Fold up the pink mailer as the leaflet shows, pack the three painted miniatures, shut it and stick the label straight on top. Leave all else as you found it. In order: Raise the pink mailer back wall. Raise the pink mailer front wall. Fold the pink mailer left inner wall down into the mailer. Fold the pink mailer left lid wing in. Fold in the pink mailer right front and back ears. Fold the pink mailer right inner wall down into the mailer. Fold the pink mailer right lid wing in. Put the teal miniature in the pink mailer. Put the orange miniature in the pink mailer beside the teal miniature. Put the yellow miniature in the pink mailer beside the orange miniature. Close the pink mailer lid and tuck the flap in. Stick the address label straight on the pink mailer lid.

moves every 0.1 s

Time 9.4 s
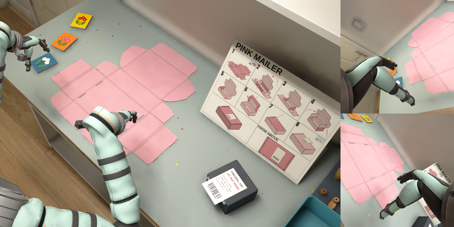C554 R464739407500600500545500589080t513490603i518589604m503590605e471735326 L390729474500600500455500411080t513510603i518411604m503410605e350741415

R499498499 L499498499
Lt500501500i500498500
Lt500507497i500492496m500495498
R498498500 L498499500t500513493i500486493m500489494
Lt499517489i500482488m500482489
Lt499515489i500485489m500487490
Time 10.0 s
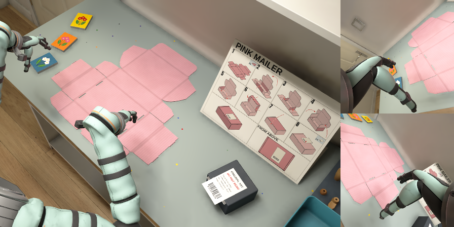C554 R464739407500600500545500589080t513490603i518589604m503590605e471735326 L390729474500600500455500411080t513519599i518403601m503404602e350741416

Lt499510491i500490491m500491492
Li500494493m500494494
Lt499502498i500497496
Lt500501499m500497498
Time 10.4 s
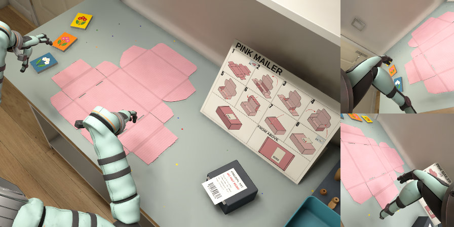C554 R464739407500600500545500589080t513490603i518589604m503590605e471735326 L390729474500600500455500411080t512531589i518390590m503391592e350741416

Rt500499500i500502500 Lt501500500
Rt500493497i500508496m500505498
Rt499487493i500515491m500512493
Rt500482488i500518488m500515490
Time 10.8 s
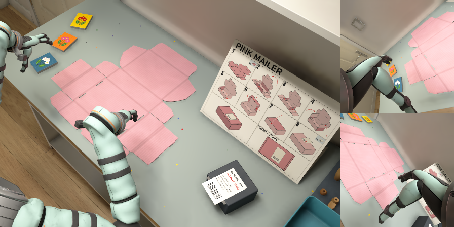C554 R464739407500600500545500589080t512481599i518596601m503597602e471735326 L390729474500600500455500411080t513531589i518390590m503389591e350741416

Rt499485489i500516488m500514490
Rt499491491i500511490m500512491
Rm500507494
hold
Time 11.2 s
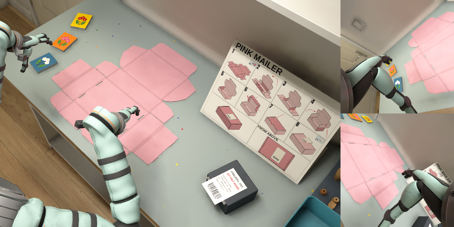C554 R464739407500600500545500589080t511470590i518609591m503610592e471735326 L390729474500600500455500411080t513531589i518390590m503389591e350741416

Rt502499499
Le496501505
Le490502511
Le486502515
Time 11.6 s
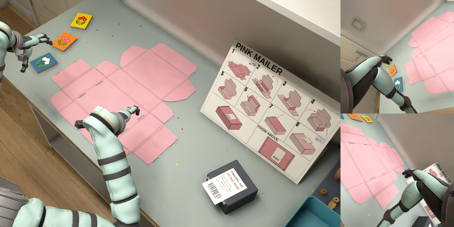C554 R464739407500600500545500589080t513469589i518610590m503610591e471735326 L390729474500600500455500411080t513531589i518390590m503389591e348741418

hold
Le494500506
hold
hold
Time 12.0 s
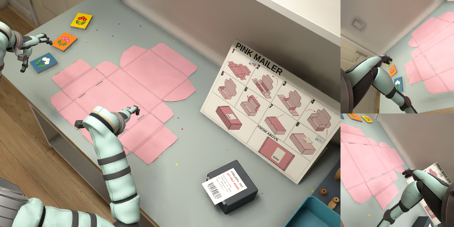C554 R464739407500600500545500589080t513469589i518610590m503611591e471735326 L390729474500600500455500411080t513531589i518390590m503389591e345741420

hold
hold
B500502495
B501507481
B501513464
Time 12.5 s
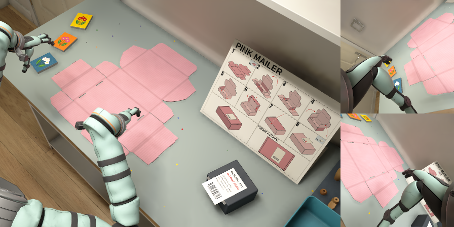C554 R465739405499600500548500588080t513469589i518610590m503611591e469735324 L392729473500600500452500412080t513531589i518390590m503389591e346741421

B502517450
B503521441
B503522437
B503521440
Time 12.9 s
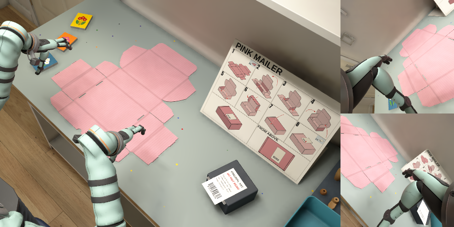C554 R467739391500600500560500580080t513469589i518610590m503611591e458735308 L405729470500600500440500420080t513531589i518390590m503389591e353741425

B502518449
B501512464
B501506481
hold
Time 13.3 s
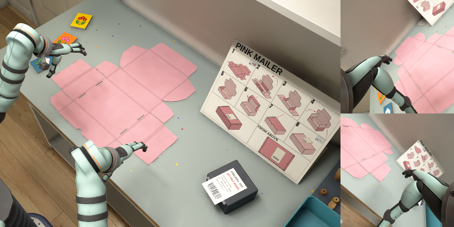C554 R467739378500600500571500571080t513469589i518610590m503611591e448735299 L416729465500600500429500429080t513531589i518390590m503389591e358741427

hold
hold
hold
hold
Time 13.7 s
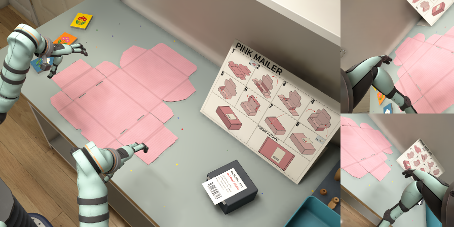C554 R468739378500600500571500571080t513469589i518610590m503611591e448735299 L417729464500600500430500429080t513531589i518390590m503389591e358741427

R506502516499500501500t500503503i500497503m500497503 L496510514498500500500t500497503i500503503m500503503e488503520
R515507532499500503500t500509507i500491507m500491507 L495522528497500501500t500492507i500509507m500509507e474504538
R519509544498500505500t500511509i500488509m500488509 L495531538495500502500t500489509i500512509m500512509e466501548
R521510548498500505500t500510508i500487509m500488509 L494535542494500502500t500490507i500513509m500512509e463496549
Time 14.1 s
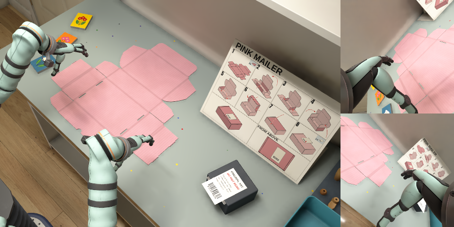C554 R473742390495600498570505571080t513475594i518603595m503604596e451735312 L416738474498600496429496429080t513525595i518397595m503396596e349742441

R522511549498500505500i500488508m500488508 L492536543494499501500t500493504i500512508m500512508e469494538
R521511548499500504500t500504502i500490506m500490506 L491534543495499501500t500496502i500510506m500510506
R520515546499500504500t500504502m500494503 L492534542495500501500t500496502m500506503
R519521542499500504500t500505503m500496502 L493535541495500501500t500495503m500504502
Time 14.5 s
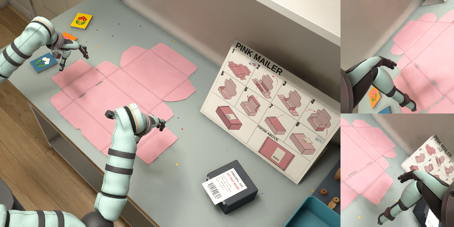C554 R483748411486599494570514571080t513483600i518591603m503591605e452733333 L414754493495599487430487430080t513517600i518409604m503409605e339739453

R517530538500501503500t500507504 L493534541495499501500t500494504
R515537534500501502500t500504501i500493502m500496501 L493531539496499501500t500499500i500504502m500503501
R513536529500500502500t499500500i500499500m500499500 L495521526497499501500t500486503i500511503m500507501
R511530524500500501500t500501501i500501500 L497509511499500500500t500497501i500499500m500500499
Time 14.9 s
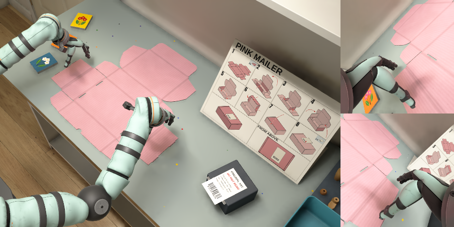C554 R490763426481598493569519570080t513488602i518586605m503588606e449730348 L412767508493598480431480430080t512513602i518415606m503412606e339733459

R506517513500500500500m500502500 L498501503i500496499m500498500
Rm500501500
Lm500498500
hold
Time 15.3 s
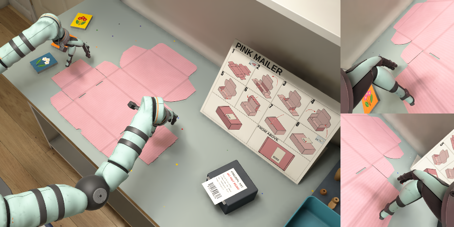C554 R492768430481598492569519570080t513489603i518590604m503590605e448728353 L411768509493598480431481430080t513510603i518411604m503410606e339732459

hold
hold
L499498499
R498497498 L498497498
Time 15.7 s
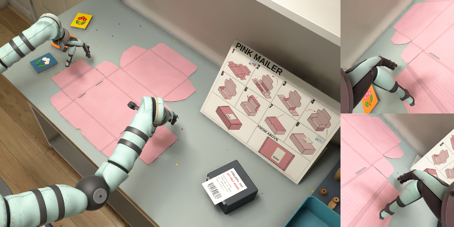C554 R492768430481598492569519570080t513489603i518589604m503589605e448728353 L411768509493598480431481430080t512510603i518411604m503410605e339732459

hold
hold
R499498499
hold
R501505500 L501505500
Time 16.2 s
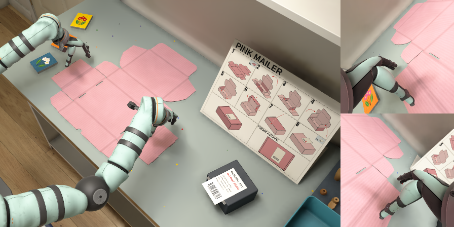C554 R492768429481598493569519570080t513489603i518589604m503589605e448728352 L411768509493598480431481430080t512510603i518411604m503410605e339733459

R505518502 L505517501
R505524502 L505523501
R502520499 L502519499
R495512494 L496511494
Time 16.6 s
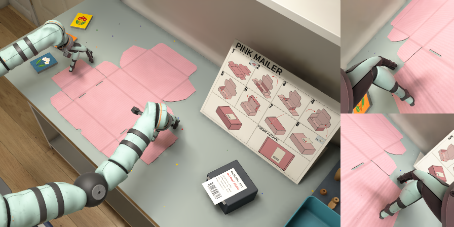C554 R494777430480598493569519570080t513490603i518589604m503589605e446728355 L413776510493598480431481430080t512510603i518411604m503411605e341732458

R489505488500500500500 L489506488
R483505482 L482506481499499501500
R478504476m500494502 L476505475m500507502
R474504472499499502500m500492502 L471504470m500510503
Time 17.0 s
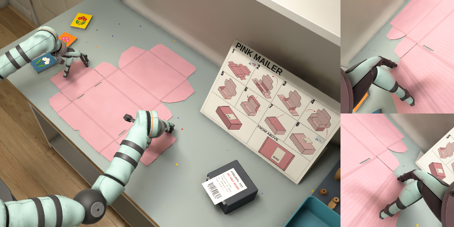C554 R488777424482598494569517570080t513489603i518590604m504597603e446737344 L407777503495598482431484429080t512511603i518410604m504402603e332742455

R472504471m500490503 L469504469497499502500m500512503
R471503471i500499500m500488503 L469504469m500513503
R472503471497499503500m500487503 L469504469497499502500m499514503
R472503472m499487503 L470504470m499515503
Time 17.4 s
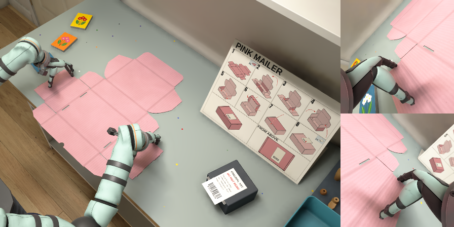C554 R476777412483598494568516571080t513489603i518588604m504594604e443745330 L394777490496598483432484428080t513510603i518411604m504405603e319754447

R473504472m499487503 L471504470497499503500m499515503
R477504476498499502500m499488503 L475504475m499515503
R483504482m499487502 L482504482
R490504489m500488502 L489504489m500513503
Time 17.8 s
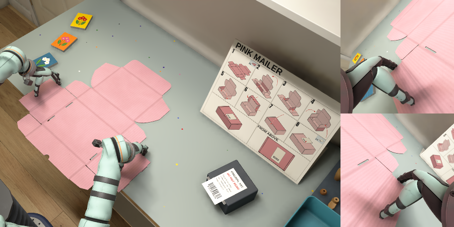C554 R467777403483598495567515572080t513489603i518589604m503591605e440749319 L385777481495598483433484428080t512510603i518411604m503411605e311760440

R495504495 Lm500511503
hold
Lm500509502
Rm500492502 Lm500508502
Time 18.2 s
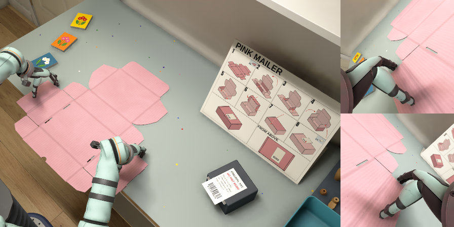C554 R466777402483598494567516572080t513489603i518589604m503587605e439750319 L383777479495598482433483428080t512510603i518411604m503413606e311760439

hold
R498504498m500494502 Lm500507502
hold
Rm500495502 Lm500506502
hold
R495498500 L501499501496499501500t500492502i500504501m500506500
R490488503499500502500m499496502 L507489507494497501500m500504500
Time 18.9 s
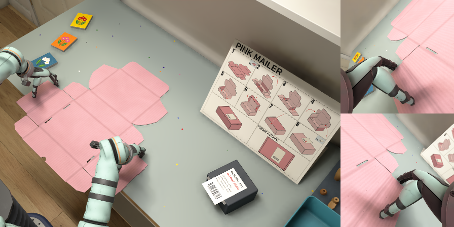C554 R466777402483598494567516572080t513489603i518589604m503588606e439750319 L383777479495598482433483428080t512510603i518411604m503412606e311760440

R475483508501500499500 L513482513490493498500
R454487511503500497500m500504499 L515483515483487495500t500497500i500504500m500498499
R440493512504500496500m501505498 L514486515479483493500t500490502i500507502m500502500
R436495513504500495500m501505498 L514488514478482493500t500499500i500502500m500501500
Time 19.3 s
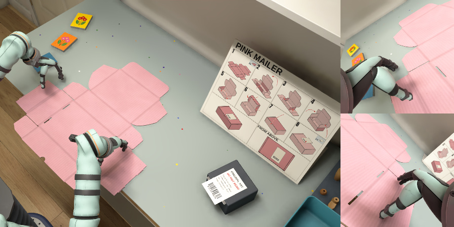C554 R451772406485599496568513572080t513489603i518589604m503585607e435753322 L390771485503592462443471423073t513503605i518417605m503416606e322755444

R436496514505500495500 L514490515479482493500t500494501i500504501m500502500
R437497514505500495500 L515491515479482492500t501480500i500513501m500507500
R441500515506500494500m500501500 L515492514479481492500t500503499i500498499m500501499
R445505518509500492500 L515493513479481492500t500496500i500502500m500503500
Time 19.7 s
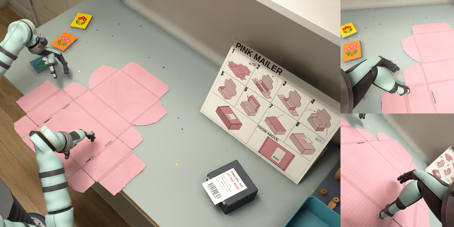C554 R424771413494600504569501573080t513489603i518589604m504589605e422761329 L397766491527573437460449424055t513490606i518426607m504420606e330748449

R454510517511499490500 L515497511479482493500t500513498i500493498m500498499
R466512513512499489500e497501502 L515502509478482493500m500499500
R480512508512500490500e505498498 L516506508479481492500
R493513502512500490500e509497493 L516507508479481492500
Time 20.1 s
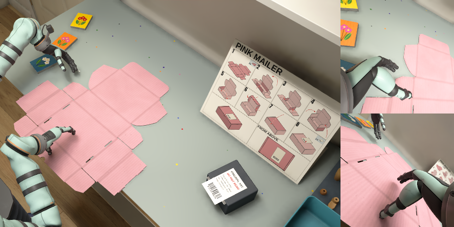C554 R406776421510597520567478571080t513489603i518589604m504590605e418762331 L405766496553545428473428436067t513500605i518421605m504420605e335744451

R498512499511500491500e511496490 L514506506482484494500
R500510498510500492500 L510504504487488496500
R500507498507499494500 L510502497492493497500
R500503499503499497500 L515501487
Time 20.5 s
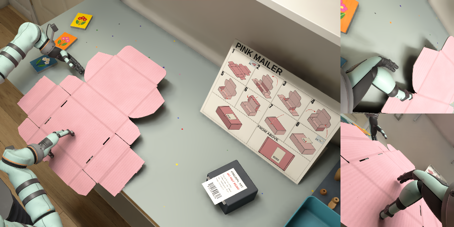C554 R406781421523590536562458566080t513489603i518589604m504590605e421761327 L412768498571521433479415451069t513502604i518420605m504419605e337742452

Rt500501500 L522499479500499500500
L526499475e507506489
L527499474e502504494
L524499476e500502498
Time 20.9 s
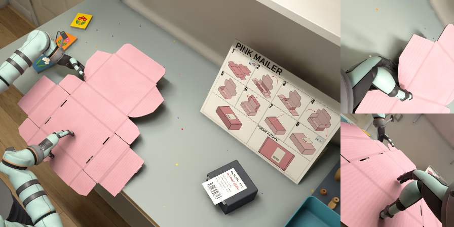C554 R406781421524590536562457566080t513489603i518589604m504590605e421761327 L422768489571521433479415451069t513502604i518420605m504419605e340744447

R503497502497501502500t499502500 L516499483
R507493507492501507500 L506499492
R511490512487500512500 L499496497502500498500e495501502
R513488514485500514500 L496492496505501496500e487506503
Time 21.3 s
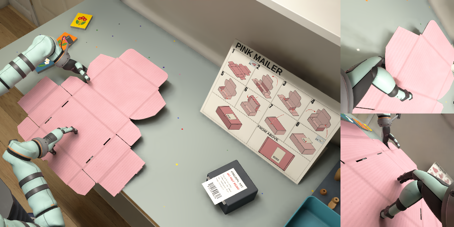C554 R408780423517594528565468569080t513490603i518589604m504590605e420761332 L428768483572521433479415451069t513502604i518420605m504419605e339745447

R512488513484500515500t500500501e495496528 L495490496507502495500e486507502
R509491510484500515500t500499501e496494529 L495491495506502495500e489505502
R503498504486500514500e501492522 L497493496503501497500e493502502
R496507496488499511500e506493512 L499496498501501499500
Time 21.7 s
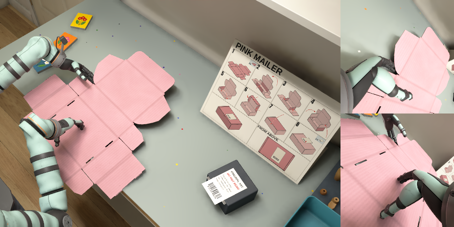C554 R412776428492600503569504573080t512490603i518589604m503590605e419759343 L426765482572522434472422444070t513502604i517418605m504419605e333748447

R494511493492499508500e506496504 L497493496503501498500
R496509494496500504500e503499500 L493486492507502494500i501503501
R497507496m501490503e501500500 L489480488510503491500i502504502
Rm500487504 L486476484513504490500i502505502
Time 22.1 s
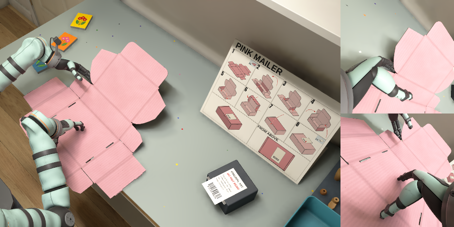C554 R411777426488599497568510573080t512490603i518589604m503599602e421758344 L423761479571523434465429438072t513502604i516415604m503418605e329752445

Rm500485505 L484477481514505490500i502507502
Rm501483505 L482481479514505489500
Rm501481506 L480485477513505488500i502508501m500502500
R498508497497500504500m501480506 L479488475513506489500m501503500e470514486
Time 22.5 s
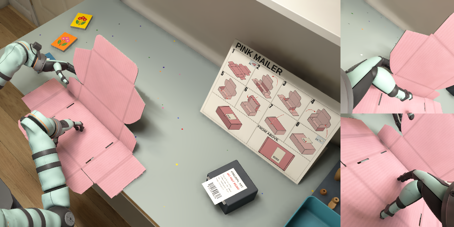C554 R410777426488599497568510573080t512490603i518589604m503592604e421758344 L414753471571525435452450428071t513502604i518419606m503418605e319759438

Rm500485504 L478493474514506489500e469513485
L477498474514506489500m501503500e473514477
Rm500485503 L477502474513505489500
Rm500486503 L477506474513505489500i500501500e469510476
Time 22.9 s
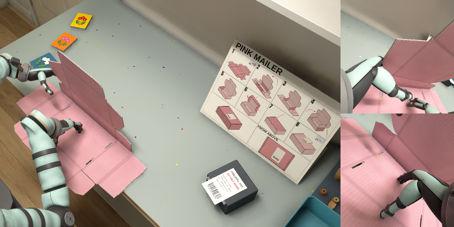C554 R410777426488599497568510572080t512490603i518589604m503585606e421758344 L404752460571527435440475424069t513502604i519422606m504418605e306765428

Rm501492502 L479510476513506490500i499500500e468506480
Rm501494502 L482512479511506492500e476504480
Rm502495502 Li499499500m499504501e489502489
Rm502497502 L506498502497500502500i499499500m499505501
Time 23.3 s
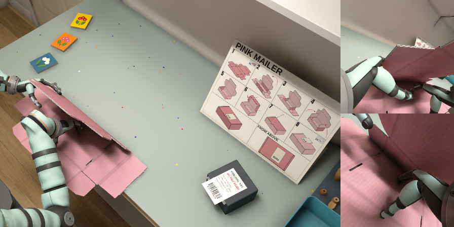C554 R411777426488599497568511572080t512490603i518589604m503584606e421757344 L396756453571529435434494425069t513502604i518422606m505418605e296768420

Rm502497502 L516491514491497507500i500498500
Rm502498502 L521489519489496510500m499504500
Rm502500502 L523490521488496511500
Rm502501502 L524493523487496510500
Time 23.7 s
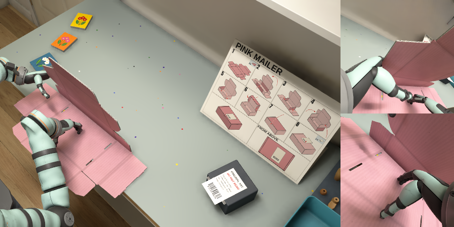C554 R411777426488599497568511572080t512490603i518589604m503584606e421757344 L404752460570527434439475425068t513502604i518420606m503421605e303764432

Rm502502502 L521498528489496509500i500499499
Rm502503501 L514505534493496509500m500498500e520486525
Rm502504501 L500509538495497507500i500499500e510488520
Rm502505501 L483510536495497506500m500497500
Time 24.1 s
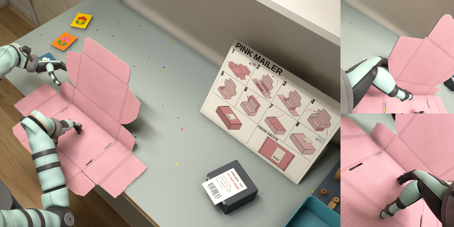C554 R411777426488599497568511572080t512490603i518589604m504585606e420758344 L410753472570527434446460426068t513502604i518420605m503422605e310758443

Rm502506501 L473508532496497505500
Rm502507501 L472506527497498504500
Rm502508500 L479504520497499503500
Rm502508500 L491502509
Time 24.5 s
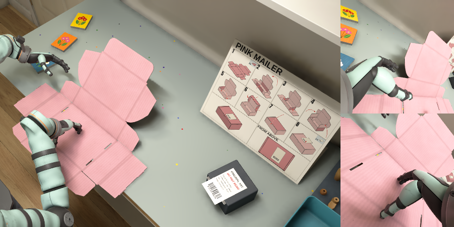C554 R410777426488599497568511572080t512490603i518589604m503586606e420758344 L399757485570528434451453427070t513502604i518419606m503419605e304755448

Rm502509500
hold
Rm502510500
Rm502511499
Rm502512499 L501500500
L502500501
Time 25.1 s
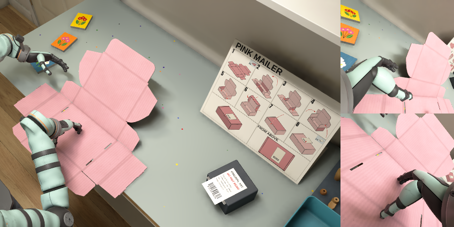C554 R410777426488599497568511572080t512490603i518589604m503586606e420758344 L398757486570528434451452427070t513502604i518419606m503419605e304755449

Rm503513499 L502500501
Rm503513498
Rm503514498
hold
R501508500m503515498 L500500501
R502508502 L498505502497498502500
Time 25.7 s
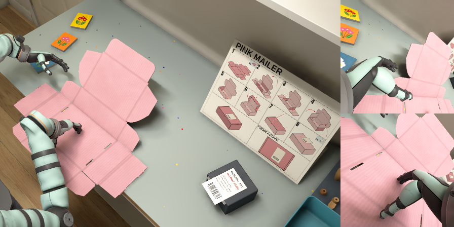C554 R410777426488599497568511572080t512490603i518589604m504588605e420758344 L398757486570528434451452427070t513502604i518419606m503419605e304755449

R504508504m503515498 L497511502493497505500
R504508504 L497516502491497507500
R504508503 L498519502490496507500e502500499
Rm501512497 L501520500490496507500
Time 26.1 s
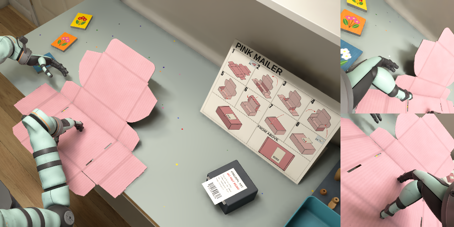C554 R411777427488599497568511572080t512490603i518589604m505591606e421757345 L396763487571526435458441431070t513502604i518419606m503419605e304754449

L503518498491497506500
Rm499508498 L502511498
Rm499504499 L501503499499500501500
R501507499m498501500
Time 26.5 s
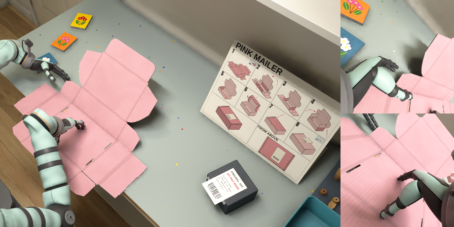C554 R412777428487599497568511572080t512490603i518589604m506598603e421757345 L397770487572524434465431436070t513502604i518419606m503419605e305755449

Rm498499501
Rm498498502
Rm497496502
Rm497495503 L503499494
Rm497494503 L508499484
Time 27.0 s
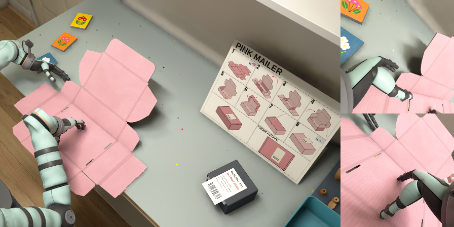C554 R412777428487599497568511573080t512490603i518589604m505597603e422757345 L398769485572524434465431436070t513502604i518419606m503419605e305755448

Rm497492503 L511499480
Rm497491503 L511499482
Rm496490503 L504498483503501499500
Rm496489503 L493495482507502497500
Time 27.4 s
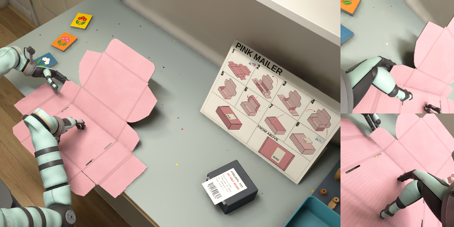C554 R412777428487599497568511573080t512490603i518589604m505596604e422756345 L401769478571525435464433435070t513502604i518419606m503419605e304757445

Rm496488504 L487493481510503495500
Rm496487504 L488491480512504492500e485512478
Rm496485504 L491491480513505489500e489513475
Rm497484504 L493492480513505488500i499502500
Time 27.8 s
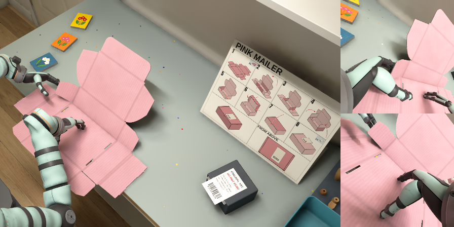C554 R412777428488599497567511573080t512490603i518589604m504596604e422757345 L395766469571528436452453426071t513502604i518417605m503419605e298762436

Rm497483503 L498493479512505488500
Rm496482503 L503495477512506488500i499503500
Rm497482503 L508496476512506489500i500503500
Rm497482503 L512497475512505489500i500503500
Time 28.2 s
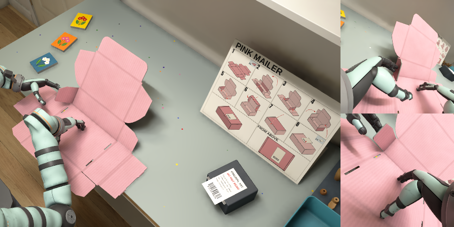C554 R412777428488599497567511573080t512490603i518589604m503592604e422757345 L396764459571528435439477424070t513502604i517419605m503419605e296766426

Rm498482503 L518501477511504490500
L526506479510504491500e510502494
L530511484508504493500e508498507
Rm499483503 L528514492506503494500i501500500e512497511
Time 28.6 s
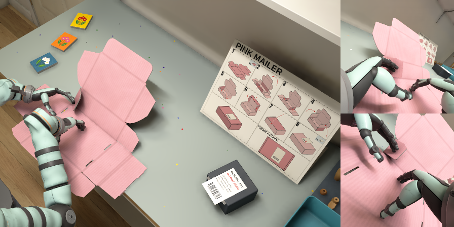C554 R412777428488599497567511573080t512490603i518589604m502591605e422756345 L407768452571528435433496426069t513502604i517421605m503419605e300767422

Rm499483503 L519511498504502496500i501499500e508497511
Rm499483503 L506504500e499498510
Rm499483503 L488496503500499501500i500499500m501500500e486498508
L469489507497499503500e471496506
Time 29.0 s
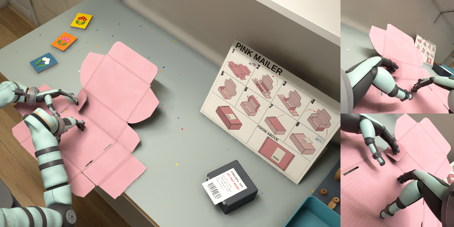C554 R412777428488599497567510573080t512490603i518589604m503590605e422757345 L407769453571528435433498426069t513502604i518420605m504419605e299766426

Rm499483503 L460486510496499503500
L461486509496499503500
L463489507496499503500m499500500
Rm500483502 L462494503496499502500
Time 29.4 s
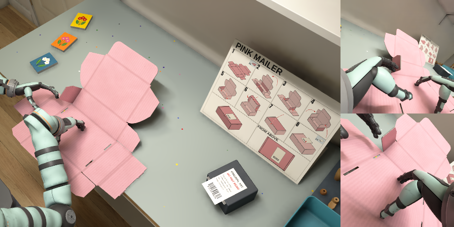C554 R412777428488599497568510573080t512490603i518589604m503590605e422756345 L389765457571527435435490425069t513502604i518420605m504419605e284763428

R498503494496500504500e501499501 L457498501496499501500
R497495490493500507500m500483502e505496505 L451498501495499501500
R498490490488500511500e505493511 L450501495496500499500e463490478
R502487493485500514500m500502500e509486518 L453509484498501495500e471495463
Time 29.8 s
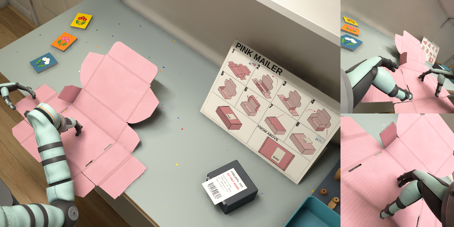C554 R411775425480597488566523572079t512490603i518589604m503575607e424755347 L371765457572524435436485424069t513502604i518420605m503419605e266759422

R505488495483500516500m501512499e514480520 L457515475500501491500e480498452
R506491496482500517500m501514498e517477520 L460518469501502489500e487500447
R506492497482500517500m501511498e524471518 L465522467501502488500e496500450
R506492497482500517500e528464517 L472528468500501488500e504501457
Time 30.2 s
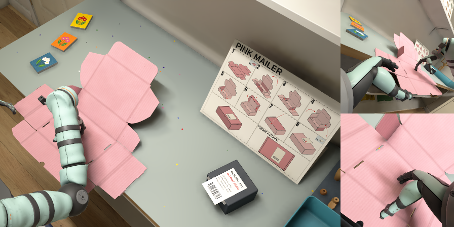C554 R413770423455580461554559559080t512490603i518589604m504588606e432745355 L351774443574512434433497425069t513502604i518420605m503419605e260758400

R506493497483500516500e523466515 L485532470498501490500e512504468
R506494497484500515500e513474515 L501534471495501492500e520509478
R505498497487500512500e504485512 L518527469495501494500e518508486
R503506498493500506500 L532512466e508503494
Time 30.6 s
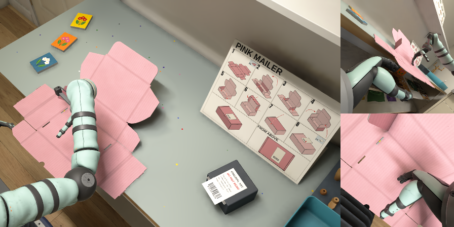C554 R415768422441561446541579545080t512490603i518589604m504590605e438733361 L352786432574500433433500426069t513502604i518420605m503419605e266760389

R500509499498500502500 L538501464e504501495
R499506498 L538496464501500501500e503501497
R498505497i501502500 L531491471501499502500e498500502
Ri500503499m500504500 L521485480502498502500e493497502
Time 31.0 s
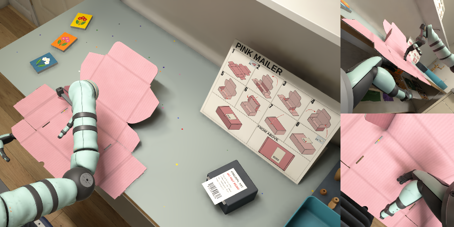C554 R416770422441560446541580544080t512490603i517585605m504586606e437734362 L369784417575501434434499425069t513502604i518420605m503419605e267760387

Ri500504499m500506500 L513477489503496504500e490495498
Ri501506498m500507499 L510468497505492507500e486492500
Ri501508497m500509499 L512465504507490508500i502499500e486494510
Ri502510497m501510499 L517465510508491508500e499501509
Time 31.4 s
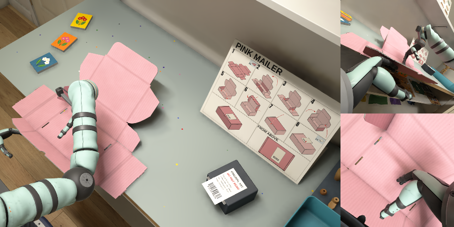C554 R416770422441560446541580544080t512490603i517585606m503586606e437734362 L374773416581514443443499418069t513502604i515421605m503419605e261758389

Ri502510496m501511498 L520470515507492508500i503498500e519509494
Ri502509496m500510498 L521479519506494508500i503497500e529513492
R497506495501500500500m500510498 L516489516505497506500m502498500e523511501
R495507493504500497500i501508497m500510498 L508495508503499503500i500499500e511506503
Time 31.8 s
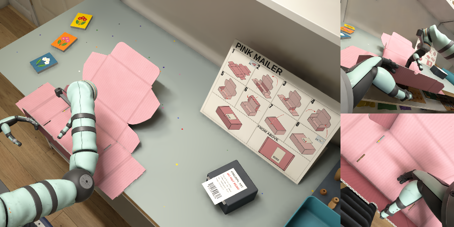C554 R416770422442562447542578546080t512490603i518588604m504587605e437734361 L381766423583525451449499414068t513502604i519419605m502424606e270762387

R494508491507500493500i501508497m500511498 Li499501500m503494499e503502502
R492509490509500491500 Lm502493499
R492510490510500491500i500506497m499511498
R492511490510500491500i500503498m499511498 Lm501492499
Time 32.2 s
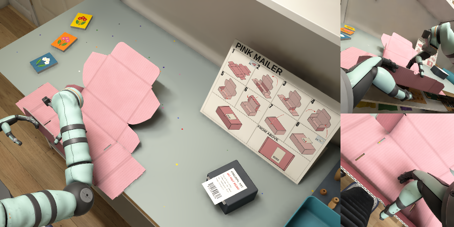C554 R414771420453578458553563557080t512488603i519591603m504588604e437740354 L381765423583526451449500414068t513502604i518419605m504422605e270762388

R492511490510500491500i499500500
R493512491510500491500t501502501i499497502m498511499e488523479 Lm501493499
R494512492510500493500t501506502i499499501m498508499 Lm501493500
R494511492509501494500t501521504i500492502m499497501
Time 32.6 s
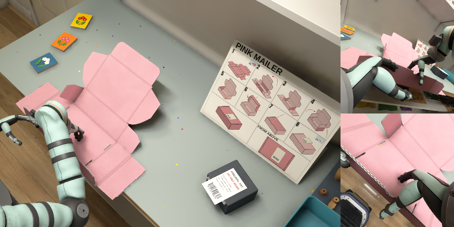C554 R412774418467591474561541567080t513489603i518591603m504591604e433748346 L381765423583526451449500414070t513502604i518419605m504419605e271762388

R496510494505501496500t501535503i500483503m499490502 Lm500494500
Rt500530501i500485502m499489502
Rt500517500i500491503m499486503 Lm500497499
R498506497t500502498i500497502m499488502 Lm499503500
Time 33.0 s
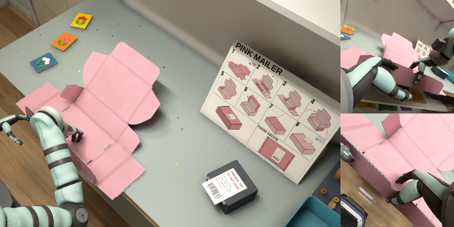C554 R411775418472594480564534569050t514518606i518576607m504585604e432750344 L382765424583526451449500414072t513502604i518419605m504414605e271762388

Rt500509496i500485499m499475501 Lm499505500
Rt500507497i500487498m499479501
R498503498499500502500t499504498i500491498m500486500 Lm500503500
R499500499t499498500i500501499m500497500 L499499499
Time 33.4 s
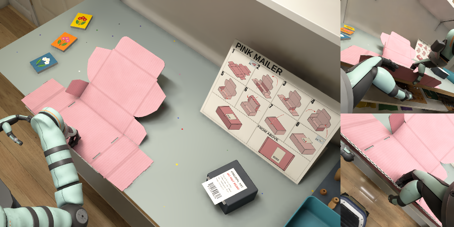C554 R411776417471593479563535569029t513523603i518564605m503564605e432751343 L382766424583526451449500414070t513502604i518419605m504419605e271762388

Rt499486501i500505500m500504500 L498499498
Rt500478500i500511500m500511500
Rt500472499i500518500m500518500
Rt500474498i500525498m500525499
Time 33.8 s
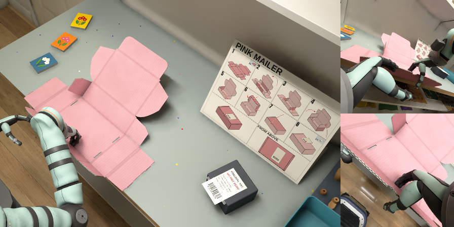C554 R411776417471593479563535569061t513499604i517572606m503573605e432751343 L381765423583526451449500414070t513502604i518419605m504419605e270762387

Rt500484498i501528494m501528497
Rt500494499i501525492m501527496
Ri501519491m501524496
Rm500525496
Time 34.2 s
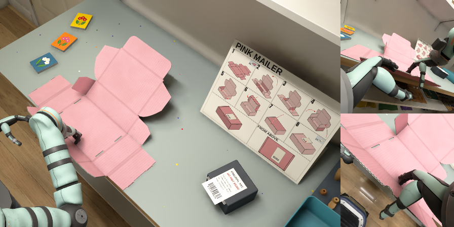C554 R410775417472594479564534569080t513489603i518597601m504583604e432751343 L381765423583526451449500414070t513502604i518419605m504419605e270762388

Ri500501499m500526495 L500499501t500501500i500499500m500499500
Ri500494503m500527495 L488494505501503502500t500506500i500494500m500494500
Ri500492503m500527494 L474488510502506504500t500509499i500493499m500491500
R499500499499501502500i500495502m500528493 L470486521504508506500t500507499i500494499
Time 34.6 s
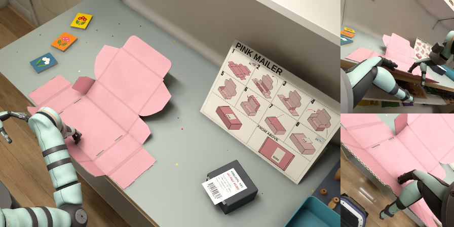C554 R410774416472594480564534569080t513489603i518590604m504588605e432751343 L373762426579531447444500417080t513509604i518413605m504413605e264760393

R496493497499502502500m500527493 L472487533506510508500
R495486495499503502500 L476487543508510510500i500497499e475476566
R494478494499503501500m500493502e513487507 L479487547509509512500e482472564
R500474491500502500500m500483506e524477505 L484489545511508513500
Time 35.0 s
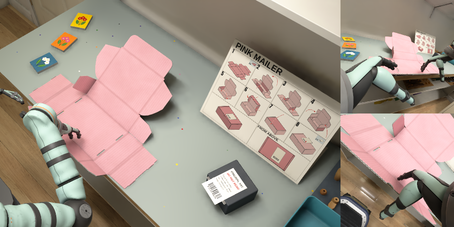C554 R408768415470593480566535566080t513489603i518590604m504607600e435748345 L363758445564550441432500426080t513510603i518411604m504411605e252749421

R511472488501501499500m500481506e527475497 L492492543511507514500
R523470485503501499500m500487503e532471488 L510498540512506517500
R532470485504501499500e531471482 L529505536514504520500
R541482489503500499500e517488477 L538508535515502522500
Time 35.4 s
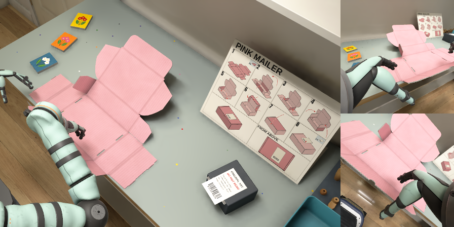C554 R419756409472595485568530567080t513489603i518590604m504590605e448736340 L369760463542575449427494432080t513510603i518411604m504411605e261739447

R548498494502500498500e502507476 L539508535516502522500
R550509496502500497500 L539509535516502522500
R550512497502500497500 L539509534515502522500
R552512498502500497500 L538509533515502522500
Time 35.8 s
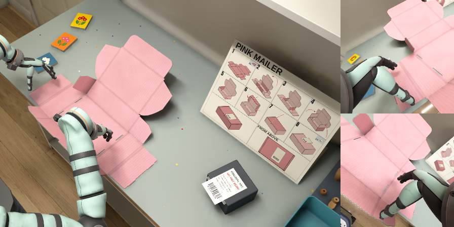C554 R439759408474596488569527567080t513489603i518590604m504590605e448740330 L383764478515592465428486432080t513510603i518411604m504411605e287733466

R552512498503500497500 L537509531515502521500
R552513498503500497500 L527506520511502515500
R551513498502500497500 L514503508506501508500
R546511498502500497500 L505501501503501503500
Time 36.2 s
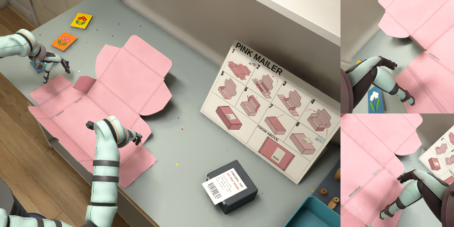C554 R465765408478597491569522569080t513489603i518590604m504590605e448740325 L395768489492598480430480431080t513510603i518411604m504411605e307729471

R539509498502500497500
R525506499502500497500
R509502499
hold
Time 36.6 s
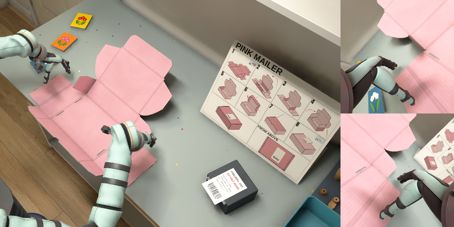C554 R474768407480598493570519569080t513489603i518590604m504590605e448740324 L395768488492598481430481431080t513510603i518411604m504411605e308729471

hold
R502512504 L501512502
R505524507 L503524504500499500500
R503522504 L502523503
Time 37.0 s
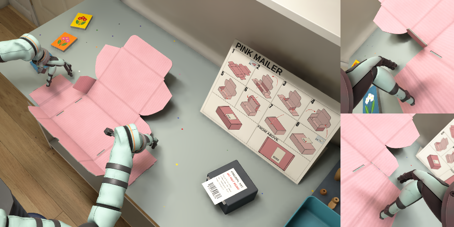C554 R476775409480598493570519569080t513489603i518590604m504590605e447741326 L396775490492598480431480431080t513510603i518411604m504411605e309732469

R498515499 L499516498
R493508493 L492508492
R488504488500499500500 L485505485m500500501
R484503485499498501500m499496502 L479504479499498501500m500505502e480509495
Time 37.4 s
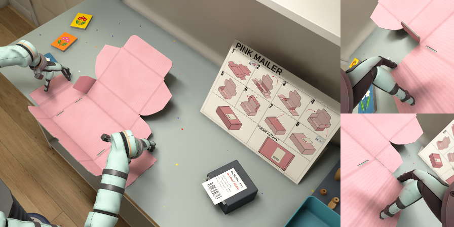C554 R472777406482598494569517570080t513489603i518590604m504595603e445743323 L392777486494598482431483430080t513510603i518411604m504404603e306734468

R483503483499497502500m499494502e494508485 L476504476498497501500m500508503
R485503485m499492503 L479504480m499510503
R488503488i500499500m500490503 L485503486m499512503
R493503493m500488503 L492503492i500501500m499513504
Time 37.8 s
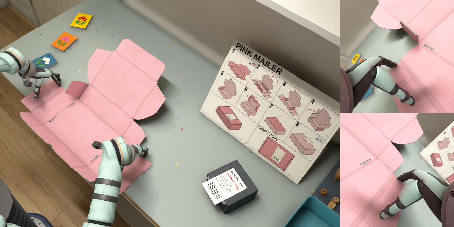C554 R467777401482598494568517572080t513489603i518589604m503596603e443746316 L385777479495598482432484429080t513511603i518410604m504404603e297736466

Rm500487503 Lm499514504
Rm500486503 Lm499515504
R498503498m500486503 Lm499516503
Rm500486503 Li500497499m499516503
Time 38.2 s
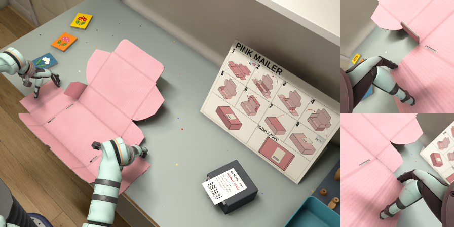C554 R467777401482598494568517572080t513489603i518589604m503593604e443746316 L385777479495598482432484429080t513510603i518414605m503408605e297736466

Rm500486503 Li500496499
Rm500486503 Li500495498m500514502
Li500497499m500513502
Li500499500m500512502
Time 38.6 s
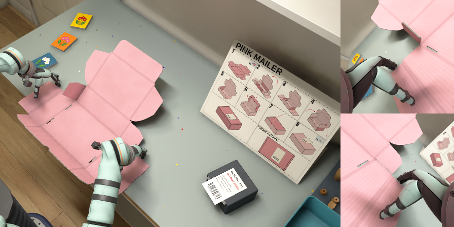C554 R467777401482598494568517572080t513489603i518589604m504588606e443746316 L385777479495598482432483429080t513510603i518410604m503412605e297736466

hold
Rm500491502
Rm500493502 Lm500508502
Lm500506502
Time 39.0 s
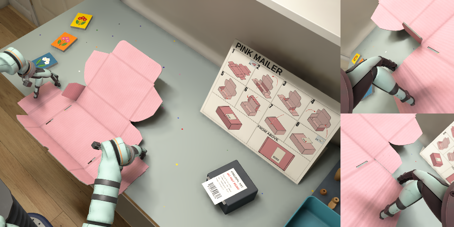C554 R467777401482598494568517572080t513489603i518589604m504586606e443746316 L385777479494598482432483429080t513510603i518410604m503415606e297736466

Rm500494501 Lm500507501
R497496501m500495501 L500497499497499500500t500496501i500505501m500505499
R494484504497500503500m499496501 L502486501495499498500m500504499
R482477509495500504500m500501500 L498480499492498492500m500496499
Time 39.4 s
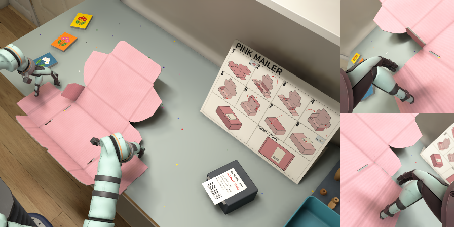C554 R465773402480597491567520571080t513489603i518589604m503582607e444745318 L386773479498597478432482429077t513507604i518415605m503420605e297735467

R465480512493500506500m500506499 L489484493488496485500t500494501i500505501
R454484515492500507500m500507498 L483489488485494481500t500493501i500505501m500503500
R451485516491500507500 L482491486483494479500t500480502i500513502m500510500
R453486516491500507500m500503499 L484493486484494479500t500497500i500502500m500502500
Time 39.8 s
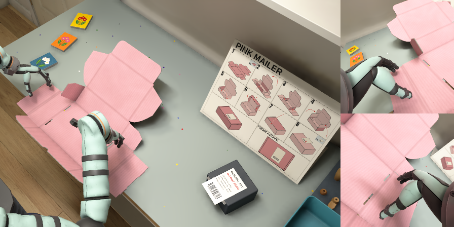C554 R445766409470593479565536567080t513489603i518589604m503589605e446741329 L380768473527586457434485427060t513496606i518423607m503422605e282737462

R454488516491499508500 L485493486484494479500t500483500i500511500m500504500e467515472
R460493516489499511500 L485493485484494479500t500508499i500495499m500497500
R467499516486500514500e497485538 L484494485484494479500t500508499m500498500
R470503516484500516500e493487538 L482497482485496479500
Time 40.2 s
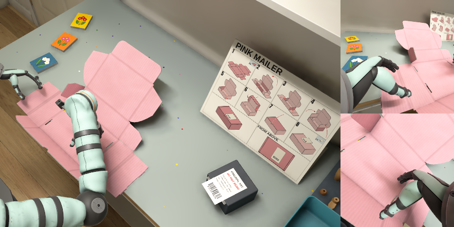C554 R428764416455581462556558559080t513489603i518589604m503590605e447735345 L374765467555561443436487424065t513499605i518421606m503420605e267742450

R472504517483500516500e489487538 L477502478486497480500
R475505515485500515500 L471507472488499481500
R477507512487501513500 L467512467491501481500e479518441
R484509508491501509500 L464514465492502482500e487519434
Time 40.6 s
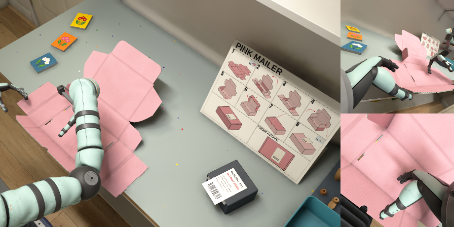C554 R417767422440559447541581542080t513489603i518589604m503590605e442730360 L361768455569533436434493425070t513502605i518420606m503419605e255749428

R494512503497500504500 L464515464492503482500e494516435
R500510499500500501500 L472518462492502483500
R501506498 L484523460492501486500
R500505497i500502500 L503519461493501490500
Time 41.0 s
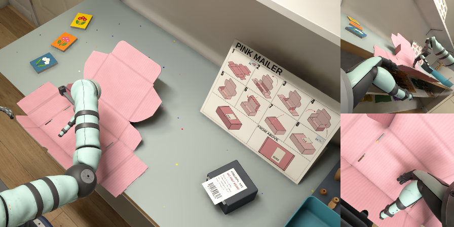C554 R416770423439558446540581542080t513489603i518586605m503585606e439731363 L351776439573509433432500426070t513502605i518420606m503419605e255755402

Ri500504499m500505499 L522509463496499495500
Rm500506499 L534502464499498499500
Ri500507497m500507499 L538498464501498501500
Rm500509499 L536497467501497501500
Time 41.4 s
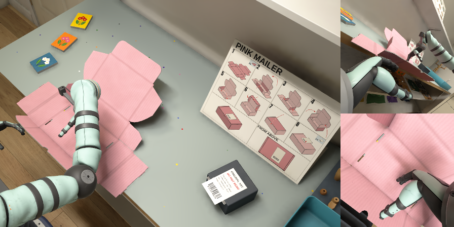C554 R416770423439558446540581542080t513489603i518584606m503585605e439731362 L365778424576506435435500424070t513502605i518420606m503419605e262758390

Ri500509496m500510499 L532497471501497501500
Ri500510496m500511499 L522497480
Ri500511496m500512499 L509497491
Ri500512495 L501498498500500500500
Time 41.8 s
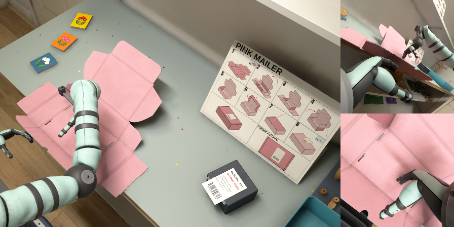C554 R416770423439558446540581543080t513489603i518585606m503585605e439731362 L373777417577507437436500423070t513502605i518420606m503419605e267760385

Ri500512495m500513498 L500499500
Ri500512495
Ri501512495m501514498
Ri501513494
Rm501515497
Ri501513494 L501499501
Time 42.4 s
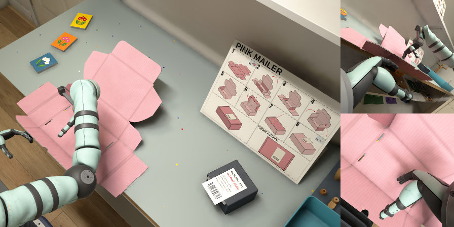C554 R416770423439558446540581543080t513489603i518587605m504587606e439731362 L373777417577507437436500423070t513502605i518420606m503419605e267760385

Ri500513494m500515497
Rm500516496
Ri500514493
Rm501517496
Ri501514493
Rm501517495
Ri501515493m501518495
hold
Rm501518495
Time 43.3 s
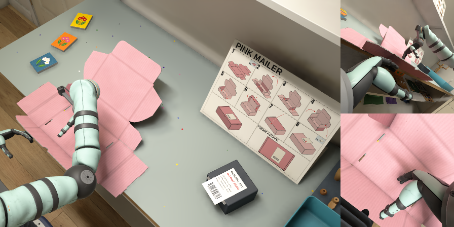C554 R416769423439558447540581543080t513489603i518589604m503588606e439731362 L373777417577507437436500423070t513502605i518420606m503419605e267760385

Rm501518495
Ri501514493m501518495
Rm501519495
Rm501519494
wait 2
Rm501519494 L504490501502497503500
L508480504504493506500
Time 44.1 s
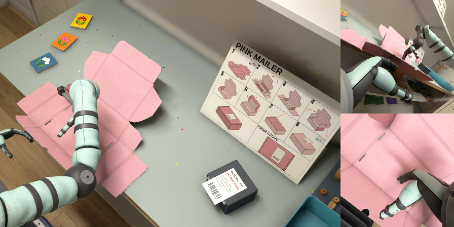C554 R416769423439558447540581542080t513489603i518589604m503589605e439731362 L373776417577508437437500422070t513502605i518420606m503419605e267760385

Rm501520494 L514476509505492507500
L518477513505492508500e511506503
L519482517505494508500e518509505
R501506499499500501500 L518488517504496507500e519510509
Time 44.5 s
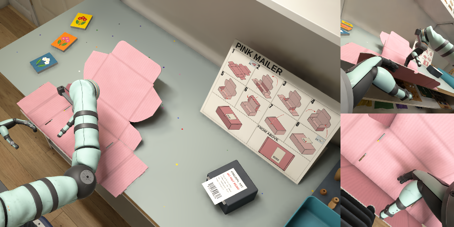C554 R416769423439558446540581542080t513489603i518589604m503589605e439731362 L379767421582521447446500416069t513502605i518420606m503420605e270762386

R500507497503500497500 L511494512502498504500e512506507
R498509495507500494500 L504498505
R497510493509500492500 L502499501501500500500m501496500
R496510493510500490500 Lm501495500
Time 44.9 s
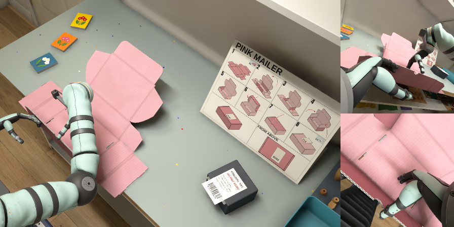C554 R415770422446570453548571551080t513489603i518591603m504589605e440734358 L382765425583526450448500414068t513502605i518420606m503422606e273763388

R496510493510500491500i501511494m501521494
R497510494508500494500 Lm501495499
R498509496504500497500i501504498m500521494e495513491
Ri500494503e495509496 Lm501495499
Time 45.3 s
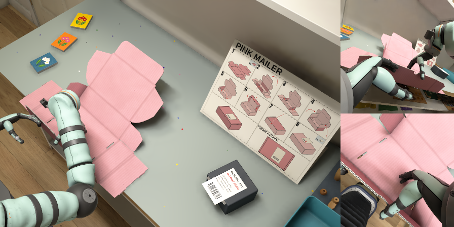C554 R414772421456582464557557560080t513489603i519599600m504589605e439739352 L382765425583527450448500414069t513502605i518420606m503420605e273763388

R500507498i499491504
Ri499491504
hold
R500508498501500500500i500498501m499521493 Lm501495499
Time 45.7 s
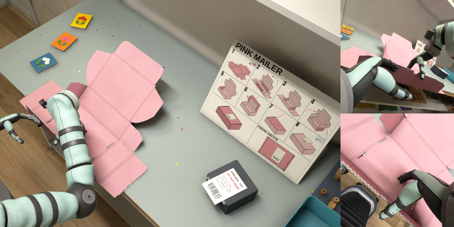C554 R414772420456582464557556560080t513489603i518591604m504589605e439740352 L383765425583526450448500414069t513502605i518420606m503420605e273763388

R499510497504501497500m499522493
R499511497506501494500
R499511497508502493500
R499511497508502494500t500502501 L501500501
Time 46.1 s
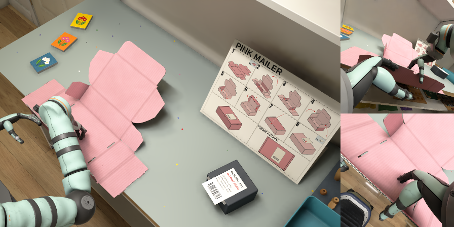C554 R413773420466590475564542564080t513487602i518589604m503591604e438743349 L382765425583526450448500414071t513502605i518420606m504417605e273763388

R500510498506501496500t500504501
R501509498502500499500t500505502m500516495 Lm500500501
R502508499499500501500m500513497 Lm500502501
Rt500505502m500509498 Lm499503501
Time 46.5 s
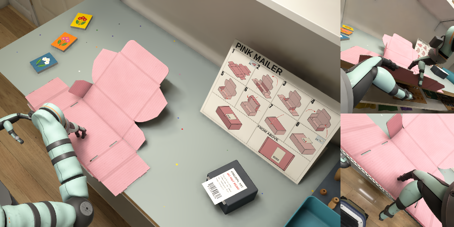C554 R413774420472594481567533567080t513487602i518589604m503599602e437745346 L382765425583526450448500414071t513502605i518420606m504416605e273763388

Rm501507499 Lm499503500
Rt500507502m501505499
Rm501503500
Rt500507502m501502501
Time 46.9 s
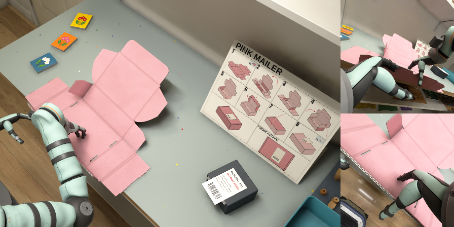C554 R413774420472594481567533566080t513489603i518589604m503599603e437745346 L382765425583526450448500414070t513502605i518420606m503419605e273763388

R502508500m501500501
Rm501499502
Rt500506502m501498502
Rm500497502
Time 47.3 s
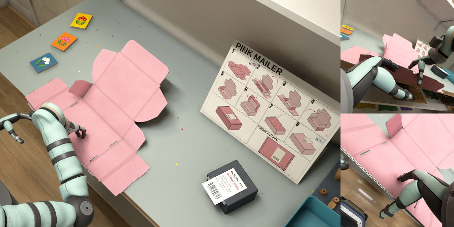C554 R413774420472594482567533567080t513490603i518589604m503597604e437745346 L382765425583526450448500414070t513502605i518420606m503419605e273763388

Rt500506502m500496502
Rt500506501m500495502
Rm500494502
Rt499504501m500493503
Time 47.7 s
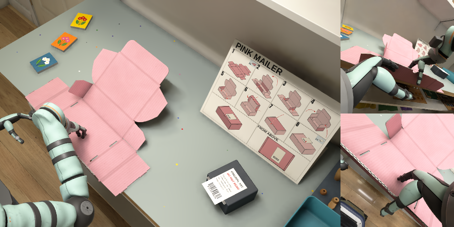C554 R413774420472594482567533567080t513493604i518589604m503596604e437745346 L383765425583526450448500414070t513502605i518420606m503419605e273763388

Rm500492503 L494502507500502500500
Rm500492503 L484506518500505501500
Rt499502500m500491503 L476509528501506502500
Rm500489503 L472511535501505502500e470484545
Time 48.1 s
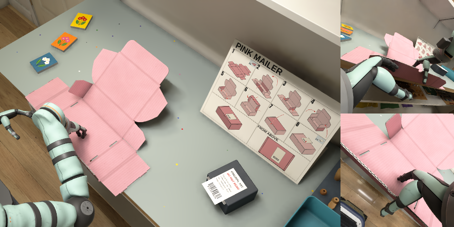C554 R413774421473594482567532567080t513493604i518589604m503595604e437745346 L376768432579528445443500418070t513502605i518420606m503419605e265761401

Rt499501500m500489503 L475510533501504502500e478485534
Rm501488503 L483507525502503502500
Rm501488503 L495503520501503501500
Rt500501500m501487504 L509499519500504500500
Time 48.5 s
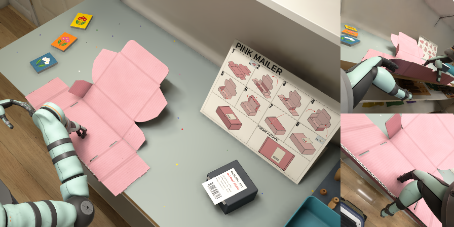C554 R414774421473594482567532567080t512492604i518589604m503593604e437745346 L368772443575531442439500421070t513502605i518420606m503419605e259756414

L521495517500505500500
Rt501501500m500486504 L530492514500506501500
Rm500486503 L535492506501508501500
Rt501501499m500485503 L537493497501508500500
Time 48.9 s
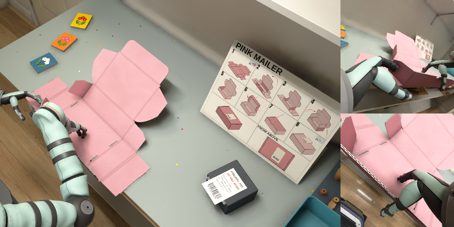C554 R414774421473595482567532567080t513492603i518589604m503592605e437745346 L380770450569531434431500428069t513502605i517421606m503419605e269758428

L533495486500506500500i501498499
Rt500502500m500485503 L526498476500503500500
L516500469i501498499e511510486
Rt499502501 L506503467
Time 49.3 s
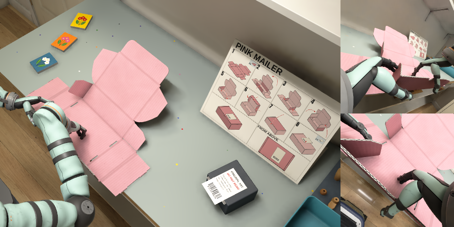C554 R414775421473594481567533567080t514492603i518589604m504586605e437745346 L392769441565531430427500432070t513502605i518419605m503419605e278761429

L500504469
Rm500493502 L497504472
Rm500495502 L497502481i499501501
Rm500496502
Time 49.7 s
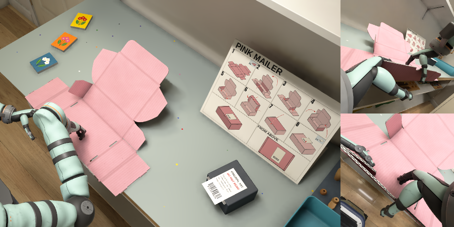C554 R413775421472594481567533567080t513492603i518589604m503584606e437745346 L391771430565531431427500432071t513502605i518418605m503418605e276763421

Rm500497502 Li499502501m501502501
Rm500498502
Rm500500502
Rm500501502
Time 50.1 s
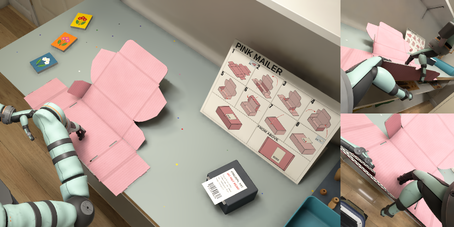C554 R413774421472594481567533567080t513493603i518589604m503584606e437745346 L391771429565531430427500432070t513502605i517419606m504419606e276763421

Rm500502501
Rt500501500m500503501 Li501501500m500502500
Rm500504501
Rm500505501 Lm499502499
Rm500506500
Rt500501500m500507500
Rm501508500
Rm501509500 Li500500499
hold
Rt501501500m500510499 Li499499499
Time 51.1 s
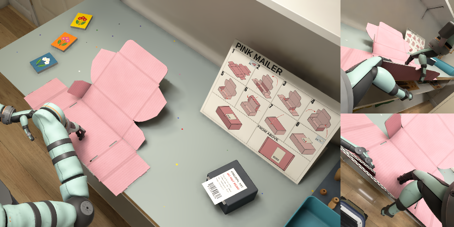C554 R413774420472594481567533567080t513494603i518589604m503585606e437745346 L391771429565530430427500432070t513502605i518420605m503419605e276763421

Rm500511499 Li499499500
Rm500512499
hold
Rm501513499
Rm501514499 Lm500502501
hold
Rm501515498 Li500501501m501502501
Rm500516498
Rm500516497
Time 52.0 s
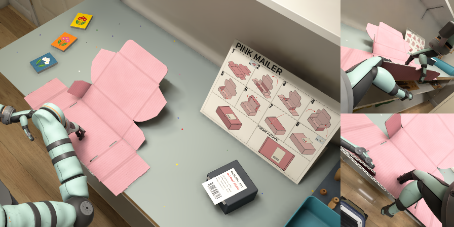C554 R413774420472594481567533566080t514495603i518589604m503586606e437745346 L391771429565531430427500432070t513502605i517419606m504419606e276763421

Rm500517497 Lm500502500
Li501500500
Rm501518496 L501500499
L499500497
Rm501519496 L497500496
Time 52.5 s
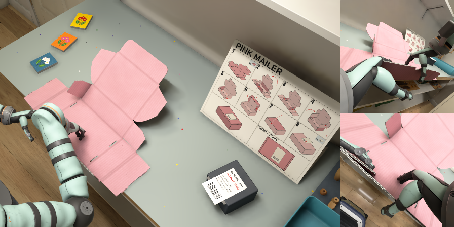C554 R413774420472594481567533567080t514495603i518589604m503587606e437745346 L390771429565531431427500432071t513502605i518419606m504418605e276763420

Rt499500501 L497500496m499503500
Rm501519496 L499499498i500501500
L501499503m499506500
Rm501519495 L502498513500498501500m499507500
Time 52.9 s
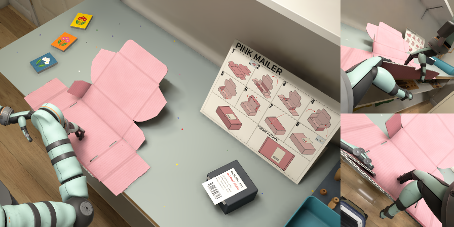C554 R413774420472594482567533566080t513490603i518589604m503588606e437746346 L389771429565531430427500432072t513502605i518418605m504417605e275763421

Rt500504500 L504496529500495501500i499502500m499507500
L500495541499494502500i499501500e503496516
Rm501520495 L488497542498495505500m500501500e492490518
Rt500502501 L479500537501496505500i500499500m501497500e484487516
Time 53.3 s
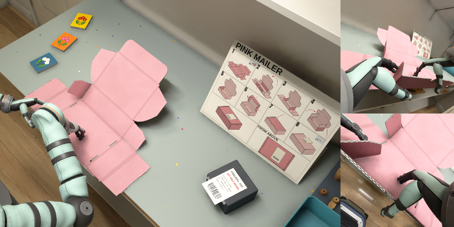C554 R413774420472594481567533566080t513493603i518589604m503588605e437745346 L389769442568532434431498428068t513502605i517420605m503423605e275760428

L480500531508498500500e486491508
Rm501521494 L484500529512499495500e491496500
Rt500501500 L485500529514499492500e495499495
Rm502521494 L482499532514498492500m500499500e498502492
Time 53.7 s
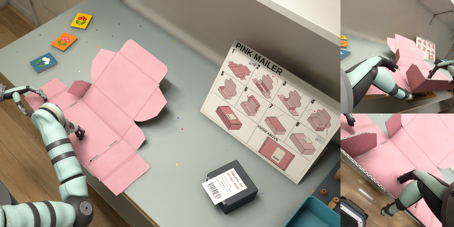C554 R413774420472594481567533566080t513494604i518589604m503589605e437745346 L379770457572538442434512426070t513502605i518419605m504420605e270758429

L477499537512497492500e501505490
L475499538509496492500
L478499536508496492500
L484499527507497494500
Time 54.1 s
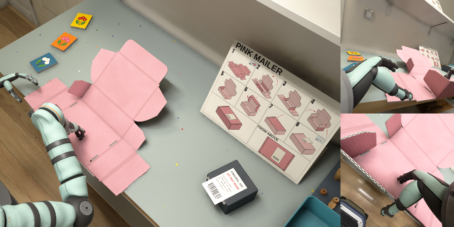C554 R413774420472594481567533566080t513494603i518589604m503589605e437745346 L368769474579537452440531426070t513502605i518419605m504419605e271760426

L493499514
Rm502522493 L499500504
hold
hold
hold
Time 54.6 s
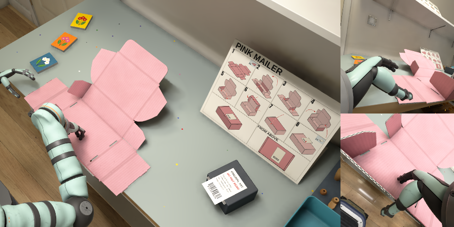C554 R413774420472594481567533566080t513494603i518589604m503589605e437745346 L366769477581537454442535426070t513502605i518419605m504419605e272760425

hold
L504501501
Rm502522493 L504501502
hold
hold
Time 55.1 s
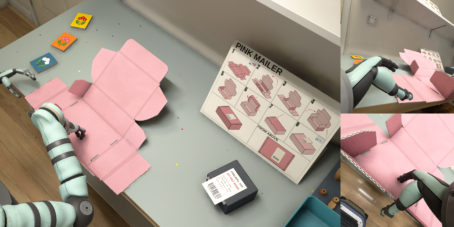C554 R413774420472594481567533566080t513493603i518589604m504592604e437745346 L367769478581537454442535426070t513502605i518419605m504419605e272760426

hold
Rm501519495 Le507505494
Rm501518495 Le517511486
L502500500500500500500e524514483
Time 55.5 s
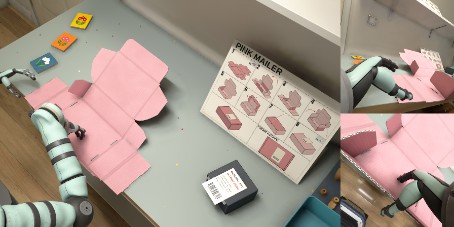C554 R413774420472594481567533566080t513493603i518589604m504592604e437745346 L367769478581537454442535426070t513502605i518419605m504419605e276762423

Le526513484
Rm501517496 Le519508489
hold
hold
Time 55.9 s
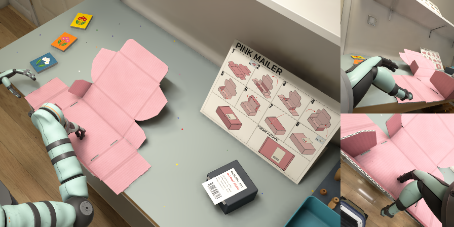C554 R413774420472594481567533566080t513493603i518589604m504591605e437745346 L367770477581536454442535426070t513502605i518419605m504419605e284766418

Rm501516496
hold
L503499501499500501500
Rm501516497 L509498503497499507500
Rm501515497 L516497505494498513500
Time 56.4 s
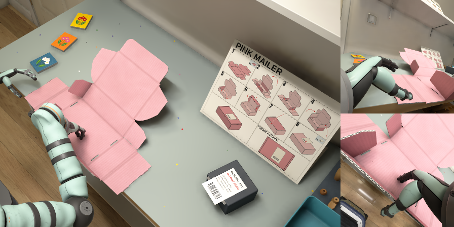C554 R413774420472594481567533566080t513493603i518589604m504591605e437745346 L367769478580537454442533426070t513502605i518419605m504419605e283765420

L522496506492497517500
L525494508491496520500e500490531
Rm501515497 L526494508490495522500e507488535
Rm501514497 L526494508490495522500
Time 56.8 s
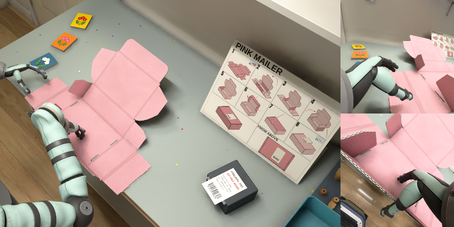C554 R413774420472594482567533566080t513493603i518589604m504591605e437745346 L376768480570552452440507421070t513502605i518419605m504419605e284761433

L525494509490495521500
L526496510491495520500
L528503512493496516500
L529511515495498511500
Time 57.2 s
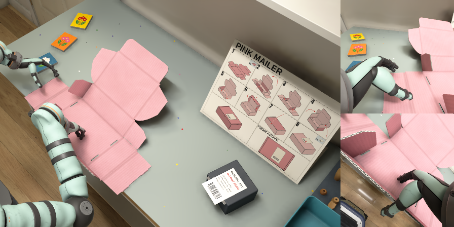C554 R413774420472594482567533566080t513493603i518589604m504591605e437745346 L389768485554565447448477418070t513502605i518419605m504419605e294754449

L522515512497499506500
Rm501514496 L513517506
L505513501
L499509498
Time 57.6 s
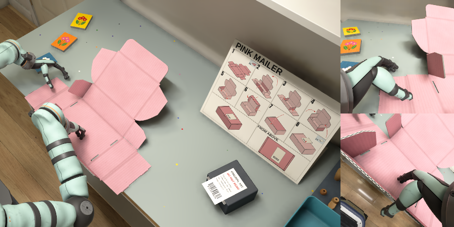C554 R413774420472594481567533566080t513493603i518589604m504590605e437745346 L395774488551567446450472418070t513502605i518419605m504419605e301753451

L493505494501498500500
Rm500513497 L488503490500497500500e487509488
L486502489499496500500
Rm500513498 L487502490499495501500
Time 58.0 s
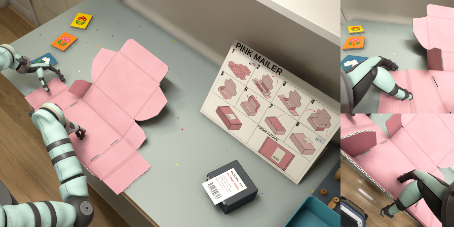C554 R413774420472594481567533566080t513493603i518589604m504591604e437745346 L390775485554567449454473416071t513502605i518419605m506417605e296756447

L490502493499496501500m497503501
L494501496499497501500m495506501
Rm499511499 L494491500m494508501
L492479503500500499500m493510501
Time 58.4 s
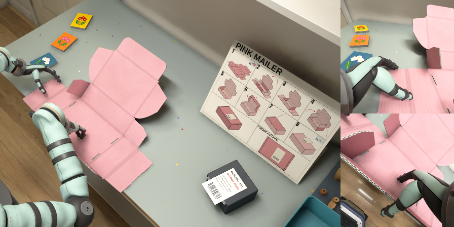C554 R413774420472594482567533567080t513493603i518589604m504592605e437745346 L387774483556567452457473414073t513502605i518419605m505414605e293756445

L487480500503502493500m496510500
Rm499511499 L480489494507504486500
Rm499510499 L476496490510505482500m501500500
L475499489511506480500m502497500e475513462
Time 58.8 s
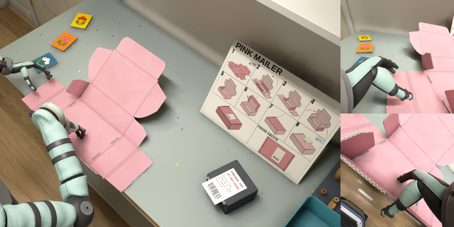C554 R413774420472594482567533567080t513493603i518589604m504592605e437745346 L380768482565561455450490414068t513502605i518419605m501423605e283758438

L475501490511506479500m502496500e480511461
Rm499508499 L476502490511505480500e484508464
Rt501501501 L477501491510505482500e490507469
L481501493509504484500e497507475
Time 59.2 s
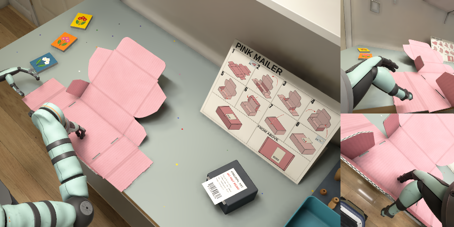C554 R413774420472594482567533567080t513493603i518589604m504592605e437745346 L369769478577547457444520420070t513502605i518419605m503420605e276762423

Rm498507499 L489501496506502490500
Rt502502500
Rm498506499 L501499500
hold
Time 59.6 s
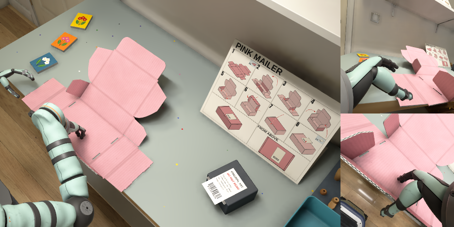C554 R413774420472594482567533567080t513493603i518589604m504592605e437745346 L366769477581542458445529422070t513502605i518419605m503420605e276764419

Rm498505499
Rm498505500
L501499499
L500498499
Rt500501501m498504501
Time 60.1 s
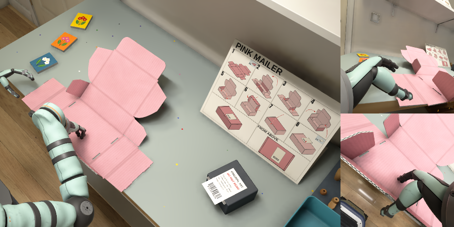C554 R413774420472594481567533567080t514493603i518589604m503592604e437745346 L366768477581542458445529422070t513502605i518419605m503420605e275763419

hold
hold
Rm498503501 L496508506502502495500
Rt500503500 L491518512504502490500
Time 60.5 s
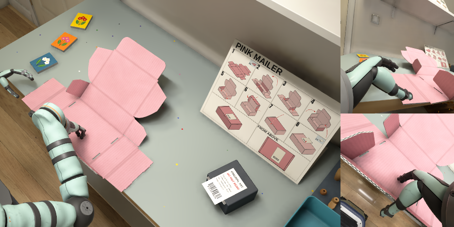C554 R413774420472594482567533567080t513492603i518589604m503592605e437745346 L364771478582538458445533423070t513502605i518419605m503420605e276764419

Rt500502500 L494523510504499490500
Rm499502501 L500525504503497493500
Rt500502500 L509516497502496496500
L516504492500494498500
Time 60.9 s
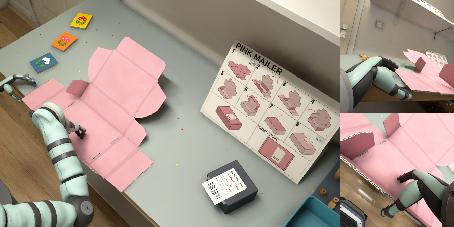C554 R413774421472594482567533567080t513493603i518589604m503591605e437745346 L365779480588531463453541422070t513502605i518419605m503420605e285767415

Rm499502501 L515492493496495501500e499501491
L510482497494496503500e488497501
L509477500491497505500e484494508
L510475501488497506500
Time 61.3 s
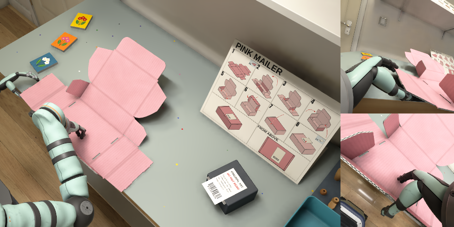C554 R413774421472594482567533567080t513494603i518589604m504591605e437745346 L370773479588532465455532416070t513502605i518419605m503420605e282766414

Rm498501501 L513476500486497507500
L516480498485497508500t500499500
Rt501501501 L519483497485498508500
L521486495485500508500
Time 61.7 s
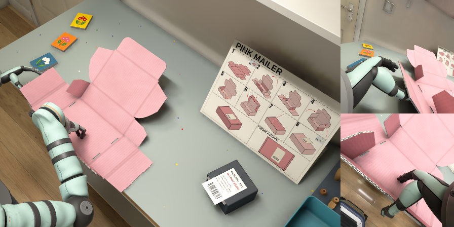C554 R413774421472594482567533567080t513493603i518589604m503591605e437745346 L377764478585534460456505410070t511502604i518419605m503420605e276762424

Rm499500502 L521488495486500507500t503499500
L517490496488500506500t503499500
Rm499499502 L510493497493500504500
Lt503499500
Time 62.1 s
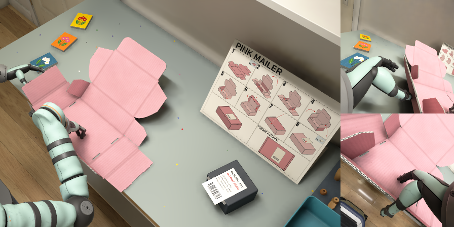C554 R413774421472594482567533567080t513493603i518589604m503591605e437745346 L383761476582535455456489411070t512502604i518419605m503420605e279760431

Lt503499500
hold
L502499500499500501500t503502500i500498500m500497500
Rt500502500m499499501 L508500501496501502500t503509499i500492499m500492500
L514501502493503503500t503516495i500487496m500487497
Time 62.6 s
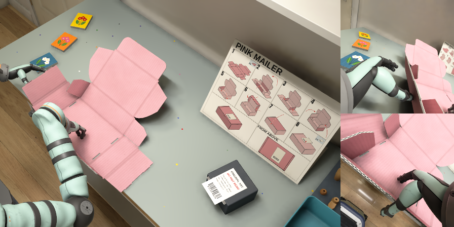C554 R413774421472594482567533567080t513493603i518589604m503591605e437745346 L385761476581534452455485412079t514506604i518414605m503415606e280760433

Rm499498501 L518502503490505503500t502521491i500484493m500483494
L520502503489506504500t503524485i500485491m500483491
Rm499498502 L521501503489506505500t500521481i500485490m500486491
L521502503489505505500t499514484i500488491
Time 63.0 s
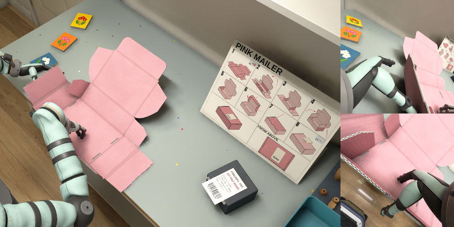C554 R413774421472594482567533567080t513494603i518589604m503590605e437745346 L393762478574530440448468421080t514531589i518399598m503396596e287756443

L520502503488505504500t500507489i500491493
L521502503488506504500t498505493i500494495
L523503502490506504500t499505494i500496496
Rm499497502 L525504501491506503500t500504494i501497496
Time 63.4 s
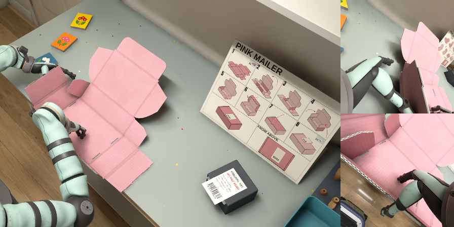C554 R413774421472594482567533567080t513494603i518589604m503590605e437745346 L402764479566522428444452433080t510531588i517394595m503394594e298752451

L528505498492506502500t502504495
L530506495492507502500t503503496
L527505493493509500500t504503497i500501499
L521504491495510497500t504502497
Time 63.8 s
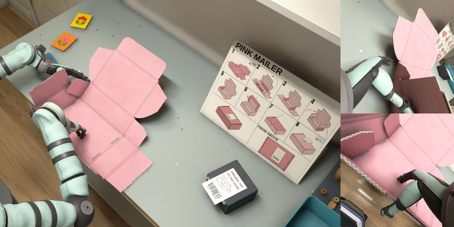C554 R413774421472594482567533567080t513494603i518589604m503590605e437745346 L414767476556513418435445447080t511531588i518393593m503393594e313749455

L515501489497511495500t504502498
L510499488499510494500
L500496485505505493500
Rm499497502 L490494482510500493500
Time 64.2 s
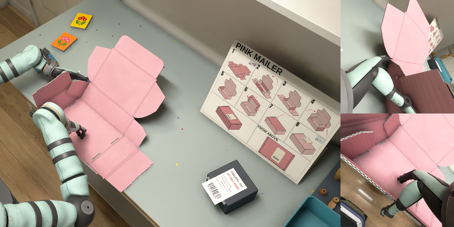C554 R413774421472594482567533567080t513493603i518589604m503590605e437745346 L416766471547509412425451455080t514532588i518394592m503393594e320748453

L485491480511498493500t499498503i500499500
L485490481510498494500t499496504i500503502m500502501e476517484
L488492483509497496500
L493495485508495500500t499496503m500503501
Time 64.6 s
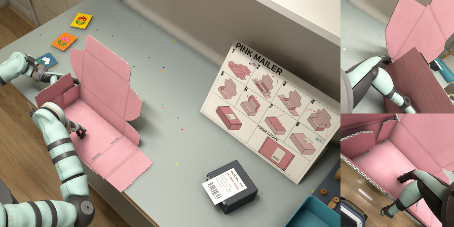C554 R413774421472594481567533567080t513493603i518589604m503590605e437745346 L409763463552520417424466444080t513529591i518394593m503394595e308756447

L499498488509491504500i500503502
Rm499496502 L503501490510489506500t500497503i500503502
L505503492511489506500m500503502
L506506492513490507500
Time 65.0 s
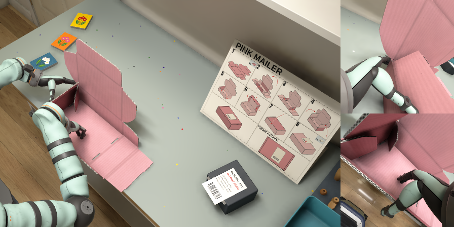C554 R413774421472594481567533567080t513493603i518589604m503590605e437745346 L410764461561534428435469430080t515529592i518395594m503395595e303758444

L506507492513491507500t498496503i500503502m500503502
L505507492511492505500t497495503
L504505494507495503500i499504503
hold
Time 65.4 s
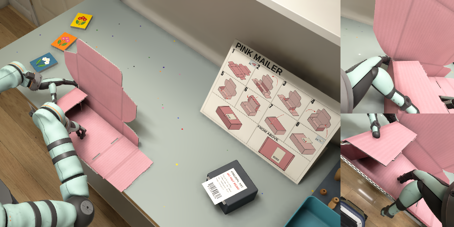C554 R413774421472594481567533567080t513494603i518589604m503590605e437745346 L411766460564549441444476420080t515528592i518394593m504396596e303760441

Rm500497503 Lt497496502i499504502
Lt497497501i499503502m500501500
Lt497498501
Lt498499501i500502501m499500500
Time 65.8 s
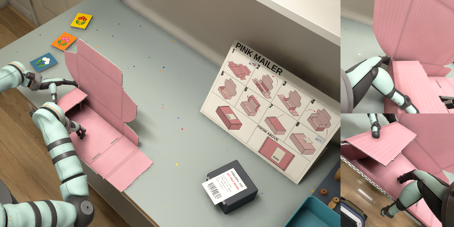C554 R413774421472594482567533567080t513494603i518589604m503589606e437745346 L411766460564549441444476420080t515529591i518393593m504396596e303759441

L501504497500502500500t498497502i500504502m499501500
L500503498500505499500
Rm499498501 L499503500500506499500i499504503
L499503500499506499500t496496503i499505503m500502501
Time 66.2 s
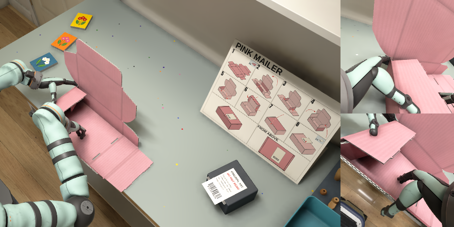C554 R413774421472594482567532567080t513494603i518589604m504589606e437745346 L410766460560547436439476425080t518528592i518394593m504396596e303758444

L500502500t496493504i499506504m500503501
Lt495494504
L501502499501501500500t495496503i500504503m500502501
Lt495498502i500502502m500500501
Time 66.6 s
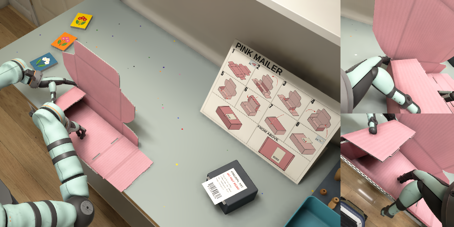C554 R413774421472594482567533567080t513494603i518589604m504590605e437745346 L410766461559547434437476426080t518527593i518396594m504398596e303757445

Lt495499501i500501501
Lt495499500
L501502498500501500500t494500499i500501500
L501499499496502500500m500500499
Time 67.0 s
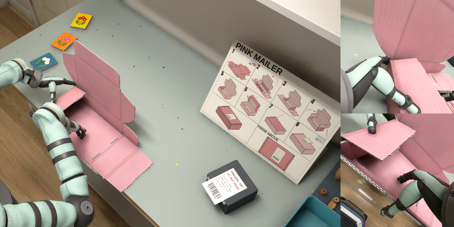C554 R413774421472594482567533567080t513494603i518589604m504590605e437745346 L410766460559546433437474427080t518528592i518395594m504397597e303757445

L500495501491503500500
L499492501487503499500t496500500
L500491501486501499500
L501491501488498500500t499498501i500502501m500502501
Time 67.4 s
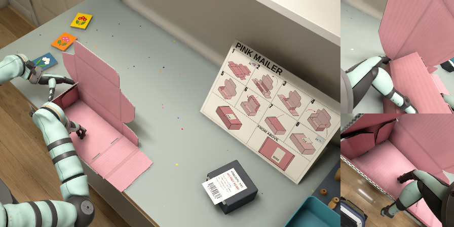C554 R413774421472594481567533567080t513494603i518589604m503589605e437745346 L410763461557532424435461435080t513528592i517395594m503395595e303755448

L502493499492496501500t499497502i500502502
L503499496501494502500
L504503494509493502500
L503506493513493502500t500499501
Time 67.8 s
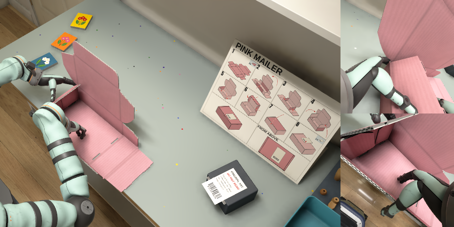C554 R413774421472594481567533567080t513494603i518589604m503590605e437745346 L411762460562534429441461429080t513527593i517395594m503395596e303756447

Rm499498501 L503509493515494502500i500501500m500502501
L502510494515496501500t499501499
L501509495513497500500i500501500
L501507496508498500500
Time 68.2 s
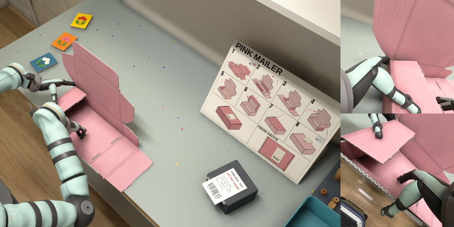C554 R413774421472594481567533567080t513494603i518589604m503589605e437745346 L411766459566548443447476419080t519528592i518395594m504397596e302759442

Rm499499502 Lt494500500
L501503496502500500500m500499500
hold
hold
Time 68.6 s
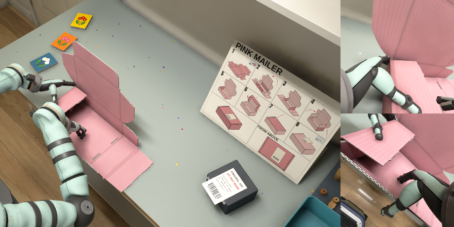C554 R413774421472594481567533567080t513494603i518589604m503589605e437745346 L411766459566549443447476419080t519529592i518394593m504396596e302759442

R501507495498495503500m499500502 L500502498500502500500
R503507493498489503500 L499501498498503500500
R504507492498485503500 L499500499498503500500
R505506492497483503500m499501502 L499500499499502500500i499501501
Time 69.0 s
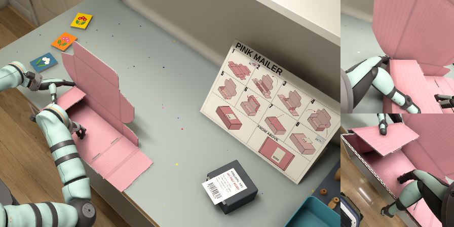C554 R415774419476594477554533578080t514494603i518589604m504588605e438745344 L411766459564547439444473422080t518529592i518394593m504395596e302758444

R505506493497483503500m499502502 L499500499500501500500
R506507493497483502500
R507507493497482502500m499504501e501502494
R507507494497483502500
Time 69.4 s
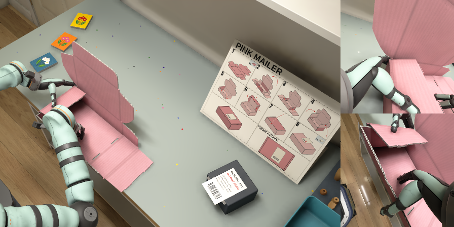C554 R417774418484594471531533589080t515494603i518589604m504586606e440744342 L411766459563546438444472422080t517528592i518393593m504395596e302758445

R507507495497484502500m499506501 L501502499t496500499
R507507496497487502500
R505507496497493502500t498501500m499508500
Rm499509499
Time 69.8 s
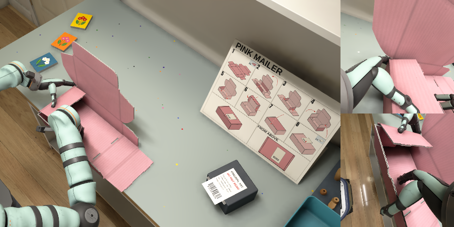C554 R419774417488594469517533593080t515494603i518589604m504585607e441744341 L411766459563546438444473422080t516529591i518393593m504395596e302758445

Rt497501500m498510499 Lt496497502i500504502m500502500
Rm498511498 Lt496496503i500504503
R502507497497499501500m498512498 L500502499502500499500t496495504i500505503m500503501
R503507497497497501500m498513498 L501504499505501499500e500504493
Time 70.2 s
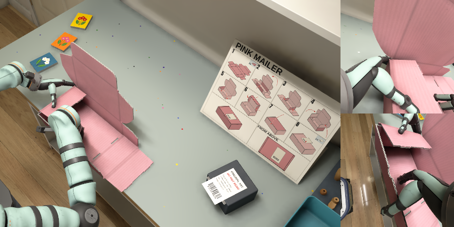C554 R419774417488594468516533593080t514495603i518589604m503586606e441744341 L411766459564547439444474422080t516528593i518395594m504396596e301758444

R505507497497495501500 L502505500508501499500
R505507497497493501500t497500500m499514498 L502506500509501498500t496498501i500502501m500501500
R505507497497493501500m499515498 L502507499509501498500t496499500i500501501
L502506499506500499500t495500500m500499500
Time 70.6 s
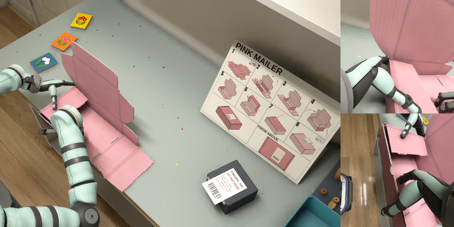C554 R420774417492594467508533594080t513494603i518589604m503587606e442743341 L411768460564552444443484420080t520529592i517395594m504398597e302759442

Rt498501500m499515497 Li500500501
R503507499
Rt499501500m499516497 Lt493499500
Rm499517497 L501504499i500502501
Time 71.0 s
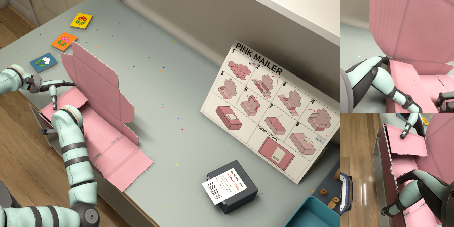C554 R420774417491594467508533594080t513495603i518589604m503587605e442743341 L411768460564552444443484419080t520529592i517393593m504397597e302759442

R502507498497501501500 Lt493500500
R500507499497507501500m499518496 Lm500499499
R498507500497513502500m499518496
R495507500498518502500m499519496
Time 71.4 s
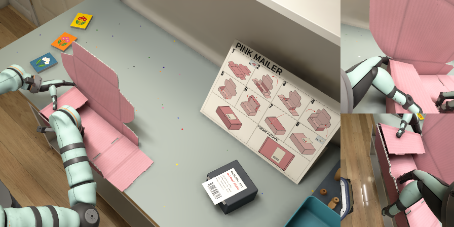C554 R419774417488594468517533593080t512495603i518589604m504587605e441743341 L411768460564552444443484419080t521529591i517394594m504396596e302759442

R494507501497522501500t501497501
R494506501497523501500t501496500m499518496
R494504502497522502500t501495500e492505507 Lt492499500
R493495504497520502500m497512497
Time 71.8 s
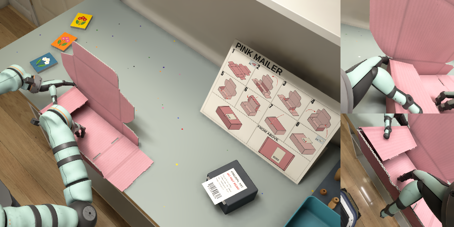C554 R415774419476594475549534581080t513490603i518589604m504598604e439745343 L411768460564552444443484419080t521530591i517394594m504396596e302759442

R493484505499518502500m497509498 Li500501500
R493473504503516503500m499495502
R494471502505513503500m501487503 Lt492497502i500501501m500501501
R497482501503508502500m501486503 Lt492495504i500502502m500502501
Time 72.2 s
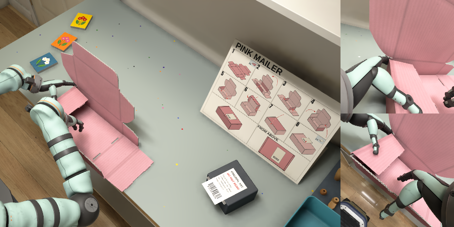C554 R412764421469594485564532570080t513489603i518589604m503596604e440741347 L411768460564552444443484419080t520530590i517395594m504396596e301759442

R499493500501503501500 Lt493494504i500504502
Lm500502501
hold
Lt492496502i501501501
Lt492497502m500499500
R500500499
R501500499 Li500501501
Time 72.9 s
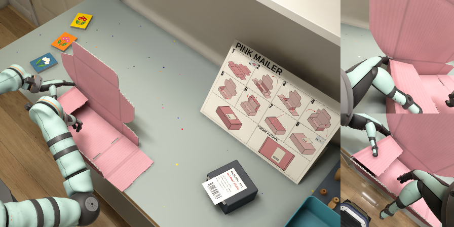C554 R412764421468594486565532569080t513489603i518589604m503590605e441741347 L411768460564552444443484419080t521529592i518396594m504397597e301759442

Lt492498501
hold
Li500501501
hold
R499497501502500501500t500504501i500495501m500494500
R499493502506501501500t500510501i500489501m500489500
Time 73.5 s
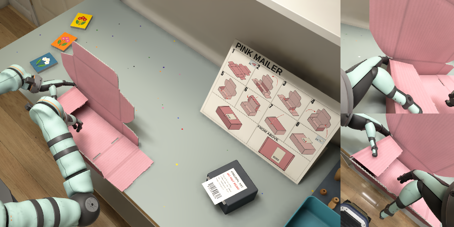C554 R412763421467594487565532569080t513490603i518588605m503589605e441741347 L411768460564552444443484419080t520529591i517394594m504397597e301759442

R499490503509502502500t500510501m500488500 Lt492498501
R499488504510502502500t500510500i500488500m500488500
R499487505511502502500t500512500i500488500m500488500
R499486505512502503500t500503500i500499500m500499500
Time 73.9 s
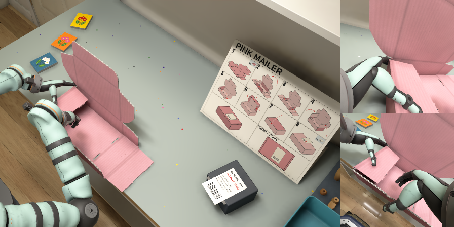C554 R412759424465594502566523572058t513503604i518573605m503574605e440743344 L411768460564552444443484419080t520530591i517394594m504397597e301759442

R497488505511502502500t500513500i500493500m500496500
R495492505510502500500t500503500i500498500e491510496
R492495505508501498500t500505500i500496500m500495500
R490498505506500496500t500505500i500496500m500498500
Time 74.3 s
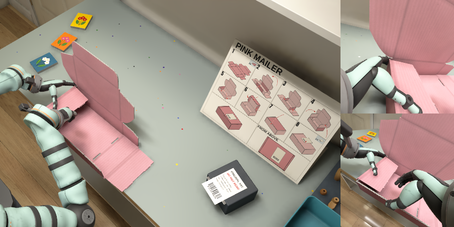C554 R410755426465592517568512573047t513510605i518569605m503570605e437747342 L411768460564552444443484419080t520530591i517394594m504397597e301759442

R489500506505500496500t501521496i500486498m500493499
R488501506505500496500t500503500i500497500m500498500
R488502506506500495500t500496500i500503500
R488503506506500495500
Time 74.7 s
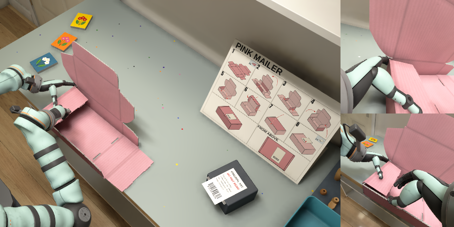C554 R405756430471593525568502573034t513518604i518563605m503567605e434749344 L411768460564552444443484419080t520530591i517394594m504397597e301759442

R489505506506500495500i500504500
R491510507506500495500t500497500
R493512508505500495500
R497511508504500497500
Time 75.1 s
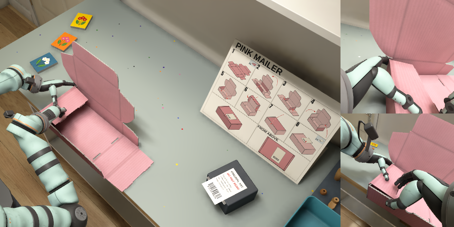C554 R401760433479592532568490573043t513512604i518567605m503567605e431751344 L411768460564552444443484419080t520530591i517394594m504397597e301759442

R501508507502500498500
R504506505
R503504504
hold
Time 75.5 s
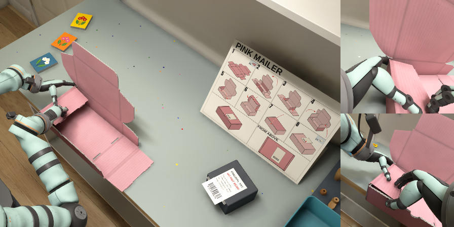C554 R402763436481592534567488573044t513510604i518567605m503567605e431751344 L411768460564552444443484419080t520530591i517394594m504397597e301759441

hold
hold
R501501501499500502500m500502500 L500501499497502499500
R501503501497500503500 L499498499492503501500
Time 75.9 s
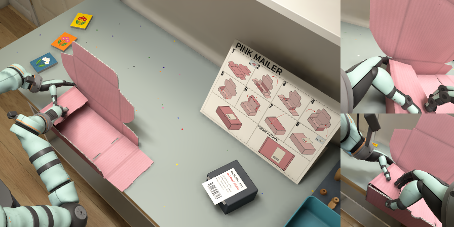C554 R402764436479592533568490573045t513510604i518567605m503567605e431751344 L411768460563550441442480421080t517529591i517394594m504397597e301759442

R500503501496500503500t500502500m500502501 L498494500488504502500
R500503501496500504500 L497492502486506501500
R499503501495500505500 L494493503489511498500
R499503501494500506500t500503500m500503501 L492497505494516494500i500499499m500496497
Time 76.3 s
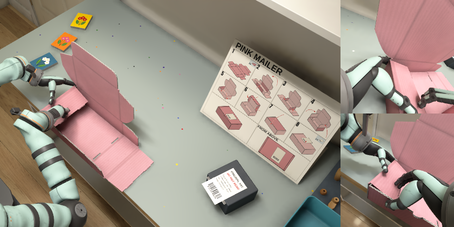C554 R402765437474593527568498573045t513510604i518567605m503567605e430751346 L409765460556540428435467431080t513528592i518395594m504396597e302755449

R500504502494500506500 L493500505500516491500m500496497
R500502501496500504500 L496501502502509493500m500497496
Rt500503500 Lm500499499
Lm500501500
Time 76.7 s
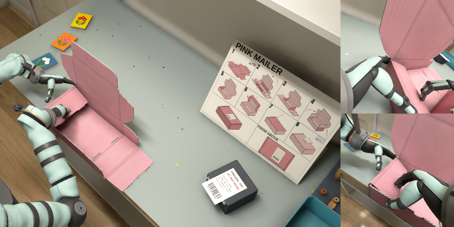C554 R402766437469592522568506573045t513510604i518568605m503569606e430750347 L407766462548535420423474442080t513528592i518394593m504392593e302754450

R500499499
hold
Rt500503501m500499500
L500498499
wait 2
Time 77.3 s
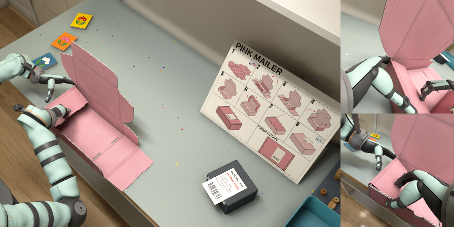C554 R402766437469592522568506573045t513511605i518568605m503569606e430750347 L407766462548536420423474442080t513528592i518393593m504393594e302754450

R499502500497500503500t500500499 L497504499506502494500
R497505501493500506500t500508499i500494500m500496499 L495510499515505486500
R496508502491499507500t501517497i499488499m500494499 L496511498516502485500
R495509503491499508500t501518496i499487498m500493498 L499509496512497488500i500501501
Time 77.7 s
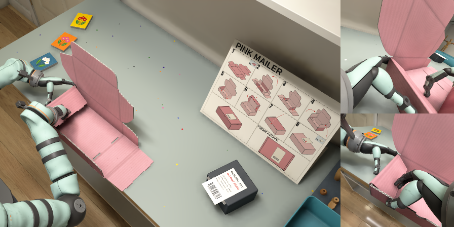C554 R401768438462591514567517572039t512513605i518564605m503566605e429750350 L406769462552540425419496442080t513528592i518392592m504393594e302758444

R493511504493500507500t501515497m500495499 L500505495508496492500i500502501
R490514506495500504500t501508499i500497500m500496500 L500502496504497496500i500504503
R489511507497500502500t501503500i501502501m500499501 L501500497501498499500i500506504
R489505508t501500501i501504502m500501501e499495510 L501499497500498500500i501507505
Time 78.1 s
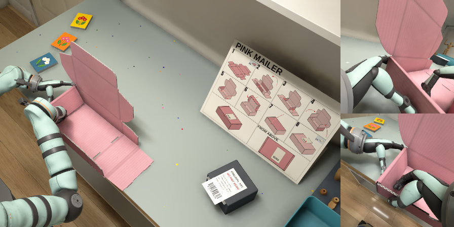C554 R397773440455589507565527571026t512518604i517555604m504560605e426750353 L407771461558542430422506438080t513528592i517390590m504393594e301761439

R490500507t501499500i501505501e503491510 L500499496500498499500i501507505
R492496506t501499500i500506501m500502500e503491510 L501499495500497499500t501499502i501507505
R492494506t501499500e503491510 Lt502498503i500507504
R492494506t501499500e503491510 L503500494500497500500t503497503
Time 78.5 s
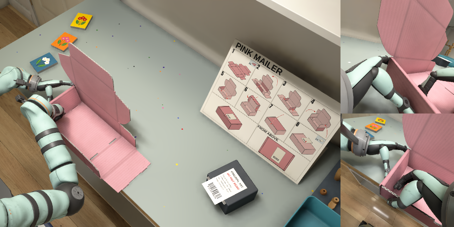C554 R395773442456590507566527570030t512516604i516555603m503562605e428746357 L406771462560541431423507437080t510530590i518393593m504393594e300761438

R493495505i502506502e502493508
Ri503506502 Lt504496504i501504502
R496497502t501500500 Lt505495504
Lt506495504i501503502
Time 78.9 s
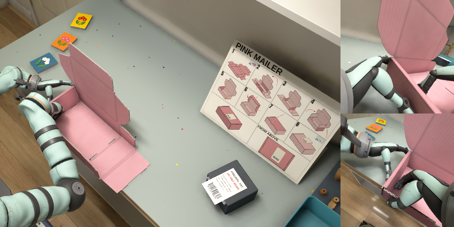C554 R393772443456590507566527570033t512514604i515556604m503563605e429745358 L406771462560541431423506437080t510530591i518395594m504393594e300761438

hold
Lt507495504
Rm500501500 L503500494i500503502
hold
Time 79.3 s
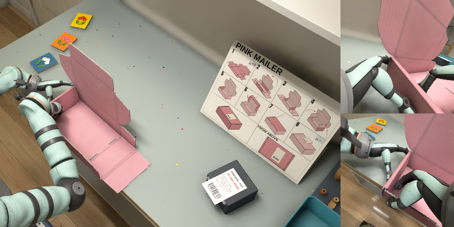C554 R393772443456590507566527570034t512513604i516557604m503563605e429744358 L406771461560542431423506437080t511529591i518395593m504393594e300761438

Lt507495504i500502502
hold
hold
hold
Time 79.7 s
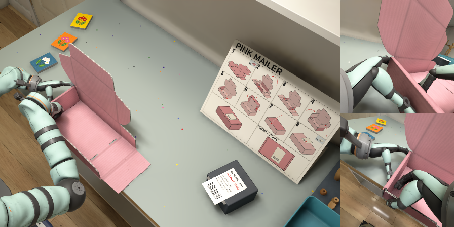C554 R393772443456590506566527570034t512513604i516557604m503564605e429744358 L406771461560541432423507437080t512529591i518393593m504393594e300761438

Lt507495503
hold
Li500504502
R496497500 L502500494t507495504
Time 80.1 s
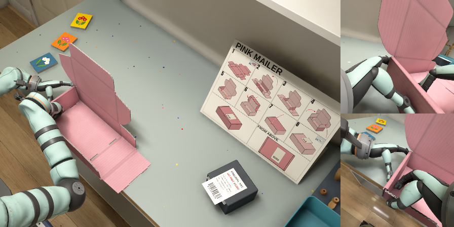C554 R393772443456590506566527570034t512513604i516557604m503564605e429744358 L406771461560541432423507436080t512530590i518394593m504393594e300761438

R495496500 L501500492
R494496499 L500500491i499503502
R494495499501500501500 L500501491
R494495499 L500501491
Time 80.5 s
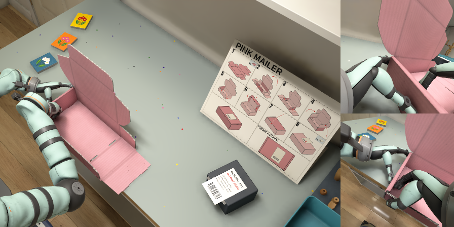C554 R392771443456589507566527570036t512513604i516559605m503564605e429745358 L405772460561541432423507436080t514530591i518394593m504393594e299762437

R494495499 L500501492
L501501493500499500500
hold
Lt503495503
Lt502495503
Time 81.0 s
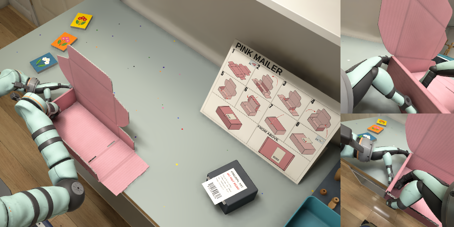C554 R391770442456589507566528570036t512513604i516560605m503564605e428745358 L405772459560541431423507437080t515530590i518394593m504393594e298762436

R497497501
R497499500501500500500 L502499495t501495503i500503501
R497502499501501500500 L502498496499498501500
R498503498501501501500 L501495498496502504500t501495503i500502501
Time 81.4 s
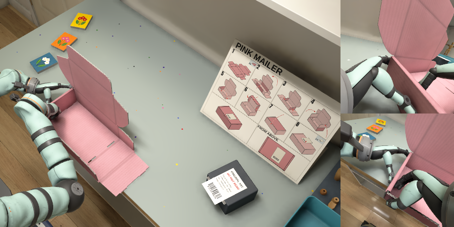C554 R391771442456589508567527569036t512513604i516560605m503564605e428745358 L405771459559541430422505437080t512529590i518395593m504393594e298762436

R498503498 L499491501492507508500t502496503
L500488503488506512500
R499500499500500500500 L501486502484502515500t501500500
L503487499485496514500t499502500
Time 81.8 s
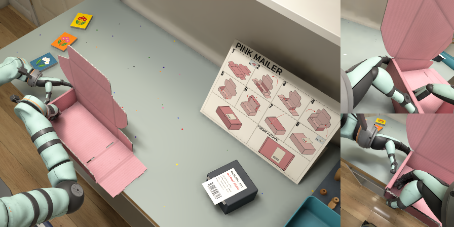C554 R391772442456589508568527569036t513513604i518561605m503564605e428746357 L405767460547536419420478444080t514526592i517396594m504393594e300755448

R499499498i500501500 L505489497490490512500i500499500e500494509
R499500498i500500499m500499500 L505495494497487506500i500498499
R499501499t500498500i500505500m500504500 L504501492504487500500t499501500
R499501499t500497500i500506500 L502506493510492494500
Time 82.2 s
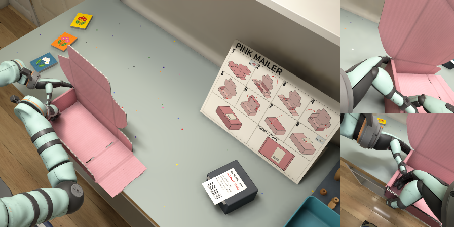C554 R390773442456589508567527569038t513513604i518563605m503565605e428746357 L407766458559538428433473431080t513527593i517394593m504393594e298756447

R498501499 L500509495513497491500
R499501499i500504500 L499508497510500493500
Ri500503500 L499507497505500496500t494499500
L500506497i501500500
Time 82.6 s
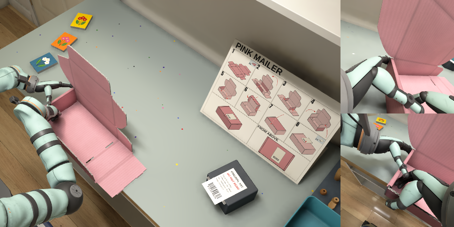C554 R390774442456589508567527569044t513511604i517568605m503567605e427747357 L407768458562540433432486428080t524529591i517394593m504393594e297759442

L501505496502500498500t488499501
Ri501501500 Lt486498502
Lt484497502
Lt483497502
Lt481497501
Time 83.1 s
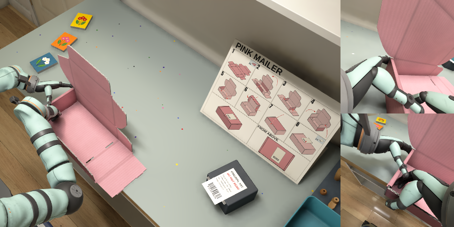C554 R390774442456589508567527569044t513511604i518568605m503567605e427747357 L407767458562540432431485429080t524529591i518394593m504393594e297759442

L500504496501500499500t480496501
L501501497497500503500t479496501
L503497498493500506500t479496501i499500500
L504492501491500507500t480495501
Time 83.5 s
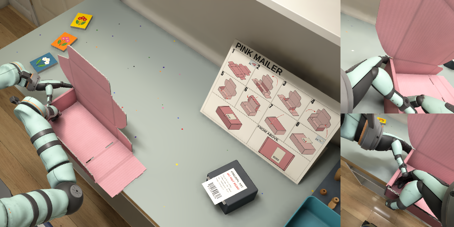C554 R390774441456589508567527569044t513511604i518569605m503567605e427747357 L408767457559540430433476430080t512529592i518393593m504393594e298757446

Ri500500501 L503489507491499506500i499501501
L498489514494499504500t493497501
Ri500499500 L495491516t507501500
L496495509t513503500
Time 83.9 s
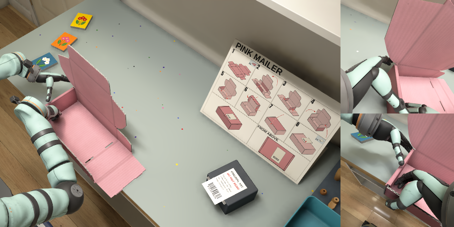C554 R390774442456589508567527569044t513511604i518569606m503567605e427747357 L407763463557537426436464432080t500525593i517394593m504393594e299752452

L498497501500500500500t513503500
hold
hold
L501499499
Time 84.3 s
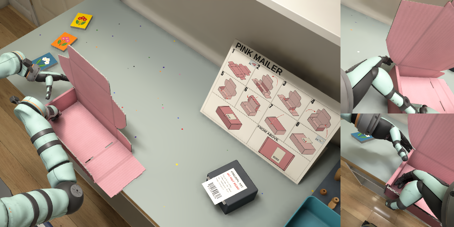C554 R390774442456589508567527569044t513511604i518568605m503567605e427747357 L407763463557537426436464432080t513527593i517394594m504393594e299752452

R500498499t500498500i500502500m500502500 L500499500t500499501i501503502m500501501
R505487494496501502500t500493500i500507500m500508500 L495498507500501499500t500494505i501508506m500506506
R511474488491502503500t500487500i500512500m500513500 L488496516500501498500t500488507i500513508m500511508
R516472488489501504500t500483500i500516500m500517500 L483495524500501498500t500489507i500513508m500512508
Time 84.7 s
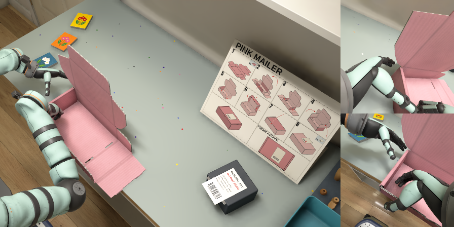C554 R393767439453588501568535565061t513503604i518576606m503577605e429745358 L404762469557536426434465433080t512520598i518403600m504400600e298751453

R520475491489499504500t500484499i500515499m500516500 L481495528500502497500i500513507m500513507e496494505
R531482495488497503500 L482492527501502495500t500496502i500511504m500513504e498496503
R542489497487496503500m500505500 L485490523502501493500t500497501i500512502m500512502
R540496497489497503500 L489487517505500490500t500494503i500509501m500511501
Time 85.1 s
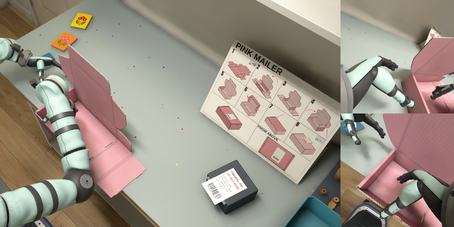C554 R408761436449584483563550560080t513490603i518589604m503590605e437735361 L396759481558532425430473434080t512514601i518418605m504415605e295749455

R532502497492498502500 L492483512508499486500t500493503i500505500m500511500
R519514491491498505500 L494482509508499484500t500490503i500506500m500506500
R510525484487498509500 L495482509508499484500t500489502m500505500
R503524486487498510500 L502482510506499489500t500491500
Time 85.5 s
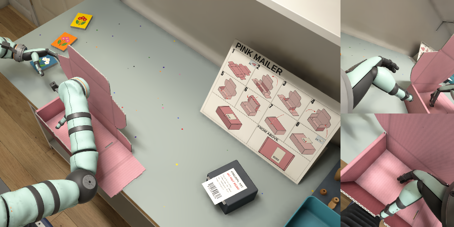C554 R415767432442576471556563553080t513490603i518589604m503590605e439734360 L394752485565527429427495431068t513504605i518424605m504423605e295752451

R498516491489499510500 L510482511503500495500t500496500
R498507495493500507500 L516485512501500498500t500497500
R498503497 L519490514i500501500
Rm499505500 L521492515t500489501i500507501m500504500
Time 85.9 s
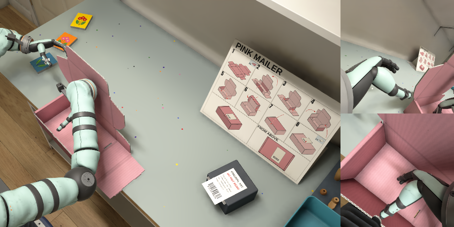C554 R415770430436567463549573547080t513490603i518588605m504586605e438733361 L402746492566526430427500431061t513499605i518426605m504425605e303749455

Ri499501500 L521492515t500497500i500500501m500501500
R498503497i499502499m499506500 L519493513t500492500i500505500m500503500
Rm499507499 L516493511t500502499i500497499m500498500
Rm499508499 L510495507
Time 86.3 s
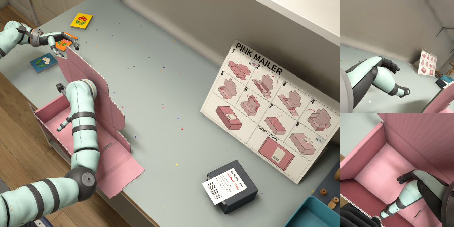C554 R415770430436567463549573547080t513490603i518587605m504585605e438733361 L409744498566526430427500431051t513492605i518430606m504427605e313744460

Rm499509499
Ri499504498m499510499 Li500498500
Rm499511499 L500498498500500500500
L501498498
Ri501503499m498512499 L506497488
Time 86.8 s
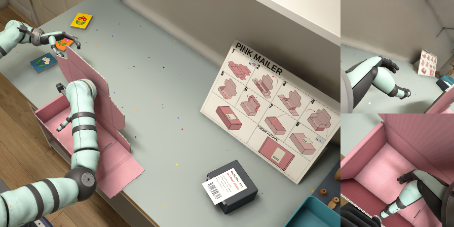C554 R414770430436567463549573547080t513490603i517587605m504586605e438733361 L410744498567526430427500431058t512496604i518425605m504425605e314743460

Ri501502499 L512497475
Rm498513499 L508497471
Rm498514498 L499497474
Rm498515498 L490498474
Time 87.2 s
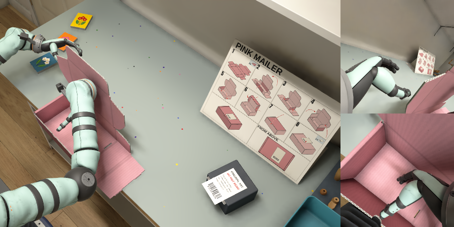C554 R415770430436567463549573547080t513490603i518586605m504586606e438733361 L413743489567526430428500431058t512496604i518425605m504425605e311748456

L483499471e478515486
Rm498516497 L486499466
L495499463t500504500
Rm498517497 L504499466
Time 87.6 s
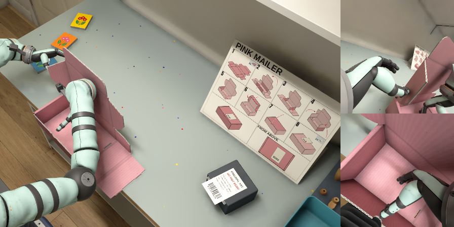C554 R414770430436567463549573547080t513490603i518586605m503586606e438733361 L407743474567526430428500431054t513492604i518425605m504425605e302754450

Rm498518496 L511499471t500507500
Rm498519496 L510499481t500506500
hold
Rm498520495
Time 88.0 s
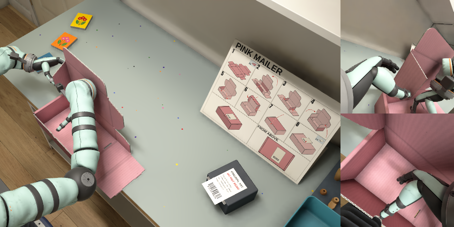C554 R414770430436567463549573547080t513490603i518586605m503586606e438733361 L410743466567526430427500431059t512497604i518425605m504425605e302756447

hold
Rm499521495
Rm499521494 Lt501500500i500502500m500502500
Rm499522494 L503499498t501493500i500508500m500507500
L505499498t501488500i500513500m500512500
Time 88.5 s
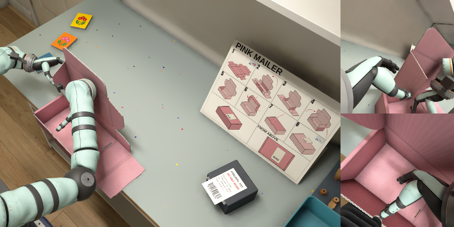C554 R414770430436567463549573547080t513490603i518586605m503587606e438733361 L410743466566526430427500431058t512498604i518428605m504427605e302756447

Rm499523493 L506498498t500488500i500512500m500512500
L506498498t500488500i500509500m500512500
Rm499524493 L507498498t500489500i500497500m500512500
Rm499524492 L507499497t501489500m500498500
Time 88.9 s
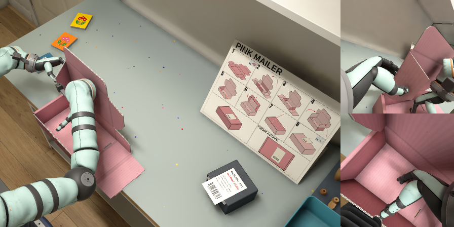C554 R414770430436567463549573547080t513490603i518586605m503587606e438733361 L412743466566526430427500431035t512487605i518438605m504440606e304755448

Rm499525492 L507499497t501489500
L507499497t501488500
Rm499525492 L507499497t500490500i500501500m500501500
Rm499525491 L507499498t500495498i500506499m500505499
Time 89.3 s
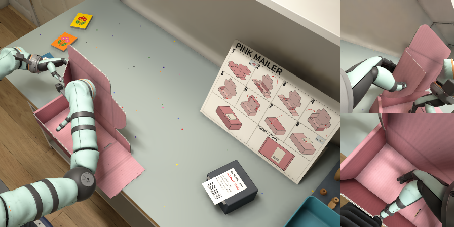C554 R414770430436567463549573547080t513490603i518586605m503588606e438733361 L415743465566526430427500431030t513477605i518433605m504436606e306755448

Rm499526491 L507499498m500506499
L507498498t500495498i500507500m500508499
L507498498i500504500m500506500
Rm499527491 L507499497t501494499m500504500
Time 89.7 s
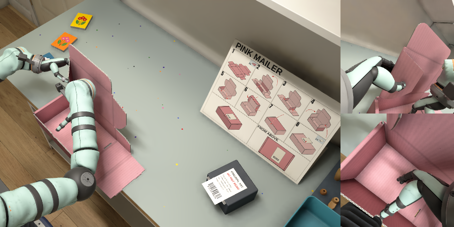C554 R414770430436567463549573547080t513490603i518586605m503588605e438733361 L417743464566526430427500431022t512476604i518439605m504442605e309755448

L506499497t502493499i500503500
Rm499527490 L506499498t502493498i500503499m500503499
Rm499528490 Li500503499m500503499
Lt502494498i500504499m500504499
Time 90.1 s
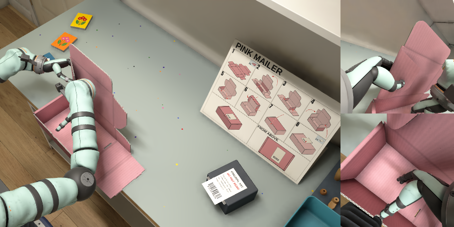C554 R414770430436567463549573547080t513490603i518586605m503588605e438733361 L419743464566526430427500431015t512471603i518442604m504444605e310755448

Lt502494498
Lt502493498i500504499m500504499
Rm500528489 Lt502492498i500504499
Li500505499m500504499
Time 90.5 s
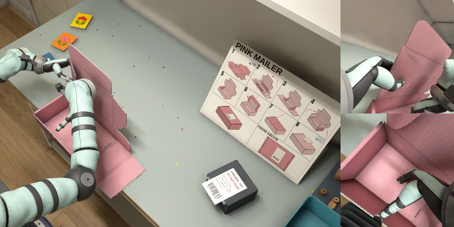C554 R414770430436567463549573547080t513490603i518586605m503588605e438733361 L419743463567526430427500431012t513469602i518444604m504446605e310755448

Rm500529489 Lt501492498i500505499m500504499
Lt501492497i500506499m500505499
Lt501491497i500506499m500505499
Rm499529489 Lt501490497i499506499m500505499
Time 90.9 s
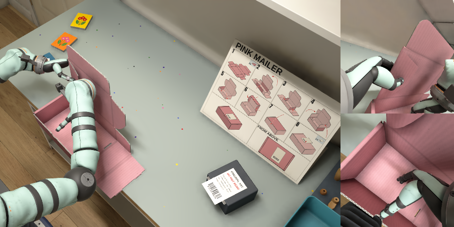C554 R414770430436567463549573547080t513490603i518587605m504588605e438733361 L419743463567526430427500431005t514466602i518448603m504449604e310755448

Lt501490496i499506498m500505498
Lt501489496i499507498m500506498
Lt501487495i500509498m500507498
Li500509497
Lt501485494i500510497m501508497
Li500510496
Lt501484493m501508496
Li500510496
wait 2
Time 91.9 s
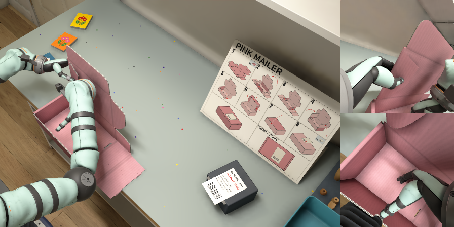C554 R414770430436567463549573547080t513490603i518587605m503588605e438733361 L419743463567526430427500431002t513465603i518450604m504450605e310755448

L499499499t501489496i499507498m500506498
L498499499t500497499i500502500m500502500
L497499500t500501500i500499500m500499500
L496499500t500501500i500499500
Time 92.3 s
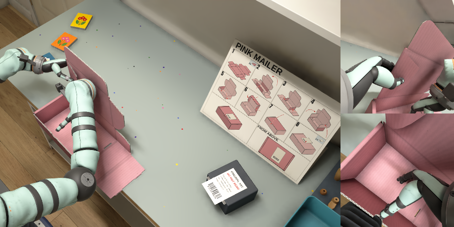C554 R414770430436567463549573547080t513490603i518587605m504588605e438733361 L418743463567526430427500431005t513467603i518448605m504449606e309755448

L495500501t500502499i500498499m500498499
L493500503t500501499i500498499m500498499
L491499505t500508500i500494500m500495499
L489499506t500516501i500486501m500488500e494500499
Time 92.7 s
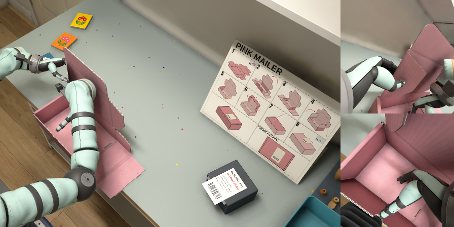C554 R414770430436567463549573547080t513490603i518587605m504588605e438733361 L414743465567526430427500431017t513473604i518443604m504444605e307755448

Rm499530488 L489499506t500525500i499478500m500483499
L488499507t500530498i500478500m500479499
L483500512t500523499i500481500m500482500
R499501498 L478500516t499517500i500484499m500483501
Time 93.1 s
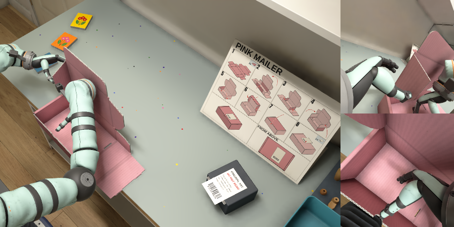C554 R414770430436567463549573547080t513490603i518587605m504589605e438733361 L409743468567526430427500431066t513500603i518420605m504424605e302755448

R496488495 L479499515t499510500i500488498m500487501
R494473490501501500500m499527489e511493494 L483499508500500501500i500494498
R500468483509504499500m499515492 L480499492503497504500i500499500
R508470476516507498500m500485507 L474500474506494506500i500502501e467504486
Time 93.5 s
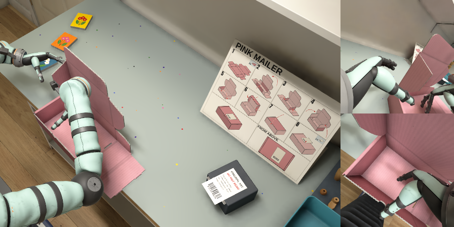C554 R414760425435571471552569551080t513489603i518587605m502617594e443731357 L398744471568531433430499429080t512510603i518409603m504411606e293754449

R513473470521509497500m501478510 L469500462508492508500e463506478
R516477469523510497500m501476509 L468501458509491510500e465506476
R519481471524510497500 L482503460510495511500e482505483
R523486473525509497500m500493502 L500504463511499512500
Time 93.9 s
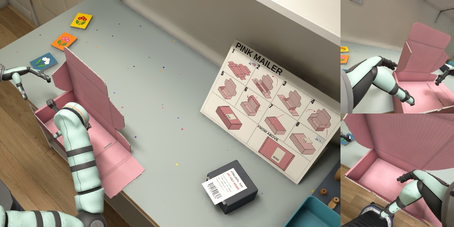C554 R421751414438578507564545563080t513490603i518587605m503592605e447740334 L388746454568550446437501422080t512510603i518411604m504411606e280757440

R531496474525507499500e474537443 L519505466513504514500
R538505475525506501500e461540445 L533506468515508516500
R541509476526505501500e454535451 L538507470516509517500
R541510476527505501500e452528460 L538509473515508516500
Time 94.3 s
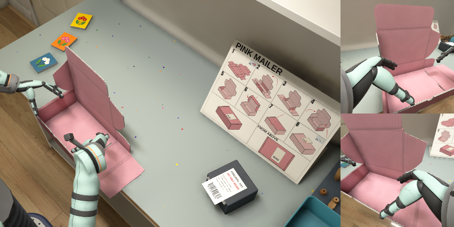C554 R437753404439568541568520570080t513490603i518587605m503590605e432755311 L402750440548575455429502429080t512510603i518411604m504411606e296756446

R541511476526505501500e454523472 L536518484514505515500
R540514479525505501500e461518485 L533527496513502513500
R538524489521504505500e473513501 L528534500511500510500
R535532499516503509500e487508514 L521540500508500507500
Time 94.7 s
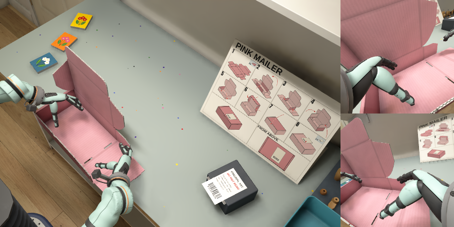C554 R455761398438545564572500570080t513490603i518587605m503590605e416763304 L415764438532589469427502432080t512510603i518411604m504411606e315755447

R527528504511502509500e497504518 L512542499504500503500
R518520504507501506500e501502516 L505541498
R508510502503501503500 L500530498
L498518499
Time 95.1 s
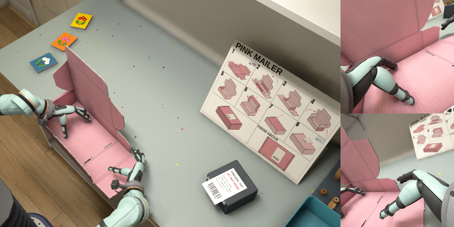C554 R462768400435534568573500569080t513490603i518587605m503590605e415764310 L418778437531591471427503432080t512510603i518411604m505410605e315757443

R499499500500500500500 L498511499m499500500
R500500500
L501509500
Lm497502502
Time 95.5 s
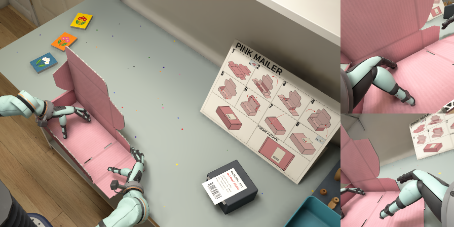C554 R462769399435534568573500569080t513490603i518587605m503590605e415764310 L418779437532590472427505432080t513511603i518411604m507410603e315757443

Lm496502503
hold
R501499501 Lm495502503
R501499502
Lm494502502
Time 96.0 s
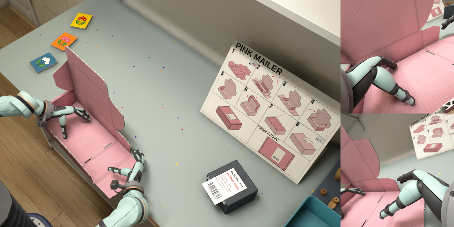C554 R462768400435534568573500569080t513490603i518587605m503590605e416764310 L418778437533590473427505431080t513511603i518411604m506410605e315758443

Lm494502502
L500509499497500503500
Lm493502502
R502499503497501501500t500504501i500495500m500495500
R504498507493504503500i500495500 Lt500499500m492503502
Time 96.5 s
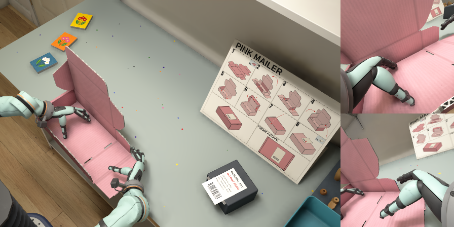C554 R462768400436535568574503568080t513491604i518584606m503588605e416764310 L418778437533590473427506432080t512511603i518411604m505409605e315758443

R505498510489506505500t500503501i500497500
R506498513486507507500t500505501i500501499m500495500 Lm492504503
R504499515485507507500t500505500i500503498m500495500
R502499515487507506500i500504498
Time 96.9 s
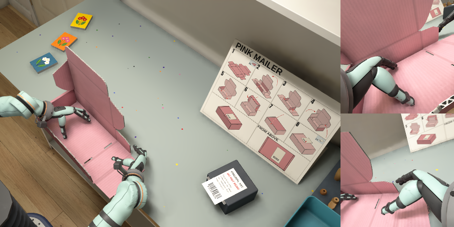C554 R464768406439543567579523557071t513497605i517579607m503582605e422761311 L418778437533590473427506432080t512511603i518411604m504409606e315758443

R496499516491505504500t500509501i500501500 Lm492505502
R487500518495502502500t499500500i500506498e497503512
R483501512t500499500i501503498 Lt501498501
R483499500i500503498
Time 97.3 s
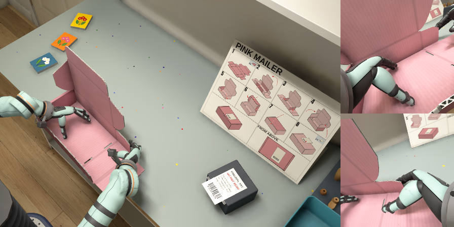C554 R458769411440545566580529553069t513499605i517581607m503581605e422762315 L418778437533590473427506432080t512511603i518411604m504410606e314758443

R478499490i500502499 Lm492505501
R469498487i500503499 Lt501498500
R462498494500500500500t500515501i500497501m500495500
R460498505t501530499i500487502m500490500 Lt501499500m493506501
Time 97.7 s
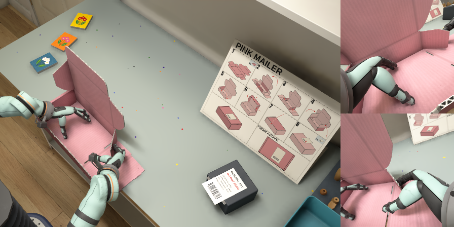C554 R447768407440545566580529552067t513500605i517581607m503580605e413765308 L418778437533590473427506432080t513510603i518411604m503409605e315758443

R464499517t501522500i500491502m500493500e478508510
R471500528t500488499i500503498m500504500e483507522 Lt500498500
R482500534i501511496 Lt500497500
R494500536i501514495e511498525
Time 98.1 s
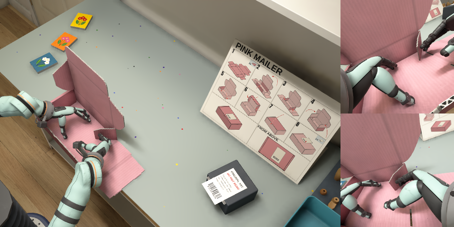C554 R434768419440545566580529553063t513503606i517579607m503579606e406767316 L418778437533590472427506432080t514510603i518411604m504409604e315758443

R502500531i501511494e518494519 Lt500497501i500502500m495504501
R505500523t500497499i501505495e513495516 Lt499490503i500508502m499505501
R503500514 Lt499479503i499515503m500509501
R501500505i501502499 Lt499471503i499518503m500512502
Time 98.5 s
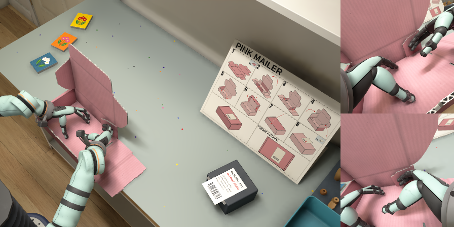C554 R435768428440545566580529553071t513498604i517582602m503580605e412766323 L418778437532591472427504432079t517506604i517421607m505407603e315757443

R499499490i501502500 Lt498477503i499511502m499512503
R498498472i501501501 Lt496486502i500500501m498511503
R505498460502499500500i500500502 Lt495495501i500492499m498509503
R517499457504498499500i500499502 Lt495500500i501490498m497507502
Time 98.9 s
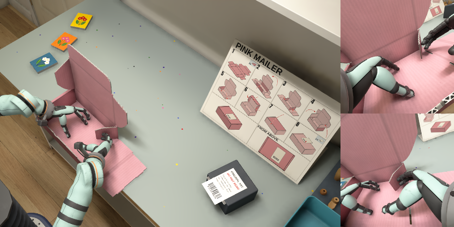C554 R435768417440545566580528553072t513498604i518584603m503580605e411766313 L417778437531590471427503432071t518500606i517425608m506407603e315757443

R526502458507496498500i500497502e505493461 Lt495502500i501491498m497506502
R529503458509495497500e503492463 Lt495504499i500493498
R528504458511496497500e500492467 Lt495505499i500494499m497504502
R524504460512496497500e496494474 Lt495506498
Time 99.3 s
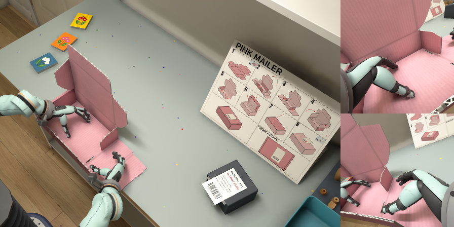C554 R448770396438537569577515562070t513498604i518581605m503581605e412763297 L418778438532590471427504431078t518502606i518414605m506408603e315757443

R509504464510498497500 Lt495506498i500497499
R487503469507501497500 Lt495506498
R471502471505503497500 Lt495505499
R463502470504504498500 Lt495505499i500499500m497503502
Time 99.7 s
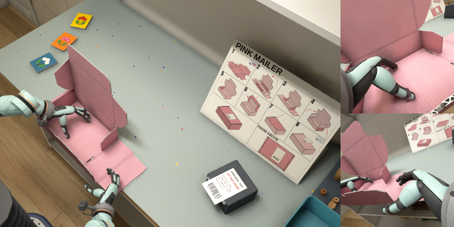C554 R441771382441533574579505561070t513498604i518581605m503581605e399762286 L418778437532591472428504431080t517505605i518413605m506408603e315758443

R462502470504504498500e442495479 Li500499500
R465502472504504498500
R470501487503504499500
R475500510502503500500
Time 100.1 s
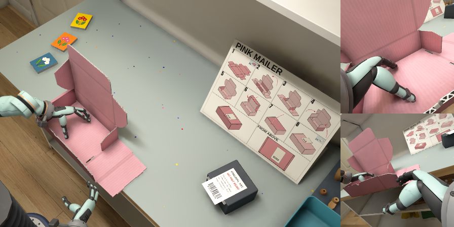C554 R426772374448531579583500555070t513498604i518581605m503581605e376759279 L418779437532591472428505431080t517508604i518412605m506407603e315757443

R484500521e493503506
R497500519e512503502
R510499519499497500500e525507507
R520497526499494500500
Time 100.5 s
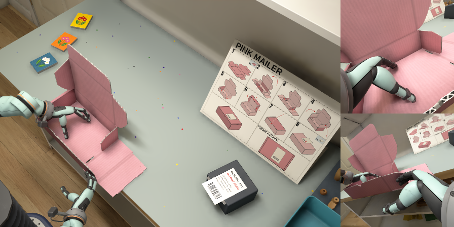C554 R427772383446531578582500557070t513498604i518581605m503580605e379761282 L418779437532591472428505431080t517508604i518412605m506407603e315758443

R518497534500492500500
R509497540500491500500
R495498540500493500500i500500501
R482499535500495500500e502508526
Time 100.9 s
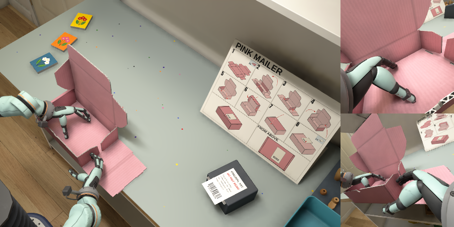C554 R428771399437530571575500566070t513498604i518580605m503580605e394766293 L418779437532591473428505431080t516509604i518412605m506407603e315758442

R472499525i500501500e486507518
R468500513e479503505
R468501504e483499493
R471501499e487497489
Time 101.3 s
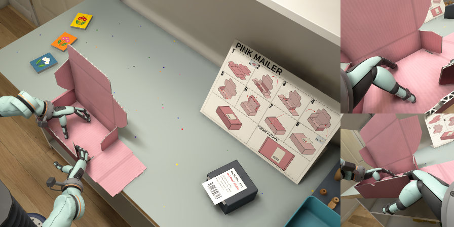C554 R416771404436531571574500567070t513498604i518582605m503581605e387767297 L418779437532590472428505431080t516509604i518412605m506407603e315758442

R480500497
R491499498i499499501
R497500501 Lt498498501i500501500
Lt499493502i500503501m497504502
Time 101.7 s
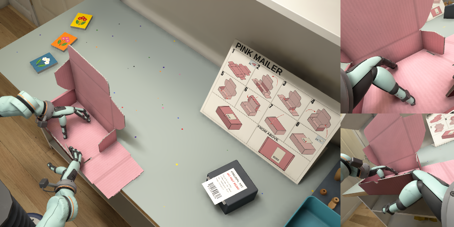C554 R411771403436530571574500567071t513498604i517582605m503581605e385766294 L418779437532591472428505431080t514511603i518412605m506409604e315758443

Ri500498500 Lt499491502i500504501
Rm500499500 Lt499493502i500502501
R499500499499497500500 Lt499496501i500499500m497503502
R498500497499492500500i501498500 Lt499497501
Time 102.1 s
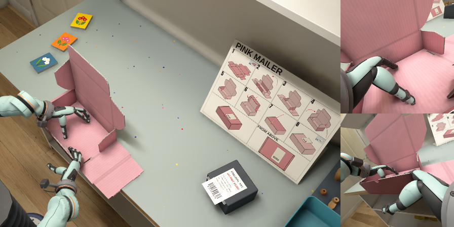C554 R410771403433531568571500570070t513498604i517581605m503581605e386766294 L418779437532591472427505431080t514510603i518414605m506409604e315758443

R498500497500491500500 Lm497502502
R498500498500494499500 Lt499494502i500501500m497503502
R504499500 Lt499493502m497503502
R514499502500503500500m500496500
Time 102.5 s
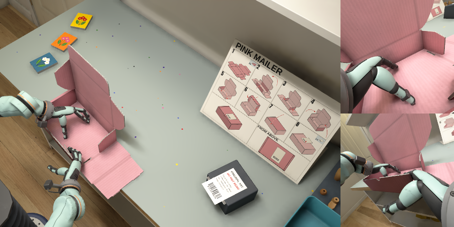C554 R411771402429531563566500575072t513498604i518582605m503583605e393766293 L418779437532591472428505431080t514510603i517416606m507410604e315758443

R526498502500507501500i500496501 Lt499495501i500498499
R535497499498509501500m500499500 Lt499497501i500496499m497502502
R536496492496508502500m500501500e511498499 Lt499498501i500495499
R531496483494505502500i500501500m500501500e512495491 Lt499496501i500496499m497503502
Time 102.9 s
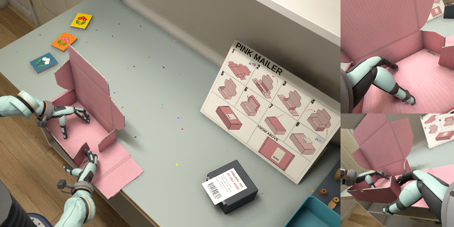C554 R425770400436532570575504566068t513498604i518578606m503580605e397765293 L417779437532591472427505431080t514510603i517415606m507409604e315758443

R525497481496503500500 Lt499494502i500499500
R520499485501502494500
R520499488504501489500 Lt499493502i500501500m497504502
R522499487506500487500 Lt499495501m497503502
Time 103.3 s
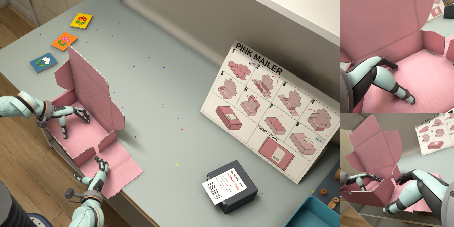C554 R435770393442538572576495565069t513498604i518580606m503581605e400763288 L417779437532591472427505431080t514509604i517415606m507409604e315758443

R526500484507500487500 Lt499496501i500499500
R532500479508502488500e498499498 Lt499497501i500498500m497502502
R536499476508504490500e496501501 Lt499498501i500497500
R537499475508504491500e499502503
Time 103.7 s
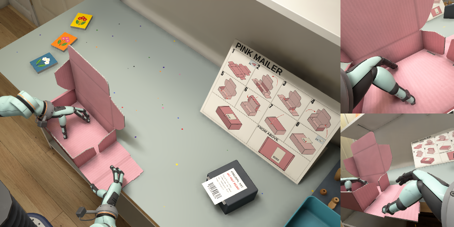C554 R449770383451538578575474560069t513498604i518580606m503581605e400762287 L417779437532591472427505431080t514510604i517414605m507409604e315758443

R535503474508504492500e498503506 Lt499496501i501500500m497503502
R530512474508505493500
R521520480507505494500 Lt499497501m497502502
R511524491505505497500 Lt499498501i500499500
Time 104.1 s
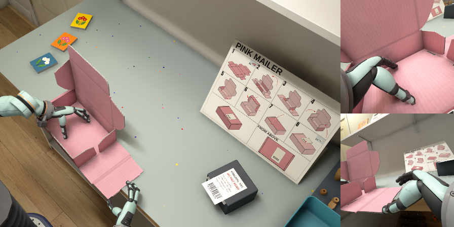C554 R461776373460533586576460551069t513498604i518580606m503581605e398764291 L417779437532591472427505431080t514510603i518413605m507409604e315758443

R504519499503504499500
R500509501 Lt499499500
hold
Lt499495501i499502500
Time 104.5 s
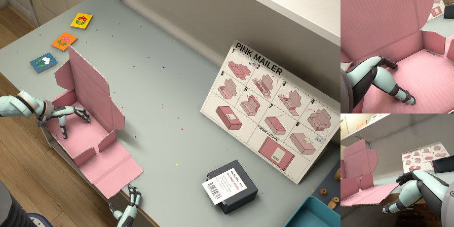C554 R461780373463532587577458548069t513498604i518580606m503581605e396766294 L417779437532591472427505431080t514511603i518412605m507410604e315758443

Lm497503502
R498500505500501500500 Lt499496501m497502501
R494500512501504501500 Lt499497501i500497499
R493498514501505502500 Lt499498501
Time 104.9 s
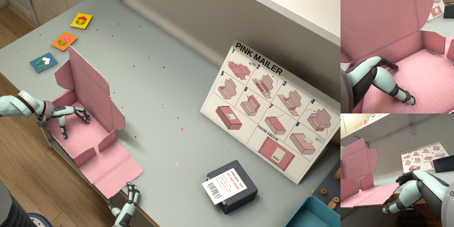C554 R459780376466531589579459545069t513498604i518580606m503581605e394766295 L418779437532591472427504431080t514511603i517416606m507410603e315758443

R495496511500504502500
R498489508498503504500
R500479507497503507500 Lt498497501
R501474508495503510500 Lt498493502i500501500m497503502
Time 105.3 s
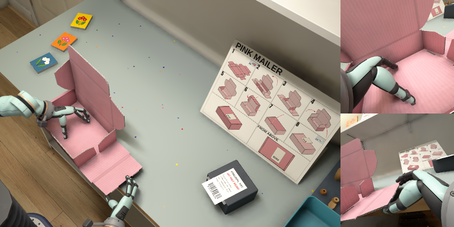C554 R458773379468531589584467542070t512498604i518580606m503581605e392766294 L418779437532591472427505431080t514510603i517415605m507410603e315758443

R501475511493503513500 Lt498494502
R499478513492503515500 Lt498495501i500499499
R497481515492502516500 Lt498497501i500496499m497502502
R494484516492501516500i500501500 Li501494498
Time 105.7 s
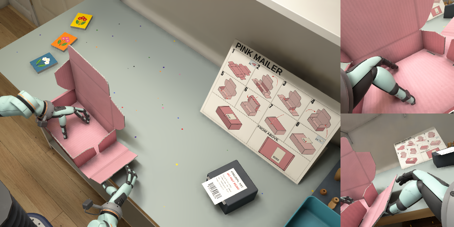C554 R458765384464534587590488542070t511497604i518580606m503581605e402761284 L417779437532591472427504431080t514510603i517418606m507409603e315758443

R492485517492500516500t502501501 Lt499494501i500498499m497504502
R489487520491501516500 Lt499491502i500501500
R485488524490502515500e510506521 Lt499492502
R482489528490503514500t502502500 Li500498499
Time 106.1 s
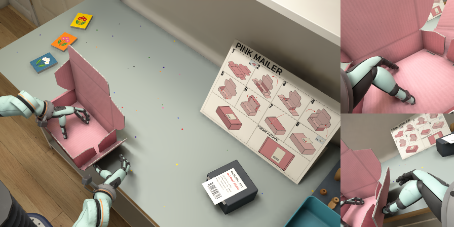C554 R451759394456536582590518540070t512498605i518581606m503581605e409760289 L417779437532591472427504431080t514510603i517420607m507409603e315757443

R481491529489504514500t502501500 Lt499495502i500495499
R482495529489503514500 Lt499496501i500494498m497503502
R483500527490502514500t502501500 Lt499497501i501494498
R484504524490503512500
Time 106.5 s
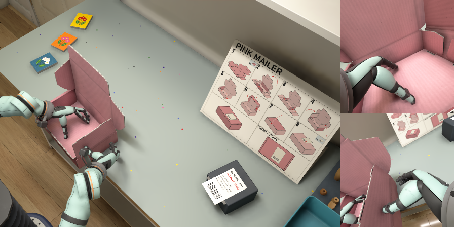C554 R444758405452539579586539533070t513498605i518581606m503581605e415763302 L418779437532591472428505431080t514509604i517417606m507409603e315758443

R487507520490506507500 Lt498498501i500496499m497502502
R490509516490508501500t501500500 Lt498499500
R492510512491509495500 Li500495498
R494511509493508491500
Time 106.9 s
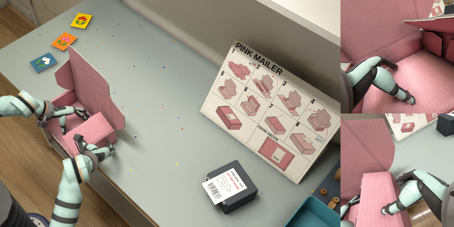C554 R439762412462550577588544515072t514496604i518581606m503581605e414764311 L418779437532591472427504431080t514510603i517414605m507410603e315757443

R495513508494506490500t501503501 Lt499496501i501500500
R497511506496504492500t500504501 Lt499497501i500499500
R499506503 Li500498499
Rt498505501 Lt498498501i500497499
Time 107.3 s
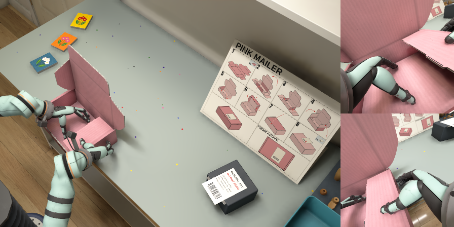C554 R438765413470557577593537509071t515496604i518581606m503581605e411766314 L417779437532591472427504431080t514510604i518414605m507409603e315757443

R501502500t497505501 Lt498499500
hold
Rt496505500 Li500499500
hold
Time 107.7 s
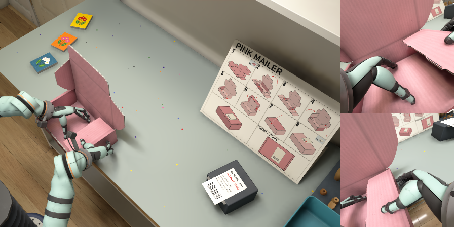C554 R438766413470557577593537509070t514498605i518581606m503581605e410766314 L418779437532590472428505431080t514510603i518412605m507409603e315758442

hold
Rt496504500 Lt498500500m496501502
hold
hold
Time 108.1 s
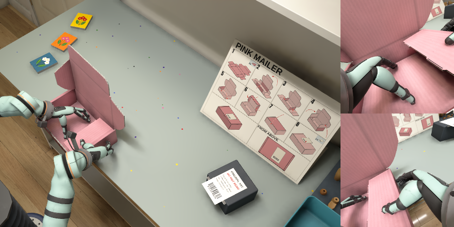C554 R438766413470557577593537509070t513498604i518581606m503581605e410766314 L418779437532590472428505431080t514510604i518412605m507409604e315758442

hold
hold
L500492500498501502500
L501474500497503503500
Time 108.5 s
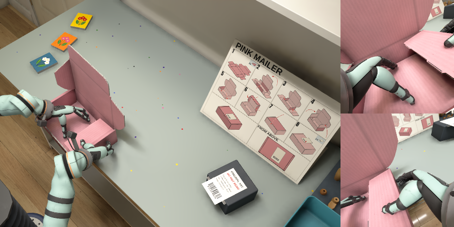C554 R439766414470557577592537509070t513498604i518581606m503581605e410766314 L418776437531591471427503432080t513509603i518412605m504410605e315757443

L503458497496504505500t499501500i500499500
Rt497504501 L504452492495503506500t500501500
L505464489495502503500
L503484493
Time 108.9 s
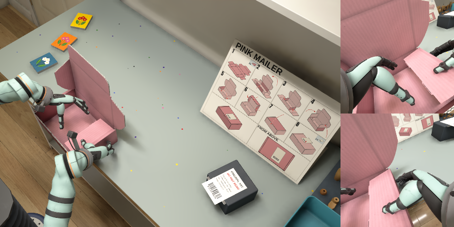C554 R439766414470557577592537509069t512499605i518581606m503581605e410766314 L420760434525590465424495435080t513510603i518411604m503410605e324753446

Rt498503500
hold
R499499500500500500500 L499499500
Rt498502500
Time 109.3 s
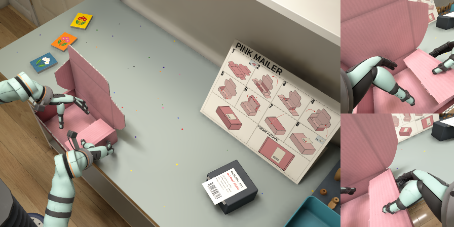C554 R439766414470557577592537509069t512499605i518581606m503581605e410766314 L420760434524590464424495435080t513510603i518411604m503410605e325752446

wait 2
Rt498501500
L500499499
R500500499t499501500 L510495489497499494500
R500502498500499499500t499501500 L524492475492498486500
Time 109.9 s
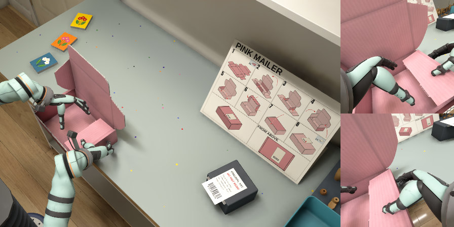C554 R439766414470557577592537509069t512499605i518581606m503581605e410766314 L422759432528589463424496435080t513510603i518411604m503410605e326753445

Rt499501500 L524499475492498488500
R499501498500500499500t498501500 L515511483496499494500
R500499499500499500500 L506516491
R500498499501498502500 L501516497
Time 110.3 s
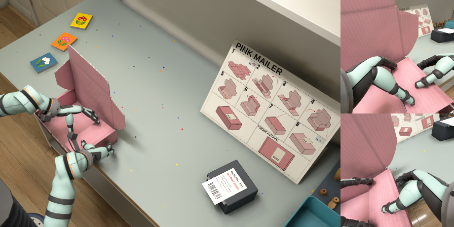C554 R439766413469557576592537510069t513499605i518581606m503581605e410766313 L430762424538582457425500434080t513510603i518411604m503410605e327756439

R503497496502495507500 L500514498
R505496494503492512500t500499500 L501513497
R506496495503490513500t501499500 L503513496
R505497497504488513500 L504513496
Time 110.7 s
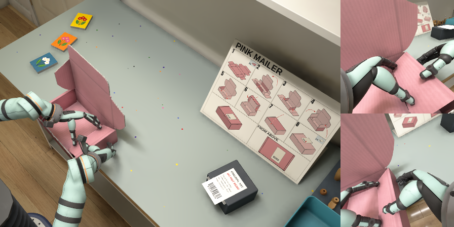C554 R440765411453548574584550521069t511498604i518581606m503581605e417763310 L430769423538582457425500434080t513510603i518411604m504410605e326758437

R504499500504489511500 L504513495
R502500501504491509500 L504514493e503499501
R500500501503494506500 L505513492e504495507
R499499501501497502500 L506511492e506495504
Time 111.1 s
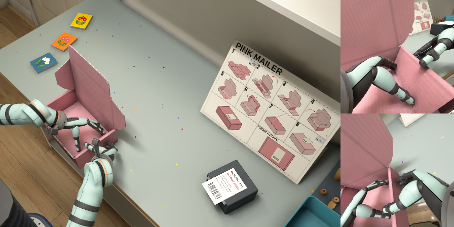C554 R441765411437536569573559535070t512498605i518581606m503581605e422761309 L433775420539582457425500433080t513510603i518410604m503410605e327757437

R498499502 L507505491e508496501
R497499504500499501500 L507498491e510495502
R496499504 L506494491i501502501e510494503
R495500504500499502500 L506493491i503503502e510494504
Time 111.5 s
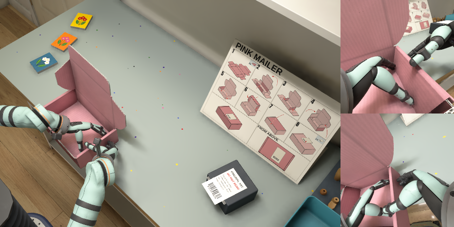C554 R441765412436536568572560536071t512498605i517584605m503581605e422760310 L435776418539582458426500433080t512510603i514408603m503410605e330756438

R495500504500498502500i501495500 L505493491500501500500i505505502e509494505
R494499505i501493501 L504493491i507506503m501500500e508493506
R494499505501498502500i501492501 L503494493t504500500i508507503e506494504
Ri501491502m501499501 L501495494i509507503
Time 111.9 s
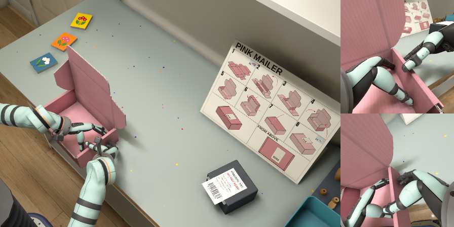C554 R441765413436535568571561536072t512498605i517585604m503581605e423760310 L437774416539582459427500432080t511510603i512408603m503410605e333754439

Li509507503
Ri502491501 Lt503500500i509508503
Li507507503
Ri502493501 Li507507503
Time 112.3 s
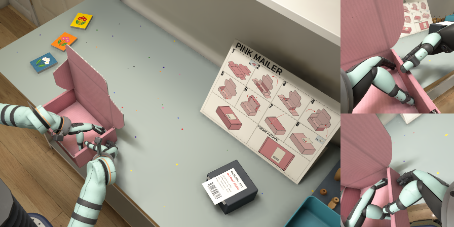C554 R441765413435535568571561536070t512498605i517581605m504581606e423760310 L437774415539582458427500432080t513511603i515410604m503410605e333754439

R496502503501498499500 L501499497i508507502
R496505503502498497500i502493502 L501501497
R496507503504498495500 L500502497
R496509504504498494500 L500503497i509506502
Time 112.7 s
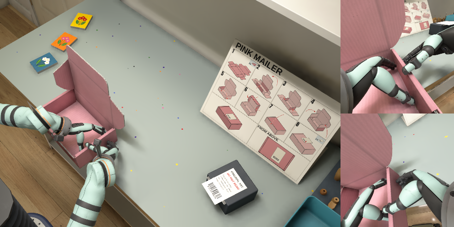C554 R442767413437536568573558537069t512498605i518579605m504580606e421761310 L437774416539582459427500432080t514511603i516411604m503410605e332754439

R495511505504498495500i501497501 L501504497t501499500i509507502
R495512506503498495500 L501506497t500499500
R496513506503498495500t494504501i501499501 L502506498t499500500i508508502
R496513506503498495500t491507501i501500500 L502506498t498500500
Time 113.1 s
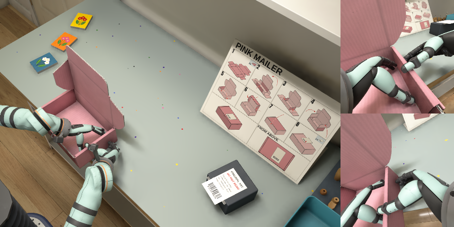C554 R442770413440538571578548540075t523491603i518577606m504580606e417763309 L437777416540582459427501431080t514510603i519411604m503410605e332754439

R495511506502498496500t487510502 L502505497i506509502
R495508505t486514503i500498500m500499500 L502504497i506509502
Rt486523504i499490501m500495500 Li505509502
Rt487532503i499483501m500492499 Li505510502m497503501
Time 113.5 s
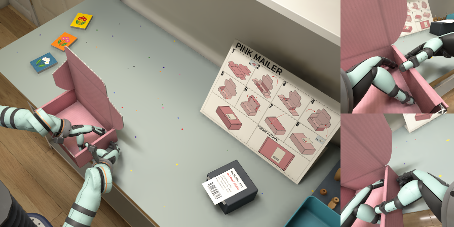C554 R442771413441538571579545541079t528489602i518582605m504579606e416764309 L437778416540582459427502432080t513510603i519414604m506408604e331754439

Rt487533503i499482501 Li504511503m497504501
Rt487529503i500484501m500497500 Li504512503
Rt485520502i500488501m500501500 Li504512503m496504501
Rt484515502i501491501m500503500 Li504512502m496505501
Rt483512502i501493501m500504500 Lm495505501
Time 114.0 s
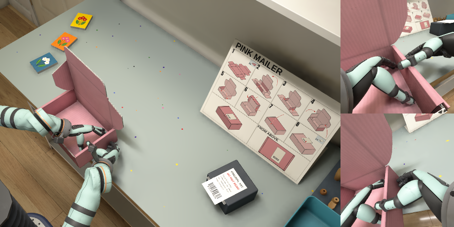C554 R442771414441539571579545541071t530495603i517582605m504575605e415764309 L437778416540582459427502432080t513510603i519415605m505409605e331754439

Rt483510503i501495501 Li503512502
Rt483508503m500503501
Ri500496501 Lm495505501
R496506503t483509502m500502500
Rt483511503 Li504511502m495506502
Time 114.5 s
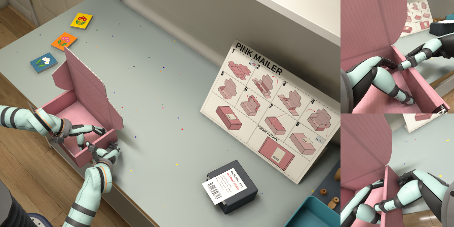C554 R442771414441539571579545541077t530492602i517583605m504580605e415764309 L437778416540582459427502432080t513510603i518416605m504410605e331754439

Rt483516503i501493501m500498500
Rt484518503i501490501m500497500
Ri501491501 Lm494506502
Rt483515503i501492501m500499500
Rt483513503i501493501
Rt483511503i501494501m500501500 Li504510502
Rt483510503i501495501 Lm494507501
Rt483509503
Rm500501500
Rt483509503i501496501
Rt483511503
Rt483513503i501494501
Rt483515503i501493501m500499500
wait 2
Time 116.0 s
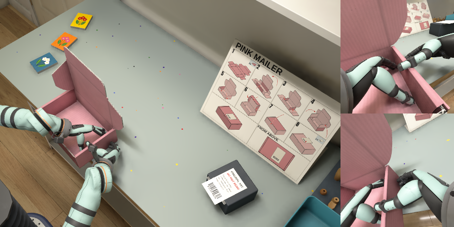C554 R442772414441538571579545541077t530491602i517583605m504579605e415764309 L437777416540582460427503432080t513510603i517417606m503410605e332754439

Rt483512503i501494501 Lm494507501
Rt483510503i501495501m500501500 Li505510502
Rt483509503
Ri501496501
Rt483509503
R496505502500498499500t484509503
R496500502498498502500i501497501m500501500
R496493502496499506500t484506503i501499501m500503500 L501505496
R496487501495500508500t486503502i501500501m500504500 L501505497498501502500
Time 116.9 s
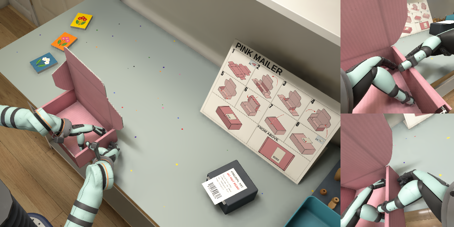C554 R442770414439538569577551539077t523493604i516585604m503581605e418763310 L437777417541582460427503432080t513510603i517418606m503411605e331754439

R496483500495500508500t490501501m500503500 L500506497
R499484497495502505500t493500500i502497501 Li505508501
R503487494496504500500t497500499i502495501 L499505497i505507501
R513488487499503497500t499501500i501496501 L497502500i504506501
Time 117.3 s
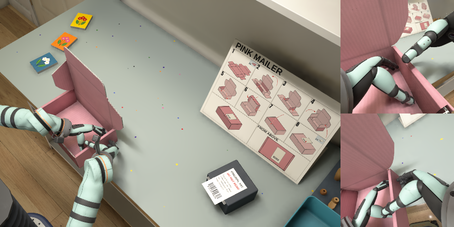C554 R443764412440540569575559531076t512495605i518583605m503584605e423760310 L437777417541582460427503432080t513510603i519419606m504412605e331755439

R524488480502501495500i500499500e507495486 L493498504
R527488484507498494500e504496489 L488495510501501508500m494504500
R525487492510495492500i500501500e502497495 L484493516505501514500i500501500m496503500
R522487499512494491500 L483494518509501517500i497490498m497501500
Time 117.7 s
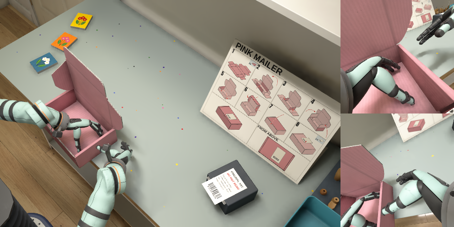C554 R454758406441538571579547541076t512495605i518583605m503584605e426758306 L432776422529589464426497433078t513510603i522424607m498415606e331752443

R519488503513494491500 L483496518510501520500i496487497m503497500
R518488504513493491500 L482494516507502522500m505495499e516484511
R519488503514493490500 L480491515501503523500i498494498e516483512
R519488503514494490500 L479490514497503523500e514483510
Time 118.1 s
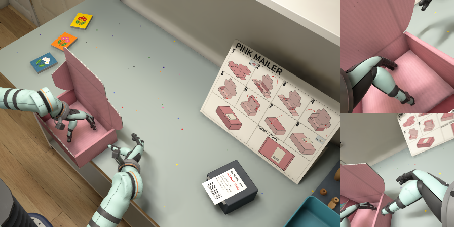C554 R463753408438532572579525557076t512495605i518584606m503584605e427758308 L423774429497595470428477435080t513510603i518412604m502411605e336746447

R518488504513494491500 L479488512494503523500m501499500
R518488504513494491500 L483489508490503523500
R519488505513494491500 L489492502488503521500
R522488514509496493500 L493495498487502519500
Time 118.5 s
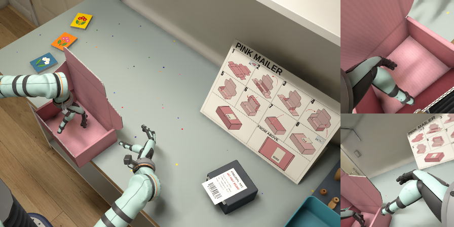C554 R473748410435527571575503566076t512495605i518584606m503584605e430757315 L416770431466584457438446444080t513510603i518411604m503410605e343738450

R525488525505498496500 L495498497486501518500
R524489530 L495502497488501514500
R520490528 L495505496491500510500
R511493517 L495505497495500506500
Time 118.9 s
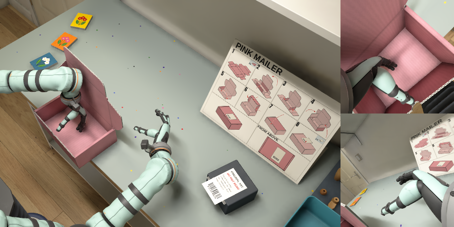C554 R482745421435526571574499568076t512495605i518584606m503584605e438750328 L415770430452569446449428453080t513510603i518411604m503412605e350732450

R503497506
Lm501496500
Li500497499
Lm501495500
Li500496498m501494500
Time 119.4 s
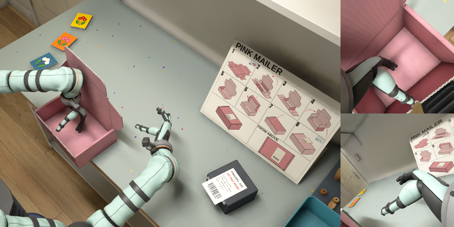C554 R483744422435526572574500567076t512495605i518584606m503584605e439749330 L414770430451568446449427454080t513510603i518413605m503414605e350732450

R498498500
R497498500 Li500495498m501493500
Lm500492500
Li500498500m500491500
Li500499500
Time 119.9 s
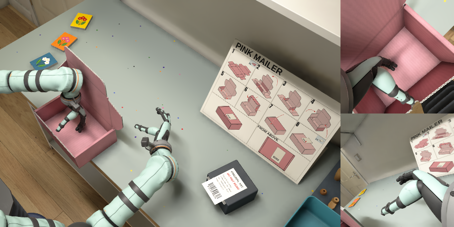C554 R483744422435526572574500567076t512495605i518584606m503584605e439749329 L414770430451568446450427454080t513510603i518413604m504414606e350732450

Li500501500m500490499
Li500502500m500489499
Li500503501m500488499
Li500499500
Li500497500m500487498
Li500496499m500486498
Lm500485497
Li500497499
Lm500484497
Li500497499
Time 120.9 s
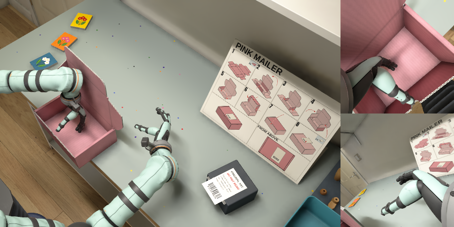C554 R483744422435526572574500567076t512495605i518584606m503584605e439749329 L414770430450568446450427454080t513510603i518412604m503413606e350732450

Li500497499m500484497
Lm500483497
Li500496498m500483496
Lm500482496
hold
R497499503 Li500498499
R486498511 Li501500500m501481495
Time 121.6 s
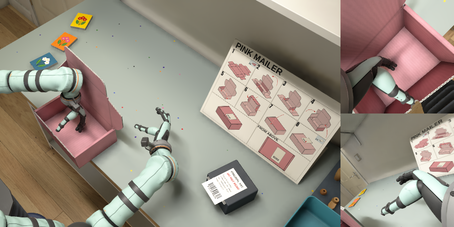C554 R483744423435526572574500567076t512495605i518584606m503584605e439749330 L414770430450568446450427454080t513510603i518411603m503413606e350732450

R475497516e489509507 Li500502501
R474497510 Li500505502m501480495
R475498501 Li500506502
R472499491 Li500501501m500479495
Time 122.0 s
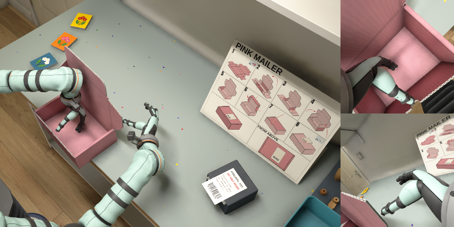C554 R472744427436526572574500567076t512495605i518584606m503584605e433753329 L414770430450568446450427454080t513510603i518415605m504413606e350732450

R469499486 Li500497499m500479494
R465499490t500498499 Li500495499m500478494
R463499498
R468499508t500493498e483510502 Lm501478494
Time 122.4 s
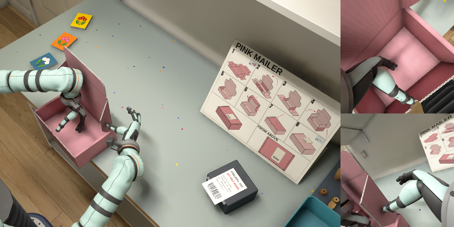C554 R458744423436526572574500567072t512499605i518584606m503584605e426759322 L414770430450568446450427454080t513510603i518412605m503412605e350732450

R475499513t500493499e487507509 Lm501477493
R486499509t501494499
hold
Li500499499m501477493
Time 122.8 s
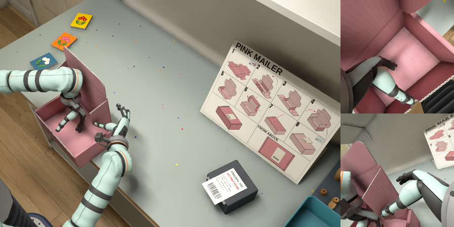C554 R451743426435526572574500567079t512492604i518584606m503584605e422761324 L414770430450568446450427454080t513510603i518412604m503412605e350732450

Rt502500500 Lm501476493
hold
Rt502501500
Rt502502500 Li500497499m501475492
Rt501504501i500499500m500498500
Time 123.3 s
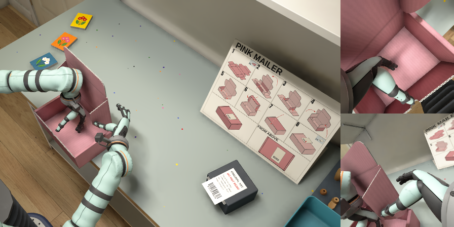C554 R451744426435526572574500567078t512493604i518584606m503584605e422761324 L414770430450568446450427454080t513510603i518413605m503412605e350732450

R499499502t501508501i500495500m500495500
R498499504t500508501
R498499505i500496500m500495500
R498499505t500506500i500496500m500495500 Lm501475492
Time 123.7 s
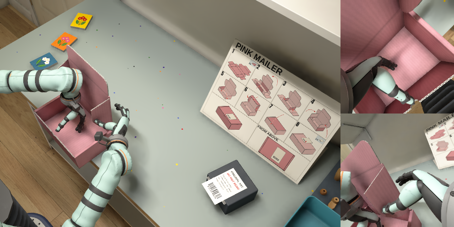C554 R451743427435526571574500567068t513498604i518578606m503579605e422761325 L414770430450568446450427454080t513510603i518411604m504412605e350732450

R498499505t500506500i500496500m500495500
R498499505t500506500i500496500m500495500
R498499504t500507500i500496500m500495500 Lm501474492
R498499504t500507500i500496500m500495500 Lm501474491
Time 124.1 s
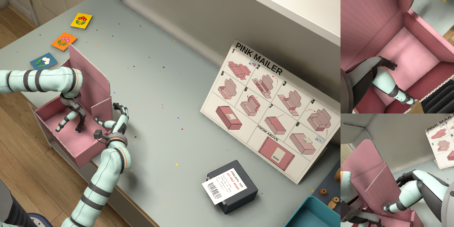C554 R450743428435526572574500567058t513502604i518573606m503573605e422761326 L414770430450568446450427454080t513510603i518411604m503412605e350732450

R497499505i500496500m500495500
R497499505t500507501i500496500m500495500
R498499505i500496500m500495500
R498499505t500506500i500495500m500495500
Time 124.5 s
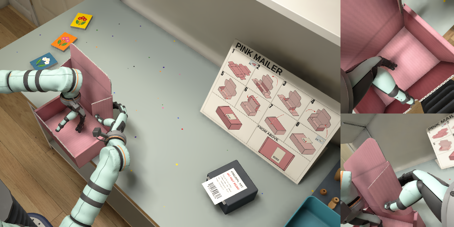C554 R449743430435526572574500567049t512506605i518569606m503567605e422761327 L414770430450568446450427454080t513510603i518411604m503411605e350732450

R498499505i500495500m500495500
R498499505t500499500i500495500m500495500 Lm500474491
R498499505i500495500m500495500
R498499505i500494500m500495500 Lm500473490
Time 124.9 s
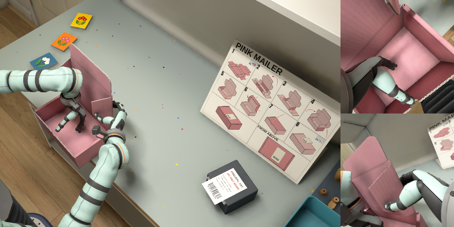C554 R449743432435526572574500567044t512506605i518563606m504562605e422761328 L414770430450568446450427454080t513510603i518411604m503411605e350732450

R498499505i500494500m500495500 Lm501473490
R498499504t501500500i500494500m500495500
R498499504i500494500m500495500
R498499504i500494500m500495500
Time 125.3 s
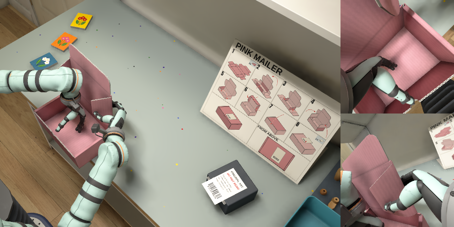C554 R448743433435526572574500567038t512504604i518555606m504555605e422761329 L414770430450568446450427454080t513510603i518411604m503411605e350732450

Ri500494500m500495500 Lm501473490
Ri500494500m500495500
Ri500494500m500495500
Rt501506500i500496498m500499499
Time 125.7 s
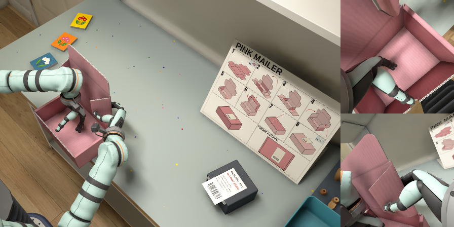C554 R448743433435526572574500567034t511503604i518551606m504550605e422761330 L414770430450568446450427454080t513510603i518411604m503411605e350732450

Rt502511500i499496498m500500499 Lm501472490
Rt502513500i499495498m500498499
Rt501512499 Lm501472489
Rt501511499i500491498m500496499
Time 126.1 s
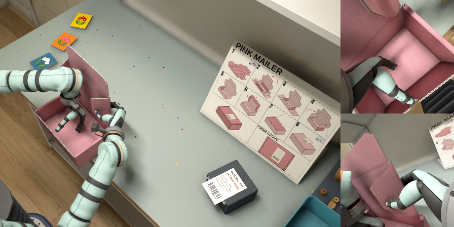C554 R448743434435526572574500567024t512512604i517548605m504548605e422761330 L414770430450568446450427454080t513510603i518411604m504411605e350732450

Rt500511499i500490497m500495499
Rt500511499i500489497m500494499
Rt500511498i499490497m500495499
Rt500512498i499490497m500495499
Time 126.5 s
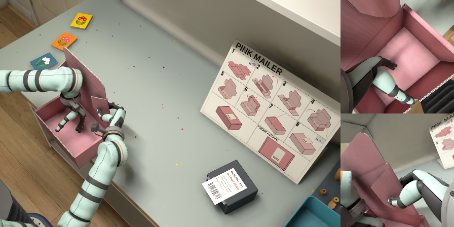C554 R448743434435526572574500567010t512519604i518542604m503543604e421761330 L414770430450568446450427454080t513510603i518411604m504411605e350732450

Rt501512498i499489497m500494499
R501500500t501512498i499488496m500494499
Rt501512498i498486494m501492498
Rt500514497i496486493m501490497
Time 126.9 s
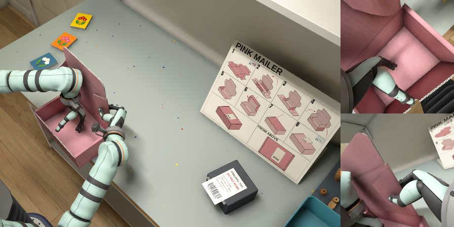C554 R448743434435526572574500567003t513523604i518539604m504539604e422761330 L414770430450568446450427454080t513510603i518411604m504411605e350732450

Rt500515496i497488494
Rt500514496i498489495m500492497
Rt500508498i499493497m500494497
Rt500505499i499495498m500495497
Rt499503499i499496498
Rt499502500i499497499m499496498 Lm500472490
Rt499501499i499498499m499497498
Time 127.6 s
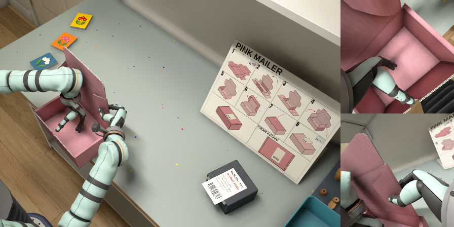C554 R448743434435526572574500567004t512522604i518539604m504539605e422761330 L414770430450568446450427454080t513510603i518411604m504411605e350732450

Rt499501500m499497499
Rt499501500m500498499
Rt500501500
Rt500501500
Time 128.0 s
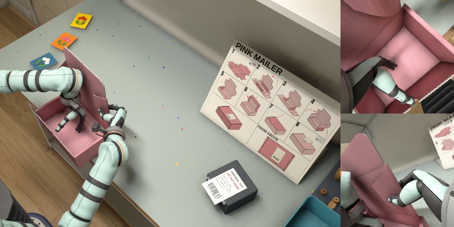C554 R448743434435526572574499567006t512521605i517539604m504539606e422761330 L414770430450568446450427454080t513510603i518411604m503411605e350732450

R499500500m500498499
Lm500472489
Rt500501500
Ri500499500
hold
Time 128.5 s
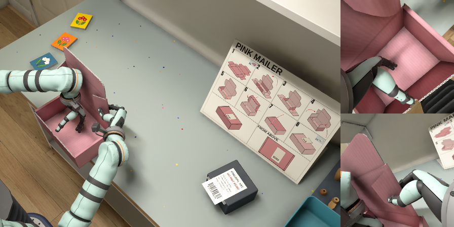C554 R448743434435526572574499567006t512520605i517539605m503539606e422761330 L414770430450568446450427454080t513510603i518411604m503411605e350732450

hold
hold
Ri500498499
Lm501473490
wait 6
Lm501473491
hold
hold
hold
hold
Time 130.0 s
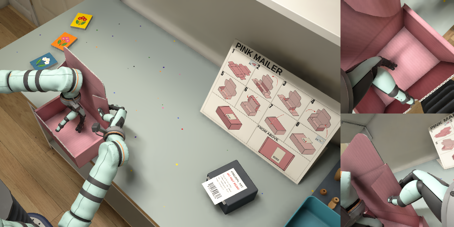C554 R448743434435526572574500567007t512520605i518539604m503539606e422761330 L414770430450568446450427454080t513510603i518411604m503411605e350732450

hold
hold
hold
Lm501473490
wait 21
Lm501472490
hold
hold
hold
hold
hold
hold
hold
hold
hold
hold
Lm501472489
hold
R499500499t500501500i500499500m500499500
R498500498t501500500i500501500m500499500
R498500497t500499500m500501500
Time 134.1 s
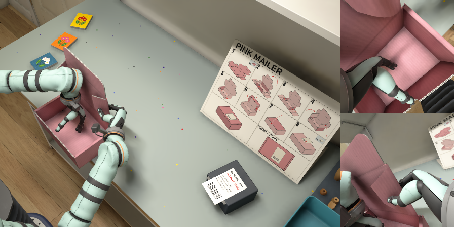C554 R448743433435526572574499567009t512519605i518541605m503541607e422761329 L414770430450568446450427454080t513510603i518411604m503411605e350732450

R498500496t500498500i499500500m500501499
R498500494t500498500i499500500m500501499
R500500493t500497500i499499500m500500498
R502500491t500493499i500508498m500508497
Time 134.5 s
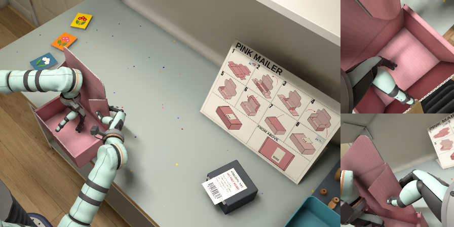C554 R448743431435526572574499567018t513516605i518547607m503547608e421761327 L414770430450568446450427454080t513510603i518411604m504411605e350732450

R503499489t500488499i500518497m500518496 Lm501472490
R505499487t500483498i500524495m501523495
R506499487t500481499i499528495m501524497e500501492
R508500485t500484499i500520500m501519500 Lm501473490
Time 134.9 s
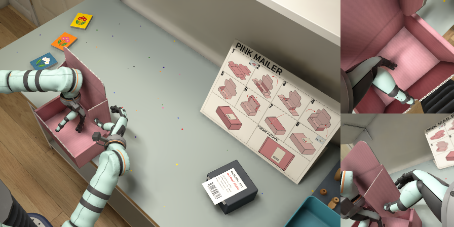C554 R450743426435526572574499567057t513500604i518570603m503569603e422761323 L414770430450568446450427454080t513510603i518411604m503411605e350732450

R512499480t500486498i500515502m500516502
R514499478t500487495i500509502m500515502 L498499500500500499500
R513499479t500492496m500510501 L498487501503500495500
R505496476498503498500t500497498i500504499 L501482503507500489500m500476491
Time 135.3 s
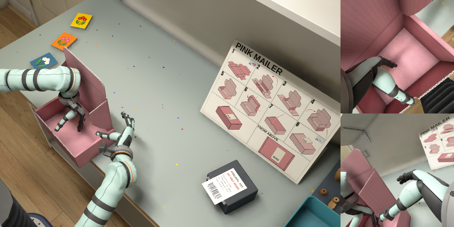C554 R456743416435526572574500567080t513484600i518586605m504588606e424761316 L414768430453571448448430452080t513510603i518411604m504394600e349732452

R493491467494507495500t500501501e492501470 L504487506510499483500m500497499e486512501
R484487459491510493500t500503503e488500463 L504493506511497480500m499518508
R481485454490511493500t500504503i500501500e487497459 L504497506512497480500m499523509
R484486458490507492500t500505502e495492463 L505503506513498480500m499519506
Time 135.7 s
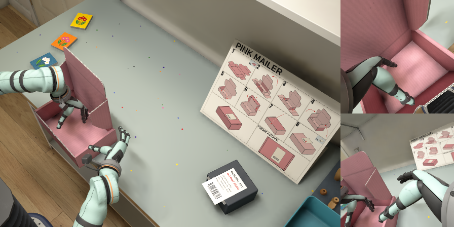C554 R452740402447538576582500558080t512485601i518589604m504589605e419760300 L417765433473587458435452441080t513511603i518411604m504396602e342738452

R489489469490498490500 L504511504513499481500m500510502
R494491480491490490500 L503517502514499481500
R497492487491484490500 L503518502514499481500
R497492490491481490500 L503517502513500482500
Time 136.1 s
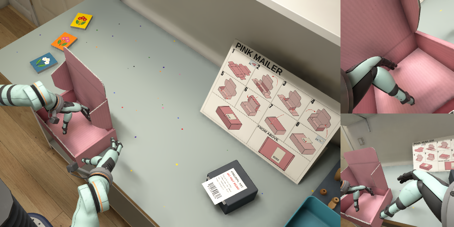C554 R448736389449558563576496565080t513490603i518589604m504590605e427752289 L420772435505598480426490433080t513510603i518411604m503410605e332747449

R497491490491480490500e529474495 L505515504512500484500
R496491490491480489500e527475499 L510510510508499489500
R496492490492480489500 L518503519503499495500
R497493491492481490500 L525500527501498498500
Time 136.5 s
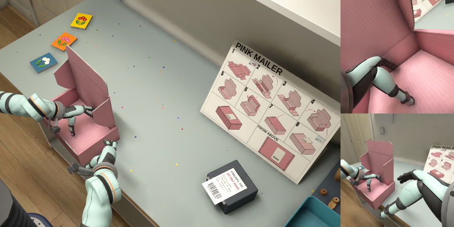C554 R447733383444574538552496585080t513490603i518589604m504590605e439740287 L426776440521597491426510433080t513510603i518411604m504410605e329749449

R497493492492482491500 L529499533500497499500e523482508
R497494494494487493500 L530498534500497500500e526479507
R498496497497494497500 L529497532500497500500e527480503
R498497499499498499500 L523497526
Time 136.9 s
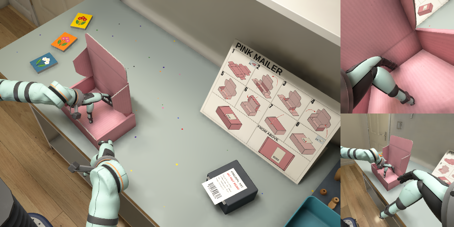C554 R446732380446582520535499594080t513490603i518589604m504590605e445732287 L438777452521597492429510430080t513510603i518411604m504411605e340740452

L516498519
R498499500 L506490508500499499500
L493477496499499499500
L484465492495500499500
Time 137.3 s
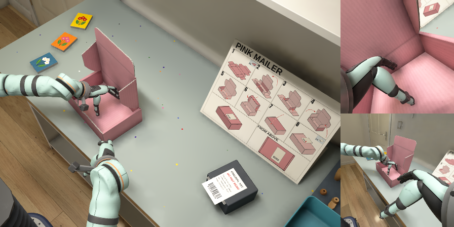C554 R446732380446582520534500594080t513490603i518589604m504590605e445732287 L444774459522597492430510429080t513510603i518411604m504410605e342737452

L480456497489501498500e486493516
L473459501488501498500e480493519
L463469501491500499500
L455479499495500500500
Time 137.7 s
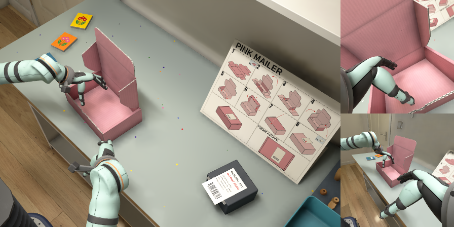C554 R446732380446582520534500594080t513490603i518589604m504590605e445732287 L432756457525594478430502429080t513510603i518411604m504410605e333736460

L450485498498501500500
L451491499500506500500
L455497502503515501500
L460500504505522501500
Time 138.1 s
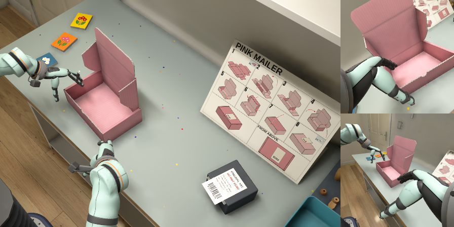C554 R446732380446582520534500594080t513490603i518589604m504590605e445732287 L411752457523595477423503437080t513510603i518411604m504410605e314737465

L463502505506525501500
L464503505506526501500
L464503505506526500500
L464503505506526500500
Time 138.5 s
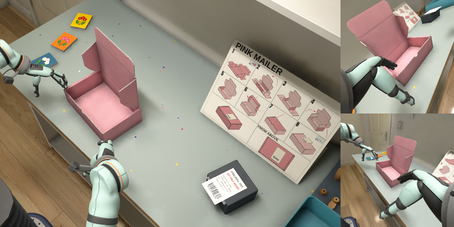C554 R446732380446582520534500594080t513490603i518589604m504590605e445732288 L396754460514597479405507470080t513510603i518411604m504410605e296733468

L464503505506526501500
L464503505506526501500e472490499
L464503505506527500500
L464503504506527500500
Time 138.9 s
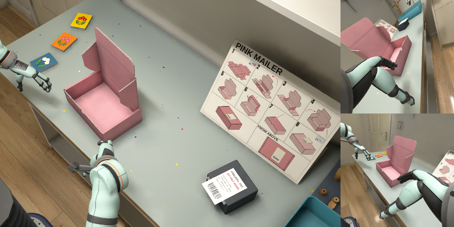C554 R446732380446582520534500594080t513490603i518589604m504590605e445732288 L380755463507599485401508510080t513510603i518411604m504410605e283728468

L464503504506526501500
L464503505506526501500
L464503505506527500500
L465503504506525501500
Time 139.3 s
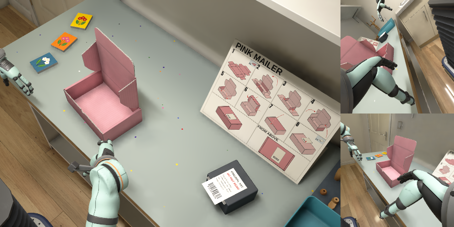C554 R446732380446582520534500594080t513490603i518589604m504590605e445732288 L365757465503600494413506549080t513510603i518411604m504410605e274723467

L469502503505522501500e489494497
L478501502504516500500
L489500501502508501500
hold
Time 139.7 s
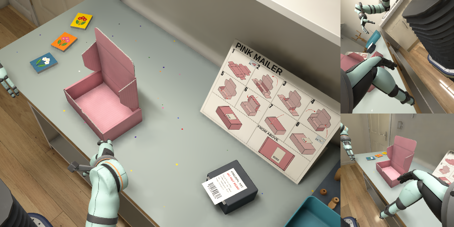C554 R446732380446582520534500594080t513490603i518589604m504590605e445732288 L355758467502600499426502568080t513510603i518411604m504410605e270721466

hold
hold
hold
hold
R498498498 L498498499
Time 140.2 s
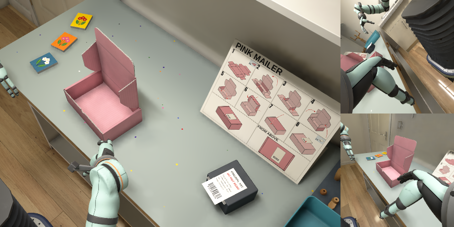C554 R446732380446582520534500594080t513490603i518589604m504590605e445732288 L355758467501600499427501568080t513510603i518411604m504410605e270721466

hold
hold
hold
hold
hold
R499498499
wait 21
B501501500
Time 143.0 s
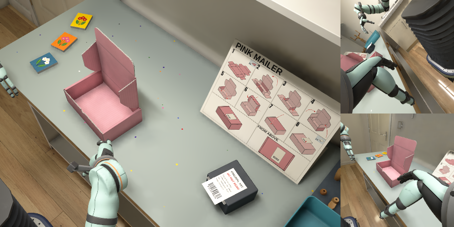C554 R446731380446582520534500594080t513490603i518589604m504590605e445732287 L355758467501600499427501568080t513510603i518411604m504410605e270721466

B505506496
B513516491
B521527485
B529535480
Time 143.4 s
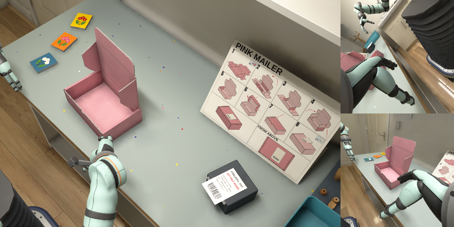C554 R446731386447582522537499593080t513490603i518589604m504590605e443732293 L358757476501600500429501570080t513510603i518411604m504410605e272721476

L498502505 B534541476
B538545474
B539546474
B537545475
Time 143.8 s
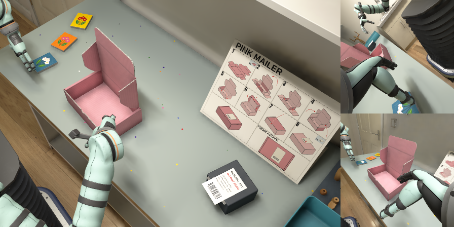C554 R446732402449582525543500590080t513490603i518589604m504590605e436732310 L365758498501600499434501575080t513510603i518411604m504410605e280721505

B533541476
B528534480
B522526485
B514517491
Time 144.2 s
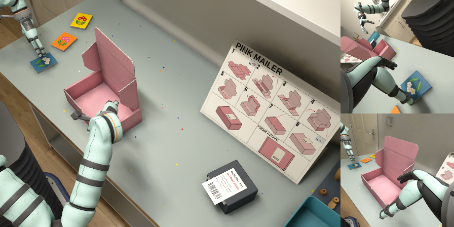C554 R447731417450582528549500587080t513490603i518589604m504590605e431732323 L372758517501600499439501579080t513510603i518411604m504410605e288721528

hold
hold
hold
hold
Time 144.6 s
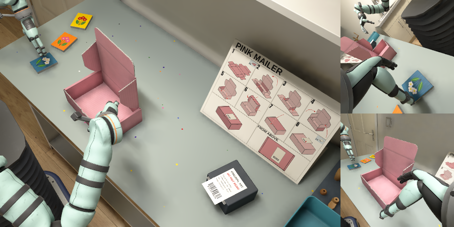C554 R447731415451582529550500587080t513490603i518589604m504590605e431732325 L372758516501600499439501579080t513510603i518411604m504410605e288720531

hold
hold
hold
hold
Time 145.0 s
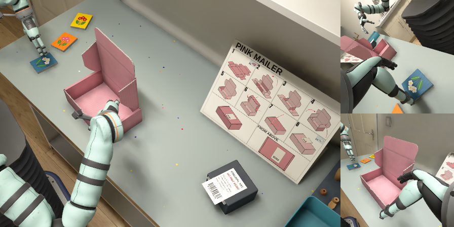C554 R447732417450582528549500587080t513490603i518589604m504590605e431732325 L373758517501600499439501579080t513510603i518411604m504410605e289721531

hold
hold
hold
hold
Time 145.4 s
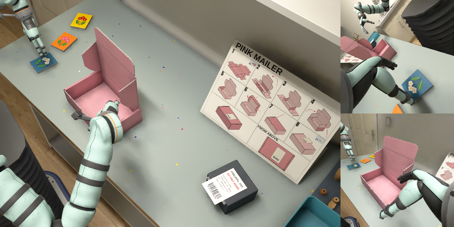C554 R447731416450582528549500587080t513490603i518589604m504590605e431732325 L373758517501600499439501579080t513510603i518411604m504410605e289721531

hold
hold
hold
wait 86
L499501499
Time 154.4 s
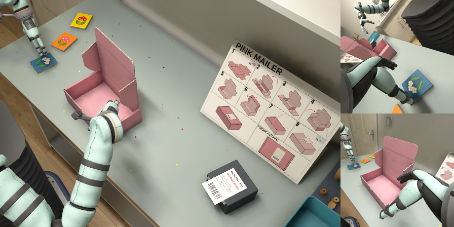C554 R447731416450582528549500587080t513490603i518589604m504590605e431732325 L373758517501600499439501579080t513510603i518411604m504410605e289721531

L501515499
L502530500
L502537500
L501537499
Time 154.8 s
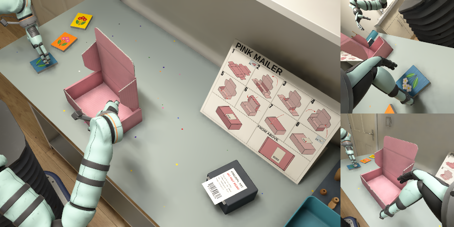C554 R447731416450582528549500587080t513490603i518589604m504590605e431732325 L374770517501600499439501579080t513510603i518411604m504410605e290728528

L500528499
L499516499
L499507499
L499501499500499500500
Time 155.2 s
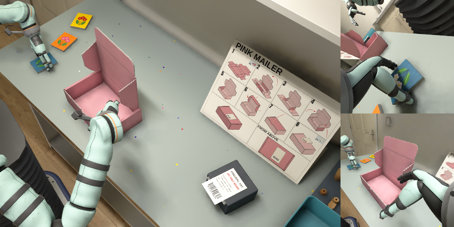C554 R447731416450582528549500587080t513490603i518589604m504590605e431732325 L374779517501600499439501579080t513510603i518411604m504410605e290733525

hold
hold
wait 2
L500498500
hold
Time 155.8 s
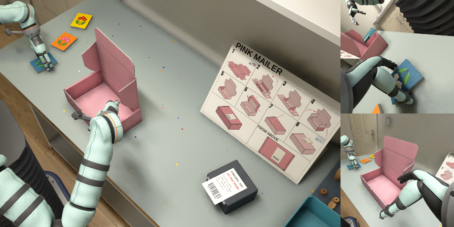C554 R447731416450582528549500587080t513490603i518589604m504590605e431732325 L374779517500600499439501579080t513510603i518411604m504410605e290733525

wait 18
Lt500492502i500503501m500503500
Lt500490502i500509501m500508500
Li500512501m500512500
Lt500494500i500510500m500512500
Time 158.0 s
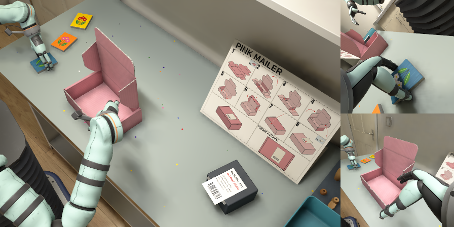C554 R447731416450582528549500587080t513490603i518589604m504590605e431732325 L374779517500600499439501579071t513502605i518420606m504417605e290733525

Lt500496500i500502499m500505500
Lt500501500i500496500
Lt500495501i500502500
Lt500489501i500507501m500503500
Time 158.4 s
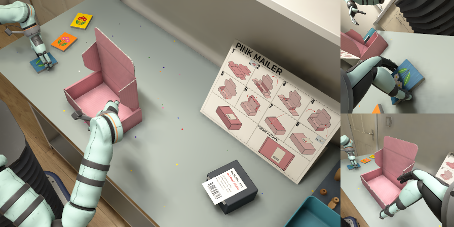C554 R447731416450582528549500587080t513490603i518589604m504590605e431732325 L374779517500600499439501579069t513502605i518420605m504421605e290733525

Lt500484501i500511501m500505500
hold
Lm500506500
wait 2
L499487500
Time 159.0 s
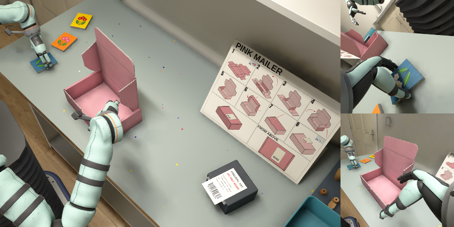C554 R447731416450582528549500587080t513490603i518589604m504590605e431732325 L374779517500600499439501579065t512500605i518422606m504422605e290733525

L499476499
L500476498500499500500
L502481496500496500500
L507485489501489500500e500499500
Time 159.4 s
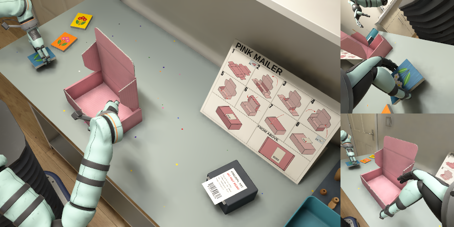C554 R447731416450582528549500587080t513490603i518589604m504590605e431732325 L374770516500600499436501577065t512500605i518422606m504422605e290727528

L512488481501482501500e501503499
L514489477501478502500e503503500
L515488476501476502500
L515488476501476501500
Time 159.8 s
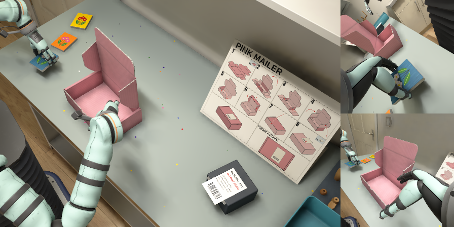C554 R447731416450582528549500587080t513490603i518589604m504590605e431732325 L379766509498600501418498557065t512500605i518422606m504422605e291728528

L515489476501476501500
L515489476500476501500
L515488476500476501500e527510500
L514488476500476502500e533511499
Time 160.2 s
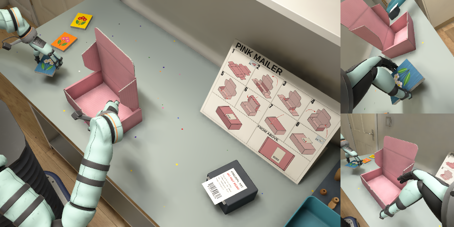C554 R447731416450582528549500587080t513490603i518589604m504590605e431732325 L387761497495600501402495520065t512500605i518422606m504422605e300731529

L514488476500476502500
L515488476501476501500
L516488476501476501500
L516489475501476501500
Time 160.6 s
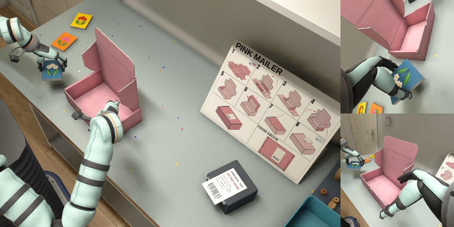C554 R447731416450582528549500587080t513490603i518589604m504590605e431732325 L394756486492600500402492484065t512500605i518422606m504422605e320733528

L518490475501477501500
L525492472501481499500
L532495468501485496500e557498476
L536497466501486495500e554499470
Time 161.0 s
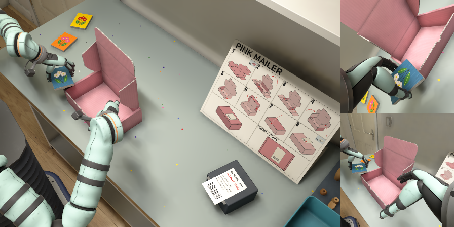C554 R447732416450582528549500587080t513490603i518589604m504590605e431732325 L405754474494600500410494456065t512500605i518422606m504422605e345731521

L537498465501486495500e550496467
L537499466501487496500t502486501i499509500e545494464
L537500469500488496500e538496463
L540505480500492496500e527500468
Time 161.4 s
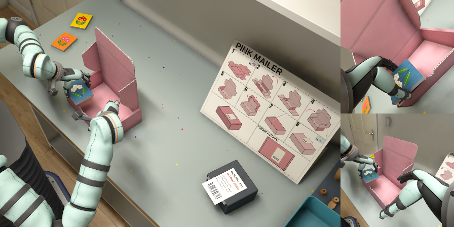C554 R448732416450582528549500587080t513490603i518589604m504590605e431732325 L423754458499600501421500439065t513500605i517423606m504422605e365728505

L542511493500496498500e517500476
L537520502e510500484
L530529506t499486501e504501491
L518537507e499506496
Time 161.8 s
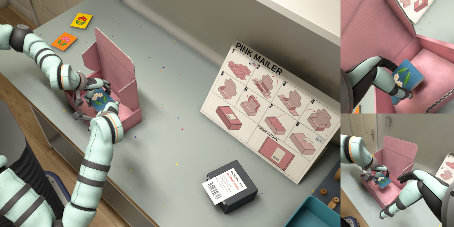C554 R448732416450582528549500587080t513490603i518589604m504590605e431732325 L439763457500600502423501436065t514500605i517423605m503422605e371728496

L508540507499500498500e495510498
L502532505
L499519503
L498508502
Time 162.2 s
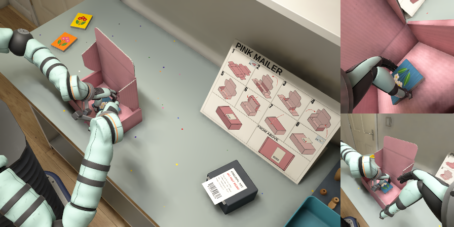C554 R448732416450582528549500587080t513490603i518589604m504590605e431732325 L442777458501600501423502436065t513500605i517423605m503422605e369732495

L498501501
hold
hold
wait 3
L498499501
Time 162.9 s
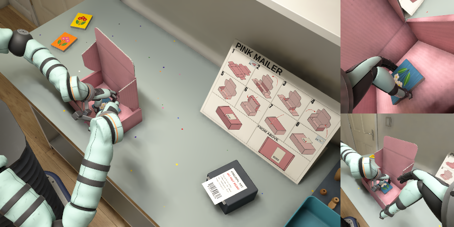C554 R448732416450582528549500587080t513490603i518589604m504590605e431732325 L442778459501600501423502436065t513500605i517423605m503422605e369732496

hold
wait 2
Lt499493500i500504500m500503500
Lt499500500i500501500m500501500
Lt500501500i500499500m500499500
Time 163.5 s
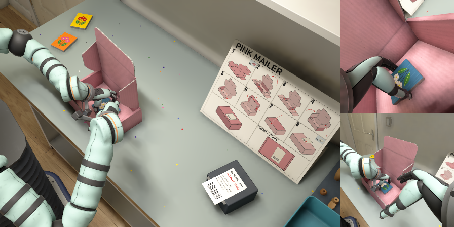C554 R448732416450582528549500587080t513490603i518589604m504590605e431732325 L442778459501600501423502436066t512501605i517422605m503422605e369732496

Lt500501500i500498500m500498500
Lt501501500i500497500m500497500
Lt500502500i500497500m500497500
Lt500508498i500491499m500490500
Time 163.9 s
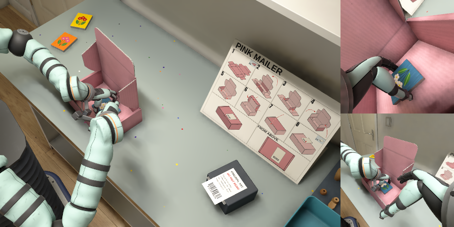C554 R448732416450582528549500587080t513490603i518589604m504590605e431732325 L442778459501600501423502436071t513503605i517419605m503419605e369732496

Lt500507499
hold
hold
hold
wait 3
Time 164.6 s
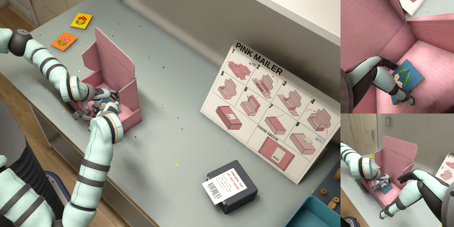C554 R448732416450582528549500587080t513490603i518589604m504590605e431732325 L442778459501600501423502436080t513510603i517411604m503410605e369732496

L498493500
L498485499
L497474499
L494460498e506488504
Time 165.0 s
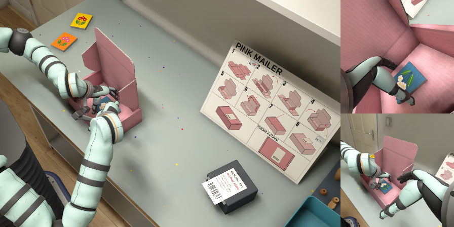C554 R448732416450582528549500587080t513490603i518589604m504590605e431732325 L441772459501600501423502436080t513510603i517411604m503410605e369731496

L485457496
L470465494
L459474497500501501500
L456481502500502502500e490495520
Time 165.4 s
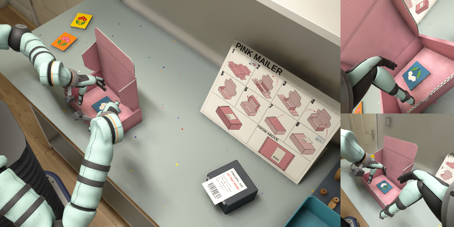C554 R448732416450582528549500587080t513490603i518589604m504590605e431732325 L430757457502600501423502437080t513510603i517411604m503410605e367731500

L457487512499504504500e490475535
L460494525499506507500e480475542
L461498533498508509500
L460499535498509509500
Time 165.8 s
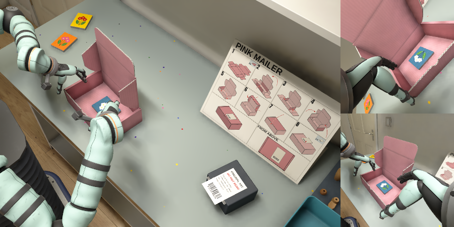C554 R448732416450582528549500587080t513490603i518589604m504590605e431732325 L413753466494600499417495444080t513510603i517411604m503410605e358723517

L462499537498510508500
L464500538498511508500e448506525
L471501540498513505500e443512519
L482502545498518501500e439514512
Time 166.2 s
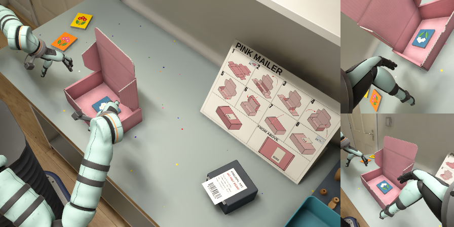C554 R447731416450582529549500587080t513490603i518589604m504590605e431732325 L398754483484599498410485460080t513510603i517411604m503410605e335726528

L489503550499521498500e439511508
L491503551500522496500e444505504
L491503551499523496500e451501501
L492502551499523495500
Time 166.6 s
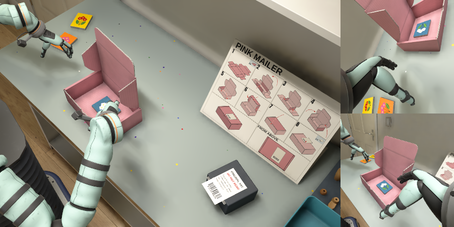C554 R447731416450582529550500587080t513490603i518589604m504590605e431732325 L395755503488599500402488487080t513510603i517411604m503410605e310728531

L492502551499523495500
L492502551499523496500
L492503550500523496500e492500499
L493503550500523495500e502503499
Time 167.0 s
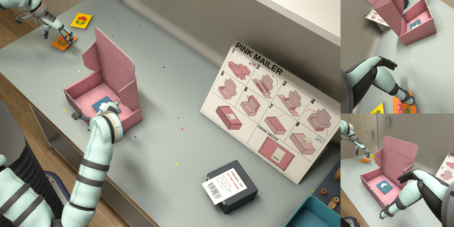C554 R447731416450582528550500587080t513490603i518589604m504590605e431732325 L392757528496600500404496526080t513510603i517411604m503410605e301727531

L493502547499522496500e509500502
L493501542500519497500
L495500529500514497500
L498499512
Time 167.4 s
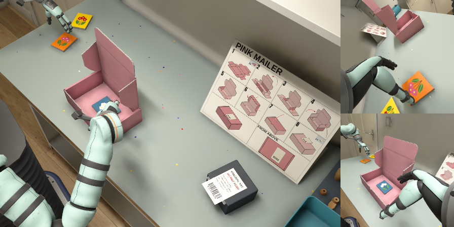C554 R447731416450582528550500587080t513490603i518589604m504590605e431732325 L390758547502600498414502552080t513510603i517411604m503410605e305726532

hold
hold
hold
hold
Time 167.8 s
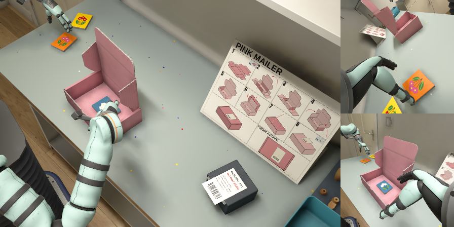C554 R447731416450582528549500587080t513490603i518589604m504590605e431732325 L390758547502600499415502553080t513510603i517411604m503410605e306726532

hold
L500499499
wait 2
L499515500
L500531500
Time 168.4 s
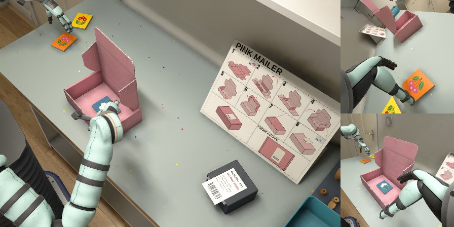C554 R447731416450582528549500587080t513490603i518589604m504590605e431732325 L390761547502600499415502553080t513510603i517411604m503410605e306727531

L500538500
L500538499
L499528499
L499516499
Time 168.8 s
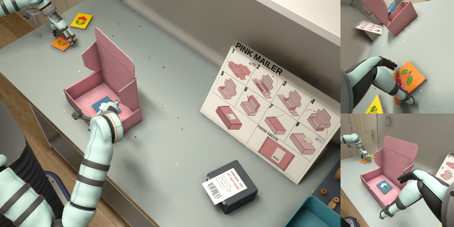C554 R447731416450582528549500587080t513490603i518589604m504590605e431732325 L390777547502600499415502553080t513510603i517411604m503410605e308735527

L499507499
hold
hold
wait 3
L499497499
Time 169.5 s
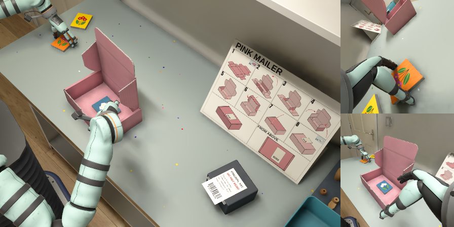C554 R447731416450582528549500587080t513490603i518589604m504590605e431732325 L390779547502600499415502553080t513510603i517411604m503410605e308736527

hold
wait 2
Lt500496501i500504501m500505500
Lt500490501i500509501m500511500
Lt500488501i500510501m500512500
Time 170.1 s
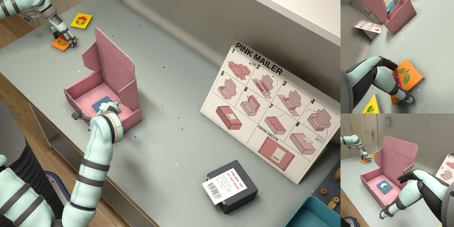C554 R447731416450582528549500587080t513490603i518589604m504590605e431732325 L390779547502600499415502553079t513507604i517415605m503415605e308736527

Li500511500m500511500
Li500502500m500500499
Lt500491501i500504501m500499500
Lt500484501i500506501m500501500
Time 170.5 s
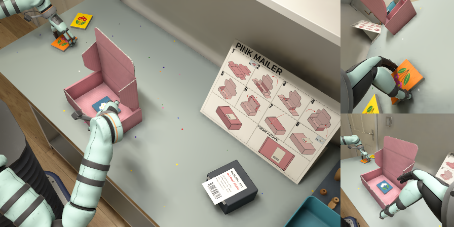C554 R447731416450582528549500587080t513490603i518589604m504590605e431732325 L390779547502600499415502553067t513500604i517421605m503420605e308736527

Lt500486501i500508501m500503500
Lt501486500i500511500m500507500
Lt501487500
hold
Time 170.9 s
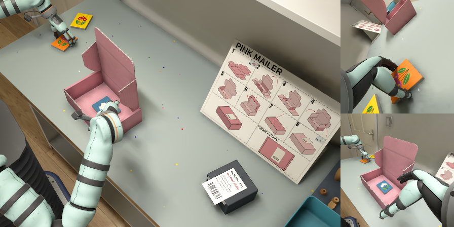C554 R447731416450582528549500587080t513490603i518589604m504590605e431732325 L390779547502600499415502553065t513499605i517422605m503421605e308736527

Lm500505500
hold
L499492500
L499481500
L499476499
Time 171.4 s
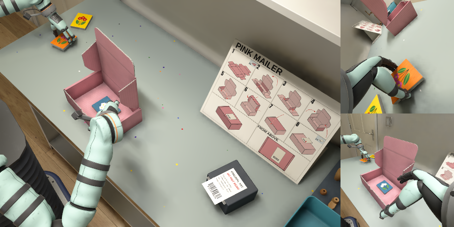C554 R447731416450582528549500587080t513490603i518589604m504590605e431732325 L390775547502600499415502553065t513499605i517422605m503421605e307734528

L499479498
L501483489500496501500
L503487473501488502500e488502497
L505488459501482502500
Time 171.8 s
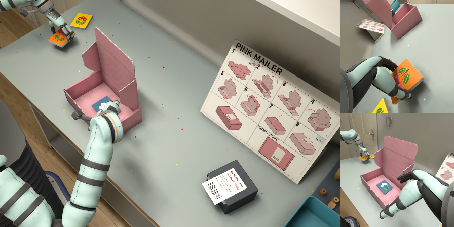C554 R447731416450582528549500587080t513490603i518589604m504590605e431732325 L391768542500600500411500545065t513499605i517422605m503421605e304732529

L505487452501480501500
L505487450500479501500
L506487450500478502500e503503498
L507487450500478502500e513506499
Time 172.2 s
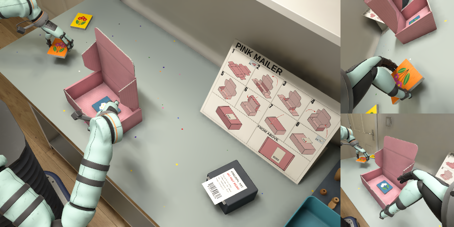C554 R447731416450582528549500587080t513490603i518589604m504590605e431732325 L393763520497600502401497515065t513499605i517422605m503421605e300733528

L506487450500478502500e522506499
L506487450500478502500e531506499
L506486449500478502500e542506498
L506487449500478502500e551505495
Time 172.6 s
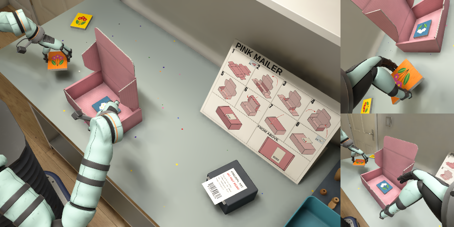C554 R447731416450582528549500587080t513490603i518589604m504590605e431732325 L395758501494600501401494485065t513499605i517422605m503421605e313735527

L507487450500478502500
L513488454500480500500
L523492459501484498500
L531495463501488497500
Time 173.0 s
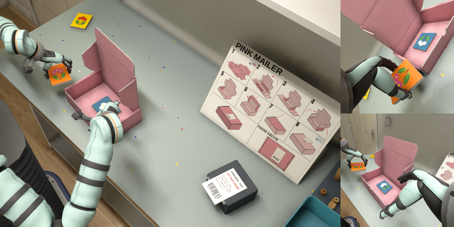C554 R447732416450582528549500587080t513490603i518589604m504590605e431732325 L402754477493600500411494454065t513499605i517422605m503421605e340734521

L535497465500490496500e554484479
L536498466500490496500e549483476
L536498467500490495500e543490468
L537500472500491496500e533498466
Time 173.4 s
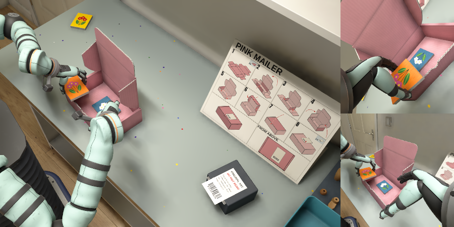C554 R448732416450582528549500587080t513490603i518589604m504590605e431732325 L416754464497600501418498443065t513499605i517422605m503421605e363727509

L540505482500494497500e524502469
L541512492499496498500e515502476
L540519502e510500483
L531527507e504502491
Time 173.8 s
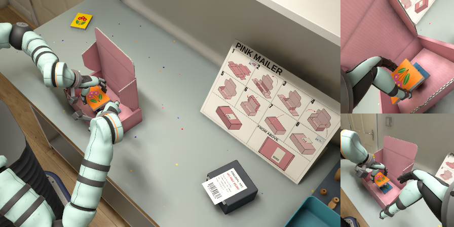C554 R448731416450582528549500587080t513490603i518589604m504590605e431731325 L437759456500600502423501436065t513499605i517422605m503421605e371727498

L517536508e498508496
L506534507e495510499
L501524505e495508500
L499513502e497505500
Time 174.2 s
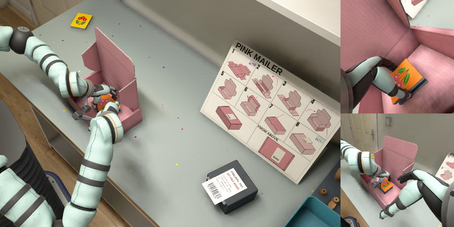C554 R448732416450582528549500587080t513490603i518589604m504590605e431732325 L442773459500600501423501436065t513499605i517422605m503421605e370730496

L498505500500500499500e498502500
hold
hold
L499498501
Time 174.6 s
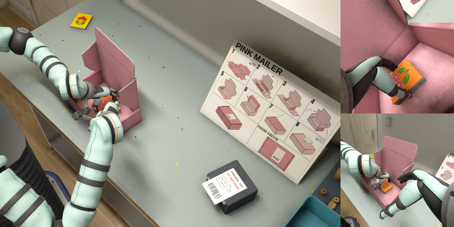C554 R448732416450582528549500587080t513490603i518589604m504590605e431732325 L442775459501600502423502436065t513499605i517422605m503421605e370731496

L499498501
hold
L498498501
L498498501
hold
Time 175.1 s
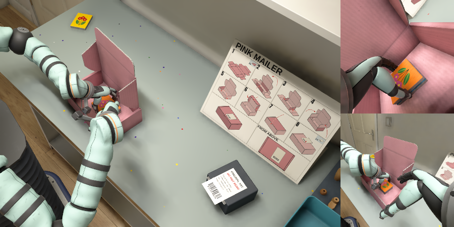C554 R448732416450582528549500587080t513490603i518589604m504590605e431732325 L442775459501600501423502436065t513499605i517422605m503421605e370731496

hold
Lt501493501i500505501m500502500
Lt501500500i500501500m500501500
Lt500501500i500499500m500499500
Lt500501500i500498500m500498500
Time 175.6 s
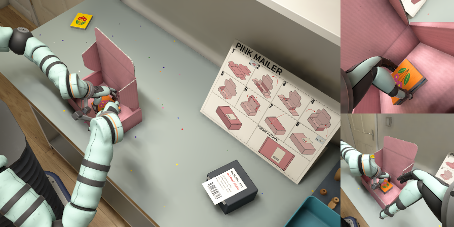C554 R448732416450582528549500587080t513490603i518589604m504590605e431732325 L442775459501600501423502436068t513501604i518421605m503421605e370731496

Lt499501500i500497500m500497500
Lt499502500i500497500m500497500
Lt500508499i500492499m500492500
Lt500508499i500492499m500492500
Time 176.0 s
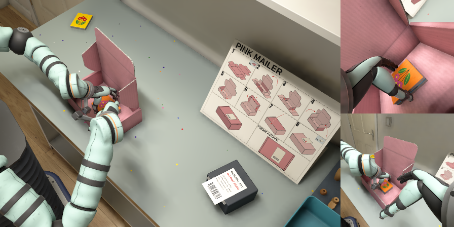C554 R448732416450582528549500587080t513490603i518589604m504590605e431732325 L442775459501600501423502436079t513506604i518414605m503415605e370731496

hold
hold
hold
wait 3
L498493500
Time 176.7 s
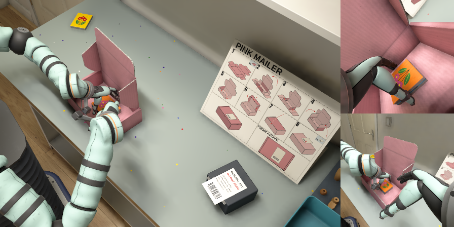C554 R448732416450582528549500587080t513490603i518589604m504590605e431732325 L442775459501600501423502436080t513510603i518410604m503411605e370731496

L498483499
L493472498
L486463497
L475463495e498496508
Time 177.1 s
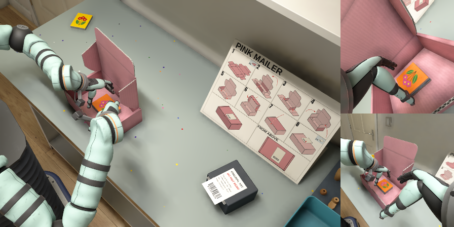C554 R448732416450582528549500587080t513490603i518589604m504590605e431732325 L438762458501600501423502436080t513510603i518410604m503411605e370729498

L462469493e494500510
L455478500500501502500e489500516
L456487513501503504500e487484531
L458493525501505506500e484469542
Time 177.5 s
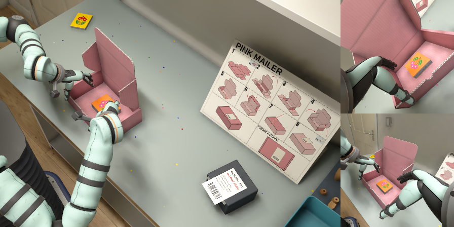C554 R447731416450582529549500587080t513490603i518589604m504590605e431732325 L419754460499600502421500439080t513510603i518410604m503411605e366726507

L460497533501505508500
L460499536501506509500
L460499537502506509500
L466499539502507507500e456502526
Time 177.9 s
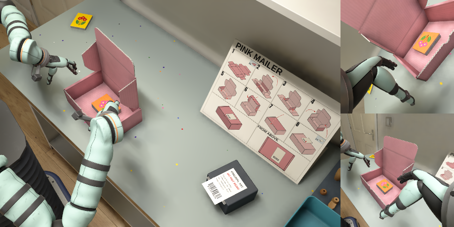C554 R448731416450582529549500587080t513490603i518589604m504590605e431732325 L403753476488599505416492446080t513510603i518410604m503411605e352719523

L476500542502509505500e450512520
L487501547502510502500
L496502551503511500500e449515509
L500502553503512499500e454511506
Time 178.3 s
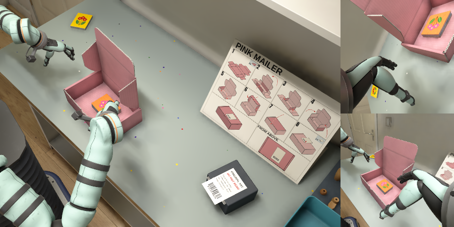C554 R447731416450582529550500587080t513490603i518589604m504590605e431732325 L399754498487599509409492460080t513510603i518410604m503411605e329725530

L501502553503513498500
L501502552503513498500
L501501553504513498500
L501500552504513498500
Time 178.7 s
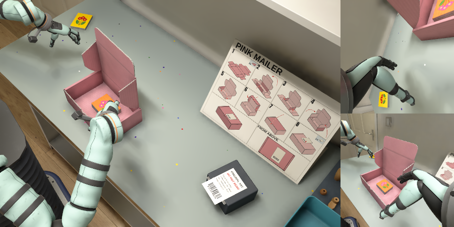C554 R447731416450582528549500587080t513490603i518589604m504590605e431732325 L400755522492598516402496479080t513510603i518410604m503411605e313724533

L501501552503513498500
L501502551502513497500
L501501551503513497500
L501501551503513498500
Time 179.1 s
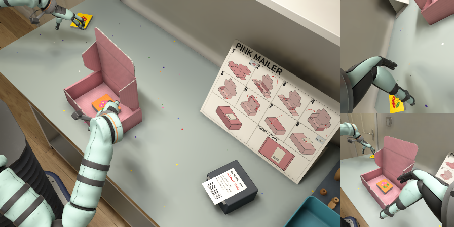C554 R447731416450582528550500587080t513490603i518589604m504590605e431732325 L401756545499598520400499498080t513510603i518410604m503411605e306720535

L502501552503513498500
L502501552503513498500
L501501551504513498500
L501500547504512498500
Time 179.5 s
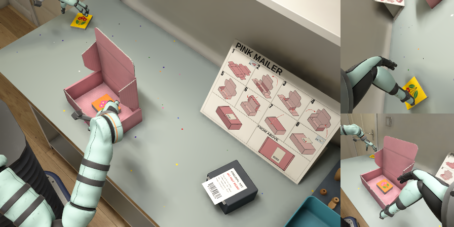C554 R447731416450582528550500587080t513490603i518589604m504590605e431732325 L403757568506597523402502517080t513510603i518410604m503411605e310719535

L501500543503510498500
L501500530502508499500
L501499511
L500498500
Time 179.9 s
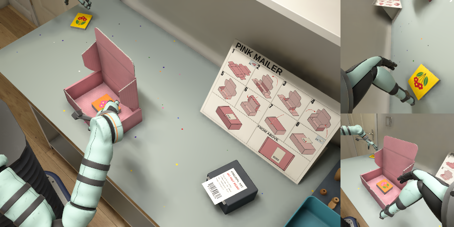C554 R447732416450582528550500587080t513490603i518589604m504590605e431732325 L404758579510597523404503526080t513510603i518410604m503411605e319719535

hold
hold
hold
L500499499
L500499498
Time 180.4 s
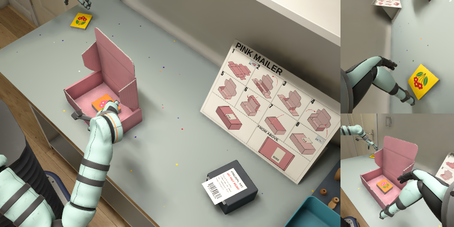C554 R447731416450582528549500587080t513490603i518589604m504590605e431732325 L404758579509597524404503526080t513510603i518410604m503411605e318719535

L500499497
hold
L499498499
hold
L499501500
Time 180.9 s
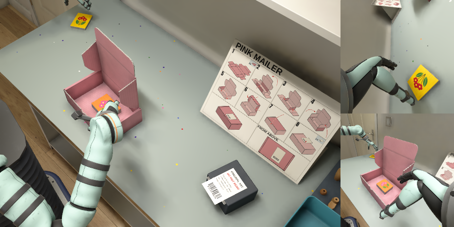C554 R447731416450582528549500587080t513490603i518589604m504590605e431732325 L404758579509597524404503526080t513510603i518410604m503411605e318719535

L500514500
L500529499
L500537499
L499538500
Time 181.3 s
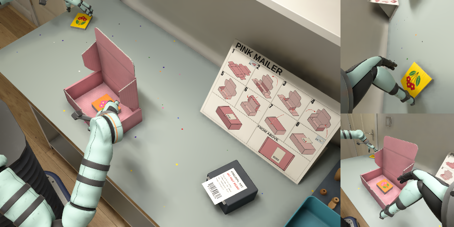C554 R447731416450582528549500587080t513490603i518589604m504590605e431732325 L404767579509597524404503526080t513510603i518410604m503411605e320724533

L499528499
L499516499501501500500
L499506499
L499500499
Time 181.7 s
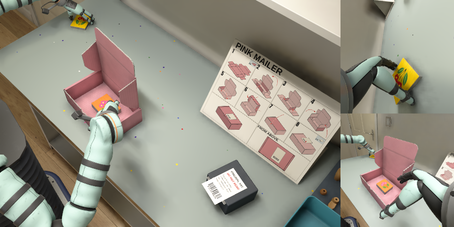C554 R447731416450582528549500587080t513490603i518589604m504590605e431732325 L404779579510597524404503527080t513510603i518410604m503411605e323728531

hold
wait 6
Lt500495501i500506501m500505500
Lt500490501i500511501m500511500
Lt500490501i500510501m500512500
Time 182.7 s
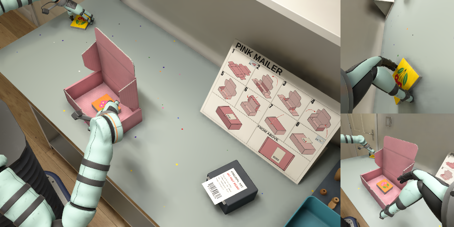C554 R447731416450582528549500587080t513490603i518589604m504590605e431732325 L404779579510596524404503527073t513504604i518419605m503417605e323728531

Li500505500m500507500
Lt500494500i500503500m500501500
Lt500490501i500506501
Lt500485501i500509501m500503500
hold
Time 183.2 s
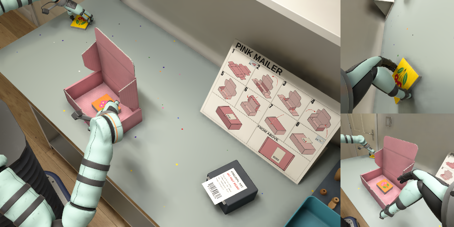C554 R447731416450582528549500587080t513490603i518589604m504590605e431732325 L404779579510596524404503527066t513499605i518421605m503420605e323728531

Lt500486500i500511500m500506500
hold
hold
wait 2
L499485500
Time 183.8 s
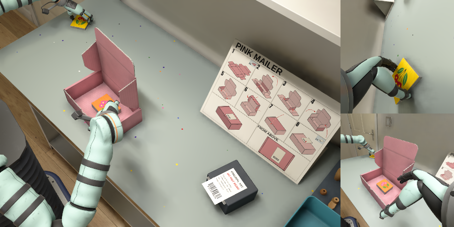C554 R447731416450582528549500587080t513490603i518589604m504590605e431732325 L404779579510596524404503527065t512500605i518422605m503421605e323728531

L499474499
L499476498
L499482494500498500500t502485501m500504500
L498486479500495500500
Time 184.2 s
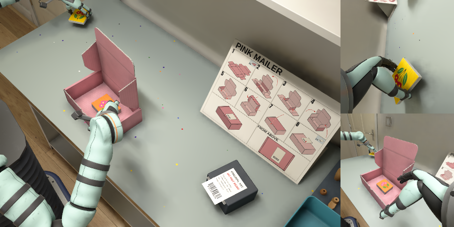C554 R447731416450582528549500587080t513490603i518589604m504590605e431732325 L404770578509596525404503527065t512500605i518422605m503421605e319725533

L497490462500492500500
L497491452500489499500
L497490447499488499500e477503497
L497490446499488500500e485505496
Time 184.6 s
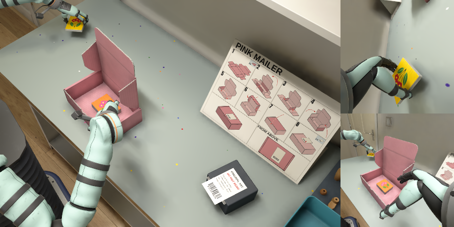C554 R447731416450582528549500587080t513490603i518589604m504590605e431732325 L403766559506596526401503511065t514500605i518422605m503421605e307725533

L497491447500489500500e492506496
L498491447500489500500e497509496
L498490447499488500500
L497490447499488500500
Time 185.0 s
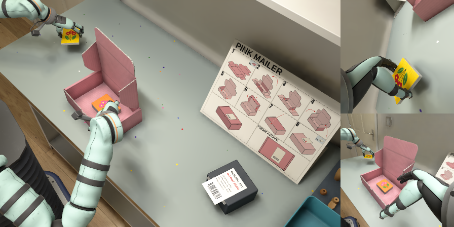C554 R447732416450582528549500587080t513490603i518589604m504590605e431732325 L401762535501596527400503493065t514500605i518422605m503421605e305728531

L497490447499488500500
L497491447499488500500
L497491447499488500500
L497490447500488500500t500485500i499510501
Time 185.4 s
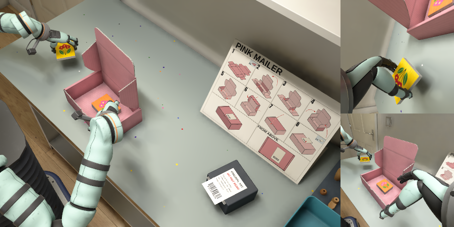C554 R447731416450582528549500587080t513490603i518589604m504590605e431732325 L400758512497596526403503475065t514500605i518422605m503421605e314735527

L497491447500489500500e540526475
L497491447499488501500
L498490447499489501500e546526461
L505491454500492500500e553478499
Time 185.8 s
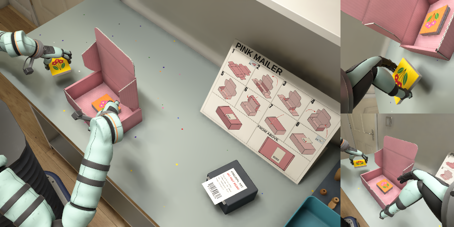C554 R447732416450582528549500587080t513490603i518589604m504590605e431732325 L398755489492597524409503458065t514499605i517422605m503421605e332747513

L510494463500493500500e560433528
L512496471500492501500e561423520
L522497471500491501500e561435495
L532497467499491501500e558449476
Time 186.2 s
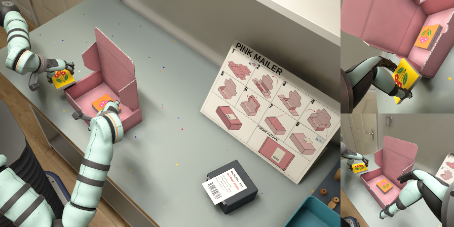C554 R448732416450582528549500587080t513490603i518589604m504590605e431732325 L405754474490596525414504449065t514499605i517422605m503421605e359718518

L537497465499491500500e551460466
L539498466499492500500e542468461
L540500471499493500500t499486500e533476460
L542503478499494499500e523493463
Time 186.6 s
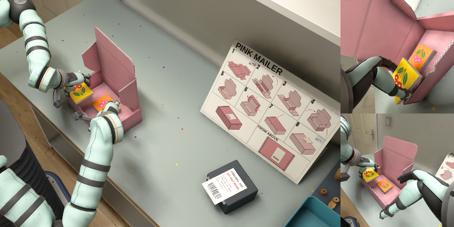C554 R448732416450582528549500587080t513490603i518589604m504590605e431732325 L423754459486596524421503438065t513499605i517422605m503421605e379702501

L544509491e512516471
L543517502e503528479
L530528508
L516534508
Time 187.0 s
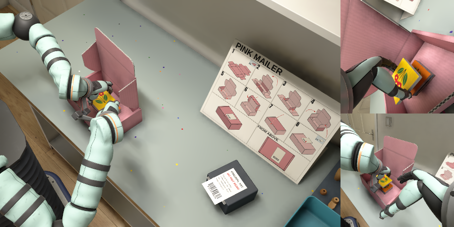C554 R448732416450582528549500587080t513490603i518589604m504590605e431732325 L439760457485596523423503436065t512499605i517422605m503421605e382710490

L506528505
L501518503
L499508502
L498501501499500500500
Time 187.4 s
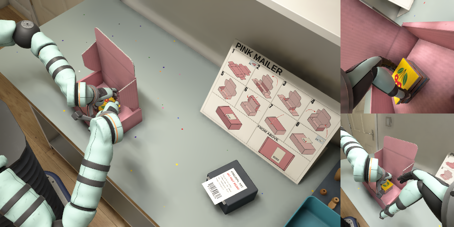C554 R447731416450582528549500587080t513490603i518589604m504590605e431732325 L442771458486596523423504436065t512500605i517422605m503421605e381716489

L498499501
hold
hold
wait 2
L498499501
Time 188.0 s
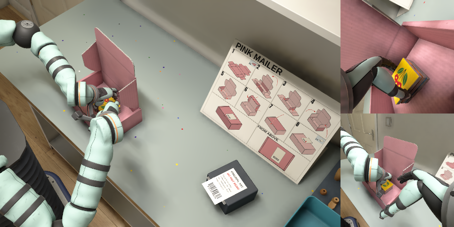C554 R448732416450582528549500587080t513490603i518589604m504590605e431732325 L442771458486597522423503436065t512500605i517422605m503421605e381716489

hold
hold
Lt501486501i500509501
Lt501493500i500504500m500502500
Lt500501500i499500500m500499500
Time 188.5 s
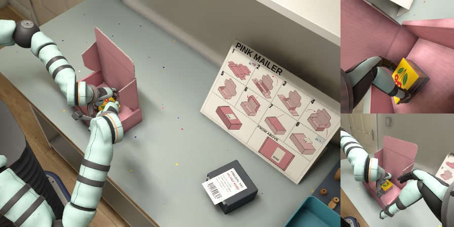C554 R448732416450582528549500587080t513490603i518589604m504590605e431732325 L442772459486597522423503436065t512500605i517422606m503421605e381716489

Li500499500
Lt500502500i500498500m500498500
Lt500502500i500498500m500498500
Lt500503500i500497500m500496500
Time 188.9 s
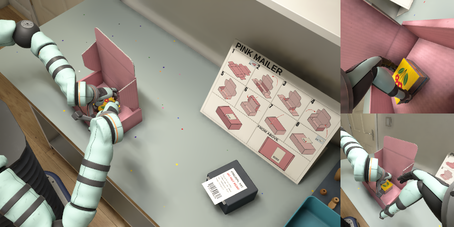C554 R448732416450582528549500587080t513490603i518589604m504590605e431732325 L442772459486597522423503436070t513502604i517420605m503419605e381716489

Lt500508499i500493499m500491500
Li500492499
hold
hold
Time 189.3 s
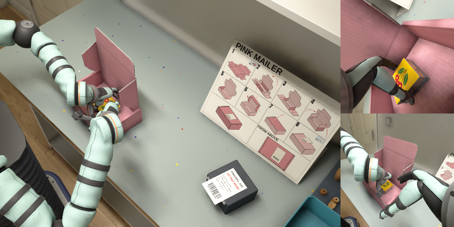C554 R448732416450582528549500587080t513490603i518589604m504590605e431732325 L442772459486597522423503436080t513509604i517412604m503411606e381716489

Li501500500
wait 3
L498492500
L497483499
L489474497
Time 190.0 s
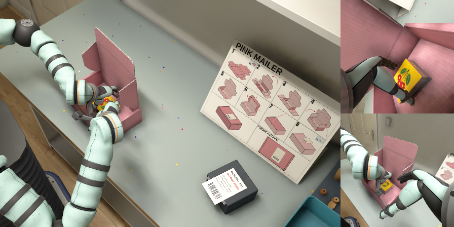C554 R448732416450582528549500587080t513490603i518589604m504590605e431732325 L442768458486597522423503436080t513510603i518411604m503410605e381715490

L478467495
L467468495e500474517
L459473495499500500500e501460518
L458481503494501499500
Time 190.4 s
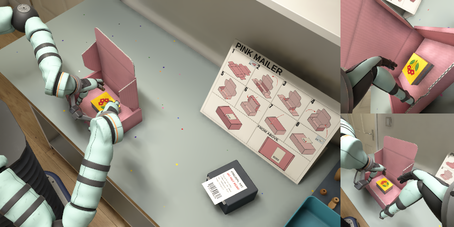C554 R448732416450582528549500587080t513490603i518589604m504590605e431732325 L429756456487597521423503437080t513510603i518411604m503410605e381703497

L464489514486502497500
L468496523479502495500
L470498527477503494500e443536552
L471499529477503494500e432542545
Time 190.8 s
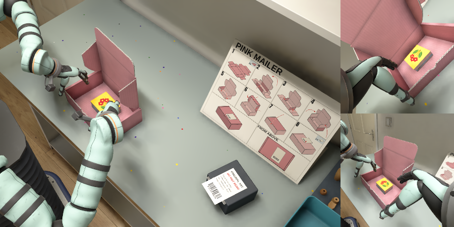C554 R448732416450582529549500587080t513490603i518589604m504590605e431732325 L415753464495600494420492441080t513510603i518411604m503410605e363709518

L471500528477503494500
L471500527477504493500
L471500527477504493500
L474500526479503494500
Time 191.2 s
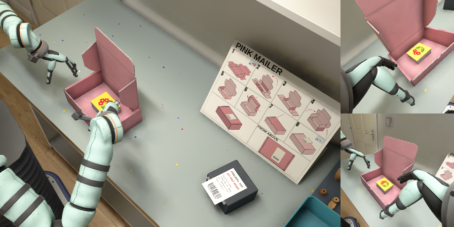C554 R447731416450582529549500587080t513490603i518589604m504590605e431732325 L403753475503592460415481450080t513510603i518411604m503410605e329720533

L477500523481503494500
L484500515487502495500
L493499506
L499499500499500500500
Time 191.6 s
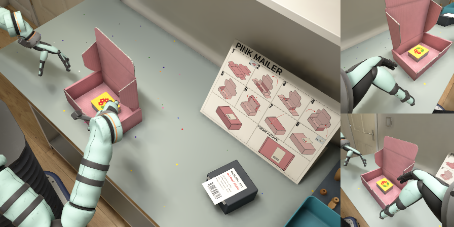C554 R447731416450582528549500587080t513490603i518589604m504590605e431732325 L397753481507582443413477457080t513510603i518411604m503410605e310720535

hold
hold
hold
hold
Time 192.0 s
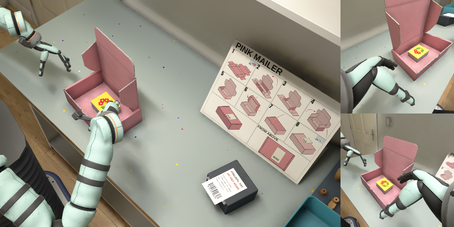C554 R448732416450582528549500587080t513490603i518589604m504590605e431732325 L397753481506582443413477457080t513510603i518411604m503410605e310720535

R498498500
L499499499
hold
hold
hold
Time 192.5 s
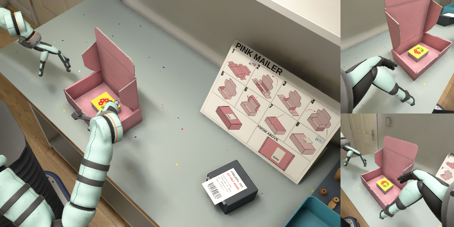C554 R447731416450582528549500587080t513490603i518589604m504590605e431732325 L397753481506582443413477457080t513510603i518411604m503410605e310720535

B499496499
B496485497
B491471494
B487459491
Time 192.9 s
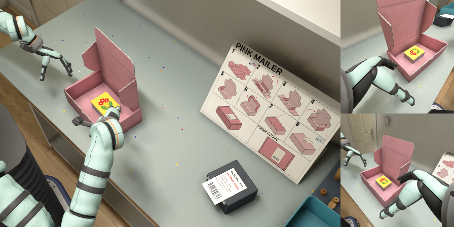C554 R450731408451582528551500586080t513490603i518589604m504590605e432732317 L400754473506581442412477458080t513510603i518411604m503410605e313720528

B485450489
B484445488
B483446488
B485450489
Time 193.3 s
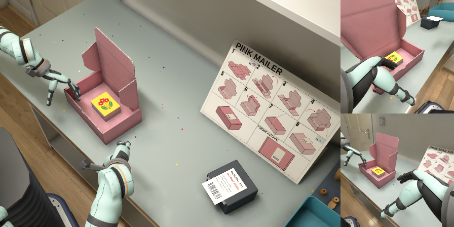C554 R458732378452582531554500584080t513490603i518589604m504590605e437732291 L411753445503582443411477461080t513510603i518411604m503410605e325720506

B488459490
B491471493
B495485497
hold
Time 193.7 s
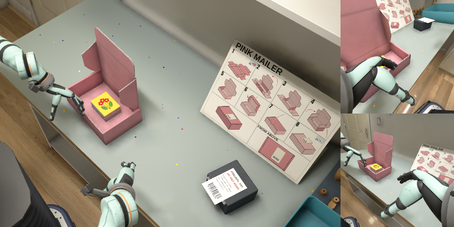C554 R461731365452582532555500583080t513490603i518589604m504590605e439732276 L415753433503582443410477463080t513510603i518411604m503410605e331720493

R497498505
hold
hold
hold
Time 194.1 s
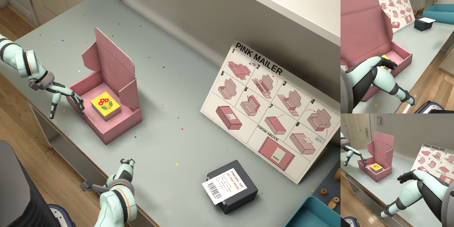C554 R461731367452582531555500583080t513490603i518589604m504590605e439732276 L415753435503582443410477463080t513510603i518411604m503410605e332720493

hold
hold
hold
hold
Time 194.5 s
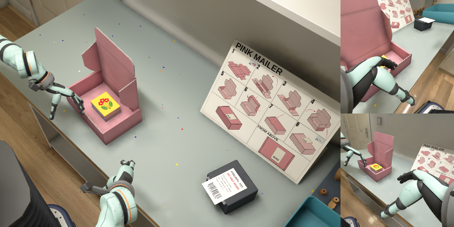C554 R461731366452582532555500583080t513490603i518589604m504590605e439732276 L415753434503582443410477463080t513510603i518411604m503410605e332720493

R500497503500499499500 L499499503t500501500i500499500m500499500
R505492515499495497500 L499498517498497498500t500506497i500494497m500494497
R510487530498491494500 L499498534496494496500i500494497
R513483542498488491500e536487545 L498500547495493495500t500505497m500495497
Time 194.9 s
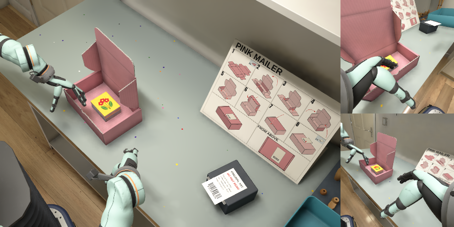C554 R465728375455586525547498589080t513490603i518589604m504590605e446729283 L415753444509579440412478458080t512516601i518408603m503406603e325718494

R515481548497487490500e536486554 L498500553494492495500
R516480549497486490500e532482558 L498499555494491495500
R516479549498485489500e526480560 L498499554494491494500
R516479548498486489500e520478561 L498499553495491494500
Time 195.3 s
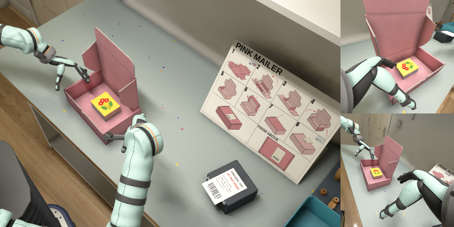C554 R473720396464592512525498597080t513490603i518589604m504590605e460721307 L416753468523572434416481449080t513516600i518408603m503404602e313712494

R515480548498486489500e514476561 L498499553495491495500
R516480548498486489500e508474562 L499499553495492495500i500497498
R516481546498487490500 L499500552495492494500i500497498
R510486534498490492500 L499500546495492495500i500497498
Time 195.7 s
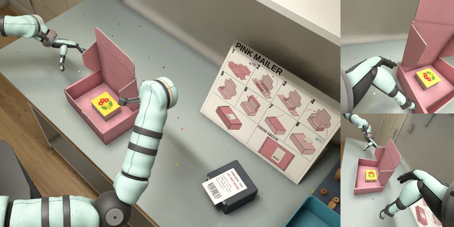C554 R480713416476597501505500600080t513490603i518589604m504590605e465709333 L416753492537564432421482441080t513517600i518408603m503404602e309713493

R505491520499494495500 L499499538496493496500i500497498
R503495507500497497500 L499498520498496498500i500496498
R501497500
hold
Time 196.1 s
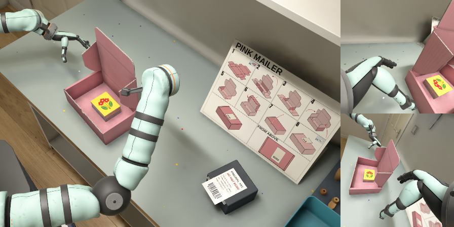C554 R482711420479598499500501600080t513490603i518589604m504590605e464705340 L416753500542560432424482437080t513517600i518408603m503404602e310716492

L500498498i500497498
Li500497498
Li500497498
R500499498 L500498498i500497498
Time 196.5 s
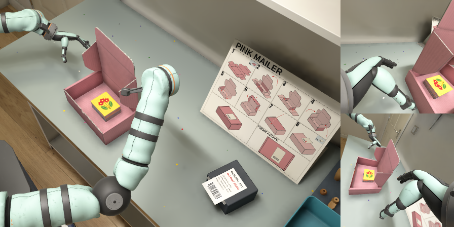C554 R482711420479598500500501600080t513490603i518589604m504590605e464705340 L416753500542561432424482437080t513517600i518408603m503404602e310716492

R501499497 L501498497i500497498
Li500497498
Li500497498
L500498499i500497498
Li500497498
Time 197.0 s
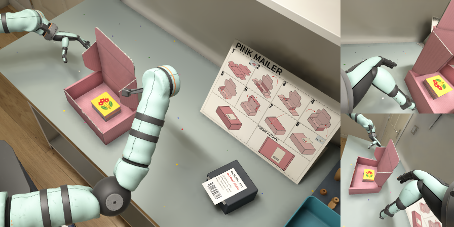C554 R482711420479598500500500600080t513490603i518589604m504590605e464705340 L417753500542561432424482437080t513517600i517408603m503404602e310716492

R499498507 L504500494i500496498
R499498522 L512505484
R498497535 L518509477
R496497543 L522511473
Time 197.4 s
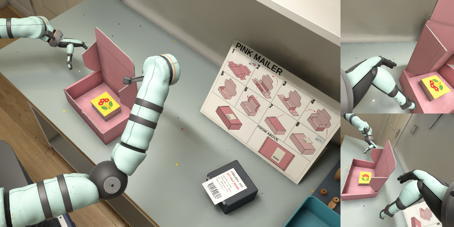C554 R482711431479598499500501600080t513490603i518589604m504590605e462701349 L423756493542561432424482437080t513517600i517408603m503404602e313718492

R488497544 L519512476
R476498540 L512512484
R469498536 L505512491
R466497535 L501512495
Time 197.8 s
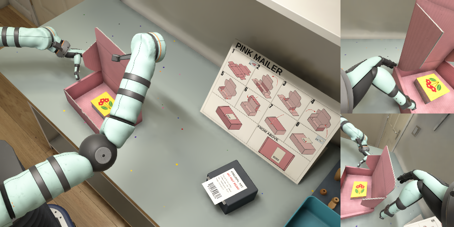C554 R472711450479598499500501600080t513490603i518589604m504590605e455696364 L428763487542561432424483437080t513517600i517408603m503404602e318723491

R467498533 L499511498
R471498529 L499509499i500495497
R472498518 L500506498i500497497
R468498503 Lt495498501i500498498
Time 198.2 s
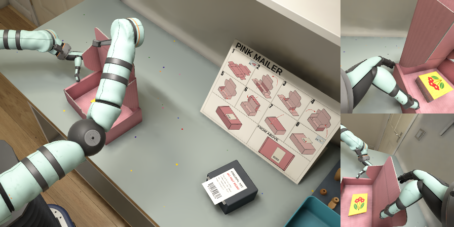C554 R458710461480598499500501600080t513490603i518589604m504590605e449694373 L427766487541560432424482438080t519519599i517406602m503404602e319725490

R465499488 Lt493497501
R462501476 L500501497t491496501
R461505470 Lt490495501
R461510468500500501500 Li501497498
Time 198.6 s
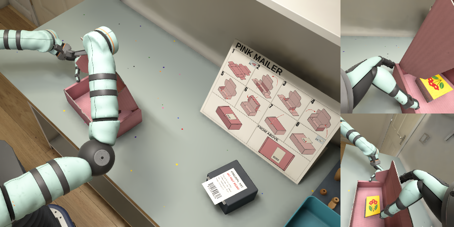C554 R442713451480598501501500600080t513490603i517590604m504590605e453704365 L428766487541560431424481438080t518519599i517408603m503404602e319725490

R463515468 Lt489495501i501496497
R465520469i502499500e504526480 Lt488495501i501496497
R468525471e501528482 Lt487494501i500497498
R470530474i502498501 Lt486494501
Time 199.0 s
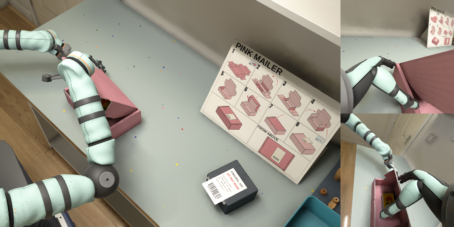C554 R428721440480598501501499600080t513490603i517590603m504590605e456715356 L428766487541560431424481438080t518518599i518407603m503404602e319725490

R473534476 Lt485494501
R476537478 Lt484493501i500497498
R480540482i501497501e489534483 Lt483493501i500497498
R483543485e485536483 Li500497498
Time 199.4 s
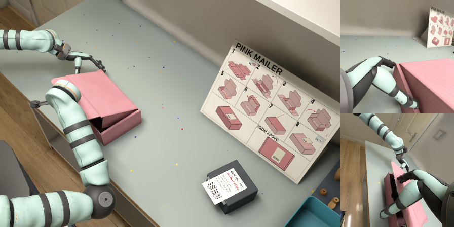C554 R416740430479598501501500600080t513490603i519589604m504590605e453729348 L428765487541560431424481438080t517518600i517408603m503404602e319725491

R486542488e485533483 Lt482492500i500497498
R490538491i499500500e485528484 Lt481492500
R494528494i499501500m500499500 Lt481491500
R498512497i499501500 Lt480491500i501495497
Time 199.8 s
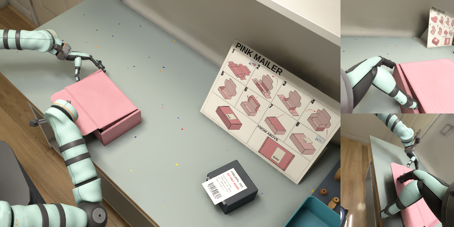C554 R412755427479598500501500600080t513490603i518589604m503591605e446741341 L428765486541560431424480437080t516518600i517408603m503404602e320725491

Lt480491500i501494497
Lt479491500i501496497
Rm500498500 Lt479491499i500498498
Ri500501500 Lt479490499
Lt478490499
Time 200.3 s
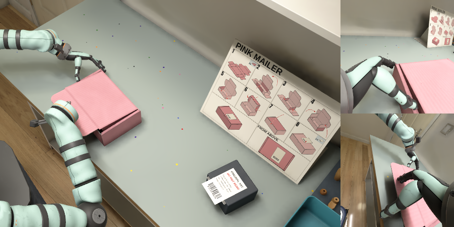C554 R413755427479598500501500600080t513490603i518589604m504590605e446741341 L428765487541560431425480437080t515518600i518407602m503404602e320724491

R501500501 Lt478489499
R501500501 Li500497497
Lt478489499i501497497
Li501496496
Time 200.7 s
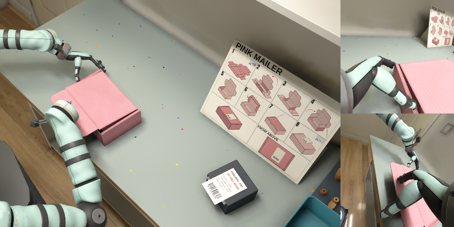C554 R413755427479598500501500600080t513490603i518588605m504589605e446741341 L428765486541560431425480437080t515517600i517406602m503404602e320724491

Li500498497
Lt478489499i500499499
Rm499500501 Li500500501
hold
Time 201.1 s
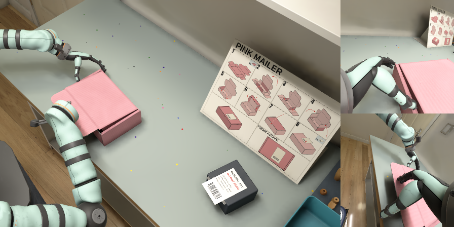C554 R413755427479598500501500600080t513490603i518588605m504589605e446741341 L428765486541560431425480437080t514517600i518404600m503404602e320724491

Li500501501
hold
Lt479489500
hold
Rm500501500 Lt480489500
hold
Rm500501499 Lt481488501
hold
R500499500 Lt482488501
hold
L499503500
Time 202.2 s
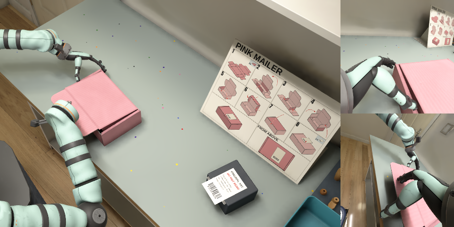C554 R413755427479598500501500600080t513490603i518588605m503590605e446741341 L428765486541560431425480437080t514518599i518405601m503404602e320724491

L500494499503502498500t483487501
L501483499
L504481498502502498500
L507484493t502501501
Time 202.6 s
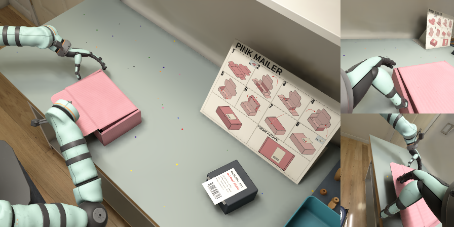C554 R413755428479598500501500600080t513490603i518588605m503590605e446741341 L429760486540561431423481439080t499506600i518405601m503404602e320722492

Rm500500501 L514490482500501499500t512508500
L524495471499501500500t513510500
L530497465499500501500t510507499
Rm501499500 L531498465499500502500
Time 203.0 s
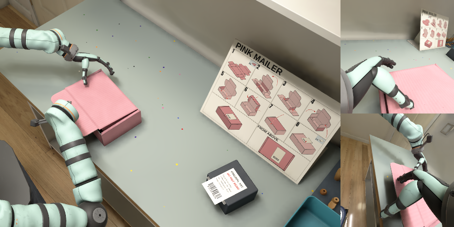C554 R413755427479598500501500600080t513490603i518588605m503591605e446741341 L438758476539560430423481440080t510515601i518405601m503404602e329723492

L525502468
Rm500498500 L517506473
L510508480
L505510485
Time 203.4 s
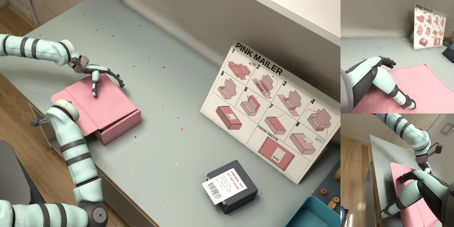C554 R413755428479598500501500600080t513490603i518588605m504590605e446741341 L447761464538560430423479440080t513516600i518405601m503404602e338728489

R499506496500501500500 L501508490501500499500
R500514492 L499503496502499498500
R501520490500501500500m500501500
R500523490500502500500 L500499498501500499500
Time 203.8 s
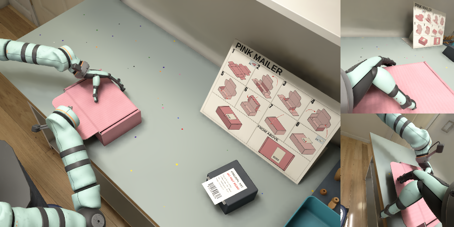C554 R413759426479598500502500600080t513490603i518588605m504589605e444745337 L447763462540560431423481439080t513517600i518405601m503404602e338731487

R500525493m499499500
R500527496
R500526498m497494502
R500522499
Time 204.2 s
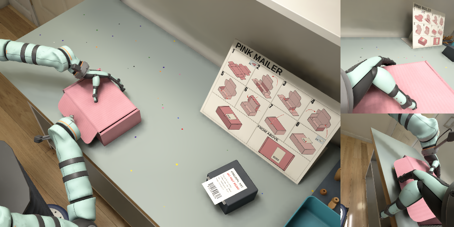C554 R412771423479598502503499600080t513490603i518588605m505590605e440750332 L447763462540560431423482439080t514517600i518405601m503404602e338731487

R500514499m497497501 Lt498499500
Rm497499500 Lt499500500
Rm497500500 L499498499
Lm500501500
hold
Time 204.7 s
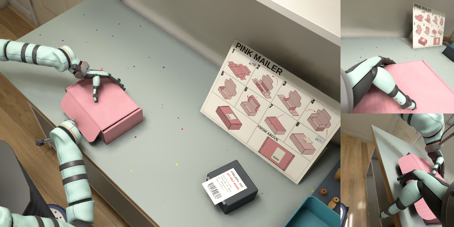C554 R412774423479598501503500600080t513490603i518588605m503588605e439751331 L447763462540561431423482439080t513517600i518405601m503403602e338731487

Rm498500500 Lm500502500
Rm498501500
hold
Lm501502501
hold
Rm498501500
Lt500499500
Li499501500
Lm500502500
hold
Rm498501499
Lt499500500m499502501
Lt499501500
Rm498502500
Li500500501
hold
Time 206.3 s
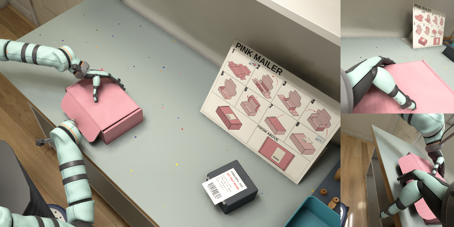C554 R412775423479598501503500600080t513490603i518588605m503590605e439751331 L447763462540561431423482439080t513517600i517404601m503404602e338731487

hold
Rm499502500
hold
Lt500499500i501502500
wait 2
Li500501500m501503500
Rm499501499
hold
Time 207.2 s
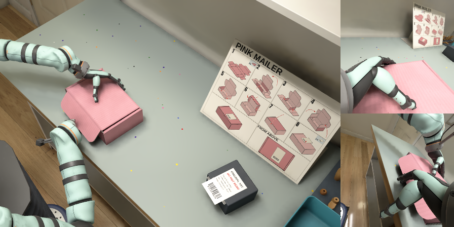C554 R412775423479598501503500600080t513490603i518588605m503590606e439751331 L447763462540561431423482439080t513516600i518405601m504404602e338731487

hold
Li499499499m500501500
R501496499 L500497500498500502500t500499500
R501488498500499500500 L502495502495499506500t499500500m499500500
R502481499501499501500m498502500e505495502 L504493503492498510500t500502500i500498500m500499500
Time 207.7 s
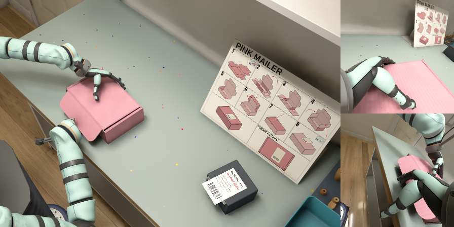C554 R413772423479598501502500600080t513490603i518588605m504589605e440750331 L448762463537559428425474440080t513516600i518404600m503402601e339729488

R503476499504499502500e505496500 L504492502490499512500t500503499
R505476500507500502500 L503491502490500512500i500499500m500501500
R507483503507500502500 L502492501492500510500
R511488507508500503500m498504499 L502493500493500509500m499505501
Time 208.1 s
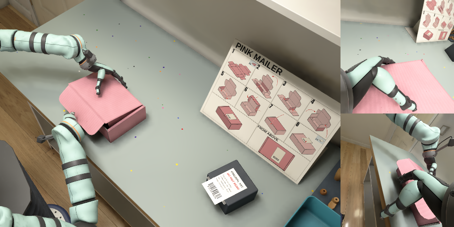C554 R414765424476597508501492600080t513490603i518588605m504587606e441749330 L449760464529555421430456444080t513519599i518402599m504397599e345724490

R516491511509500504500 L502494500492500510500m499507502
R520493514510500504500m497506498 L501494500493500510500m499509503
R521494515511500504500m497507498 L501495500494500508500i500503501m498511503
R519495513509500503500m497507498 L501496500496500505500m498512503
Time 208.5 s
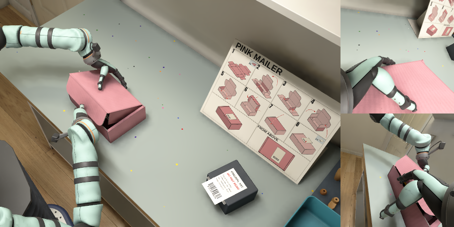C554 R423762431470593523500476597080t513490603i518588605m504589605e441750328 L450758465521549415438440450080t513519599i518403600m504398599e351721490

R516497511507501502500m497506499 L500497499498500503500i500501500m498512503
R512498508505501502500 Lt499498500i500501500m500505501
Rm497505499 Lt499490503i500506502m500506501
R501498501 Lt499480506i500512504m501508502
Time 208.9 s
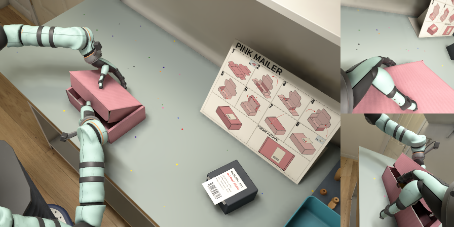C554 R427762433468591528501471596080t513490603i518588605m503591605e441750329 L450757465520548415439438451080t515517599i518407601m503400599e352720490

Rm498503499 Lt499475507i500515505m500510503
hold
hold
L498500497t496492501i499508502
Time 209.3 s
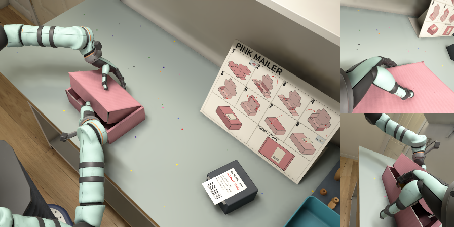C554 R427762434468591528501471596080t513490603i518588605m504588606e441750329 L450757465520548415439438451079t518500605i518412603m504404601e352720490

Lt496495501i499508504m500509504
Rm497507498 Lt495500500i499506503m500508504
Lt495504499i500504502m500507503
Rm496507498 Lt495507499i500502501m500506502
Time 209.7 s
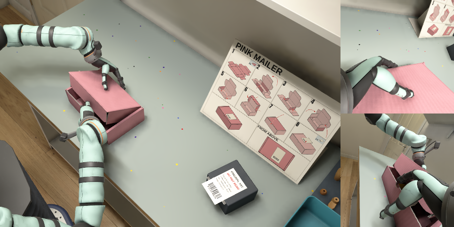C554 R426762433468591528501471596080t513490603i518588605m505588606e441750329 L450757465521548415439438450078t517500605i518414605m504406603e352720490

Rm495508497
Lt496507498i499499499m499504501
Lt496506498i499499499
Rm494508497 Lm499504501
Rm494508498 Lt496504499i500499499
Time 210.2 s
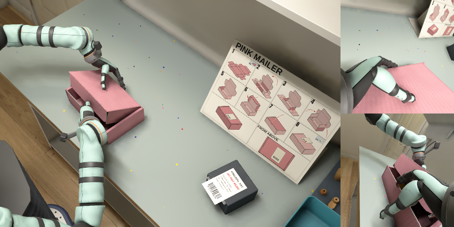C554 R426762433468591528501471596080t513490603i518588605m505589605e441750329 L450757465521548415439438450080t516507603i518413605m504405603e352720490

Rm494508498 Lt497503499m499504501
Rm494508498 Lt497503499i500498499
Rm494508498
hold
Rm494507498 Lm499504501
hold
Rm493506498
hold
hold
Lt497502499
Rm494506498
hold
Rm494505498 Lt497501500
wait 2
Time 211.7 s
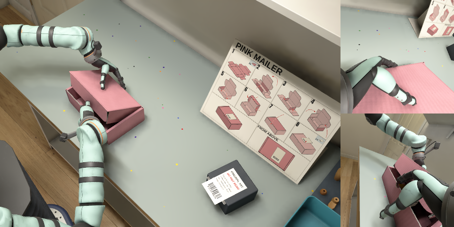C554 R426762433468591528500471596080t513490603i518588605m503590605e441750329 L450757465521548415439439450080t516512602i519411604m504404603e352720490

R502499500500501500500 L497503496504500496500
R502500499500500500500m495505498 L495505495508499491500
R501498498 L494507494510499488500
R499497497m496508497 L494508494512499487500
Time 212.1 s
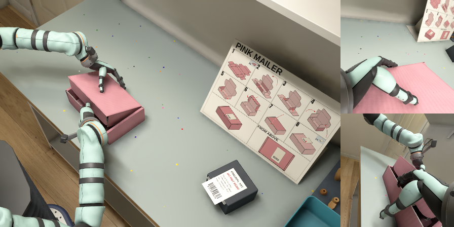C554 R426763433468591527499471596080t513490603i518588605m502588606e441750328 L449759465529554421432453443080t520513602i519412604m504406603e347722490

R498497497 L494508494512500487500e483517496
R497496496m497508497 L495509494511500488500
R490492490502500502500 L496509494510500489500
R483489484504500502500m498508497e491508486 L496509494510500490500
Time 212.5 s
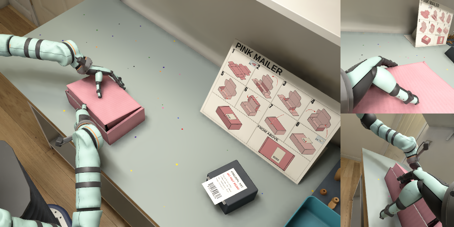C554 R422762429467590529500469595080t513490603i518588605m500594604e440751326 L448762463538559429426474438080t519513602i519411604m503408604e341728489

R483490484504500502500e490508487 L497508495510500489500
R487492489m503498501e494505491 L497506496510500489500
R493496494501500501500m503494502 L497505497507500492500
Rm503494502 L498503498503500495500
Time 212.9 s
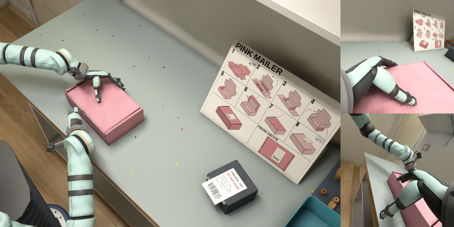C554 R418759426466588532500466594080t513489603i518588605m502593604e436754321 L448764463546561436424491436080t516513602i519411604m503408604e336733486

hold
L499502498
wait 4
R499498499
hold
hold
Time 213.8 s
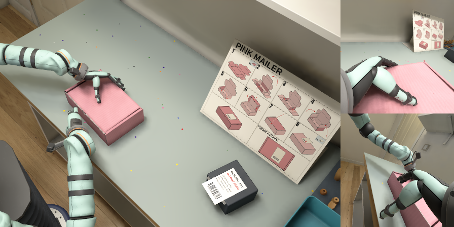C554 R418759426466588532500466594080t513490603i518588605m503590605e436754321 L448764463547561435423491436080t517513602i519411604m503408604e336734486

R513497489501504498500t500508502i500497501m500497501 L500489502497499504500
R528495479503508496500t500513502i500491501m500492501 L499476506494498509500t496502499i499496498m500497499
R538493473504510495500t500516501i500488500m500488500 L493468510493499513500t498507497i499490495m500492496
R542493471504511494500t500512500i500490500m500489500 L484466514494501516500t501511494i500484491m500490494
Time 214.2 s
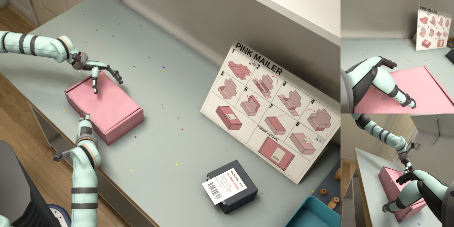C554 R431757417475588540510462592064t513503605i518578606m503581605e437753311 L445754467538561431427474437080t513517601i518408603m503404602e338725490

R543493470504512494500t500509499i500491499m500489499e496496467 L476467519496503517500t500509494i500485491m500492494
R543494470504512494500t500510500i500488500m500488500e494496469 L472470521498504518500t499505496i500489493
R543494471503512494500t500513500i500488500m500488500e495494471 L473473520498504517500t499502498i500494495
R544494471503512494500i500488500m500488500e494494473 L477477517498504514500
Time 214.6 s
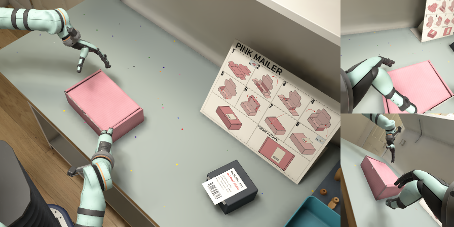C554 R451755404491588547522455587038t513515605i518565605m503567605e435750297 L434742475518566427434454441080t513524596i518398598m503398597e335708496

R543494470504513494500t500504500i500495500m500490500 L486486510499503508500i500497497
R543495469505514493500t500503500i500495500m500495500 Li500497497
R541498468506517491500t500499500i500499500m501500500 Li500497497
R540501467506520490500t501510498i500492499m500498499 Li500497497
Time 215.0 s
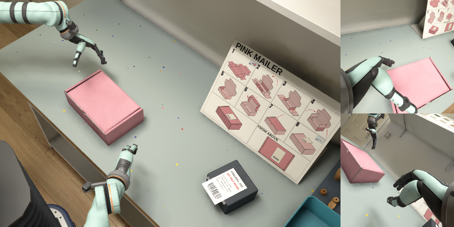C554 R470754390513583554535445576029t513518605i518560605m504561605e429749286 L432740477514566426435450443080t513524596i518398598m503398597e335704497

R539503467506522490500t500502500i500499500m500498500 Li500497497
R539503468507522490500t501510498i500494499m500496499e464522504
R539503467507522490500t499497500i500502500m500499500
R539504467507523490500
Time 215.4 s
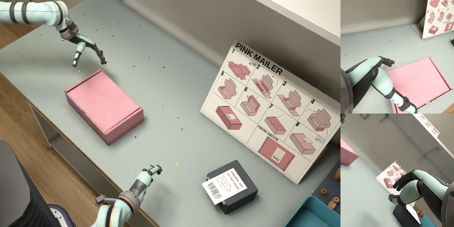C554 R489755376542574553548432556020t513524604i518556605m504558605e415757285 L432740477514566426435450443080t513524596i517398598m503398597e335704497

R539504468507523490500t499495501
R539504468507522490500
R540504471506521490500
R540505476506519491500
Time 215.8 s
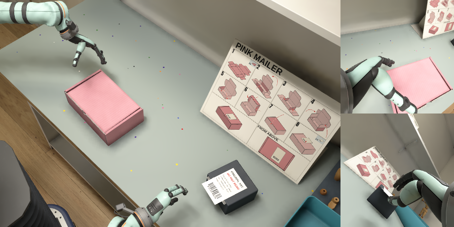C554 R505756363565562544551422535025t512520604i518558605m503559605e406764296 L432740477514566426435450443080t513524596i517398598m503398597e335705497

R536509492504513495500
R530511507501506498500
R518507508500502499500
hold
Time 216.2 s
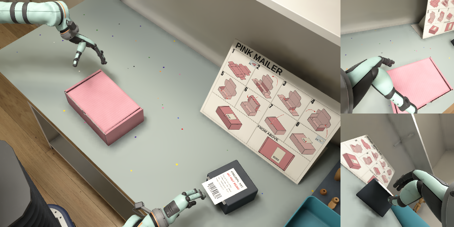C554 R519760362573557538551418527026t512520604i518558605m503559605e411765305 L432741477514566426435450443080t513524596i517398598m503398597e335705497

R499498501
hold
R499499500
hold
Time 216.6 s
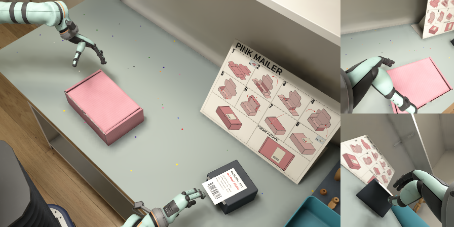C554 R519760362573557537551418527026t512520604i518558605m503559605e411765306 L431741477514566426435450443080t513524596i517398598m503398597e335704497

R506501503
R518505509
R523506512
R521503511
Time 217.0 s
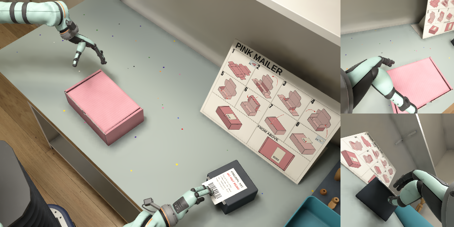C554 R526762366573557538551418527026t512520604i518558605m503559605e417763309 L432741477514566426435450443080t513524596i517398598m503398597e335705497

R514499507
R505498503
hold
hold
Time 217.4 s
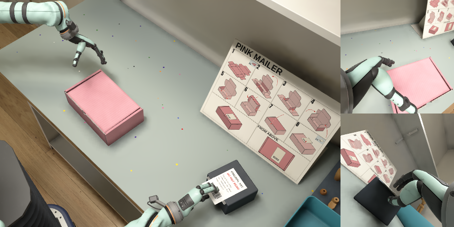C554 R529763368573557537551418527026t512520604i518558605m503559605e421762311 L432741477514566426435450443080t513524596i517398598m503398597e335704497

hold
Rt500506500i500496500m500496500
hold
Rt500506500
R499498499t500505500i500496500m500496500
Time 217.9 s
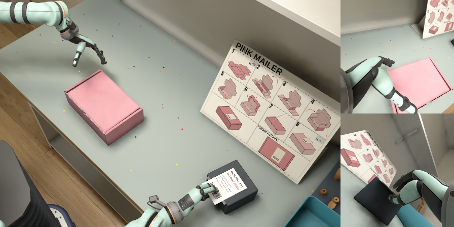C554 R529763368573557537551418527018t512525605i518555605m503556605e421762311 L432741477514566426435450443080t513524596i517398598m503398597e335704497

Rt500504500i500496500m500496500 L499498499
Rt500504500i500496500
Rt500505500i500496500m500496500
Rt500505500i500496500m500496500
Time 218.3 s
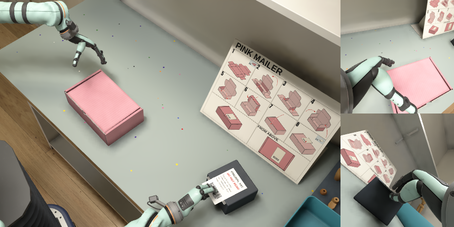C554 R529762368573557537551418527008t513530605i518550605m504551605e421762311 L432740477514566426435450443080t513524596i517398598m503398597e335704497

Rt500505500i500496500m500496500
Rt500505500i500495500m500496500
Ri500498500m500496500
Rt500502499m500501500
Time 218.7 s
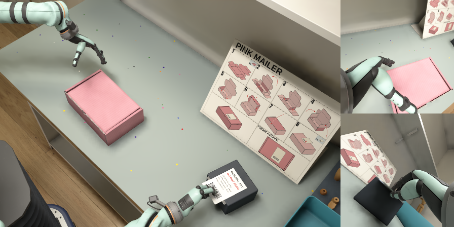C554 R529762368573557537551418527001t513533605i518547606m503547605e421762311 L432740477514566426435450443080t513524596i517398598m503398597e335704497

Rt501508497i499496498m500499499
Rt502514495i499492497m500497498
Rt502516493i499489495m500494497
hold
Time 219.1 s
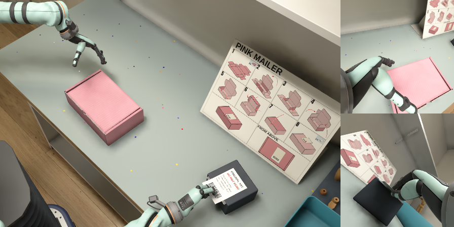C554 R529762368573557538551418526000t513537604i517547605m503548605e421762311 L431740477514566426435450443080t513524596i517398598m503398597e335704497

Rt502513494i500488495
Rm501493497
hold
Ri498489496
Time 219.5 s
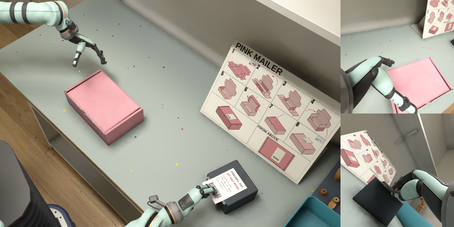C554 R529762368573557538550418526000t513537604i519547605m504548605e421762311 L432740477514566426435450443080t513524596i517398598m503398597e335704497

hold
hold
Re504498495
Re506496491
Re506496490
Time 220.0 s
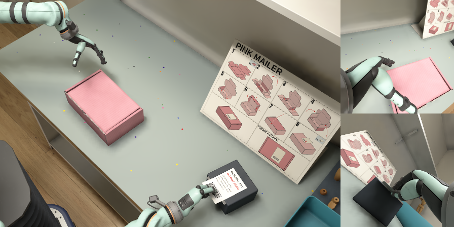C554 R529762368573557538550418526000t513537604i517547605m504548605e422762309 L431740477514566426435450443080t513524596i517398598m503398597e335705497

Re506495490
Re506495491
Re507494490
Re509493488
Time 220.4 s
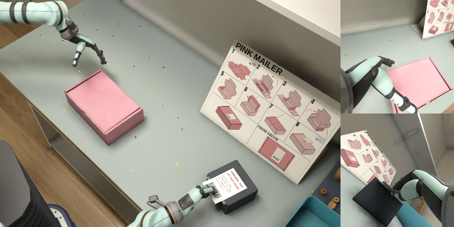C554 R529762368573557538550418527000t513537604i517547605m504548605e424759304 L431740477514566426435450443080t513524596i517398598m503398597e335704497

Re510491486
Rt501512495i500489495e512488484
R500500499e516484482
Re520478479
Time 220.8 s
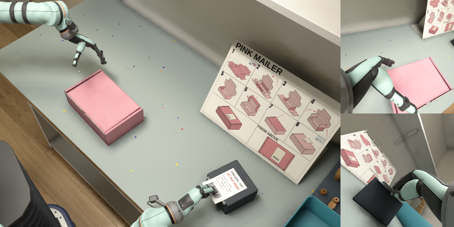C554 R529762368573557538551418527000t513537604i518546605m504547605e429755297 L431740477514566426435450443080t513524596i517398598m503398597e335704497

Re525472478
R499500500e528467480
R499497499e526467484 Lt500496502i500512506m500503503
R498488498e517476488 Lt500490506i500522507m500509506
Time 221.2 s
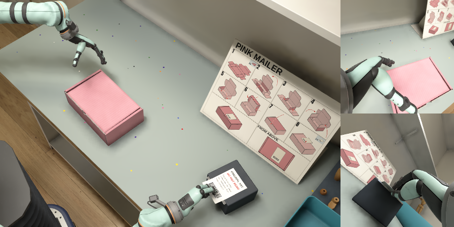C554 R529762368573557538551418526000t513537604i518546605m504547605e440742289 L432740477514566426435450443080t513523596i517400599m503398597e335705497

R497477498500500500500e510482489 Lt500488507i500522506m500511507
R494466497e508481487 Lm500512506
R492459496e508477486 Lt500493503i500507500m500512503
R493457496e508475487 Lt500492502i500509500m500512501
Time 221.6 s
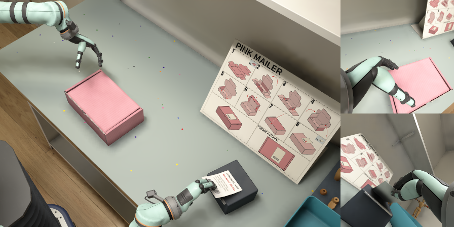C554 R528751367573557537551418526000t513537604i518545604m504546604e443733282 L432740477514566426435450443080t513513602i517422605m503410604e335704497

R491464499e506479490 Lt500488502i500513500m500511500
R486478506501499499500 Lt500491501i500513500m500513500
R479490515502498498500 Lt500491500i500511500m500513500
R469497526503496497500 Lt500489500i500505500m500512500
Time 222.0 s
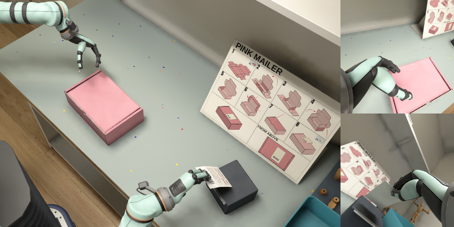C554 R523739368573556539550417526000t513537604i518545604m504546604e444729280 L432740477514566426435450443059t513501605i517435605m503424605e335704497

R461499532503495495500e495521514 Lt500488500i500503500m500512500
R458498534503495495500e495522517 Lt500488500m500505500
R458499535503495495500e494524520 Lt500488500m500505500
R458500535504495495500e493524522 Lt500498500i500502500m500501500
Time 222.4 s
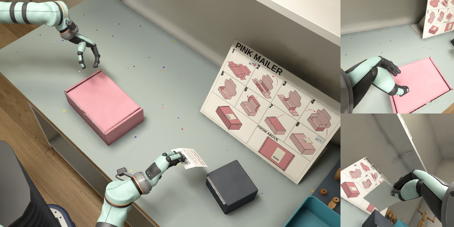C554 R504739385574549546542413526000t513537604i518545604m504546604e441739287 L432740477514566426435450443037t512487604i517439605m503436605e335704497

R459499535504495495500e493522524 Lt501488498i500510498m500506499
R459499534503495495500e492521525 Lt500498500i501500500m500502500
R458499534503495495500e491520526 Lt501490498i500505499m500503499
R458499534504495496500e491519528 Lt500502501i500495501m500499501
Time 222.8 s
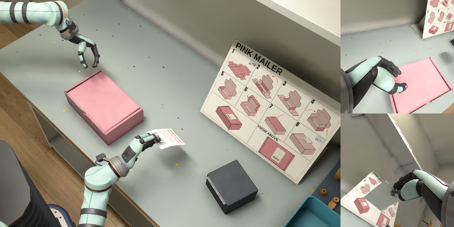C554 R488739399574542553534409524000t513537604i518545604m504546604e437749298 L432740477514566426435450443026t513481604i518444604m503440605e335704497

R459499534504495496500e491517529
R459500534503495495500e491515530
R460500534503495495500e490513531
R462501536503496496500e488512535
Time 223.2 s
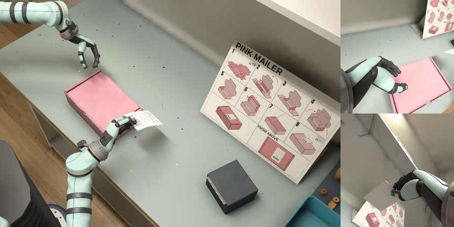C554 R468739417573533561525405521000t513537604i518545604m504546604e433756311 L432740477514566426435450443030t513482605i517440605m503439605e335704497

R464502538502498497500e487510539
R465503540501499498500e485508542
R466503541502499499500e484506543
R466504541502499499500e486501544
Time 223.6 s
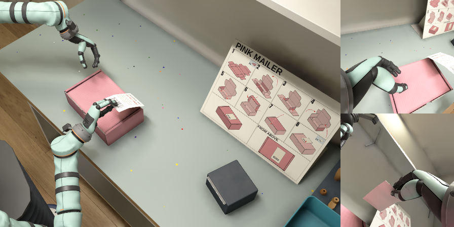C554 R454740433573528563521404519000t513537604i518545604m504546604e426760330 L431740477514566426435450443030t513482605i517440605m503439605e335704497

R468506537501499499500e486498539
R474512527e485499529
R480517514
R485518502497499503500
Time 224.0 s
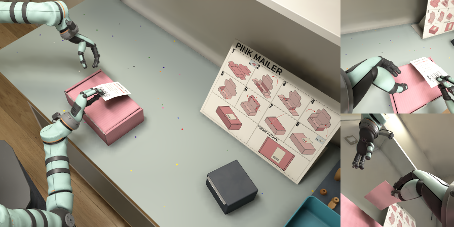C554 R441746449573526563520404517000t513537604i518545604m504546604e419760343 L431741477514566426435450443030t513482605i517440605m503439605e335704497

R490516494496500505500
R492514491495500506500
R492511492495500505500
R494510493496500505500
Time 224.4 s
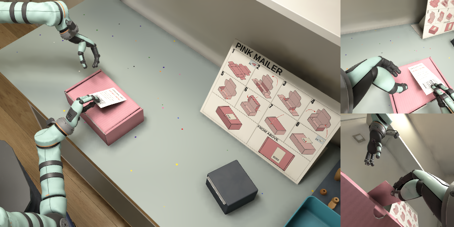C554 R437753446570536561527407524000t513537604i518545604m504546604e415762340 L431740477514566426435450443030t513482605i517440605m503439605e335704497

R495506495497500504500
R498502497t502511496m500495497
hold
R500499498
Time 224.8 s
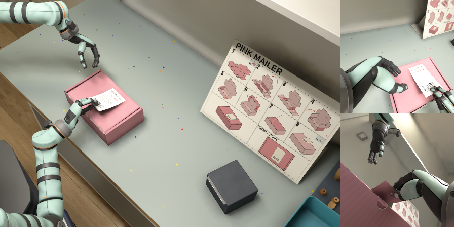C554 R436755445569540560530409527000t513537604i518545604m504546604e414763339 L431740477514566426435450443030t513482605i517440605m503439605e335705497

hold
hold
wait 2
L499498498
hold
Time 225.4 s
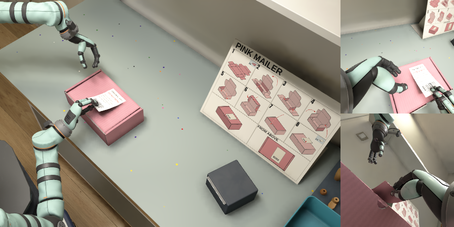C554 R435756445569540560530409527000t513537604i518545604m504546604e414763339 L431740477514566426435450443030t513482605i517440605m503439605e335704497

hold
L509504488
L519510478
L526513471
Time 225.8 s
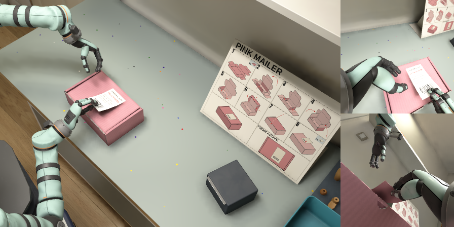C554 R435755445569540560530409527000t513537604i518545604m504546604e414763339 L435743472514566426435450443030t513482605i517440605m503439605e339707496

L528515468
L527518468
R499498499 L524520471
L517519479
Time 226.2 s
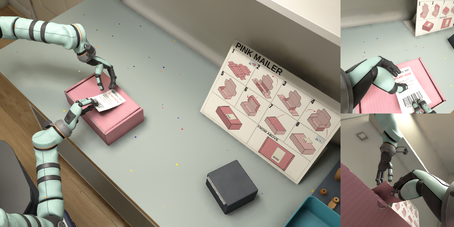C554 R436756445569540560531409527000t513537604i518545604m504546604e414763339 L447752459513566426435450443030t513482605i517440605m503439605e352713492

L508517488
L502513495
L500509498
L499506499
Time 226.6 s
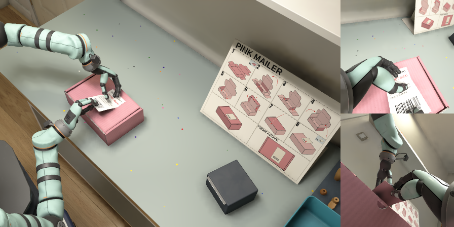C554 R435755445569540560530409527000t513537604i518545604m504545604e414763339 L450757457514566426434451443028t513482605i517440605m504443604e354717490

L499504498500500501500
Lm499494501
Lm499493502
Rt501509496i499493497m500497498 Lm498492502
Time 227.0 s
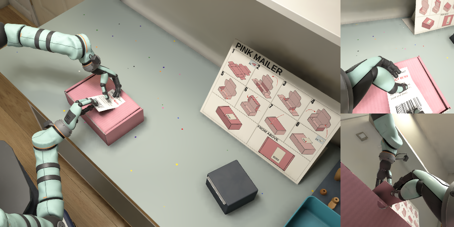C554 R435756445569540560530409527000t513537604i518545604m504545604e414763339 L450757457515567427434451442028t513482605i517440605m504444604e355717490

Rt500503499i500498499m500499499 Lm498491502
Rt500499500i500501500m500501500 Lm498490502
Rt500499500i500501500m500501500
Rt500498500i500502500m500502500 Lm498489503
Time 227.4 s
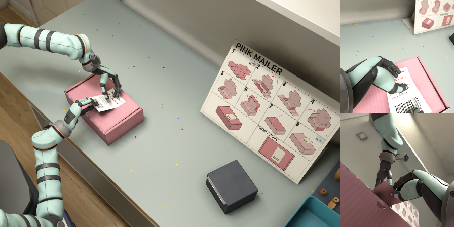C554 R435755445569540560530408526000t513535604i518546605m504546604e414763339 L450757457515567427434451442028t513482605i517440605m504443604e355717490

Rt500498500i500503500m500503500 Lm498489503
Rt500492500i500506500m500506501 Lm498488503
Rt500488500i500508501m500508501 Lm497488503
Rt500487500m500506501
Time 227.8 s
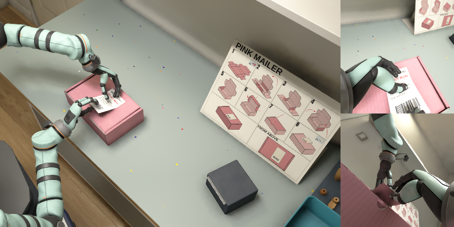C554 R435755445569540560530408526010t513529604i518551605m504552604e414763339 L450757457515567427434451442028t513482605i517440605m504442605e355717490

Rt500489500 Lm497487502
Rt500492499i499502500
Lm497486502
Rt499498500
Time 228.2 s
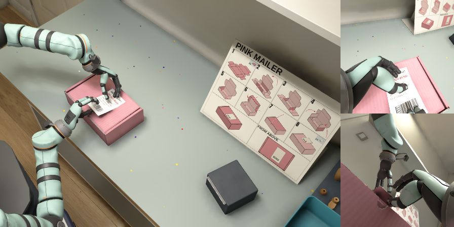C554 R435755445569540560530408526025t513518604i518555605m504555605e414763339 L450757456515567427434451442028t513482605i517440605m503442605e355717490

Rt499501500 Lm498485503
Rt499502500 Lm498484503
Rt499503500
Rt499504500
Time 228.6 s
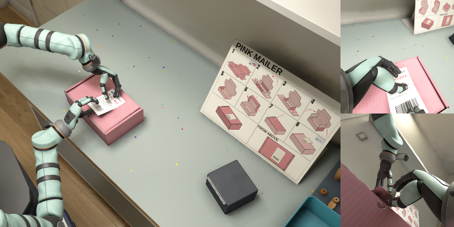C554 R435755445569540560530408526024t513518604i517556605m504555605e414763339 L450757456515567427434451442029t513482605i517440605m503442605e355717490

Lm497483503
Rt499504500
Rt500503501
R502500500 Lm497482503
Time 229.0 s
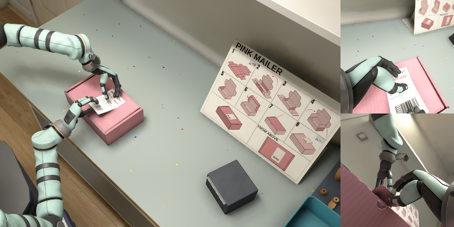C554 R435755445569540560530408526020t513523604i517556605m504555605e414763339 L450757456515567427434451442029t513482605i517440605m503441605e355717490

Rt500502501
R501499499
Lm498481502
hold
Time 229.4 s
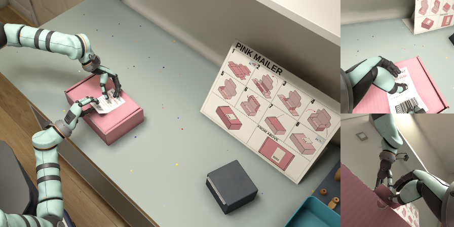C554 R436756445569540560530408526018t513524605i517556605m504555605e414763339 L450757456515567427434451443029t513482605i517440605m503441605e355717490

R500499499t499500499
R499498498t499499499 Lm497480502
R497498497
R496498495
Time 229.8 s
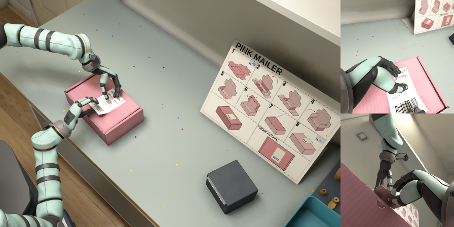C554 R435756444569540560530409527022t513521605i517556605m504555605e413763339 L450757456515567427434451443029t513482605i517440605m503441605e355717490

R495497494t499502499 Lm497479503
R494497494t498504499
R492496492
R489495490t498506498 Lm498478503
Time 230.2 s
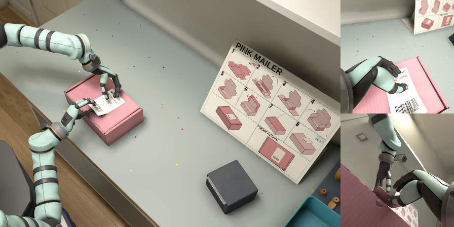C554 R433755443569540560530408526021t512522605i517556605m504555605e412764337 L450757456515567427434451443029t513482605i517440605m503441605e355717490

R489496489t500502499 Lm498478502
R490497490t501500500 Lm498478502
R494495485e502502487 L500502500
R501491474t501499501 L499495499
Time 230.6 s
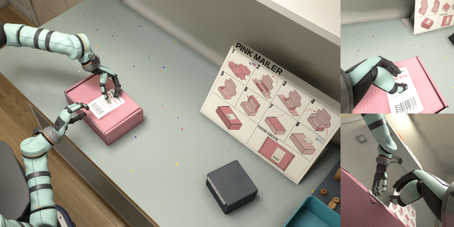C554 R429753437569540560530409527019t512524604i517556605m504555605e411765333 L449757456514566427434451443030t513482605i517440605m503439605e355717490

R509487464 L494492494
R515484458 L486494487m498485501
R521483456e517494459 L482498484m499493501
R527482459501501499500e521489460 L483501485m499501501
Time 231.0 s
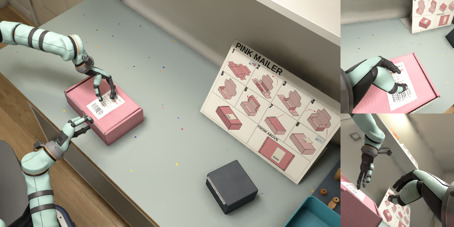C554 R436747418569541560531409527019t513523605i517556605m504555605e416765316 L444754452515567427435451442039t513482605i517440605m503422607e351715492

R531482462502501498500e521486462 L488505489m499505500
R533483462502501498500e520484461 L493510494m499508500
R528486468e516485467 L496512497m499508499
R519490479501501499500 L497510498m498506500
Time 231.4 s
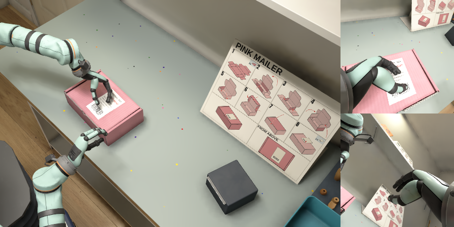C554 R449740403570538561529408525019t513523605i517556605m504555605e425758299 L442757450515567427434452442032t513483605i517440605m505435605e349716492

R510494489 L496507496m498504500
R503497496 L495501496m497502501
L494496496
L494491495
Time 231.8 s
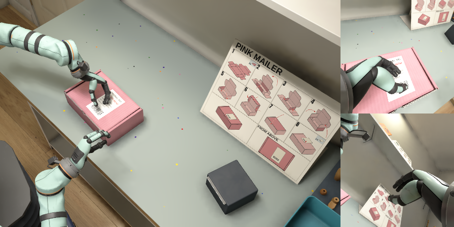C554 R451739401570538561529407524019t513523605i517556605m504555605e425757296 L441756449514567427435451443030t513482605i517440605m502439606e349716492

L489490490
L483494484m501500500
L483500485
L490504491
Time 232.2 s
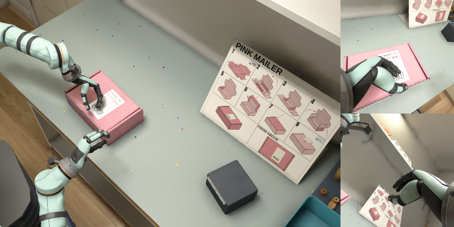C554 R450739401570538560529407524019t513523605i517556605m504555605e425757296 L435755443514566427435450443030t513482605i517440605m503439606e345715493

L496507496m501501499
L498509498
L498508499
hold
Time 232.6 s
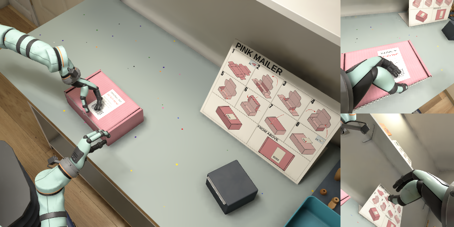C554 R450739401570538560529407524019t513523605i517556605m504555605e425757296 L434758443514566427434451443029t513482605i517440605m505442604e344717493

Lm499497501
hold
Lm498496502
Lm498495502
hold
Lm498494502
R499498500 Lm497494502
Lm497493502
hold
Lm497492502
Rt500497500i500503500m499503500 L498502499t500502500i500497500m497490502
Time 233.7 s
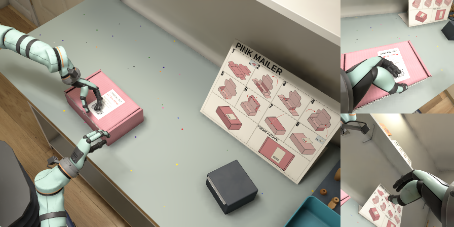C554 R450739401570538560529407524019t513523605i517556605m504555605e425757296 L434758443514567427434451443029t513482605i517440605m504442605e345717493

Rt500492500i500508500m499509500 L498494499t500508500i500492500m496483501
Rt500486500i500513500m500514500 L498486499t500513500i500487500m496475500
Rt500483500i500517500m500517500 L498483501t500517500i500483500m497471498
R499499499t500481500i500518500m500518500 L495484504t500518500i500482500m501480498
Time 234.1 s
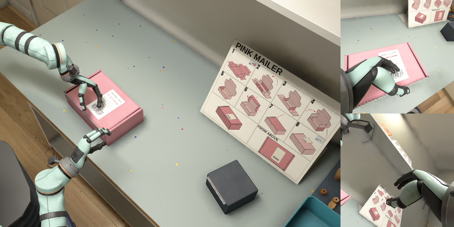C554 R450739402570538560529407524038t513514605i517565605m503565605e425757296 L434754443514566427435450443051t513491605i517431605m500423606e345714494

Rt500481499i500516500m500518500 L484485514t500514499m503494499
Ri500511500 L474484525t500508499m503502500
Ri500507500 L469484530i500498500m502505501
Rt500497500 L468484531
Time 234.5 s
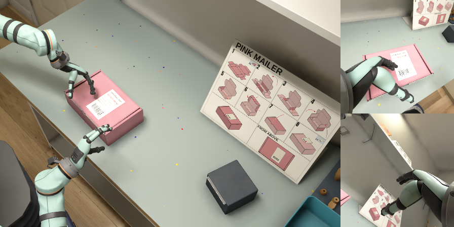C554 R450739401570538561529407524077t513495604i518584606m503584605e425757296 L426748451514566427435450443080t513506604i517415605m503412605e332706497

L469484531
L469483531e463478499
L468483531
L469484530
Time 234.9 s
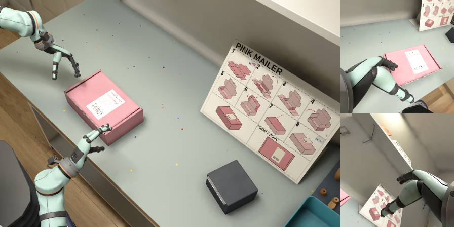C554 R450739401570538561529407524080t512493604i518586605m503585605e425757296 L411740467514566426435450443080t513507604i517414605m503415605e315695497

L472485527
L477487522
L487492512
L496497503
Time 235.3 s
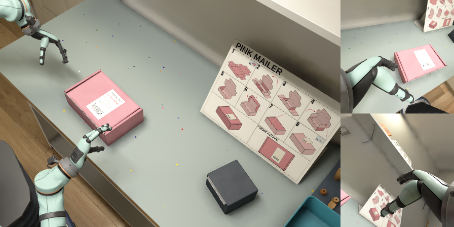C554 R450739401570538560529407524080t512493604i518586605m503585605e425757296 L401735477514566426435450443080t513507604i517414605m503415605e306686494

hold
hold
hold
hold
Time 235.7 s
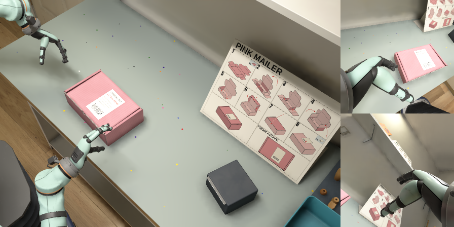C554 R450739402570538560529407524080t512493604i518586605m503585605e425757296 L401736477514566426435450443080t513507604i517414605m503415605e306686494

hold
L499498499
hold
hold
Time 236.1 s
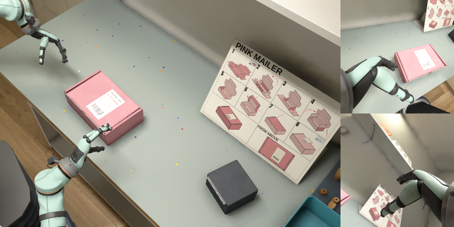C554 R450739402570538560529407524080t512493604i518586605m503585605e425757296 L401735477514566426435450443080t513507604i517414605m503415605e306686494

hold
hold
hold
hold
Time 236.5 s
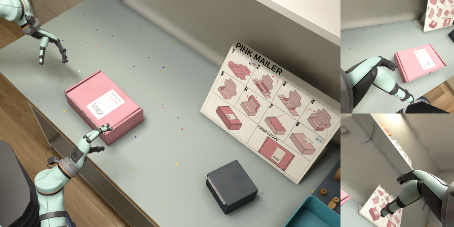C554 R450739402570538560529407524080t512493604i518586605m503585605e425757296 L401735477514566426435450443080t513507604i517414605m503415605e306686494

done
